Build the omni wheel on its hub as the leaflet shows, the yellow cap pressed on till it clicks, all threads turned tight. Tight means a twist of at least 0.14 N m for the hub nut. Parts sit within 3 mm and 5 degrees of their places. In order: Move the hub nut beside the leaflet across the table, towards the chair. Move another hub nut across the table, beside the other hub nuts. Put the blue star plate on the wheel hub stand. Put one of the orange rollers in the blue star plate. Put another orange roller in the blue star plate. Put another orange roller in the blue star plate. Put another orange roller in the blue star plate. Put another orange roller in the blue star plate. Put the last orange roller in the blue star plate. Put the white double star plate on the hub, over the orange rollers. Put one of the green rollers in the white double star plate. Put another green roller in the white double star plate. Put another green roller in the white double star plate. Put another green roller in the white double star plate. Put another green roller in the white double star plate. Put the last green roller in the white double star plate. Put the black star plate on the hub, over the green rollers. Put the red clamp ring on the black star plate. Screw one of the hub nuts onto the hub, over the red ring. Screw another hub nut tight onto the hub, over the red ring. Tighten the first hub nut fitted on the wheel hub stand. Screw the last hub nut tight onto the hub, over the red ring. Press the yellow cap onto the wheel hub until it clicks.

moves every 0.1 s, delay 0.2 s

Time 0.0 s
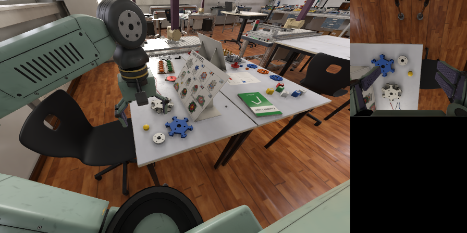C545 R476572319500600500406500465120e415537258

hold
R500498500
R500491500e500491500
R500483500e500482500
R500477500e500478500
R500476500e501479501
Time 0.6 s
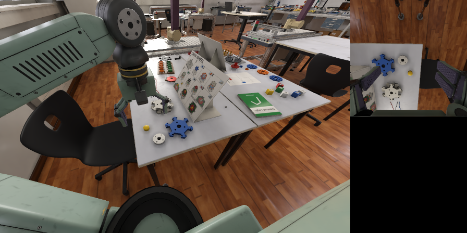C545 R476571319500600500406500465120e415537258

R500476500e501479501
R500480500e500480500
R500480500e500479500
R500480500e500479500
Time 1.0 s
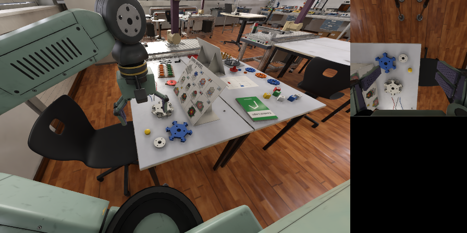C545 R476570319500600500406500465120e415537258

R500480500e500479500
R500486500e499482499
hold
hold
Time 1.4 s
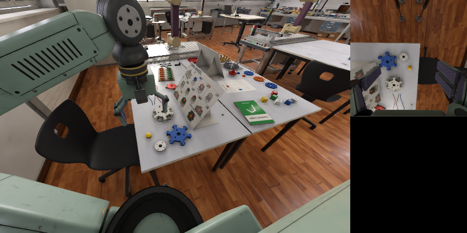C545 R476571319500600500406500465120e415537258

hold
hold
hold
hold
B500498499
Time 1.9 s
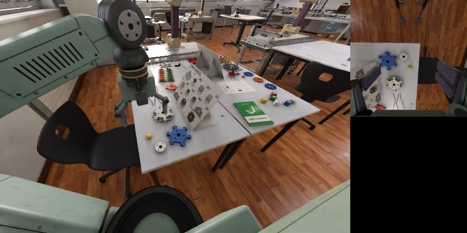C545 R476572319500600500406500465120e415537258

B501496498
B502493497
B502490496
B503486494
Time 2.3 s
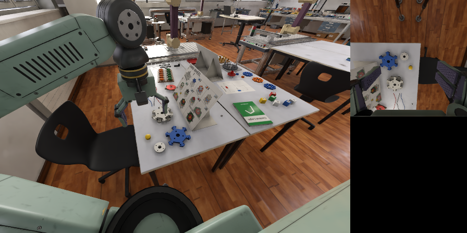C545 R476572319500600500406500465120e415537258

B504484493
B504481492
B504478491
B505476490
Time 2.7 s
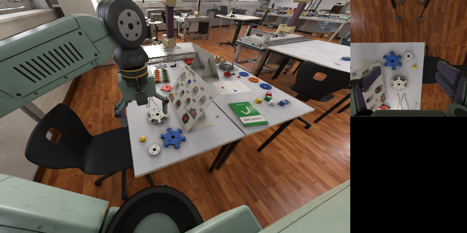C545 R476572319500600500406500465120e415537257

B506473488
B506471487
B507468486
B507467486
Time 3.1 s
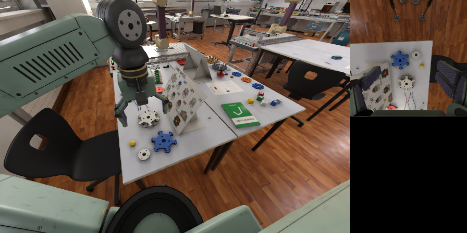C545 R476572319500600500406500465120e415537257

R500500500 B507464485
B508462484
B508461483
B508460483
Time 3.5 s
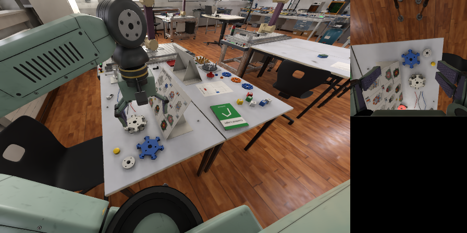C545 R476572319500600500406500465120e415537258

B509459483
B509458482
B509457481
B509456481
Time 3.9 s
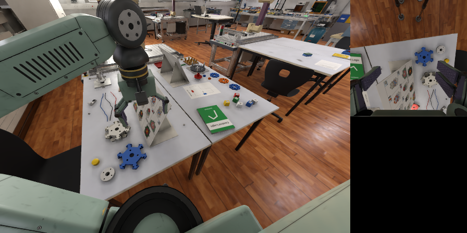C545 R476572319500600500406500465120e415537257

B509455481
B509455481
B509454481
B509455481
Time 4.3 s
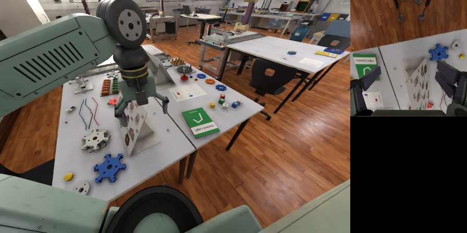C545 R476572319500600500406500465120e415537258

B509456481
B509456481
B509456481
B509458482
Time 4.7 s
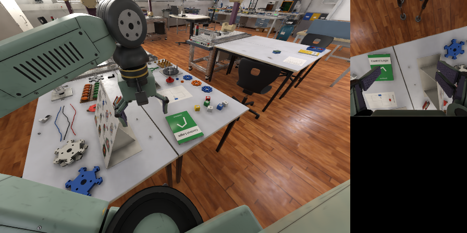C545 R476572319500600500406500465120e415537258

B509458482
B509460483
B508461484
B508463484
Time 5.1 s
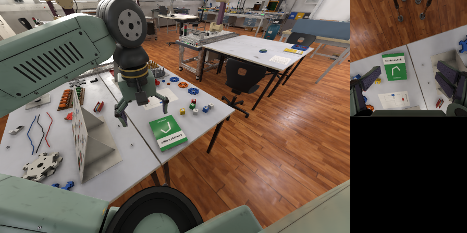C545 R476572319500600500406500465120e415537257

B507465485
B507466486
B506468487
B506471487
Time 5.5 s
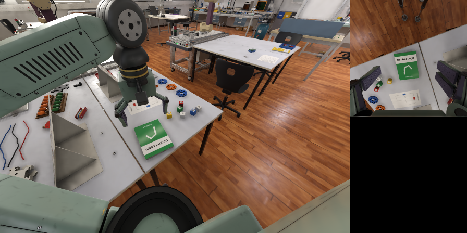C545 R476572319500600500406500465120e415537258

B506474488
B505476490
B504479492
B504482492
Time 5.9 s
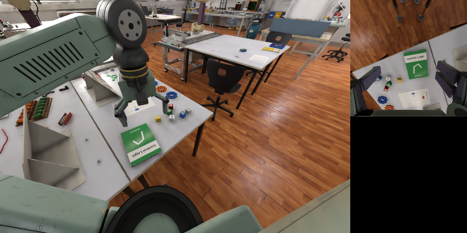C545 R476572319500600500406500465120e415537257

B504485493
B503487494
B502490496
B501493497
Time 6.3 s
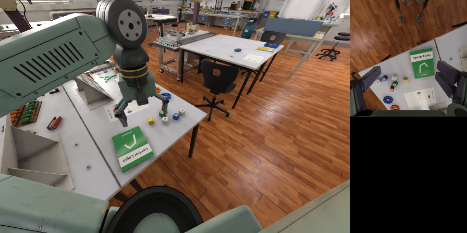C545 R476572319500600500406500465120e415537257

hold
hold
hold
R494500501500495500460
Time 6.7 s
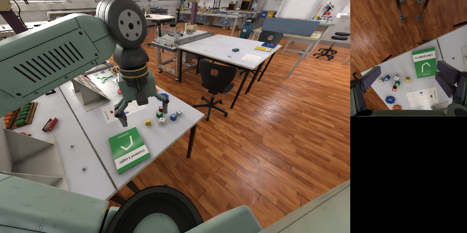C545 R476572319500600500406500465120e415537258

R488501502500489500460
R479502503500482500460
R471503504500476500460
R462505506500470500460
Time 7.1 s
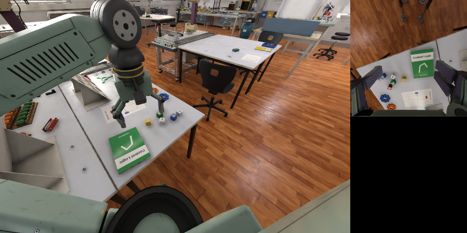C545 R471572320500600500413500451109e415537254

R457507507500467500460e495509482
R452510507500465501460e494511483
R452513507500466501460e498505482
R451514508501466501460e501500482
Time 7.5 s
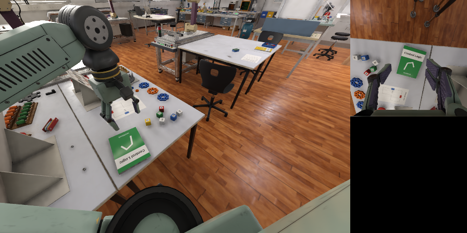C545 R452575323500600499446500416073e413540245

R449516508501466501461
R449517508500468501500
R450517508500469501500e493515498
R451517508501470501500e491519501
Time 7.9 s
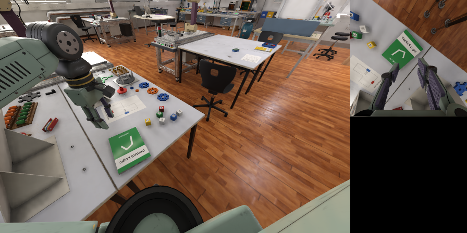C545 R430582326500600499494499400036e413540239

R451519508501470500500
R451519507500470501500
R450518508500469501500
R451518509500469501500
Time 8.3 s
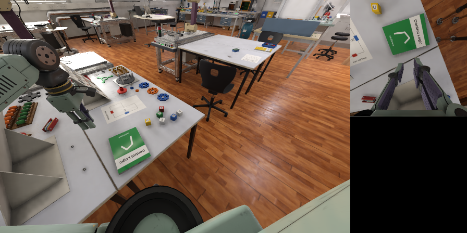C545 R408590329501600500540499408025e411547240

R450519508500470501500
R451519508501470501500
R451520509501469501500
R452521509500468501500
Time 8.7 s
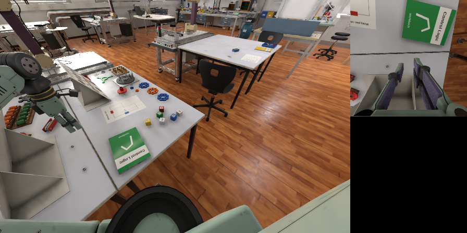C545 R386599332501600500577499436025e409550246

R452522509500467501500
R454525508500466502500
R458528508500466502500
R462533508501467501500
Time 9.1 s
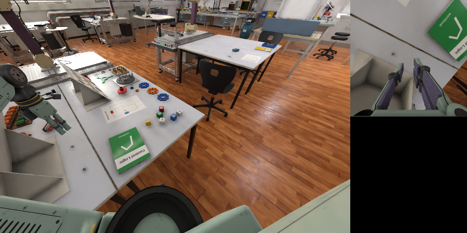C545 R366608335501600499598499481025e408555256

R469539507501471501500
R479546505500480501500
R488550504500489501500
R494548503500495501500
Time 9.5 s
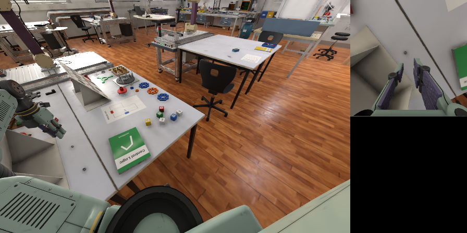C545 R352625337501600500597499522025e407565266

R497539502
R498528502501500501500
R499517502501500501500
R500509500
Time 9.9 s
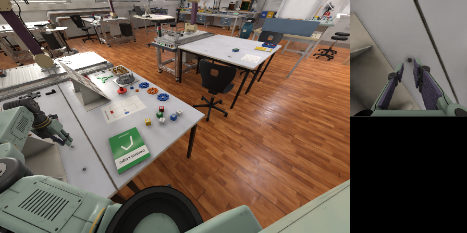C545 R350642337501600500596499527025e406574267

R500502500
hold
hold
hold
hold
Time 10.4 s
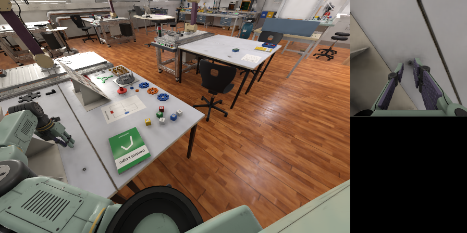C545 R350644338500600500596500527025e406575267

R501501500500495500500
R502501501500490500500
R502501501500487500500
R502502501500486500500
R501506500500490500500
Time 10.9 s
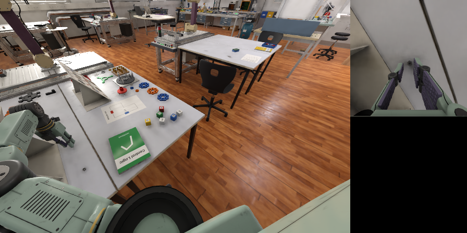C545 R350645338500600500593500536025e406575267

R500509500500495500500
R500510500
R500510500
R500506500
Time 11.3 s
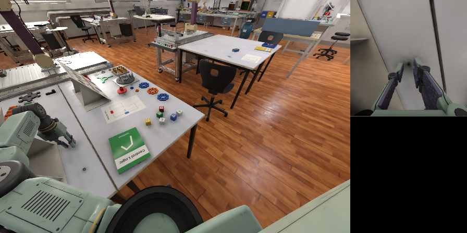C545 R351647338500600500588500548025e406577267

hold
hold
hold
R500500500500500500483
hold
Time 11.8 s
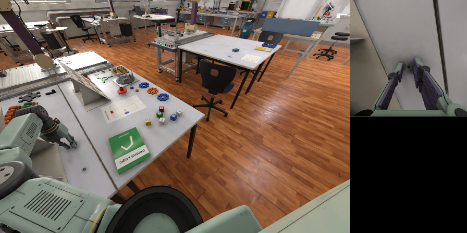C545 R351650338500600500588500548025e406577267

hold
hold
hold
hold
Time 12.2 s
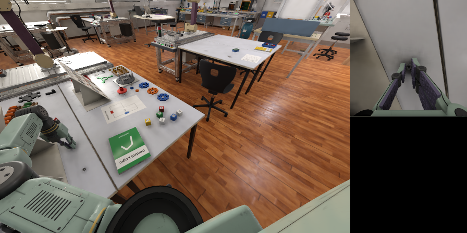C545 R351650338500600500588500548013e406577267

hold
hold
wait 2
R501492500
R501483500
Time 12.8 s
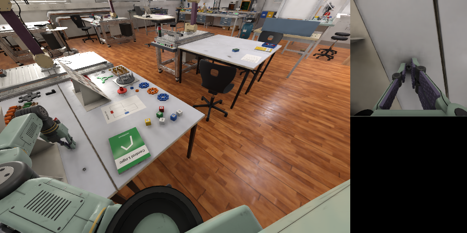C545 R351650338500600500588500548011e406577267

R502474498
R505469497
R507460496
R508454495
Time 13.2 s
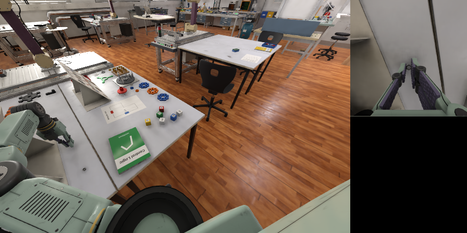C545 R351641337500600500588500548011e406572265

R508451494
R509450495
R509450495
R508450495
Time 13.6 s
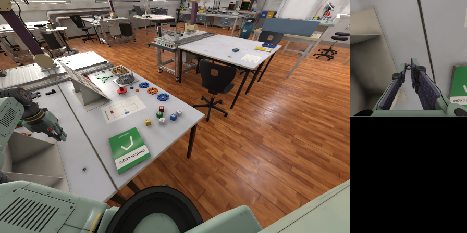C545 R355621335499600500588500548011e407560260

R509450495
R509450494
R509449494
R508452495
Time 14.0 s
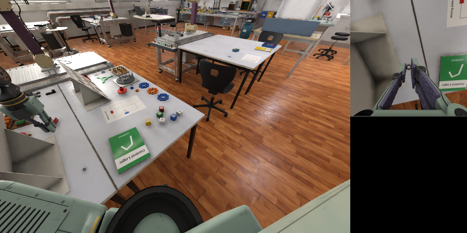C545 R359599333500600500588500548011e410549259

R507457496
R507465496
R505473497
R503484498
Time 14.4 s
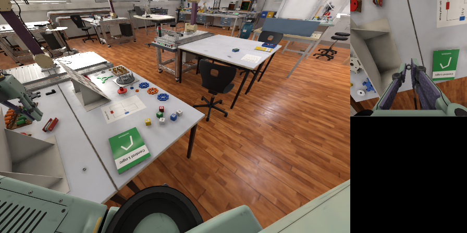C545 R362579331500600500588500548011e414541260

R501493500
hold
hold
hold
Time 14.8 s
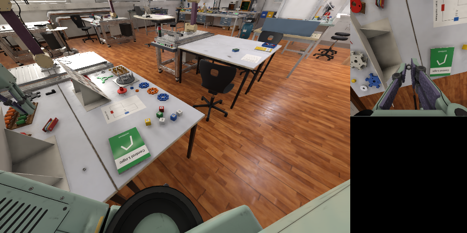C545 R363572330500600500588500548011e415539261

B502503503
B505509508
B509515514
B513522519
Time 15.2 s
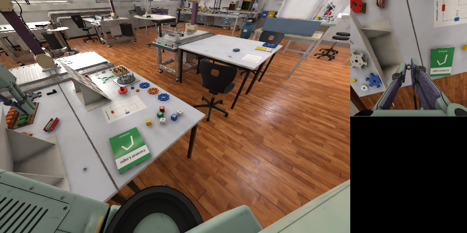C545 R363572330500600500588500548011e415539262

B516528524
B517532528
B519535532
B521539535
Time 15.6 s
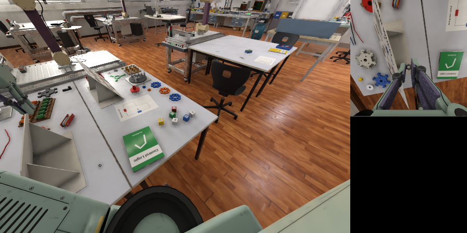C545 R363573330500600500588500548011e415539261

B522540536
B523542538
B522541537
B521539535
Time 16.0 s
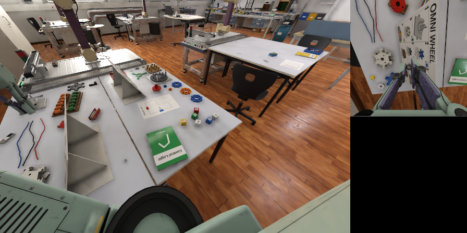C545 R363573330500600500588500548011e415539261

B520537533
B519533529
B517529526
B513523521
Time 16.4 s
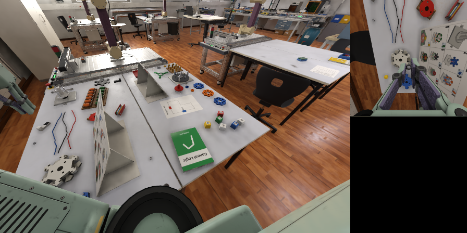C545 R363572330500600500588500548011e415539261

B510518516
B506511510
B503505505
hold
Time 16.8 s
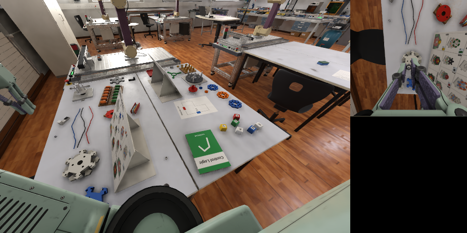C545 R363573330500600500588500548011e416539262

hold
hold
hold
R492503497
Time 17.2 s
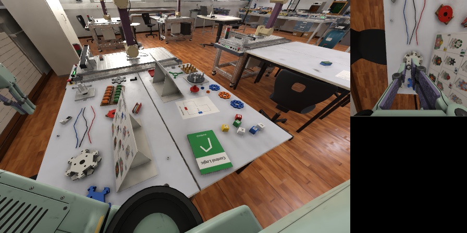C545 R363572330500600500588500548011e415539261

R484507494500501500500
R479518492500501500492
R477529492
R478540492500501500500
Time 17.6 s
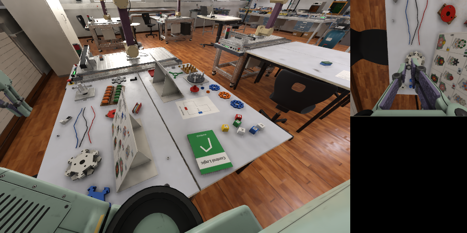C545 R358576328500600500588500547011e414542262

R480547493
R482550494500501501500
R482550494
R482549493
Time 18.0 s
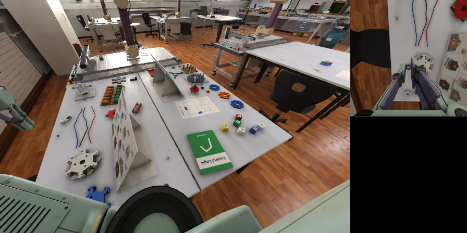C545 R349596325500600500589500546011e409552260

R481550493500501500500
R484550494
R489551496500501501500
R494551498
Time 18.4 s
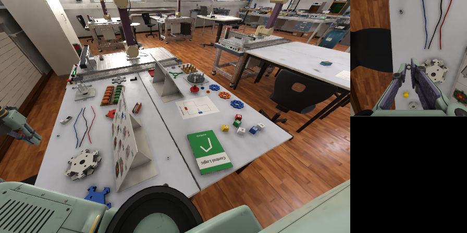C545 R341618322501600500590500545011e406563260

R497549499
R499544500
R499534500
R499524500
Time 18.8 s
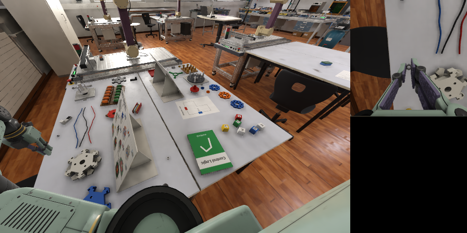C545 R339640321500600500590500544011e405574260

R500517500
R500513500
R500509500
R500505500
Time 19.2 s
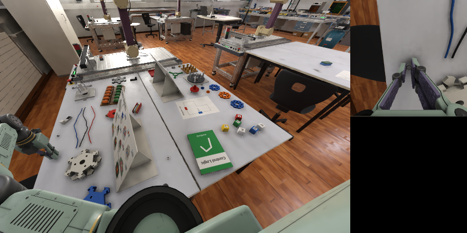C545 R339648321500600500590500544011e405578260

hold
hold
hold
R500500500500500500513
hold
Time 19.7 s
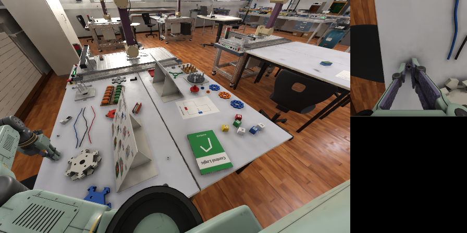C545 R339650321500600500590500544011e405579260

hold
hold
hold
hold
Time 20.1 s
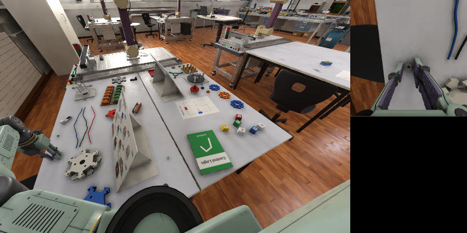C545 R339650321500600500590500544024e405579260

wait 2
R500492500
R500483500
R501475499
R503470499
R506464497
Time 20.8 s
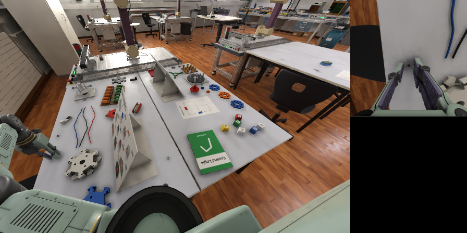C545 R339645321500600500590501544024e405575259

R508457496
R509452495
R510448495
R510449495500500499500
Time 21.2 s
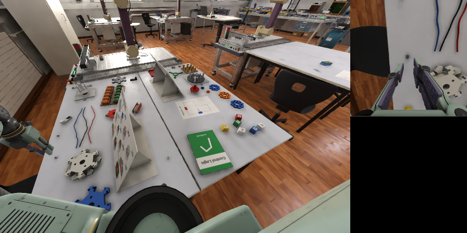C545 R342628320499600500590501544024e405565254

R510449496
R510448495
R510449495
R509450495
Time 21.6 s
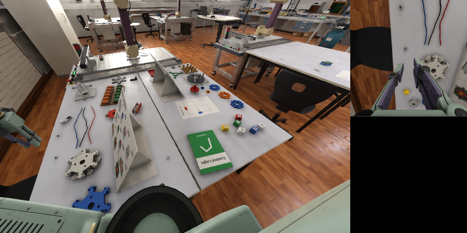C545 R346605318499600500590500544024e408554252

R510450496
R509455496
R508462497
R505473498
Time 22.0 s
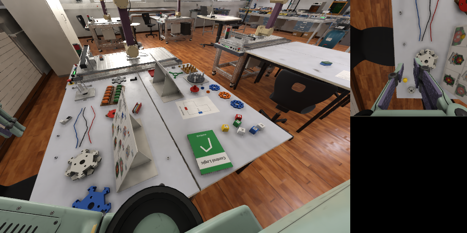C545 R350583316500600500590500544024e412544253

R503482498
R502492499
hold
hold
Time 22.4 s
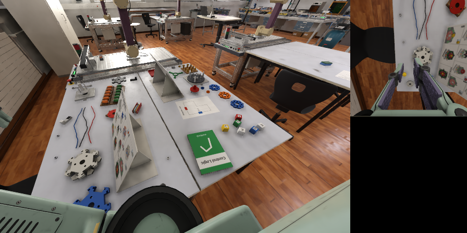C545 R352572315500600500590500544024e413540254

hold
B500499500
B499495499
B497487498
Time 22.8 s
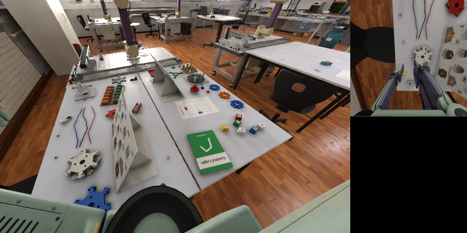C545 R353572315500600500590500544024e413540255

R501499500 B496478497
B495470496
B494466495
B493465494
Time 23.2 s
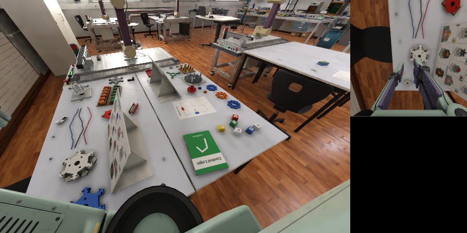C545 R353572315500600500590500544024e413540255

B494468495
B495471496
B496479497
B498487498
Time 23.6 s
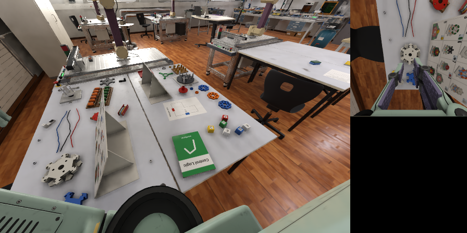C545 R353572315500600500590500544024e413540255

hold
B500496499
B500490498
B500483497
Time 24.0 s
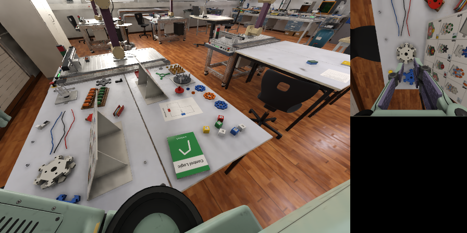C545 R353572315500600500590500544024e414540255

B500476497
B501471496
B501467495
B500463495
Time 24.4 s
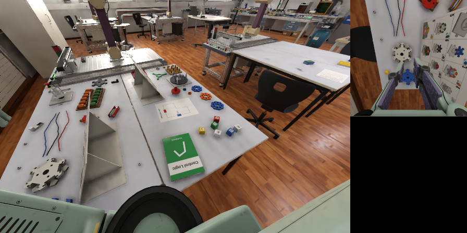C545 R353572315500600500590500544024e414540255

B500460495
B500460494
B501460494
B501460494
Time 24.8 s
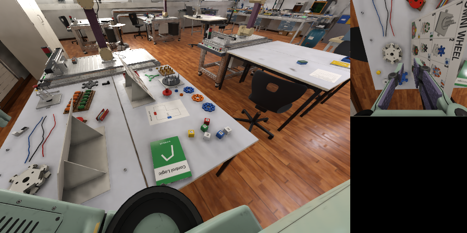C545 R353572315500600500590500544024e413540255

B500462495
B500464495
B500468495
B501473496
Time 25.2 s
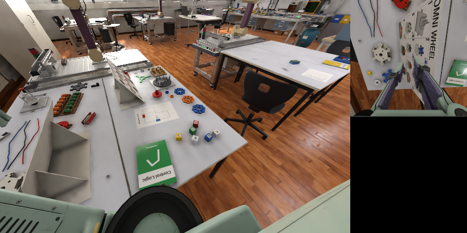C545 R353572315500600500590500544024e411540254

B501479497
B500484498
B500490498
hold
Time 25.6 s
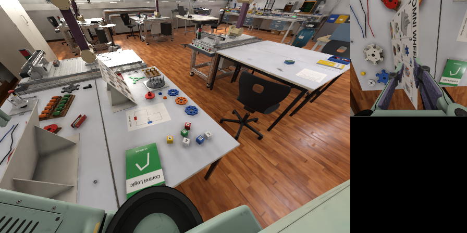C545 R353572315500600500590500544024e413540254

hold
hold
hold
hold
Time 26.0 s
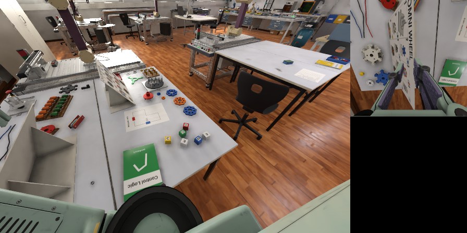C545 R353572315500600500590500544024e414540255

hold
hold
hold
Re497506500
Re495510500
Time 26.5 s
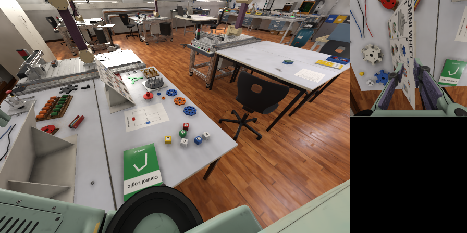C545 R353572315500600500590500544024e413540255

R502499499
R507494497500501500500e499501494
R515489493500504500500
R525489487500507500500
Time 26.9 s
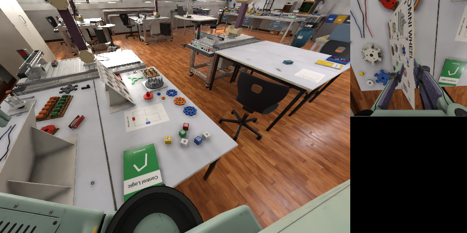C545 R354571314500600500590500544024e412543253

R535492483500509500500
R543495480500510499500e501505457
R546498478500511499500e500511458
R547503477500512499500e506505456
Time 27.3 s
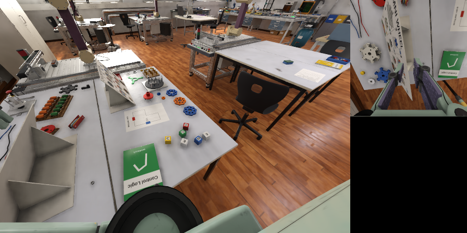C545 R368567308499600500595501532024e413542237

R546510478500512499500
R541522481499510498500
R535533484499509498500e505515468
R529541487500508498500e509508469
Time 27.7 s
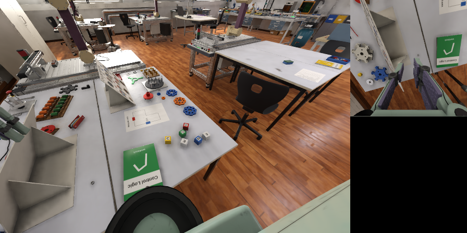C545 R388572298498600500599502515024e416545219

R524546488500507498500e508510473
R521550490500506498500
R516550493500504499500
R510551495500502499500
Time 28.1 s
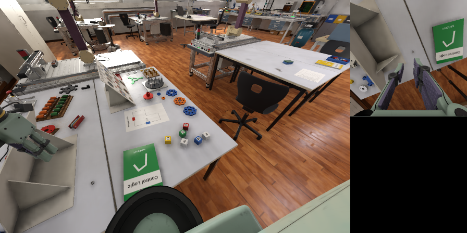C545 R399592293500600500600500505024e419551207

R506551497500501499500
R504553499
R503552499
R502553499
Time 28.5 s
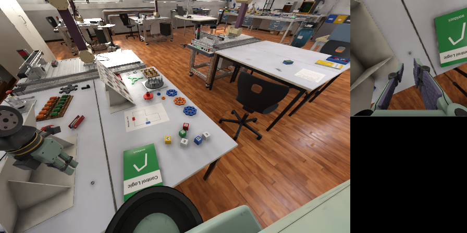C545 R402614292500600500600500503024e418562203

R502550499
R502545499
R501536499
R501524499
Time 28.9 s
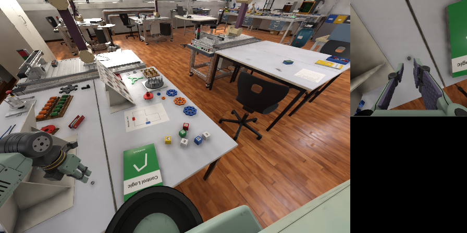C545 R403636291501600499600499502024e417572202

R501515499
R500507500
hold
hold
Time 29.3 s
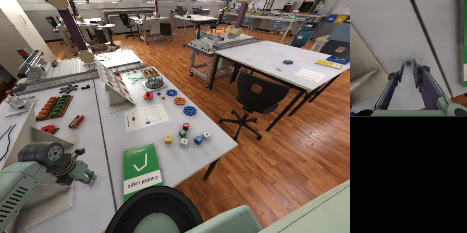C545 R404644291501600500600499502024e416576202

R500500499500495501500
R500501499500490501500
R501502499501486500500
R501503500501484500500
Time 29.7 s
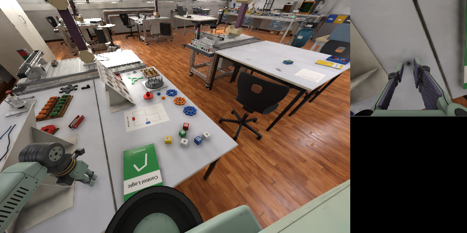C545 R404644291500600500600500508024e416576202

R500506500500488500500
R500509500500494500500e500508499
R500511500
R500510499500499500500
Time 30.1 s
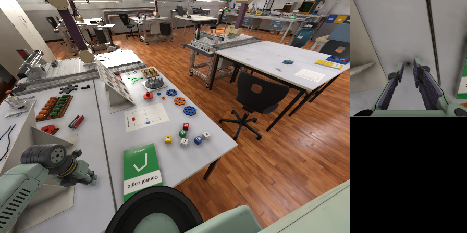C545 R404647291500600500596500527024e417577201

R500506500
hold
hold
hold
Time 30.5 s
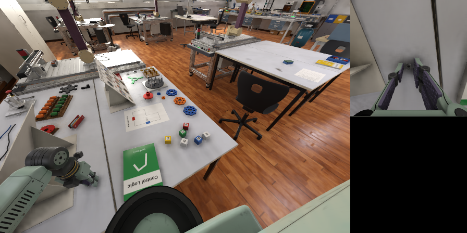C545 R404649291500600500596500528024e417579201

R500500500500500500483
hold
hold
hold
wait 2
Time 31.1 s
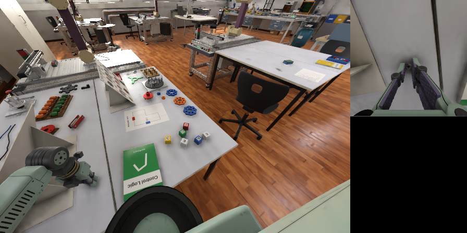C545 R404649291500600500596500528013e417579201

hold
hold
hold
hold
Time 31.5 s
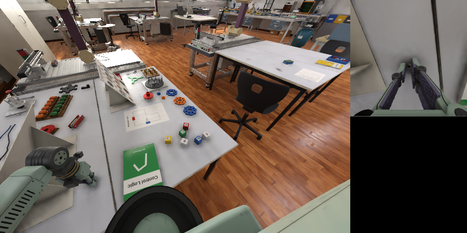C545 R404649291500600500596500528012e417579201

R501492499
R503483498
R508475496
R515469493
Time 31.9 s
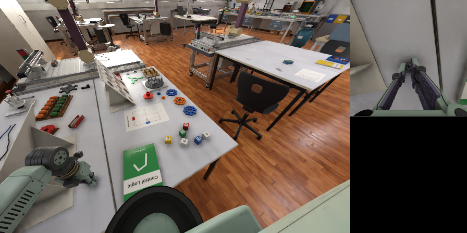C545 R404648291500600500596500528011e417578201

R521462490
R524457488
R526454487
R526454487
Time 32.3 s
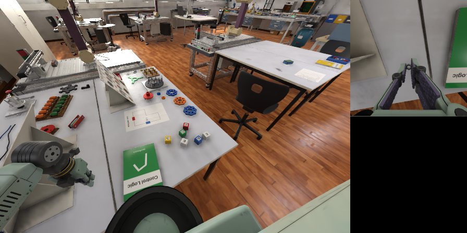C545 R411632287499600501596501528011e421568196

R526454487e512481490
R525456488
R523460489
R520465490
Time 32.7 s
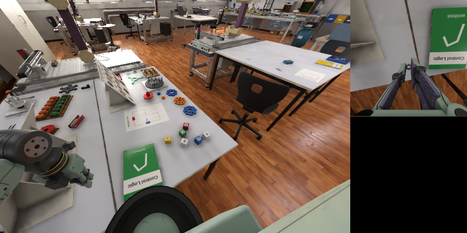C545 R423612282499600501596501528011e427560191

R515475493
R509484495
R504492498
hold
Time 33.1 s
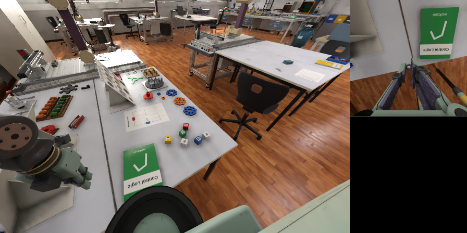C545 R430599278499600501596501528011e431554188

hold
hold
B500502502
B501507509
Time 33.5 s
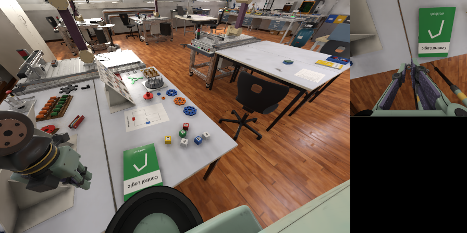C545 R431598277500600500596500528011e431554188

B502513520
B503520530
B504526539
B505531546
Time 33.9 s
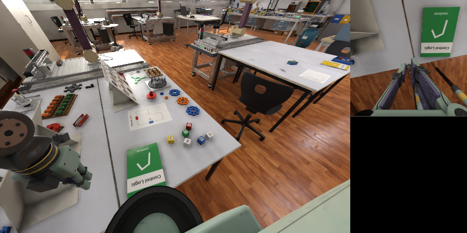C545 R431598277499600500596500528011e430554187

B505536553
B505538556
B505540560
B506540561
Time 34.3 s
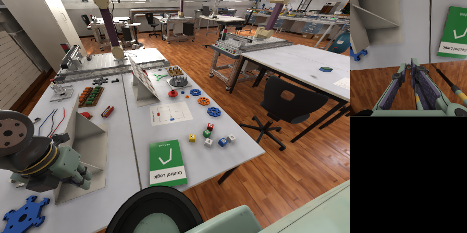C545 R431598277500600500596500528011e431554188

B506539559
B505537555
B504534551
B504530546
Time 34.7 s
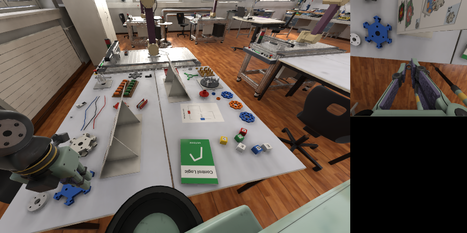C545 R431598277500600501596500528011e431554188

B504525538
B503519529
B502513519
B501506509
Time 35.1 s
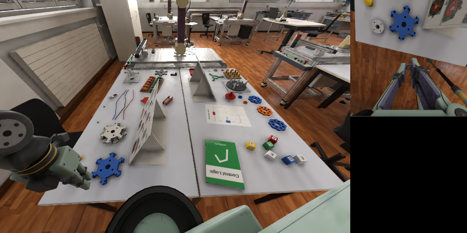C545 R431598277500600501596500528011e430554187

hold
hold
hold
hold
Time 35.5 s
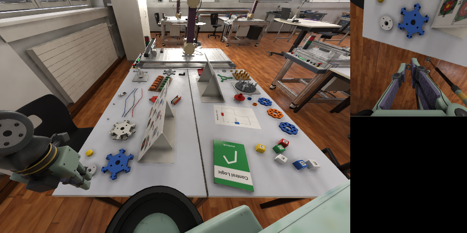C545 R431598277500600500596500528011e431554188

R496500508500501500500
R491501517500502500500
R485502528500502500500
R481504537500503500500
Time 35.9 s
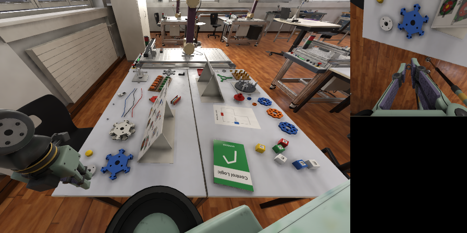C545 R430598280500600500596500527011e428553192

R478506543500504501500
R476508547501504501500
R475509548501504501500
R476510548501504501500
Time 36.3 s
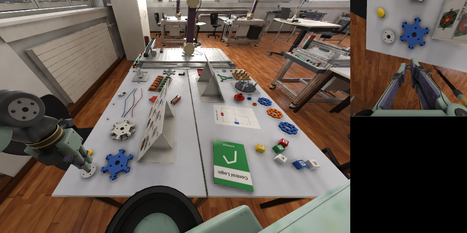C545 R421600296500600499598500522011e417551210

R476511547501503501500
R475512548501503501500
R475513548501504501500
R475514548501504501500
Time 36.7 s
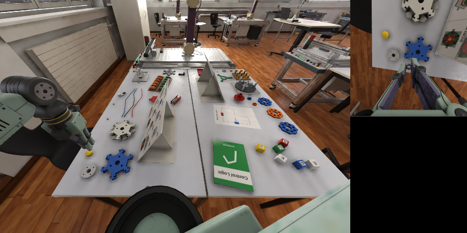C545 R410604317500600499599500517011e410553230

R476514548501503501500
R476514547501503501500
R476514547501503501500
R476515547501504501500
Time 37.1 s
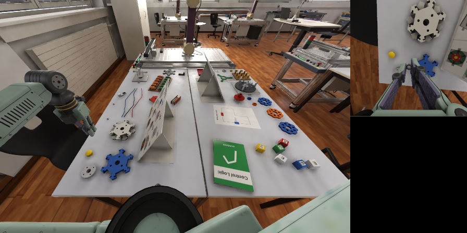C545 R400610338500600499599500512011e407557251

R475516547501504501500
R476517546502504501500
R477523545501504501500
R479529539501504501500
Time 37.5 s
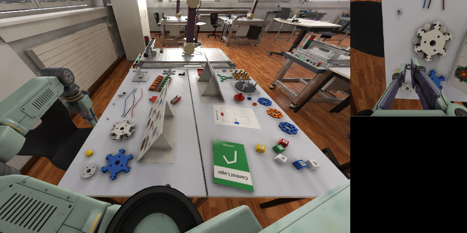C545 R389617358501600500600499506011e409563273

R484538529
R490545518501501502500
R494544510
R497538505
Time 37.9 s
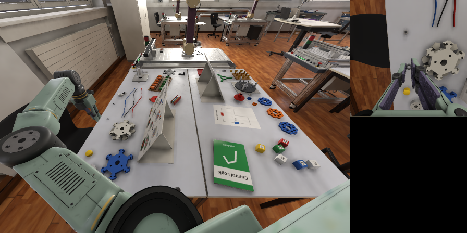C545 R381631373501600500600499502011e415572290

R498528502
R499519500
R500514500
R501510500
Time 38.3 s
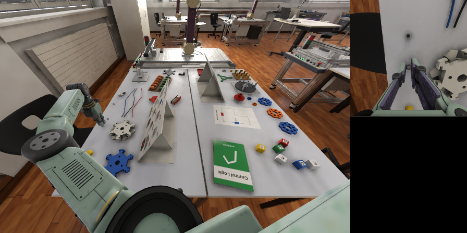C545 R380645375499600500600501501011e415579292

R500505500
hold
R500500500
hold
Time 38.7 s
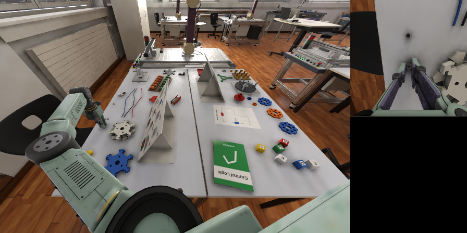C545 R380649375499600500600501501011e415580292

hold
hold
hold
R501500500
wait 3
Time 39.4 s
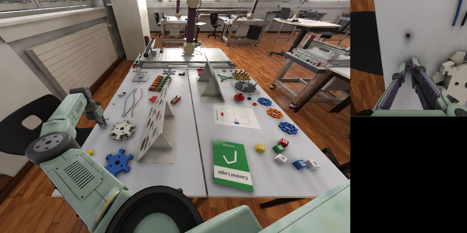C545 R380649375499600501600501501011e415580292

R500500500500500499513
hold
hold
hold
hold
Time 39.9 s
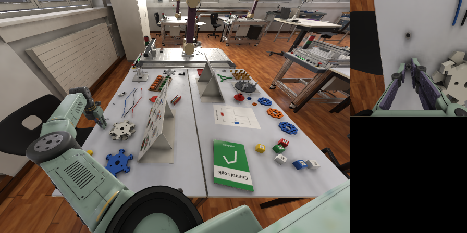C545 R380649375500600500600500501015e415581292

hold
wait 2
R500492500
R500484500
R501477498
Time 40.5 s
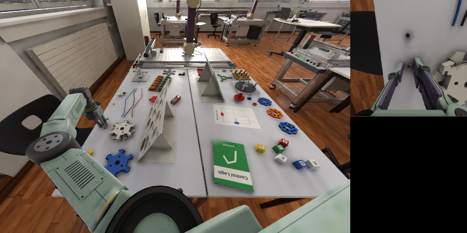C545 R380649375500600500600500501024e415580292

R505476493501500500540
R513481482503500500540
R521488470506500500540
R526493463507500500540
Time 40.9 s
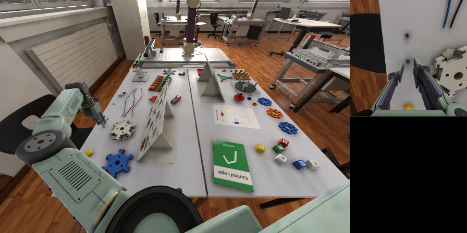C545 R382639373500600502600500501024e412574284

R529495460507500499540
R531497458506500499540
R530498459506500499540e494504444
R530499459506501499540e498506444
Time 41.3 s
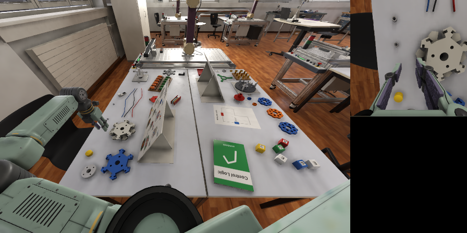C545 R392636359499599511600501501039e405572263

R530499459506501499540e502504446
R531499459506500499540e506502446
R531499458507500499533
R530499459507500499500
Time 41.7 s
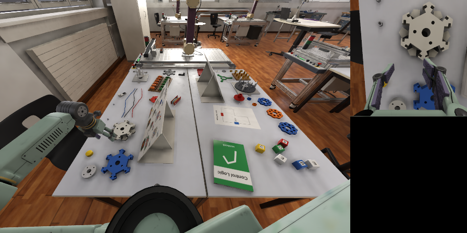C545 R407636339498598522600502501078e406573232

R528500461506500499500
R525505466505500499500
R520510473505500499500
R513512483
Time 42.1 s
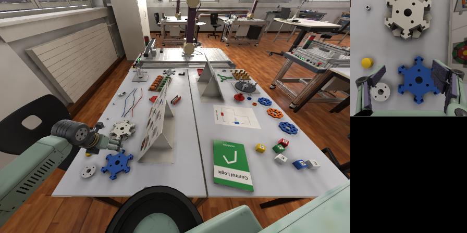C545 R420635322498595532600502501107e412575210

R506511491501501499500
R502507496
hold
hold
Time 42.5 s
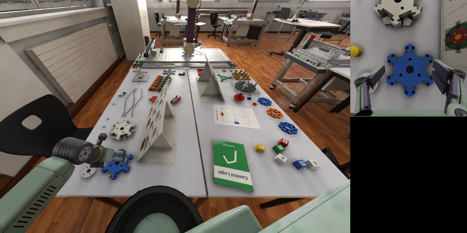C545 R425640315499593536600501501107e416579203

hold
R501508501
R502516501500499499500
R502518500
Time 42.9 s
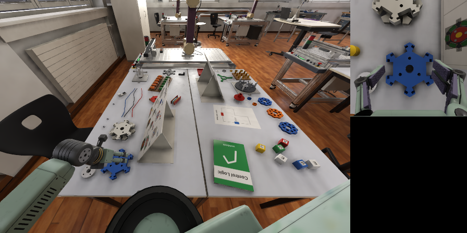C545 R425641315499593536600501500107e416579203

R502515500
R501513500
R500511500
hold
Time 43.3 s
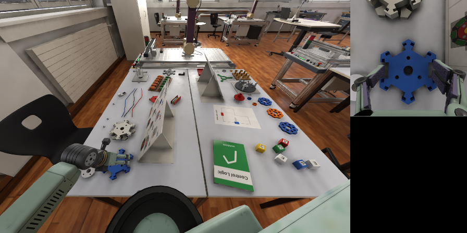C545 R426648315500593536600500501107e415583204

hold
R500500500
hold
R500500500500500500483
hold
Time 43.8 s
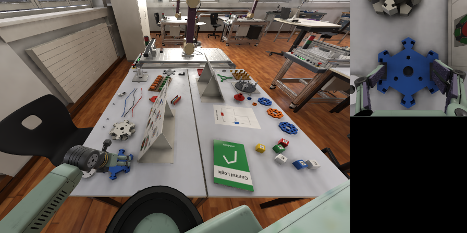C545 R426650315500593536600500501107e415584204

hold
hold
hold
hold
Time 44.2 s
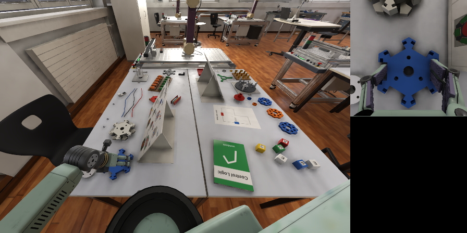C545 R426650315500593536600500501097e415584204

R500500500500500500492
hold
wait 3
R500493500
R500484500
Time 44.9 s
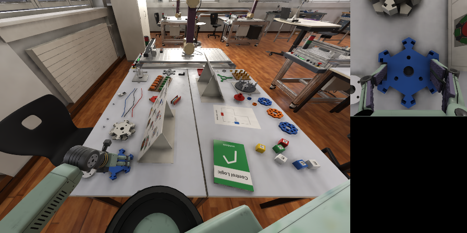C545 R426650315500593536600500501097e415584204

R501475499500501500500
R501467499
R502459499499503500500
R503455498499505500500e501481500
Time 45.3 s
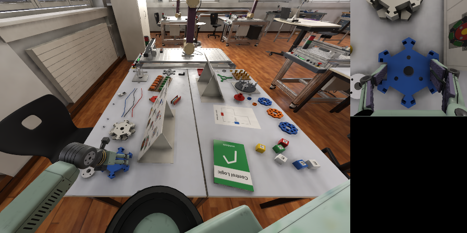C545 R426641315500593536600500501097e416578203

R505461496499509500500
R507469494499514500500
R508475494498516500500
R508476493498517500500
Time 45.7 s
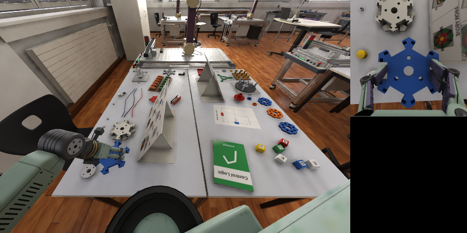C545 R428624313503594534600500490097e417572202

R508476493499517500500
R509474493500517500500
R509475493500517499500
R509476492500518499500
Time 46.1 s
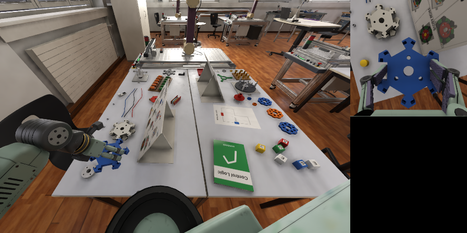C545 R432613310511594531594500465097e417569202

R509481492500517499500
R509485493500517499500
R509490493501517499500
R509494493501516499500
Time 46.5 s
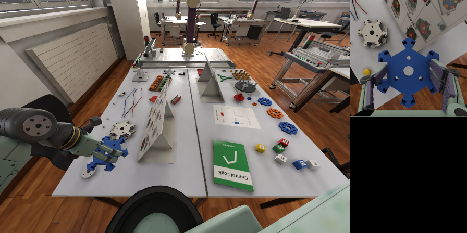C545 R435605307519594528583500445097e416570203

R507497494501513499500
R505498496501510499500
hold
hold
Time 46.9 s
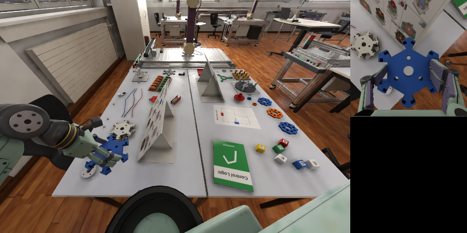C545 R439602304526594524567500426097e415573204

hold
B498498500
B492493501
R501499499 B483486503
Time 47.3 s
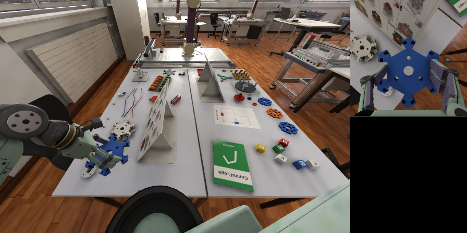C545 R439602304527593523565500424097e415574204

B474479505
B468473506
B462467507
B457464508
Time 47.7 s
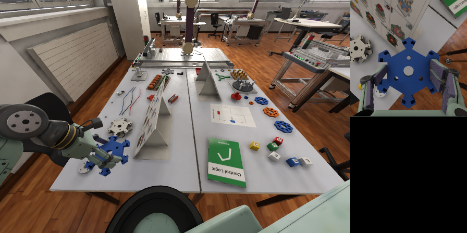C545 R440602304527593523565500424097e416574204

B453461508
B453460508
B453460509
B456463508
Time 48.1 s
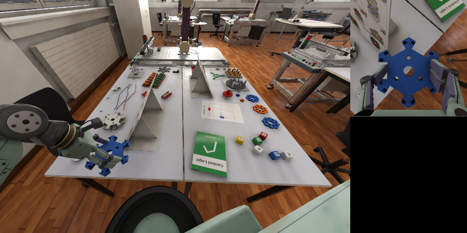C545 R440602304527593523565500424097e416574204

B459466508
B465471507
B471476505
B478482504
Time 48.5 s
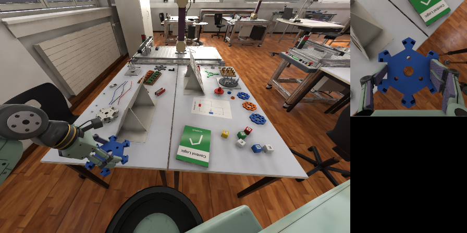C545 R439601304527593523565500424097e415574204

B487489502
hold
B500498500
B500497499
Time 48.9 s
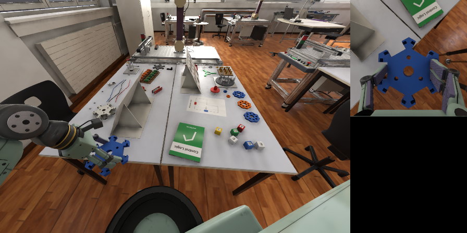C545 R439601304527593523565500424097e415574204

B499494498
B498492498
B498489497
B498487496
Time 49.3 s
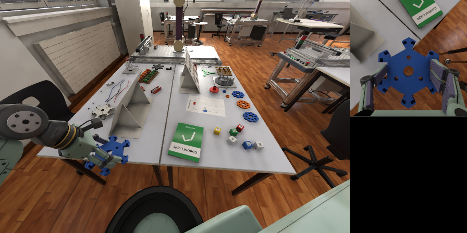C545 R439602304527593523565500424097e415574204

B498485496
B497483495
B497481494
B497479494
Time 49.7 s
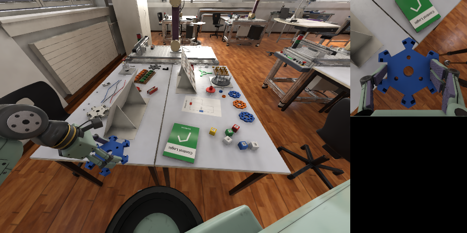C545 R440602304527593523565500424097e415574204

B496477494
B496475493
B496473492
B496472491
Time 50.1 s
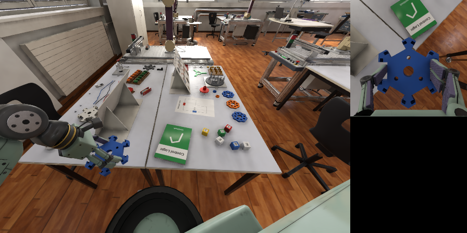C545 R439602304527593523565500424097e415574204

B495470491
B495468491
B495467491
B495465490
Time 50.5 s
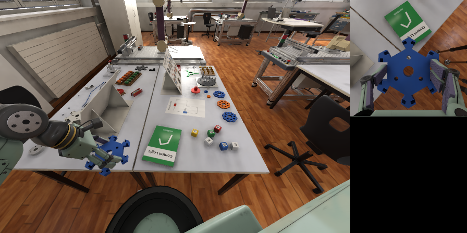C545 R439602304527593523565500424097e415574204

B494464489
B494462488
B494461488
B494459488
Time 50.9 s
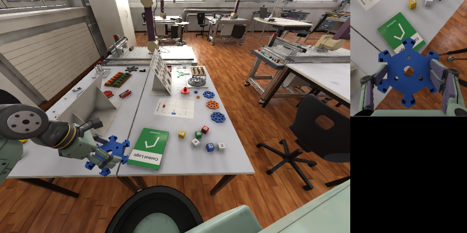C545 R439602304527593523565500424097e415574204

B493459488
B493458488
B493457488
B493455487
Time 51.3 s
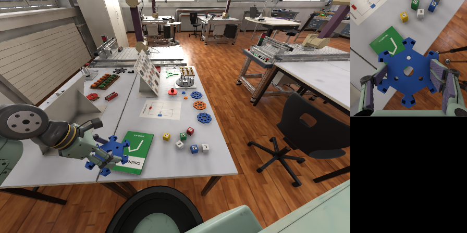C545 R439602304527593523565500424097e415574204

B493456487
B493455487
B493456487
B493454486
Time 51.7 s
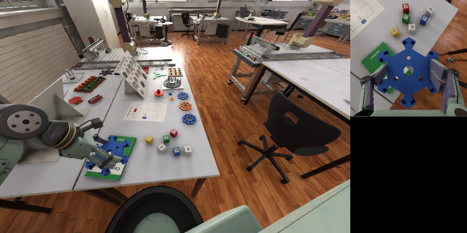C545 R439602304527593523565500424097e415574204

B493455486
B492453486
B493454487
B493455487
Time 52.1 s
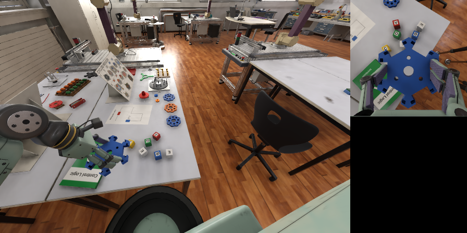C545 R439602304527593523565500424097e415574204

B493455487
B493454487
B493455487
B493456487
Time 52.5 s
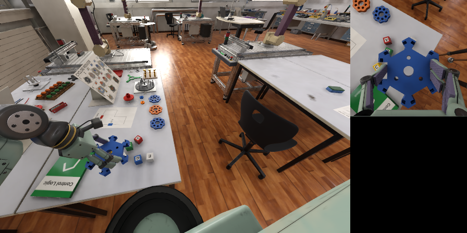C545 R439602304527593523565500424097e413574203

B493457487
B493458487
B493458488
B494460488
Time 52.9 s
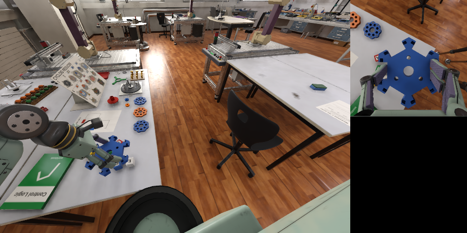C545 R439602304527593523565500424097e415574204

B494461489
B494462489
B494463489
B494465489
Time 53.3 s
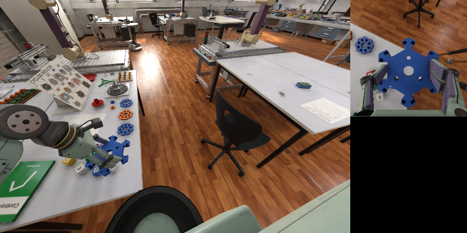C545 R439602304527593523565500424097e415574204

B495467490
B495467491
B495469491
B495471491
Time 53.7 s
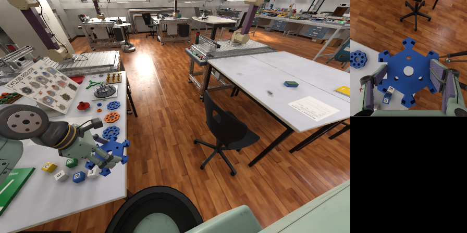C545 R439602304527593523565500424097e415574204

B496473492
B497475493
B497477493
B497479494
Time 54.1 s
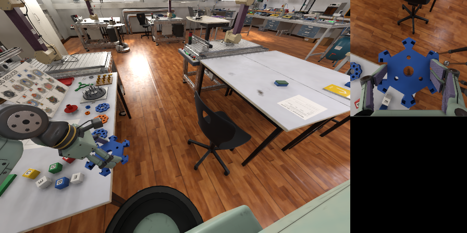C545 R439602304527593523565500424097e415574204

B497481495
B497483495
B497485495
B498487496
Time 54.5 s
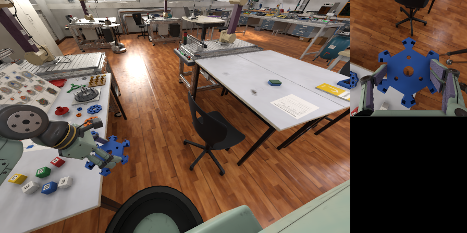C545 R439602304527593523565500424097e414574204

B499489497
B499491498
B499494498
B499496499
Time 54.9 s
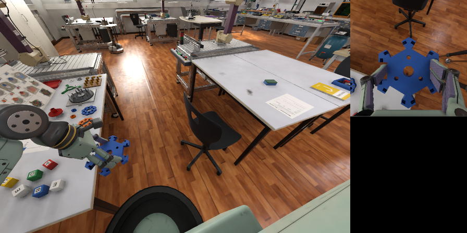C545 R439602304527593523565500424097e415574204

hold
hold
hold
hold
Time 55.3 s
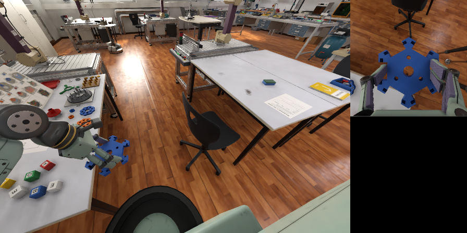C545 R439602304527593523565500424097e415574204

B505499500
B514498500
B524497500
B534496500
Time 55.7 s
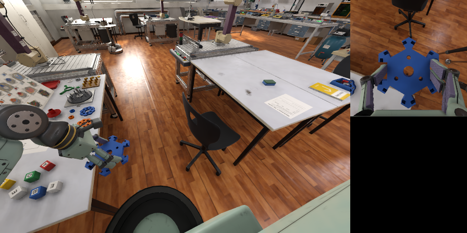C545 R439601304527593524565500424097e415574205

B543496500
B551495500
B557494499
B562493499
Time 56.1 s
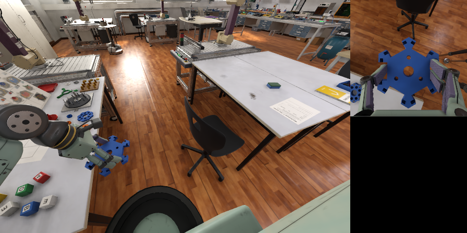C545 R439601304527593523565500424097e415574204

B566492500
B567492500
B565493500
B563494499
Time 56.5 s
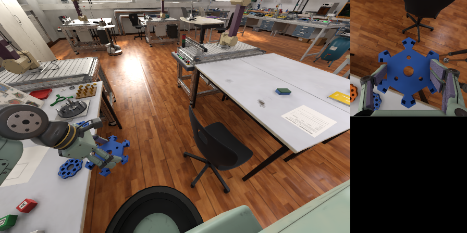C545 R439602303527593523565500424097e415574204

B560494500
B555494500
B547494500
B540495499
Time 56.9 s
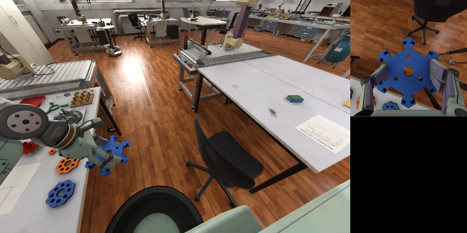C545 R440602303527593523565499424097e415573204

B531497500
B521498500
B510499500
B505500500
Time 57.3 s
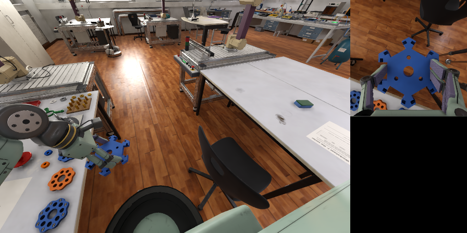C545 R440602303527593523565499424097e415573204

B510503500
B522505500
B534508500
B544510500
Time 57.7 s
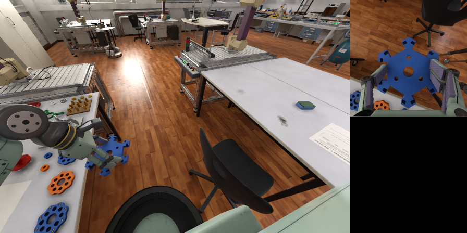C545 R439601304527593524565500424097e415574204

B551511499
B558512499
B562514500
B564515500
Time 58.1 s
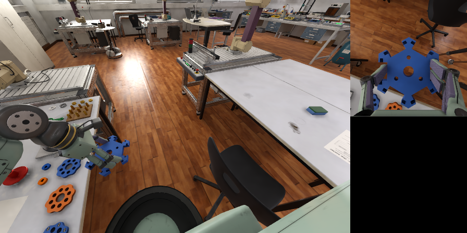C545 R439601304527593523565500424097e415574204

B563514500
B563514500
B559513500
B554512499
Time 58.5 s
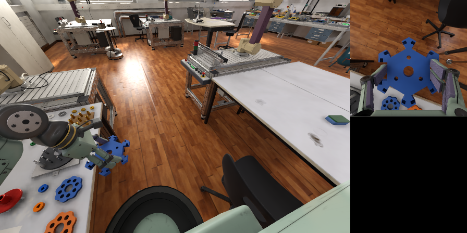C545 R439602304527593523565500424097e415574204

B546511499
B539509500
B528506500
B517504500
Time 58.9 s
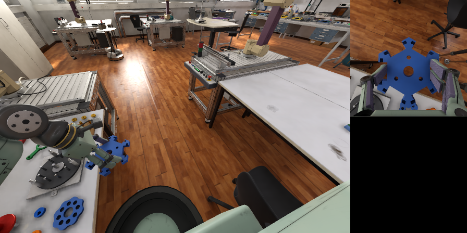C545 R439602304527593523565500424097e416574202

B507502500
B504500500
B507498500
B514497500
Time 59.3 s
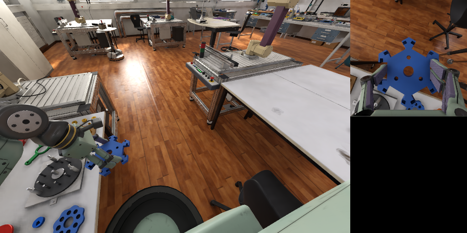C545 R439602304527593523565500424097e415574204

B521497500
B528496500
B533495499
B538493499
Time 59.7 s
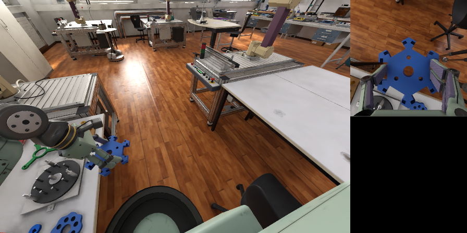C545 R439601304527593523565500424097e415574204

B543492500
B547492500
B553492500
B556491499
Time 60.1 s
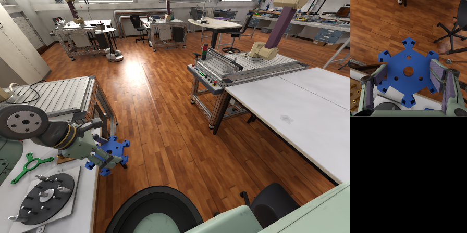C545 R439601304527593523565500424097e415574204

B559490499
B562489499
B566488500
B569488500
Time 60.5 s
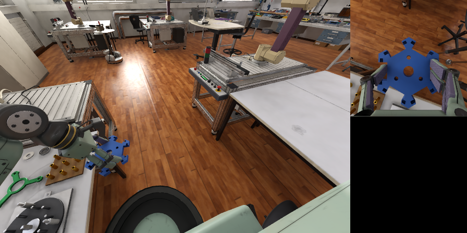C545 R439601304527593523565500424097e415574204

B570488499
B571488499
B571488499
B571488500
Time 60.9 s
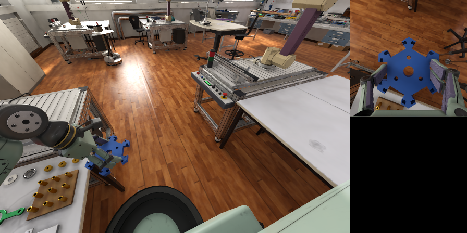C545 R439602304527593523565500424097e416574200

B572488500
B571488499
B570488499
B566489499
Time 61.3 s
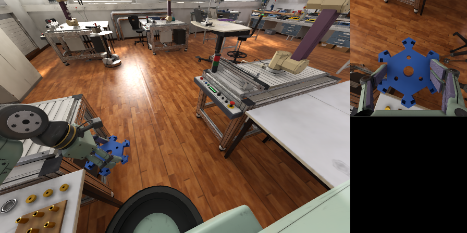C545 R439602304527593523565500424097e415574204

B565489500
B563489500
B561490499
B555491499
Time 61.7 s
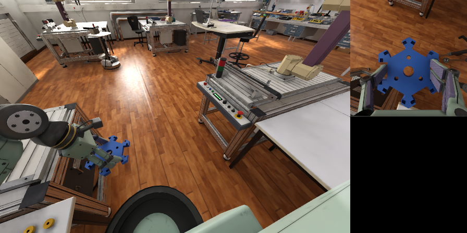C545 R439601304527593523565500424097e415574204

B551491500
B547492500
B543493499
B537494499
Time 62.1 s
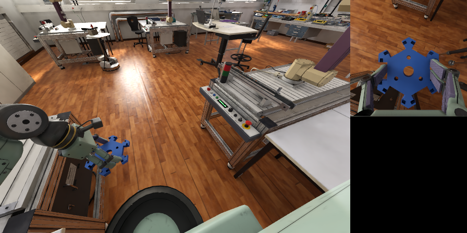C545 R439602304527593523565500424097e415574204

B532494500
B527495500
B521496500
B514498500
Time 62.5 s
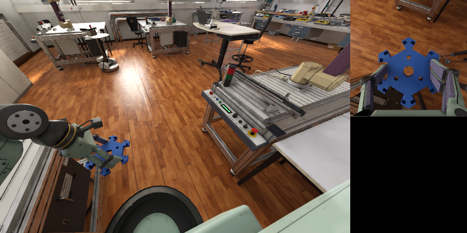C545 R439602304527593523565500424097e415574204

B508499500
B503499500
B504499500
B509499501
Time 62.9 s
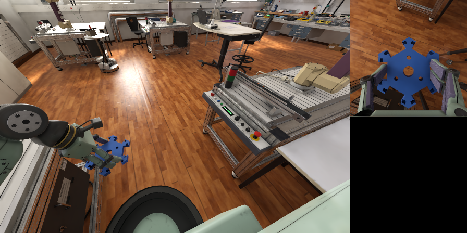C545 R439602304527593523565500424097e415574204

B516498501
B522497501
B527497501
B532496502
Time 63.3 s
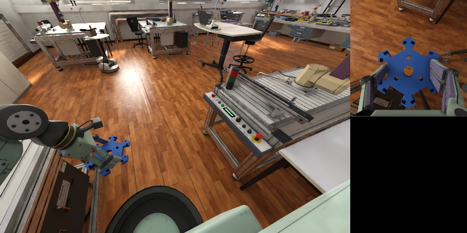C545 R439601304527593523565500424097e415574204

B537495503
B543494503
B547494503
B551494503
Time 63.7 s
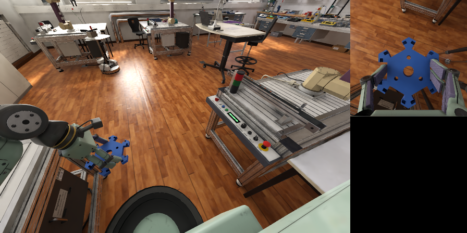C545 R439601304527593523565500424097e415574204

B555493503
B559492503
B561492504
B565492504
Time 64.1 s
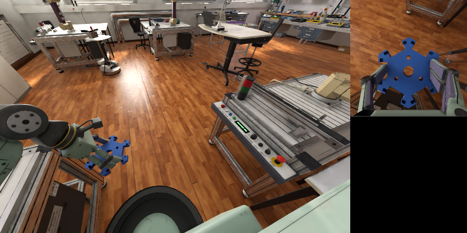C545 R439602304527593523565500424097e415574204

B568492504
B571491504
B572491504
B571491504
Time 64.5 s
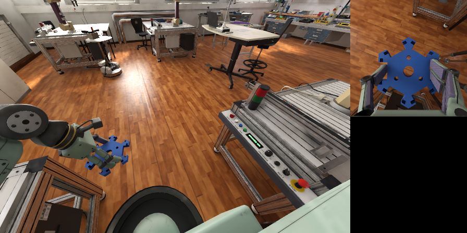C545 R439602304527593523565500424097e415574204

B571491505
B573491505
B573491504
B572491504
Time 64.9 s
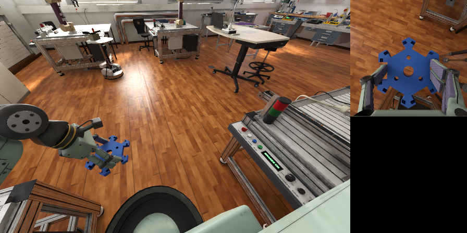C545 R439601304527593523565500424097e415574204

B570491504
B569491505
B567491504
B564492504
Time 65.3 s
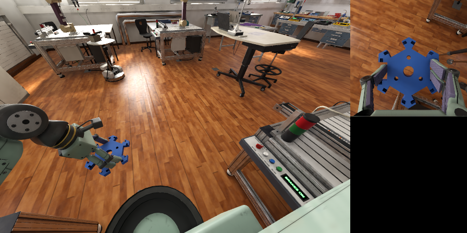C545 R439601304527593523565500424097e416574201

B561492504
B558493504
B553493503
B548494502
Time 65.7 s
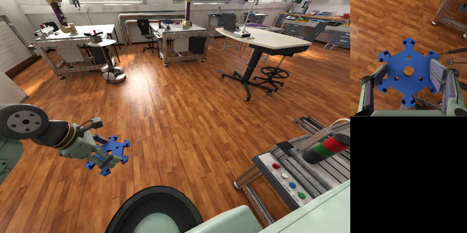C545 R439602304527593523565500424097e416574201

B544494503
B540495503
B535495502
B529496501
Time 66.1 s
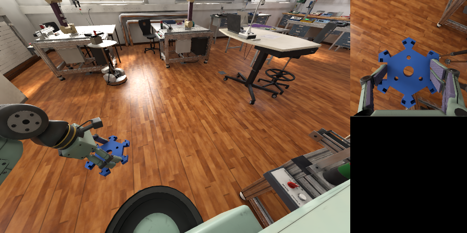C545 R439602303527593523565500424097e416574202

B524497501
B518498501
B513498501
B506499501
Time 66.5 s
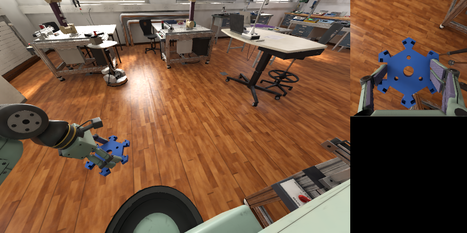C545 R439602304527593523565500424097e415574204

B503500501
B504500503
B509500507
B515499512
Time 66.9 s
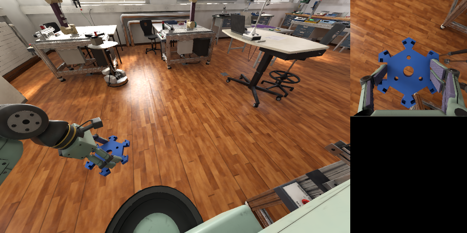C545 R439601304527593523565500424097e415574204

B521499516
B526499519
B531499523
B535498527
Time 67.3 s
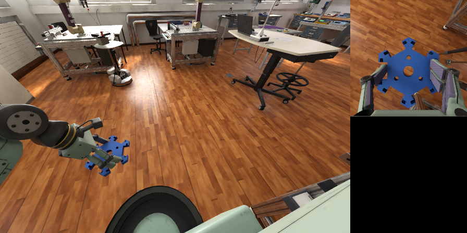C545 R439601304527593523565500424097e415574204

B540498530
B544499533
B548499536
B552499540
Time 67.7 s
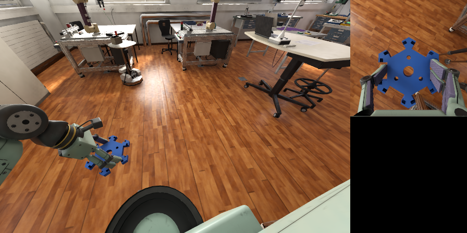C545 R439601304527593523565500424097e415574204

B556499543
B559499545
B562499548
B564499549
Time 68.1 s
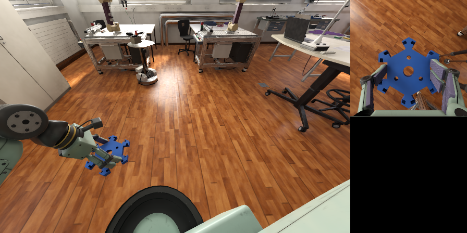C545 R439601304527593523565500424097e415574204

B567499551
B569499553
B572499555
B571499554
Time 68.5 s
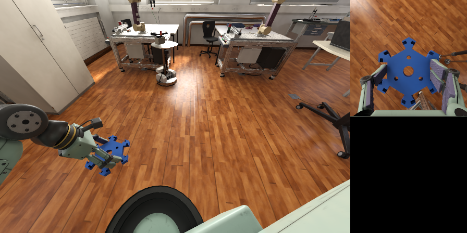C545 R439601304527593523565500424097e415574204

B574499556
B574499556
B575499557
B573499556
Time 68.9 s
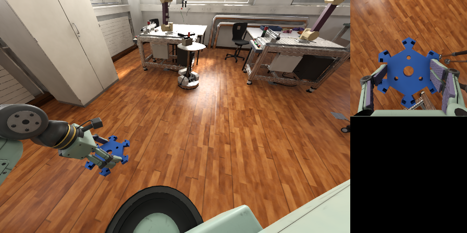C545 R439601304527593523565500424097e415574204

B574500557
B572500555
B571499554
B570499553
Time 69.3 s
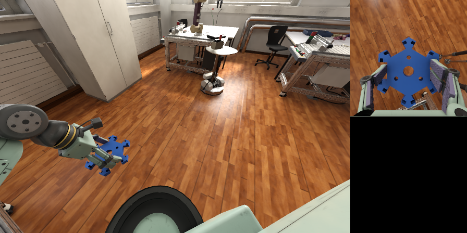C545 R439602303527593523565500424097e417574202

B569499552
B566499551
B562499547
B559499545
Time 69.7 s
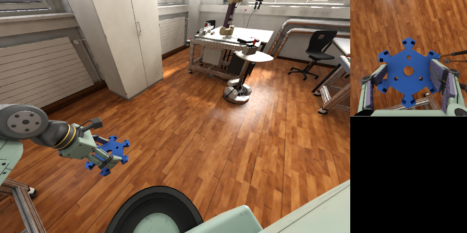C545 R439602303527593523565500424097e417574202

B556498543
B553498541
B549499537
B546499535
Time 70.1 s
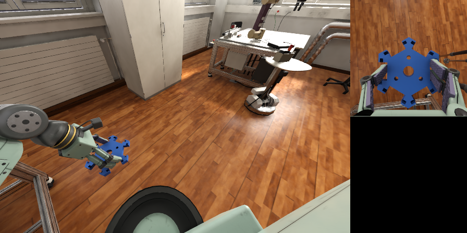C545 R439602303527593523565500424097e415574204

B541499531
B537499528
B532499525
B526498520
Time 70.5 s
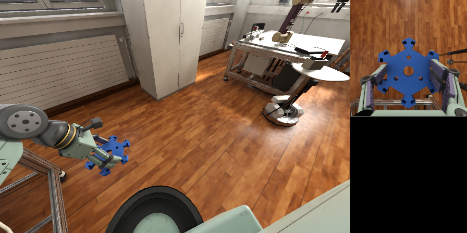C545 R439601304527593523565500424097e415574204

B522498517
B518499514
B512500509
B507500505
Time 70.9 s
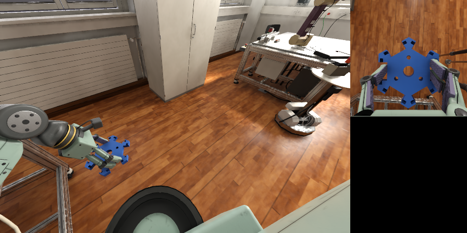C545 R439602303527593523565500424097e415574204

hold
hold
hold
hold
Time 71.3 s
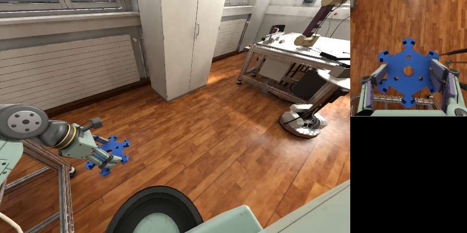C545 R439602304527593523565500424097e415574204

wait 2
B503501500
B506501501
B510502501
B513503502
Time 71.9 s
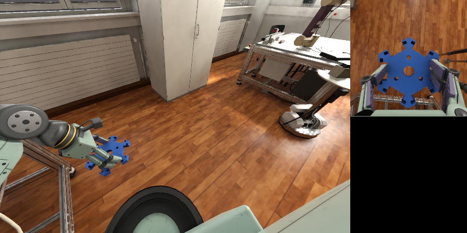C545 R439601304527593523565500424097e415574204

B517503502
B521504502
B524505503
B527506503
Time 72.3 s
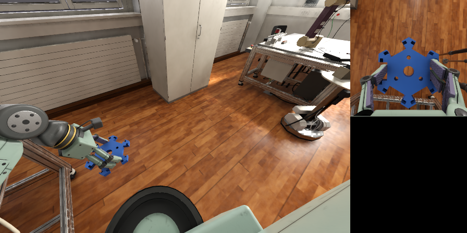C545 R439601304527593523565500424097e415574204

B530506504
B534507504
B537507504
B540508504
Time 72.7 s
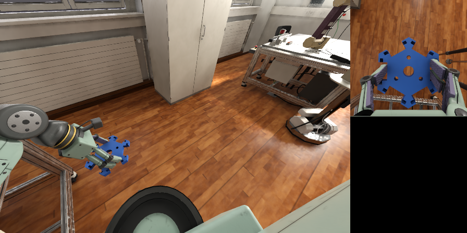C545 R439601304527593523565500424097e415574204

B543509505
B546509506
B549510506
B552511506
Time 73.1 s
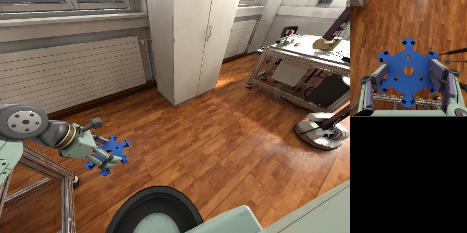C545 R439602304527593523565500424097e415574204

B554511506
B556511507
B560512507
B560513507
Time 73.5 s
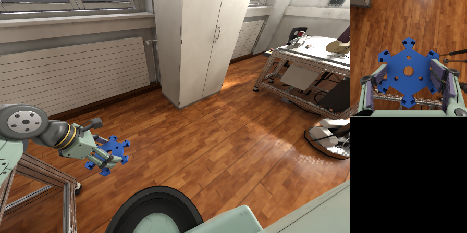C545 R439601304527593523565500424097e415574204

B562513507
B565513508
B566513508
B568514508
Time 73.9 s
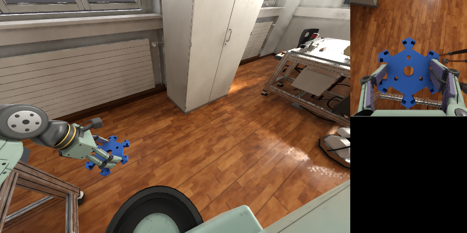C545 R439602304527593523565500424097e415574204

B570515508
B570515508
B571515508
B572515509
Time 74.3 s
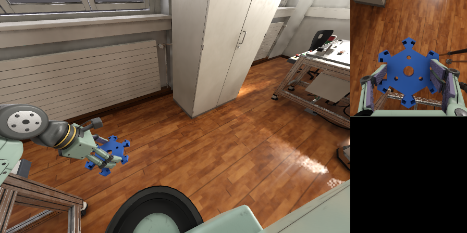C545 R439602304527593523565500424097e417574201

B574515509
B574515509
B576515509
B574515508
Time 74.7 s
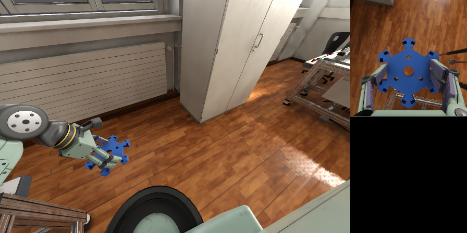C545 R439601304527593523565500424097e415574204

B573515508
B573516509
B573516509
B573515508
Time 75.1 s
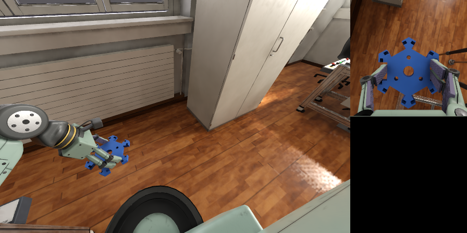C545 R439601304527593523565500424097e415574204

B572514508
B573515509
B570515509
B569514508
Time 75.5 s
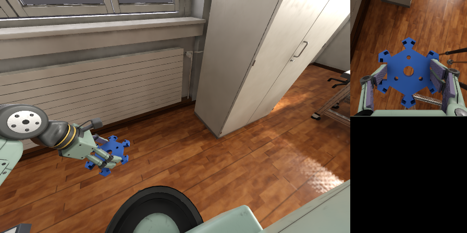C545 R439602303527593523565500424097e415573204

B567514508
B567514508
B566513508
B563513507
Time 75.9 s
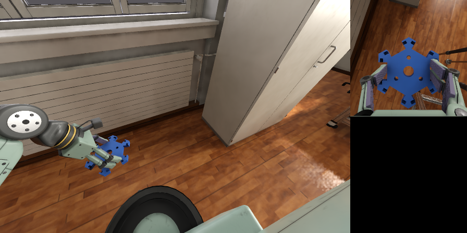C545 R439601304527593523565500424097e417574201

B561513507
B560512507
B557511507
B553511506
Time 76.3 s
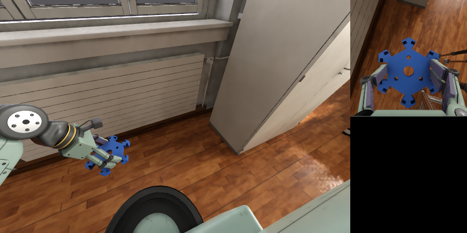C545 R440602304527593523565500424097e416574204

B550511506
B549510506
B546509505
B544509505
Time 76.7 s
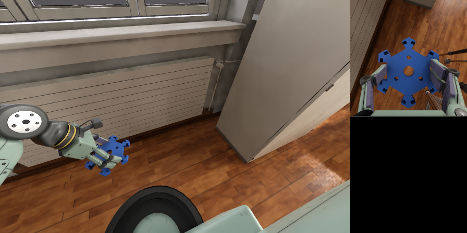C545 R440602304527593523565500424097e416574204

B540508505
B537507504
B534507504
B531506504
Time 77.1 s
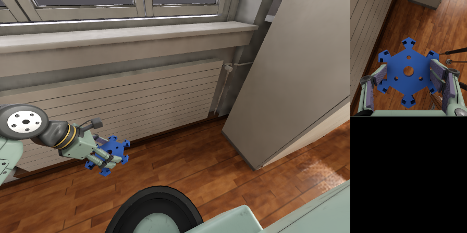C545 R439602304527593523565500424097e415574204

B527506503
B524505502
B521504502
B517503502
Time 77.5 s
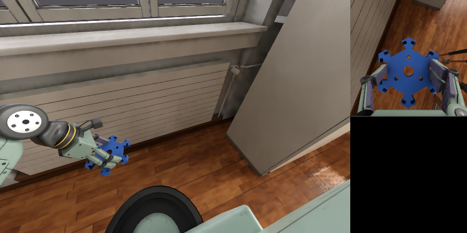C545 R439602304527593523565500424097e416574203

B513503502
B510502502
B507501501
hold
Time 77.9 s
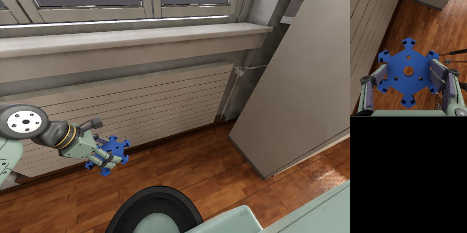C545 R439602304527593523565500424097e415574204

B503500502
B507500508
B513500516
B519500524
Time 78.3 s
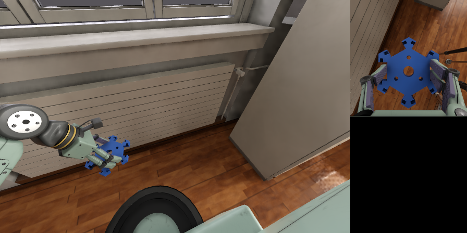C545 R439601304527593523565500424097e415574204

B524500530
B530501536
B534501542
B539501548
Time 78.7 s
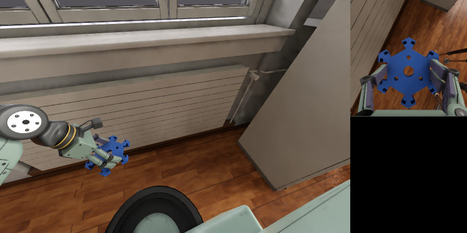C545 R439601304527593523565500424097e415574204

B544501555
B548502560
B552502565
B555502567
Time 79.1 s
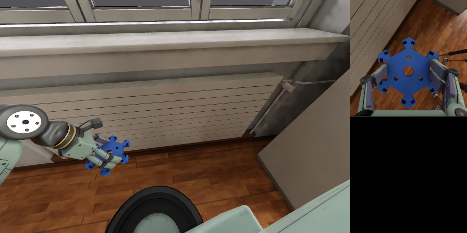C545 R439601304527593523565500424097e415574204

B559502573
B560503574
B561504576
B564504580
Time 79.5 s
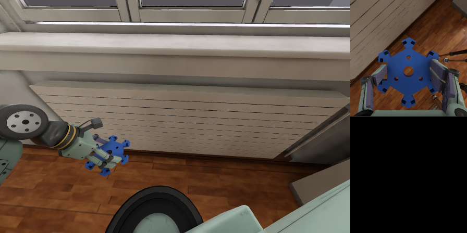C545 R439602303527593523565500424097e417574203

B564503580
B566503583
B566504582
B565504580
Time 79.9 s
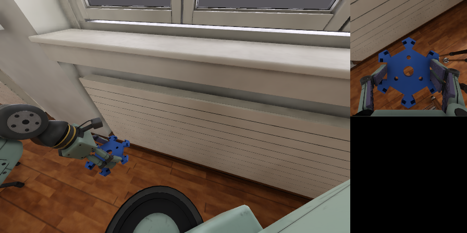C545 R439601304527593523565500424097e415574204

B563503578
B561503576
B559503573
B557503571
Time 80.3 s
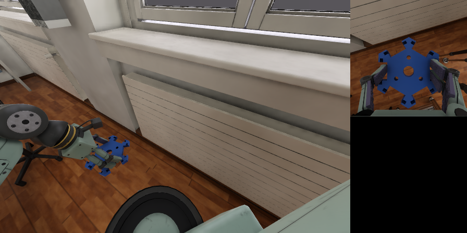C545 R439602304527593523565500424097e415574204

B554502568
B551502564
B547501559
B542501552
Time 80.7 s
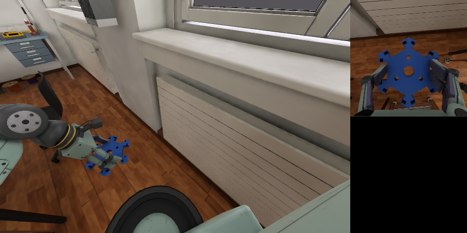C545 R439602304527593523565500424097e416574204

B538501547
B532501540
B528500534
B522500528
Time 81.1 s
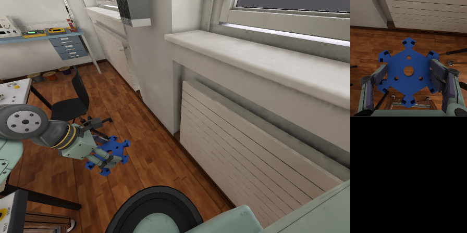C545 R439602304527593523565500424097e415574204

B516500520
B511500513
B505500507
B503500503
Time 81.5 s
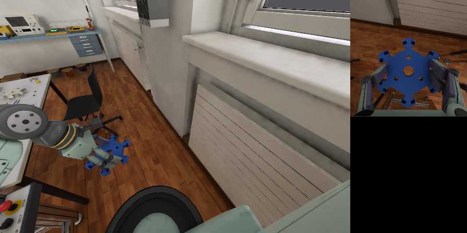C545 R439602304527593523565500424097e415574204

B508499502
B516499504
B523499507
B530499510
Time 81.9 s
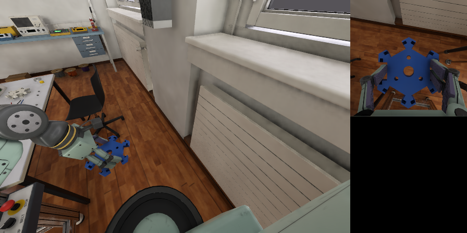C545 R439601304527593523565500424097e415574204

B537499512
B543500514
B549500516
B554499518
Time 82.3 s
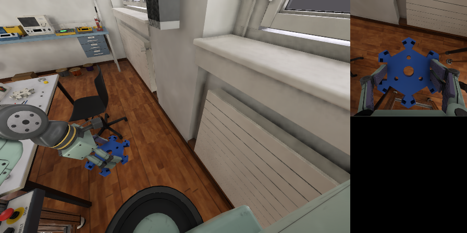C545 R439601304527593523565500424097e415574204

B558499519
B562499520
B566499522
B569499523
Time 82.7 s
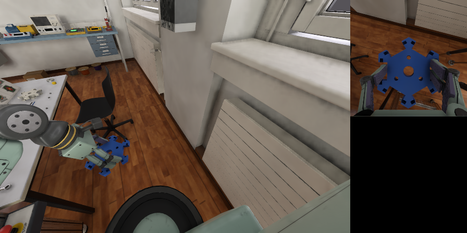C545 R439601304527593523565500424097e415574204

B569499522
B571499523
B570499523
B570499523
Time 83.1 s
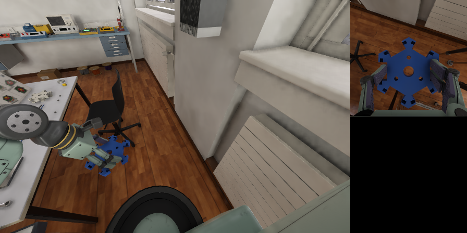C545 R439602304527593523565500424097e415574204

B569499522
B569499522
B565499521
B560499520
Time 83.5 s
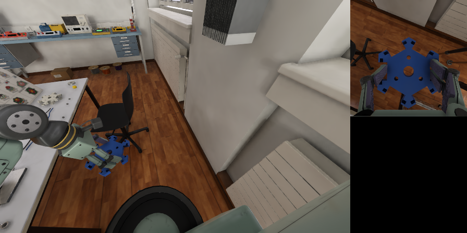C545 R439602304527593523565500424097e415574204

B558499519
B552499517
B548500516
B542500514
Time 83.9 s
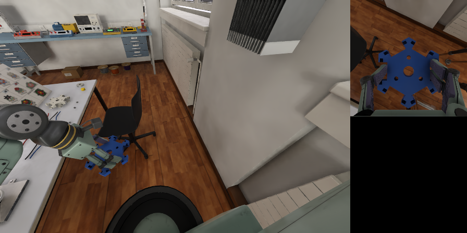C545 R439602304527593523565500424097e415574204

B536499512
B528499509
B521499507
B514500505
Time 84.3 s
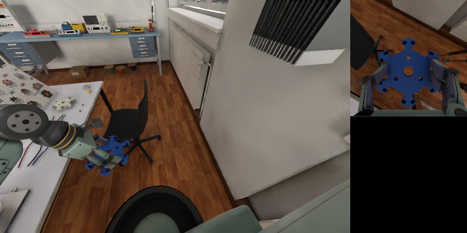C545 R439602303527593523565500424097e415574204

B506500502
hold
hold
hold
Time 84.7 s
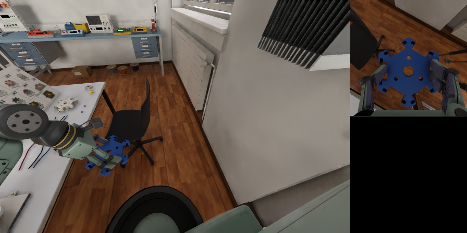C545 R439602304527593523565500424097e415574204

hold
B500500501
B503498505
B507494512
B511490520
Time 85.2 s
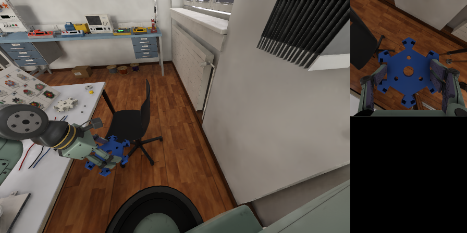C545 R439602304527593523565500424097e415574204

B515488528
B519485535
B523482542
B526479549
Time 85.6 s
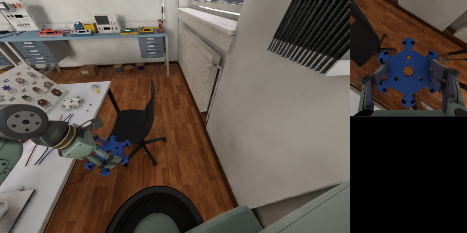C545 R439601304527593523565500424097e415574204

B529476554
B533474560
B536472566
B538471570
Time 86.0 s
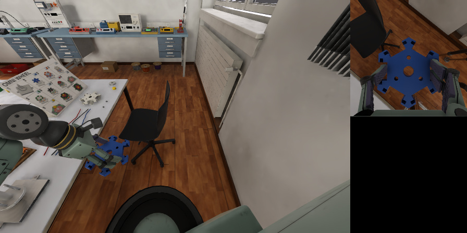C545 R439601304527593523565500424097e416574204

B541469573
B543468576
B543468577
B543468578
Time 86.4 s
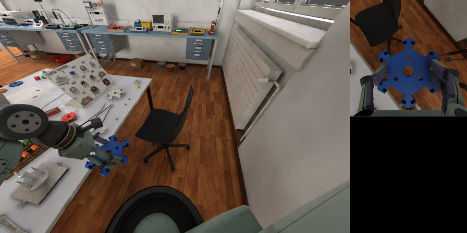C545 R439601304527593523565500424097e416574204

B544467581
B545467581
B544467579
B542468576
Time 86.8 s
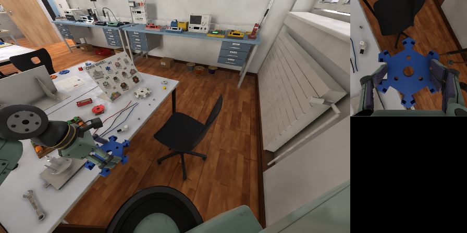C545 R439601304527593523565500424097e416574204

B541469576
B539470571
B537471567
B534473563
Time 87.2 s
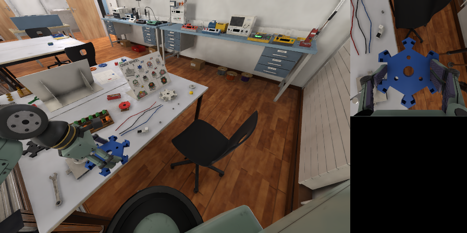C545 R439602304527593523565500424097e416574204

B531476558
B529478554
B526480548
B522482540
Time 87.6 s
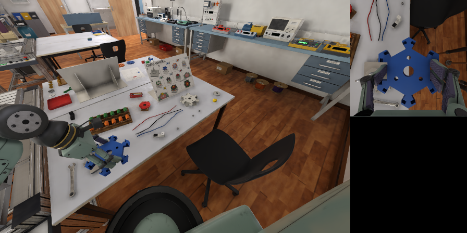C545 R439602304527593523565500424097e416574204

B517485532
B514488526
B509492518
B505496510
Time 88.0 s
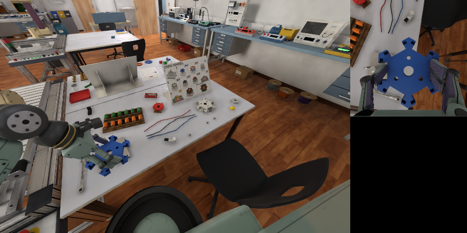C545 R439602304527593523565500424097e415574204

hold
hold
hold
hold
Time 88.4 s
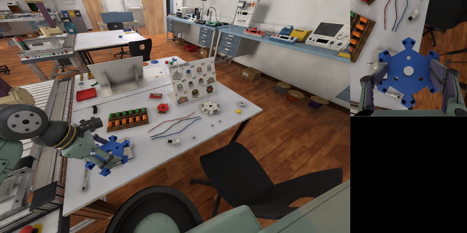C545 R439602304527593523565500424097e415574204

R493500500500505501500
R485501499499511501500
R479503499499514501500
R475505499499517501500
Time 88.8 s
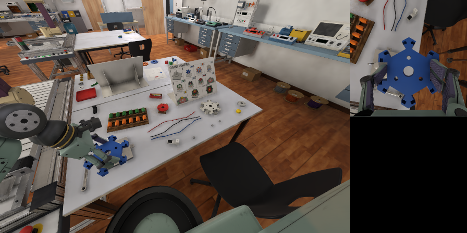C545 R436602303528594521559500419097e414575206

R474508499500518501500e495503511
R473511499500518501500e497494508
R473514499500518501500e498489506
R474517499500518500500e498489506
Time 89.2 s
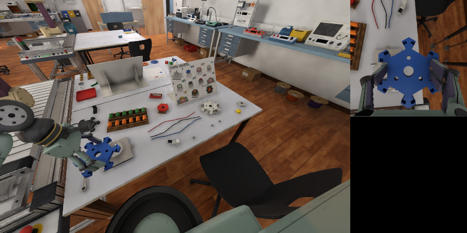C545 R425605303532594512535500406097e412576210

R474519499500518500500e497492508
R476518499500516500500e497491509
R481515500500513500500e497495508
R486511500500509500500e497501507
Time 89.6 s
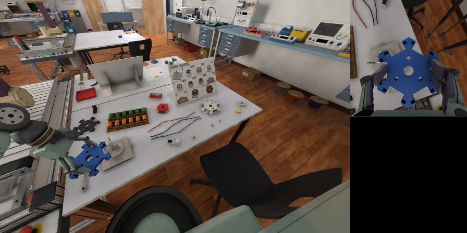C545 R414613303535593503509500400097e411572214

R492505500500505500500e498501505
R498501500
hold
hold
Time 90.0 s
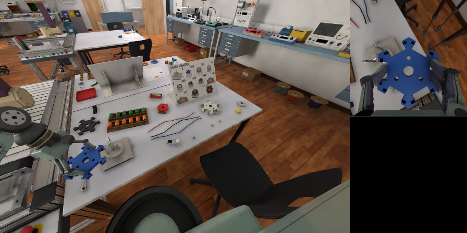C545 R410617303536593500500500400097e410573216

hold
hold
R500499499
R499499499
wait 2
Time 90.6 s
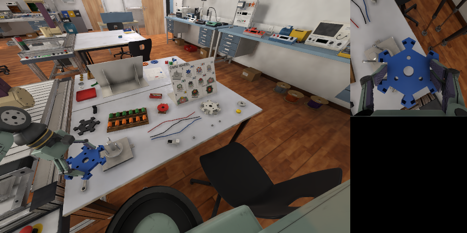C545 R410617302536593500500500400097e410573216

hold
R503500508
R506501516
R509503525
R512503531501500500500
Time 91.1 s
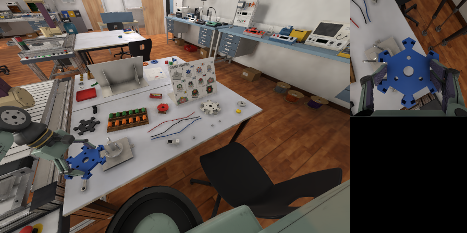C545 R411617305536593500500500400097e409573219

R513503534
R513503534
R512503532501500501500
R510503527
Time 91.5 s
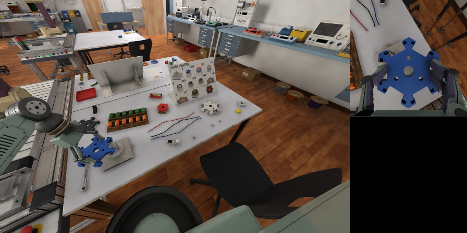C545 R415618316536593500500500400097e406573228

R506506518
R504510510
R501510503
R500509500
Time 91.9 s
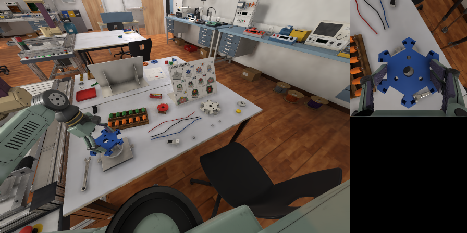C545 R419621328535594500500501400097e405574239

R500508500
R500507500
R500504500
hold
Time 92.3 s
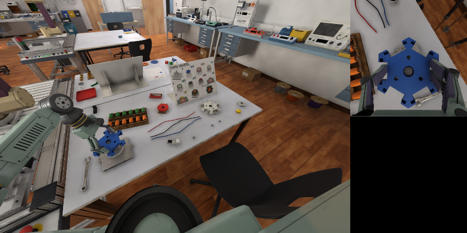C545 R420625329535594501500501400097e404576238

hold
R500507499
R500515499
R500520500
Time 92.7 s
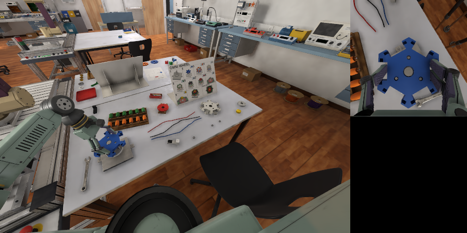C545 R420626329535594501500501400097e404577238

R500520500
R500516500
R500512500
R500509500
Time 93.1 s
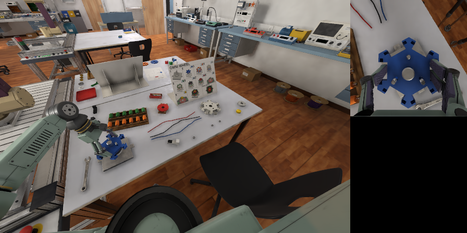C545 R420635329535594501500501400097e404581238

R500508500
hold
R500501500
hold
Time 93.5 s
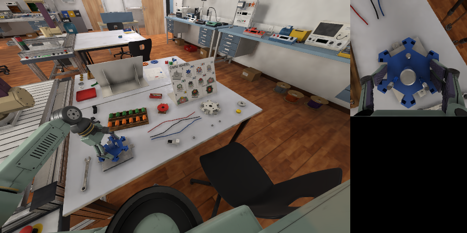C545 R420638329535594501500501400097e404583238

hold
R500501500500500500510
R500501500500500500508
hold
hold
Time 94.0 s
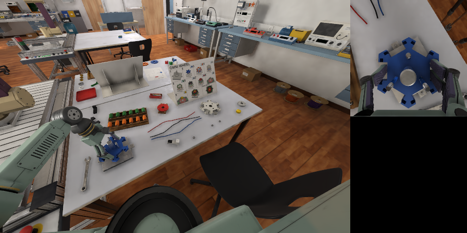C545 R420639329535594500500500400099e404583238

hold
hold
R500492500
R501483500
R502477501
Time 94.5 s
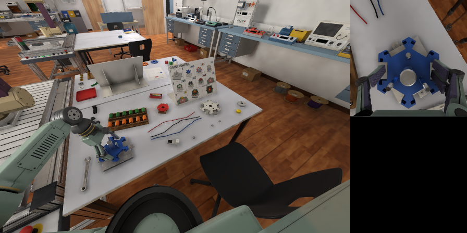C545 R420638329535594500500501400105e404582238

R504473503499498500500
R510467507498493500500
R517464512496487501460
R525471519493479501460e502470518
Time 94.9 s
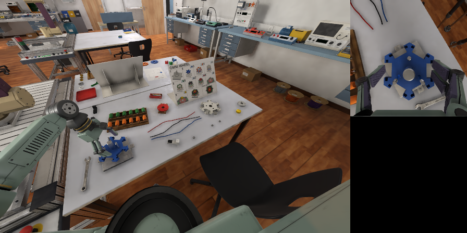C545 R421628330535594501503500400105e404576240

R532480525491472502460e503470524
R532489529490469502460e504474528
R529493531491468501460
R524496534491468501460
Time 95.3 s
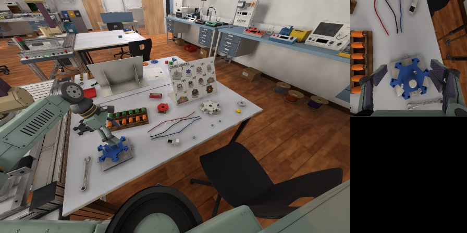C545 R433616339532595502537489408090e406563250

R520498536491468501460
R517499538492467502464
R514501539492467502500
R509504541493468501500
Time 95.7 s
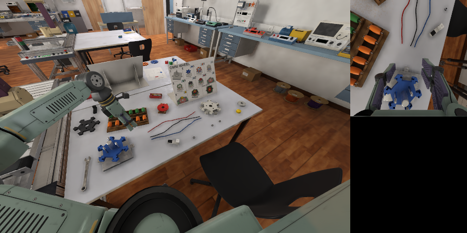C545 R442615352529596503571480433059e408556261

R505507541493468501500
R500510541493467501500
R496514542494467501500
R494523539495472501500
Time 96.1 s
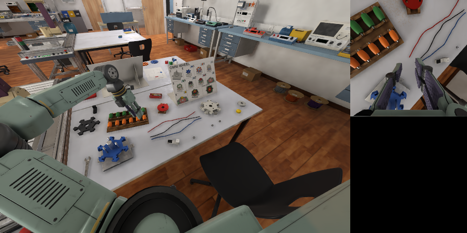C545 R446616372525597504596476484032e416551283

R495531535496476501500
R497535523498485501500
R498533512500494501500
R499526506501498501500
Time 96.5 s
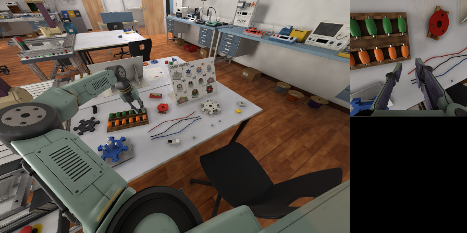C545 R445627388523597506594477524032e421557296

R499517503
R500509501
R500503500500500500500
hold
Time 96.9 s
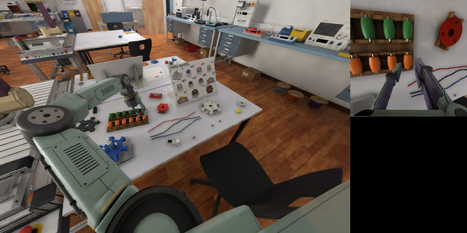C545 R445637390522597507594477527032e421561298

hold
R500506501
R501512502500499500500
R502514501
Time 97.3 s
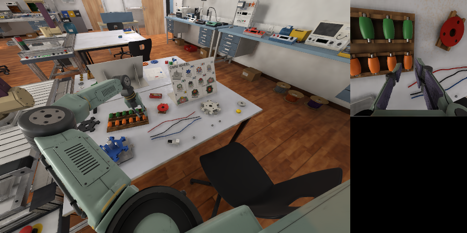C545 R444638391522597507594477527032e421562298

R502512501
R502511501
R501509501
R501505500
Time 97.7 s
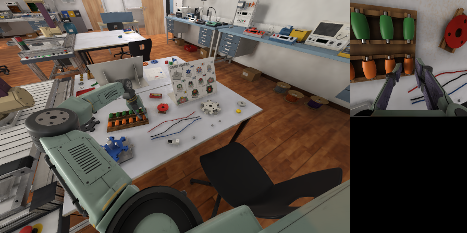C545 R445644391522597507593477528032e422565299

hold
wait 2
R499499500500500500489
hold
R500500500
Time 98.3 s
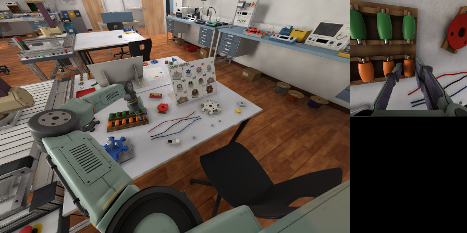C545 R446645391521597507593477528032e422565299

hold
hold
hold
hold
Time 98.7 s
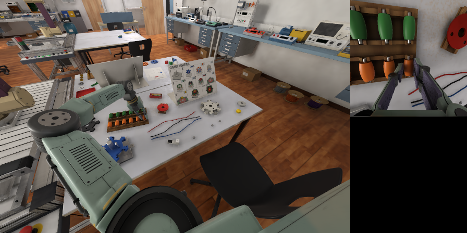C545 R446645391521597507593477528024e422565299

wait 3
R500501500
hold
hold
R500493500
R500484499
R499475494500502501500
R498472488501504503500
R496475476502508507500
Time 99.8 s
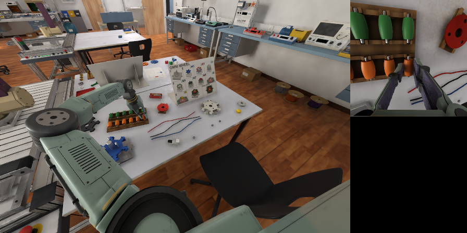C545 R446640391521597507593478528024e421562298

R495482465502512510500
R494488458501515512500e489480468
R494492455501516513500e485492464
R493494454500515512500e482505463
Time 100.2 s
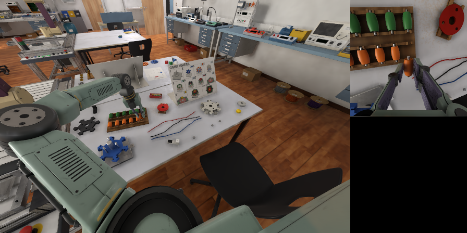C545 R444630379510599507598489514024e418551286

R492494453499515512500e485505464
R493495453499515512500e488503464
R493495453498515512500e490502464
R493495452497515512500e494496465
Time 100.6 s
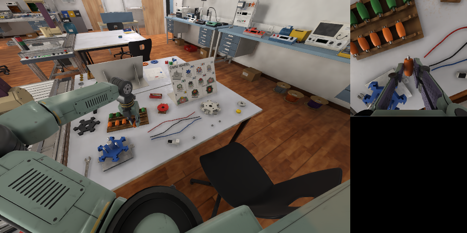C545 R441628358493599508599508490024e411552269

R493496454497514512500e494502466
R493497455496514513500e496501469
R493500458495514513500e497503472
R492505463495513511500e497509476
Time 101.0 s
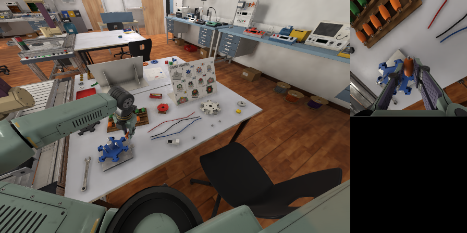C545 R438626340478597508593523471024e409552257

R491510467495511510500e497509478
R491513478496507506500e499503485
R493513489498503503500
R496507497
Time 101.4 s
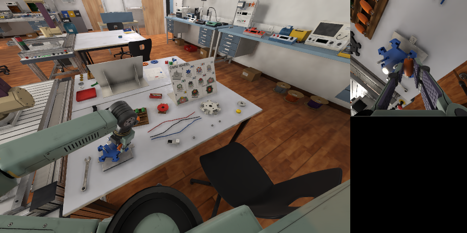C545 R435628322462592508579537451024e408554243

R499502499
hold
hold
R500503500
R500506500
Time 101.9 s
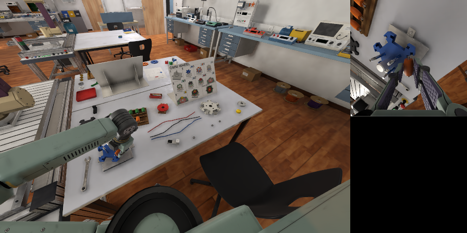C545 R433631321461592508578537449024e408554243

R501507500
R501506500
R500504500
R500502501
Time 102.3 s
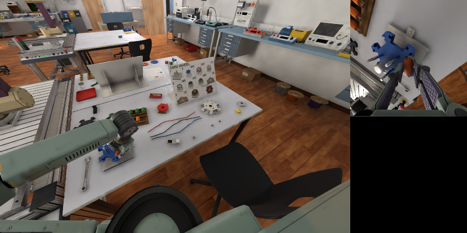C545 R433633320461592508578537449024e407555243

R501501502
R502501502
R501501501503500498500
R500501500507500496500
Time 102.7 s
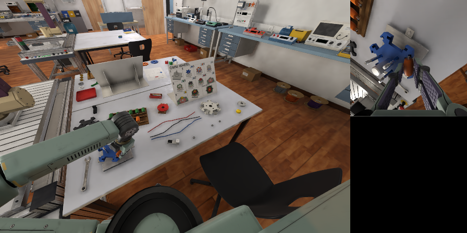C545 R434634321461592508578537449024e407556245

R499502498508500495500
R498502498508500496500
R498503498
R499504498502501499500
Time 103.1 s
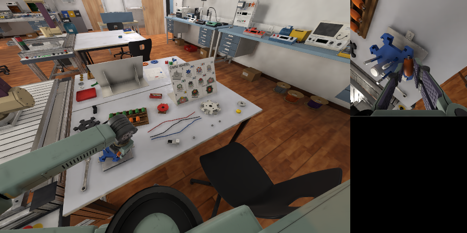C545 R434635321466593516580537453024e407560235

R500505499
R500504500500500500500
R500502500
hold
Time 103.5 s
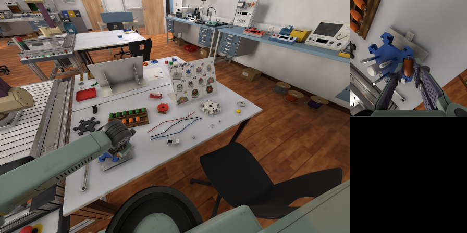C545 R433637320468593520580538453024e407562233

hold
R500501500499500500507
hold
hold
hold
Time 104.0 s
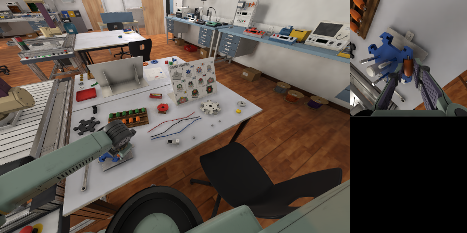C545 R433637320467593519580538453026e407561233

hold
hold
R503492498
R506484499501499499500
R510479507501497497500
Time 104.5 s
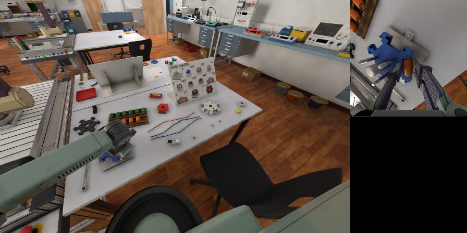C545 R433637320468593519580537453031e407561233

R514479518500495495500
R519485531500491492500
R522493540501488489500
R519497542501486487500
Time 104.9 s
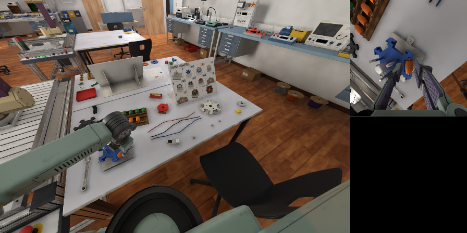C545 R438628325472594518585533459031e407558242

R514498543501486487500
R508499544500486487500
R504500545500486488500
R500501545499485488500
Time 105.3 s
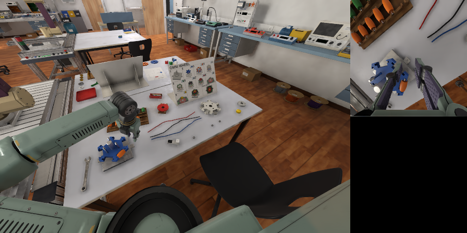C545 R446627344487598514596516478031e406562260

R496501545499485488500
R491502543498486488500
R486503541498486488500
R481505540497486489500
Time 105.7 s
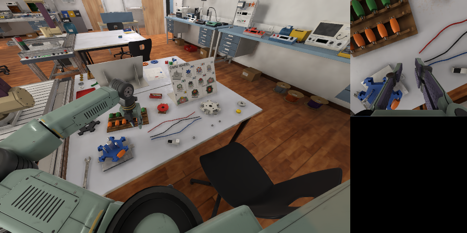C545 R445627364503599510600497500031e409568276

R477509540497486490500
R480516534497488492500
R485522525498492494500
R491520515500496497500
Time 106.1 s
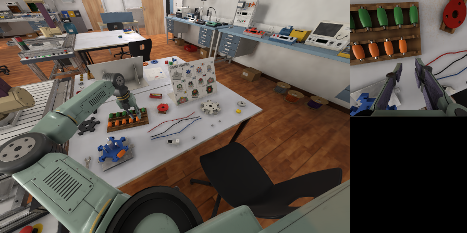C545 R437630381518598506596481521031e414574289

R495516508
R498508503501499501500
R499502501
hold
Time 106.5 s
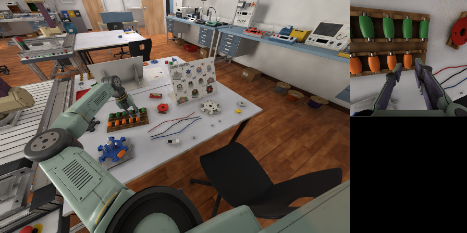C545 R434638387522597506594477527031e416579293

hold
hold
hold
R501506501
R502512501
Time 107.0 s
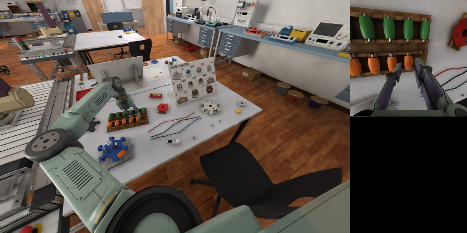C545 R434638387521597507593478528031e416578293

R502513501
R502511501
R502509501
R502509501
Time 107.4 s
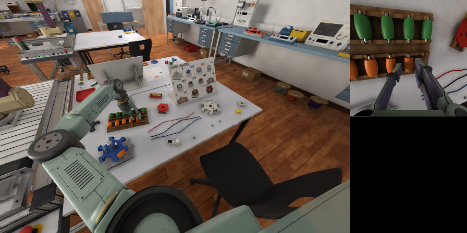C545 R434642388521598507594478528031e416581293

hold
R500501500
hold
hold
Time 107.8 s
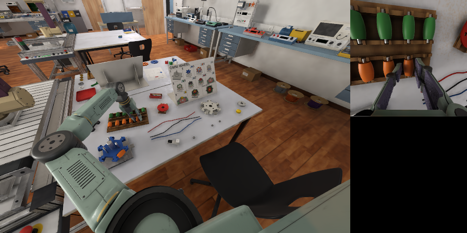C545 R435645388521597507594478528031e416582294

R500500500499500500491
hold
hold
hold
hold
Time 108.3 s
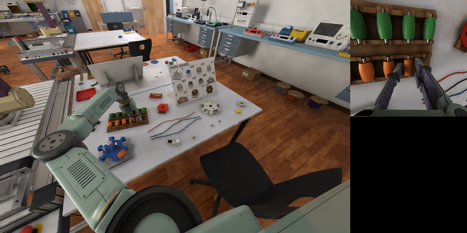C545 R435645388521598506594478528024e417582294

R500500500500500500497
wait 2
R500492500
R500483499
R499474498501499500500
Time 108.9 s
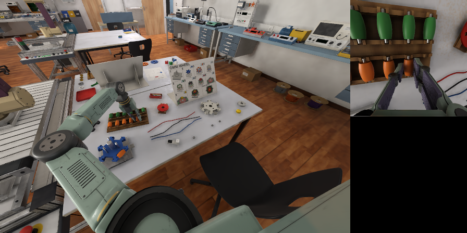C545 R435644388521598506594478528024e417581294

R499467496500498500500e497489493
R497459491500496500500e495482489
R496455484500492499500e492477483
R493462471500485499500e485482465
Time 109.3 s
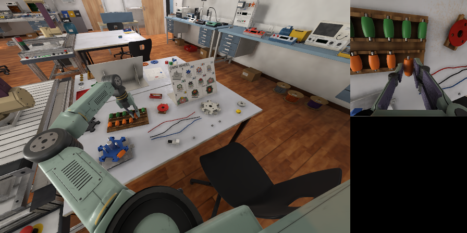C545 R434630386521598507593478531024e415575291

R490472459500478499500
R489483451501476498500
R488490447501475497500
R487496446500475496500
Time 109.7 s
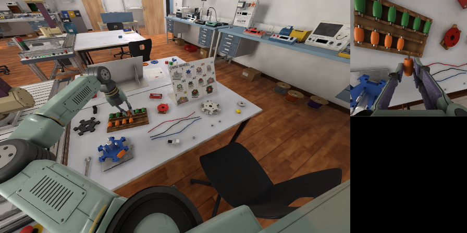C545 R431617369519597515580476556024e408568271

R487498447501476496500
R487500447501477496500
R487501446501477495500
R487502446501476494500
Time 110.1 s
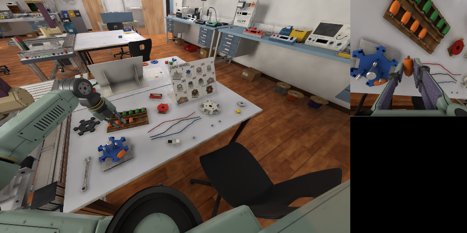C545 R425615346516596524553471580024e405567242

R487504447501476494500
R487509447502475493500
R489514453502476492500
R492524465501481494500
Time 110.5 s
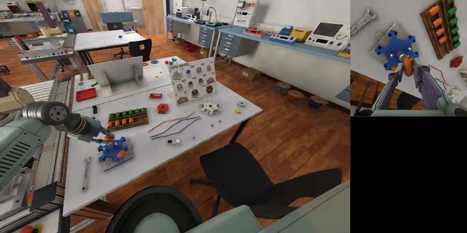C545 R420617323514593533518465592024e411570213

R496532479501488496500
R499528492500494498500
R499519497
R500509499
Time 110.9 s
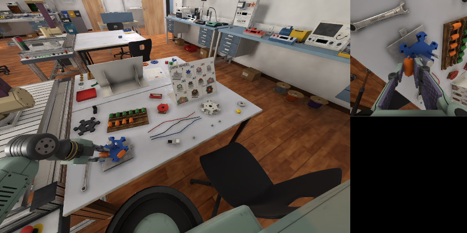C545 R418629312513592537496463593024e418577199

R500503500500500500500
hold
hold
hold
hold
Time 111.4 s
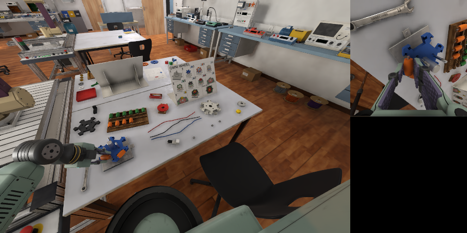C545 R417631312513592537495463593024e418578199

R501503500
R502506500500499500500
R502507500
R501506500e499506500
R500504500
R499502500
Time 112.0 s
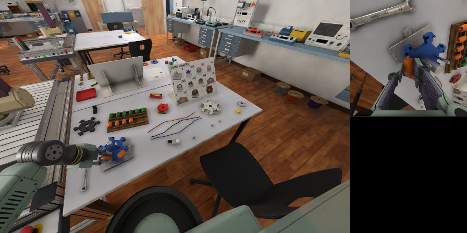C545 R418633312513592537495463593024e418580199

R498501500
R497500500
R498501500500500503500
R500501500500500507500
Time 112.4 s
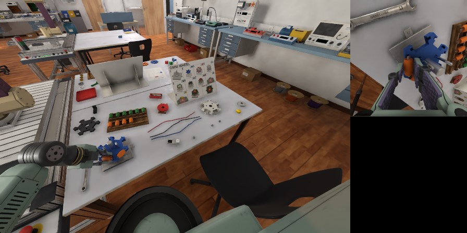C545 R418634312513592537495463593024e418580199

R502502500500500510500
R503502500500500509500
R503503499500500505500
R502504500
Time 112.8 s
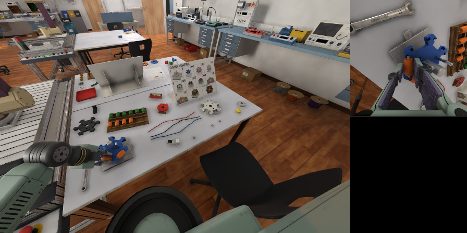C545 R418635312504593537498463593024e418578199

R501505500
R500504500
R500502500
hold
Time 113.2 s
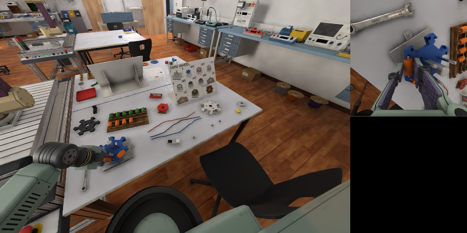C545 R418637312500593537500463593024e418578198

hold
R500500500500500500507
hold
hold
hold
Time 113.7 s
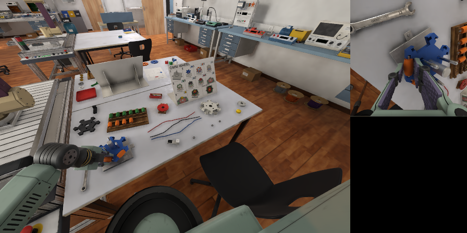C545 R418637312500593537500463593028e418578198

hold
hold
R500492497
R500483495
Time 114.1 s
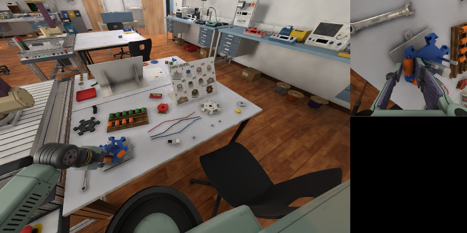C545 R418637312500593537500463593031e418578198

R501473497500501500500
R501468502499503501500
R500464514498508502500
R501464528496515502500
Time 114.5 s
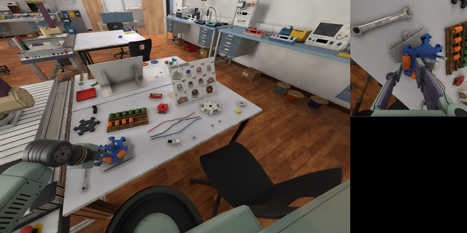C545 R419628311500593537501463593031e419575197

R502475540495520503500
R503485549495524504500
R503493553495526504500
R503497553496526503500
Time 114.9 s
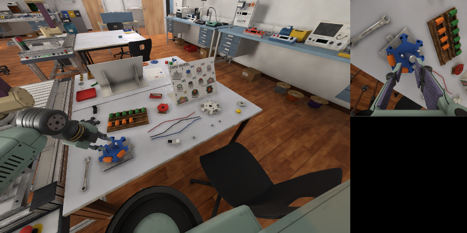C545 R419614327506595530530470591031e410564219

R502499553497525502500
R502500553497524502500
R502503552498524502500
R502505551498524501500
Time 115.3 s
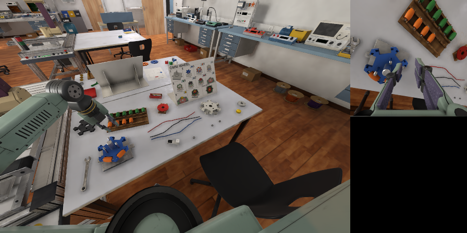C545 R420613350513597520563477574031e405564248

R502509552498526500500
R503516551499527500500
R503527543500523500500
R502535534500518499500
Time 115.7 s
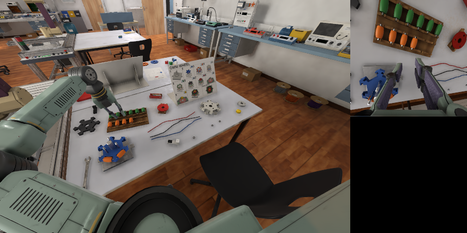C545 R421617373519598510587478545031e409567276

R502539522500511500500
R501538512501505501500
R500528505
R500519502
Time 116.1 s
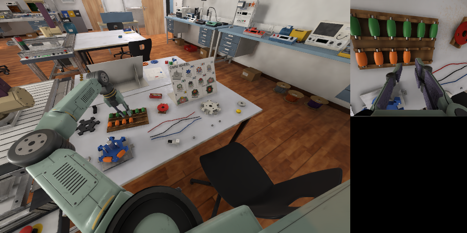C545 R423632383522597506593477528031e414576289

R500509501500500500500
R500503500
hold
hold
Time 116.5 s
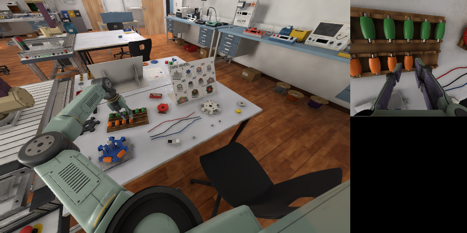C545 R423638384522597506593478528031e414578290

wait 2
R501505501
R503511501501500500500
R503513501
R502511501
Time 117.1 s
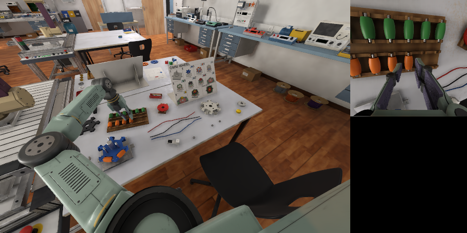C545 R423639384522597506593477528031e414580290

R502510501
R502509500
R501505500
hold
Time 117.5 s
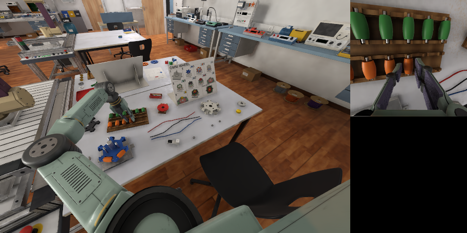C545 R424644385522597507593477528031e414582290

hold
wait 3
R500499500
hold
hold
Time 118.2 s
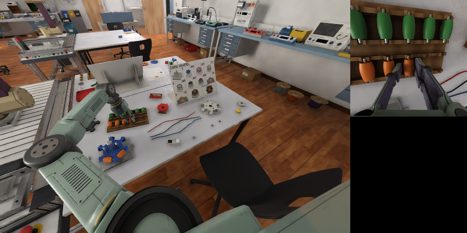C545 R424645385522597507593477528031e414582290

hold
R500501500
R500501500500500500491
hold
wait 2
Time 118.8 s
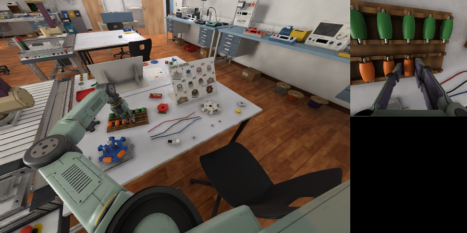C545 R424645385522597507593477528030e414582290

hold
hold
R501493500500500500497
R501485500
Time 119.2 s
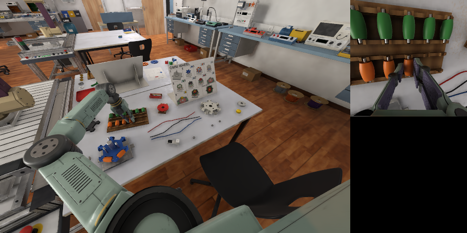C545 R424645385522597507593477528024e414582290

R501478497500500501500
R501475493499499503500
R504476484497497507500
R507479473496496511500e493478483
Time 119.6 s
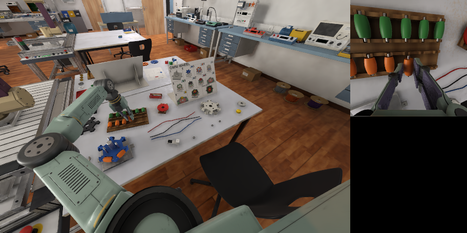C545 R425636383519598507594479528024e414577289

R508484466496495514500e492479478
R509489465496494515500e495476481
R509492464495494515500e498475485
R510493463495494515500
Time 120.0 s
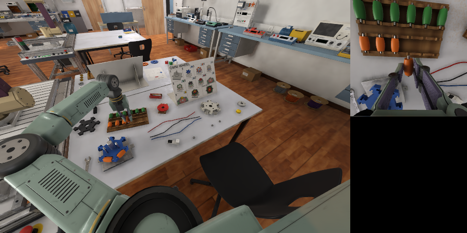C545 R428629372502600503594497535024e411570282

R510493462496494516500
R509493463496494516500
R509495465496494515500
R508498466497494515500
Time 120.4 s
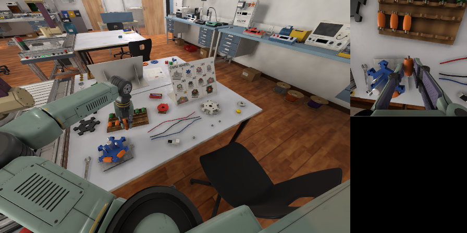C545 R432626355478598496588521543024e411558275

R505505469498495514500
R502510473498496512500
R499512481498497507500
R497510490
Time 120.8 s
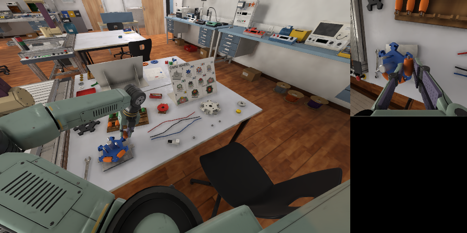C545 R435628340456589490576543549024e413549273

R497507496
R500502499500500500500
hold
hold
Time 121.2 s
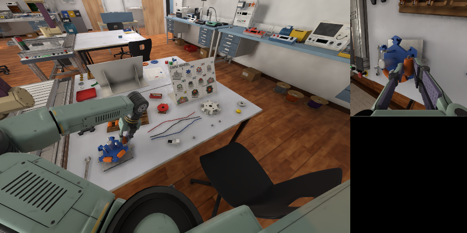C545 R434631337455588489575545549024e413550273

R499504500
R498508500
R499509500
R500507500
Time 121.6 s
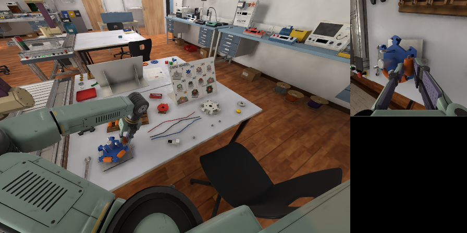C545 R434632337454588489575545549024e413551273

R501504500
R501502499
R501501498
R501501497
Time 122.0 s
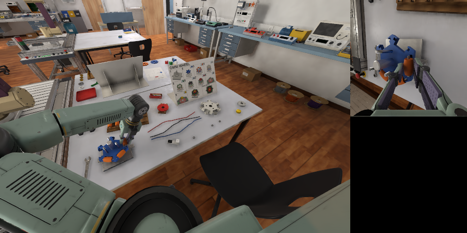C545 R434634337454588489575545549024e412552273

R500501498497500499500
R499501500493500497500
R500502501491500495500
R500503502492500495500
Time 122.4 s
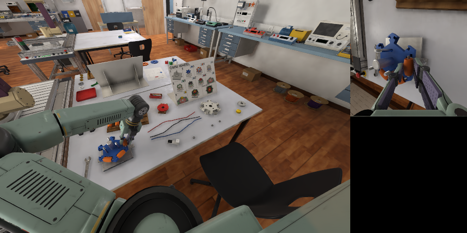C545 R434635336456589485576545547024e413552274

R499504502
R499505502
R499504501500500500500
R499504500
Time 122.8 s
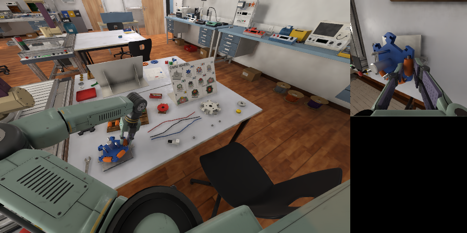C545 R434636337460589478578545544024e413554277

hold
R500501500
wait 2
R500501500500500500507
hold
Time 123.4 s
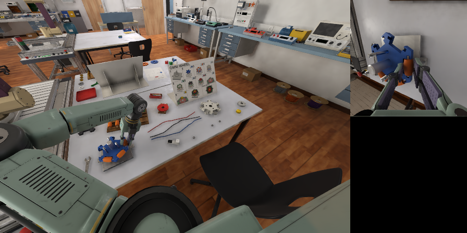C545 R433637337460589478578545544024e413555277

hold
hold
hold
hold
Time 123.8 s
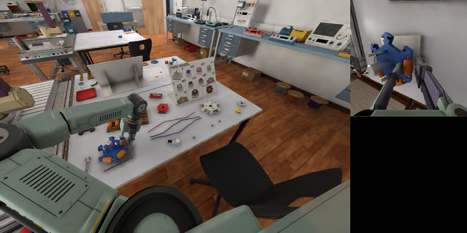C545 R434638337460589478578545544031e413555277

R503492502
R506484505
R502478512501501497500
R494478520502502492500
R485485527504503488500
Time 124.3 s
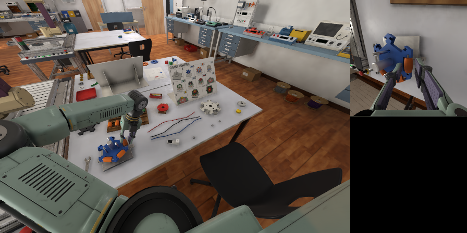C545 R435632340462590479579544543031e414552278

R480494532505505485500
R479498536506505483500
R478499538507505483500
R477501538507506484500
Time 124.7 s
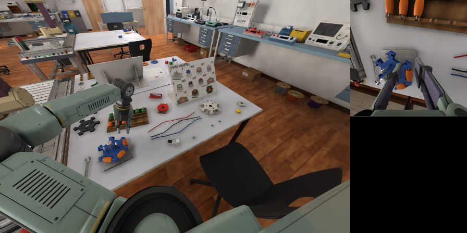C545 R427627354481597487589522541031e411557276

R478503537508506484500
R479504536508506484500
R480507536508506484500
R484515531507504487500
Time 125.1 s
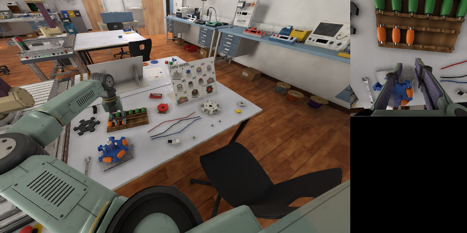C545 R417628370506600498594495534031e411567280

R488523525506503490500
R494523516504502495500
R498517508502501499500
R500508503
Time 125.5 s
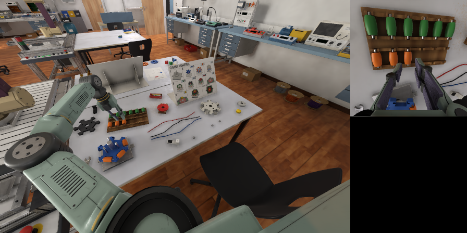C545 R412636380522598505593478528031e413577288

hold
hold
hold
R502506500501500500500
R503512500
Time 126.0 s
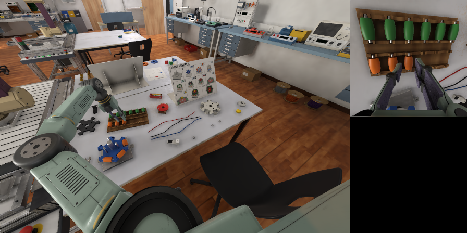C545 R412638381521598506594478528031e414578288

R503514500
R503511501500499499500
R503510501
R502509501
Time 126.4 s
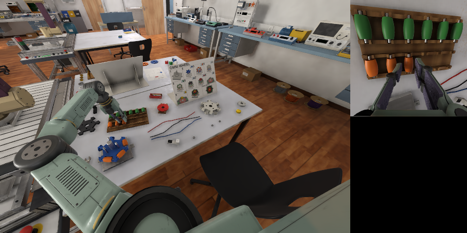C545 R413642381521597507594478528031e413581288

hold
R500501500
hold
hold
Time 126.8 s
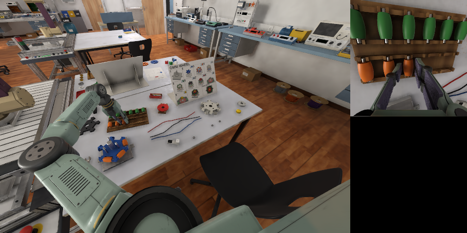C545 R414645381522597507593477528031e413582288

R500500500500500500491
hold
hold
hold
hold
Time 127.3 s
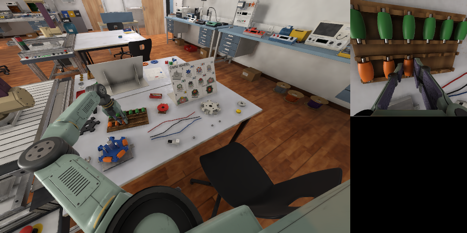C545 R413645381522597507593477528024e413582288

R500500500500500500497
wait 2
R500493500
R500485499
R499478496
R498475491
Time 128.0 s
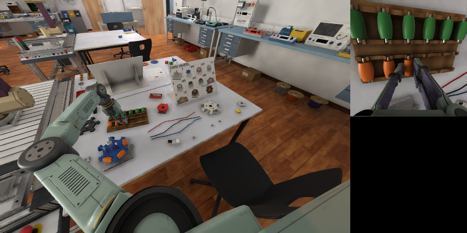C545 R413643381522597507593477528024e413580287

R496476479499498498500
R493479466499496496500
R491485458499495495500e485501459
R490490453498495495500e487501454
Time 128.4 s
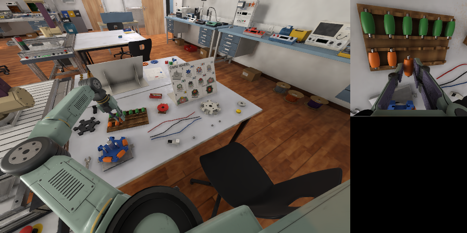C545 R412633375523597507592476530024e409576278

R489492451498495495500e489501454
R490493451498495495500
R490493450498495495500
R490495451498495494500
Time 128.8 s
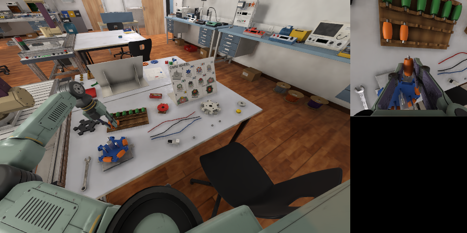C545 R408628354529595508588470538024e405576258

R489496451497495494500
R491499452497495495500
R494505459498496495500
R498511469498497496500
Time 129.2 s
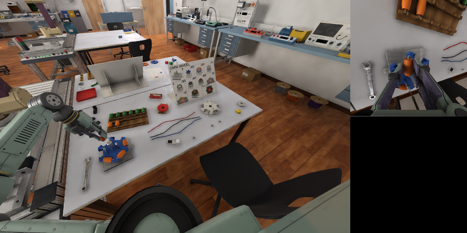C545 R403626333535593508582465545024e404578238

R501514481
R503512491499499499500
R502507496
hold
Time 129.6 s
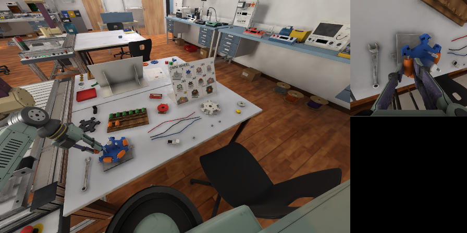C545 R403631321539592507579463549024e406581230

hold
hold
R500502501
R500504502
R500506502
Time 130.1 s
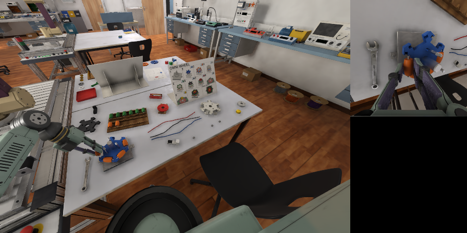C545 R403632321539592507578463550024e406581230

R500506500
R500504500
R500502500
R499501502
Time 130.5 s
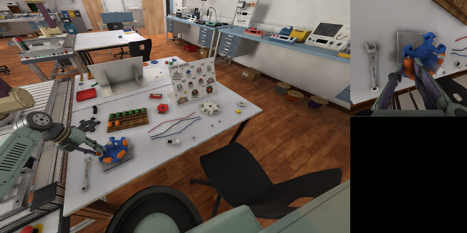C545 R403634321539592507578463550024e406582230

R498501502
R499501501503500502500
R500502500506500504500
R500502499508500505500
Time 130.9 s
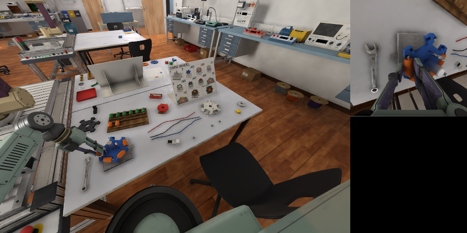C545 R403635322539592508579463549024e406583230

R501502498508500504500
R501503498505500502500
R501504498
R501504499
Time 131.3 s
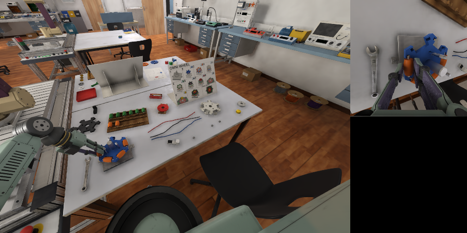C545 R403636321533593518581463545024e407585223

R500503500
R500502500
hold
hold
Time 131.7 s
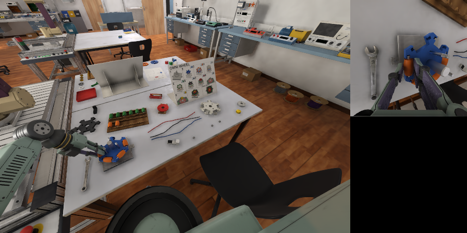C545 R404637321533593518581462545024e408586223

R500500500500500500507
hold
hold
hold
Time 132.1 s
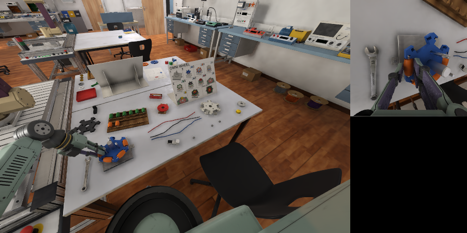C545 R404637321533593518581462545025e408586223

hold
hold
R497492499
R492485499
R485485510500501501500
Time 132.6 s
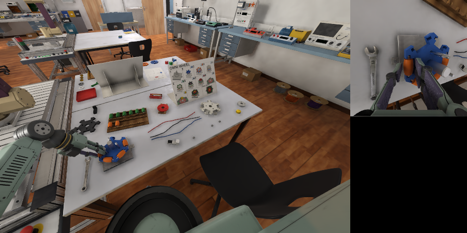C545 R403636321533593518581462545031e408585223

R480491523499503502500
R476497535499504503500
R475500543499505504500
R481501548499505504500
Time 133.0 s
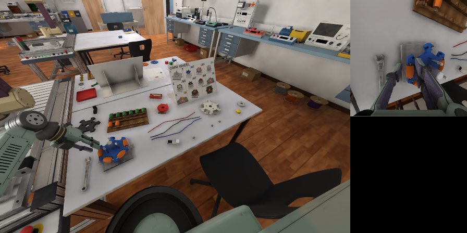C545 R394632330531594516583465542031e405581234

R488501553499505505500
R496502554499506505500
R504502554499506505500
R514503553498506505500
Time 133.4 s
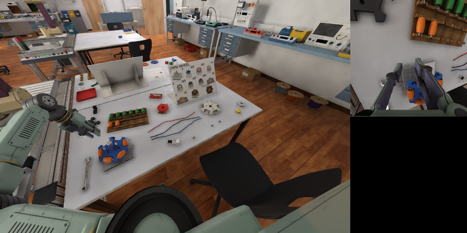C545 R389632351528595512588470536031e405579260

R521503548498506505500
R524507540499504504500
R523511532500503503500
R515513520
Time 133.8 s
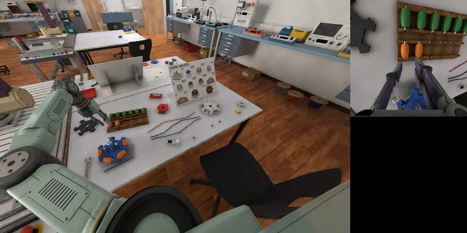C545 R396634372523597507593476529031e411577282

R509511511500501501500
R504506504
hold
hold
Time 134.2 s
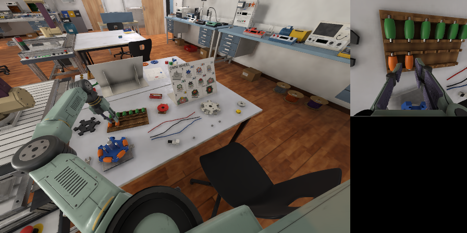C545 R401638378522597506594478527031e413579287

R500500500
R500501500
R501506501501500500500
R503512501
R503513501
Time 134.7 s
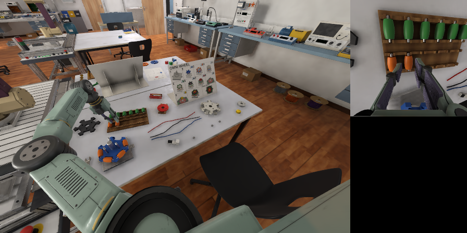C545 R401639378522597506594477527031e413580287

R502511501
R502510501
R502509501
hold
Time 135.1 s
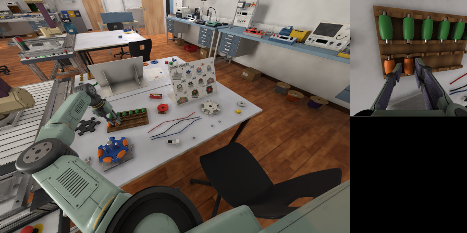C545 R402644378522597507594477527031e413582287

hold
hold
R500500500500500500491
hold
hold
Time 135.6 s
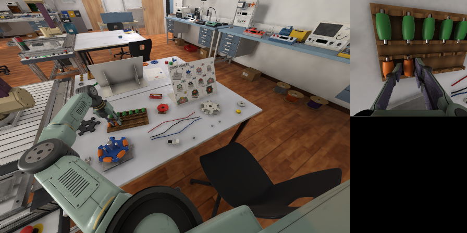C545 R403646379522597507594477527031e413583287

hold
hold
R500500500500500500497
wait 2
R500492499
R501483499500499500500
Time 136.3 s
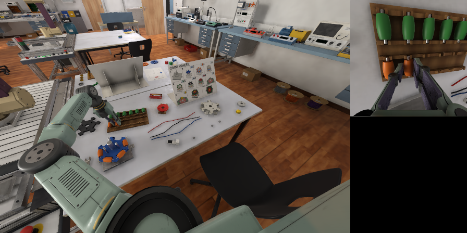C545 R403646379522597507594477527024e413583287

R501475497499497500500
R503471493496494500500
R507474485490485501500
R511480478485475502500
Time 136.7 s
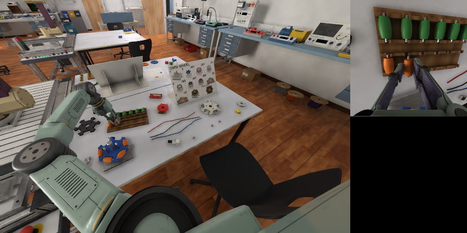C545 R403638377521598506593478531024e412578286

R513486474482470504500
R514489472481469505500
R514490471481468506500
R514491471481467508500
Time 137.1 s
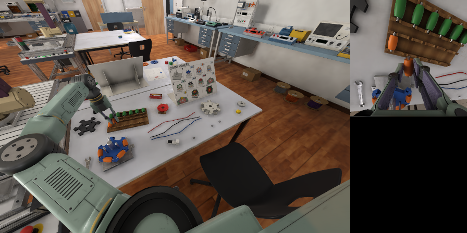C545 R408629368517598492575492566024e412570283

R514493472482468509500
R513497474483470510500e504481498
R512504475485474510500e504482498
R511510477489480508500e501490497
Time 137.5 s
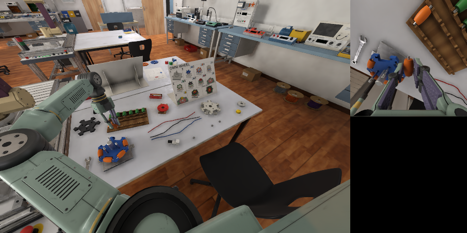C545 R414626357514596476541517590024e412565282

R507513483493488505500
R504512489496495502500
R502507495
hold
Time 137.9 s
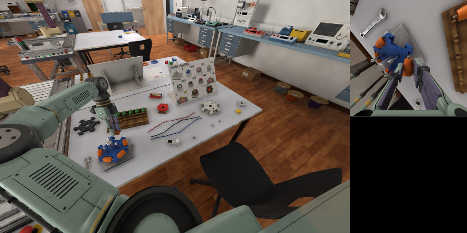C545 R418629347512592464509535593024e413559280

R500500500500500500500
hold
R500501500
R499504499
R499507499
R499507499
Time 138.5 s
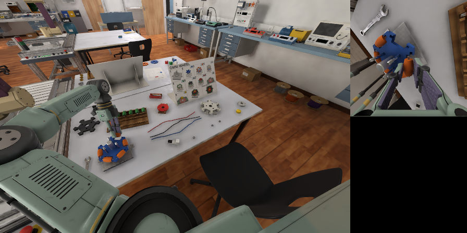C545 R419631346512592463508537593024e412560280

R500506500
R500504500
R500502500
R498501500
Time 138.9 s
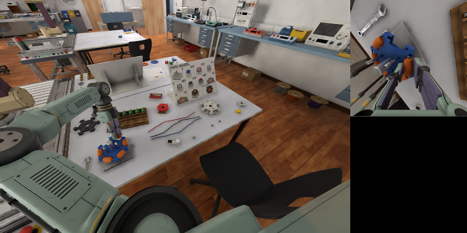C545 R418634346512592462508537593024e412561280

R497500500500500501500
R498500500500500504500
R500501501500500508500
R502502500500500509500
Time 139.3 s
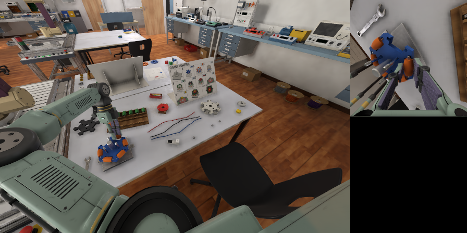C545 R418635346512592462508537593024e412561280

R503503500500500508500
R502503500501500505500
R502503500500500502500
R501504500
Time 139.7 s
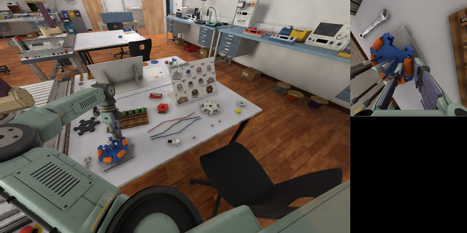C545 R418636346500593463503537593024e413558281

R501504500
hold
R500501500
hold
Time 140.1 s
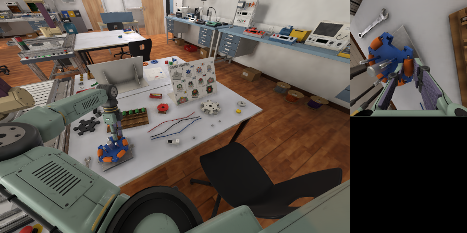C545 R419637346499593462502538593024e413559281

hold
R500501500500500500507
hold
hold
hold
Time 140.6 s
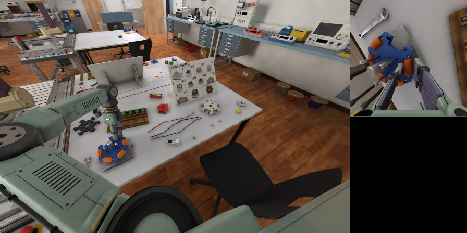C545 R419637346499593462503538593025e413559281

hold
hold
R500493503
R499486507501502499500
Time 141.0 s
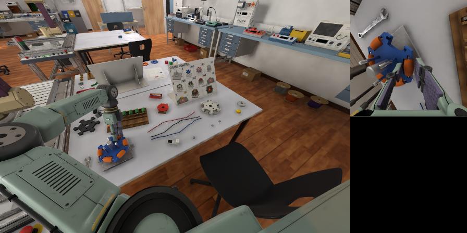C545 R419637346499593462503538593031e413559281

R494485512503507496500
R488490515506514492500
R482496518509521489500
R477499520511526487500
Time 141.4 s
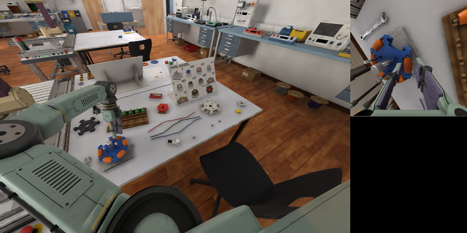C545 R417632350500594465511534593031e413558282

R475501522512528487500
R475502523513529488500
R474502523515530489500
R474501523515530491500
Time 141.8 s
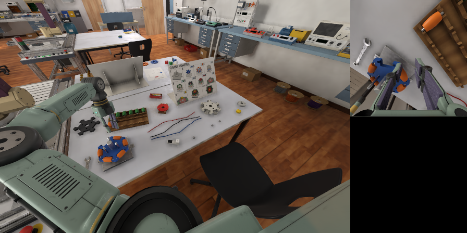C545 R407632359508598480551513585031e412565282

R475501522516530492500
R478503521516529493500
R481506518514524496500
R486510516512520497500
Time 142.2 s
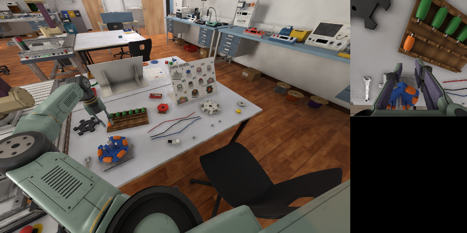C545 R397632367516599495581490558031e412570283

R492512511508513499500
R496512506504506500500
R499507503
hold
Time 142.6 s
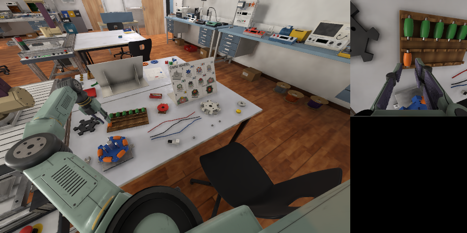C545 R391636374521597506593478529031e413577287

R500500500
hold
R500501500
R501506501
R502511502500499500500
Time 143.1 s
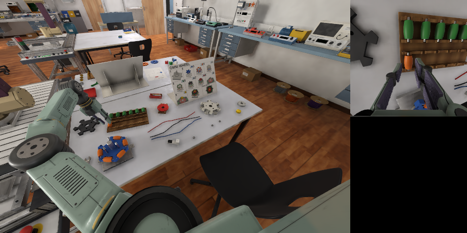C545 R390638374521597507593478528031e413577287

R502513502
R502511501
R502509501
R502508500
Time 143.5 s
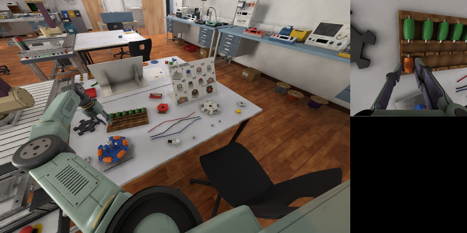C545 R391642375521597507593478529031e413580287

R501505500
R500502500
hold
hold
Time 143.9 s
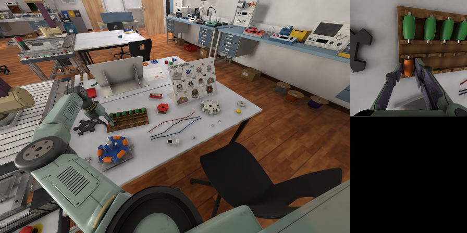C545 R392645375521598507593478529031e413581287

R500500500500500500491
hold
hold
hold
hold
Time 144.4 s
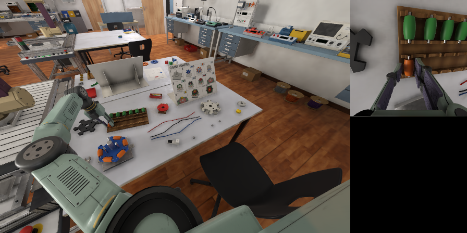C545 R392645375521598507593478529025e413581287

hold
R500500500500500500497
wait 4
R500492500
R500484499
R501477497500502499500
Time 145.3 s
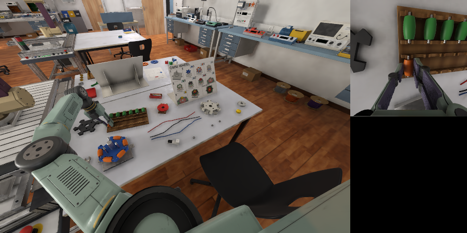C545 R392644375521597507593478529024e413580287

R502473493500505498500
R505474480500514497500
R508478466501523494500
R509482457502529491500
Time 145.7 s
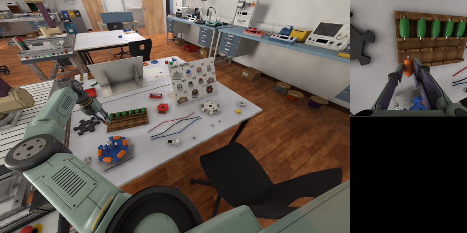C545 R393633371524597504595476518024e412575284

R511486453502532490500
R511490453503532489500
R511494456504530488500e493501472
R512502463504525489500e495499475
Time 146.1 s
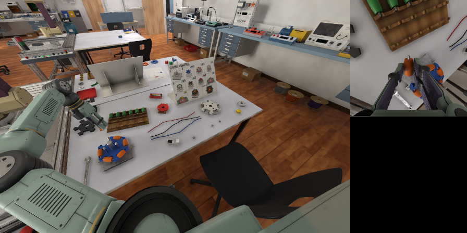C545 R397627352536593495590463475024e407575270

R513509470503519492500
R511512481501511495500
R507512490500505497500
R503507496
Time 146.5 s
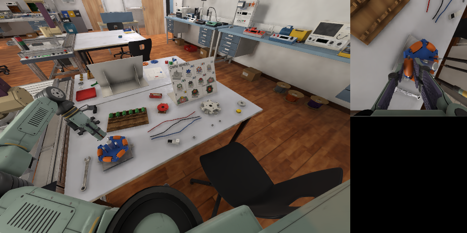C545 R403629339544589488574456449024e405576261

hold
hold
hold
R501504500
R501507500500499500500
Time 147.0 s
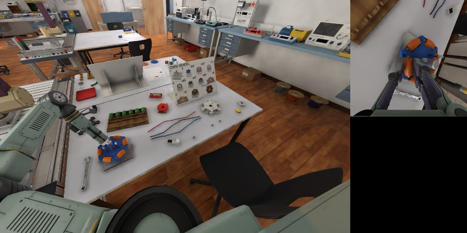C545 R403630338545588487573455449024e405577260

R500507500
R500506500
R500504500
R499502500
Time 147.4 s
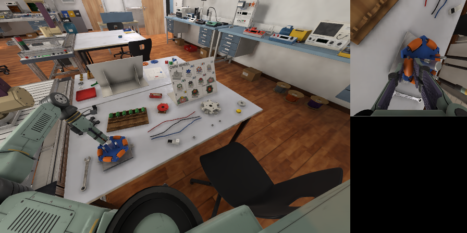C545 R404633338545588487573455449024e405578260

R499501499
R499500497
R499501498497500502500
R500501500494500504500
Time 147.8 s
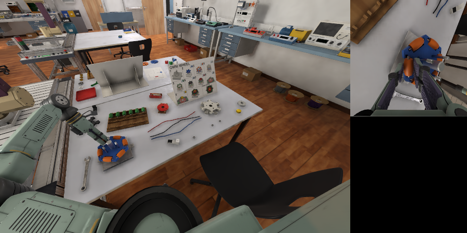C545 R403634337545588487573455449024e405579259

R501502502492500504500
R501503503492500504500e504488515
R501503502495500503500
R501503502e502492503
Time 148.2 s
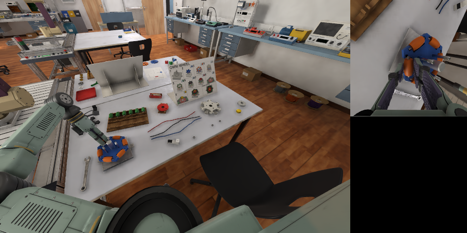C545 R403635337541589480576454453024e406575265

R501505501e500498502
R500504501e500500501
hold
hold
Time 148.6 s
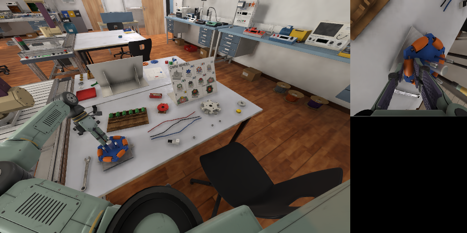C545 R404638338539589477577454455024e406575266

hold
R500501500500500500507
hold
hold
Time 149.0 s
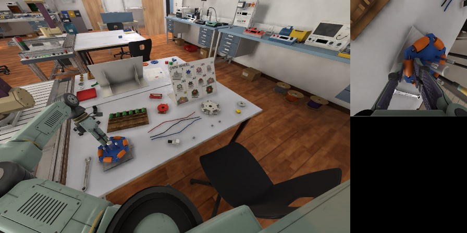C545 R404638338539589477577454455024e406575266

hold
hold
hold
R497492502
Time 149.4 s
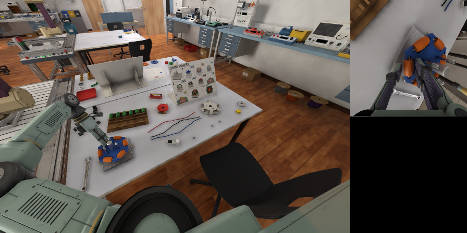C545 R404638338539589477577454455031e406575266

R496484504
R503478508502499502500
R514478512503497503540
R529485517503496504540
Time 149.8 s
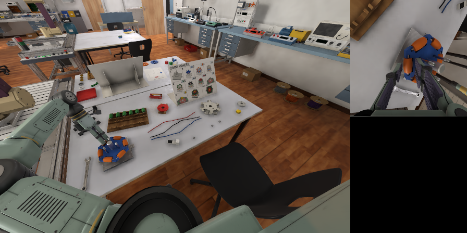C545 R404632340539590478577456455031e406572267

R541492522504495504540
R549497525504495504540
R549499524504495504540
R548499524504496503540
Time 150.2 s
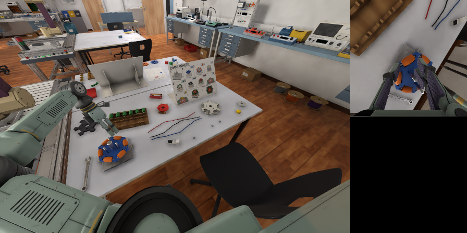C545 R417628348535593484582462457046e407569267

R546499524504496502540
R547500525504496502538
R547500524503496503500
R548500524503496503500
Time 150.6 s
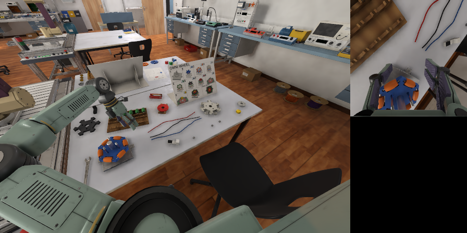C545 R440627360530595493587470461087e409566275

R546500523504496502500
R548500524504496502500
R546500524504497502500
R547500524504497502500
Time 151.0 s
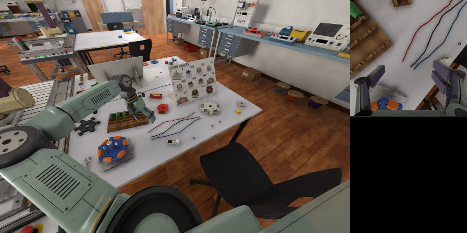C545 R461627370526597499591475465107e414563286

R547500524504496502500
R547500524504496502500
R547500524504496502500
R546500524504496503500
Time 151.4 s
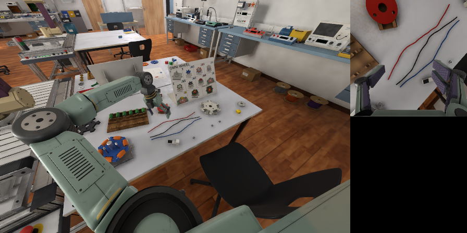C545 R482628381522597505593480469107e423561300

R546500524504497503500
R547499524505497502500
R546500523505496502500
R547500524504496502500
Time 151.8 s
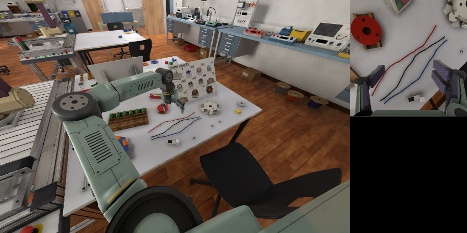C545 R503628392518598511595486473107e436559314

R548500525504496502500
R547500524504496502500
R546499524505497502500
R547500524505497502500
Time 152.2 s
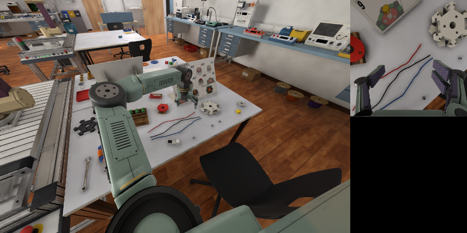C545 R523628402514598517597490479107e454559326

R546501524505496502500
R547501524505496502500
R546502524506496502500
R546503524506495502500
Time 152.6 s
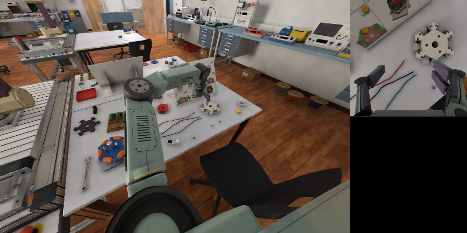C545 R544628413509597524598495483107e475560334

R543506524507494502500
R536514519506495502500
R526520514505497502500
R515520509504498501500
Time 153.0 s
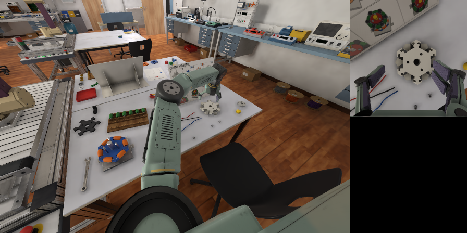C545 R561630422505595532599498490107e494564337

R507516505
R500508503
hold
R499500500
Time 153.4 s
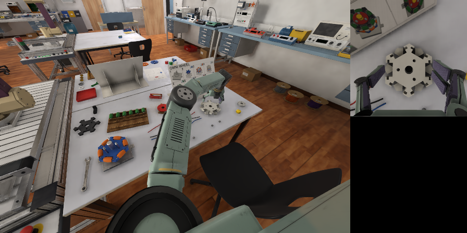C545 R568637425503593535600500493107e505570337

hold
R500501500
R500506500
R501512498
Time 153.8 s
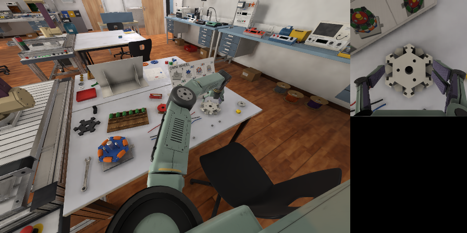C545 R567637425503593536600500492107e505570337

R501514498
R500514498
R500513499
R500510500
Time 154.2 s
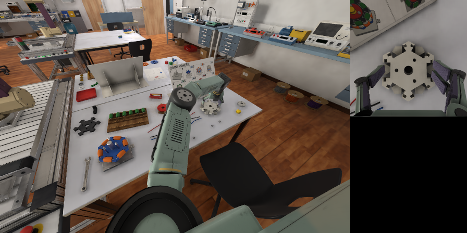C545 R568643424503593536600500492107e505573337

R500508500
R500508500
hold
hold
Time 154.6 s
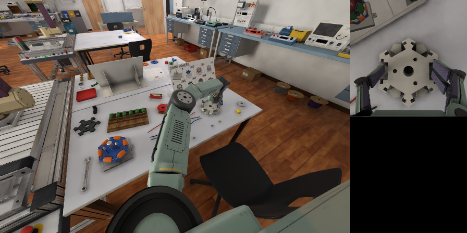C545 R568647424503593536600500492107e505575337

hold
R500500500500500500483
hold
hold
hold
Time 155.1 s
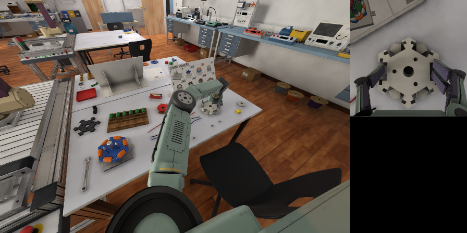C545 R568647424503593536600500492104e505575337

hold
hold
R500500500500500500492
hold
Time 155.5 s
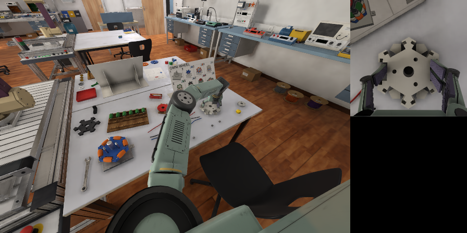C545 R568647424503593536600500492097e505575337

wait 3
R500492499
R499483499
R497472498500501500500
R494465495500503500500
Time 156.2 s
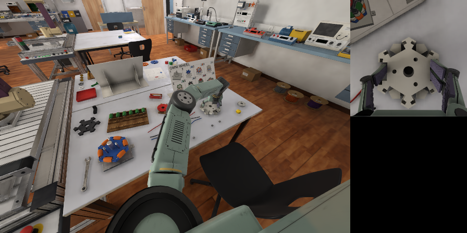C545 R568645424503593536600500492097e504573337

R484463488499506501500
R473465481499509501500
R464475474498510500500
R459485470498511500500e442477488
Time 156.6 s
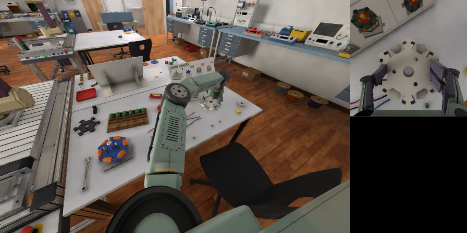C545 R564633421504593535599501488097e497566337

R457491469498510501500e445480484
R456492467498510501500e446483481
R456492468498509500500e448486478
R456494468498509500500e450491476
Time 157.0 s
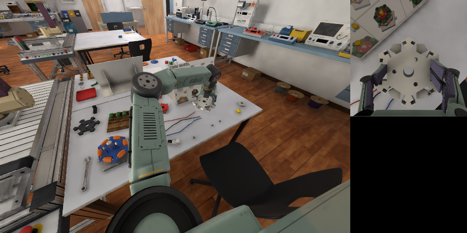C545 R545624407509594533596501471097e467553329

R456494468498509500500e448504475
R457494468498509500500e451509474
R457495469499509500500e455503469
R457494469499509500500
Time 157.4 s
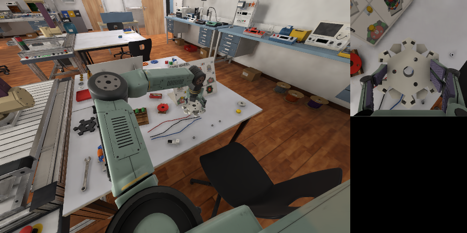C545 R528622395513594530591501459097e450552321

R457494468499508500500
R456494468499509500500
R457494468499509500500
R456494468499509500500
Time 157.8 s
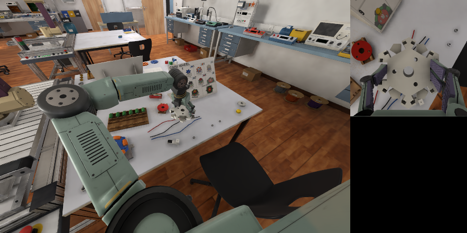C545 R507620379517595528584501446097e427552301

R457494469499509499500
R457494468500509499500
R456494467500509500500
R456495468500509500500
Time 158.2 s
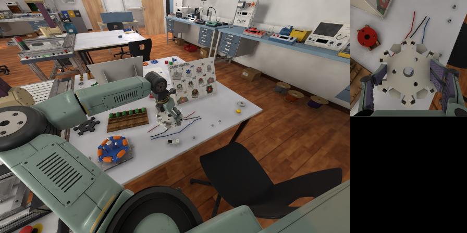C545 R488617365521595524576500435097e414555280

R456495468500509499500
R455495468500510499500
R456495468500511499500
R458497469500511499500
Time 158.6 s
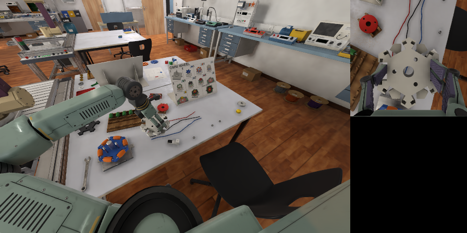C545 R469615351525594522566500425097e406561257

R462498472500510499500
R468498477500509499500
R476498483500507499500
R484499489500505500500
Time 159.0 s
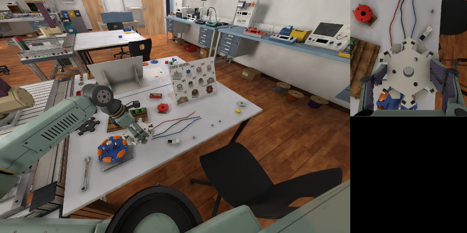C545 R454614339529594519555500416097e405566243

R492499495
R498499498
hold
hold
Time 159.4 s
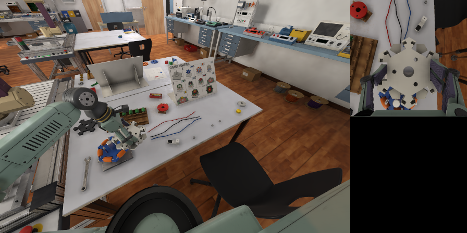C545 R446614334531594517548500412097e405569237

R492500499
R483501498
R474501496501500499500
R468502494
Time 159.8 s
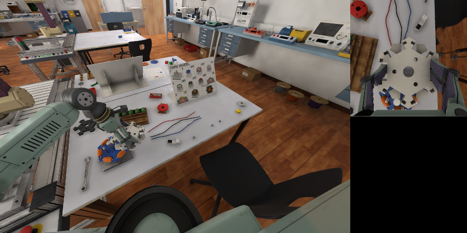C545 R443614333531594517548500412097e405570236

R465502494
R464502494
R467502494
R472503495
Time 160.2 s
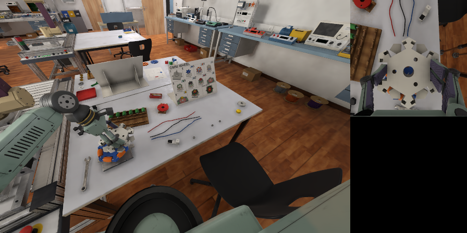C545 R428615331532593518548500412097e406573231

R482506497
R491509499
R497509500
R500508500
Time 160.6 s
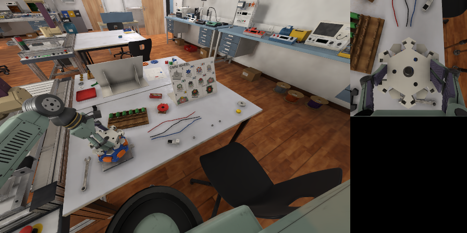C545 R420618329532593518548500412097e406576229

R501508500
R500507500
R500504500
hold
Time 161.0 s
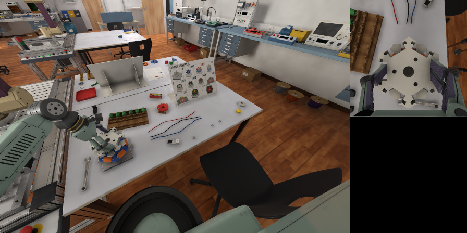C545 R420622330532593518548500412097e406577229

hold
hold
R500505500
R500511500
R500514500
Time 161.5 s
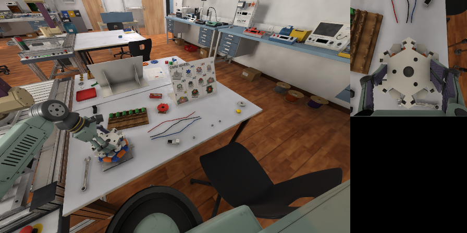C545 R420623330532593518548500412097e406578229

R500513500
R500510500
R500507500
R500505500501499500500
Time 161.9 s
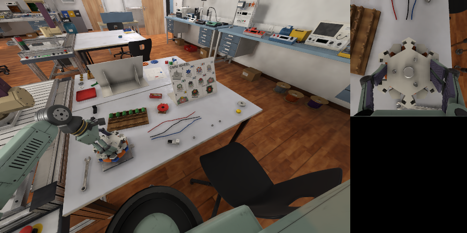C545 R420629330532593518548500412097e406581229

R500503500500498500500
R500503500500500500500
R500503500500503500500
R500503500500502500500
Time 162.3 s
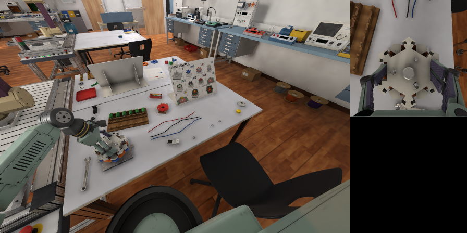C545 R419631330531593518549501413097e406582228

R500501500500499500500
R500500500500498500500
R500500500500498500500
R500500500501498500500
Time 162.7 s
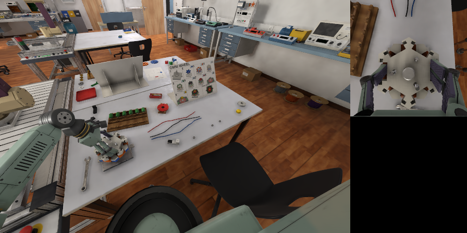C545 R419632330531593518548500412097e406582229

hold
hold
R500500500501500500510
R500501500501500500508
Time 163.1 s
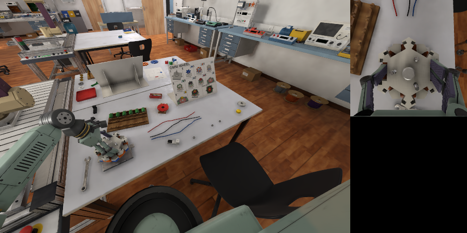C545 R419632330531593518550500413097e406582228

hold
R500500500
hold
hold
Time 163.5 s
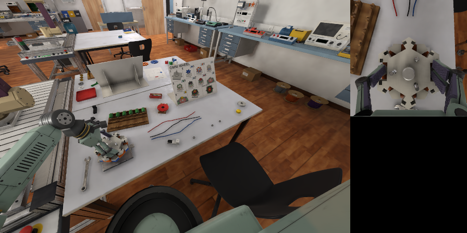C545 R419632330531593519550501413105e406583228

R500499500
R500491500
R501482501
R501475503499499500500
R502472508498496499460
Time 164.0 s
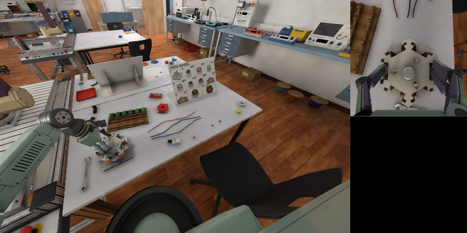C545 R420628330531593519550501413105e406581228

R504475519496491499460
R506481529494486498460
R508488535493483498460
R508494537493482498460
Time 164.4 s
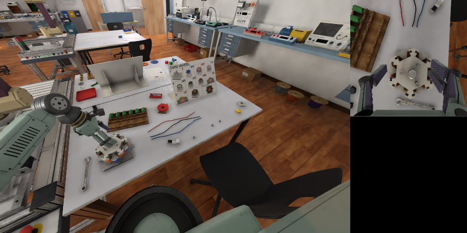C545 R421618338530594517561495421092e405573237

R509497539493482499460
R509498540493483499460
R510499542494483499467
R510499542494482499500
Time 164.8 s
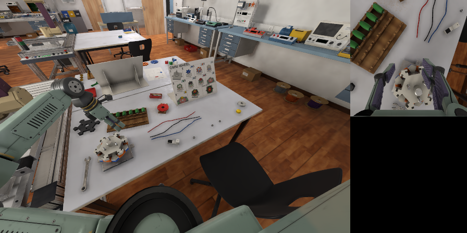C545 R425616354529595514579485441056e405566256

R509500542494482499500
R509500543494482500500
R510501544494482500500
R510501543494482500500
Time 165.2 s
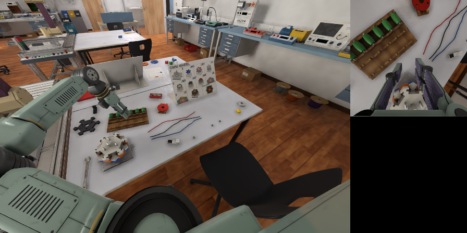C545 R429615373527596512592479466032e410563276

R509503542494482500500
R508504540495482500500
R508507538495482500500
R508511536494482500500
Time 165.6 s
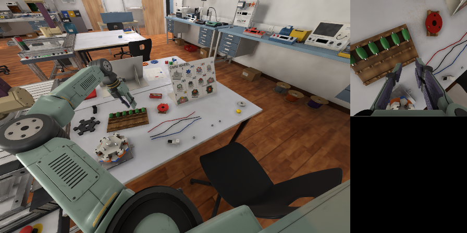C545 R433616392525596509597476494032e420562296

R508519535494482501500
R507528531496484501500
R506535522498489501500
R505537514499494501500
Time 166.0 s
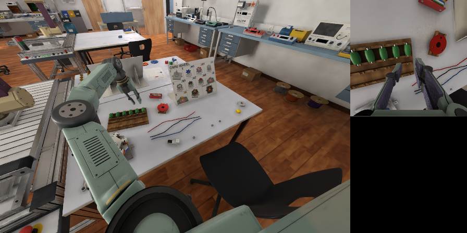C545 R437624407523597507595476522032e433567312

R502529507
R501519504500499500500
R500510501
hold
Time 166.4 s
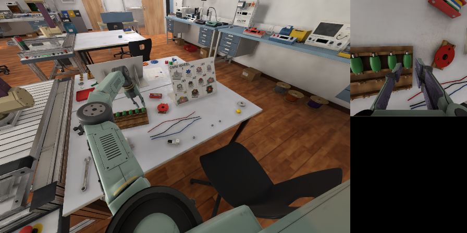C545 R438636411522597507593477527032e437574317

hold
hold
R500506501
R501512501500500501500
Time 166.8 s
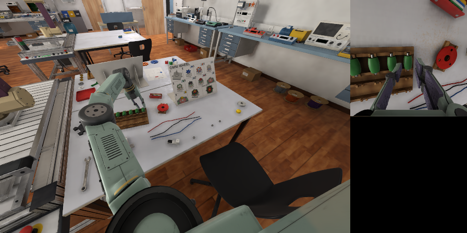C545 R438637411522597507593477528032e437574317

R502514501
R502511500
R502510500
R502509501
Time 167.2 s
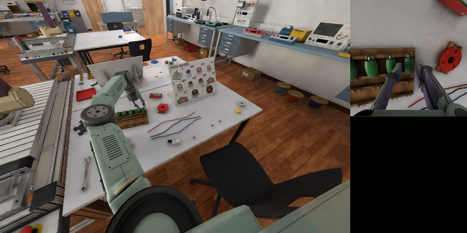C545 R439642411521597507594478528032e437576317

R501505501
hold
R500500500
hold
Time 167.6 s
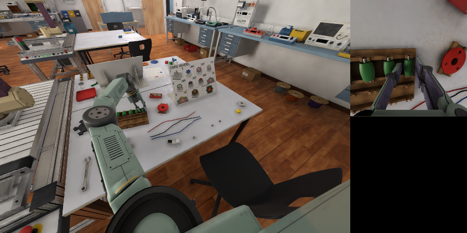C545 R439645411521597507593478528032e437578318

hold
hold
R500500500500500500489
hold
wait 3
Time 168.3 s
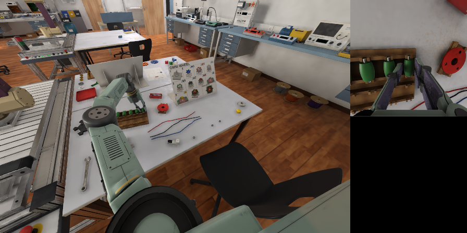C545 R439645411521597507593478528025e437578318

hold
R500493500
R500484499
R500476498500501500500
R500471497501502500500
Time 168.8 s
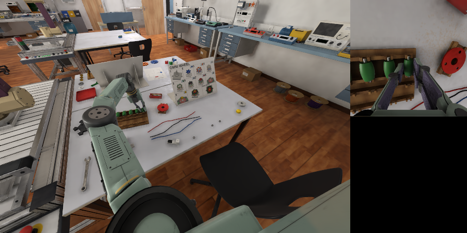C545 R439643411521597507594478528024e437576317

R499462493501503501500
R498455488502504502500
R498457479504508503500
R496466470506513504500
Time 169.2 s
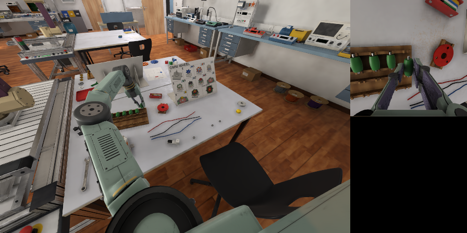C545 R439628409520598508595479524024e433567313

R494478462507516504500
R494488458506516505500
R494493455506516506500
R494496452506517506500e476487446
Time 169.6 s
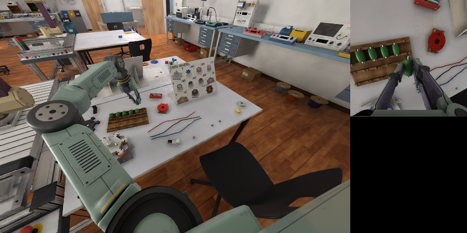C545 R437615395515598514599484503024e420558294

R493498451506517506500
R493499449505517506500
R493499450505516506500
R493500450505516507500
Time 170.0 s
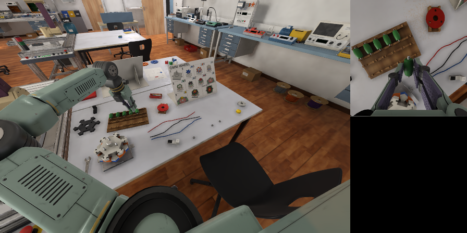C545 R435614374509597520597496478024e411553270

R493501450505517507500
R493501449505517508500
R493501451504516508500
R493501451504516508500
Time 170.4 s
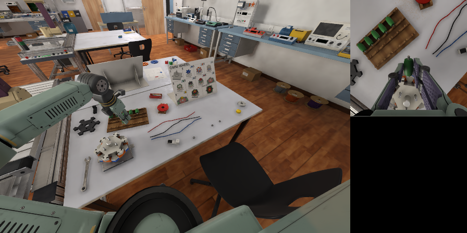C545 R432613352504596527589509455024e408553244

R493501452504516508500
R494502454503516509500
R494504458503516509500
R494507463503516509500
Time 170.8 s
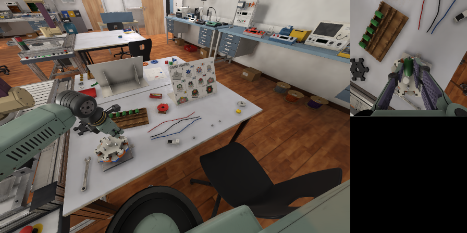C545 R429614331498594533573524436024e412556219

R494514471502513508500
R495522478502510507500
R497521488501506504500
R498516496500503502500
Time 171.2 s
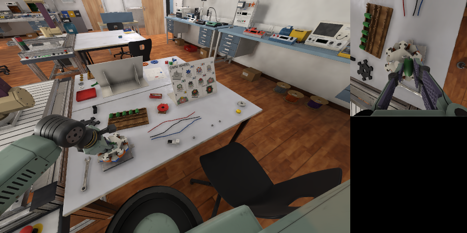C545 R427619316493592538554536424024e419563201

R499509499
hold
hold
hold
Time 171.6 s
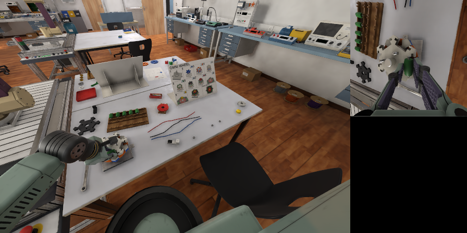C545 R426624314492592540550538422024e419566200

R500503501
R501506502500500499500
R501506502
R501505500
R500504500
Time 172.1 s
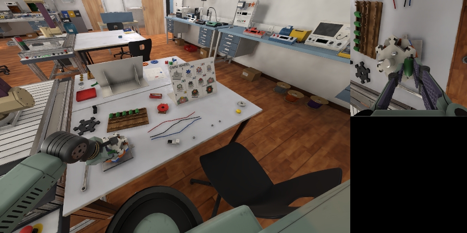C545 R427626314493592539550537422024e418567200

R499503500
R498501499
R498500498499500501500
R499501499498499503500
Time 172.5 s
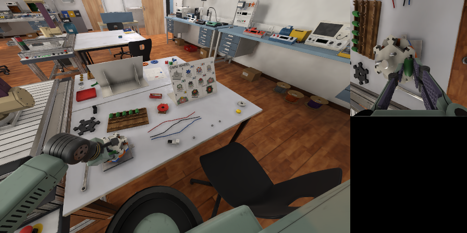C545 R426628314493592539550537422024e418567200

R500502500496499506500
R501502501495500508500
R502502501496500508500
R502503501498500505500
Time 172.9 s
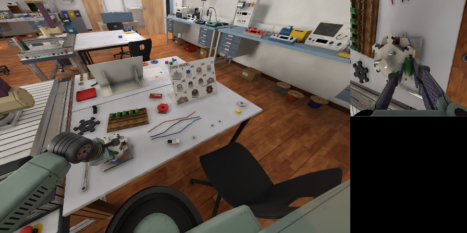C545 R426628314487593535548537421024e417563205

R502504501
R501504501
R500504500
hold
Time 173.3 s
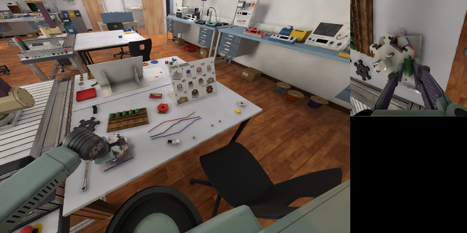C545 R427629314481593533546538420024e416561207

R500501500
hold
hold
R500500500500500500507
hold
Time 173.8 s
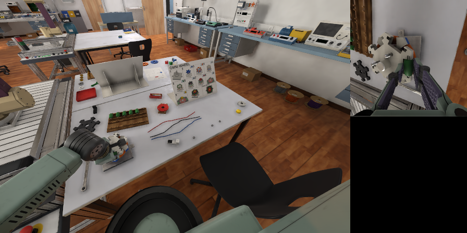C545 R427630314482593533546538420024e415562207

hold
hold
hold
hold
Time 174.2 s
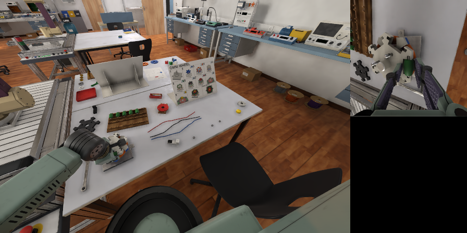C545 R427630314482593533546538420031e415562207

R502492498
R503482496499501500500
R503473501498504501500
R503470512497508502500
R503475529493517506500
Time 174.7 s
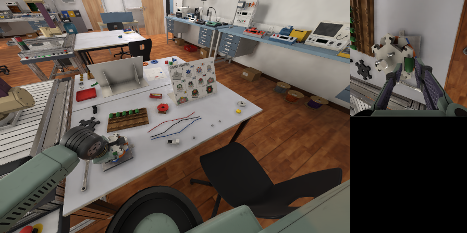C545 R428623314482593532544537418031e417558207

R503484544489525508500
R503492552487527508500
R503496554488526508500e484505572
R503498554490526507500e490512571
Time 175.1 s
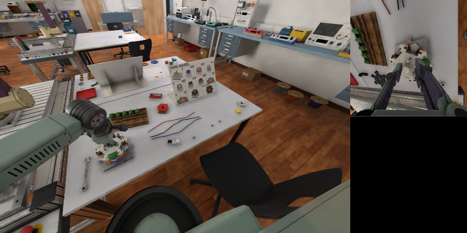C545 R429615331482595524511526404031e411549231

R503500554490525506500e499504567
R503500554490524506500e506500565
R503500555490525505500
R503501556490525504500
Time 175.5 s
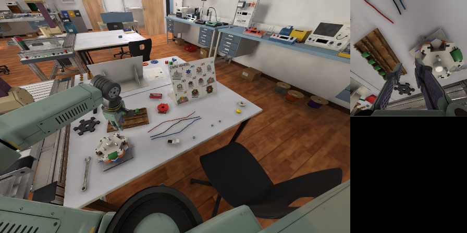C545 R430615354481597515472509404031e409552261

R503501555490525504500
R503502553490525503500
R502504554489526503500
R502507555489527503500
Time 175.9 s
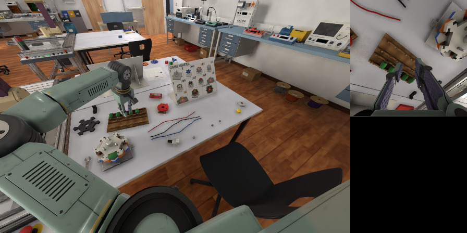C545 R432615378481598506438493422031e418554288

R502512553489527502500
R501522546489527501500e543518551
R500532538490524500500
R498537526494516501500
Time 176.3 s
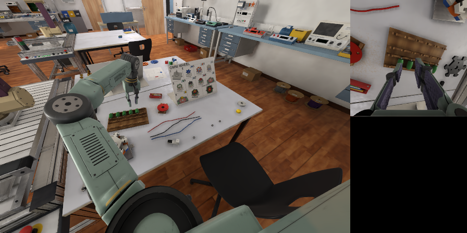C545 R433618399480598497415481451031e430559308

R497538513498508501500
R496531506
R496521503
R498510501
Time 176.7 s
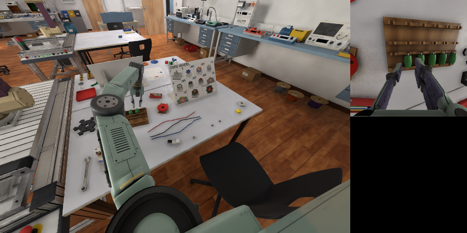C545 R433634409479598492407478472031e445569323

hold
hold
hold
hold
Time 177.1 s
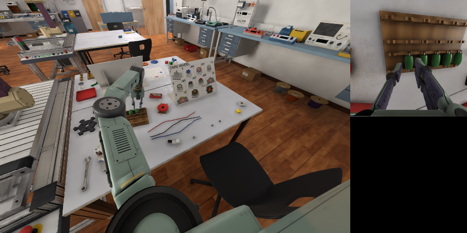C545 R432637409479598493407478472031e445572323

R498506499
R497512499
R497513499500500501500
R498511499
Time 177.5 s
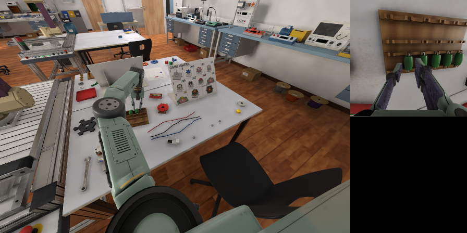C545 R431640409479598493407478472031e444573323

R498510499
R498508500
R499505500
hold
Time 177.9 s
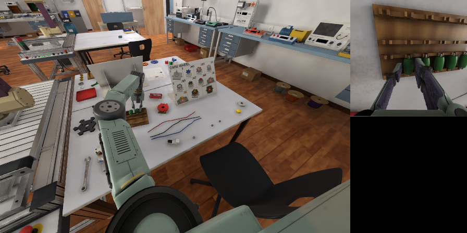C545 R431644409478597493407477472031e444575323

hold
hold
R500500500500500500491
hold
hold
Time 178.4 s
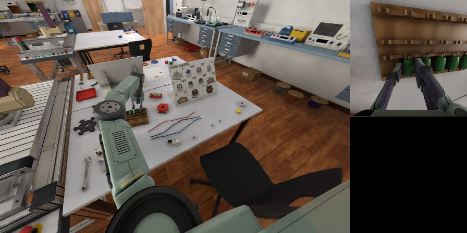C545 R430645409478597494407477472029e444576323

hold
hold
R500500500500500500497
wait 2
R500492500
R500484500
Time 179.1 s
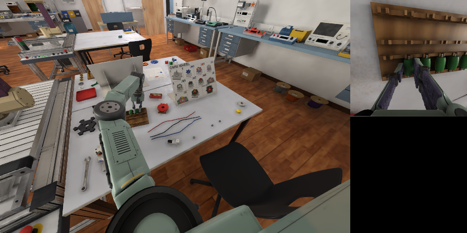C545 R431645409478597494407477472024e444576323

R499476498
R499471496501499499500
R498461493501498498500
R497456488502497497500
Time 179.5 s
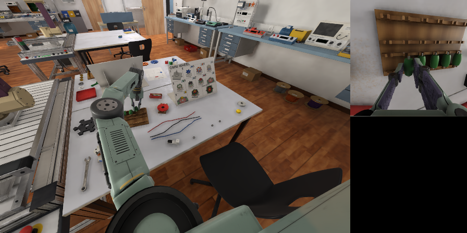C545 R430637408478597494407477472024e443572322

R494459477504494495500
R491468465506491493500
R488479456507490492500
R488489452507489491500
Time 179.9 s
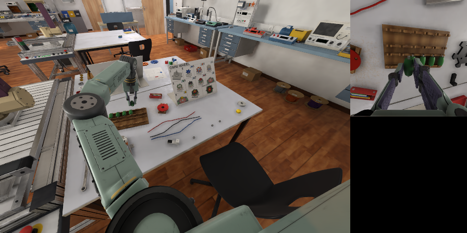C545 R428618398485599499409486462024e430560308

R487495449506489490500
R487497449505489490500
R487499450505490490500
R487500449505490490500
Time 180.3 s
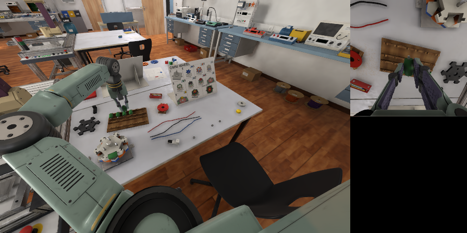C545 R423614377497600508415502447024e414557282

R487500449504490490500
R487500448504490489500
R487501448504490489500
R487502450504490489500
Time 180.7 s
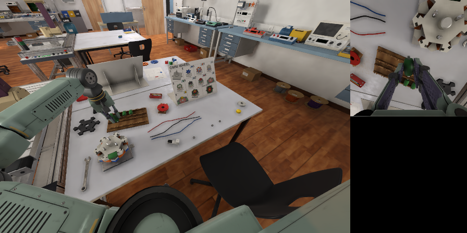C545 R417614354509598516425518436024e406561254

R487502450503490489500
R487502448503489488500
R488503450503489487500
R488506452503489487500
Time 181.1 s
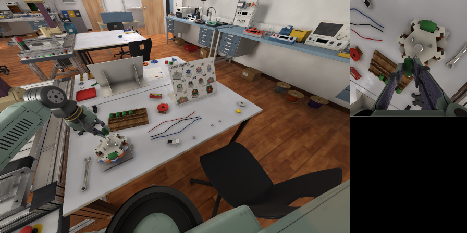C545 R412614332521595525440533427024e407568228

R492515462502491488500
R497522474501493491500
R500522486500496495500
R501516495
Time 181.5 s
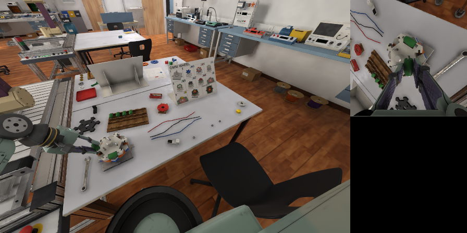C545 R409619317532589532456544422024e411576212

R501509499500500499500
Re500496499
hold
hold
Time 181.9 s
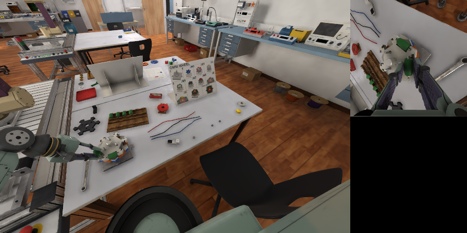C545 R409625314534588533459545421024e413581208

R500503500499499500500
R500506501
R500506501
R500505500
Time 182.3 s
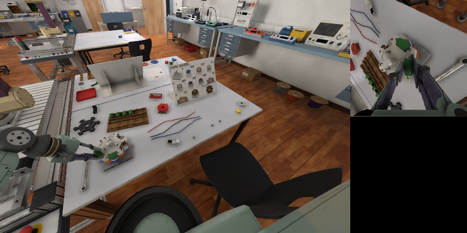C545 R409626314534588532460545420024e413580208

R500504500
R500503500
R498502501
R497501502
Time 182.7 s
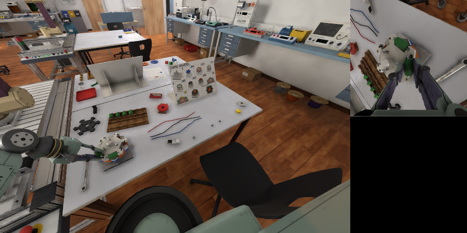C545 R409628314534588532460545420024e413581208

R499501501502499503500
R500501500504499507500
R500502499505500508500
R500502499505500508500
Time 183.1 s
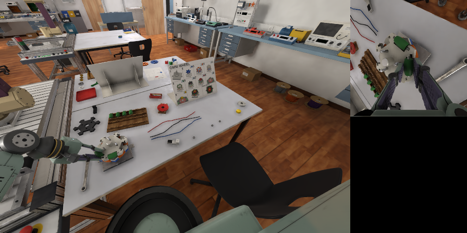C545 R409628315530589535458545421024e414582206

R501503499
R501505499
R501505500
R501504500
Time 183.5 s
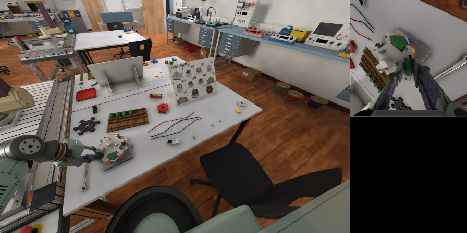C545 R409630314523589539455545423024e416583203

R500502500
hold
hold
R500501500500500500507
hold
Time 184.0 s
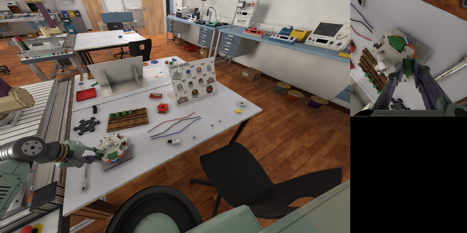C545 R409631314523589539455545423024e416583203

hold
hold
hold
hold
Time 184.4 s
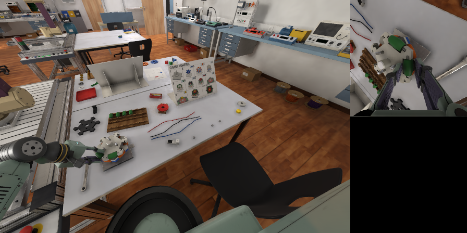C545 R409631314523589539455545423031e416583203

R498492497
R496483495
R494474502499501502500
R493471514499503503500
R491476531497506506500
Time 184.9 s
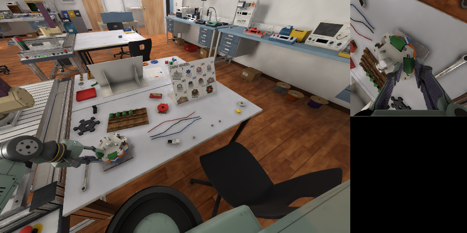C545 R408626313523589539455545423031e416580203

R489486543496508509500
R489491551495510511500
R490495554494511511500
R494497554494511511500
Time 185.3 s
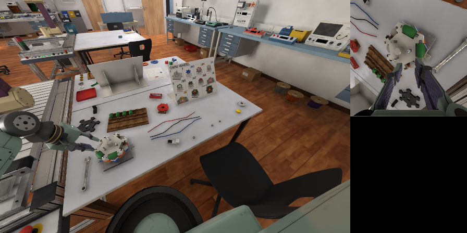C545 R404617328517593532443536426031e408570223

R499499554494511511500
R502500553494511511500
R505500554494511511500
R508501553493511511500
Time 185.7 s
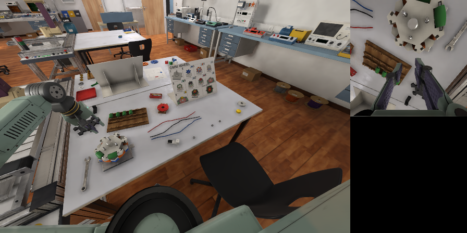C545 R402616351507598520426519435031e406564253

R511502554493511510500
R514505552493511510500
R517507549492511510500
R521510547492512509500
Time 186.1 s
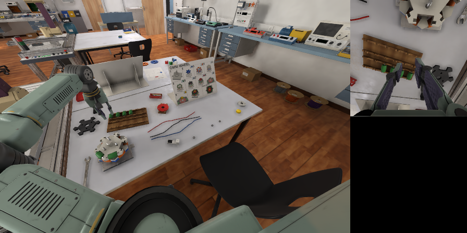C545 R406616375496599509415501447031e413561282

R525513546492512508500
R524521542492510508500
R523528538493509507500
R515534527495506505500
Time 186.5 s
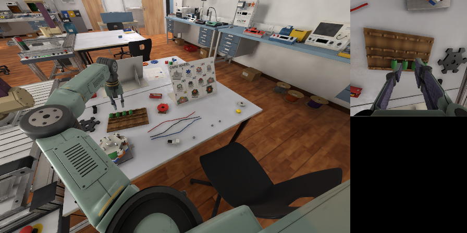C545 R415620395485599498408485464031e430563309

R507535516498503503500
R502529508
R500520503500501501500
R500510501
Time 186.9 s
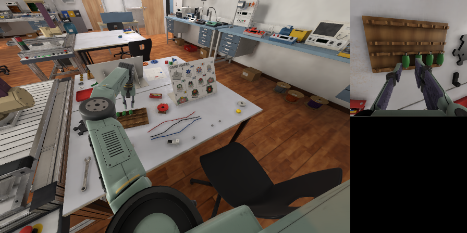C545 R421634405479597493407478472031e440572320

hold
hold
R500500500
hold
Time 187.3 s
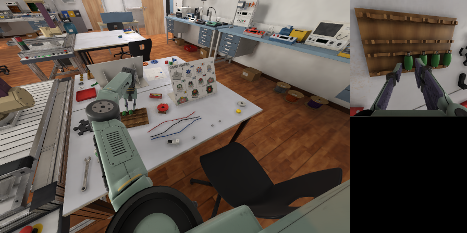C545 R421638406478597493407477473031e440573320

R500503500
R498508499
R497512499501499499500
R498512499
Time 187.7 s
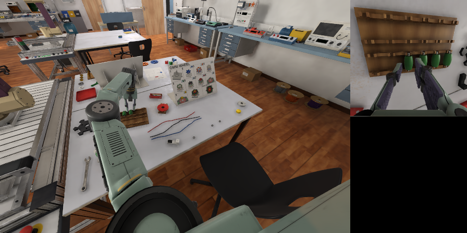C545 R421639406478597493407477473031e440574320

R498510500500500500500
R498508500
R499506500
hold
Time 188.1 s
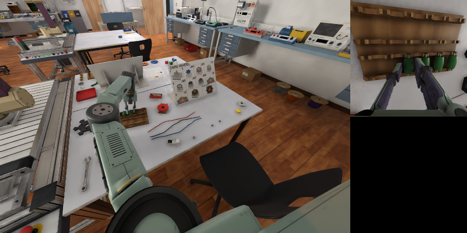C545 R420644406479597494407478472031e440576320

R500501499
hold
R500500500
R500500501500500500491
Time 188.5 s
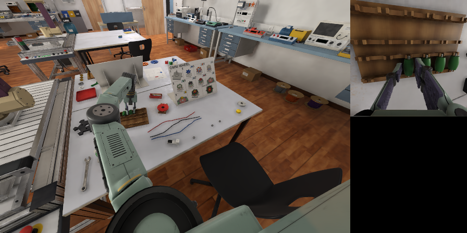C545 R420645405479597494407478472031e439576319

hold
hold
hold
hold
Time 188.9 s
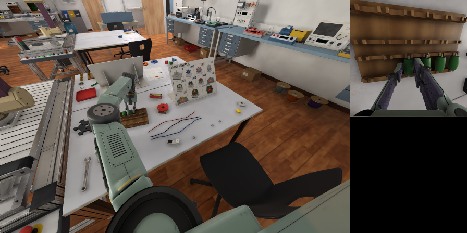C545 R420645406479597494407478472024e440577320

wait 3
R500492499
R500484499
R501475497
R502471492500501501500
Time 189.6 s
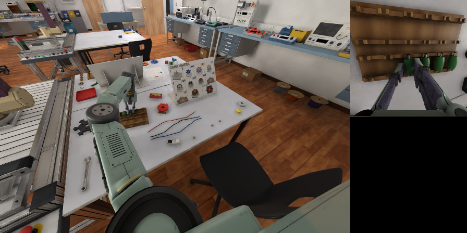C545 R420641405479597494407478472024e439575319

R505470479499503502500
R508472465498505503500
R510480456497506504500
R512486450496507504500
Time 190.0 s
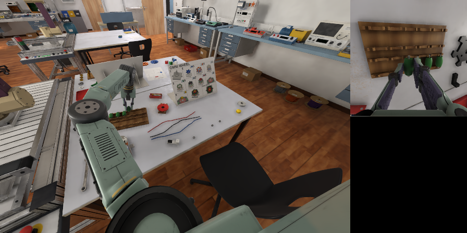C545 R422629397475597494406474476024e431565310

R513490448496506504500
R513491448496506503500
R513491448496506503500
R513491449496506503500
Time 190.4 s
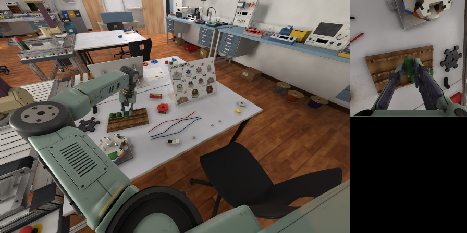C545 R427624377468595493407468485024e422557297

R513492447495506504500
R512493448495505504500
R513494449495506504500
R512497450495506504500e489502472
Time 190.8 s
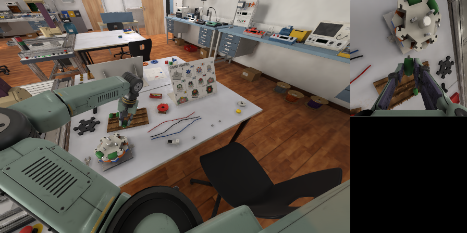C545 R433621354462592491408461496024e417549282

R508503455495505503500e488511476
R503510464496504502500e492507481
R499513477497502501500
R497512488
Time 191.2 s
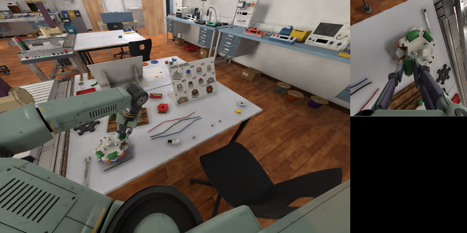C545 R437620334455589490410456507024e413547269

R498507495499500500500
hold
hold
hold
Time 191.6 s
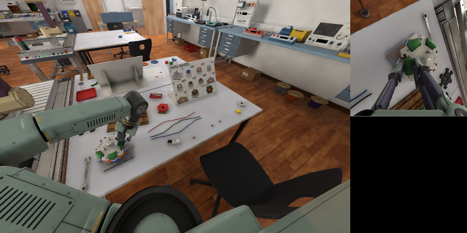C545 R436625329455588489411455509024e411549265

R499503501
R498506501500501501500
R499507501
R500506500500500500500
R500504500
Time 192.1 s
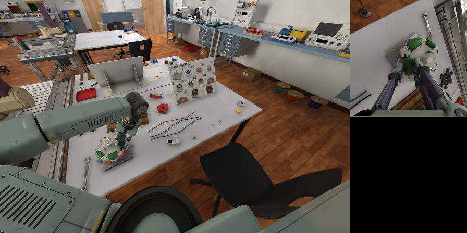C545 R436626329454588489411455509024e411550266

R500502500
R500501502
R500501503
R500501502504500500500
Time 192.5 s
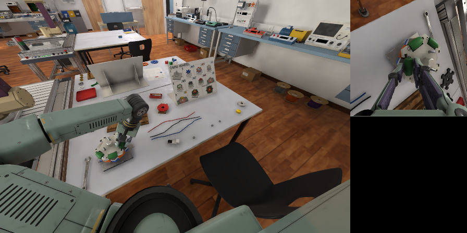C545 R436628329454588489411455509024e411550267

R500502500508500500500
R500502498509500500500
R500502498508500499500
R500503498505500499500
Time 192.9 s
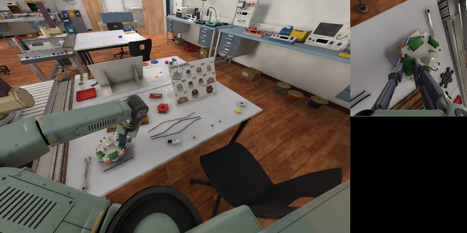C545 R436628330454589496411454506024e410551262

R500505498
R500505499
R500504499
hold
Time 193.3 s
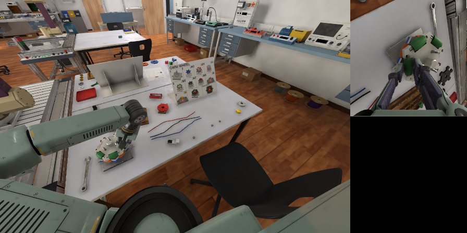C545 R436630329455589501411455503024e409552260

R500501500
R500501500
hold
R500501500500500500507
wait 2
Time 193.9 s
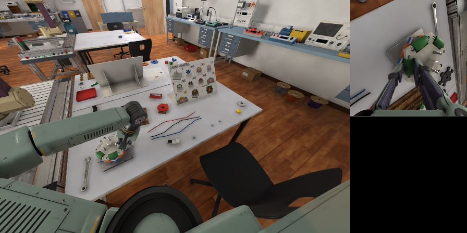C545 R436631329455589501411455503024e409552260

hold
hold
hold
R503493500
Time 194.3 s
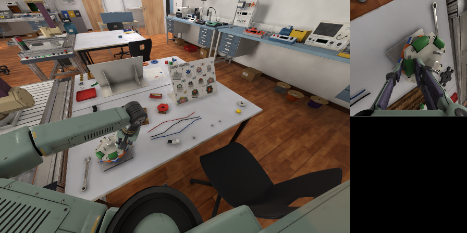C545 R436631329455589501411455503031e409552260

R506485500
R507477500
R506471500
R503468499
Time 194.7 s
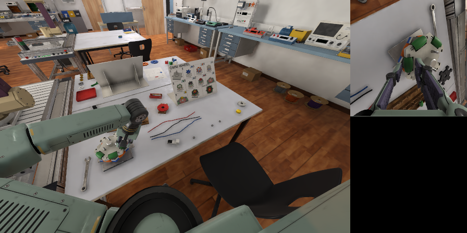C545 R438625329455589501411455503031e410549260

R500469500
R499477500
R500485500
R500492500
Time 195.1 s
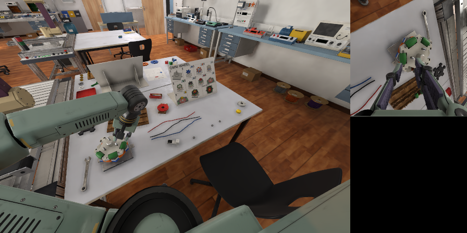C545 R438612329455589501411455503031e412543257

hold
hold
hold
B500502498
B502508494
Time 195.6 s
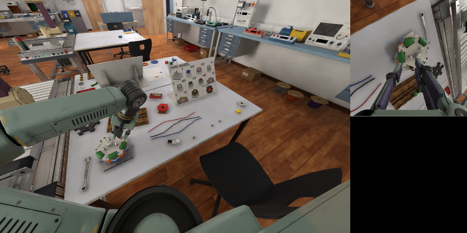C545 R439610329455589501411455503031e413542256

B505516488
B507524482
B509530477
B510534474
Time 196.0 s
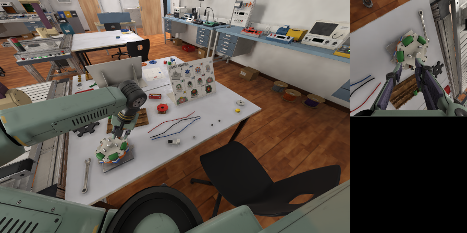C545 R438610329455589501411455503031e412542256

B510537472
B510537472
B510535474
B510532475
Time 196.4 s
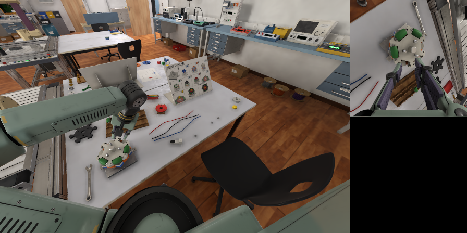C545 R439610329455589501411455503031e413542257

B508526479
B506519485
B503511491
hold
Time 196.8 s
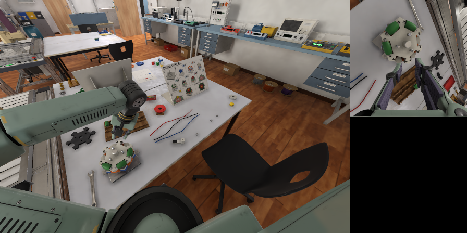C545 R439610329455589501411455503031e413542256

hold
R497500508500498499500 B500500500
R491501518501496498500
R486503529502493496500
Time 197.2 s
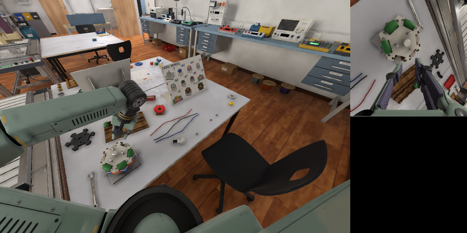C545 R438610330455589501411455502031e412543257

R483504537502491495500
R480507543502490494500
R478511546502489494500
R477515548502489495500
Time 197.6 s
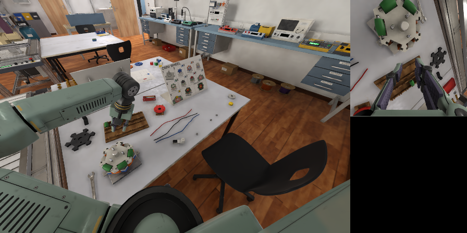C545 R430612345462593497408462489031e412547267

R477517548502489495500
R478518548502489495500
R478518547502489495500
R478520547502488496500
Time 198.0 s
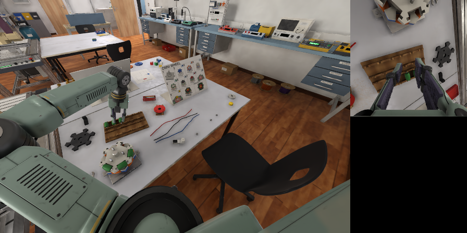C545 R421619366471596493409470472031e415555283

R478522544501488496500
R482527533501492497500
R487532521501495499500
R492527511502498500500
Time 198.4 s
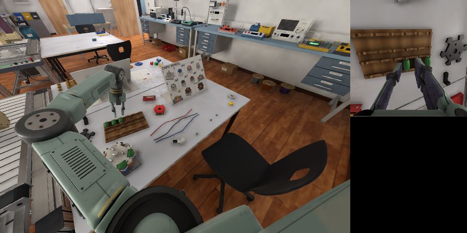C545 R411629384480597489412477458031e422565300

R496518505
R498509502501500501500
hold
R501500500
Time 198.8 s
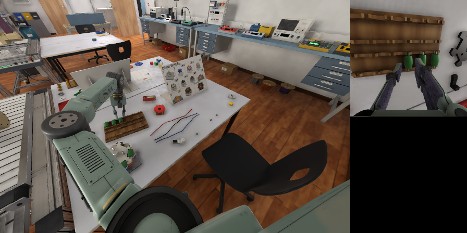C545 R409638387480597489413477456031e424570303

hold
R500501500
R499506499
R498511498
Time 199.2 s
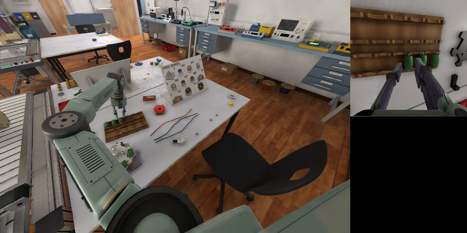C545 R409638387480597490413477455031e423570303

R497513498
R498511499501499499500
R498509499
R498509499500500500500
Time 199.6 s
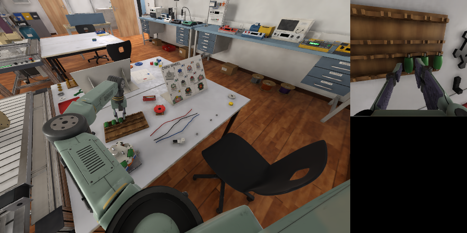C545 R408643386480598490414478455031e423573302

R499506499
hold
hold
hold
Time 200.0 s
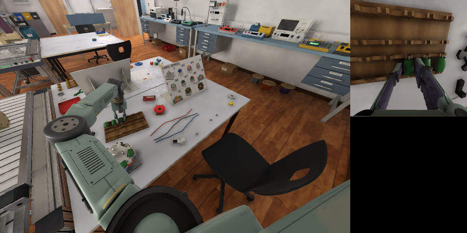C545 R408645386480598490414478455031e422574302

R500500500500500500491
hold
hold
hold
hold
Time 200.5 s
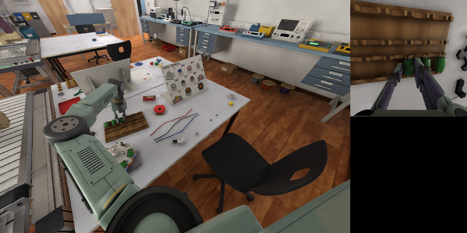C545 R408645386480598490414478455024e422574302

hold
R500492500
R500483500
R502474497500499500500
R504471493499497500500
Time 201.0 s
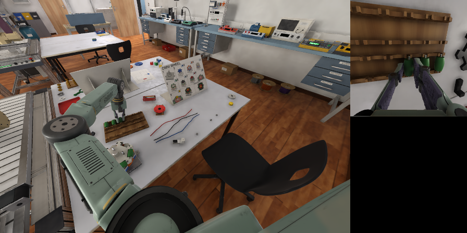C545 R408641386480598490414478455024e422572302

R509470483498493499500
R516472471497488498500
R519478463496485498500
R521484461495484498500
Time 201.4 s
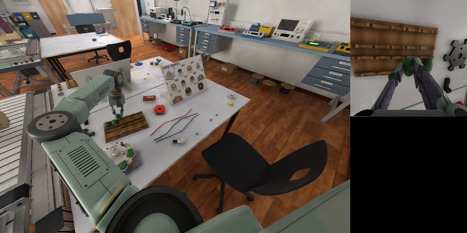C545 R412629378483597486419478446024e420565296

R523487458494482498500e489492477
R523486458494482499500e490492477
R523487457494482499500e494480477
R523488458494483499500e497475478
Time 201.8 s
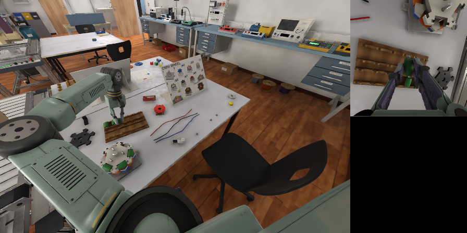C545 R422622361489596476434475429024e415560286

R523492459493483500500
R521497461493483500500
R518505464493486500500
R515511468495489500500
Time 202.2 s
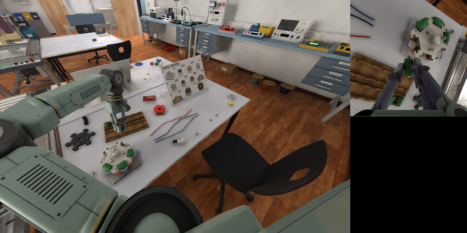C545 R432619343496594466454468417024e413552276

R510513477497493500500
R505511487498497500500
R502507494
hold
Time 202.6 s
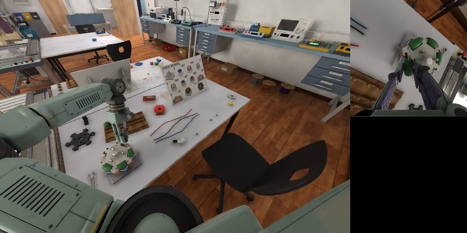C545 R436624332499592461463464414024e411553271

hold
R500500500
hold
R499503500499499499500
R499506499
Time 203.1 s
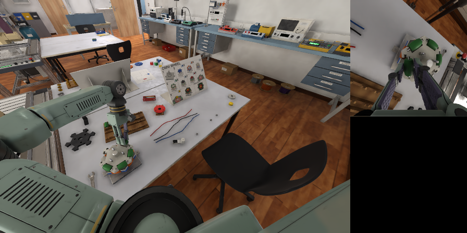C545 R436624332499592461463463415024e411553271

R500507500
R500506500
R500504500
R499503500
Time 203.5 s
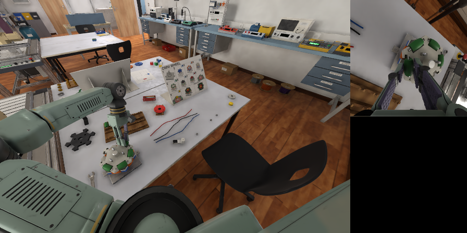C545 R436627332500592460464463415024e411554271

R498501501
R497500501501500501500
R498501500502500504500
R500501500503500507500
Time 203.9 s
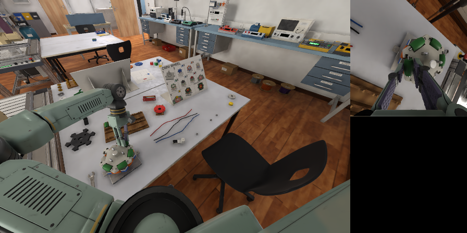C545 R436628332500592460464463415024e411555271

R502502500503500508500
R502502499503500508500
R502503499
R502504500500500502500
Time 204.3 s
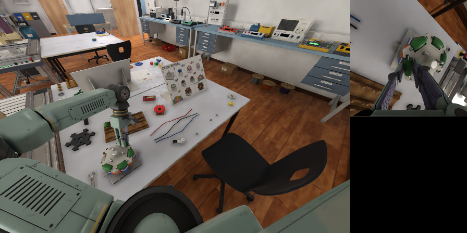C545 R436629332489593464468463413024e412552271

R501505500
R501504499
R500502499
hold
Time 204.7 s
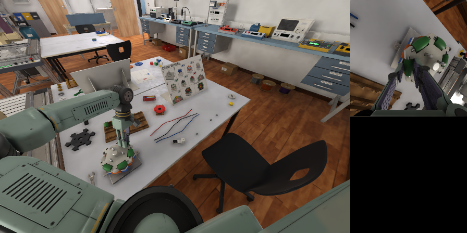C545 R437630332488593464469462413024e412552272

hold
R500500500500500500507
hold
hold
hold
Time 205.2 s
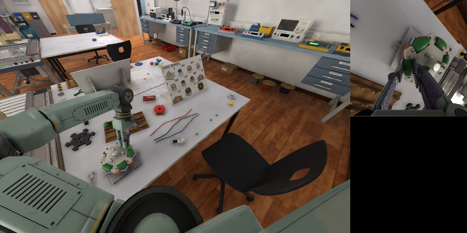C545 R437631332488593464469462413030e412552272

hold
hold
R501492504
R500484509500501499500
R492485518502506498500
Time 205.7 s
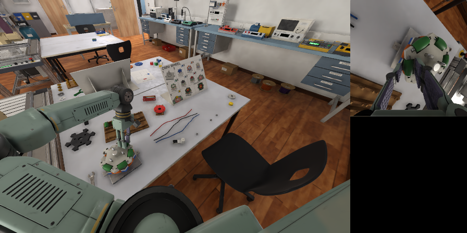C545 R437629332488593464469462413031e412552272

R483492527503511497500
R475498535503514497500
R471502539503516497500
R470505540504518497500
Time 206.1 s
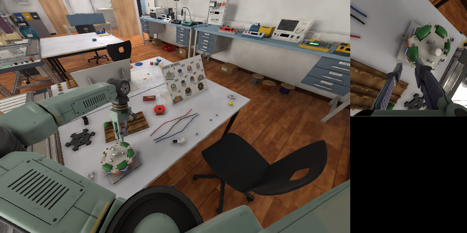C545 R430625343487594469455467417031e413553276

R469507540504518498500
R468508541504518498500
R469508541504518498500
R470508540504519499500
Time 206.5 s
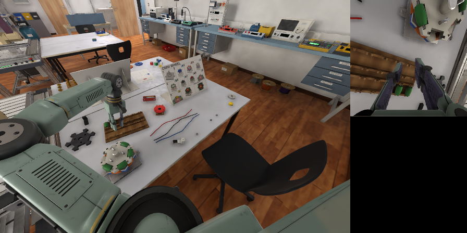C545 R416627361485596478433473431031e415559285

R472508537504518500500
R473514533504516500500
R477519526503513501500
R485519516502508501500
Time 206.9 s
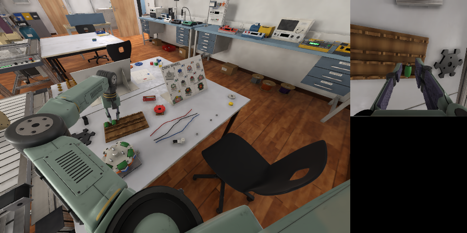C545 R404632377482597486417478449031e419565295

R491515508
R496509502501501501500
hold
hold
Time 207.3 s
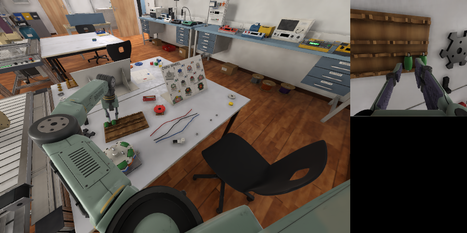C545 R399638381481598489414478455031e420569298

hold
R499506500
R498511500
R498512500501500500500
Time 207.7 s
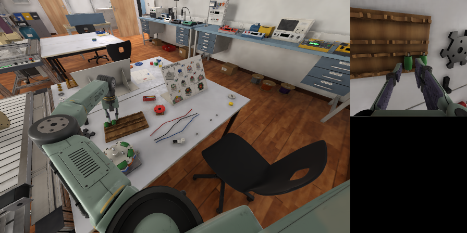C545 R399639381480597489414478455031e420570298

R498511500
R498510499
R498508499
R499505499
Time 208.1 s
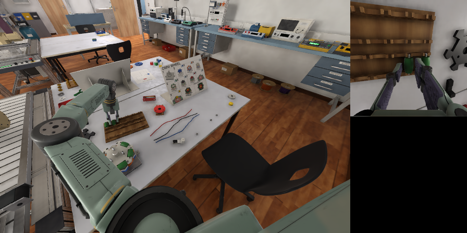C545 R398644381480598490414478455031e420572298

hold
hold
R500500500500500500491
hold
hold
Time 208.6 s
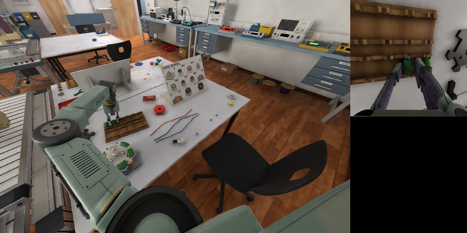C545 R398645381480598490414478455031e419573298

hold
hold
hold
R500492500500500500497
R500483499
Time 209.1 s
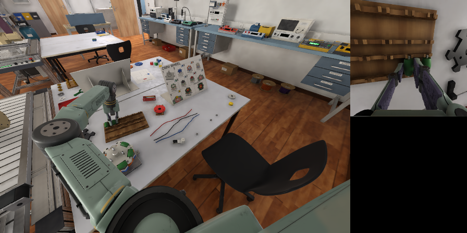C545 R398645381480598490414478455024e419573298

R501474497500498500500
R503469493500494499500
R506471484501484496500
R509475474501473494500
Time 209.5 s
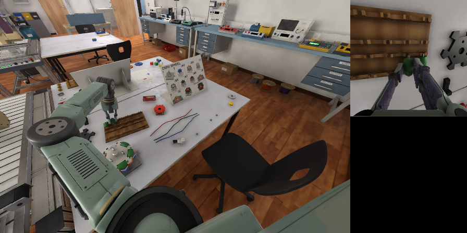C545 R398637380481598490415478453024e419568296

R511481468500467493500
R512487467499466493500
R512490467497465493500
R512489466495465493500
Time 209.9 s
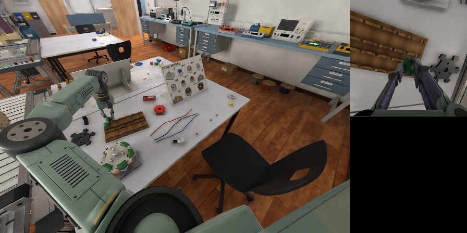C545 R403627369494599486439485422024e414563286

R512488465494465493500
R513489465493465494500e493490473
R513491465491465494500
R512492467489466495500
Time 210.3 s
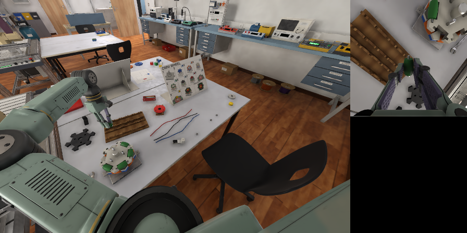C545 R408622354512598481485483403024e410560274

R511495468488467495500
R512499468487468496500
R513505470487472496500
R513511474489478497500
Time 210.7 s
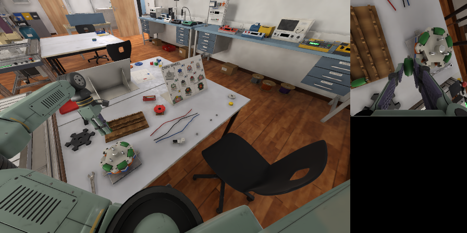C545 R413619341527594477526470408024e409558266

R511513481493487498500
R508512488497494499500
R504506495
hold
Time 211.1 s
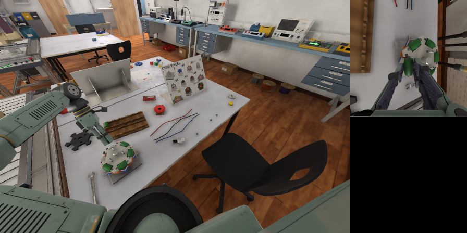C545 R418623329538589474552456427024e407558256

R500500500
hold
R500501500
R500503500499499499500
R500506499
R500507499
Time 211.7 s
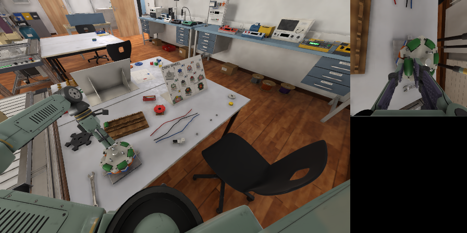C545 R419625329539588474553456428024e407559256

R500506500
R500504500
R500503500
R498501499
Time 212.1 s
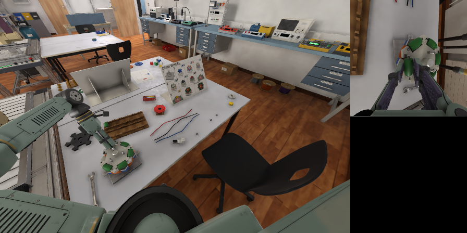C545 R419627329540588474553455428024e406560256

R497500498499500501500
R499501498497500503500
R500501500496500506500
R501502501495500507500
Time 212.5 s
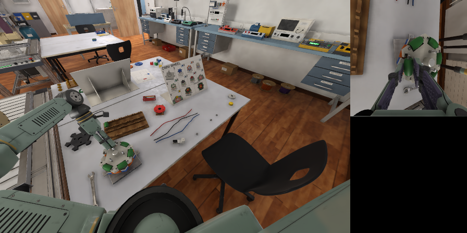C545 R418628328539588473554454429024e407560257

R501503501494500507500
R501504501
R501505502
R501505501500500500500
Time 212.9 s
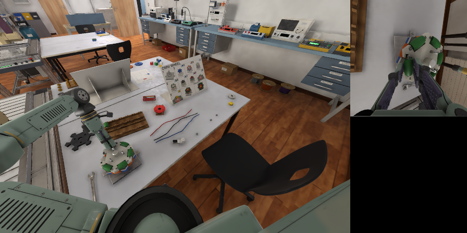C545 R419629328531589467558454432024e408558260

R501504500
hold
R500501500
hold
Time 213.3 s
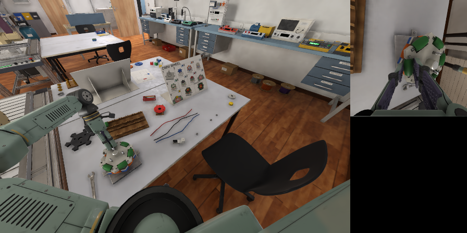C545 R419631329530589465558454433024e408558261

hold
R500500500500500500507
hold
hold
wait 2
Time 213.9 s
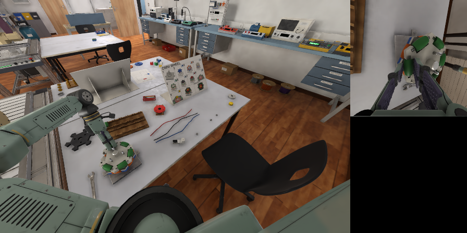C545 R419631329530589465558454433031e408558261

hold
hold
R497492504
R494486508500498501500
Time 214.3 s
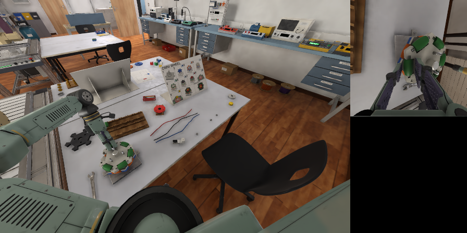C545 R419631329530589466558454433031e408558261

R488487515500492504500
R482491522501484507500e505490513
R477497529501476509500e505494515
R474501534502471510500e504499517
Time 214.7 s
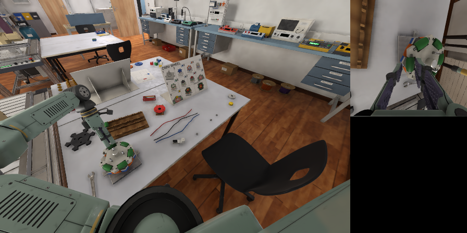C545 R415626334530590468565457438031e409555265

R472505536502469510500
R471507538503467510500
R471508538503466508500
R471508538504466507500
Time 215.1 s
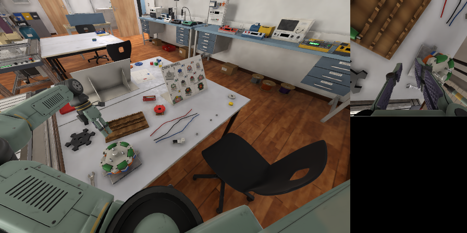C545 R403627349527595483591469472031e411557274

R472508537504466505500
R474508534504467504500
R478513530504472503500
R484518524503479502500
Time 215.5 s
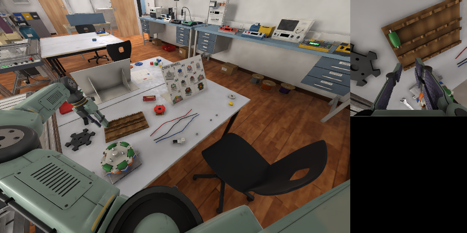C545 R391630365524597500595477520031e413562283

R490519516502487501500
R496516509502494501500
R499509504501498500500
hold
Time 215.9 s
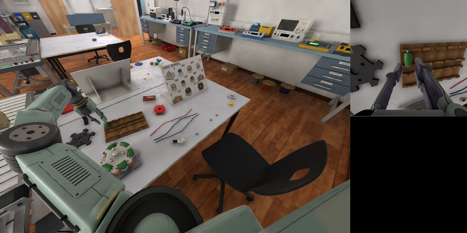C545 R385637373521597509587478544031e415567288

hold
hold
R501505500501500501500
R502510500
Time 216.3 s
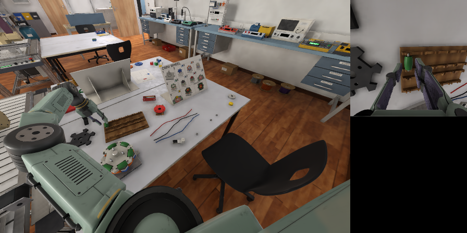C545 R385638374521597510586477545031e415568289

R503512500
R502511501
R502510501
R502508501
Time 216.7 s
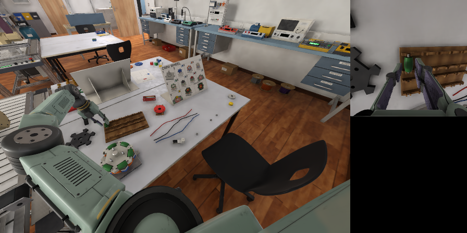C545 R386641374520597511587478545031e414569288

R501505501
R500502500
hold
hold
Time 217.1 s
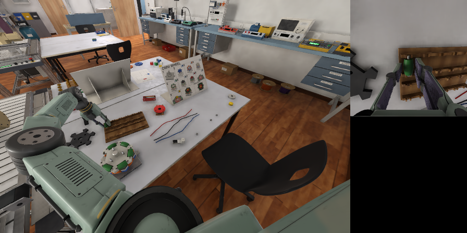C545 R386645375520597511587477545031e414571288

R500500500500500501491
hold
R500500500500500500500
hold
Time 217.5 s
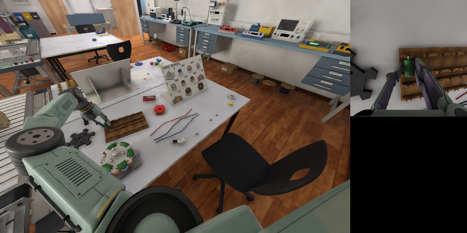C545 R386645375519598511587478545027e414570288

hold
hold
R500492500500500500497
R501483499
R501475497
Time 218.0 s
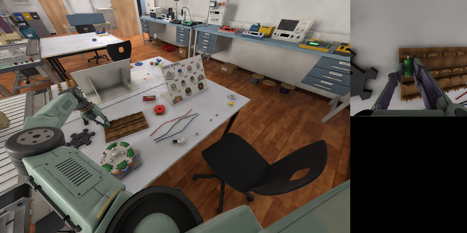C545 R386645375519598511587478545024e414570288

R503471492500501499500
R508470479499503497500
R513471466498505495500
R516478457498506494500e491478460
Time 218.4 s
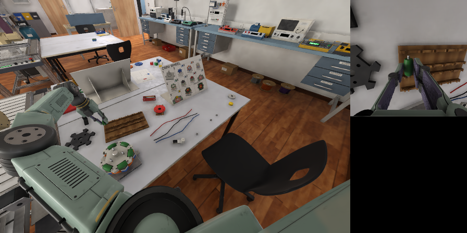C545 R387635373520597511587478544024e414565285

R519484451498506493500e492480455
R519488450498506493500e494484454
R519488450498506493500
R520488449498506492500
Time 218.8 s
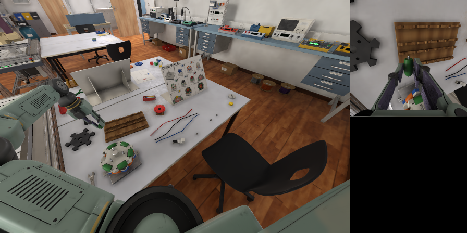C545 R395625353528596506588471537024e409553263

R520490450498507492500e497502455
R519492448499507492500e498506453
R519495450499506492500e501504457
R519503458499505493500
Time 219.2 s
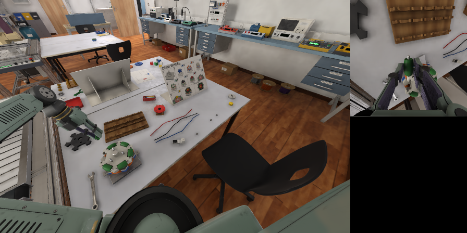C545 R402620334537593502588465531024e409551248

R518511468499505495500
R515513480499503496500
R510511490
R505507496
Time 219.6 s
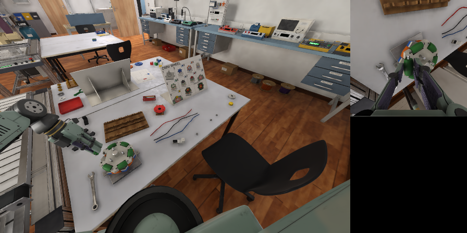C545 R411621315545589498587457524024e410552231

hold
hold
hold
R500503500
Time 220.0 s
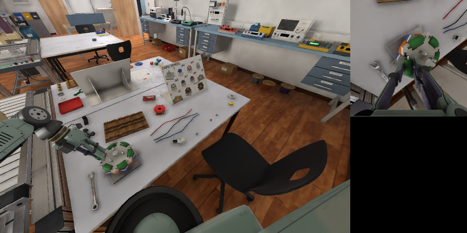C545 R413624313546589497586456523024e410554229

R500506500499500499500
R500507500
R500506500500500500500
R500504500
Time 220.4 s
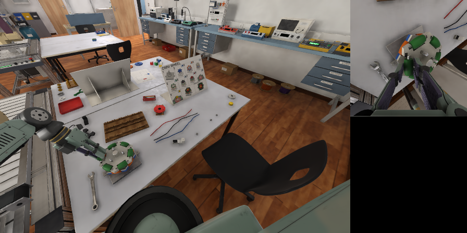C545 R413626313547588496586455524024e409555229

R500502501
R500501502
R500500503501500500500
R500501502504500501500
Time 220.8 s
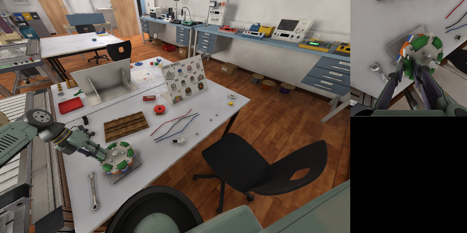C545 R413628313547588497586455524024e409556230

R500501500507500501500
R500502498509500501500
R500503497509500502500
R500503497
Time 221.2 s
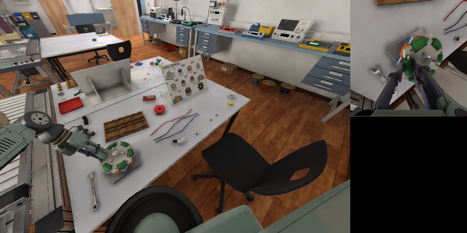C545 R413628313546589505587454519024e410557225

R500504498
R500505499
R500505499
hold
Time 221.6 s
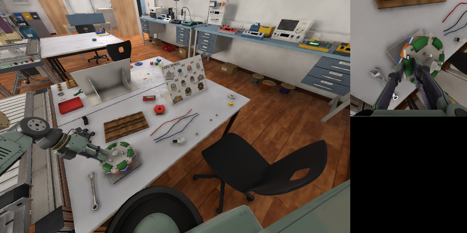C545 R413630312545589509587455517024e410559221

hold
hold
R500500500500500500507
hold
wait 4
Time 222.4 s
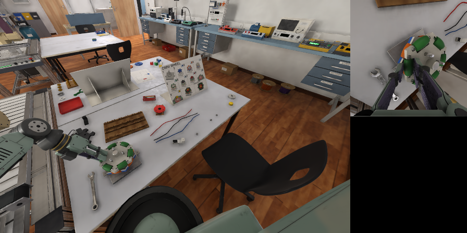C545 R413631312545589509587455517024e410559221

hold
hold
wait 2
R497493500
R493486501500498500540
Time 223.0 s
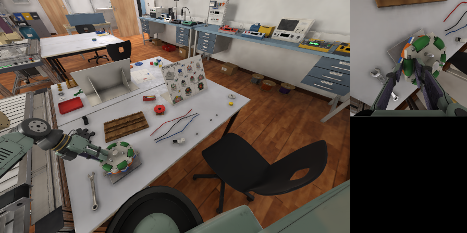C545 R413631312545589509587455517031e410559221

R489486509496492502540
R486491519491485504540
R485496530488478506540
R483499536486473507540e495491540
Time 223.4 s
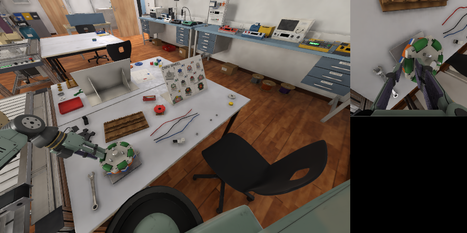C545 R410626315542590508586457527038e410554227

R480501536486471508540e496494542
R478503535487470509540e498497540
R475503532488468510539e499500538
R473504528489468511500e501498537
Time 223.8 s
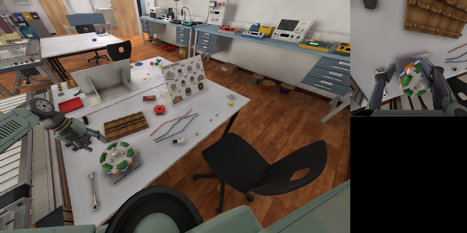C545 R402626330530595504571475566073e409551244

R470505524491468511500e504494536
R468505523492468511500
R466506520493467512500
R466506517494469512500
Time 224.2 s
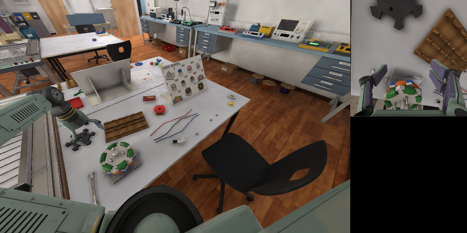C545 R391627340517599499539494592103e409551256

R463505513496468513500
R462506510497468513500
R460507506498468513500e502514519
R461509503499470513500e500518517
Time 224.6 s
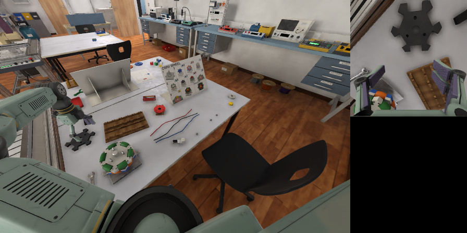C545 R374630348500600493485506599107e413551274

R467517501500477511500
R474523501500483508500
R483522500500491505500
R491516500
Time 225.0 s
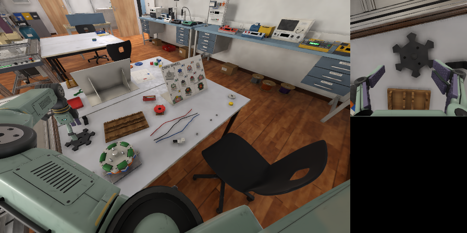C545 R359635350487599489446502584107e413560281

R496508499500499501500
hold
R500501500
hold
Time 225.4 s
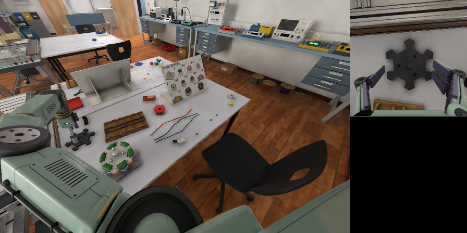C545 R355641350485598488441501581107e413563283

R500501500
R499508500501500500500
R499516501
R499518501
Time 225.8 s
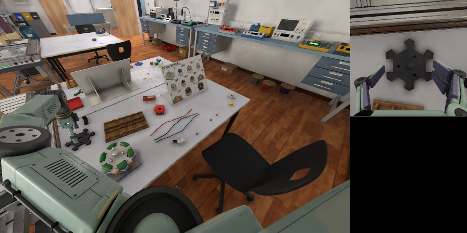C545 R355642350485598489441500581107e413563283

R499515501500500501500
R499513500
R500511500
R500506500
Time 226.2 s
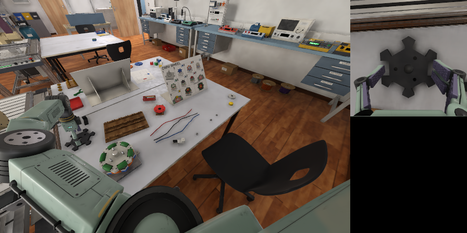C545 R355649350484598489441500581107e412567284

hold
hold
R500500500501501500483
hold
R500500500500500500500
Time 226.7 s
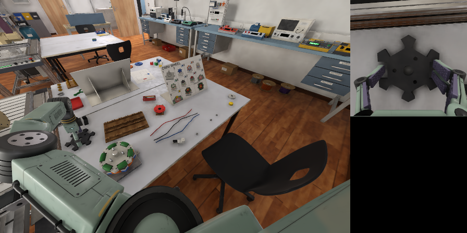C545 R355651350484598489441500581107e412568283

hold
hold
hold
R500500500500500500492
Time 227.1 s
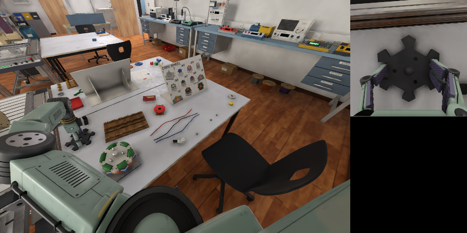C545 R355650350484598490442499581097e412568283

hold
hold
hold
R500493500
R500484500
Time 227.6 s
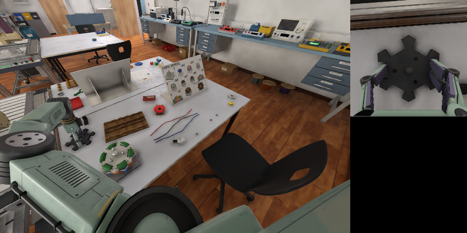C545 R355650350484598490442499581097e412568283

R501473499
R503465499500501500500
R506457498500502500500
R509452497500503499500
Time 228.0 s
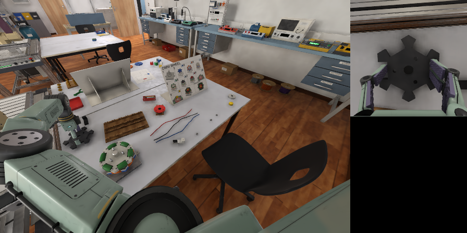C545 R355642350484598490442499581097e412561281

R517453494500506499500e501472481
R525456491499510499500e499475473
R534468488499514498500e496483465
R542480487500517498500e492494460
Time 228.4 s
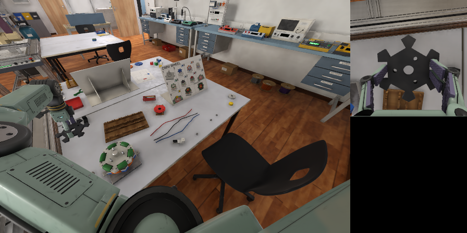C545 R360625349483598491447499585097e413552276

R547489485500518499500e490506458
R549494484500518499500e490514462
R551497484500519499500e494509467
R550499484499518499500
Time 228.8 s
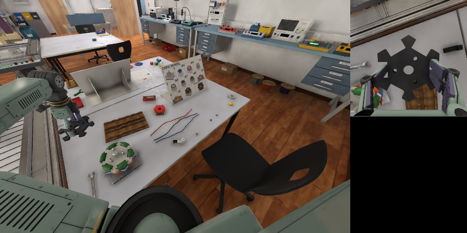C545 R377615343482598495468499595097e410548259

R552502484499518499500
R550504485500518499500e496512480
R548506485500518499500e494518482
R546507486500518499500e497511485
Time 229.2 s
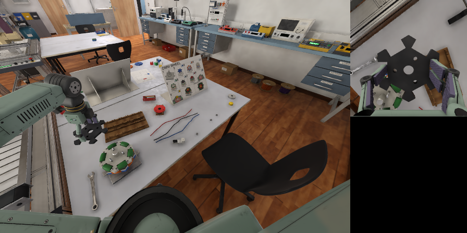C545 R402614336481598501499499600097e409550244

R543508487499517500500
R537509489499514500500
R526507492500510500500
R517505495500507500500
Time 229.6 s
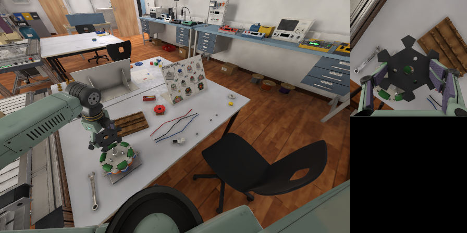C545 R421617330481598505525500597097e408553239

R509502498
hold
R500500500
hold
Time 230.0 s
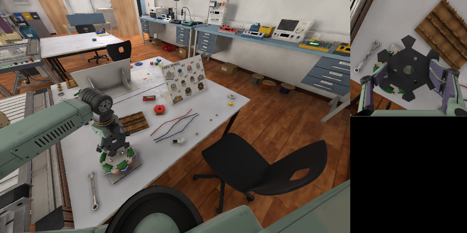C545 R427619328481598507533500594097e408553238

hold
hold
R502501492
R504501483500501499500
R505502476
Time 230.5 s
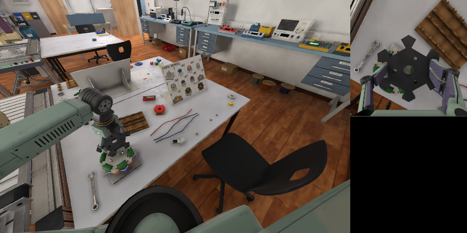C545 R427619326481598507533500594097e409553237

R505503475
R504506482
R502509490
R501511497
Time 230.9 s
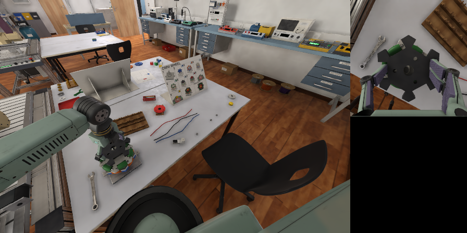C545 R429621317482598507534499594097e410554227

R500510500
R500509500
R500507500
R500504500
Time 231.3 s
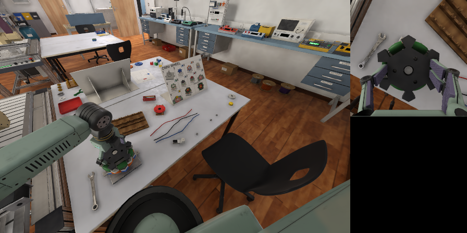C545 R430625316482598507533499594097e409556227

hold
R500500500
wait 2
R500502500
R500505500
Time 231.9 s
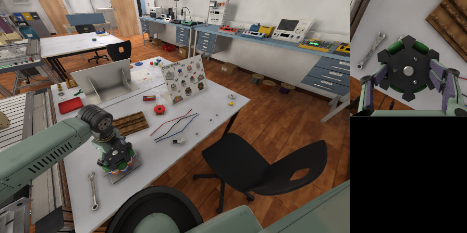C545 R430626316482598507533499594097e409557227

R500505500500499500500
R500503500
R500502500500501500500
R500502500500503500500
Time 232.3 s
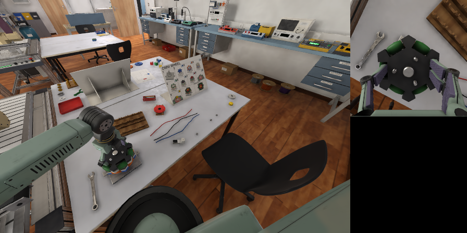C545 R430628316483598507533499594097e409558228

R500500500
R500498500500499501500
hold
hold
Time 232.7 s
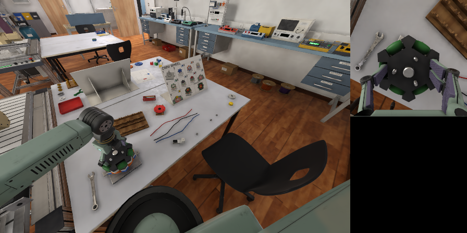C545 R430628316482598507534500594097e409558228

hold
R500500500500500499510
R500500500500500499508
hold
hold
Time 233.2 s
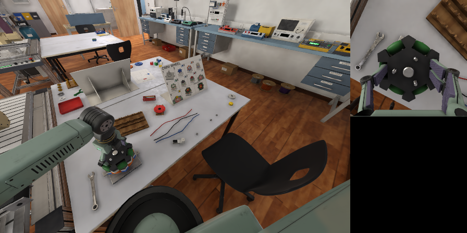C545 R430628316483598507534499594100e409558228

hold
hold
R500492500
R501483501
R503478506500502500500
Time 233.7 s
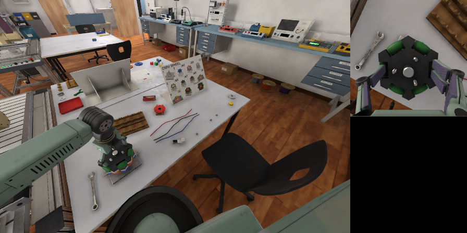C545 R430628316483598507534499594105e409557227

R506478514499506500492
R511483529497511499500
R517491541496515498500
R520496548496516498500
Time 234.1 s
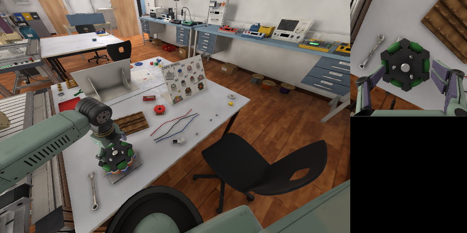C545 R432619321483598507540500592101e409553235

R521498550497516499500
R521499550498515499500e503506557
R521500550498515498500
R521500549498514498500
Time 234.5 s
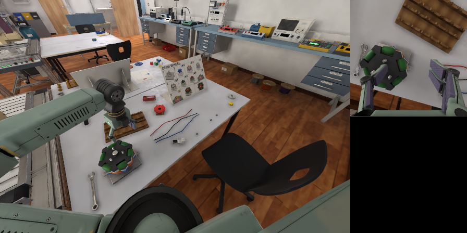C545 R439617339487599505558504581097e408552254

R521500549499514499500
R521500551499515499500
R520501550499514498500
R520501550499514498500
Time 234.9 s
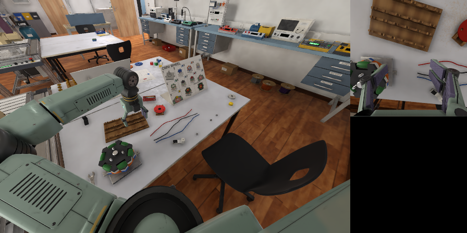C545 R449617364491600503577505564097e415556284

R521501551499515498500
R521503551499515498500
R520505550500515498500
R520507549500515498500
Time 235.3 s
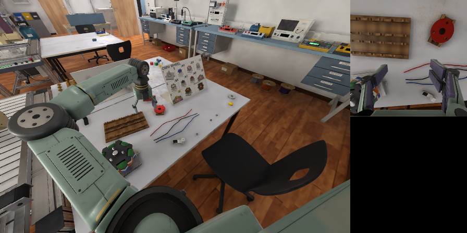C545 R458617386495600501589504545097e427560305

R519511547500516498500
R517522543500516498500
R514533536500514498500
R508539524501509499500
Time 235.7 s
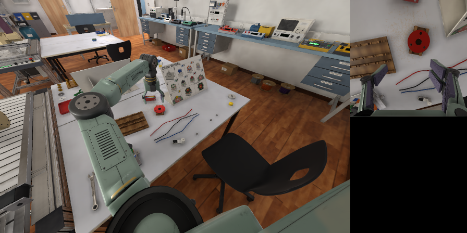C545 R467621407499600500597501523097e445566322

R504538513502504500500
R500528505
R499519503
R500510502
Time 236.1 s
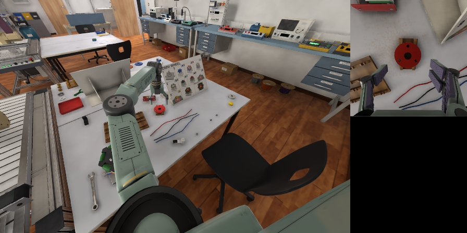C545 R471637416500600499599500512097e452575327

hold
hold
hold
R498507502500501500500
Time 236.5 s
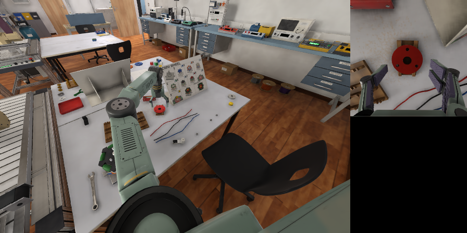C545 R471640416500600500599500512097e452576328

R496513504500502500500
R497515503
R498513502500501501500
R499512501
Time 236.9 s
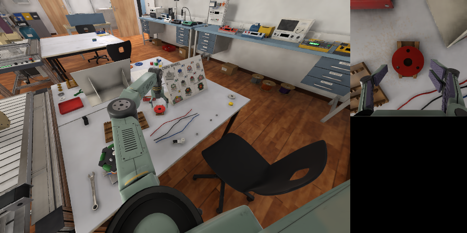C545 R470644417500600500599500510097e453579328

R500510500500500500500
R500506500
hold
hold
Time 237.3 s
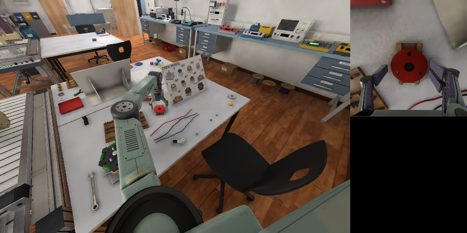C545 R470649417500600500600500510097e454581329

hold
R500500500500500500485
hold
hold
hold
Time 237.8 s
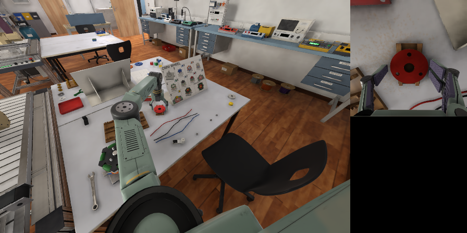C545 R470649417500600500600500510091e454581329

hold
hold
R500500500500500500495
hold
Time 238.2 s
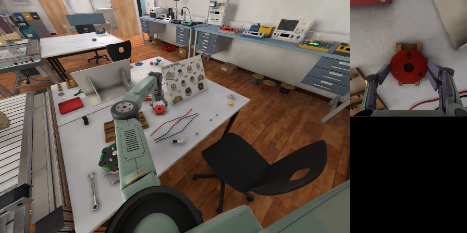C545 R470649417500600500600500510087e454581329

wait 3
R500492500
R500483499
R499472498
R498464496500499500500
R497457493500498500500
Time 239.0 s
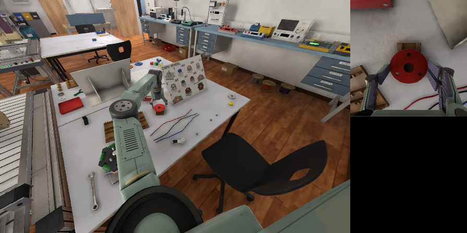C545 R470644417500600500600500510087e454579328

R495452488499497500500
R491456476499495500500
R486464465500493500500
R482477456500492499500
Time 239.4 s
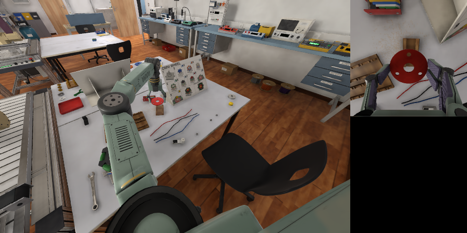C545 R468625413499600500599501513087e450569326

R480487451499491499500
R480495449498491499500
R480497449498492499500e465497458
R480498449499492499500e468499457
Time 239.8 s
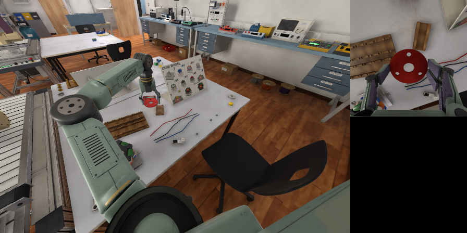C545 R459616390499600501596500527087e427560305

R480499449499492500500
R480500450499492500500
R480501449499492499500
R479501448499492499500
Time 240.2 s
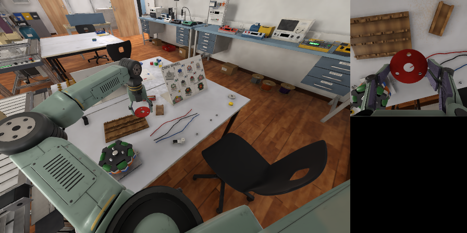C545 R451615368499600501592500538087e415559285

R480501449499492500500
R480502448499491500500
R479504448499491499500
R479505449499491499500
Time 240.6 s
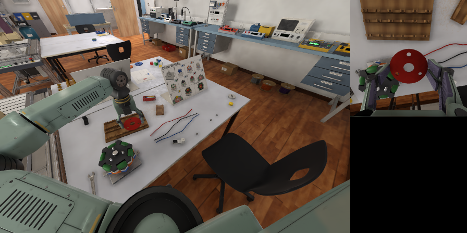C545 R442615345499600501587500550087e408558261

R480506450499491500500
R483507456499492500500
R485508462499493499500e502510457
R489506473499494499500
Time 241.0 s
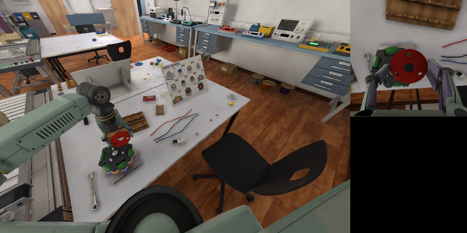C545 R435617326499600501580500559087e407559243

R493505483499496500500
R496503492
hold
hold
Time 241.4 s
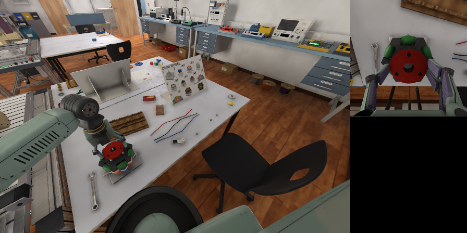C545 R430620316500600500576500565087e408562228

R500499500
R501500500
R501505499501500500500
R502510499501501501500
R502510500
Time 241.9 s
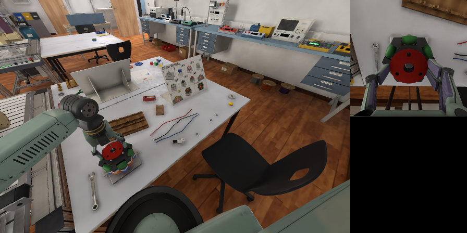C545 R430620316500600500576500565087e408562228

R501508500
R500505500500498500500
R499503500500496500500
R500502500500500500500
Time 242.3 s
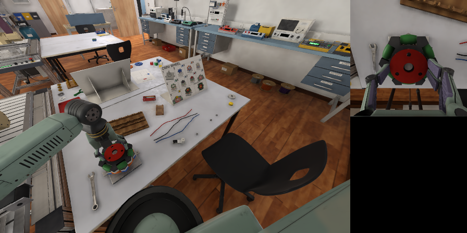C545 R431624315499600500576501565087e408563228

R500501500500504500500
R500501500500505500500
R500501500500504500500
R500501500500500500500
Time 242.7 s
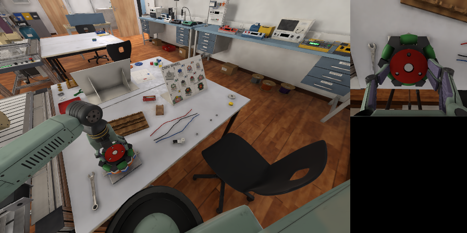C545 R431625315499600500576501564087e408564228

R500502500500497500500
R500505500
R500506500
R500504500
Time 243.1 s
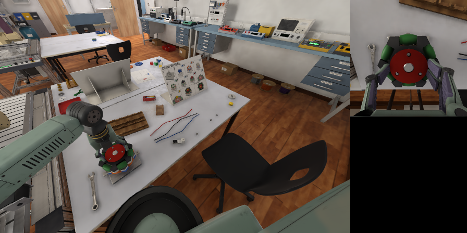C545 R431626315499600500577501564087e407564228

hold
hold
hold
R500501500
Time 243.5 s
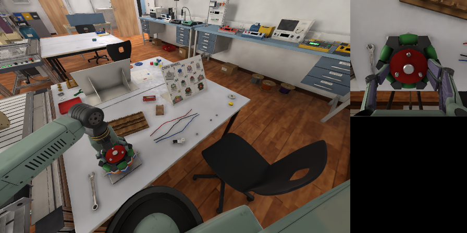C545 R431628315499600500577501564087e407565228

R500502500
hold
hold
R500501500500500500510
R500501500500500500508
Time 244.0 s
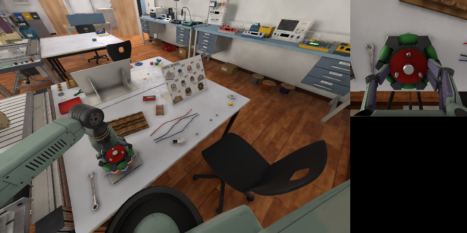C545 R431628315499600500577500564087e407565228

hold
hold
hold
hold
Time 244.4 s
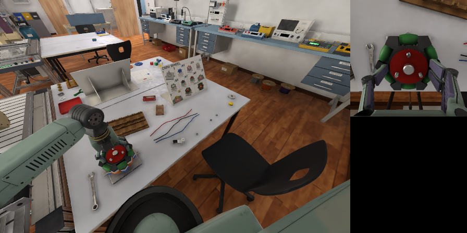C545 R431628315499600501577500564095e407565228

R500491500
R500482500
R500476500
R500474500
R500477500
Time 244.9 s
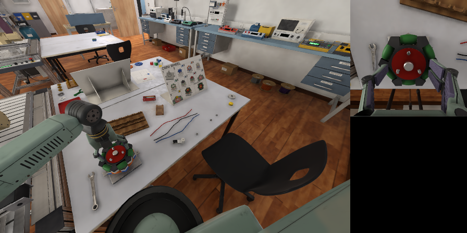C545 R431623315499600501577500564095e408563228

R500484500
R500492500
hold
hold
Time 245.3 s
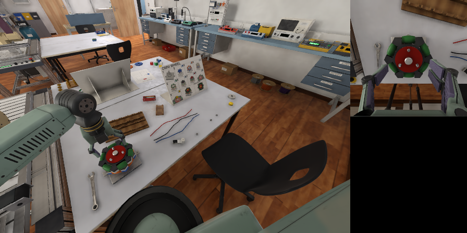C545 R431614315499600501577500564095e409558228

R500500500
hold
B499497498
B497490494
B495483490
B493477486
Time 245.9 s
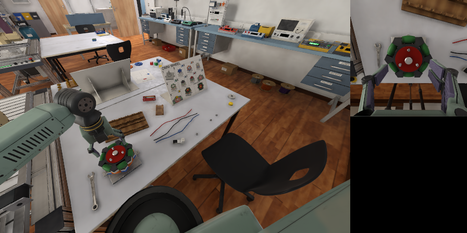C545 R431614315499600501577500564095e410558228

B491471483
B490467480
B489464479
B488461477
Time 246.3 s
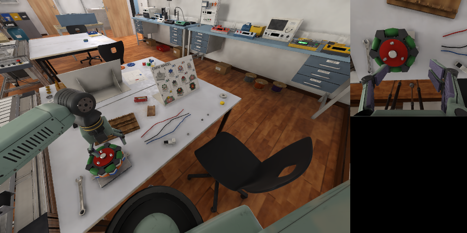C545 R431614315499600500577500564095e411558229

B488460476
B488461476
B488463478
B489466479
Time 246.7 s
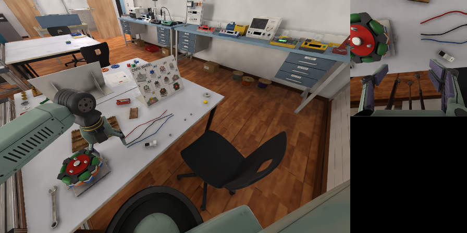C545 R431614315499600500577501564095e411558229

B490469481
B492473484
B494479487
B496485491
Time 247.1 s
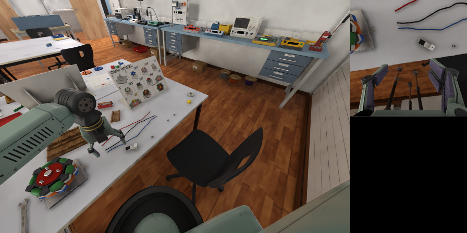C545 R431614315499600500577501564095e410558228

B498492495
hold
hold
hold
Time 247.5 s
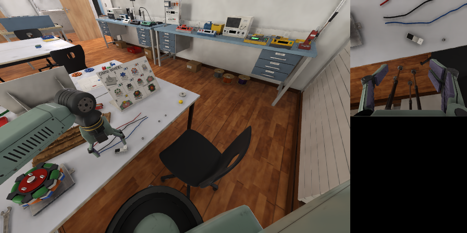C545 R431614315499600500577501564095e409558228

hold
hold
R504500507500499500460
R508501515500497500460
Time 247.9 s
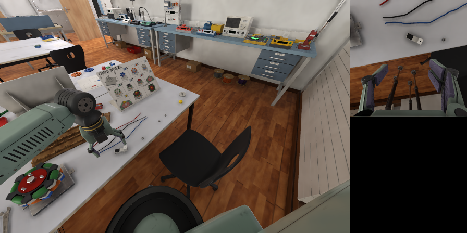C545 R431614315499600500577500564095e409558228

R513504525500496500460
R516507531500495500460
R519514537500494500460
R521521539500494500460
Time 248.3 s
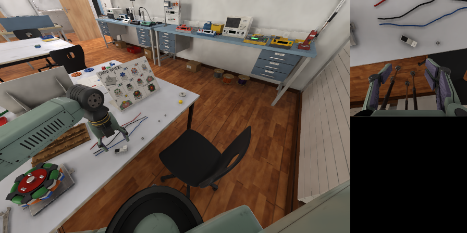C545 R435615323499600500574500568075e408557235

R521525540501494500463
R519526537501494500500
R519529536501494500500
R517531533501494500500
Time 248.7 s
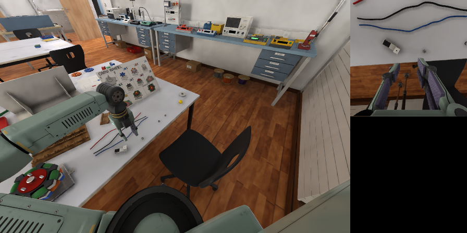C545 R445626342499600500566501575034e407559260

R512531522501496500500
R507531512501498500500
R503524505
R501516503
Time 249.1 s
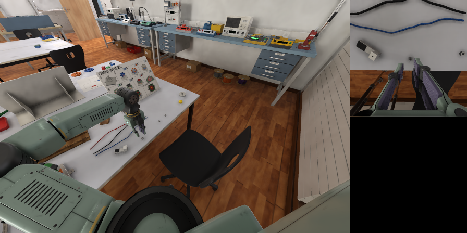C545 R450640352499600499561501579024e409565273

R500507501
hold
hold
R500500500
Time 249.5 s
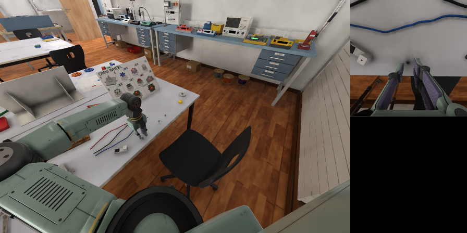C545 R450644353499600500561500579024e409568274

R500501500
R499505499500499499500
R499508498500498499500
R499510499e498509498
R500509500500499500500
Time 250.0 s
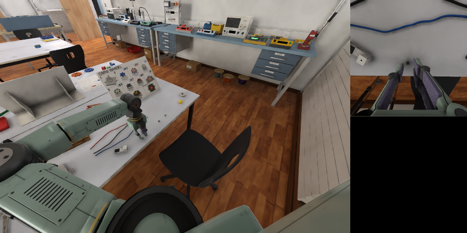C545 R450646353500600500560500580024e408569274

R500508500
R500507500
hold
hold
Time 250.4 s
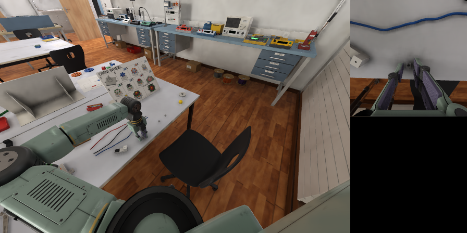C545 R450650353500600500559500581024e408572274

R500500500
hold
R500500500500500500483
hold
hold
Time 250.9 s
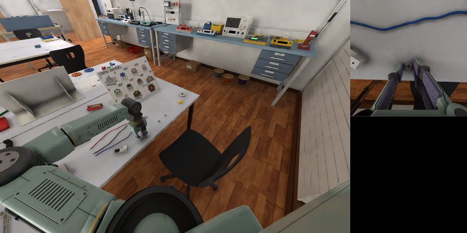C545 R450650353500600500559500581023e408572274

hold
hold
hold
hold
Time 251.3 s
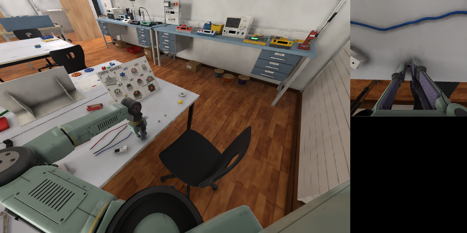C545 R450650353500600500559500581013e408572274

hold
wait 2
R499493500
R499484499
R498476498
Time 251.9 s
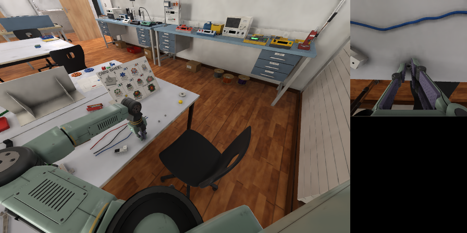C545 R450650353500600500559500581012e408571274

R496469497500499500500
R489463492500496500500
R482462486500494500500
R472469479499491499500
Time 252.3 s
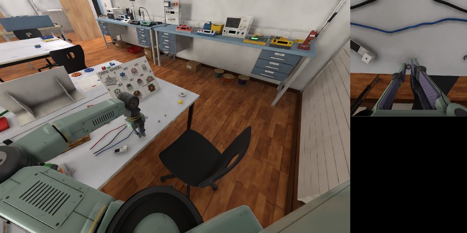C545 R448638351500600501558499581012e408564269

R464480474499489499500
R459487471499489500500
R458489469500489500500
R459491470500489500500e500500460
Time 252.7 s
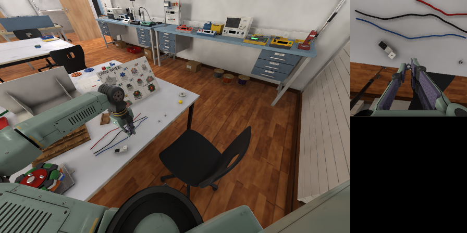C545 R435626342501600501546499589012e407559253

R458492469499489500500
R458492469499490500500
R459492470499491501500
R458492470500490501500
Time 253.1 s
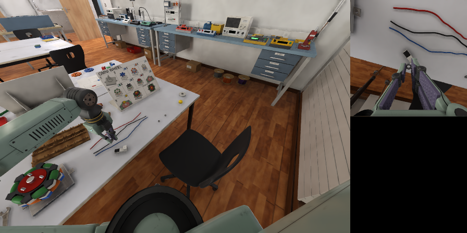C545 R417622328501600501531499595012e407558236

R459492470500490500500
R458492469500490500500
R459493470499490500500
R458493470499489501500
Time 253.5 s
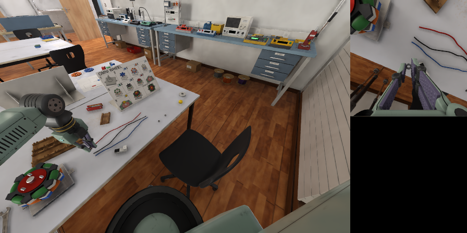C545 R399618315501600501517499599012e410557223

R458494470500489501500
R459495470500489500500
R460497470500488500500
R465503474499489501500e501507492
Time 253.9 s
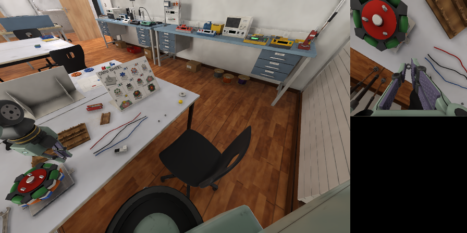C545 R380615301501600501500499600012e413557216

R472509479499491501500e500509494
R481512487
R490511493500498500500
R497506498
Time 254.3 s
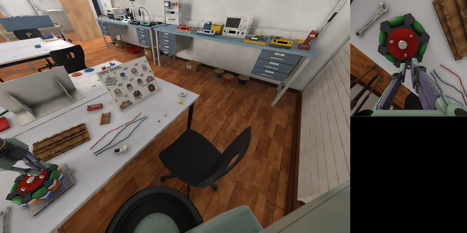C545 R368617292501600500486500599012e413559214

R499502499500499501500
hold
hold
R500502501
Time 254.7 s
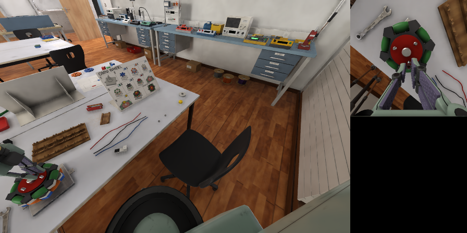C545 R365619290500600500484500599012e413561213

R500505502
R500506502
R500506501
R500506500500496500500
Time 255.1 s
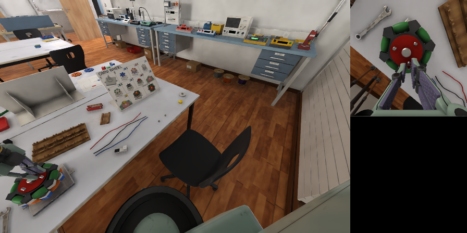C545 R365621290500600500484500599012e413562213

R500506500500493500500
R501504500500500500500
R501504500500509500500
R500504500
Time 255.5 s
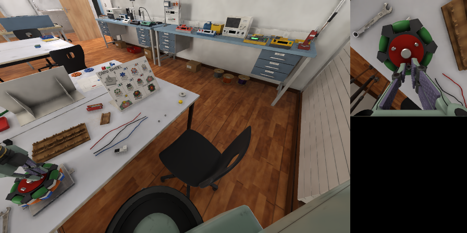C545 R365623290500600500479500598012e413562213

R500503500500500500500
hold
hold
R500502500500523500500
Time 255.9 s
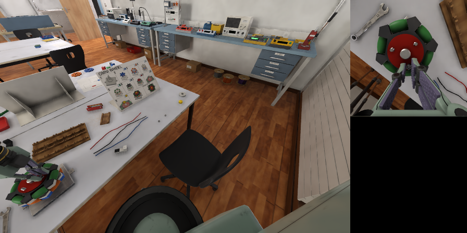C545 R365624290500600500485500599012e412563213

R499502500500547500500
R499501500500555500500
R499501500500556500500
R500501500500558500500
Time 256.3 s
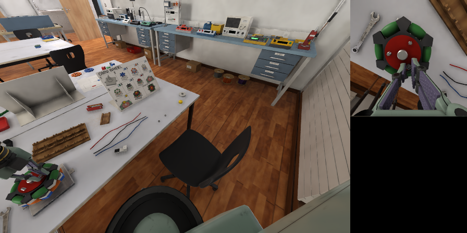C545 R365624290500600500528500596012e412565213

R500501501500557500500
R499501501501557500500
R499501501501557500500
R499501502500557500500
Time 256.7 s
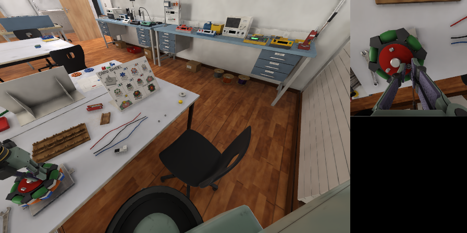C545 R365624290500600500591500542012e412567213

R499501502500557500500
R499501502500564500500
R500501502501564497500
R500501502501558498500
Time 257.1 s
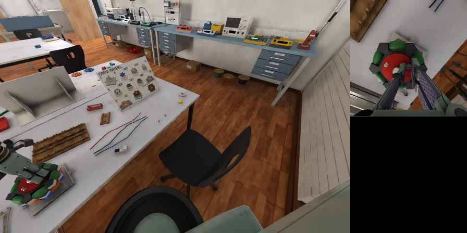C545 R364624290498600499592502462012e411569213

R501501502500554499500
R501501501500533500500
R501500502500514500512
R501497502
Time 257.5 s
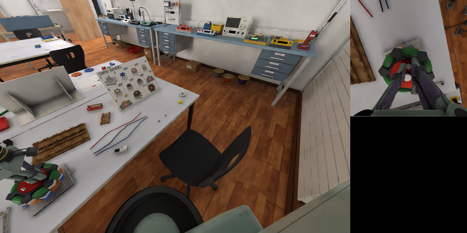C545 R364624290500600500537500407015e411570213

R502494503501500500500
R501495502500477500500
R500498501500454500500e500498501
R499500500500444500500
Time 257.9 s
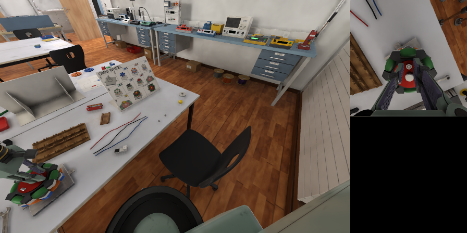C545 R365623290500600500538500408025e411569213

R499500500500441500500
R499499500500440500500
R499500500500440500500
R499500499500440500500
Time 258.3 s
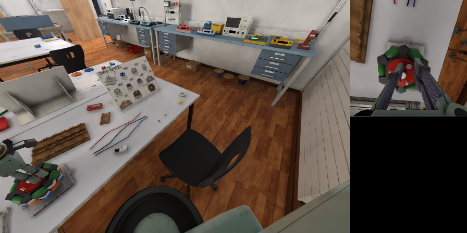C545 R365622291500600500594500467025e411567214

R499500499500441500500
R499500499500441500500
R500500500500440500500e501496499
R500500499500440500500
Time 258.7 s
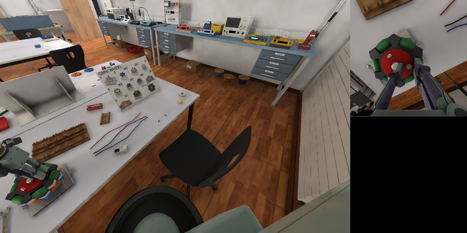C545 R364622290500600500590500543025e412565214

R500501499500441500500
R500504499500440500500
R500507500500445500482
R500505500500465500500
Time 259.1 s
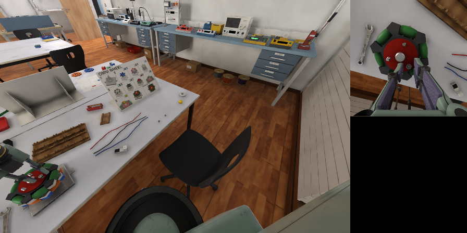C545 R364623290500600500511500599025e413562213

R501501500500488500500
hold
hold
hold
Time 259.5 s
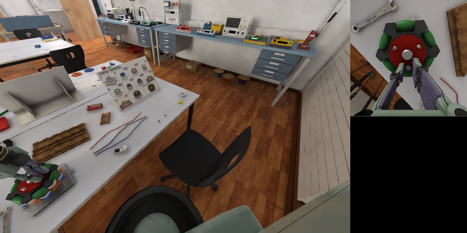C545 R364625290500600500469500595013e413561213

hold
hold
hold
hold
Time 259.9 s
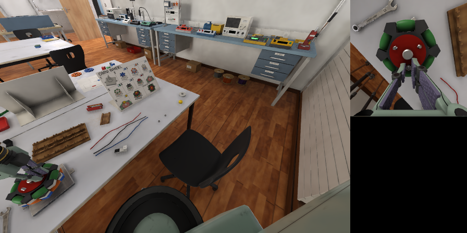C545 R364625290500600500469500595012e413561213

R500500500500504500500
R499500500500525500500
R499500501500547500500
R499500501500558500500
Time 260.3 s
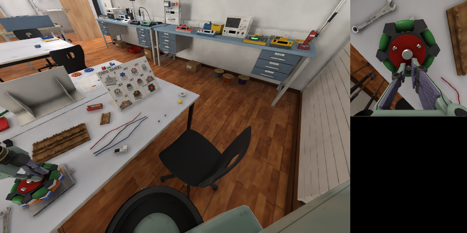C545 R364625290500600500484500599012e413562213

R499500501501558500500
R500500501501558500500
R500500501500560500500
R498500503501561501500
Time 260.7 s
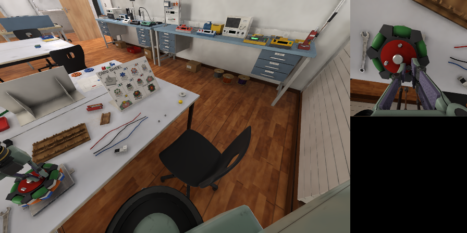C545 R365625290501600500557500582013e412564213

R499500502501562500500
R500500502501561500500
R500500502501560500500
R501500502501561500492
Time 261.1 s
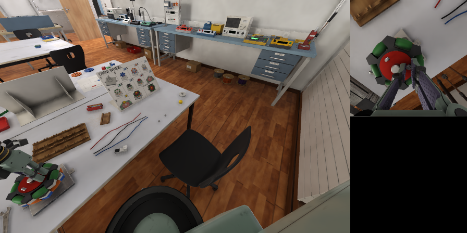C545 R365625290500600500600500496011e412568213

R501500502501561500500
R501500502501559500500
R501500501500556500500e499509500
R501500501500536500500
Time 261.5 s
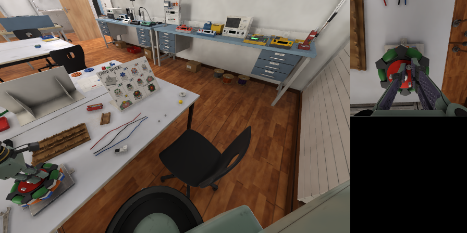C545 R365625290500600500559500419011e411570213

R501499501501512500514
R501496502
R500492501500498500500
R500494500500476500500
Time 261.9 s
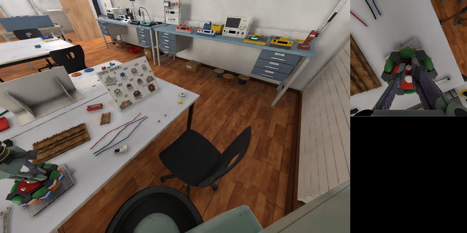C545 R365624290500600500532500405018e411571213

R500498500500454500500
R499500500500443499500
R499500501500441499500
R499500501500441500500
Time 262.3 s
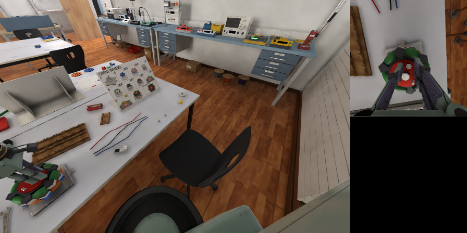C545 R365623290500600500579500438026e411569213

R499500500500441500500
R499500499500441500500
R499500499499441500500
R500500499500442500500
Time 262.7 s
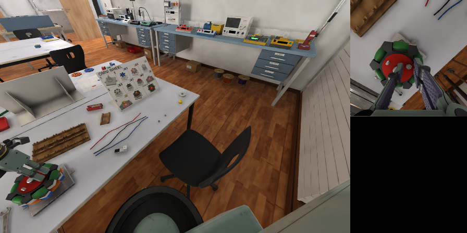C545 R364623291500600500597500524026e412566213

R500500500500440500500
R500500499500441500500
R499500499500446500500
R500500499500465500500
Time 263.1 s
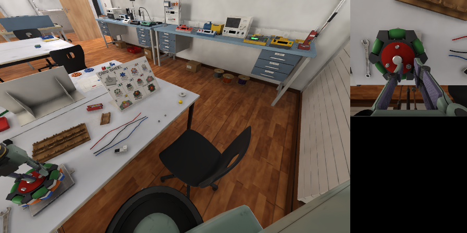C545 R364623290500600500543500590026e412563214

R500500500500488500500
hold
hold
R500504499500476500500
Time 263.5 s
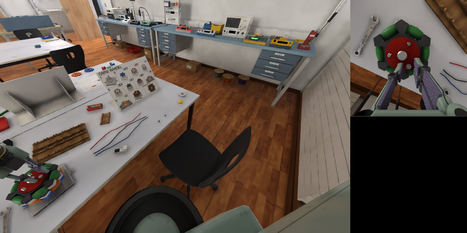C545 R364623290500600500513500599026e413561213

R501507499500454500482
R501506499500466500500
R500502500500488500500
R500500500
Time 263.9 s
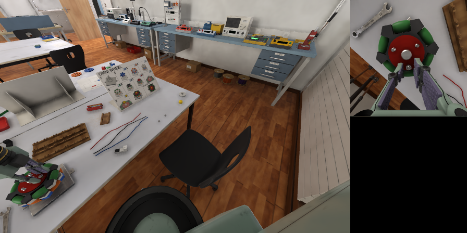C545 R364625290500600500471500596020e413560213

hold
hold
hold
hold
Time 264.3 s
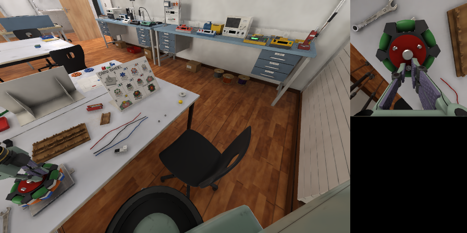C545 R364625290500600500469500595013e413560213

hold
hold
R500499500500503500500
R500499500500524500500e499507499
R500499500500547500500
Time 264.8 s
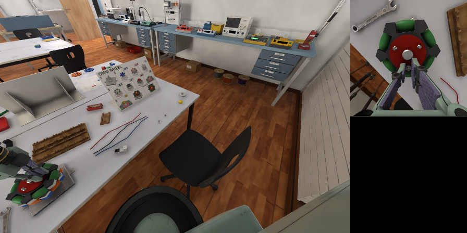C545 R364625290500600500471500596012e413560213

R500499500500558500500
R500499501500560500500
R500499501500560500500
R500499501500559500500
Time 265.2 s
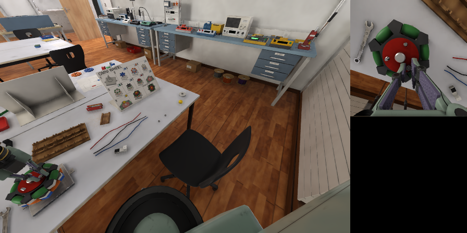C545 R364625290500600500538500593012e413563213

R499499502500563500500
R499499502500562500500
R500499502501559500500
R500499502501559500500
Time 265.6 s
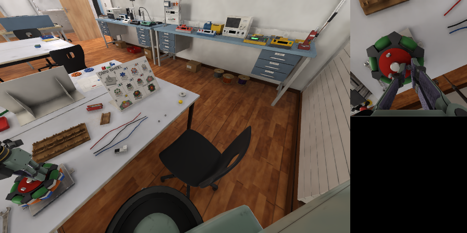C545 R365625290500600499599500517011e412567213

R501499502501562500492
R501499501501563500500
R501499501500560500500
R502499501500554500500
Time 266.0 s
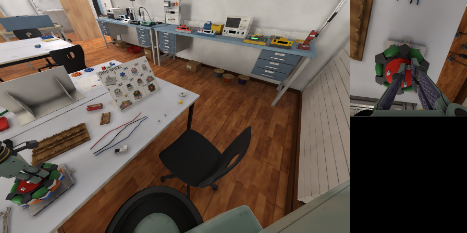C545 R365625290500600500574500433011e412569213

R502499501500535499500
R501498501500513499514
R501495501
R501491501500499500500
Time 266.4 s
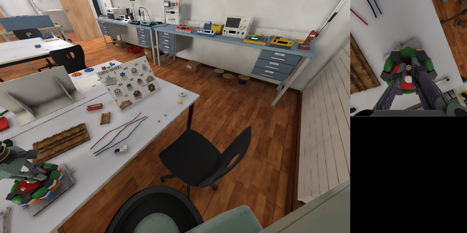C545 R365625290500600500534500406013e411570213

R500494500500477500500
R499498500500454500500
R499501500500444500500e500499500
R499500500500440500500
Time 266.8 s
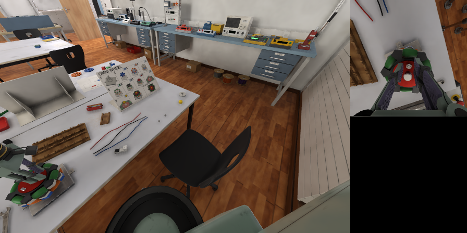C545 R365622290500600500563500422025e412568213

R499500500500441500500
R499500500500441500500
R499500500500442500500
R499500499500441500500
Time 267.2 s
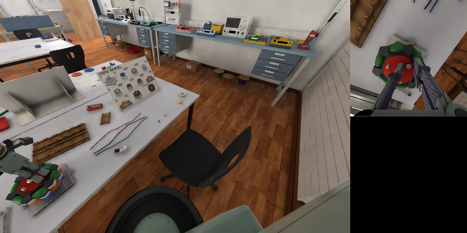C545 R365623290500600500600500501025e412566213

R499500499500441500500
R500500499500439500500
R500500499500441500500
R500501499500441500500
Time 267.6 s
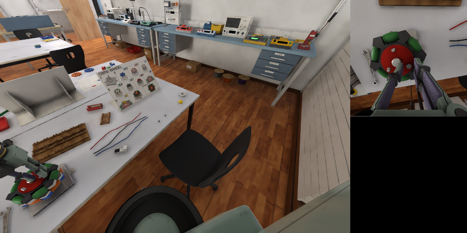C545 R364623290500600500562500578025e412563213

R500504499499441500500
R500508499500445500482
R500506500500464500500
hold
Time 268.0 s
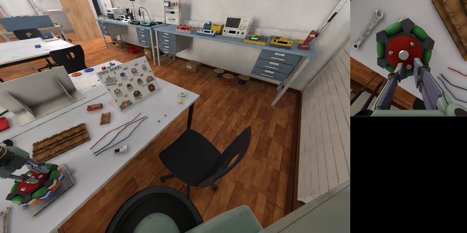C545 R364625290500600500479500598024e413560214

hold
hold
hold
hold
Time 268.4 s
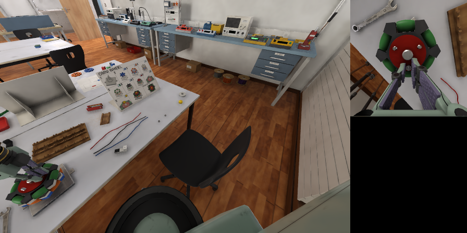C545 R364625290500600500470500595013e413559214

hold
R500500500500499500500
hold
R500500500500503500500
R500500500500524500500e499507499
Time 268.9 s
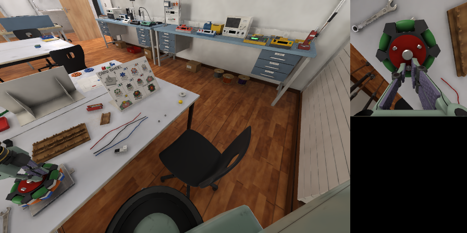C545 R364625290500600500470500595012e413559214

R500500500500547500500
R500500501500557500500
R500500501500558500500
R500500501500559500500
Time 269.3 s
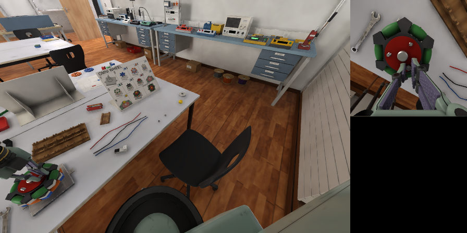C545 R364625290500600500527500596012e412562213

R500500501500560500500
R498500502501563500500
R499500502501563499500
R500499502501560500500
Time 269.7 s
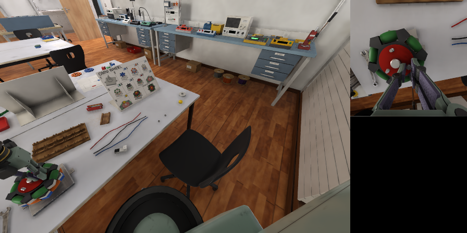C545 R365625290500600499592500539012e412565213

R500499502501560500500
R501499502500563500500
R501499502500562500500
R501499501501560500500
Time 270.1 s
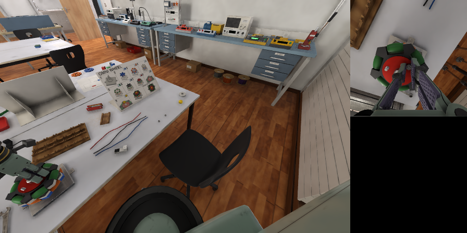C545 R365625290500600499588500453011e412568213

R501499501501555499500
R501499501500536499500
R501498501500513500514
R501495501
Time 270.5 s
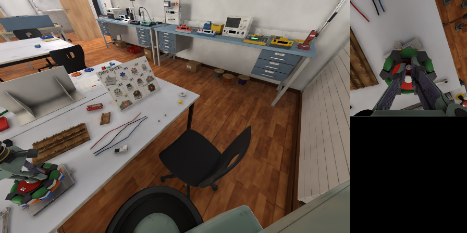C545 R365625290501600500534499406013e411570213

R500491501500498500500
R500493500500476500500
R500498501500453500500
R499501500500443500500
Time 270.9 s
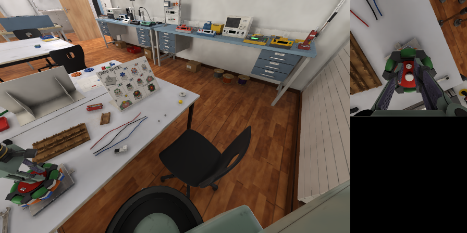C545 R365622290500600500546500411025e412568213

R499500500500442500500e500499500
R499500500500442500500
R499500500500441500500
R499500500500441500500
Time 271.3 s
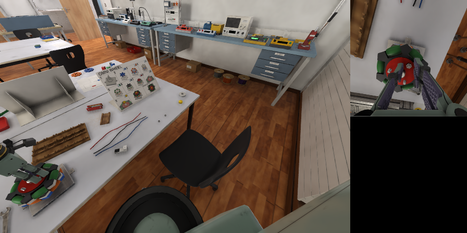C545 R365623290500600500598500478025e412567213

R499500500500441500500
R499500499500441500500
R500500499500439500500
R500500499500440500500
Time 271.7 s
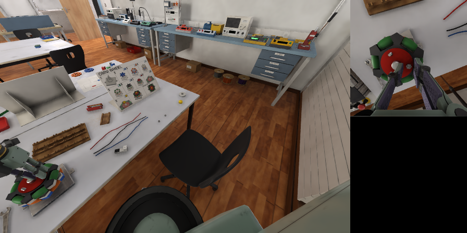C545 R364623290500600500578500562025e412564214

R500500499500444500500
R500500499500466500500
R500500500500489500500
hold
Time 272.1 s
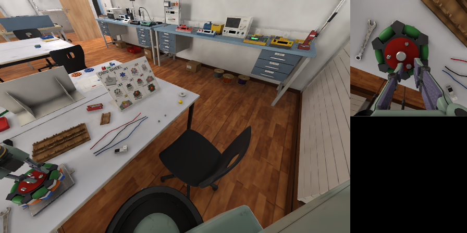C545 R364623290500600500515500599025e413560214

hold
R500504499500475500500
R500508499499454500482
R500507499499467500500
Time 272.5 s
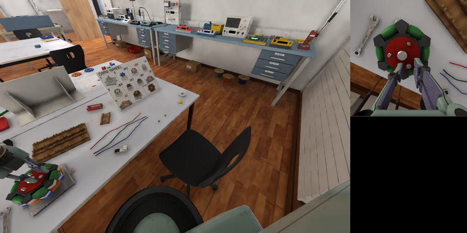C545 R364623290500600500498500600025e413560214

hold
hold
R501499499500500500500
hold
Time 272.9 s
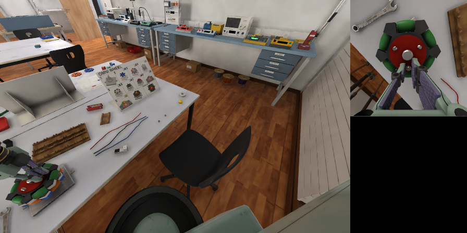C545 R364625290500600500470500595013e413559214

hold
hold
hold
hold
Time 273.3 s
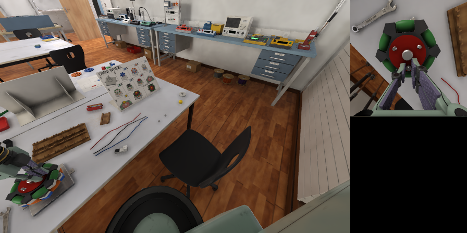C545 R364625290500600500470500596013e413559214

R500499499500503500500
R500499500500523500500
R500499500500546500500
R500499500500558500500
R500499500500560500500
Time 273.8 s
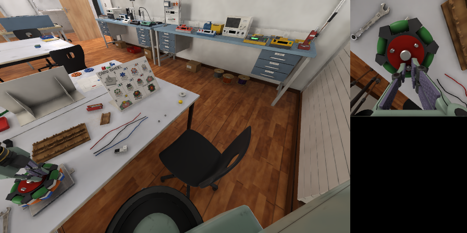C545 R364625290500600500494500600012e413560214

R500499500500560500500
R500499501500560500500
R499499502500562500500
R499499502500562500500
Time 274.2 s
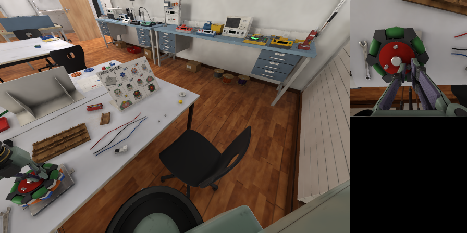C545 R365625290500600499580500560012e412564213

R500499502501561500500
R500499501501559500500
R501499501501562500492
R501499501500562499500
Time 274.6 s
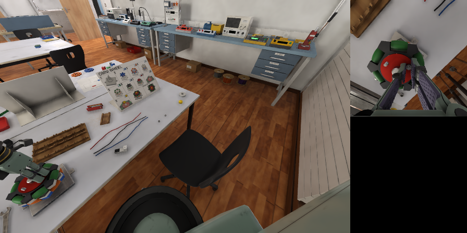C545 R365625290500600499597500475011e412567213

R501499501500559499500
R501499501500556499500
R501499500500535500500
R501498500500513500514
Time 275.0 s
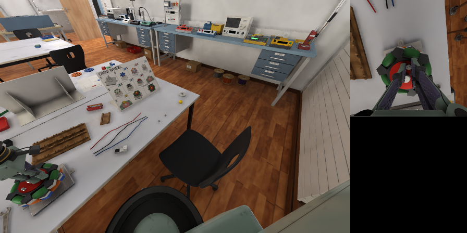C545 R365625290500600500542500409011e412569213

R501494501
R501491501500499500500
R500494500500477500500
R499498500500454500500e500498501
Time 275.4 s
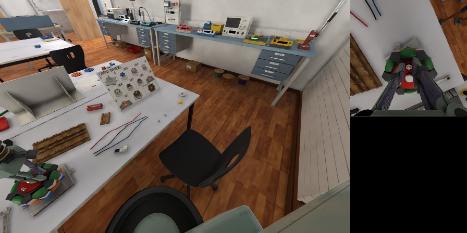C545 R365623290500600500534500406025e412568213

R499500500500444500500
R499500500500441500500
R499500500500440500500
R499500500500441500500
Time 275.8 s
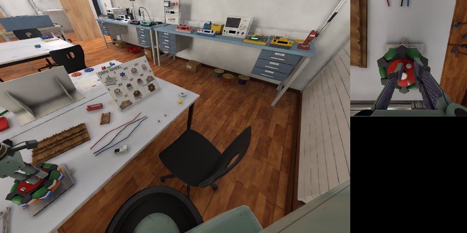C545 R365622290500600500591500458025e412566213

R499500500500441500500
R499500500500442501500
R499500499500440501500
R500500499500441500500
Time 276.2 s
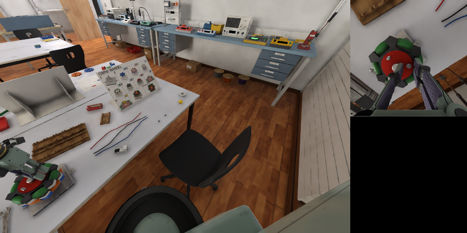C545 R364622290500600499594500534025e412564214

R500499499500441500500
R500500499500440500500
R500505499500441500500e501497499
R500509499500444501482
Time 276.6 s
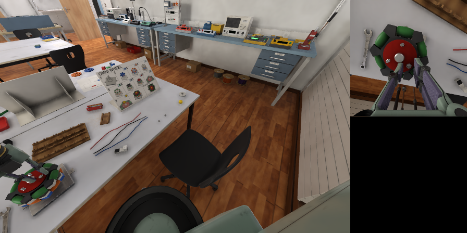C545 R364622290500600499522501597025e413559214

R500507500500465501500
hold
hold
hold
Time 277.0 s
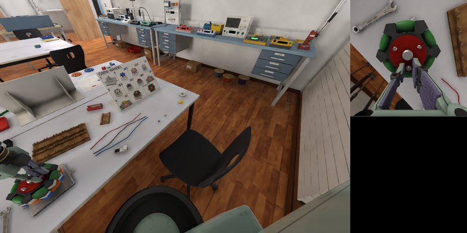C545 R364625290500600499469500595014e413558214

hold
hold
hold
hold
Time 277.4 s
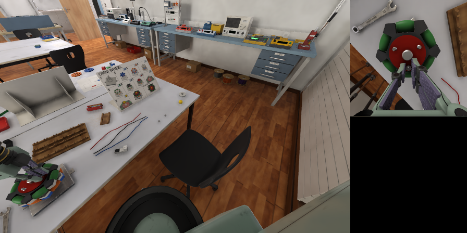C545 R364625290499600499471500596013e413558214

hold
R500500500500502500500
R500500500500522499500
R500500500500546499500
R500500500500558500500
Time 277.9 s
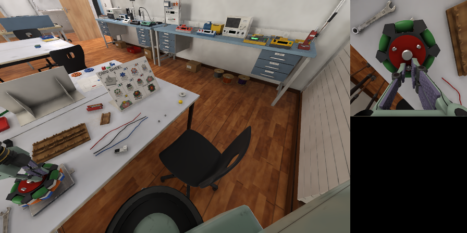C545 R364625290500600500484500599012e413559214

R500500500500559500500
R500500500500559500500
R499500501500559500500
R498500502500562500500
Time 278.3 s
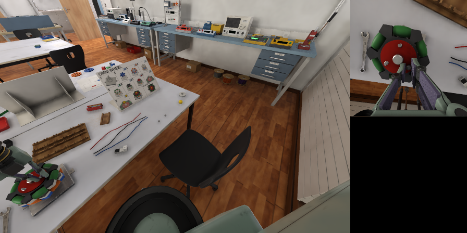C545 R365625290500600500564500576012e412563213

R499500502500563500500
R500500502501560500500
R500500502501560500500
R500500502500562500500
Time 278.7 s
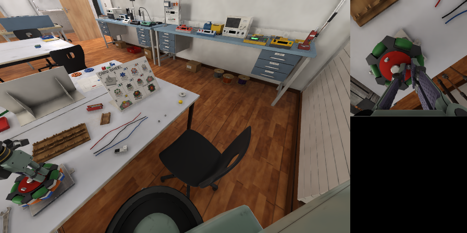C545 R365625290500600499600500497011e412566213

R501500501500561499500
R501500501500560499500
R501500501500554499500
R501500501500535500500
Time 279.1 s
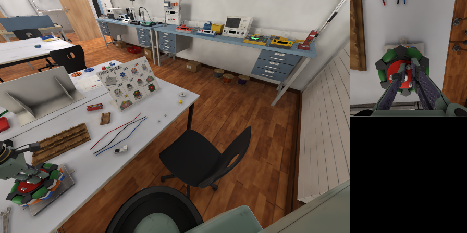C545 R365625290500600499558500419011e412568213

R501499501500513500514
R501495501
R500491500500498500500
R499493500500476500500
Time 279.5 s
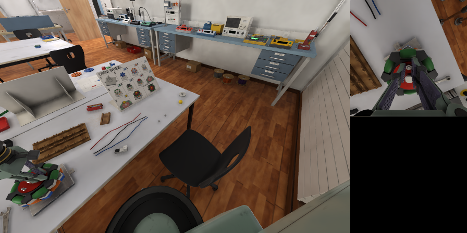C545 R365625290500600500532500405020e412568213

R499497500500453500500
R500500501500444500500
R500500501501442500500e501498499
R499500500501442500500
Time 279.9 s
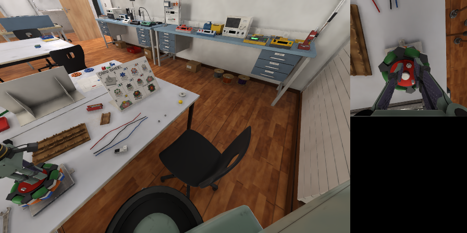C545 R365623290500600499579500439025e412566214

R499500499500440500500
R499500500500441500500
R499500500500441500500
R499500499500441500500
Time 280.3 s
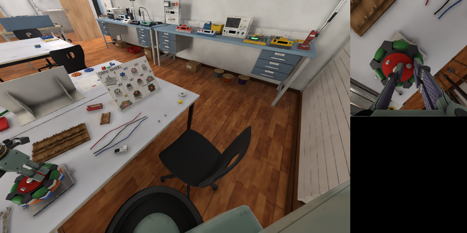C545 R365623290500600500597500523025e412563214

R499499499500441500500
R500499499500440500500
R500500499500446500500
R500500499500465500500
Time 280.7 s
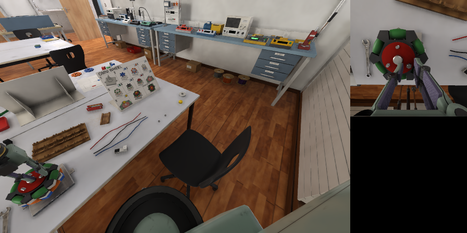C545 R364622290500600500553500585025e413560214

hold
hold
R500500500500500500500
hold
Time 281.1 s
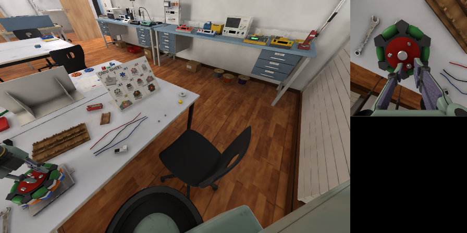C545 R364622290500600500513500599025e413558214

hold
R500506500500476501500
R501510500500455501482
R501507499500466500500
R500502500500488500500
R500500500
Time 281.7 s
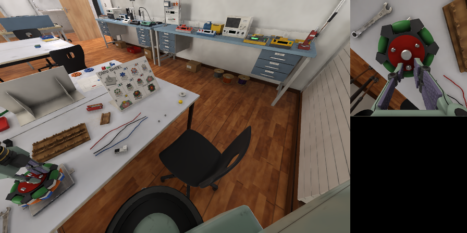C545 R364625290499600500471500596022e414557214

hold
hold
hold
hold
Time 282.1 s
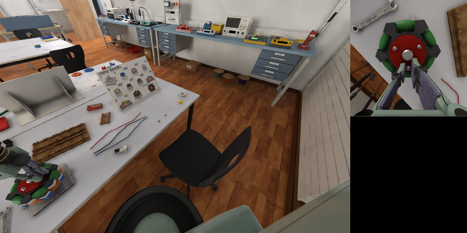C545 R364625290499600500470500595013e414556214

hold
hold
R500500500500503500500
R500500500500524500500
R500500500500546500500e497512499
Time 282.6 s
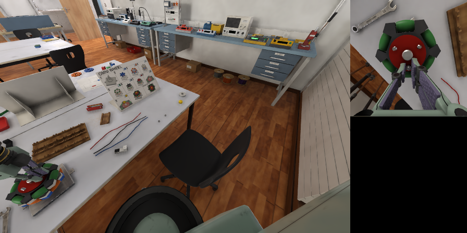C545 R364625290499600500471500596012e414557214

R500500501499557500500
R500500501500559500500
R500500501500559499500
R500500501500559500500
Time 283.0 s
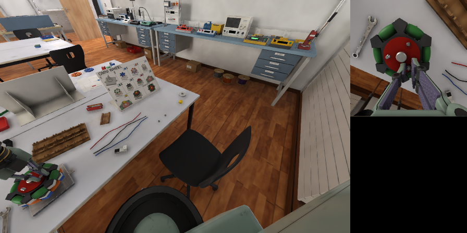C545 R364625290499600500539501592012e413561213

R499500502500563500500
R499500502500563499500
R500500502500560499500
R500500502501558500500
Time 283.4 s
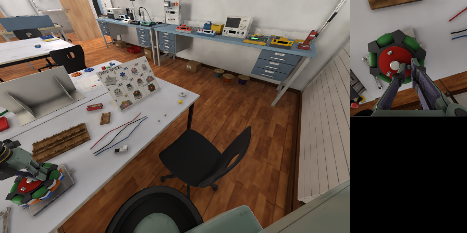C545 R365625290500600499596501528011e412564213

R501499502500563500492
R501499502500561500500
R501499501500561499500
R501499501500555499500
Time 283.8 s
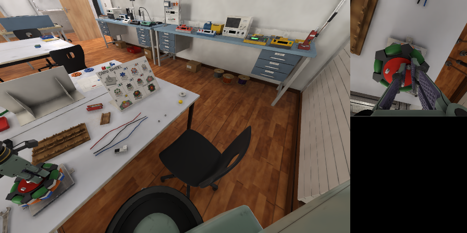C545 R365625290499600499582500443011e412567213

R502499501500534500500
R502498501500513500514
R501494501
R501490501500499500500
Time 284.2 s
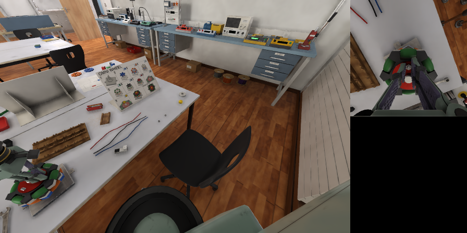C545 R365625290499600500534500406013e412568213

R500489501501478500500
R500489501501455500500
R500489502500442501500
R500491501500440501500
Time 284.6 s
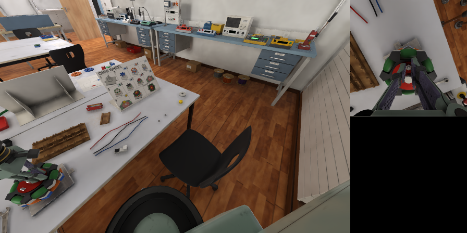C545 R365625290500600499545499411012e412568213

R499501500500440500500
R498502499500442500500
R499501499500442500500e501496500
R500500499501441500500
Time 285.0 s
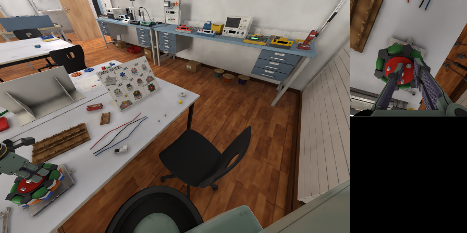C545 R365622291500600500600500490025e412562214

R500501500500441500500
R500500499500440500500
R499500499500441500500
R499501499500440500500
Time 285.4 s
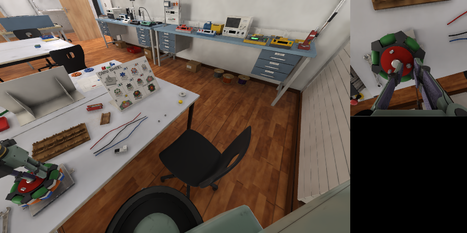C545 R365623290500600500571500570025e413560214

R500505500500440500500
R501508499500445501482
R501506499500467501500
R500502500500489500500
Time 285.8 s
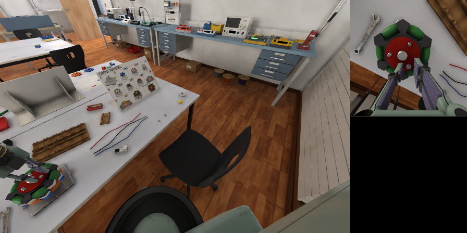C545 R364624290500600499488501599025e414556215

hold
hold
hold
hold
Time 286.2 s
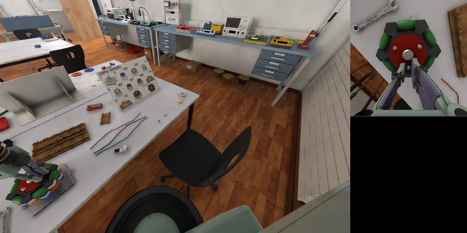C545 R364625290500600499469501595013e414556215

hold
hold
hold
R500500500501503500500
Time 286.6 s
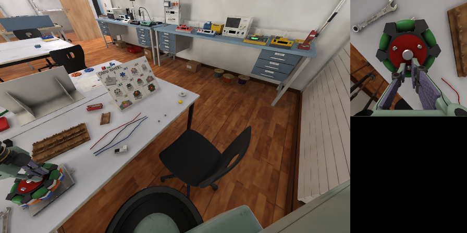C545 R364625290500600499470501595013e414556215

R499500500501524500500
R499500501500547500500
R499500502500558500500
R499500502500559500500
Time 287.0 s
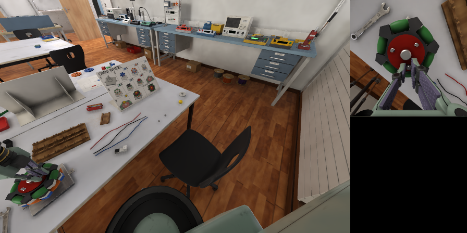C545 R365625290500600500505500600012e413558214

R499500502500559500500
R499500502501560500500
R498500503501562500500
R498500504501565500500
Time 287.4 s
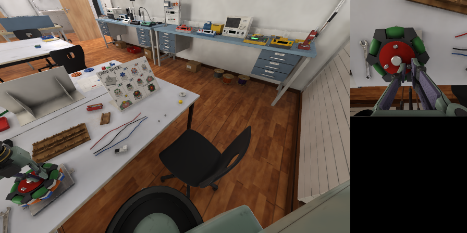C545 R365625290500600499578501562013e412561214

R500500502501562500500
R501500502501561500500
R500500504500566499500
R500500504499575498500
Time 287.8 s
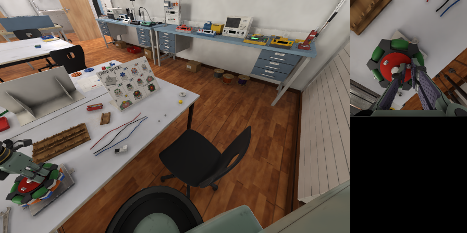C545 R365625290498600500599502486012e412564212

R501500503499569498500
R502500503501557499500
R502500502501536499500
R502499502500513500512
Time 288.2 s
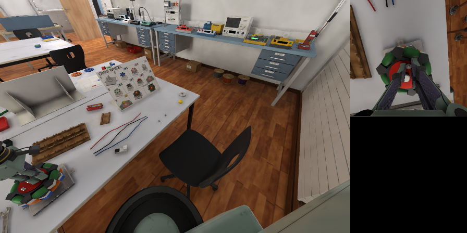C545 R365625290499600499550500413012e412566213

R501495502
R500491501500499500500
R500493500501477500500
R500497500501454500500
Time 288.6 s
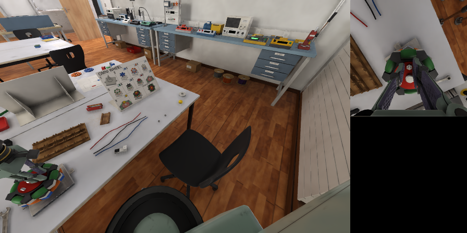C545 R365623290499600499534500406025e412566213

R499500500500443500500e500497501
R499500500500442500500
R499500500500441500500
R499500500500441500500
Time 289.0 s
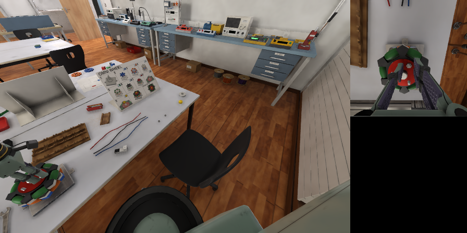C545 R365623291499600500585500448025e412565213

R499500500501441500500
R499500500501441500500
R500500499500440500500
R500500499500440500500
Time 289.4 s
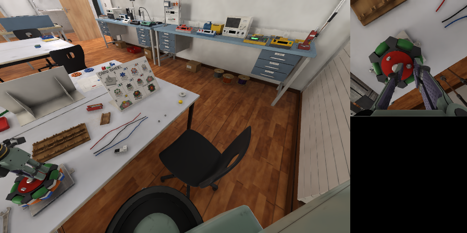C545 R364623290500600500590500543025e413561214

R500500499500440500500
R500500499500444500500
R500500500500466500500
R500499500500487500500
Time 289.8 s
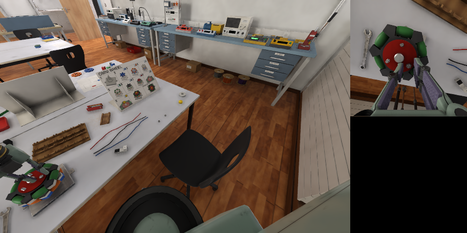C545 R364623290500600500534500594025e413558214

hold
hold
R500505499500481500500
R500508498500465500500
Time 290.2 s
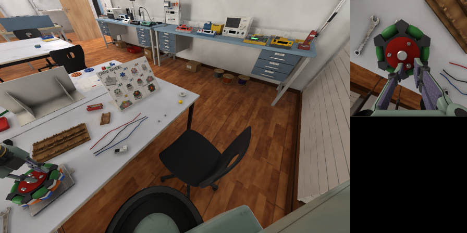C545 R364623290500600500513500599025e414556214

R499507499501475500500
R499505499501491500482
hold
R500501500
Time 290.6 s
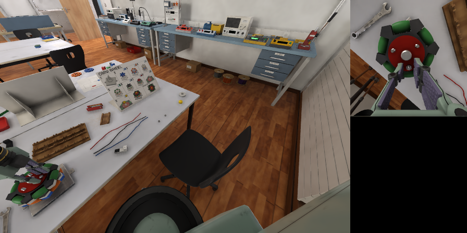C545 R364626290500600501479499598024e414556214

hold
hold
hold
hold
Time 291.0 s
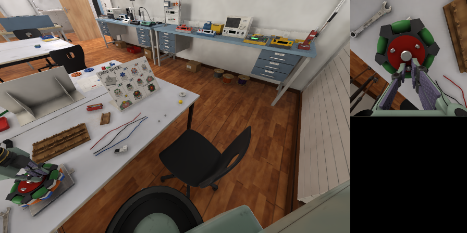C545 R364626290500600501479499598013e414556214

hold
R500500499499500500500
hold
R500500499499502500500
R500500500499510500500
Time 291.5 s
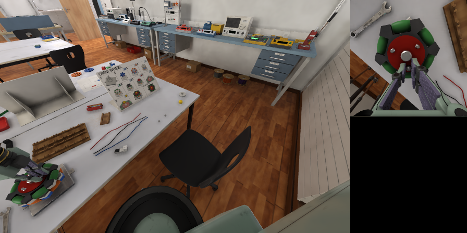C545 R364626290500600501479499598012e414556214

R500500500500518500500
R500500500500522500500
R500500500500523500500
R500500500500524500500
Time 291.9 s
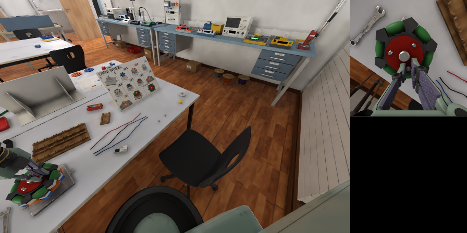C545 R364626290500600500502500600012e413557214

R500500500500522501500
R500500500500513500500
hold
hold
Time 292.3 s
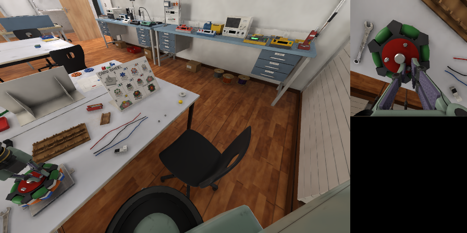C545 R364626290500600500531500595012e413559214

R500500499500506500500
R500500499500511500500
R500500499500508500500
hold
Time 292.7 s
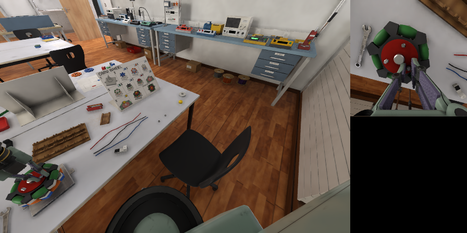C545 R364626290500600500538500592012e413559214

hold
R499500500499501500510
R499500500499501500504
hold
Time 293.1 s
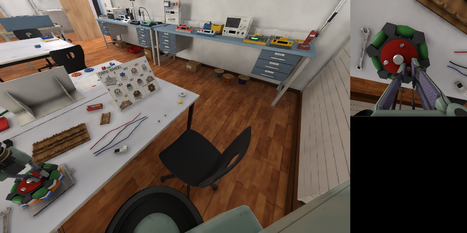C545 R364626290500600501540499592012e413559214

hold
hold
R499500500
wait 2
R499493500
R500486500500500501508
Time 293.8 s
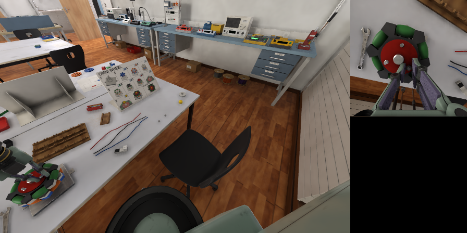C545 R364626290500600500541500591016e413559214

R503481503
R509480507
R516477512
R523475516
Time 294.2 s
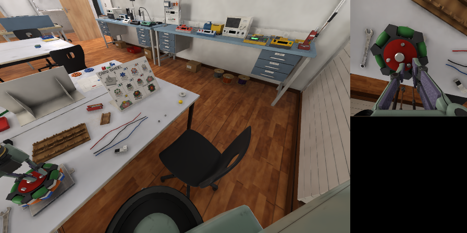C545 R365620291499600500541500591023e414555214

R527471519
R529470520
R530470521e499494509
R529470520500500499500e496502509
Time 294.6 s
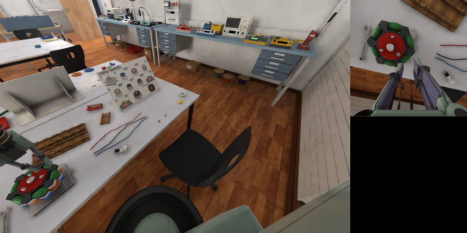C545 R374610297499600500541501591024e415550216

R525474518e498497510
R521478514
R515485510
R509491507
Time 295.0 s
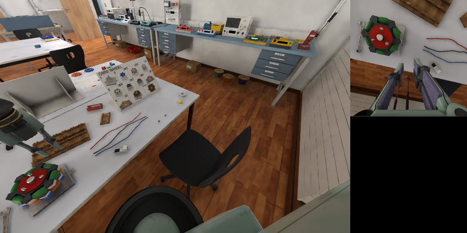C545 R387596306499600500541500591024e415546221

R504496504
hold
hold
hold
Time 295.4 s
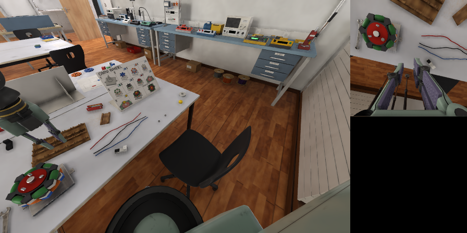C545 R391592309500600500541500591024e415544223

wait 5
R501500502501500500500
R502501505502501500500
R504502509503501500500
R507502514504501499500e499500503
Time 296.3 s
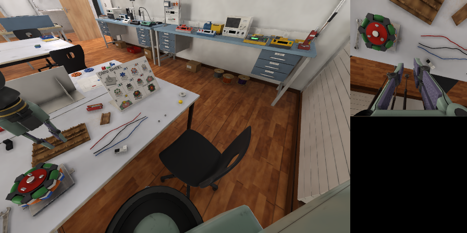C545 R391592309500600501541499591024e415544223

R509503518505502499500e500498504
R512503522507503499500e499499504
R514503524508503499500e499500504
R517503528509502498500e499500505
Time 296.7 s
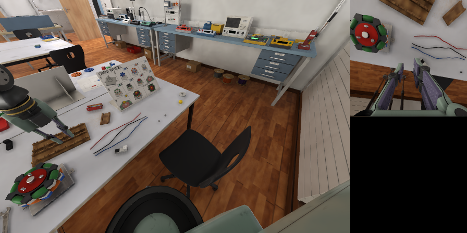C545 R395594317501600509544492590024e414544224

R521503531510503497500e498501506
R524502534511503497500e498500507
R527501536513503496500e498500507
R531500538514503495500e498500507
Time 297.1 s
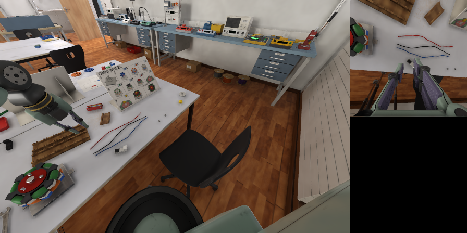C545 R404595331505597523547477585024e414544228

R535498539514503494500e498500509
R539496539515503493500e498501509
R543494540516504492500e498501510
R547492539516503491500e498501511
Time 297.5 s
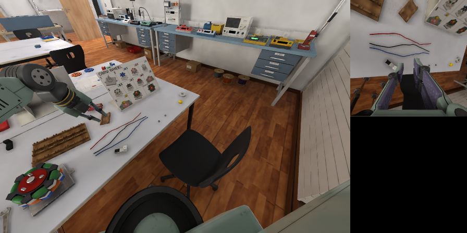C545 R419594348515590542548457577024e413544232

R549489538516502490500e498501511
R552486536517502488500e498501512
R554483533517502486500e498501512
R556480530517502485500e498501513
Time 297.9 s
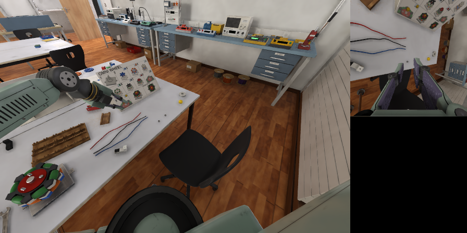C545 R440590364529575560542434562024e412543238

R555478527516501484500e498502514
R555476523516500482500e498502514
R554474519515499481500e498502513
R551472514515499481500e499502515
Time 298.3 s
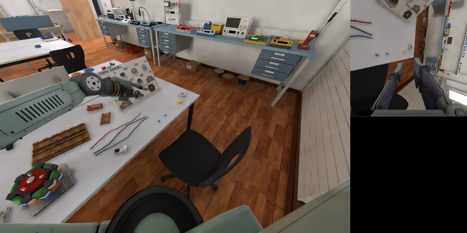C545 R464581377544549575525413543024e412543244

R547471510514499479500
R543470507512497477500
R536469506510495474500
R526467508507492469500
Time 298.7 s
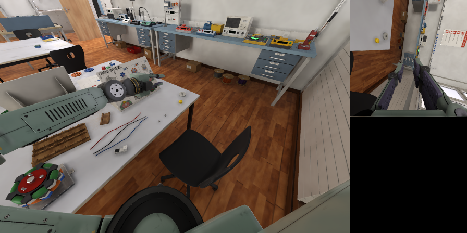C545 R485568382552519583495403525024e412543251

R509469513501488461500
R491475520494485453500
R475487525490482451500
R467500525487480451500e501509524
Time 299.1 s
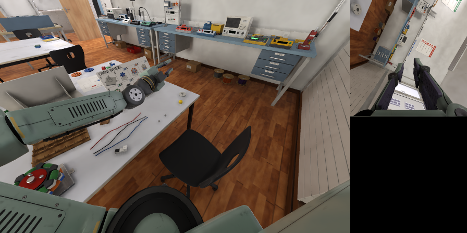C545 R489555388539491592440422517024e412544260

R464514521486479454500e503505522
R463526516485477456500e504505522
R464538510483475458500e505506523
R468547502482473461500e505505523
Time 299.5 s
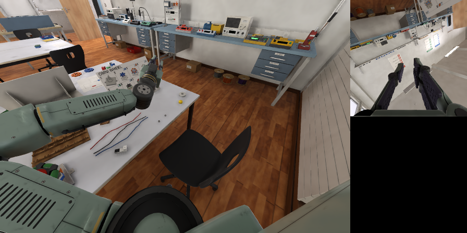C545 R474560397501496600402483501024e413547270

R474554492481472464500e506504523
R479558482480471469500e507504523
R483558474478471475500e508505523
R487553470475474484500e508505523
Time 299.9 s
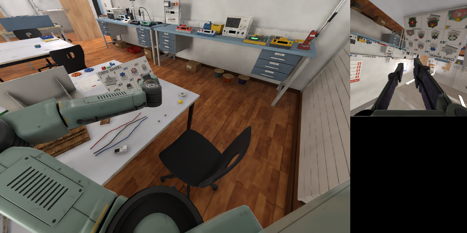C545 R462583394468532589414530459024e415550279

R488542472470482495500e509505522
R490525482468495504500e508505519
R491512492470505508500e506505515
R492504499474511508500e505503511
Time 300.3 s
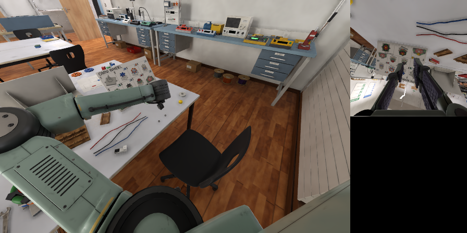C545 R457601383453566558431514429024e418553288

R495501502477514506500e504503509
R496500501478516504500e504504508
R498500501479517503500e504503508
R499500500480517502500
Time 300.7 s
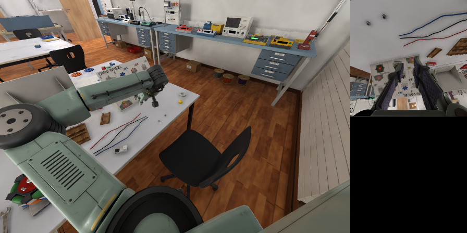C545 R454602382456580541418482445024e420554292

R501499500482518500500e503503507
R502499499483518499500
R502499499484518498500
R503499499486518497500
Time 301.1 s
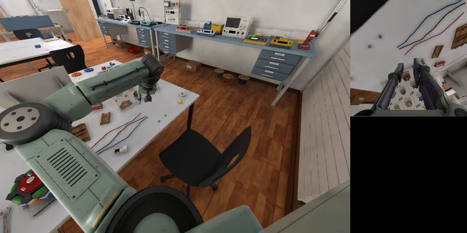C545 R455602382464589527408470476024e421556295

R504498499487518496500
R504497499488518496500
R505497499489517496500
R505498498490516495500
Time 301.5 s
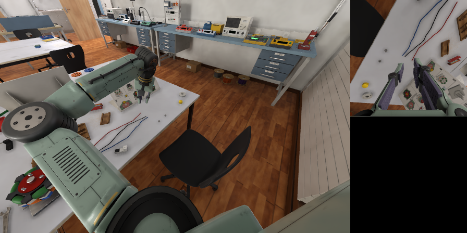C545 R456601382474595518404473504024e422557296

R505497499492515495500
R504497499493515495500e502501503
R505497499494514495500e502500502
R504497499495513495500e502501503
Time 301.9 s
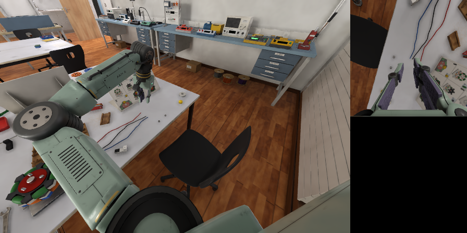C545 R458600381486599508407484534024e423558299

R504497499496512495500e501501502
R504497499496510496500
R503497499497509496500
R503498500498508496500
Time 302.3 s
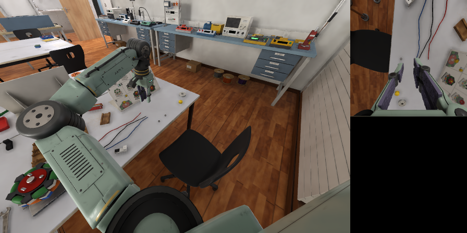C545 R460598381494600503414493551024e424559300

R502499500498506497500
R502499500498505498500
R501499499499503499500
R500499500500502499500e500497499
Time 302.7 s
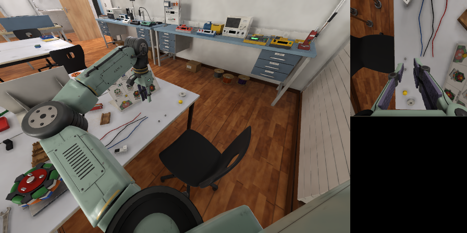C545 R461598381499600500419499558024e424560301

R500499500
hold
hold
R505505504e504494503
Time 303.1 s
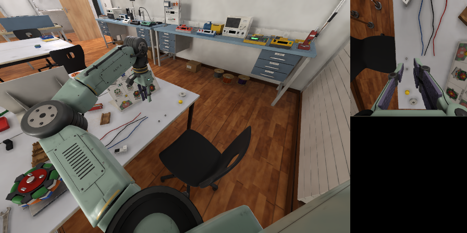C545 R461597380500600500421500561024e424559301

R510513509e507492506
R513525511e506502508
R512537510e503514509
R511547510e502522510
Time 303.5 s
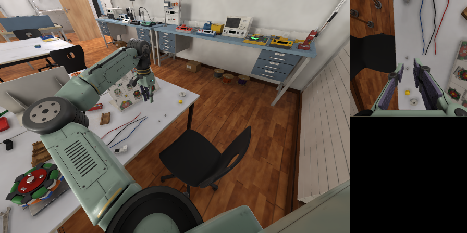C545 R465603383500600500420500561024e426558303

R511550510e503525511
R510553508e503526510
R507553506
R504548503
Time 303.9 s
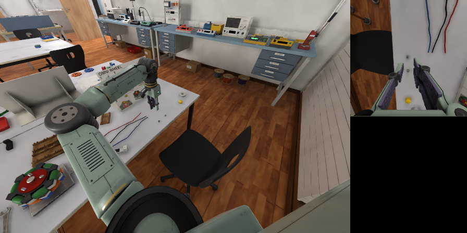C545 R469625388500600499421500561024e428569308

R502540501
R501528501
R501518500500499500500
R500509500
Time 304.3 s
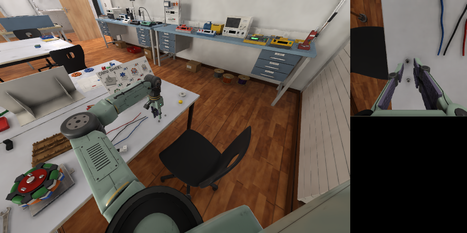C545 R471642388500600500421500561024e428579309

hold
hold
hold
R501503500
R503507499
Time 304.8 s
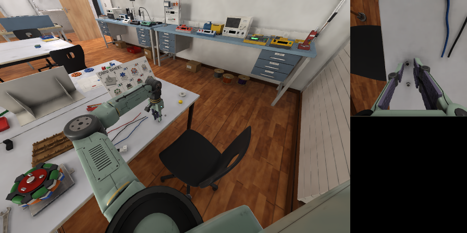C545 R471645389500600500420500560024e428580309

R502509499
R501509500
R500508500
R500507500
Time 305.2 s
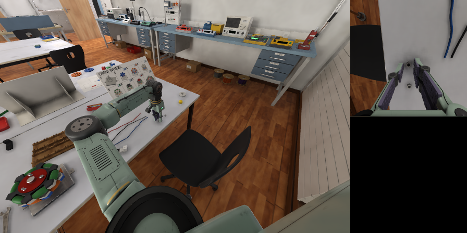C545 R471648388500600500420500560024e428582309

hold
hold
hold
R500500500501501500483
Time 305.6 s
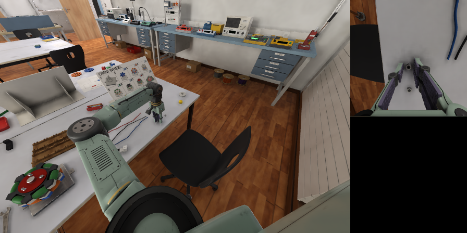C545 R471650388500600500420500560024e428583309

hold
R500500500500500500500
hold
hold
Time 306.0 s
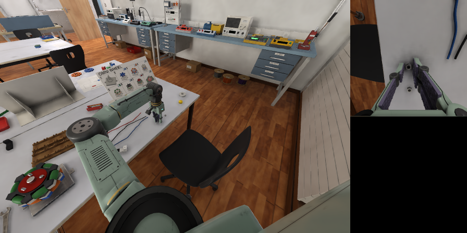C545 R471650388500600500420500561013e428583309

hold
hold
hold
hold
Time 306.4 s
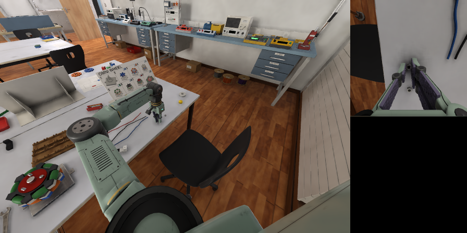C545 R471650388500600500420500560011e428583309

hold
R500492500
R499484499
R498475498500499500500
R496469496500497500500
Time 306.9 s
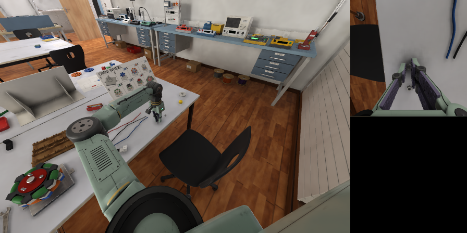C545 R471647388500600501420500560011e428582309

R489462492500494500500e492479490
R481461485499492500500e488476484
R472470478499489500500
R464481472499486500500
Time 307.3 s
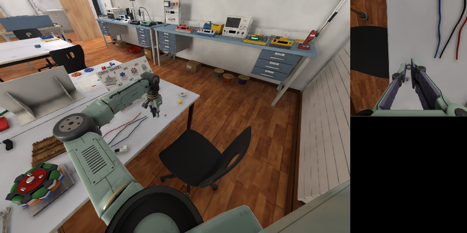C545 R466631384500600501416499554011e424573304

R460488469499486500500
R459491467500487500500e477495459
R459494468500488500500e480494459
R458494467499488500500e483496460
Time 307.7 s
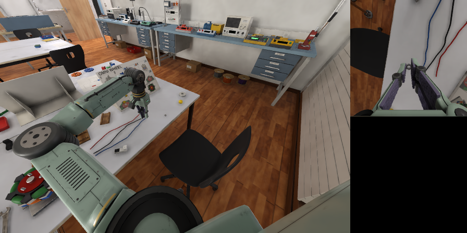C545 R450624371500600501407499536011e414570288

R459495468499488500500e486498462
R458495467499488500500e487499458
R458495467499489500500e490498460
R458495467500489500500e492498459
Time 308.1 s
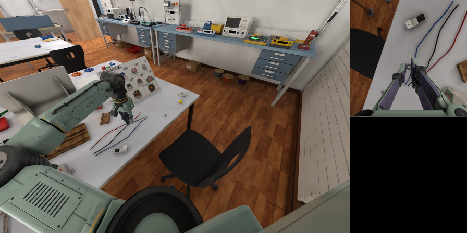C545 R432622357500600501402500518011e407570270

R458495467500488500500e494499460
R459495468499488500500e496500463
R459495468499489500500e498499465
R459495468500489500500e500498467
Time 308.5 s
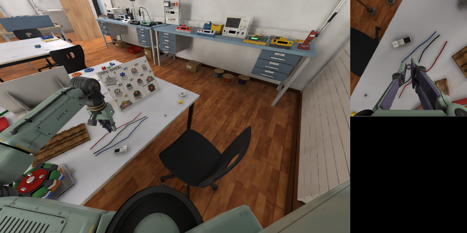C545 R414620342500600501400500500011e405570252

R458495467500489500500e501499469
R458495467499489500500e502499472
R459495467499489501500e503497474
R458495467500488501500e504496474
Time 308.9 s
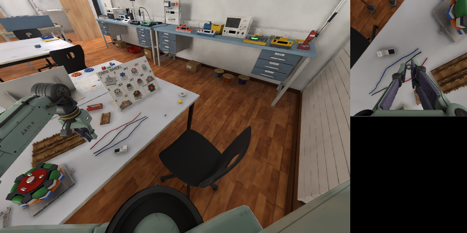C545 R396618328500600500401500484011e405569239

R458495467500488500500e504498477
R458496467500488500500e504499480
R458496468500488500500e504499483
R459496468499487501500e503498488
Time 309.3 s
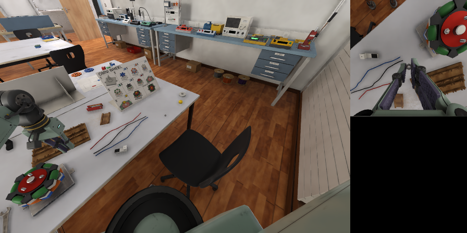C545 R378615313500600501406501467011e407568229

R459497467499486501500e503499489
R461498469500486501500e502498492
R465503472500486500500e502500494
R472508478500488500500
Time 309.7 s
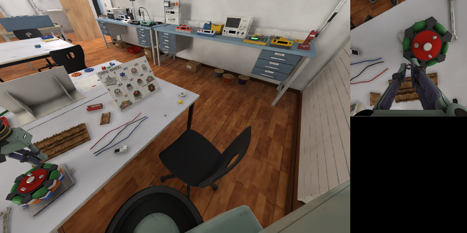C545 R360614299500600501415500448011e408568224

R482511487500492501500
R490511492499496501500
R496507497
hold
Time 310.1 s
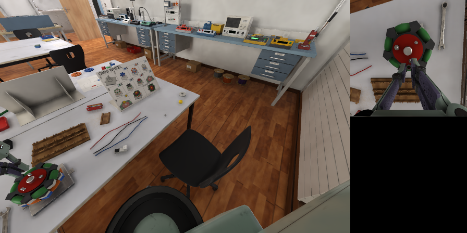C545 R351618292500600500422500437011e408569223

hold
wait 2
R501504500501499500500
R502508499
R501509499
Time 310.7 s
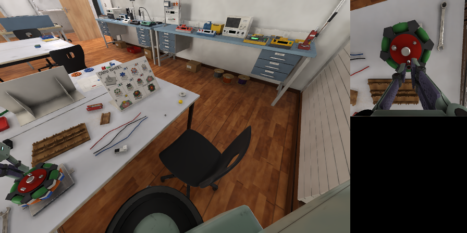C545 R351618292500600500422500437011e408570223

R500507500500499500500
R500506500500495500500
R500505500500493500500
R500504499500500500500
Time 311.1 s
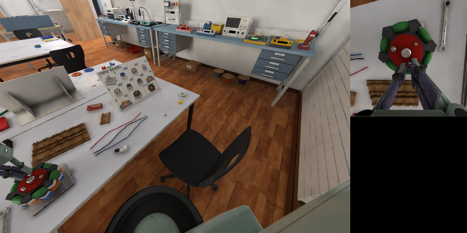C545 R351622292500600501424500435011e408572222

R500503500500509500500e500498500
R500503500
R500503500500500500500
hold
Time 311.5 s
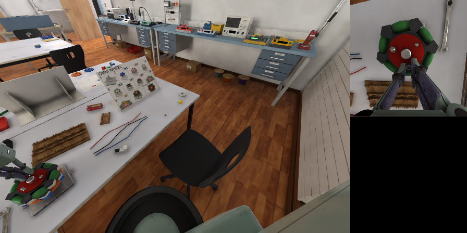C545 R351624292500600501421500438011e408572222

hold
R500501500500523500500
R500501500500547500500e500502500
R499501500500555501500
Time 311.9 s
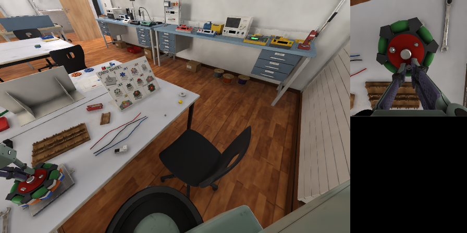C545 R351624292500600501420500441011e408573222

R499501500500555501500e500501500
R499501500500557501500
R499501500500556501500e499501501
R499501500500557501500
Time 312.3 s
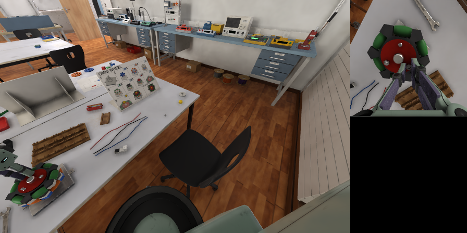C545 R351624292501600501402500519011e408574222

R499501500500557501500e500500500
R499501500501556501500
R499500500501557501500e500500499
R499501500501558501500
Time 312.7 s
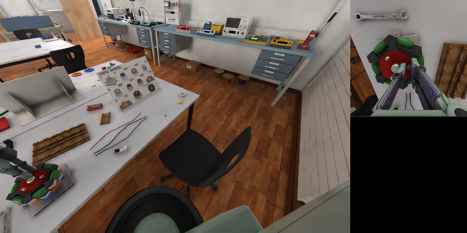C545 R351624292501600500449500586011e408574222

R499500500501557501500
R499500501500556501500e500500500
R499500501500553501500
R499500501501533501500
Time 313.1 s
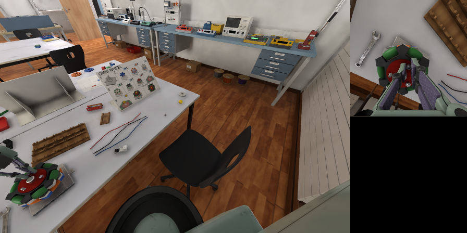C545 R351624292501600500522500598011e408575222

R499500501501512501514
R499497500
R498494500500498500500
R499494501500476500500e499494503
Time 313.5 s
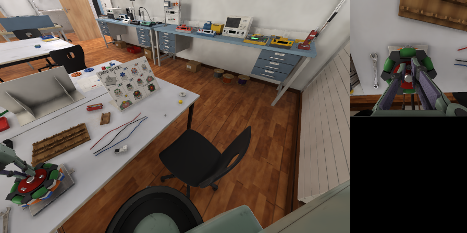C545 R351624292500600500565500576013e408575222

R500498500500454500500e500496500
R500500499500443500500
R500500499500442499500e501498499
R501500499500441499500
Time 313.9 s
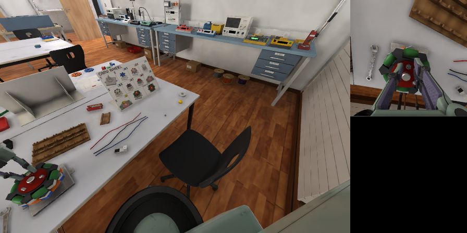C545 R350623292500600500525500597025e408574222

R501500499500440500500e501496498
R501500499500441500500
R501500499500441500500
R501500500500440499500e500499500
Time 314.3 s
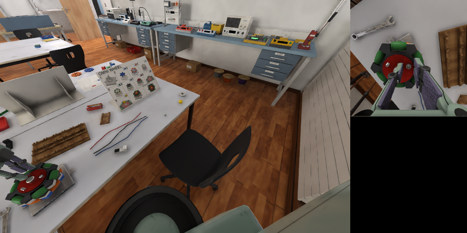C545 R351622291500600500440500580025e408572222

R501500500500440499500
R501500500500441500500e500496500
R501501501500442500500
R500504501501440500500e500500499
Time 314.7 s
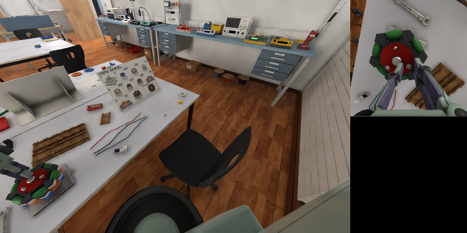C545 R351623291500600500400500503025e408572222

R500507501501444500482e500500499
R500505500500465499500
R500502500500488499500
R500500500500498500500
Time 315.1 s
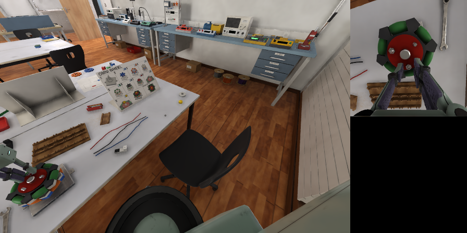C545 R351625292500600500430500428023e408572221

hold
hold
hold
hold
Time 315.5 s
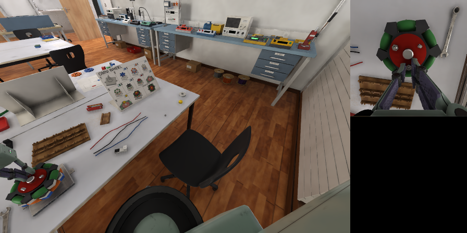C545 R351625292500600500434500425012e408572221

hold
hold
R500500499500504500500
R500500499500525500500
R500500499500547500500e500501500
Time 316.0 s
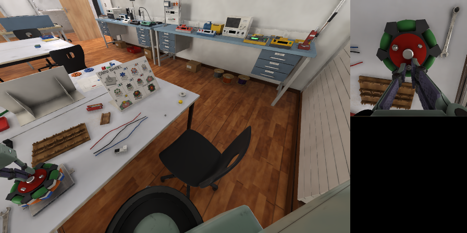C545 R351625292500600501433500426011e408572221

R500500499500558501500
R499500499500561501500e500500500
R499500499499559501500
R499500499499560501500e500502500
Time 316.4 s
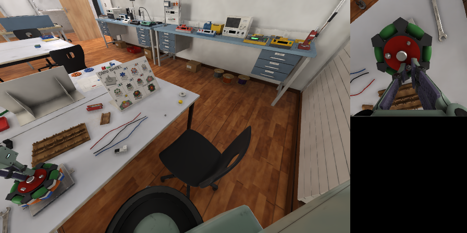C545 R351625292500600501403500475011e408573221

R498500498500561501500
R498500499501561501500e500500499
R498500499500559501500
R497499500500559501500e500500501
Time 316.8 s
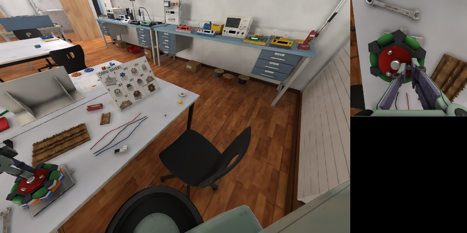C545 R351625292500600501427500569011e408574222

R498499500500561501492
R498499500500561502500e499500501
R498499501501559502500
R498499501501555501500e500499500
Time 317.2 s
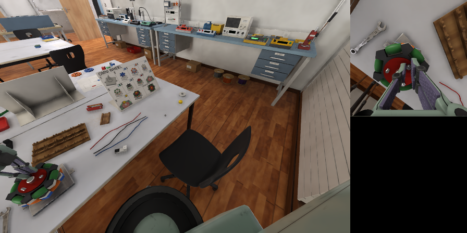C545 R351625292501600500497500600011e408575222

R498499501500536501500
R498499501500513501514
R498495500
R498492500501499501500
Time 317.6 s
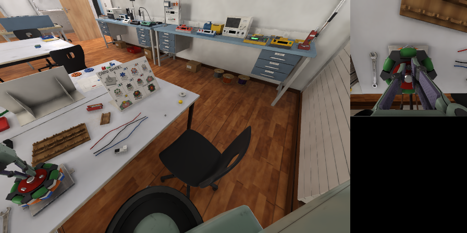C545 R351625292500600500564500577012e408574222

R499493500501477500500
R500498500500454500500e500498500
R500500500500444500500
R500500499500442500500e501498498
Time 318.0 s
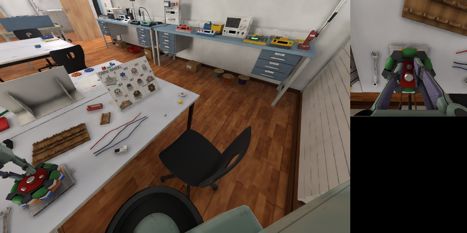C545 R350623292500600501544499590025e408574222

R501501499500441499500e501495499
R501500500500441499500
R501500499500441499500
R501500500500441500500e501498498
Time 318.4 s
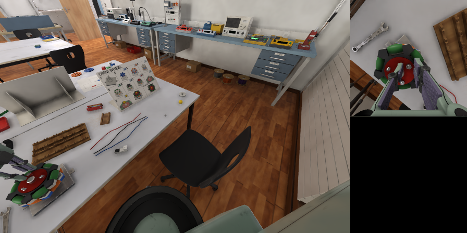C545 R351623291500600500458500591025e408572222

R501500500500440500500
R501500500500441500500e500497500
R501500500500442499500
R501500500501446499500e501497498
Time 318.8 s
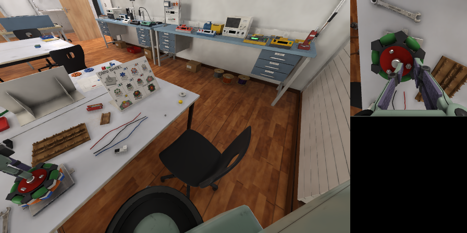C545 R351623291500600500406500535025e408572222

R500500500500466500500
hold
hold
hold
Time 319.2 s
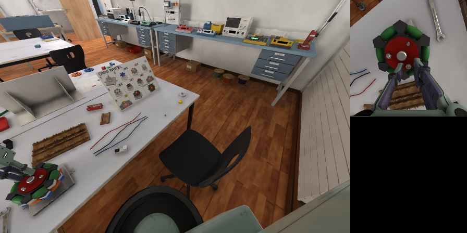C545 R351622291500600500408500462025e408571222

R500505501501475500500
R500509502501454500482e500503499
R500507501500466499500
R501501500500489500500
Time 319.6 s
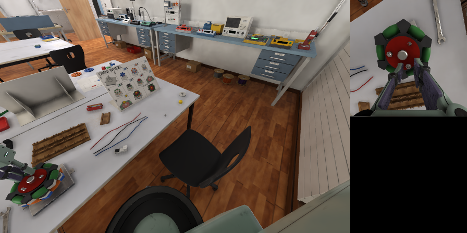C545 R351624292500600501420500440025e408572221

R501499500500498500500
hold
hold
hold
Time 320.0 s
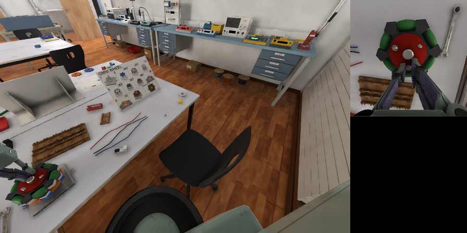C545 R351625292500600501434500425013e408572221

hold
hold
hold
R500499500500504500500
R500499499500525500500
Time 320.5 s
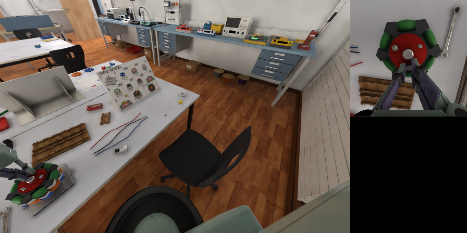C545 R351625292500600500434500425012e408572221

R500499499500547500500e500501500
R499499499500558500500
R499499499500559501500e499501501
R499499499500560501500
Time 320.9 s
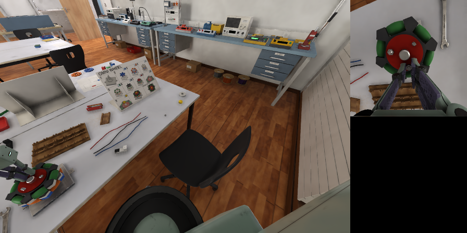C545 R351625292500600500407501464012e408573222

R498499500500558501500e501500499
R498499499500562501500
R498499499501561501500e500502499
R498499500500561501500
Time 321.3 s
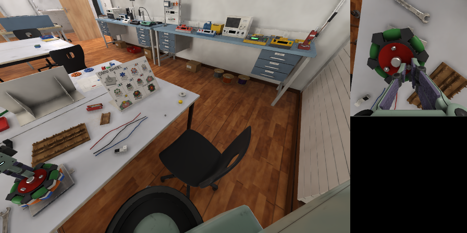C545 R351625292501600500413501549012e408574222

R498499500500560501500e501499499
R497499500501561501500
R497499501501561501500e501500499
R498499501501560502500
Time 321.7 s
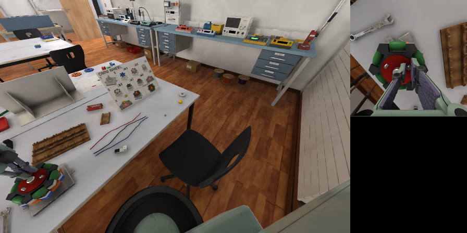C545 R351625292501600500473501596011e408574222

R498499502501556502500e501500498
R498499502501534501500
R498498501501511501514
R498495501
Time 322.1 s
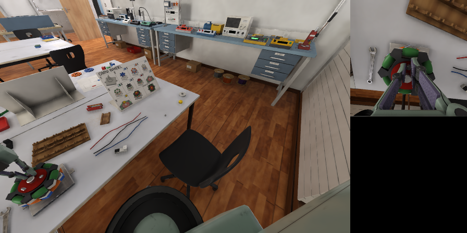C545 R351625292501600500563500578012e408574222

R498491501500499501500
R500493500500477500500
R500499499500453499500e501497499
R500501499500442499500
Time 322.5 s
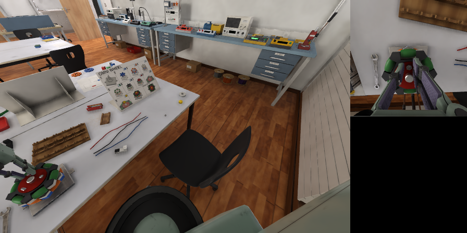C545 R350623292500600500561500579026e408573223

R500500499500441500500e500499499
R501500499500441500500
R501500499500441499500e500497500
R501500500500442499500
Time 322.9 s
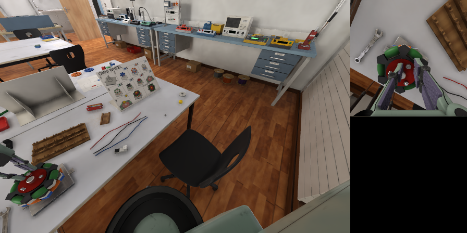C545 R350623292500600500479499598025e408573222

R501500500500442500500e501498498
R501500500500441500500
R501500500500440499500e501496499
R501500500500440499500
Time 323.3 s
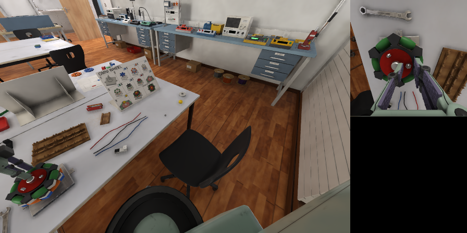C545 R351623291500600500411500546025e408572222

R500501500500440500500e500496500
R501505501500440500500
R501508501500445499482e500501500
R500506501500466499500
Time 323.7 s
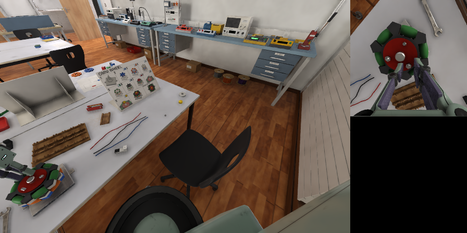C545 R351623291500600500409500459025e408571221

R500502500500488500500
R500500500
hold
hold
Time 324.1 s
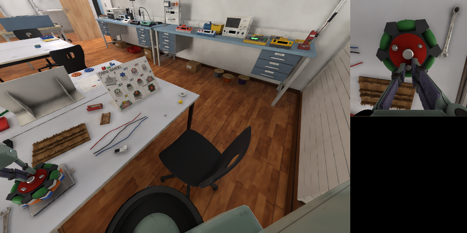C545 R351625292500600500434500425013e408571222

hold
hold
hold
hold
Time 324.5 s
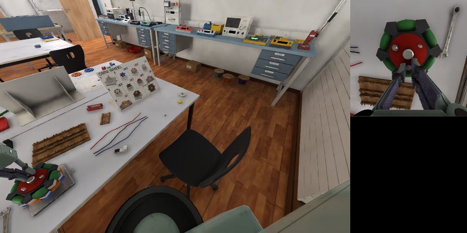C545 R351625292500600500434500425012e408571222

R500500499500504500500
R500500499500525500500
R500500499500547500500e500501500
R499500499500557500500
R499500499500558501500e500503499
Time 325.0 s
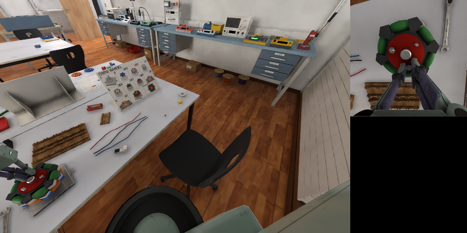C545 R351625292500600500411500455012e408572222

R499500499500558501500
R498500499500559501500e500500500
R498500498500560501500
R497500497500563501500e501501498
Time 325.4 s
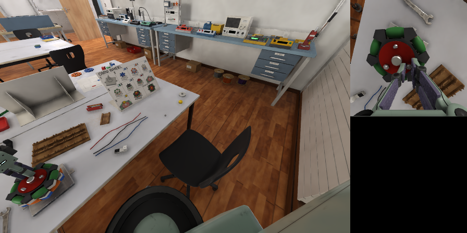C545 R351625292501600500407501538013e408573222

R497500499500560501500
R497500500500559502500e500499500
R497500500501566502500
R498500500502567501500
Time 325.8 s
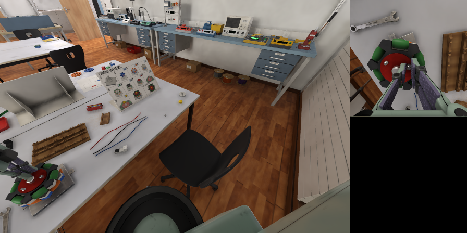C545 R351625292501600499468501595012e407573223

R498500501501560501500e501501498
R498500501501556501500
R498500501501535501500
R498499501501512501513
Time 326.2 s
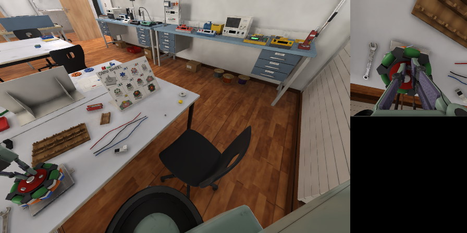C545 R351625292501600500558500581012e408574222

R498495501
R499491501500498501500
R500493500500476500500e500492501
R500498499500453500500e500495500
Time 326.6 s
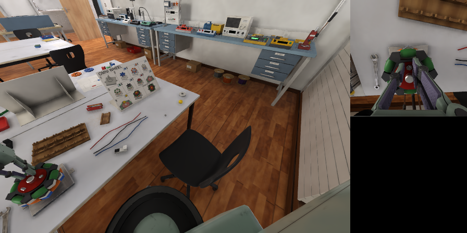C545 R351623292500600500564500577025e408573223

R500500499500443500500
R500500499500440499500e500498500
R501500499500441499500
R501500499500441500500e500498499
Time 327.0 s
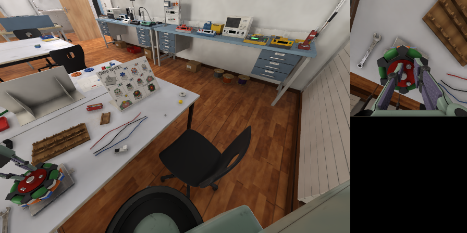C545 R351622292500600500502500600025e408573222

R500500500500442500500
R501500500500442500500e500497500
R501500500500441500500
R501500500500441500500e500496500
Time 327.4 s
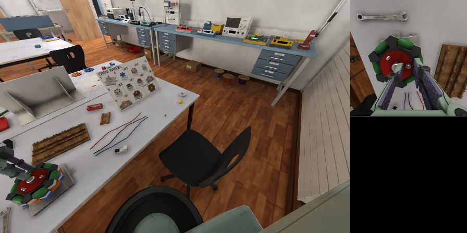C545 R351623291500600500416500555025e408571222

R501500500501441499500
R501500500501445499500e501498498
R500501500500467499500
R500500501500488500500
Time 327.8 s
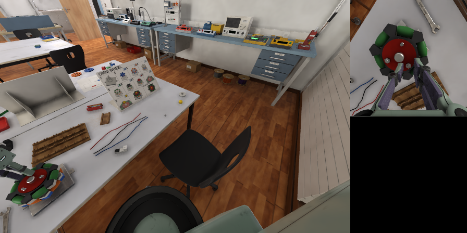C545 R351623291500600501402500481025e408571222

hold
hold
R500505499499475500500
R501509499499454500482e499500501
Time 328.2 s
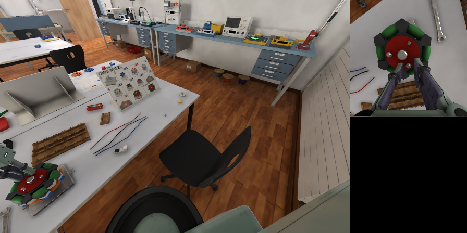C545 R351623292500600501408500462025e408570221

R501507500500467499500e500498500
R500501500500489500500e500499500
hold
hold
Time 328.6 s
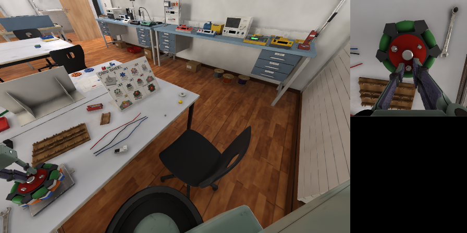C545 R351625291500600500434500425014e408571222

hold
hold
hold
hold
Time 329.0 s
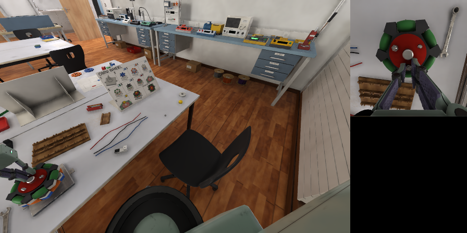C545 R351625292500600500433500426012e408571222

hold
R500500499500503500500
R500500499500524500500
R500500498500547500500e500502499
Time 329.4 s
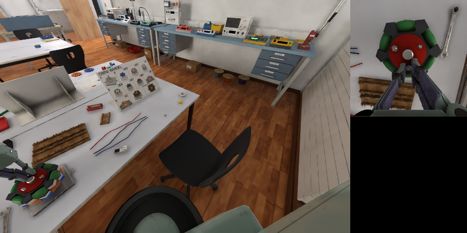C545 R351625292500600500432500426012e408571222

R499500498500558500500
R499500498499559500500e499501502
R499500498499559500500
R499500499500559500500e500501500
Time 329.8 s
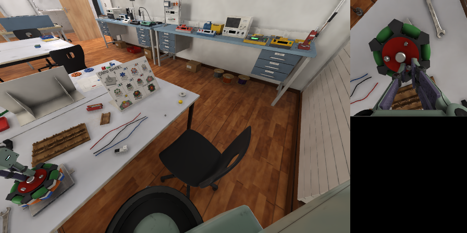C545 R351625291500600500400500497012e408572222

R498500497500561501500
R498500496500563501500e501502497
R498499499500560501500
R497499499500559501500e501499499
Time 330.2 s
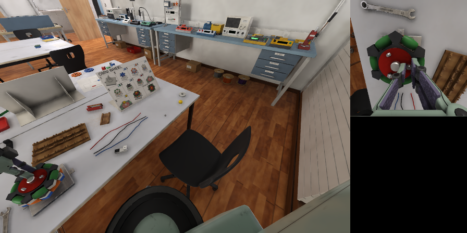C545 R351625292501600500435500576012e408573222

R497499498501565501500
R496499498502574501500e500502498
R496499499503571501500e500502497
R497499500501558501500e501500498
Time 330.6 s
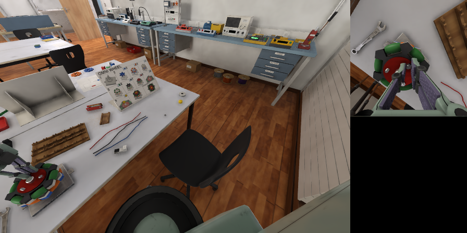C545 R351625292501600499517500598012e408573223

R498499500500536502500
R498498500500512501513
R498494500
R498490499500499501500
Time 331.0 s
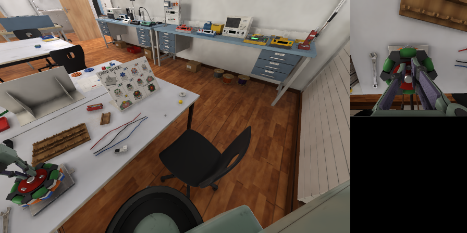C545 R351625292501600500564500577013e408574222

R499492500500477501500
R501498499500454500500e500496500
R500500500500443500500
R500499499500442500500e500496500
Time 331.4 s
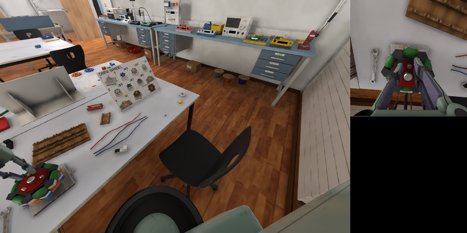C545 R351623292500600500535500594025e408572222

R501500499500442500500
R501500499500441500500e501497498
R501501499500440500500
R500500500500441500500e501497499
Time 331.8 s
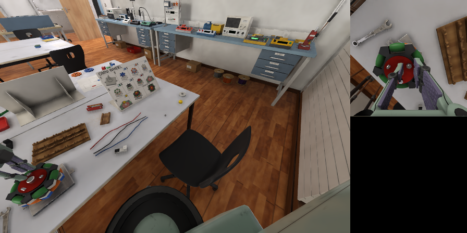C545 R351622291500600500449500586025e408571222

R501500500500441500500
R501500500500441500500e500497500
R501500500500441500500
R501500501500441500500e500497501
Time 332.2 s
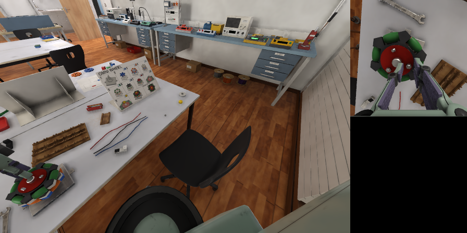C545 R351623291500600499401500513025e408570222

R501505501501441500500
R500509501500446500482e500501500
R500507500500467500500e500499500
R500502500500488500500
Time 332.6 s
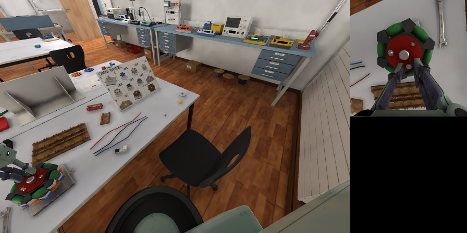C545 R351625291500600500426500433025e408570222

hold
hold
R500499500500500500500
hold
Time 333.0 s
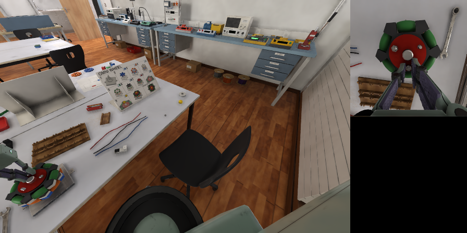C545 R351625291500600500433500426013e408570222

hold
hold
hold
R500499500500503500500
R500499499500524500500
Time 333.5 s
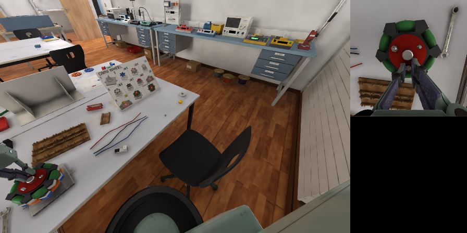C545 R352625291500600500433500426012e408570222

R499499499500547500500e501502498
R499499499500557500500
R499499499500558500500e500502500
R499499499500559500500
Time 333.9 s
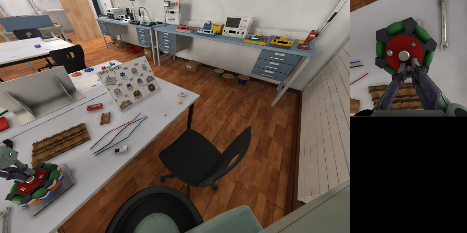C545 R351625291500600500406500465012e408571221

R499499499500559500500e500501500
R499499498500561500500
R498499498500562500500e500501500
R498499498500559501500
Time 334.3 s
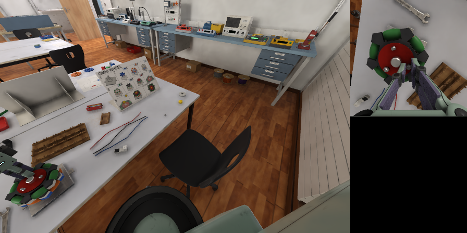C545 R351625292501600500414500550012e408572222

R498499499500559501500e500500500
R498499499500561501500
R498499500500561501500e501500499
R498499500500559501500
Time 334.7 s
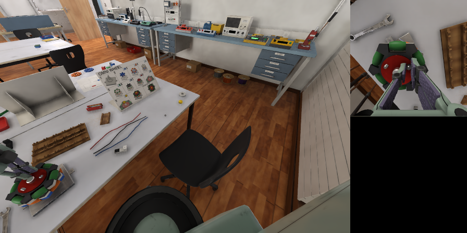C545 R351626292501600500485501599011e408573222

R498499500501556501500e500501499
R498499500501535501500
R498498500500513501514
R498494500
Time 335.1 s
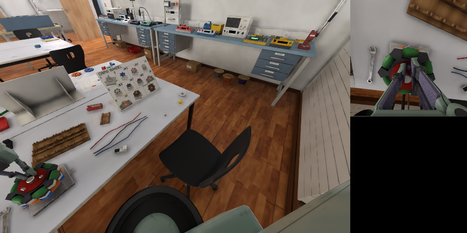C545 R351626292501600500562500578012e408574222

R499490499500498500500
R500492500501476500500e501494499
R500498500500454500500e501496499
R500500499499443500500
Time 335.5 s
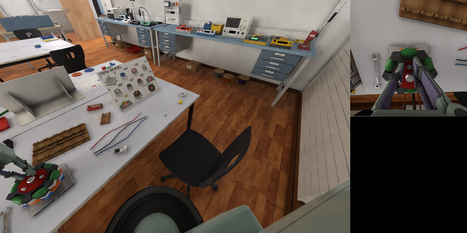C545 R351623292500600500560500580025e408572222

R500500499500442500500e501498498
R500500499500440500500
R500499499500442500500e500497500
R501500500500440500500
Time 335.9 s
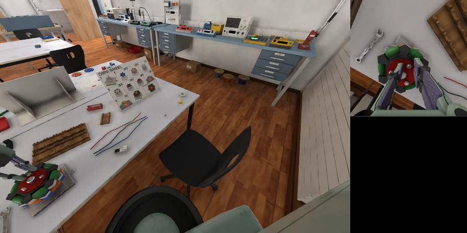C545 R351623291500600500491500600025e408572222

R501500499500441500500e500496500
R501501500500441500500
R501500500500441500500e501496499
R501500500500440500500
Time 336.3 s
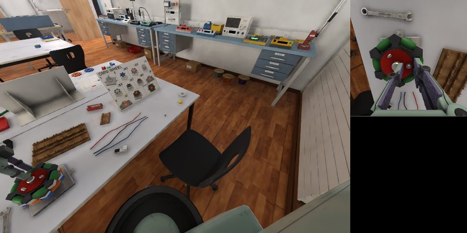C545 R351622291500600500411500546025e408570222

R501499500500444500500e501496499
R501500501500467500500
R500500500500487500500
hold
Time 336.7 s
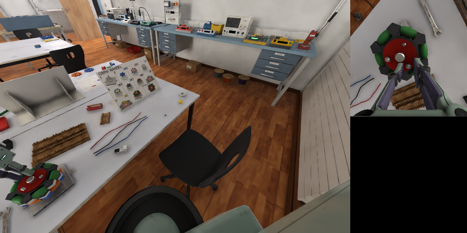C545 R351622291500600500406500466025e408568222

hold
R501505501501476500500
R501510502501455500482e500501499
R500507501500467499500
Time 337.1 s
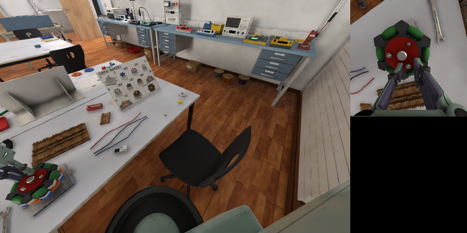C545 R351623291500600500410500456025e408569221

hold
R500500500500498500500
hold
hold
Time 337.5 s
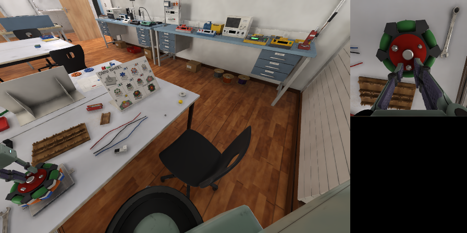C545 R351625292501600500433500425024e408569222

hold
hold
hold
hold
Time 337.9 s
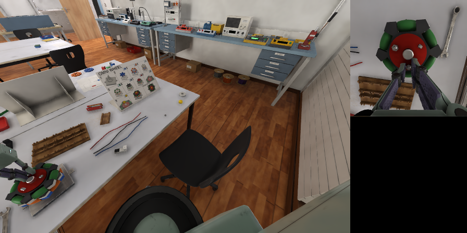C545 R351625292500600500434500425012e408569222

hold
hold
R500500499500504500500
R500500499500525500500
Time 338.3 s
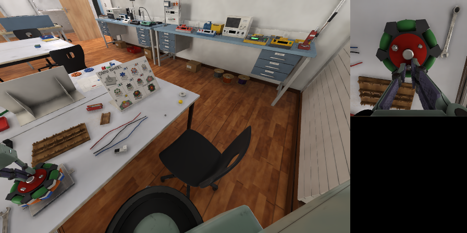C545 R351625292500600500433500425012e408569222

R500500499500547500500e500503499
R500500499500557500500
R499500499500559501500e500503499
R499500499500558501500
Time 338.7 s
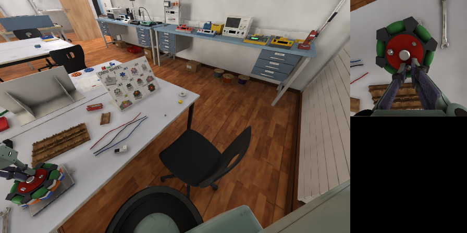C545 R351625292500600500406501465012e408571222

R499500499500560501500e499501501
R499500498500561501500
R498500499501562501500e500501499
R498500499500559500500
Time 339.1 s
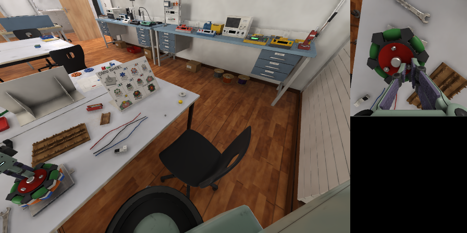C545 R351625292500600500414500550011e408572222

R498500500500560501492e499500502
R498499500500561501500
R498499500501561501500
R498499501501560501500e500501500
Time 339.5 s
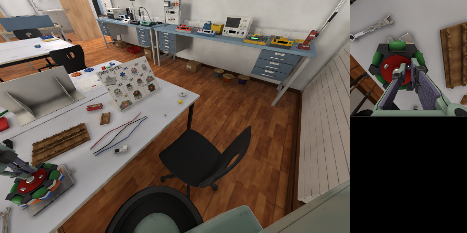C545 R351625292501600500485500599011e408572222

R498499501501555501500
R498499501501534501500
R498498501501512501514
R499494500
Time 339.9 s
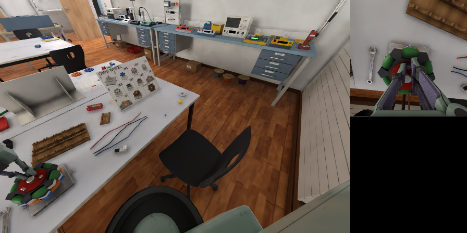C545 R351625292501600500559500581011e408573222

R499490500500499501500
R499492500500476500500e501492500
R500498500500453500500e500495500
R500500499500443500500
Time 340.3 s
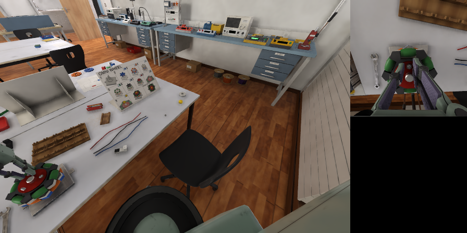C545 R351623292500600500561500579026e408572223

R500500499500441500500e501499498
R500500499500441500500e500496500
R501500500500441499500e501496499
R501500500500442499500
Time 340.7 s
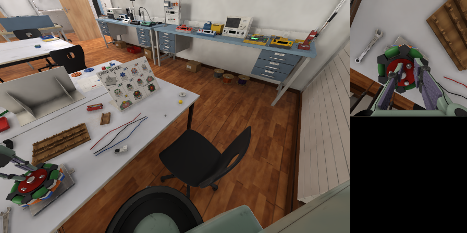C545 R351623291500600500480500598025e408571222

R501500500500441500500e500496500
R501500500500441500500
R501500499500440499500e501496499
R501500500500440499500
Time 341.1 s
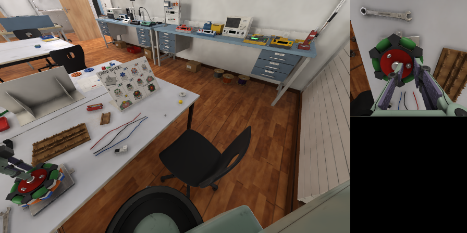C545 R351623291500600500411500546025e408570222

R500500501500441500500e500495501
R501505501500441500500
R501509501500446500482e501500498
R500507500500465499500
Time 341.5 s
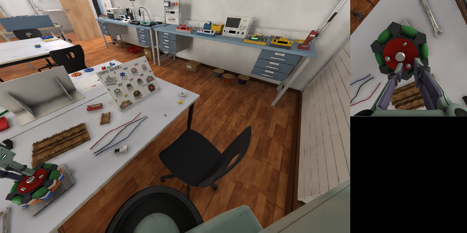C545 R351623291500600500409500459025e408569221

R500502500
hold
hold
R500500499500500500500
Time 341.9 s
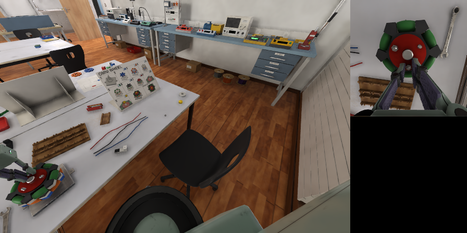C545 R351625292501600500434500425014e408569222

hold
hold
hold
hold
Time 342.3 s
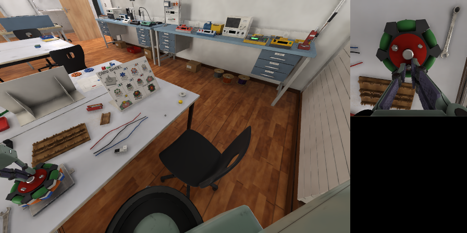C545 R351625292500600500433501426012e408569222

R500500499500504500500
R500500499500525500500
R500500499500547501500e500502499
R500500499500557501500
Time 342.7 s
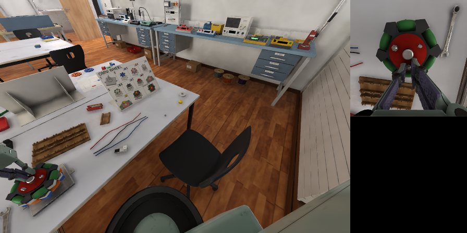C545 R351625292500600501428501431012e408570221

R499500498499559501500e500501500
R499500498499559500500
R499500499500559500500e499501502
R498500498500561501500
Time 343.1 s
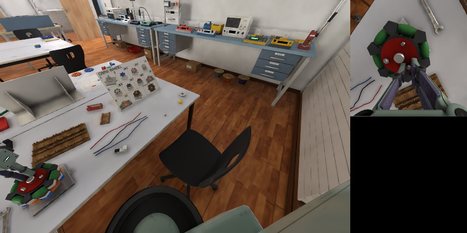C545 R351625292500600501400500509011e408571222

R498500499501561501492
R498500499500559501500e499502501
R498500500500560501500
R498500500501562501500e501501498
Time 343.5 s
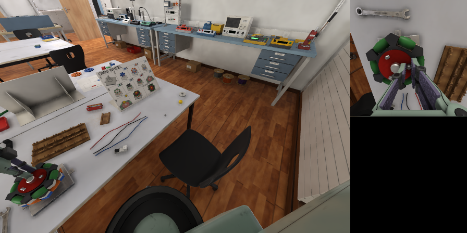C545 R351625292501600500444500583011e408572222

R498500500501561501500
R498499501501559501500e500501500
R498499501501555501500
R498499501501534501500
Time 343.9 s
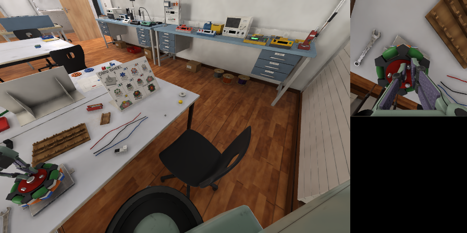C545 R351625292501600500530500595011e408573222

R498499501501512501514
R498494500
R499490500500499501500
R500493500500477500500e500493501
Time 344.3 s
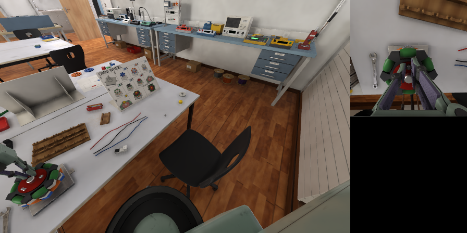C545 R351625292501600500564499576014e408573222

R500498500500454500500e501494499
R500500499500443500500
R500500499500441500500e501499498
R500500499500440500500
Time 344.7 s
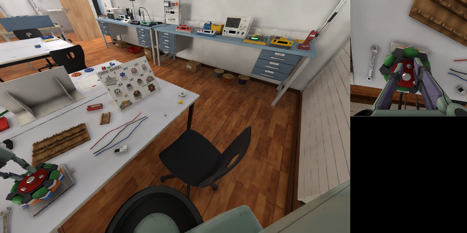C545 R350623292500600500535500594025e408571222

R501500500500440500500e501495499
R501501500500440499500
R501500499500441499500e501496499
R501500500500440500500
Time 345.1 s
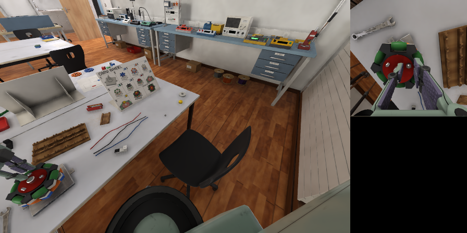C545 R351623291500600500440500580025e408570222

R501499500500440500500e501495499
R501500500500441499500
R501500500500446499500e500495501
R500500501500465500500
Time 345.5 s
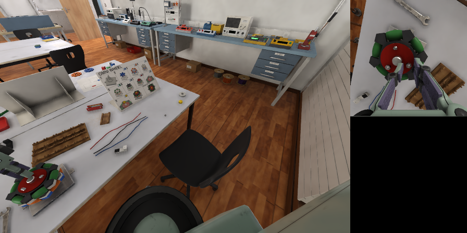C545 R351622291500600500400500503025e408568222

R500500500500487500500
R500500500500498500500
hold
hold
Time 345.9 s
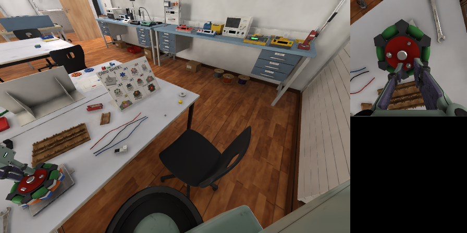C545 R351623291500600500408501461025e409568222

hold
R501504500500476500500
R501508501500455500500e501501498
R501508500500466500500
R500505500500489500482
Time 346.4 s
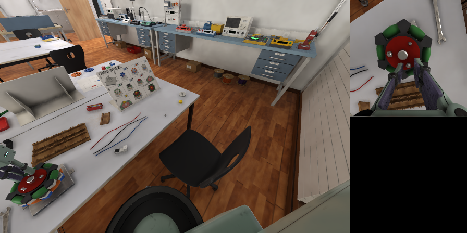C545 R352624292500600500420500440025e409568221

R500502500
hold
hold
hold
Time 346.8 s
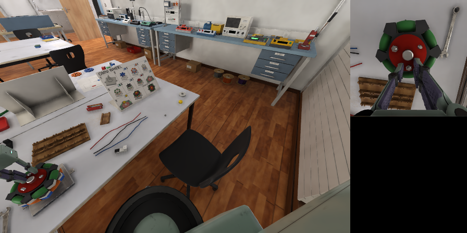C545 R352626292500600500433500426018e409568221

hold
hold
hold
hold
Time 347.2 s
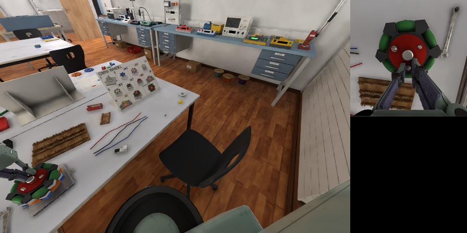C545 R352626291500600500433500426013e409568221

hold
R501500500500501500500
R500500500500511500500
R500500499500521500500
R500500499500526500500
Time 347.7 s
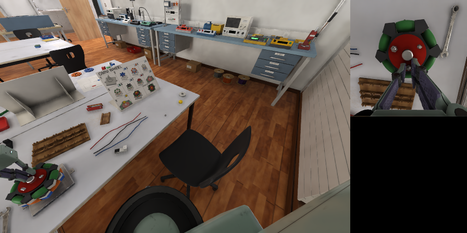C545 R352626291500600500430500428012e409568221

R500500499500527500500e500499500
R500500499500527500500
R500500499500525500500
R500500499500515500500
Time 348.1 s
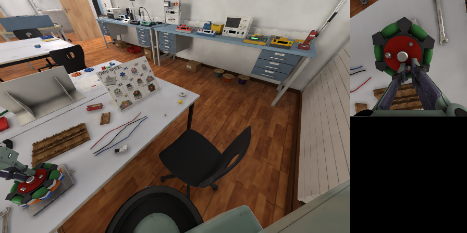C545 R351625291500600500406500465012e409569221

R500500499500505500500
hold
hold
R500500499499506500500
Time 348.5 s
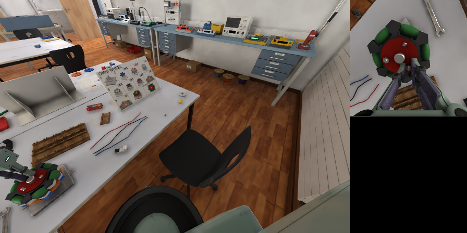C545 R351625291500600501402500479012e409570221

R500500499499511500500
R500500499500507500500
R500500499500502500500
hold
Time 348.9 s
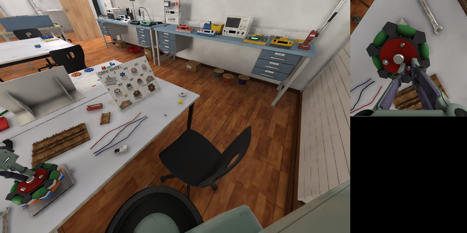C545 R351625291500600500401500489012e408570221

hold
R500498500500502500500
R500497500500506500500
R500497500500518500500e500496501
R500497500500527500500
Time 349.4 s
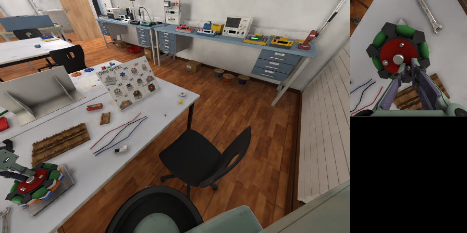C545 R351625291500600500400500492012e409570221

R500497499500521500500
R500496498500510500510
R500493498500504500505
R500489498500499500513
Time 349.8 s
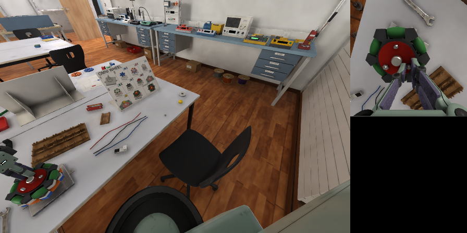C545 R351625292500600500402500518012e408570221

R501488498500482500500
R502488498500463500500e501490500
R503489498500455500500e501489500
R502498499500457500500e500495500
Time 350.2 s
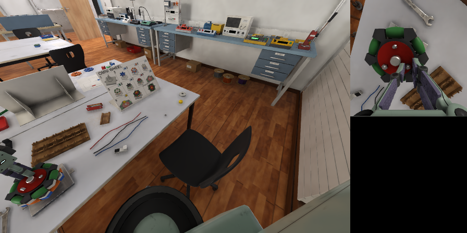C545 R351624292500600501400500501023e409568221

R500502501500472499500
hold
hold
hold
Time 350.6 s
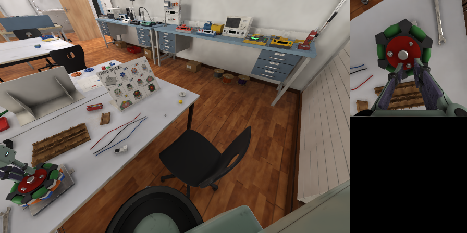C545 R351623291500600500412500452025e409567221

R500505500499483500500
R500508500499469500500
R500508500500477500500e500500500
R501505499500492500482
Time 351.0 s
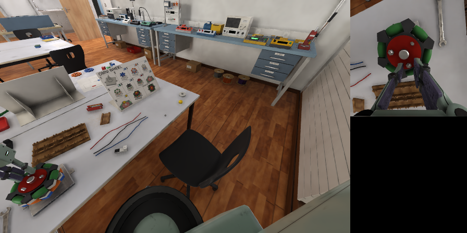C545 R351624292500600500421500438025e408568222

R500502499
hold
hold
R500500500
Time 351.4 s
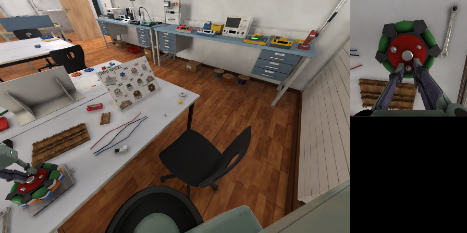C545 R352625291500600500431500428018e409568221

hold
hold
hold
hold
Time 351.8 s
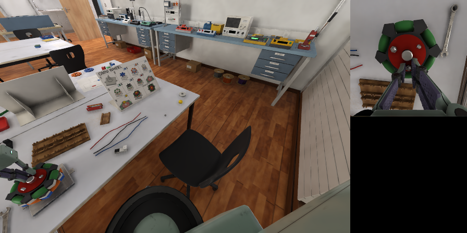C545 R352626291500600500430500428013e409568221

hold
R500500500500502500500
R500500500500511500500
R500500499500521500500
R500500499500525500500
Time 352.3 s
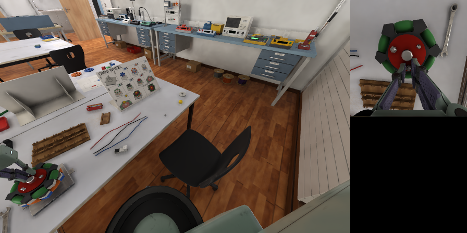C545 R352626291500600500426500433012e409568221

R500500499500526500500e499500501
R499500499500526500500
R499500499500524500500
R500500499500516500500
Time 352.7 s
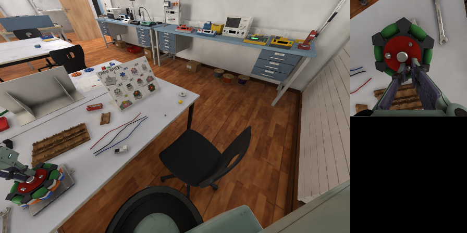C545 R351626291500600500406500465012e408569221

hold
hold
R500500499499501500510
R500500499499501500504
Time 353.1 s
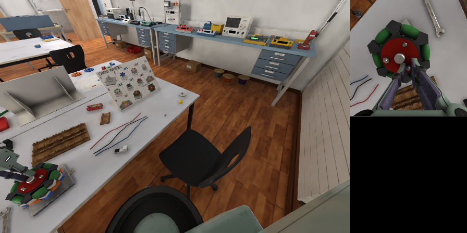C545 R351626291500600500402500478012e408570221

hold
R500500500500500500500
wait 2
R500492500
R500484500500501500508
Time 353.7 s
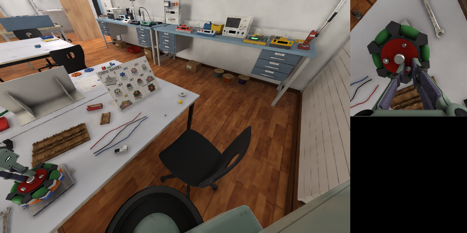C545 R351626291500600499402500479017e408570221

R503485500500508500500e501491500
R505492500500516500500e502494497
R507496499500524500500e502497495
R509497499500530500500e502499494
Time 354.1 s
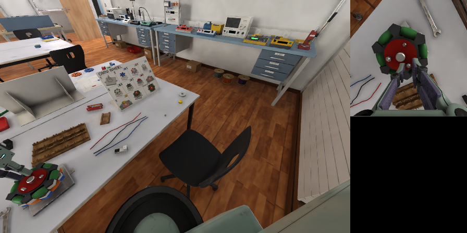C545 R352621291500600499401500487017e409567221

R511498499500534500500e502501493
R511498498500535499500e502503493
R511499498500536499500e502503493
R511499499500536500500e502502493
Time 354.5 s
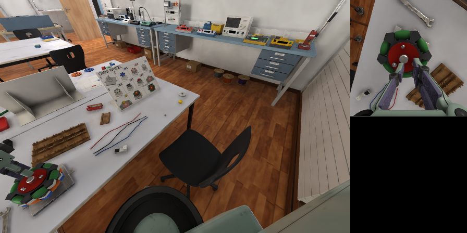C545 R356619290500600500406500533025e410567218

R511499499500536500500e501502495
R510499499500535500500e502503494
R509501499500531500500e502503494
R507503499500525500500e501503496
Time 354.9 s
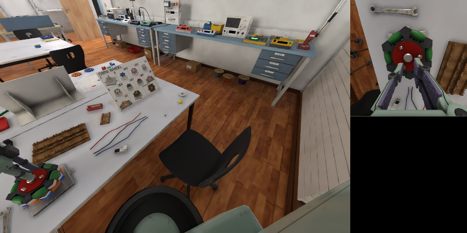C545 R361619290500600500437500577025e411568215

R506505499500518499500
R505507500500511499500
R502505500500506500500
hold
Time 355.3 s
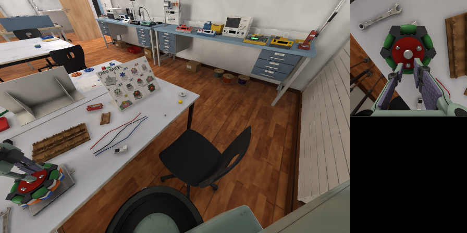C545 R364620290500600500466500594025e411570213

hold
hold
R501507500
R501513500500499500500
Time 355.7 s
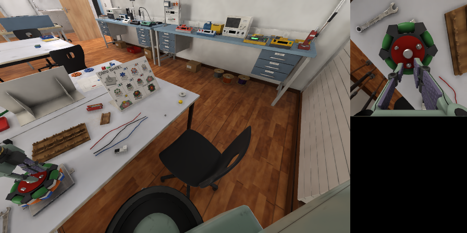C545 R364621290500600500469500595025e411570213

R500511500
R499506500500500500482
hold
hold
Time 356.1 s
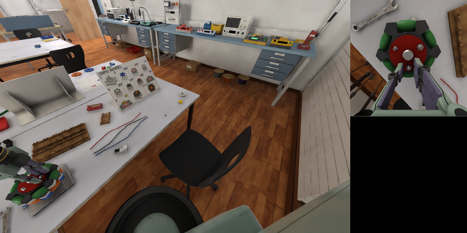C545 R364625289500600500468500595024e411573213

hold
hold
hold
hold
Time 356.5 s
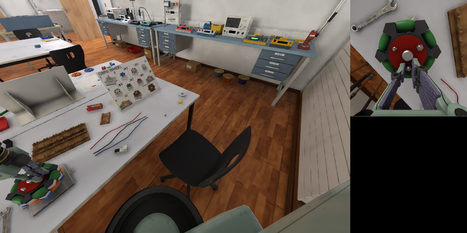C545 R364626290500600500469500595014e411573213

hold
hold
hold
R500500500500499500500
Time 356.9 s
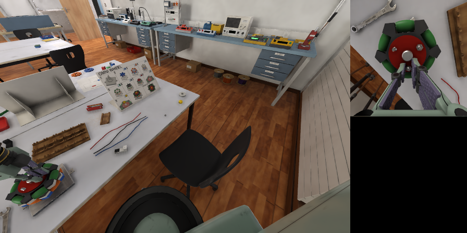C545 R364626290500600500471500596014e411573213

R500500500500509500500
R500500500500520500500e499498502
R500500500500526500500
R500500500500528500500
R500500500500528500500
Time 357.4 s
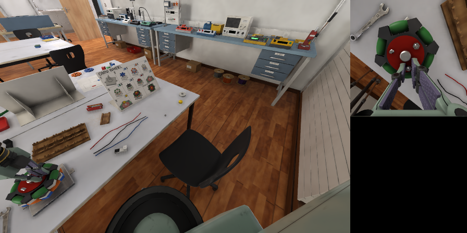C545 R364626290500600500490500599013e411573213

R500500500500526500500e499499502
R500500500500516500500
hold
hold
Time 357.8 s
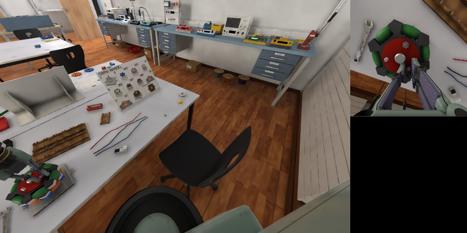C545 R364626290500600500529500596013e411573213

R500499500500507500500
R500500500500512500500
R500499500500509500500
hold
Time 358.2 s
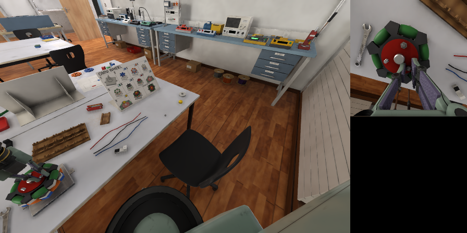C545 R364626290500600500537500593013e411574213

hold
R500500500500502500510
R500500500500502500505
hold
hold
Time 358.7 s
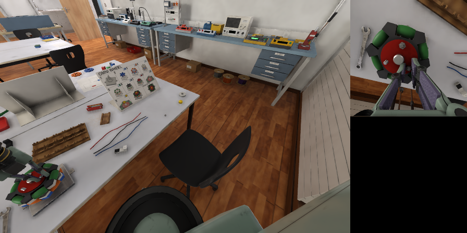C545 R364626290500600500538500592015e411574213

R499500500499500500500
R499500500500493500500
R499500499500485500500
R499500499500483500500
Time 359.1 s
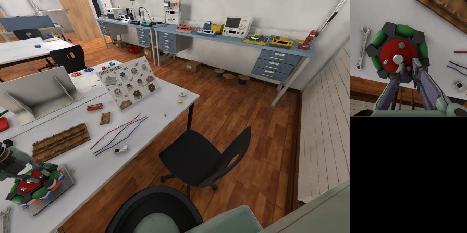C545 R364626290500600500539500592018e411574213

R500500500500485500489e501496499
R500500500500490500500
hold
hold
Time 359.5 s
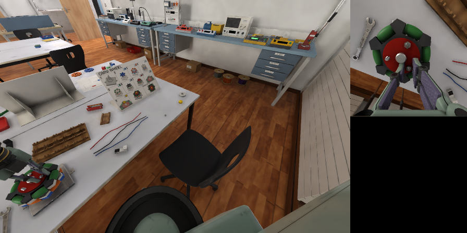C545 R364625290500600500516500599016e411572213

hold
hold
hold
hold
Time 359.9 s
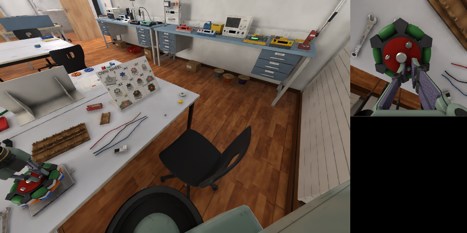C545 R364625290500600500514500599013e411572213

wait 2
R500500500500502500500
R500500500500509500500
R500500500500516500500
R500500500500513500500
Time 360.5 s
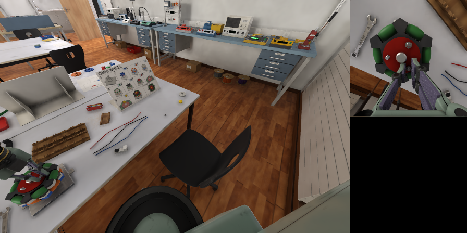C545 R364625290500600500519500598012e411573213

hold
hold
R500500500500501500510
R500500500500501500504
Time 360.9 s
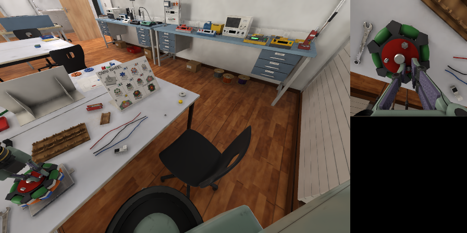C545 R364625290500600500529500596013e411573213

hold
hold
hold
hold
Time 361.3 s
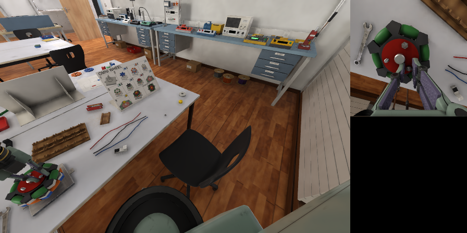C545 R364625290500600500530500595017e411573213

hold
R501492500
R502485501500499500507
R508485508500496500500
R517492516499493500500e498491507
R526497526499490500500e497492510
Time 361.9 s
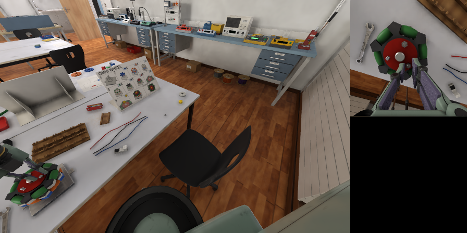C545 R366621291500600500527500596021e411571214

R533500532500487500500e495496515
R537502536500487500500e494499518
R538502537500488500500e494498520
R539503538500488499500e494497523
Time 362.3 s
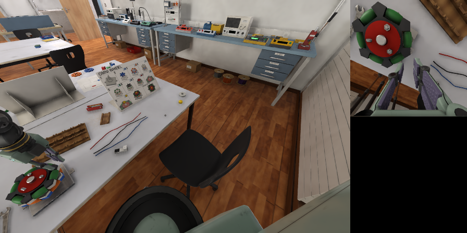C545 R379621305500600499510501599024e409569220

R540503538500489499500e494497526
R539503538500489500500e494498529
R539503538501489500500e495498531
R539504538501490499500e496499534
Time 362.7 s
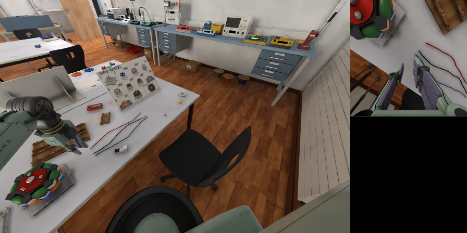C545 R394622319500600499495501600024e407568228

R540503538500490499500e497500536
R539503538500490500500e499498539
R538504537500490500500e501498540
R538503537501490500500e503499540
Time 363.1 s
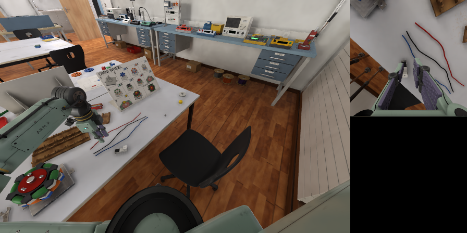C545 R413623338500600499478501597024e405567248

R538503537501490500500e505499540
R539503537500490500500e508499543
R539503538500490499500e511499545
R538504537501490500500e513499542
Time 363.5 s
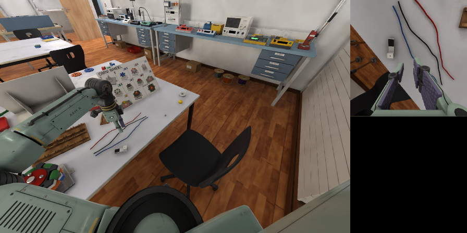C545 R428625352500600499464500593024e406567262

R539503538501490500500e516500544
R538503537501490500500e519501544
R539504537501490500500e522502544
R538505537501490500500e524502541
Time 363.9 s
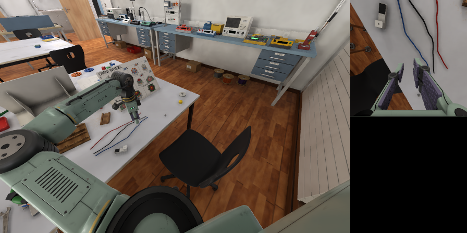C545 R447627371500600499449501586024e414566288

R540504538501489499500e528501542
R539505537500489500500
R538507537500488500500
R537512536501486500500
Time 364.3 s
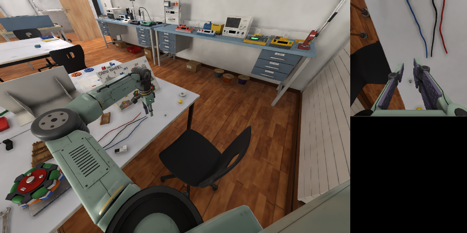C545 R464628388500600499436501576024e426567306

R534518533501486500500e534509532
R526526525501489500500e527512524
R516531516501493500500e516514513
R507527508
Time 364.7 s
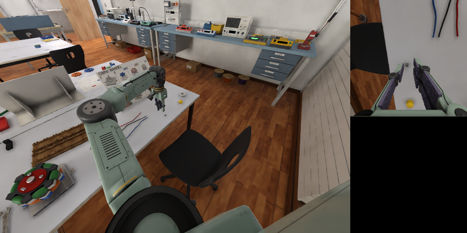C545 R479636401500600499422501563024e441572320

R503517504501499500500
R501509501
hold
hold
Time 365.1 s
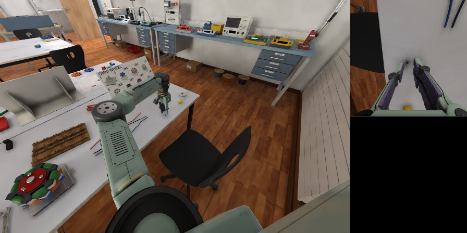C545 R481644404500600499420501560024e443576322

hold
R500503499501499500500
R502507497
R502509497
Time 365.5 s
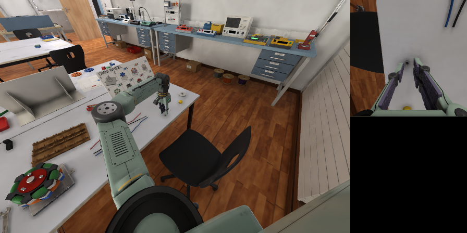C545 R481645404500600500420500560024e443576322

R501508499500499500500
R500508500
R500507500
R500504500
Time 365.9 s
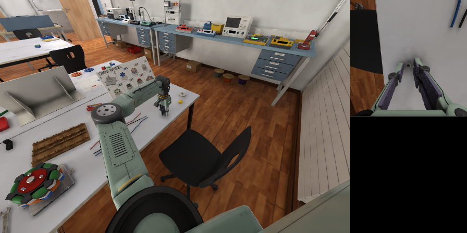C545 R481649403500600500419500559024e442578322

hold
R500500500
hold
R500500500500500500483
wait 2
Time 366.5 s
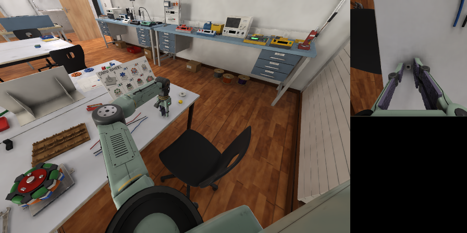C545 R481650403500600500419500559024e442579322

hold
hold
hold
hold
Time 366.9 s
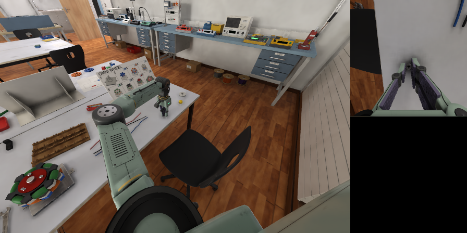C545 R481650403500600500419500559012e442579322

hold
hold
hold
R500492500
R500484499500499500500
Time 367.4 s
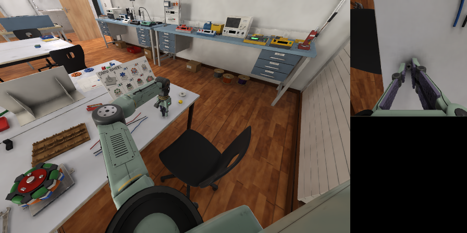C545 R481650403500600500419500559012e442579322

R498474498500497500500
R495468496500494500500e495480495
R489462490500487500500e490475491
R482460482499479500500e482476482
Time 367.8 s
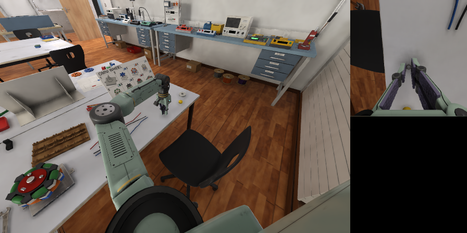C545 R481642402500600501417500556012e441573320

R474470474499472500500e475480475
R468481468499467500500
R464489465499468499500
R462493463499470499500e469491461
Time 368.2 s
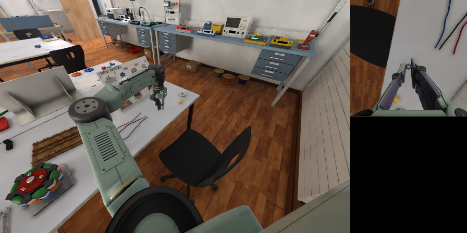C545 R472627393499600501403499525012e430564310

R461495462499471499500e471490458
R461495462499472500500e474490457
R461495463499473500500e477493457
R461496462499473500500e480492455
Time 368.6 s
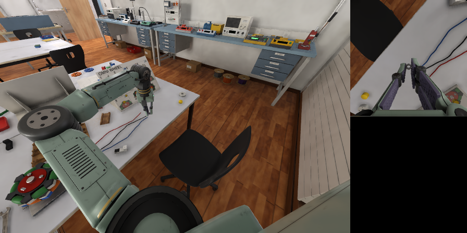C545 R456624377500600501402500480012e418560292

R461496462499474499500e483492454
R461496462500474499500e486492454
R462496463500475500500
R461496463499475500500
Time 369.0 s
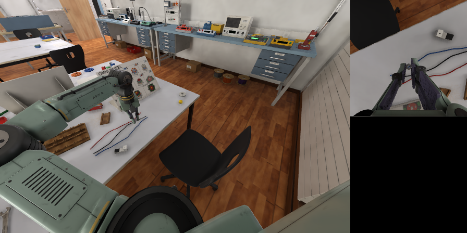C545 R439621361500600501418501443012e410557272

R460496462499474500500e494494456
R461496462499474500496e498491458
R461496462499474500500e500493458
R463496464500475499500e502494461
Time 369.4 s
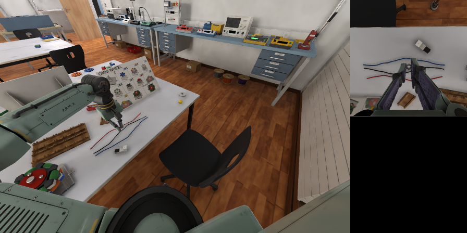C545 R422620344499600501446500416011e408554252

R461496463500474500500
R462496462500475500500
R462496463500475500500
R461496463499474500500e507496470
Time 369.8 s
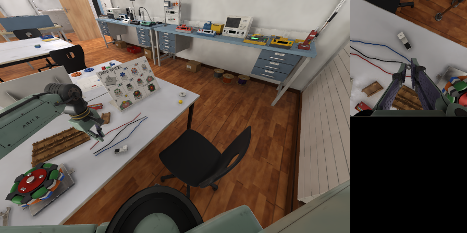C545 R405618328500600501481501402011e409553235

R462496463499474500500e509493473
R462496463500475500500e509494475
R462496463500474500500e508496477
R462496463499473500500e505505479
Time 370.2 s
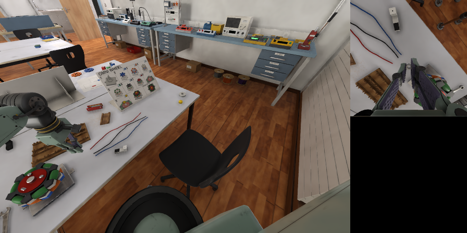C545 R389616311500600501521501402011e413550222

R462496463499472500500e503512481
R462497463500470500500
R465498465500468500500
R468499469499468501500
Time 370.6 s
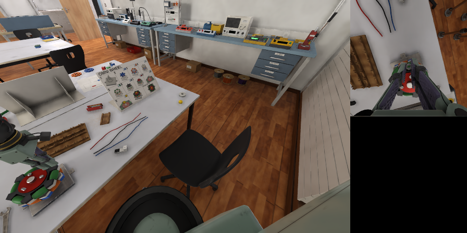C545 R372615295501600501559500420011e415554214

R473504474499471501500e503498495
R480509480500477500500e502500496
R486511487500484500500
R492511492500492501500
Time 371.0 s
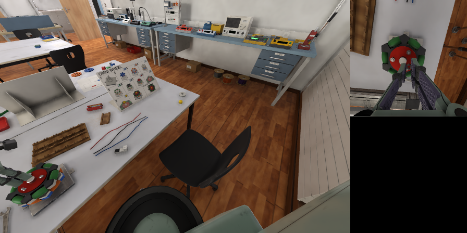C545 R359615282500600500589500454011e416554211

R497507497500497501500
hold
R500500500
hold
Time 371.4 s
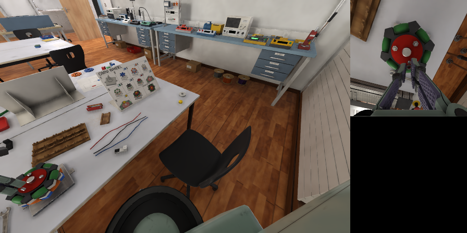C545 R356619279500600501593501464011e416555210

R500501500
R500503500
R500506500499500499500
R500507500
R500507500
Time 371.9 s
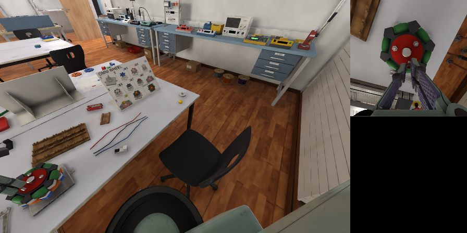C545 R356620279500600500593500464011e415556211

R500506500500495501500
R500505500500492501500
R500504500500501500500
R500504500500509500500
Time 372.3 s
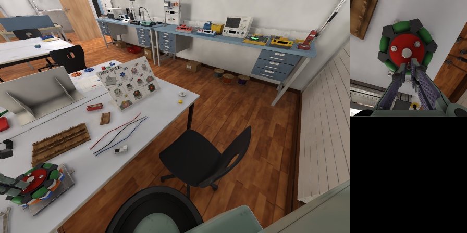C545 R356623279500600500595500470011e415557211

R500504500
R500503500500500500500
hold
R500502500500499500500
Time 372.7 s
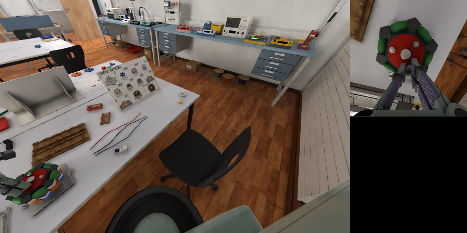C545 R356624279500600500593500463011e415558210

hold
hold
R500502500500523500500e500500500
R500502500500547500500
R500502500500556500500
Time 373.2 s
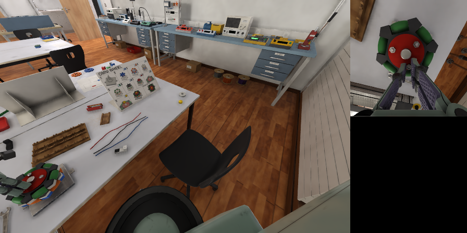C545 R356624279500600500592500460011e415558210

R500502500500556500500e498509499
R500501499500556500500
R500501499500556500500e499506499
R500501499499557500500
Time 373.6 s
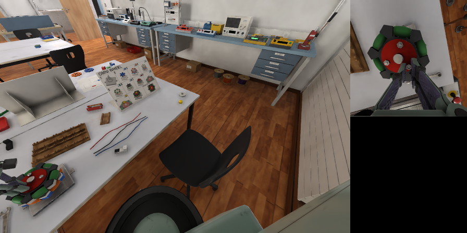C545 R356624279500600500532500405011e414562209

R500501499499557500500e499506500
R500501499500556500500
R500501499500557500500e500506498
R500501499500557500500
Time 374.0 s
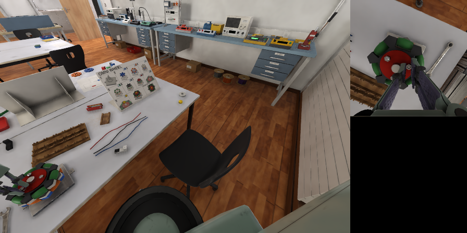C545 R356624279500600500450500413011e414565209

R500501499500556501500e500506498
R500501499500557501500
R500501499500553500500e500504499
R500501499500532500500
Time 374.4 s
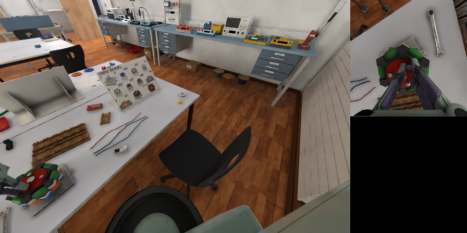C545 R356624279500600500405500470011e414567209

R500500499500512500513
R500497499
R500494499499498500500
R500495499499476500500e502494499
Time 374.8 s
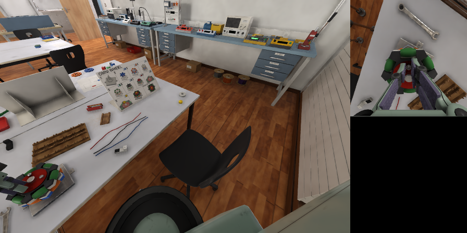C545 R356624279501600500402500520016e414568209

R501498500500453500500e501493500
R501500500500443500500
R501500501500442500500e501494500
R500500501500441500500
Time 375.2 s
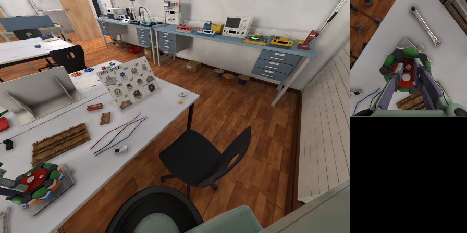C545 R356623278500600500401500484025e414566209

R500500501500441500500e501493501
R500500501500441500500
R500500501500440500500e501491502
R500500501500441500500
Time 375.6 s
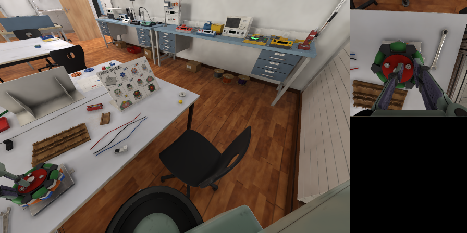C545 R357623279500600500461500408025e414563209

R500500501500441500500e501491502
R499500501500442500500
R499501500500440500500e502490502
R499504500500441500500
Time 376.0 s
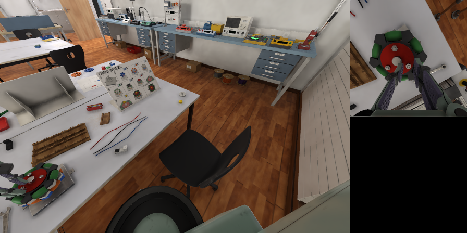C545 R357623279500600499547499412025e415560210

R499506500500444500482e501493502
R500505501500466500500
R500502500
hold
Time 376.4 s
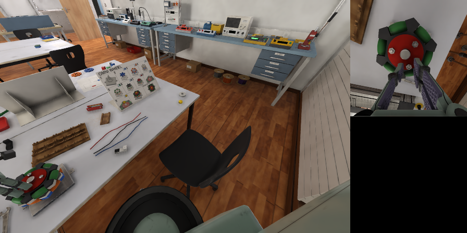C545 R356624279501600500595499469024e415557211

hold
hold
hold
hold
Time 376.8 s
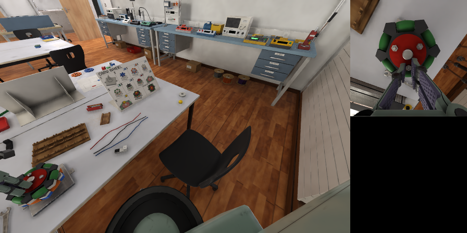C545 R356625279501600499598499479013e415557211

hold
hold
R500500500500503500500
R500500500501524500500
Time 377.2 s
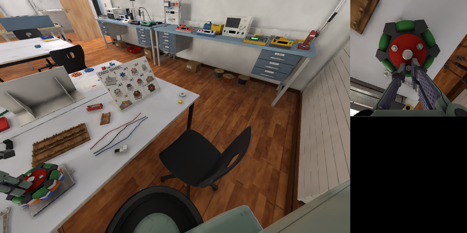C545 R356625279501600499598499479012e415557211

R500500500501547500500e499508497
R500500500500558500500
R501500500500559500500e499508498
R501500499500559500500
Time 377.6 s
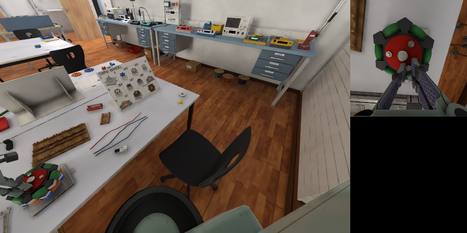C545 R356625279500600500577499437012e415559210

R501499499500560500500e500507497
R502499499500562500500
R502499499500561500500e499507499
R501499498499560499500
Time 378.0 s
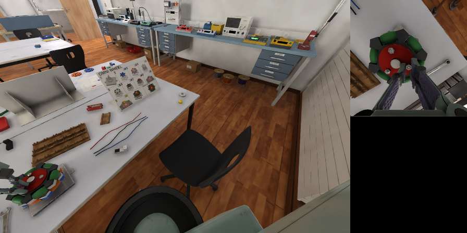C545 R357625279500600500488500401011e414564209

R501499498499560499500e499506500
R501499498499562500500e500503499
R501499498499561500500
R500499497500560500500e500506498
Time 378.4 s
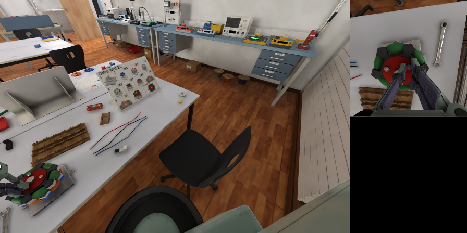C545 R357625279500600500415500447011e414566209

R500499497500555500500
R500499497499534500500
R500498498499512500514
R500495498
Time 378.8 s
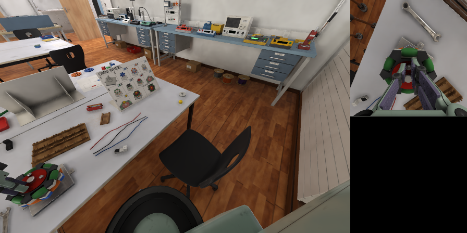C545 R356625279500600501401500515013e414569208

R500492499500498500500e502492499
R501495500500476500500e501490501
R501499500499453500500e500494502
R501500501500442500500
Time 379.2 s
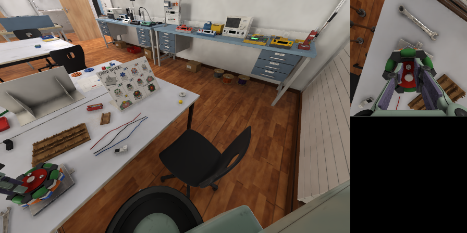C545 R356623278500600500400500506026e414566209

R501500501500440500500e501494500
R501500501500440500500
R500500501500442500500e501493501
R500500501500441500500e501491502
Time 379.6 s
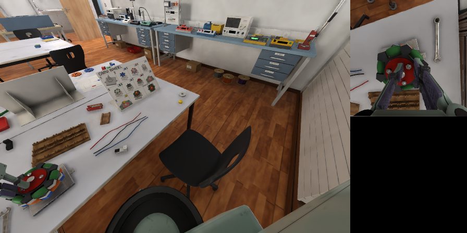C545 R357623279500600500433500426026e414564209

R499500501500440500500
R500500501500440500500e501491502
R500500501500440500500
R499500500500441500500e502492501
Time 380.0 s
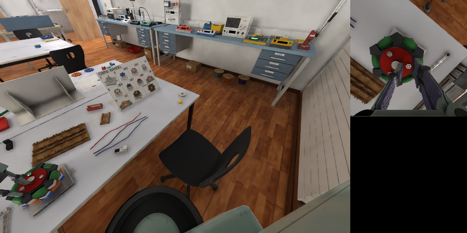C545 R357623279500600499516499401026e414561210

R499500500500444500500e502490502
R500500500500465500500
hold
R500500500
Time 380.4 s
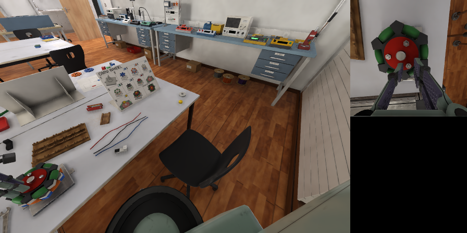C545 R356623279500600499578499438026e415557211

hold
R500500500500496500500
R499504501501475500500
R498507501501457501482e501495501
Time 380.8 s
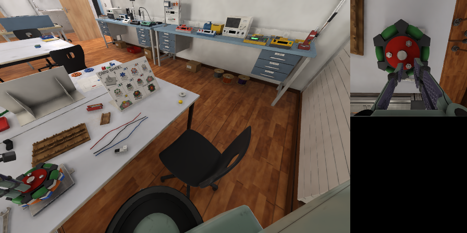C545 R357623279500600500579499439026e415557211

R499505500500468500500
R500501500500488500500
hold
hold
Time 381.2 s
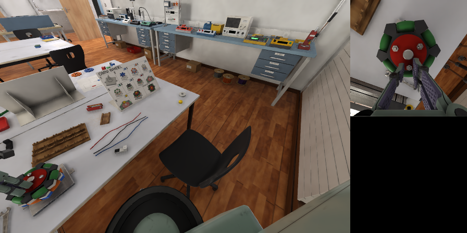C545 R356625279500600500598500479014e415556211

hold
hold
hold
hold
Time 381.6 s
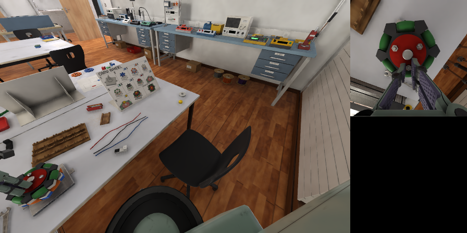C545 R356625279500600500598500479012e415556211

hold
R499500500500503501500
R499500500500524501500
R499500500500547501500e499507498
R500500500500559501500
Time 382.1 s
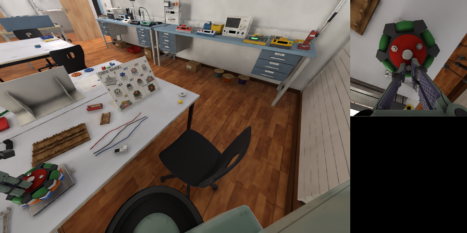C545 R356625279500600500594500465012e415557211

R500500500500561501500e499509497
R500500500500560500500
R500500499500560500500e499508498
R502500500500562501500
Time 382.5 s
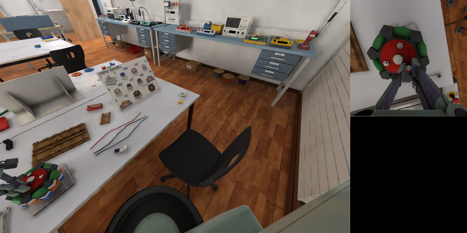C545 R356625279500600500534500406012e415561209

R501500499499563501500e499506499
R501500499499560500500
R500500498499559500500e499507499
R500500498499564500492
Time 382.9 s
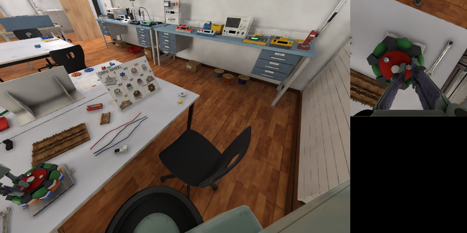C545 R356625279500600501449500414011e414564209

R500500498499563500500e500505499
R500500498500561500500
R499500498500556501500e499504500
R499500498499534501500
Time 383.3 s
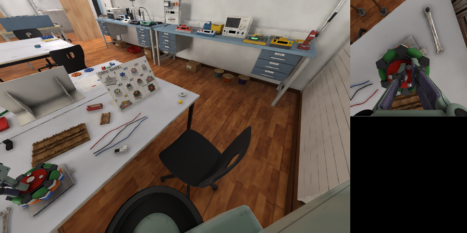C545 R356625279500600501400500491011e414568208

R499499498499512501514
R500496498500505500500
R500492500500498500500
R500494501500476500500
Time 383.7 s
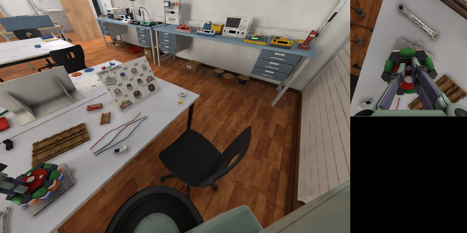C545 R356624278500600501402500520020e414568208

R501498501500454500500e501494500
R501500500500444499500e501491501
R501500501500441499500
R500500501500441500500e501493501
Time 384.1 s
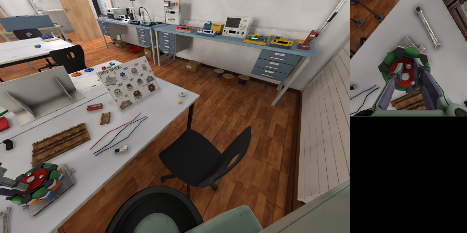C545 R356622278500600500407500463026e414565209

R500500501500441500500
R500499500501441500500e502491500
R500500501501440500500
R500500501500440499500e501490503
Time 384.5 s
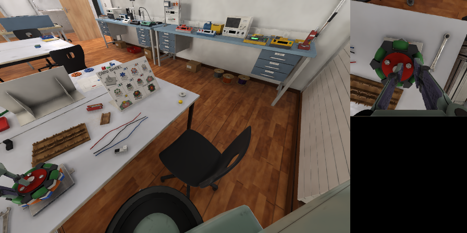C545 R357622279500600500470500405026e415562209

R500500501500440499500
R499500500500440500500e501492502
R499501500501441500500e502489502
R499505501501440500500
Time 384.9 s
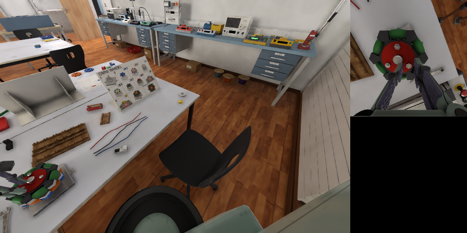C545 R356623279500600500556500417026e415558210

R499508500500444500482
R500506500500466500500
R500502500500488500500
hold
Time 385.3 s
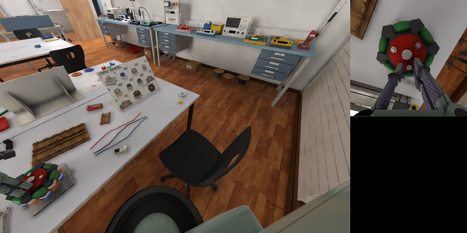C545 R356625279500600500597500478019e415556211

hold
hold
hold
hold
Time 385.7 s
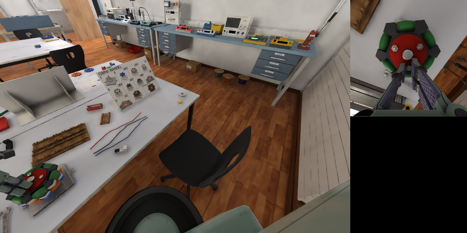C545 R356625279500600500598500479013e415556211

hold
hold
R499499500500504500500
R499499500500525500500e500502499
R500499500500547500500
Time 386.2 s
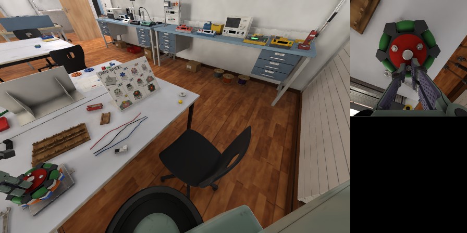C545 R356625279500600500598500478012e415556211

R500499500500558501500e499508497
R500499500500560500500
R500499500500561500500e499508498
R500499500500560501500
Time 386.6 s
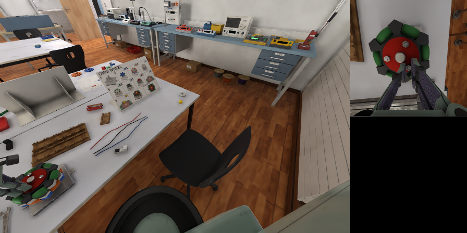C545 R357625279500600500552500415012e415560210

R502499500500562501500e500507497
R501499499500562501500
R501499499499559500500e500506498
R501499498499559500500
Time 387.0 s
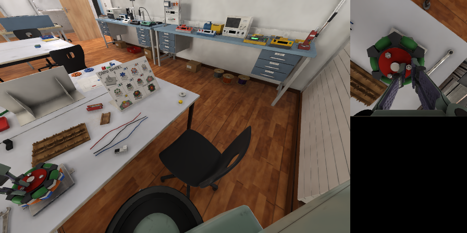C545 R356625279499600501465501406011e414564208

R501499498499561500492e499505500
R500499498499562501500
R500499498499560501500e499504500
R499499498499556501500
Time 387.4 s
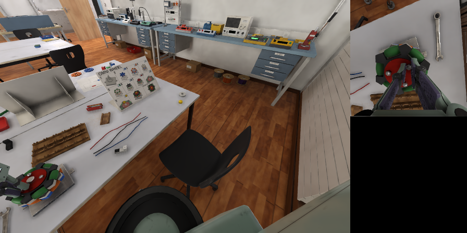C545 R357625279500600501405500468011e414567208

R499499498499534500500
R499498498499512500513
R500495498
R500491499500498501500e501493500
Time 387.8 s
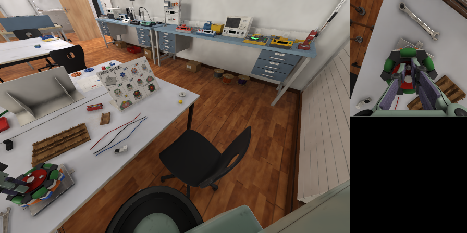C545 R356625279500600500402500519013e414569208

R501494500500476500500e501491501
R501498501500453499500e501492501
R501499501500444500500
R501500500500442500500e501494500
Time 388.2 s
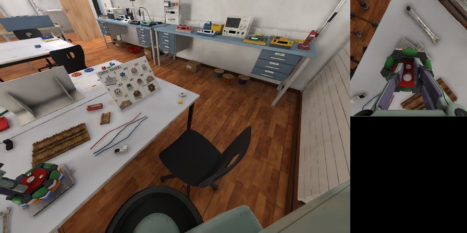C545 R356623278500600500401500483025e414565209

R500500500501441500500
R500500501501441500500e501492501
R500500502500441499500
R500500501500442499500e501491503
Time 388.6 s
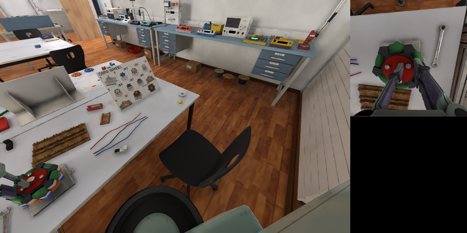C545 R357623279499600501451500413025e415563209

R500500501501441500500
R500499500500440500500e502491501
R500500500500441499500e501490503
R499500501501445500500
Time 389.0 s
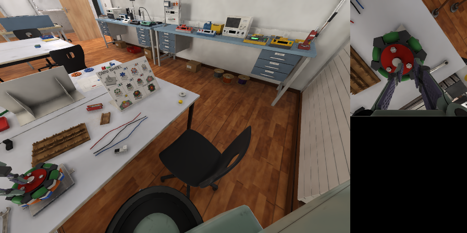C545 R357622279500600500537500407025e415559210

R499500500500466500500e502493501
R500500500500488500500
hold
hold
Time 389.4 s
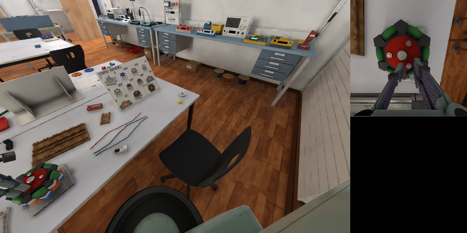C545 R356622279500600500579500439025e415556211

R499505499500475499500
R499510499500454499482e499498503
R499508500500466500500e500496502
hold
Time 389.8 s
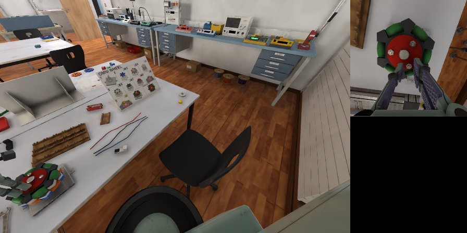C545 R356625279500600500595500470023e415556211

R501499500500499500500
R499499501
hold
hold
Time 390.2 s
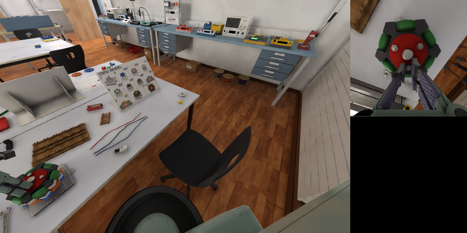C545 R356626279500600500598500479013e415555211

hold
hold
hold
R500499501500504500500
R500499501500525500500
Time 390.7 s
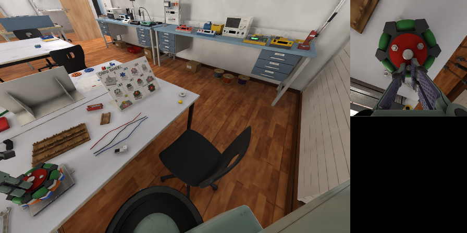C545 R356626279500600500598500479011e415555211

R501499501501547500500e499508497
R501499500501558500500
R501499500500560500500e499510497
R501499500500560500500e500507497
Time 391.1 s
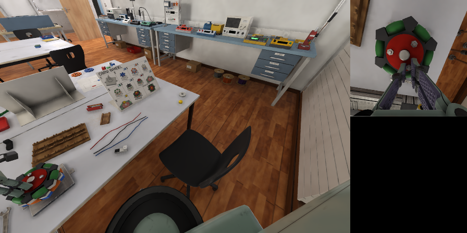C545 R356626279500600500578500437011e415559210

R501499499500559500500
R502499499500562500500e500507497
R501499499500562501500
R501499498500560500500e500508497
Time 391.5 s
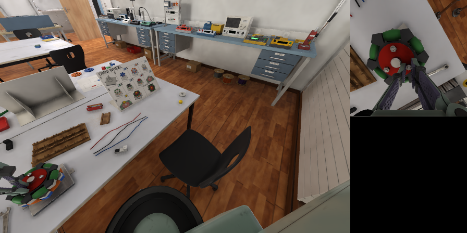C545 R356626279500600500500500400011e414562209

R501499498500559500500
R501499498499562501500e500505498
R500499498499562501500
R500499497499561500500e500504499
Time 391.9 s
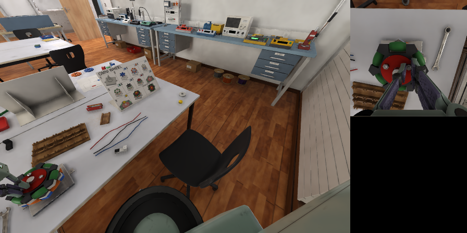C545 R357626279500600501422501437011e414566208

R499498497500556500500
R499498498500535500500
R500498498499512500513
R500494498
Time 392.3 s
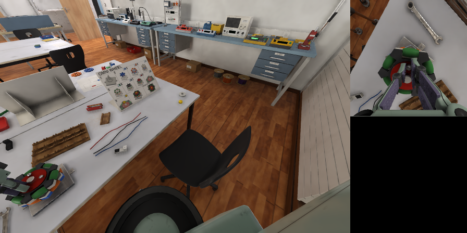C545 R356626279500600501401500515013e414568208

R500490499500498500500
R500493500500476500500e501491501
R501498500500454500500e501490501
R501500501500443500500
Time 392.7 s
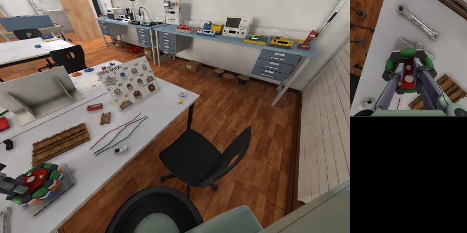C545 R356623278500600500401500513025e414566209

R501500500500441500500e501494500
R501500501500441500500
R500500501500441500500e501491502
R500500501500441499500
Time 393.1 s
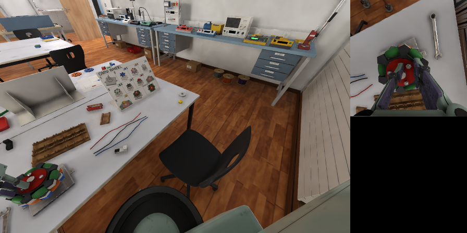C545 R357623278500600500425500434025e414563209

R500500500500440500500e501491502
R500500501500440500500
R499500501501441500500e502489502
R499500501501441500500
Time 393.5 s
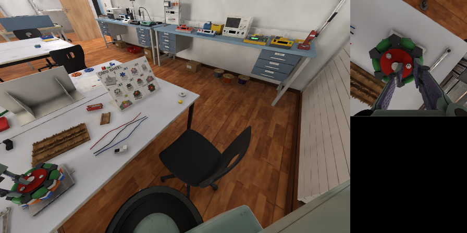C545 R357623279500600500504500400025e415560210

R499501500500442500500e501491503
R499505500500442500500
R499508500500445500482e500495503
R500507500500466499500e501495502
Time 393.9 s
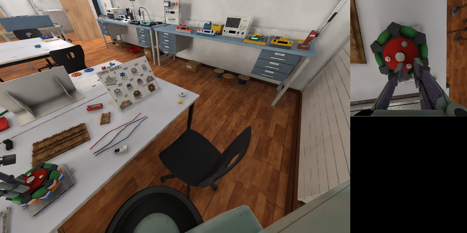C545 R356623279500600500581500441025e415556211

R500502500500488500500
hold
hold
hold
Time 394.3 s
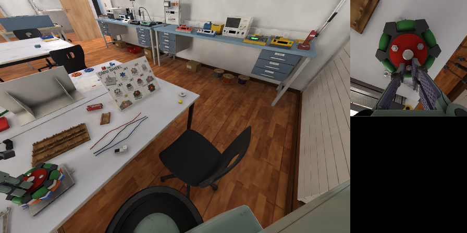C545 R356626279500600500598500480013e415554212

hold
hold
hold
hold
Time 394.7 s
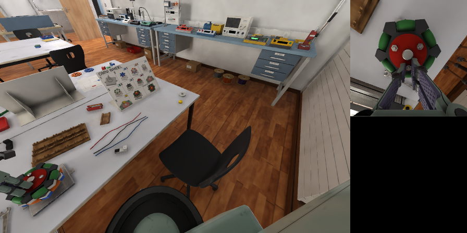C545 R356626279500600500598500479012e415554212

R500499501501504500500
R500499501501525500500
R501499501500547500500e499509497
R501499500500557500500
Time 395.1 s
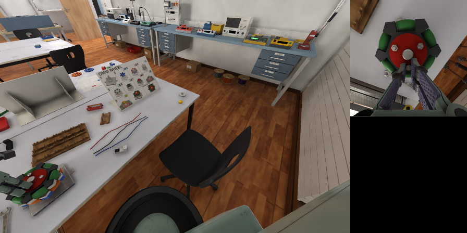C545 R356626279500600500596500472011e415556211

R501499500500561500500e499509497
R501499500500560500500
R501499499500559500500e499509497
R502499499500562500500e500507497
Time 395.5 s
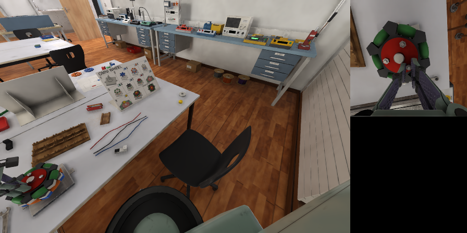C545 R356626279500600500542500409011e415560210

R502499499500561500500
R501499498500560500500e499508498
R501499498500560500500
R501499498499562501500e500505498
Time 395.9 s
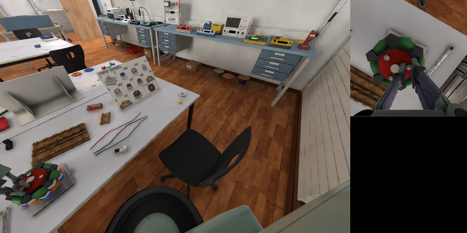C545 R357625279500600500456500410011e414563209

R500499498499561501500
R500499498499560500500e500505499
R500499498500555500500
R499499498500535500500
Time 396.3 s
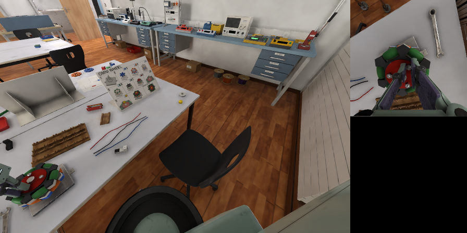C545 R357626279500600500405500468011e414566209

R500498498500513500514
R500494498e501493500
R500490499499498500500e501492501
R501493500499476500500e501493501
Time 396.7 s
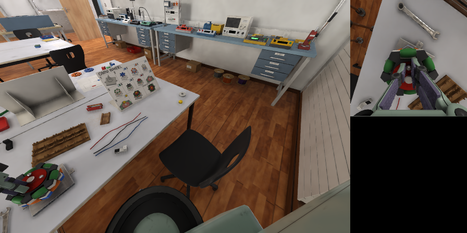C545 R356625278500600501402500520016e414567208

R501498501500453500500e501494500
R501500500500442500500
R501500500500442500500e501492501
R500500501500441500500
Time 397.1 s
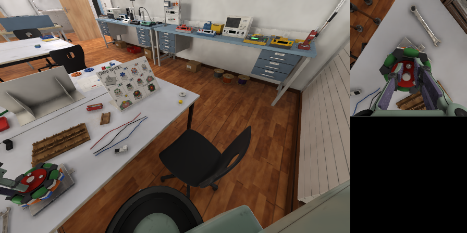C545 R357623278500600500404500473026e414565209

R500499501500440500500e501491502
R500500501500440499500
R500500501501442500500e501491502
R500501501500442500500
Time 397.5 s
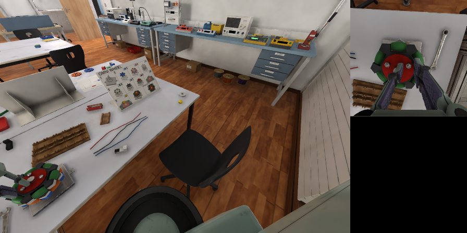C545 R357623279500600500461500408026e415561210

R500500500500441500500e502490502
R499500501500441500500
R499500500500445500500e501491503
R499500500500466500500
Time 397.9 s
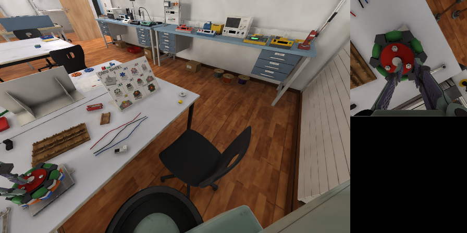C545 R357623279500600500548500412026e415557211

R500500500501488500500
hold
hold
R500505500499476500500e500495503
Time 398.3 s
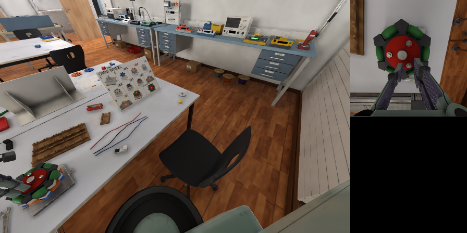C545 R356623279500600500579500439026e416555211

R499509500499455500482e500493505
R499506500500466500500
R499501500500487500500
R500500500
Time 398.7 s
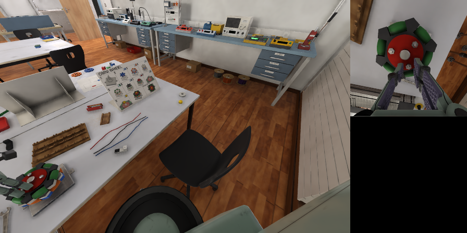C545 R356625279500600500597500475021e416554212

hold
hold
hold
hold
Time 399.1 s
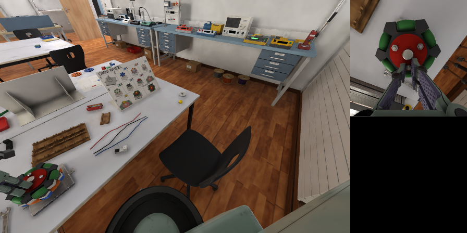C545 R356625279500600499598500480013e415554212

hold
hold
R500500501500505500500
R500500500500526500500
R500500500500548500500e499508497
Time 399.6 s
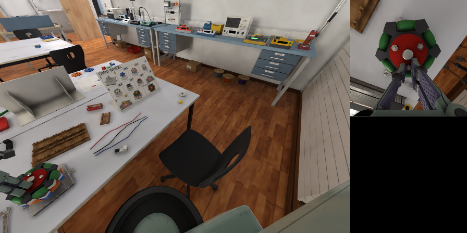C545 R356625279500600499597500477012e415554212

R500500500500556500500
R501500500500559500500e499508497
R501500500500559500500
R501499499500560500500e499508497
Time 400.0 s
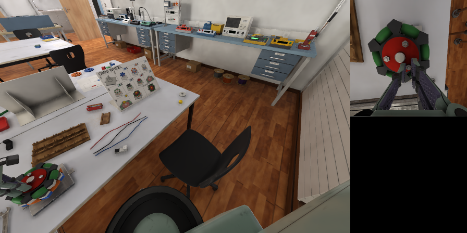C545 R357625279500600499553499415012e415558211

R502499499500562500500
R502499499500562500500e499508498
R501499498499560499500
R501499498499559499500e499507499
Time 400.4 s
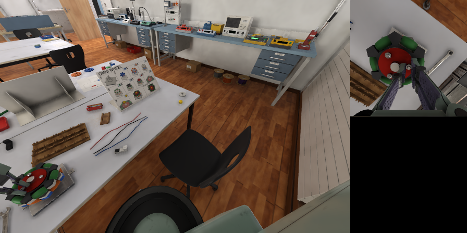C545 R357625279499600500466500406011e415562209

R501499498499561500492
R501499498499562500500e499505500
R500499498499559500500
R500499498500556500500e500504499
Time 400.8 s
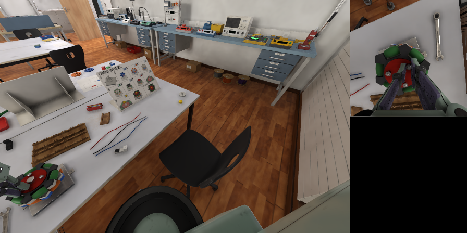C545 R357625279500600500405500467011e414565209

R500499498500534500500
R500498498499512500514
R500494498
R500490499500498500500
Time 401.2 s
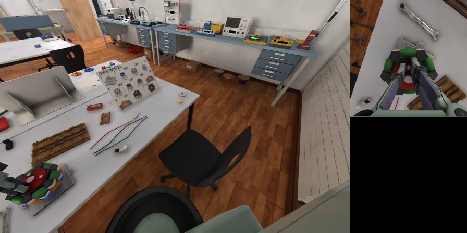C545 R356625279500600500402500519013e414566209

R501493500500476500500
R501498500500454500500e501493500
R501500501500444500500
R501500500500441500500e501491501
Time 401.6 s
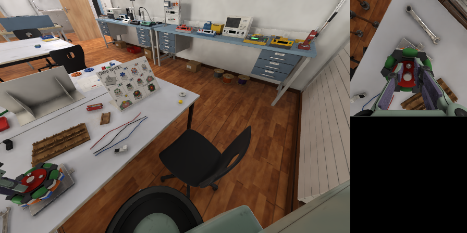C545 R357622278500600500401500484026e414564209

R500501501500441500500
R500500501500442500500e501491502
R500500501500440500500
R500500501500440500500e502490502
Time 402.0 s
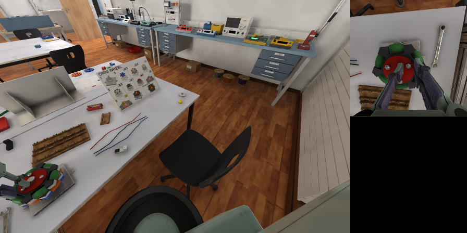C545 R357623279500600500450500414026e415561209

R500500501500440500500
R499499501500441500500e502490502
R499500500500440500500
R499501500500440500500e502489503
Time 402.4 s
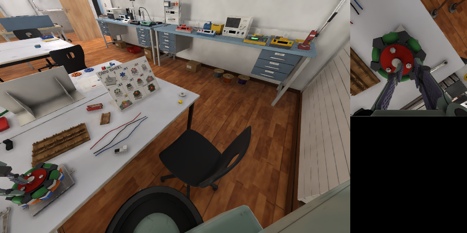C545 R357623279500600499537499407026e415557211

R499505500500440500500
R500508501500446500482e501494503
R500507500500466500500e501495502
R500502500500489501500
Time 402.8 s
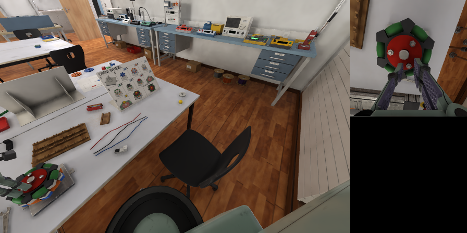C545 R356625279501600499595499470025e415554212

hold
hold
hold
hold
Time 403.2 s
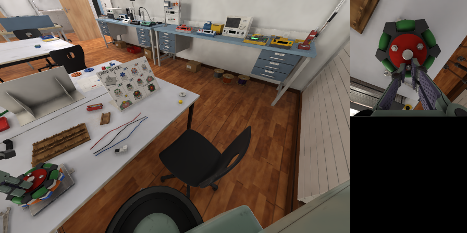C545 R356625279500600499598500479013e416553212

hold
hold
hold
R500499501500504500500
R500499500500525500500
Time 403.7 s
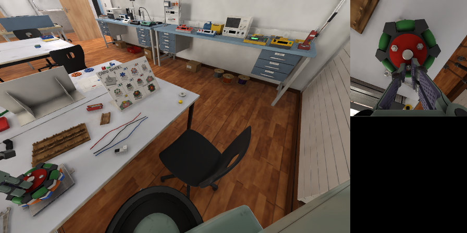C545 R356625279500600499598500479012e416553212

R500499500500547500500e498510497
R500499500500557500500
R501499500500559500500e499508497
R501499500500559500500
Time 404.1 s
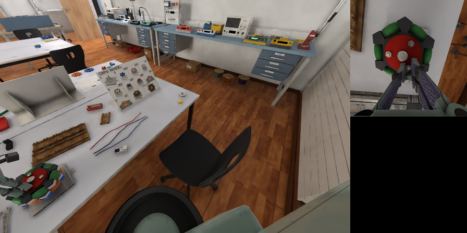C545 R357625279500600499577500436012e415555211

R501499500500560499500e499510497
R502499499500562499500e499508498
R502499499499562500500
R502499498499560500500e499508498
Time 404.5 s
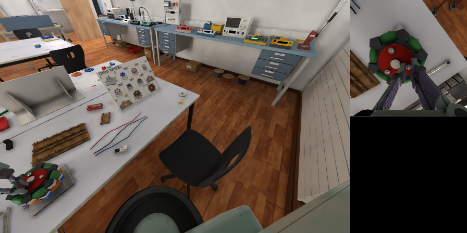C545 R356625279500600500488500401012e415560210

R501499498500560500500e499507498
R501499498500563500492
R501499498499562500500e499505500
R500499498499559500500
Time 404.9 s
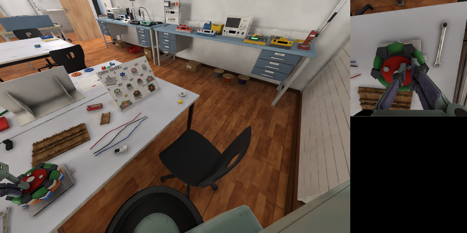C545 R357625279500600501414500448011e414565209

R500499498499556500500e500504499
R500499498500534500500
R500498498500512500514
R500494498
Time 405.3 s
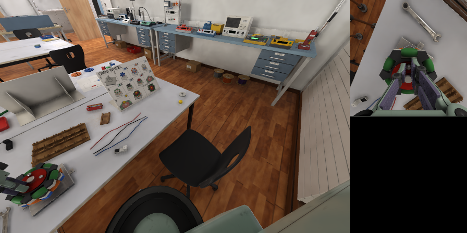C545 R356625279500600500401500516013e414566209

R500491499499498500500
R501494500499476500500
R501498501500454500500e501492501
R501500500500443500500
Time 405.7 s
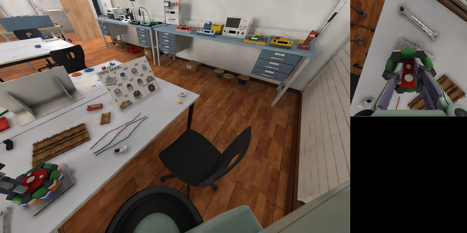C545 R356623278500600499400500505026e414565209

R501500500500442500500e502492500
R501501501500441500500
R500500501500439500500e502491501
R500499501500441500500
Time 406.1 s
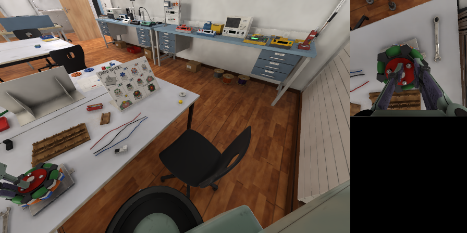C545 R357623279500600499432500426026e415562209

R500500501500440500500e502489502
R500500501500441500500
R499499501500440500500e502490502
R499500501501440500500
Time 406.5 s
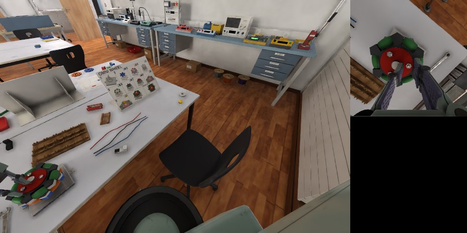C545 R357623279500600499515499401026e415557210

R499500500500446500500e502490503
R500501500500465500500
R500499500500487500500
hold
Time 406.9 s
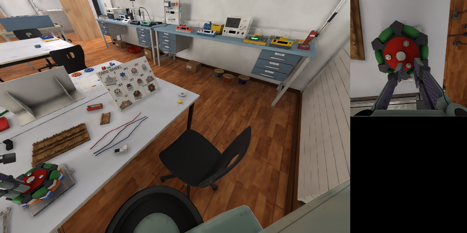C545 R356623279500600500578500438026e416554212

R500500500
R500501500500497500500
R500505500500481500500
R499508501500468501500e501496501
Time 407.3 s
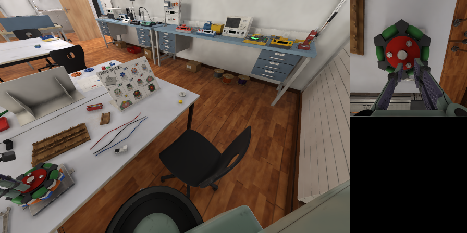C545 R356622279500600500580500440026e416554211

R499508501501475501500
R500505501501491500482
hold
hold
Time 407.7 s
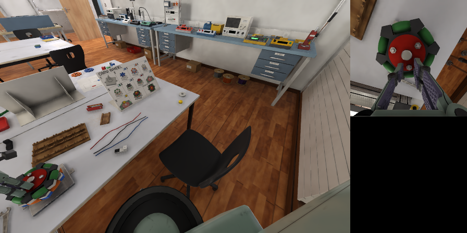C545 R356626279500600500595500469025e416553212

hold
hold
hold
hold
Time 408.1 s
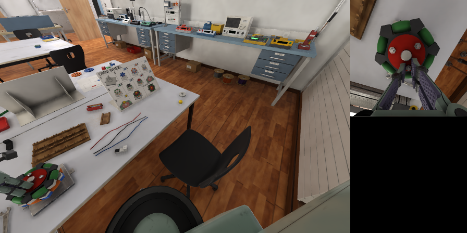C545 R356626279500600500595500469013e416554212

hold
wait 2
R499500501500502500500
R500500501500510500500
R500500501500519501500
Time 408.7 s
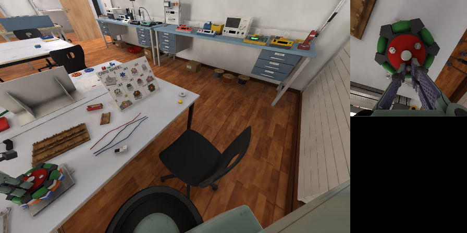C545 R356626279500600500595500468012e416554212

R500500501500523501500
R500500500500523500500e500502499
R500500500500523500500
R500500500500522500500
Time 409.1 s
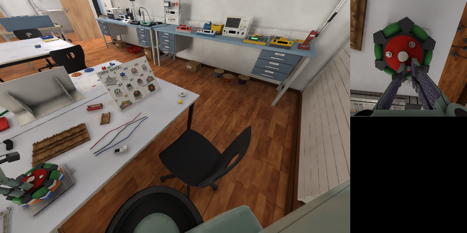C545 R357626279500600500581500442012e415555211

R500500501500515500500
hold
hold
R500500501500501500510
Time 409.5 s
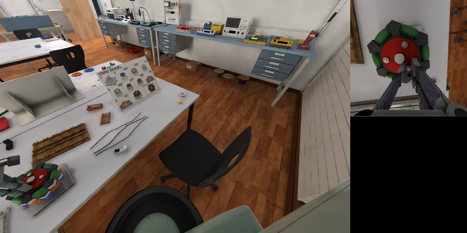C545 R357626279500600500567500426012e415556211

R500500501500501500504
hold
hold
R500500499
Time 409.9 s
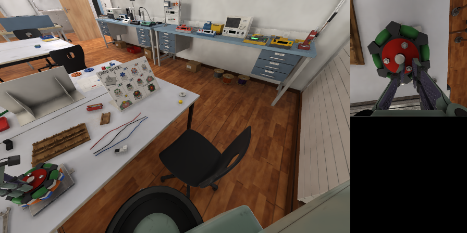C545 R357626280500600500567500425017e415556211

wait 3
R500492500
R501484501
R506479506501500499500e503488502
R512479512502500498527
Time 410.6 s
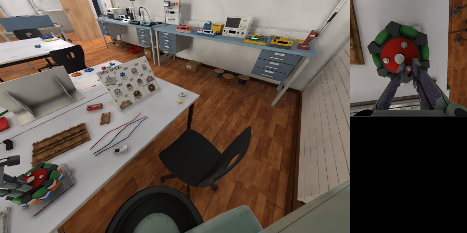C545 R357624279500600500567500425017e416555211

R522486523503500497500
R532492534503501495500
R537496539503501495500e496497512
R538499540503501496500e496496513
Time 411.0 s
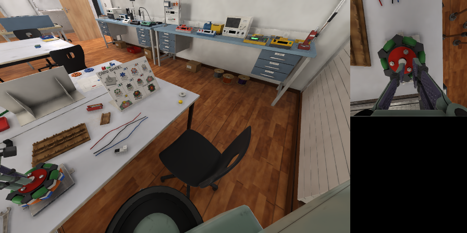C545 R362617285502600503567501425022e416552212

R539499539503501496500e496496514
R540499541503500496500
R538500540503500497500
R538500541503501497500
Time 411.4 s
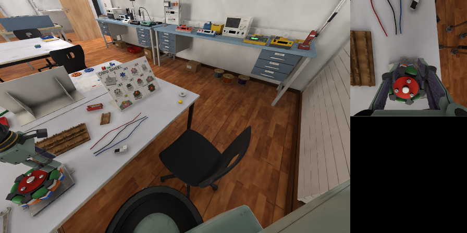C545 R381615305509599507565499424044e414550219

R540500541503501496500e494499524
R540500541502500496500e494499526
R538500540502500497500e494500527
R539500541503501497500e495500529
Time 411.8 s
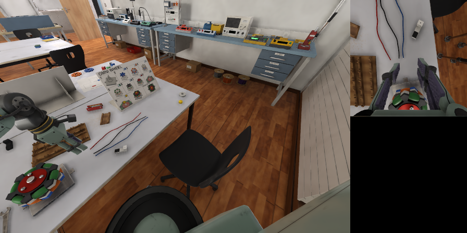C545 R398615322514598511565499424044e411550230

R538500539503501497500e496502529
R538500540503501497500e497502531
R539500541503500496500e498502534
R539500540503500496500e500501535
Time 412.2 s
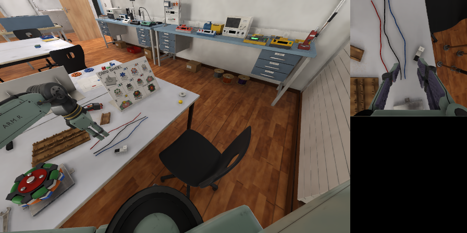C545 R415615340518597514564499423044e409551244

R538500540503501497500
R539499541503501497500
R538500540503500497500
R539500541503500497500e507503538
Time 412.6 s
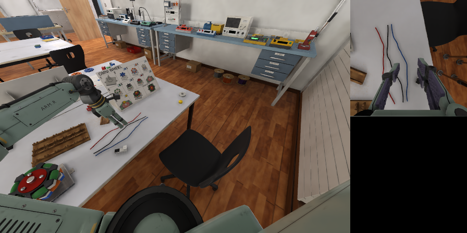C545 R432615358523596517563498423044e409552260

R539500540503500497500e510501538
R539500540503500497500e511503538
R538500540503500497500e512506537
R539500541504501497500e515506539
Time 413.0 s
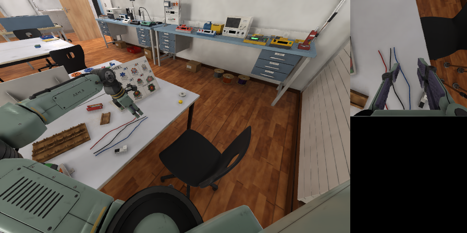C545 R449615376528594520563498422044e413553277

R539500541504501497500
R538500540503500497500
R537500540503500498500
R538500541503500498500e526507537
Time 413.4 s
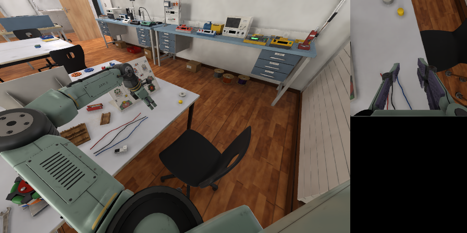C545 R466615394532592524562498422044e421557295

R538501540503500497500e528507535
R539501540504500497500e530509535
R537502540504500497500e531511532
R538504540504500497500e535513532
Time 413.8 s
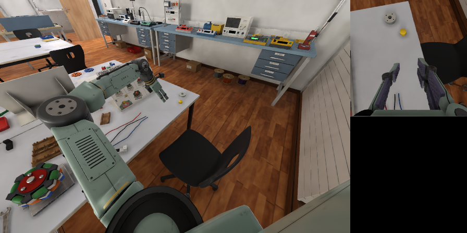C545 R483616412536589527562498421044e433561312

R537508540504500496500e537516530
R536513539505501496500e538519528
R531524534505500496500
R524535527504500497500
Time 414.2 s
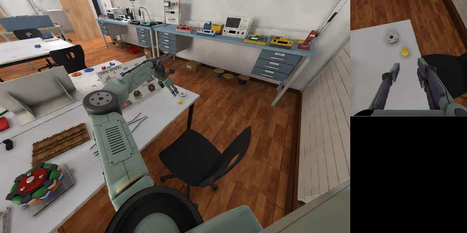C545 R500618430542586531561499421044e450568326

R515540518503500498500
R507539510
R501530505
R500519502
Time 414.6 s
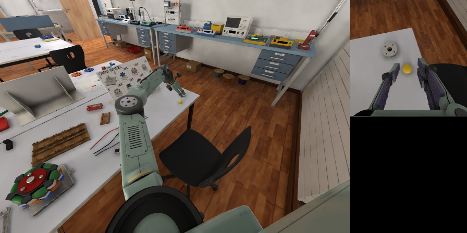C545 R510633440545583534560499420044e460580331

R499510501501500500500
hold
hold
hold
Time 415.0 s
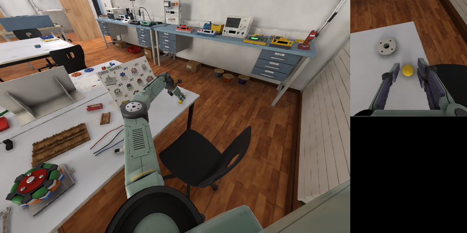C545 R510640441545582535560500420044e461583332

R500506500e500499499
R499511500500499500500
R499512500
R499511500
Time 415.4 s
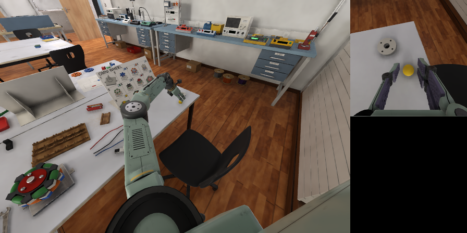C545 R510642441545582535560500420044e461583332

R500510500
R500508500
R500505500
hold
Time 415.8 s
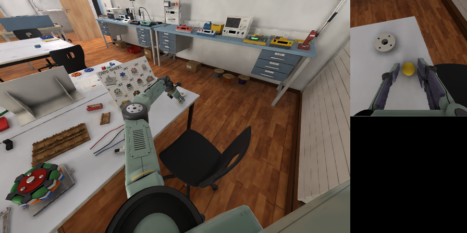C545 R510647441545582535561500421044e461586332

hold
hold
R500500500500500500482
hold
hold
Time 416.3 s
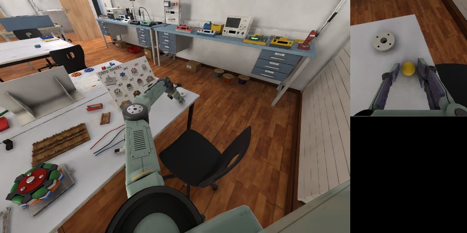C545 R510647441545582535561500421044e461586332

hold
hold
hold
R500500500500500500492
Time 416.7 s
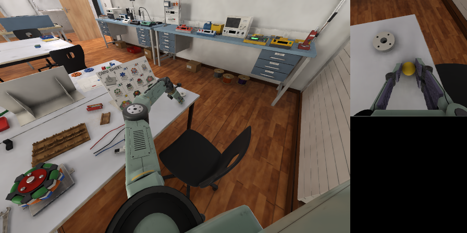C545 R510647441545582535561500421032e461586332

hold
hold
hold
hold
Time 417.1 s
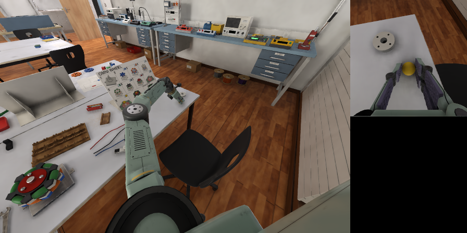C545 R510647441545582535561500421032e461586332

hold
R500492499
R500483499
R498473498
R496467496500499500500
R490461490499498500500e482474492
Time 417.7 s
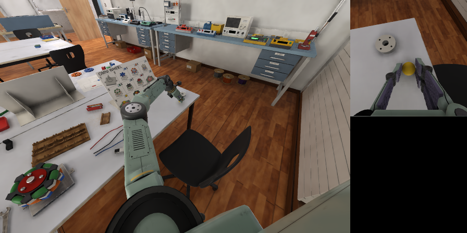C545 R510641440545582535561500421032e459583331

R483458483499497500500e472469485
R473468474499497500500e461475476
R467481467499496500500e455481469
R463489463499496500500e454485464
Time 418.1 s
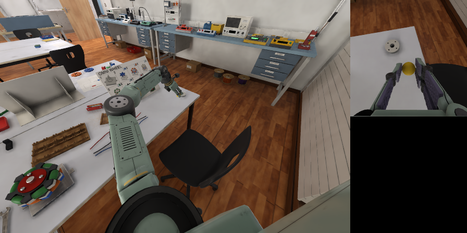C545 R502625433543582537565501424032e447571325

R462492461499497500500e458485462
R463494462499497499500e463488462
R461496461499497500500e465490459
R461497461499497500500e469492459
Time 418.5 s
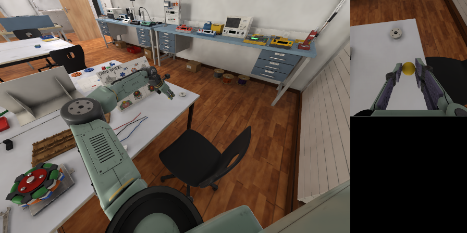C545 R486621416540583540569501428032e429564308

R461497461499497500500e472493458
R461497461499497500500e475494457
R462497462499498500500e479495458
R462497462499498500500
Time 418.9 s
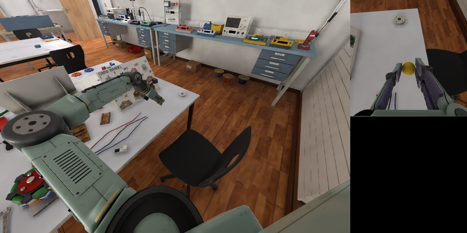C545 R469619399538583542573501432032e416561289

R461497462499497500500
R461497461499497500500
R462497462499497499500e489500454
R462497462499497499500e492499454
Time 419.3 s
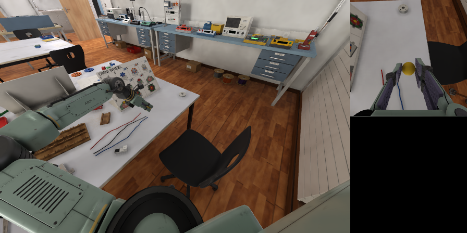C545 R453618382536583543576501435032e409560269

R461497461500497500500e494501454
R461497461500497500500e496504454
R461497461500497500500e498506456
R462497462499497500500e501504459
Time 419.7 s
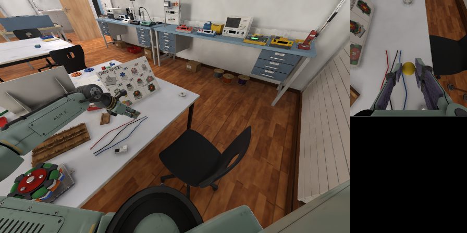C545 R436616365534583545579501439032e406560248

R461497462499497500500e503505460
R462497462500497500500e505505461
R462497462500497500500e506506464
R462497462500497500500e507506467
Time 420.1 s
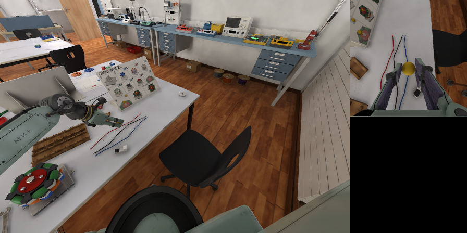C545 R420615348532583546582500443032e407562230

R461497461500497500500e508506469
R462497462500497500500e508507473
R462497462499497500500e509505474
R462497463499497500500e509504477
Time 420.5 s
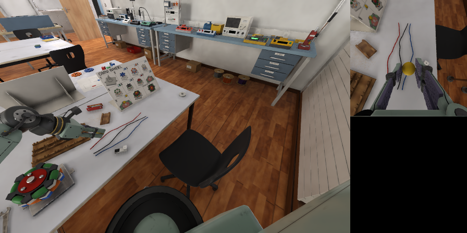C545 R403613331529583548585501447032e411565215

R462497463500497500500e509504479
R462497462500497500500e508504482
R462497462500497500500e507504485
R462498462500496500500e506503488
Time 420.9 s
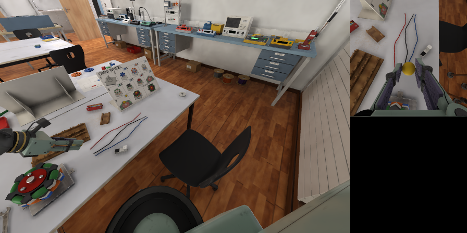C545 R386612315527583549587501451032e415568206

R462498462500496500500e506503489
R462498462500496500500e504502493
R464499464500495500500
R468504468500495500500
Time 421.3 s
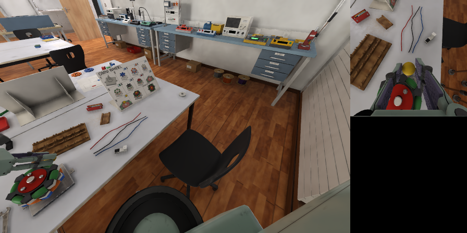C545 R370610298525582551590500456032e417569202

R473509473500496500500
R482512483499497500500
R490512491
R497507497
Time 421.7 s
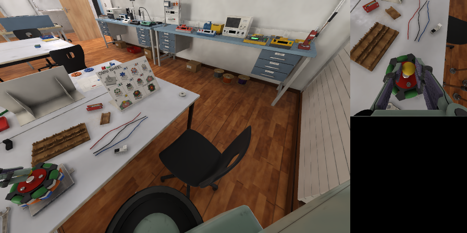C545 R358613286522582553592500462032e418572201

hold
hold
hold
hold
R499502501501500500500
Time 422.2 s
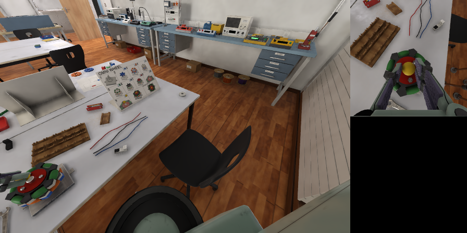C545 R357615285522582553592500462032e418573200

R499504502
R499506502e499500501
R499506501
R499507501
R500508500
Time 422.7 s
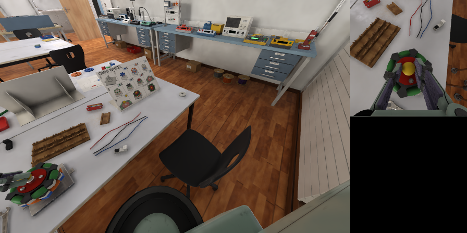C545 R357617286522582553592500462032e417574201

R500508500
R500507500
R500506500
R500506500
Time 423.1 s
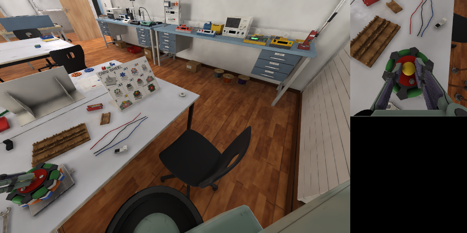C545 R357621286522582553592500462032e417576201

R500508500
R500507500
R500506500
R500508500
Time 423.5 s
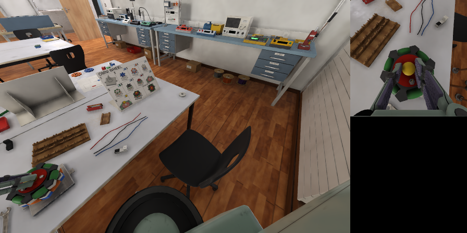C545 R357623286522582553592500462032e417577200

R500508500
hold
hold
R500504500
R500500500
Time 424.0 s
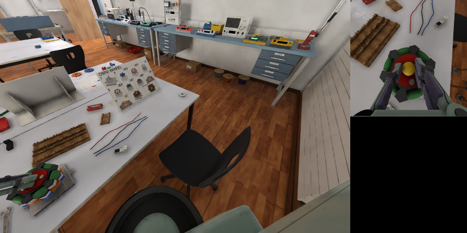C545 R357623286522581554592501462032e417578201

R500498500
R500497500
hold
hold
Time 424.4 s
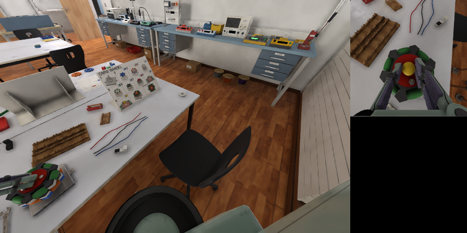C545 R357623286522582553592500462032e417577200

R499498500
R500499500500500500510
R500500500500500500507
hold
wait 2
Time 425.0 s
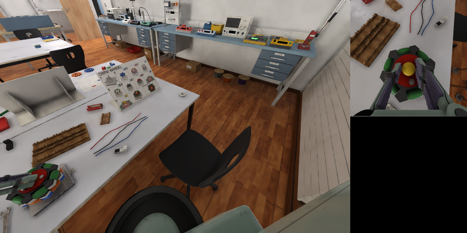C545 R357623286522582553592500462039e417577201

hold
R500491500e501492500
R501482500
R504473501
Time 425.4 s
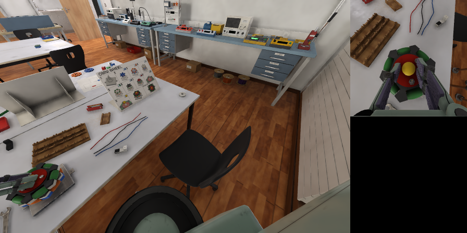C545 R357621286522582553592500462039e417576201

R508468504
R517465508e505482495
R526461512501500499531e507478493
R534463515e510477491
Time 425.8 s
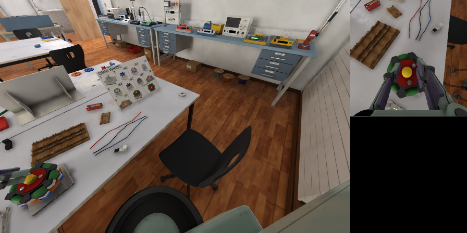C545 R361608288522582553592500462039e419569200

R538470517
R537474518500500500500
R533478515
R524484510
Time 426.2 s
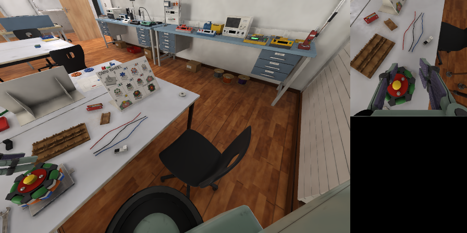C545 R377594295521582553593501462061e423560196

R515490507
R507496504
hold
R500499500
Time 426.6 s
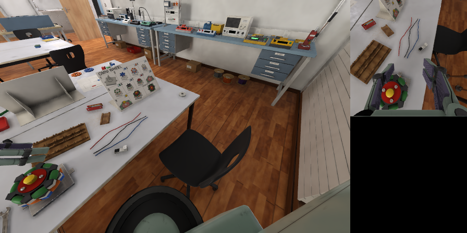C545 R384589298521582553593500462070e424558195

hold
hold
hold
hold
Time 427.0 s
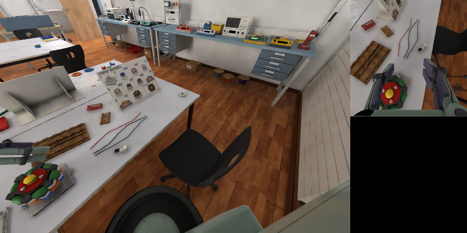C545 R384589298522582554593500462070e424558195

hold
hold
hold
hold
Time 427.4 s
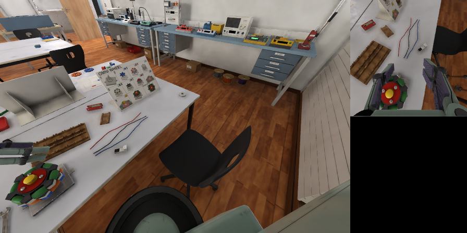C545 R384589298522582554593500462070e424558195

hold
hold
hold
hold
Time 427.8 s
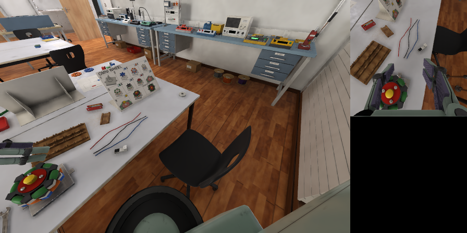C545 R384589298522582554593500462070e424558195

done
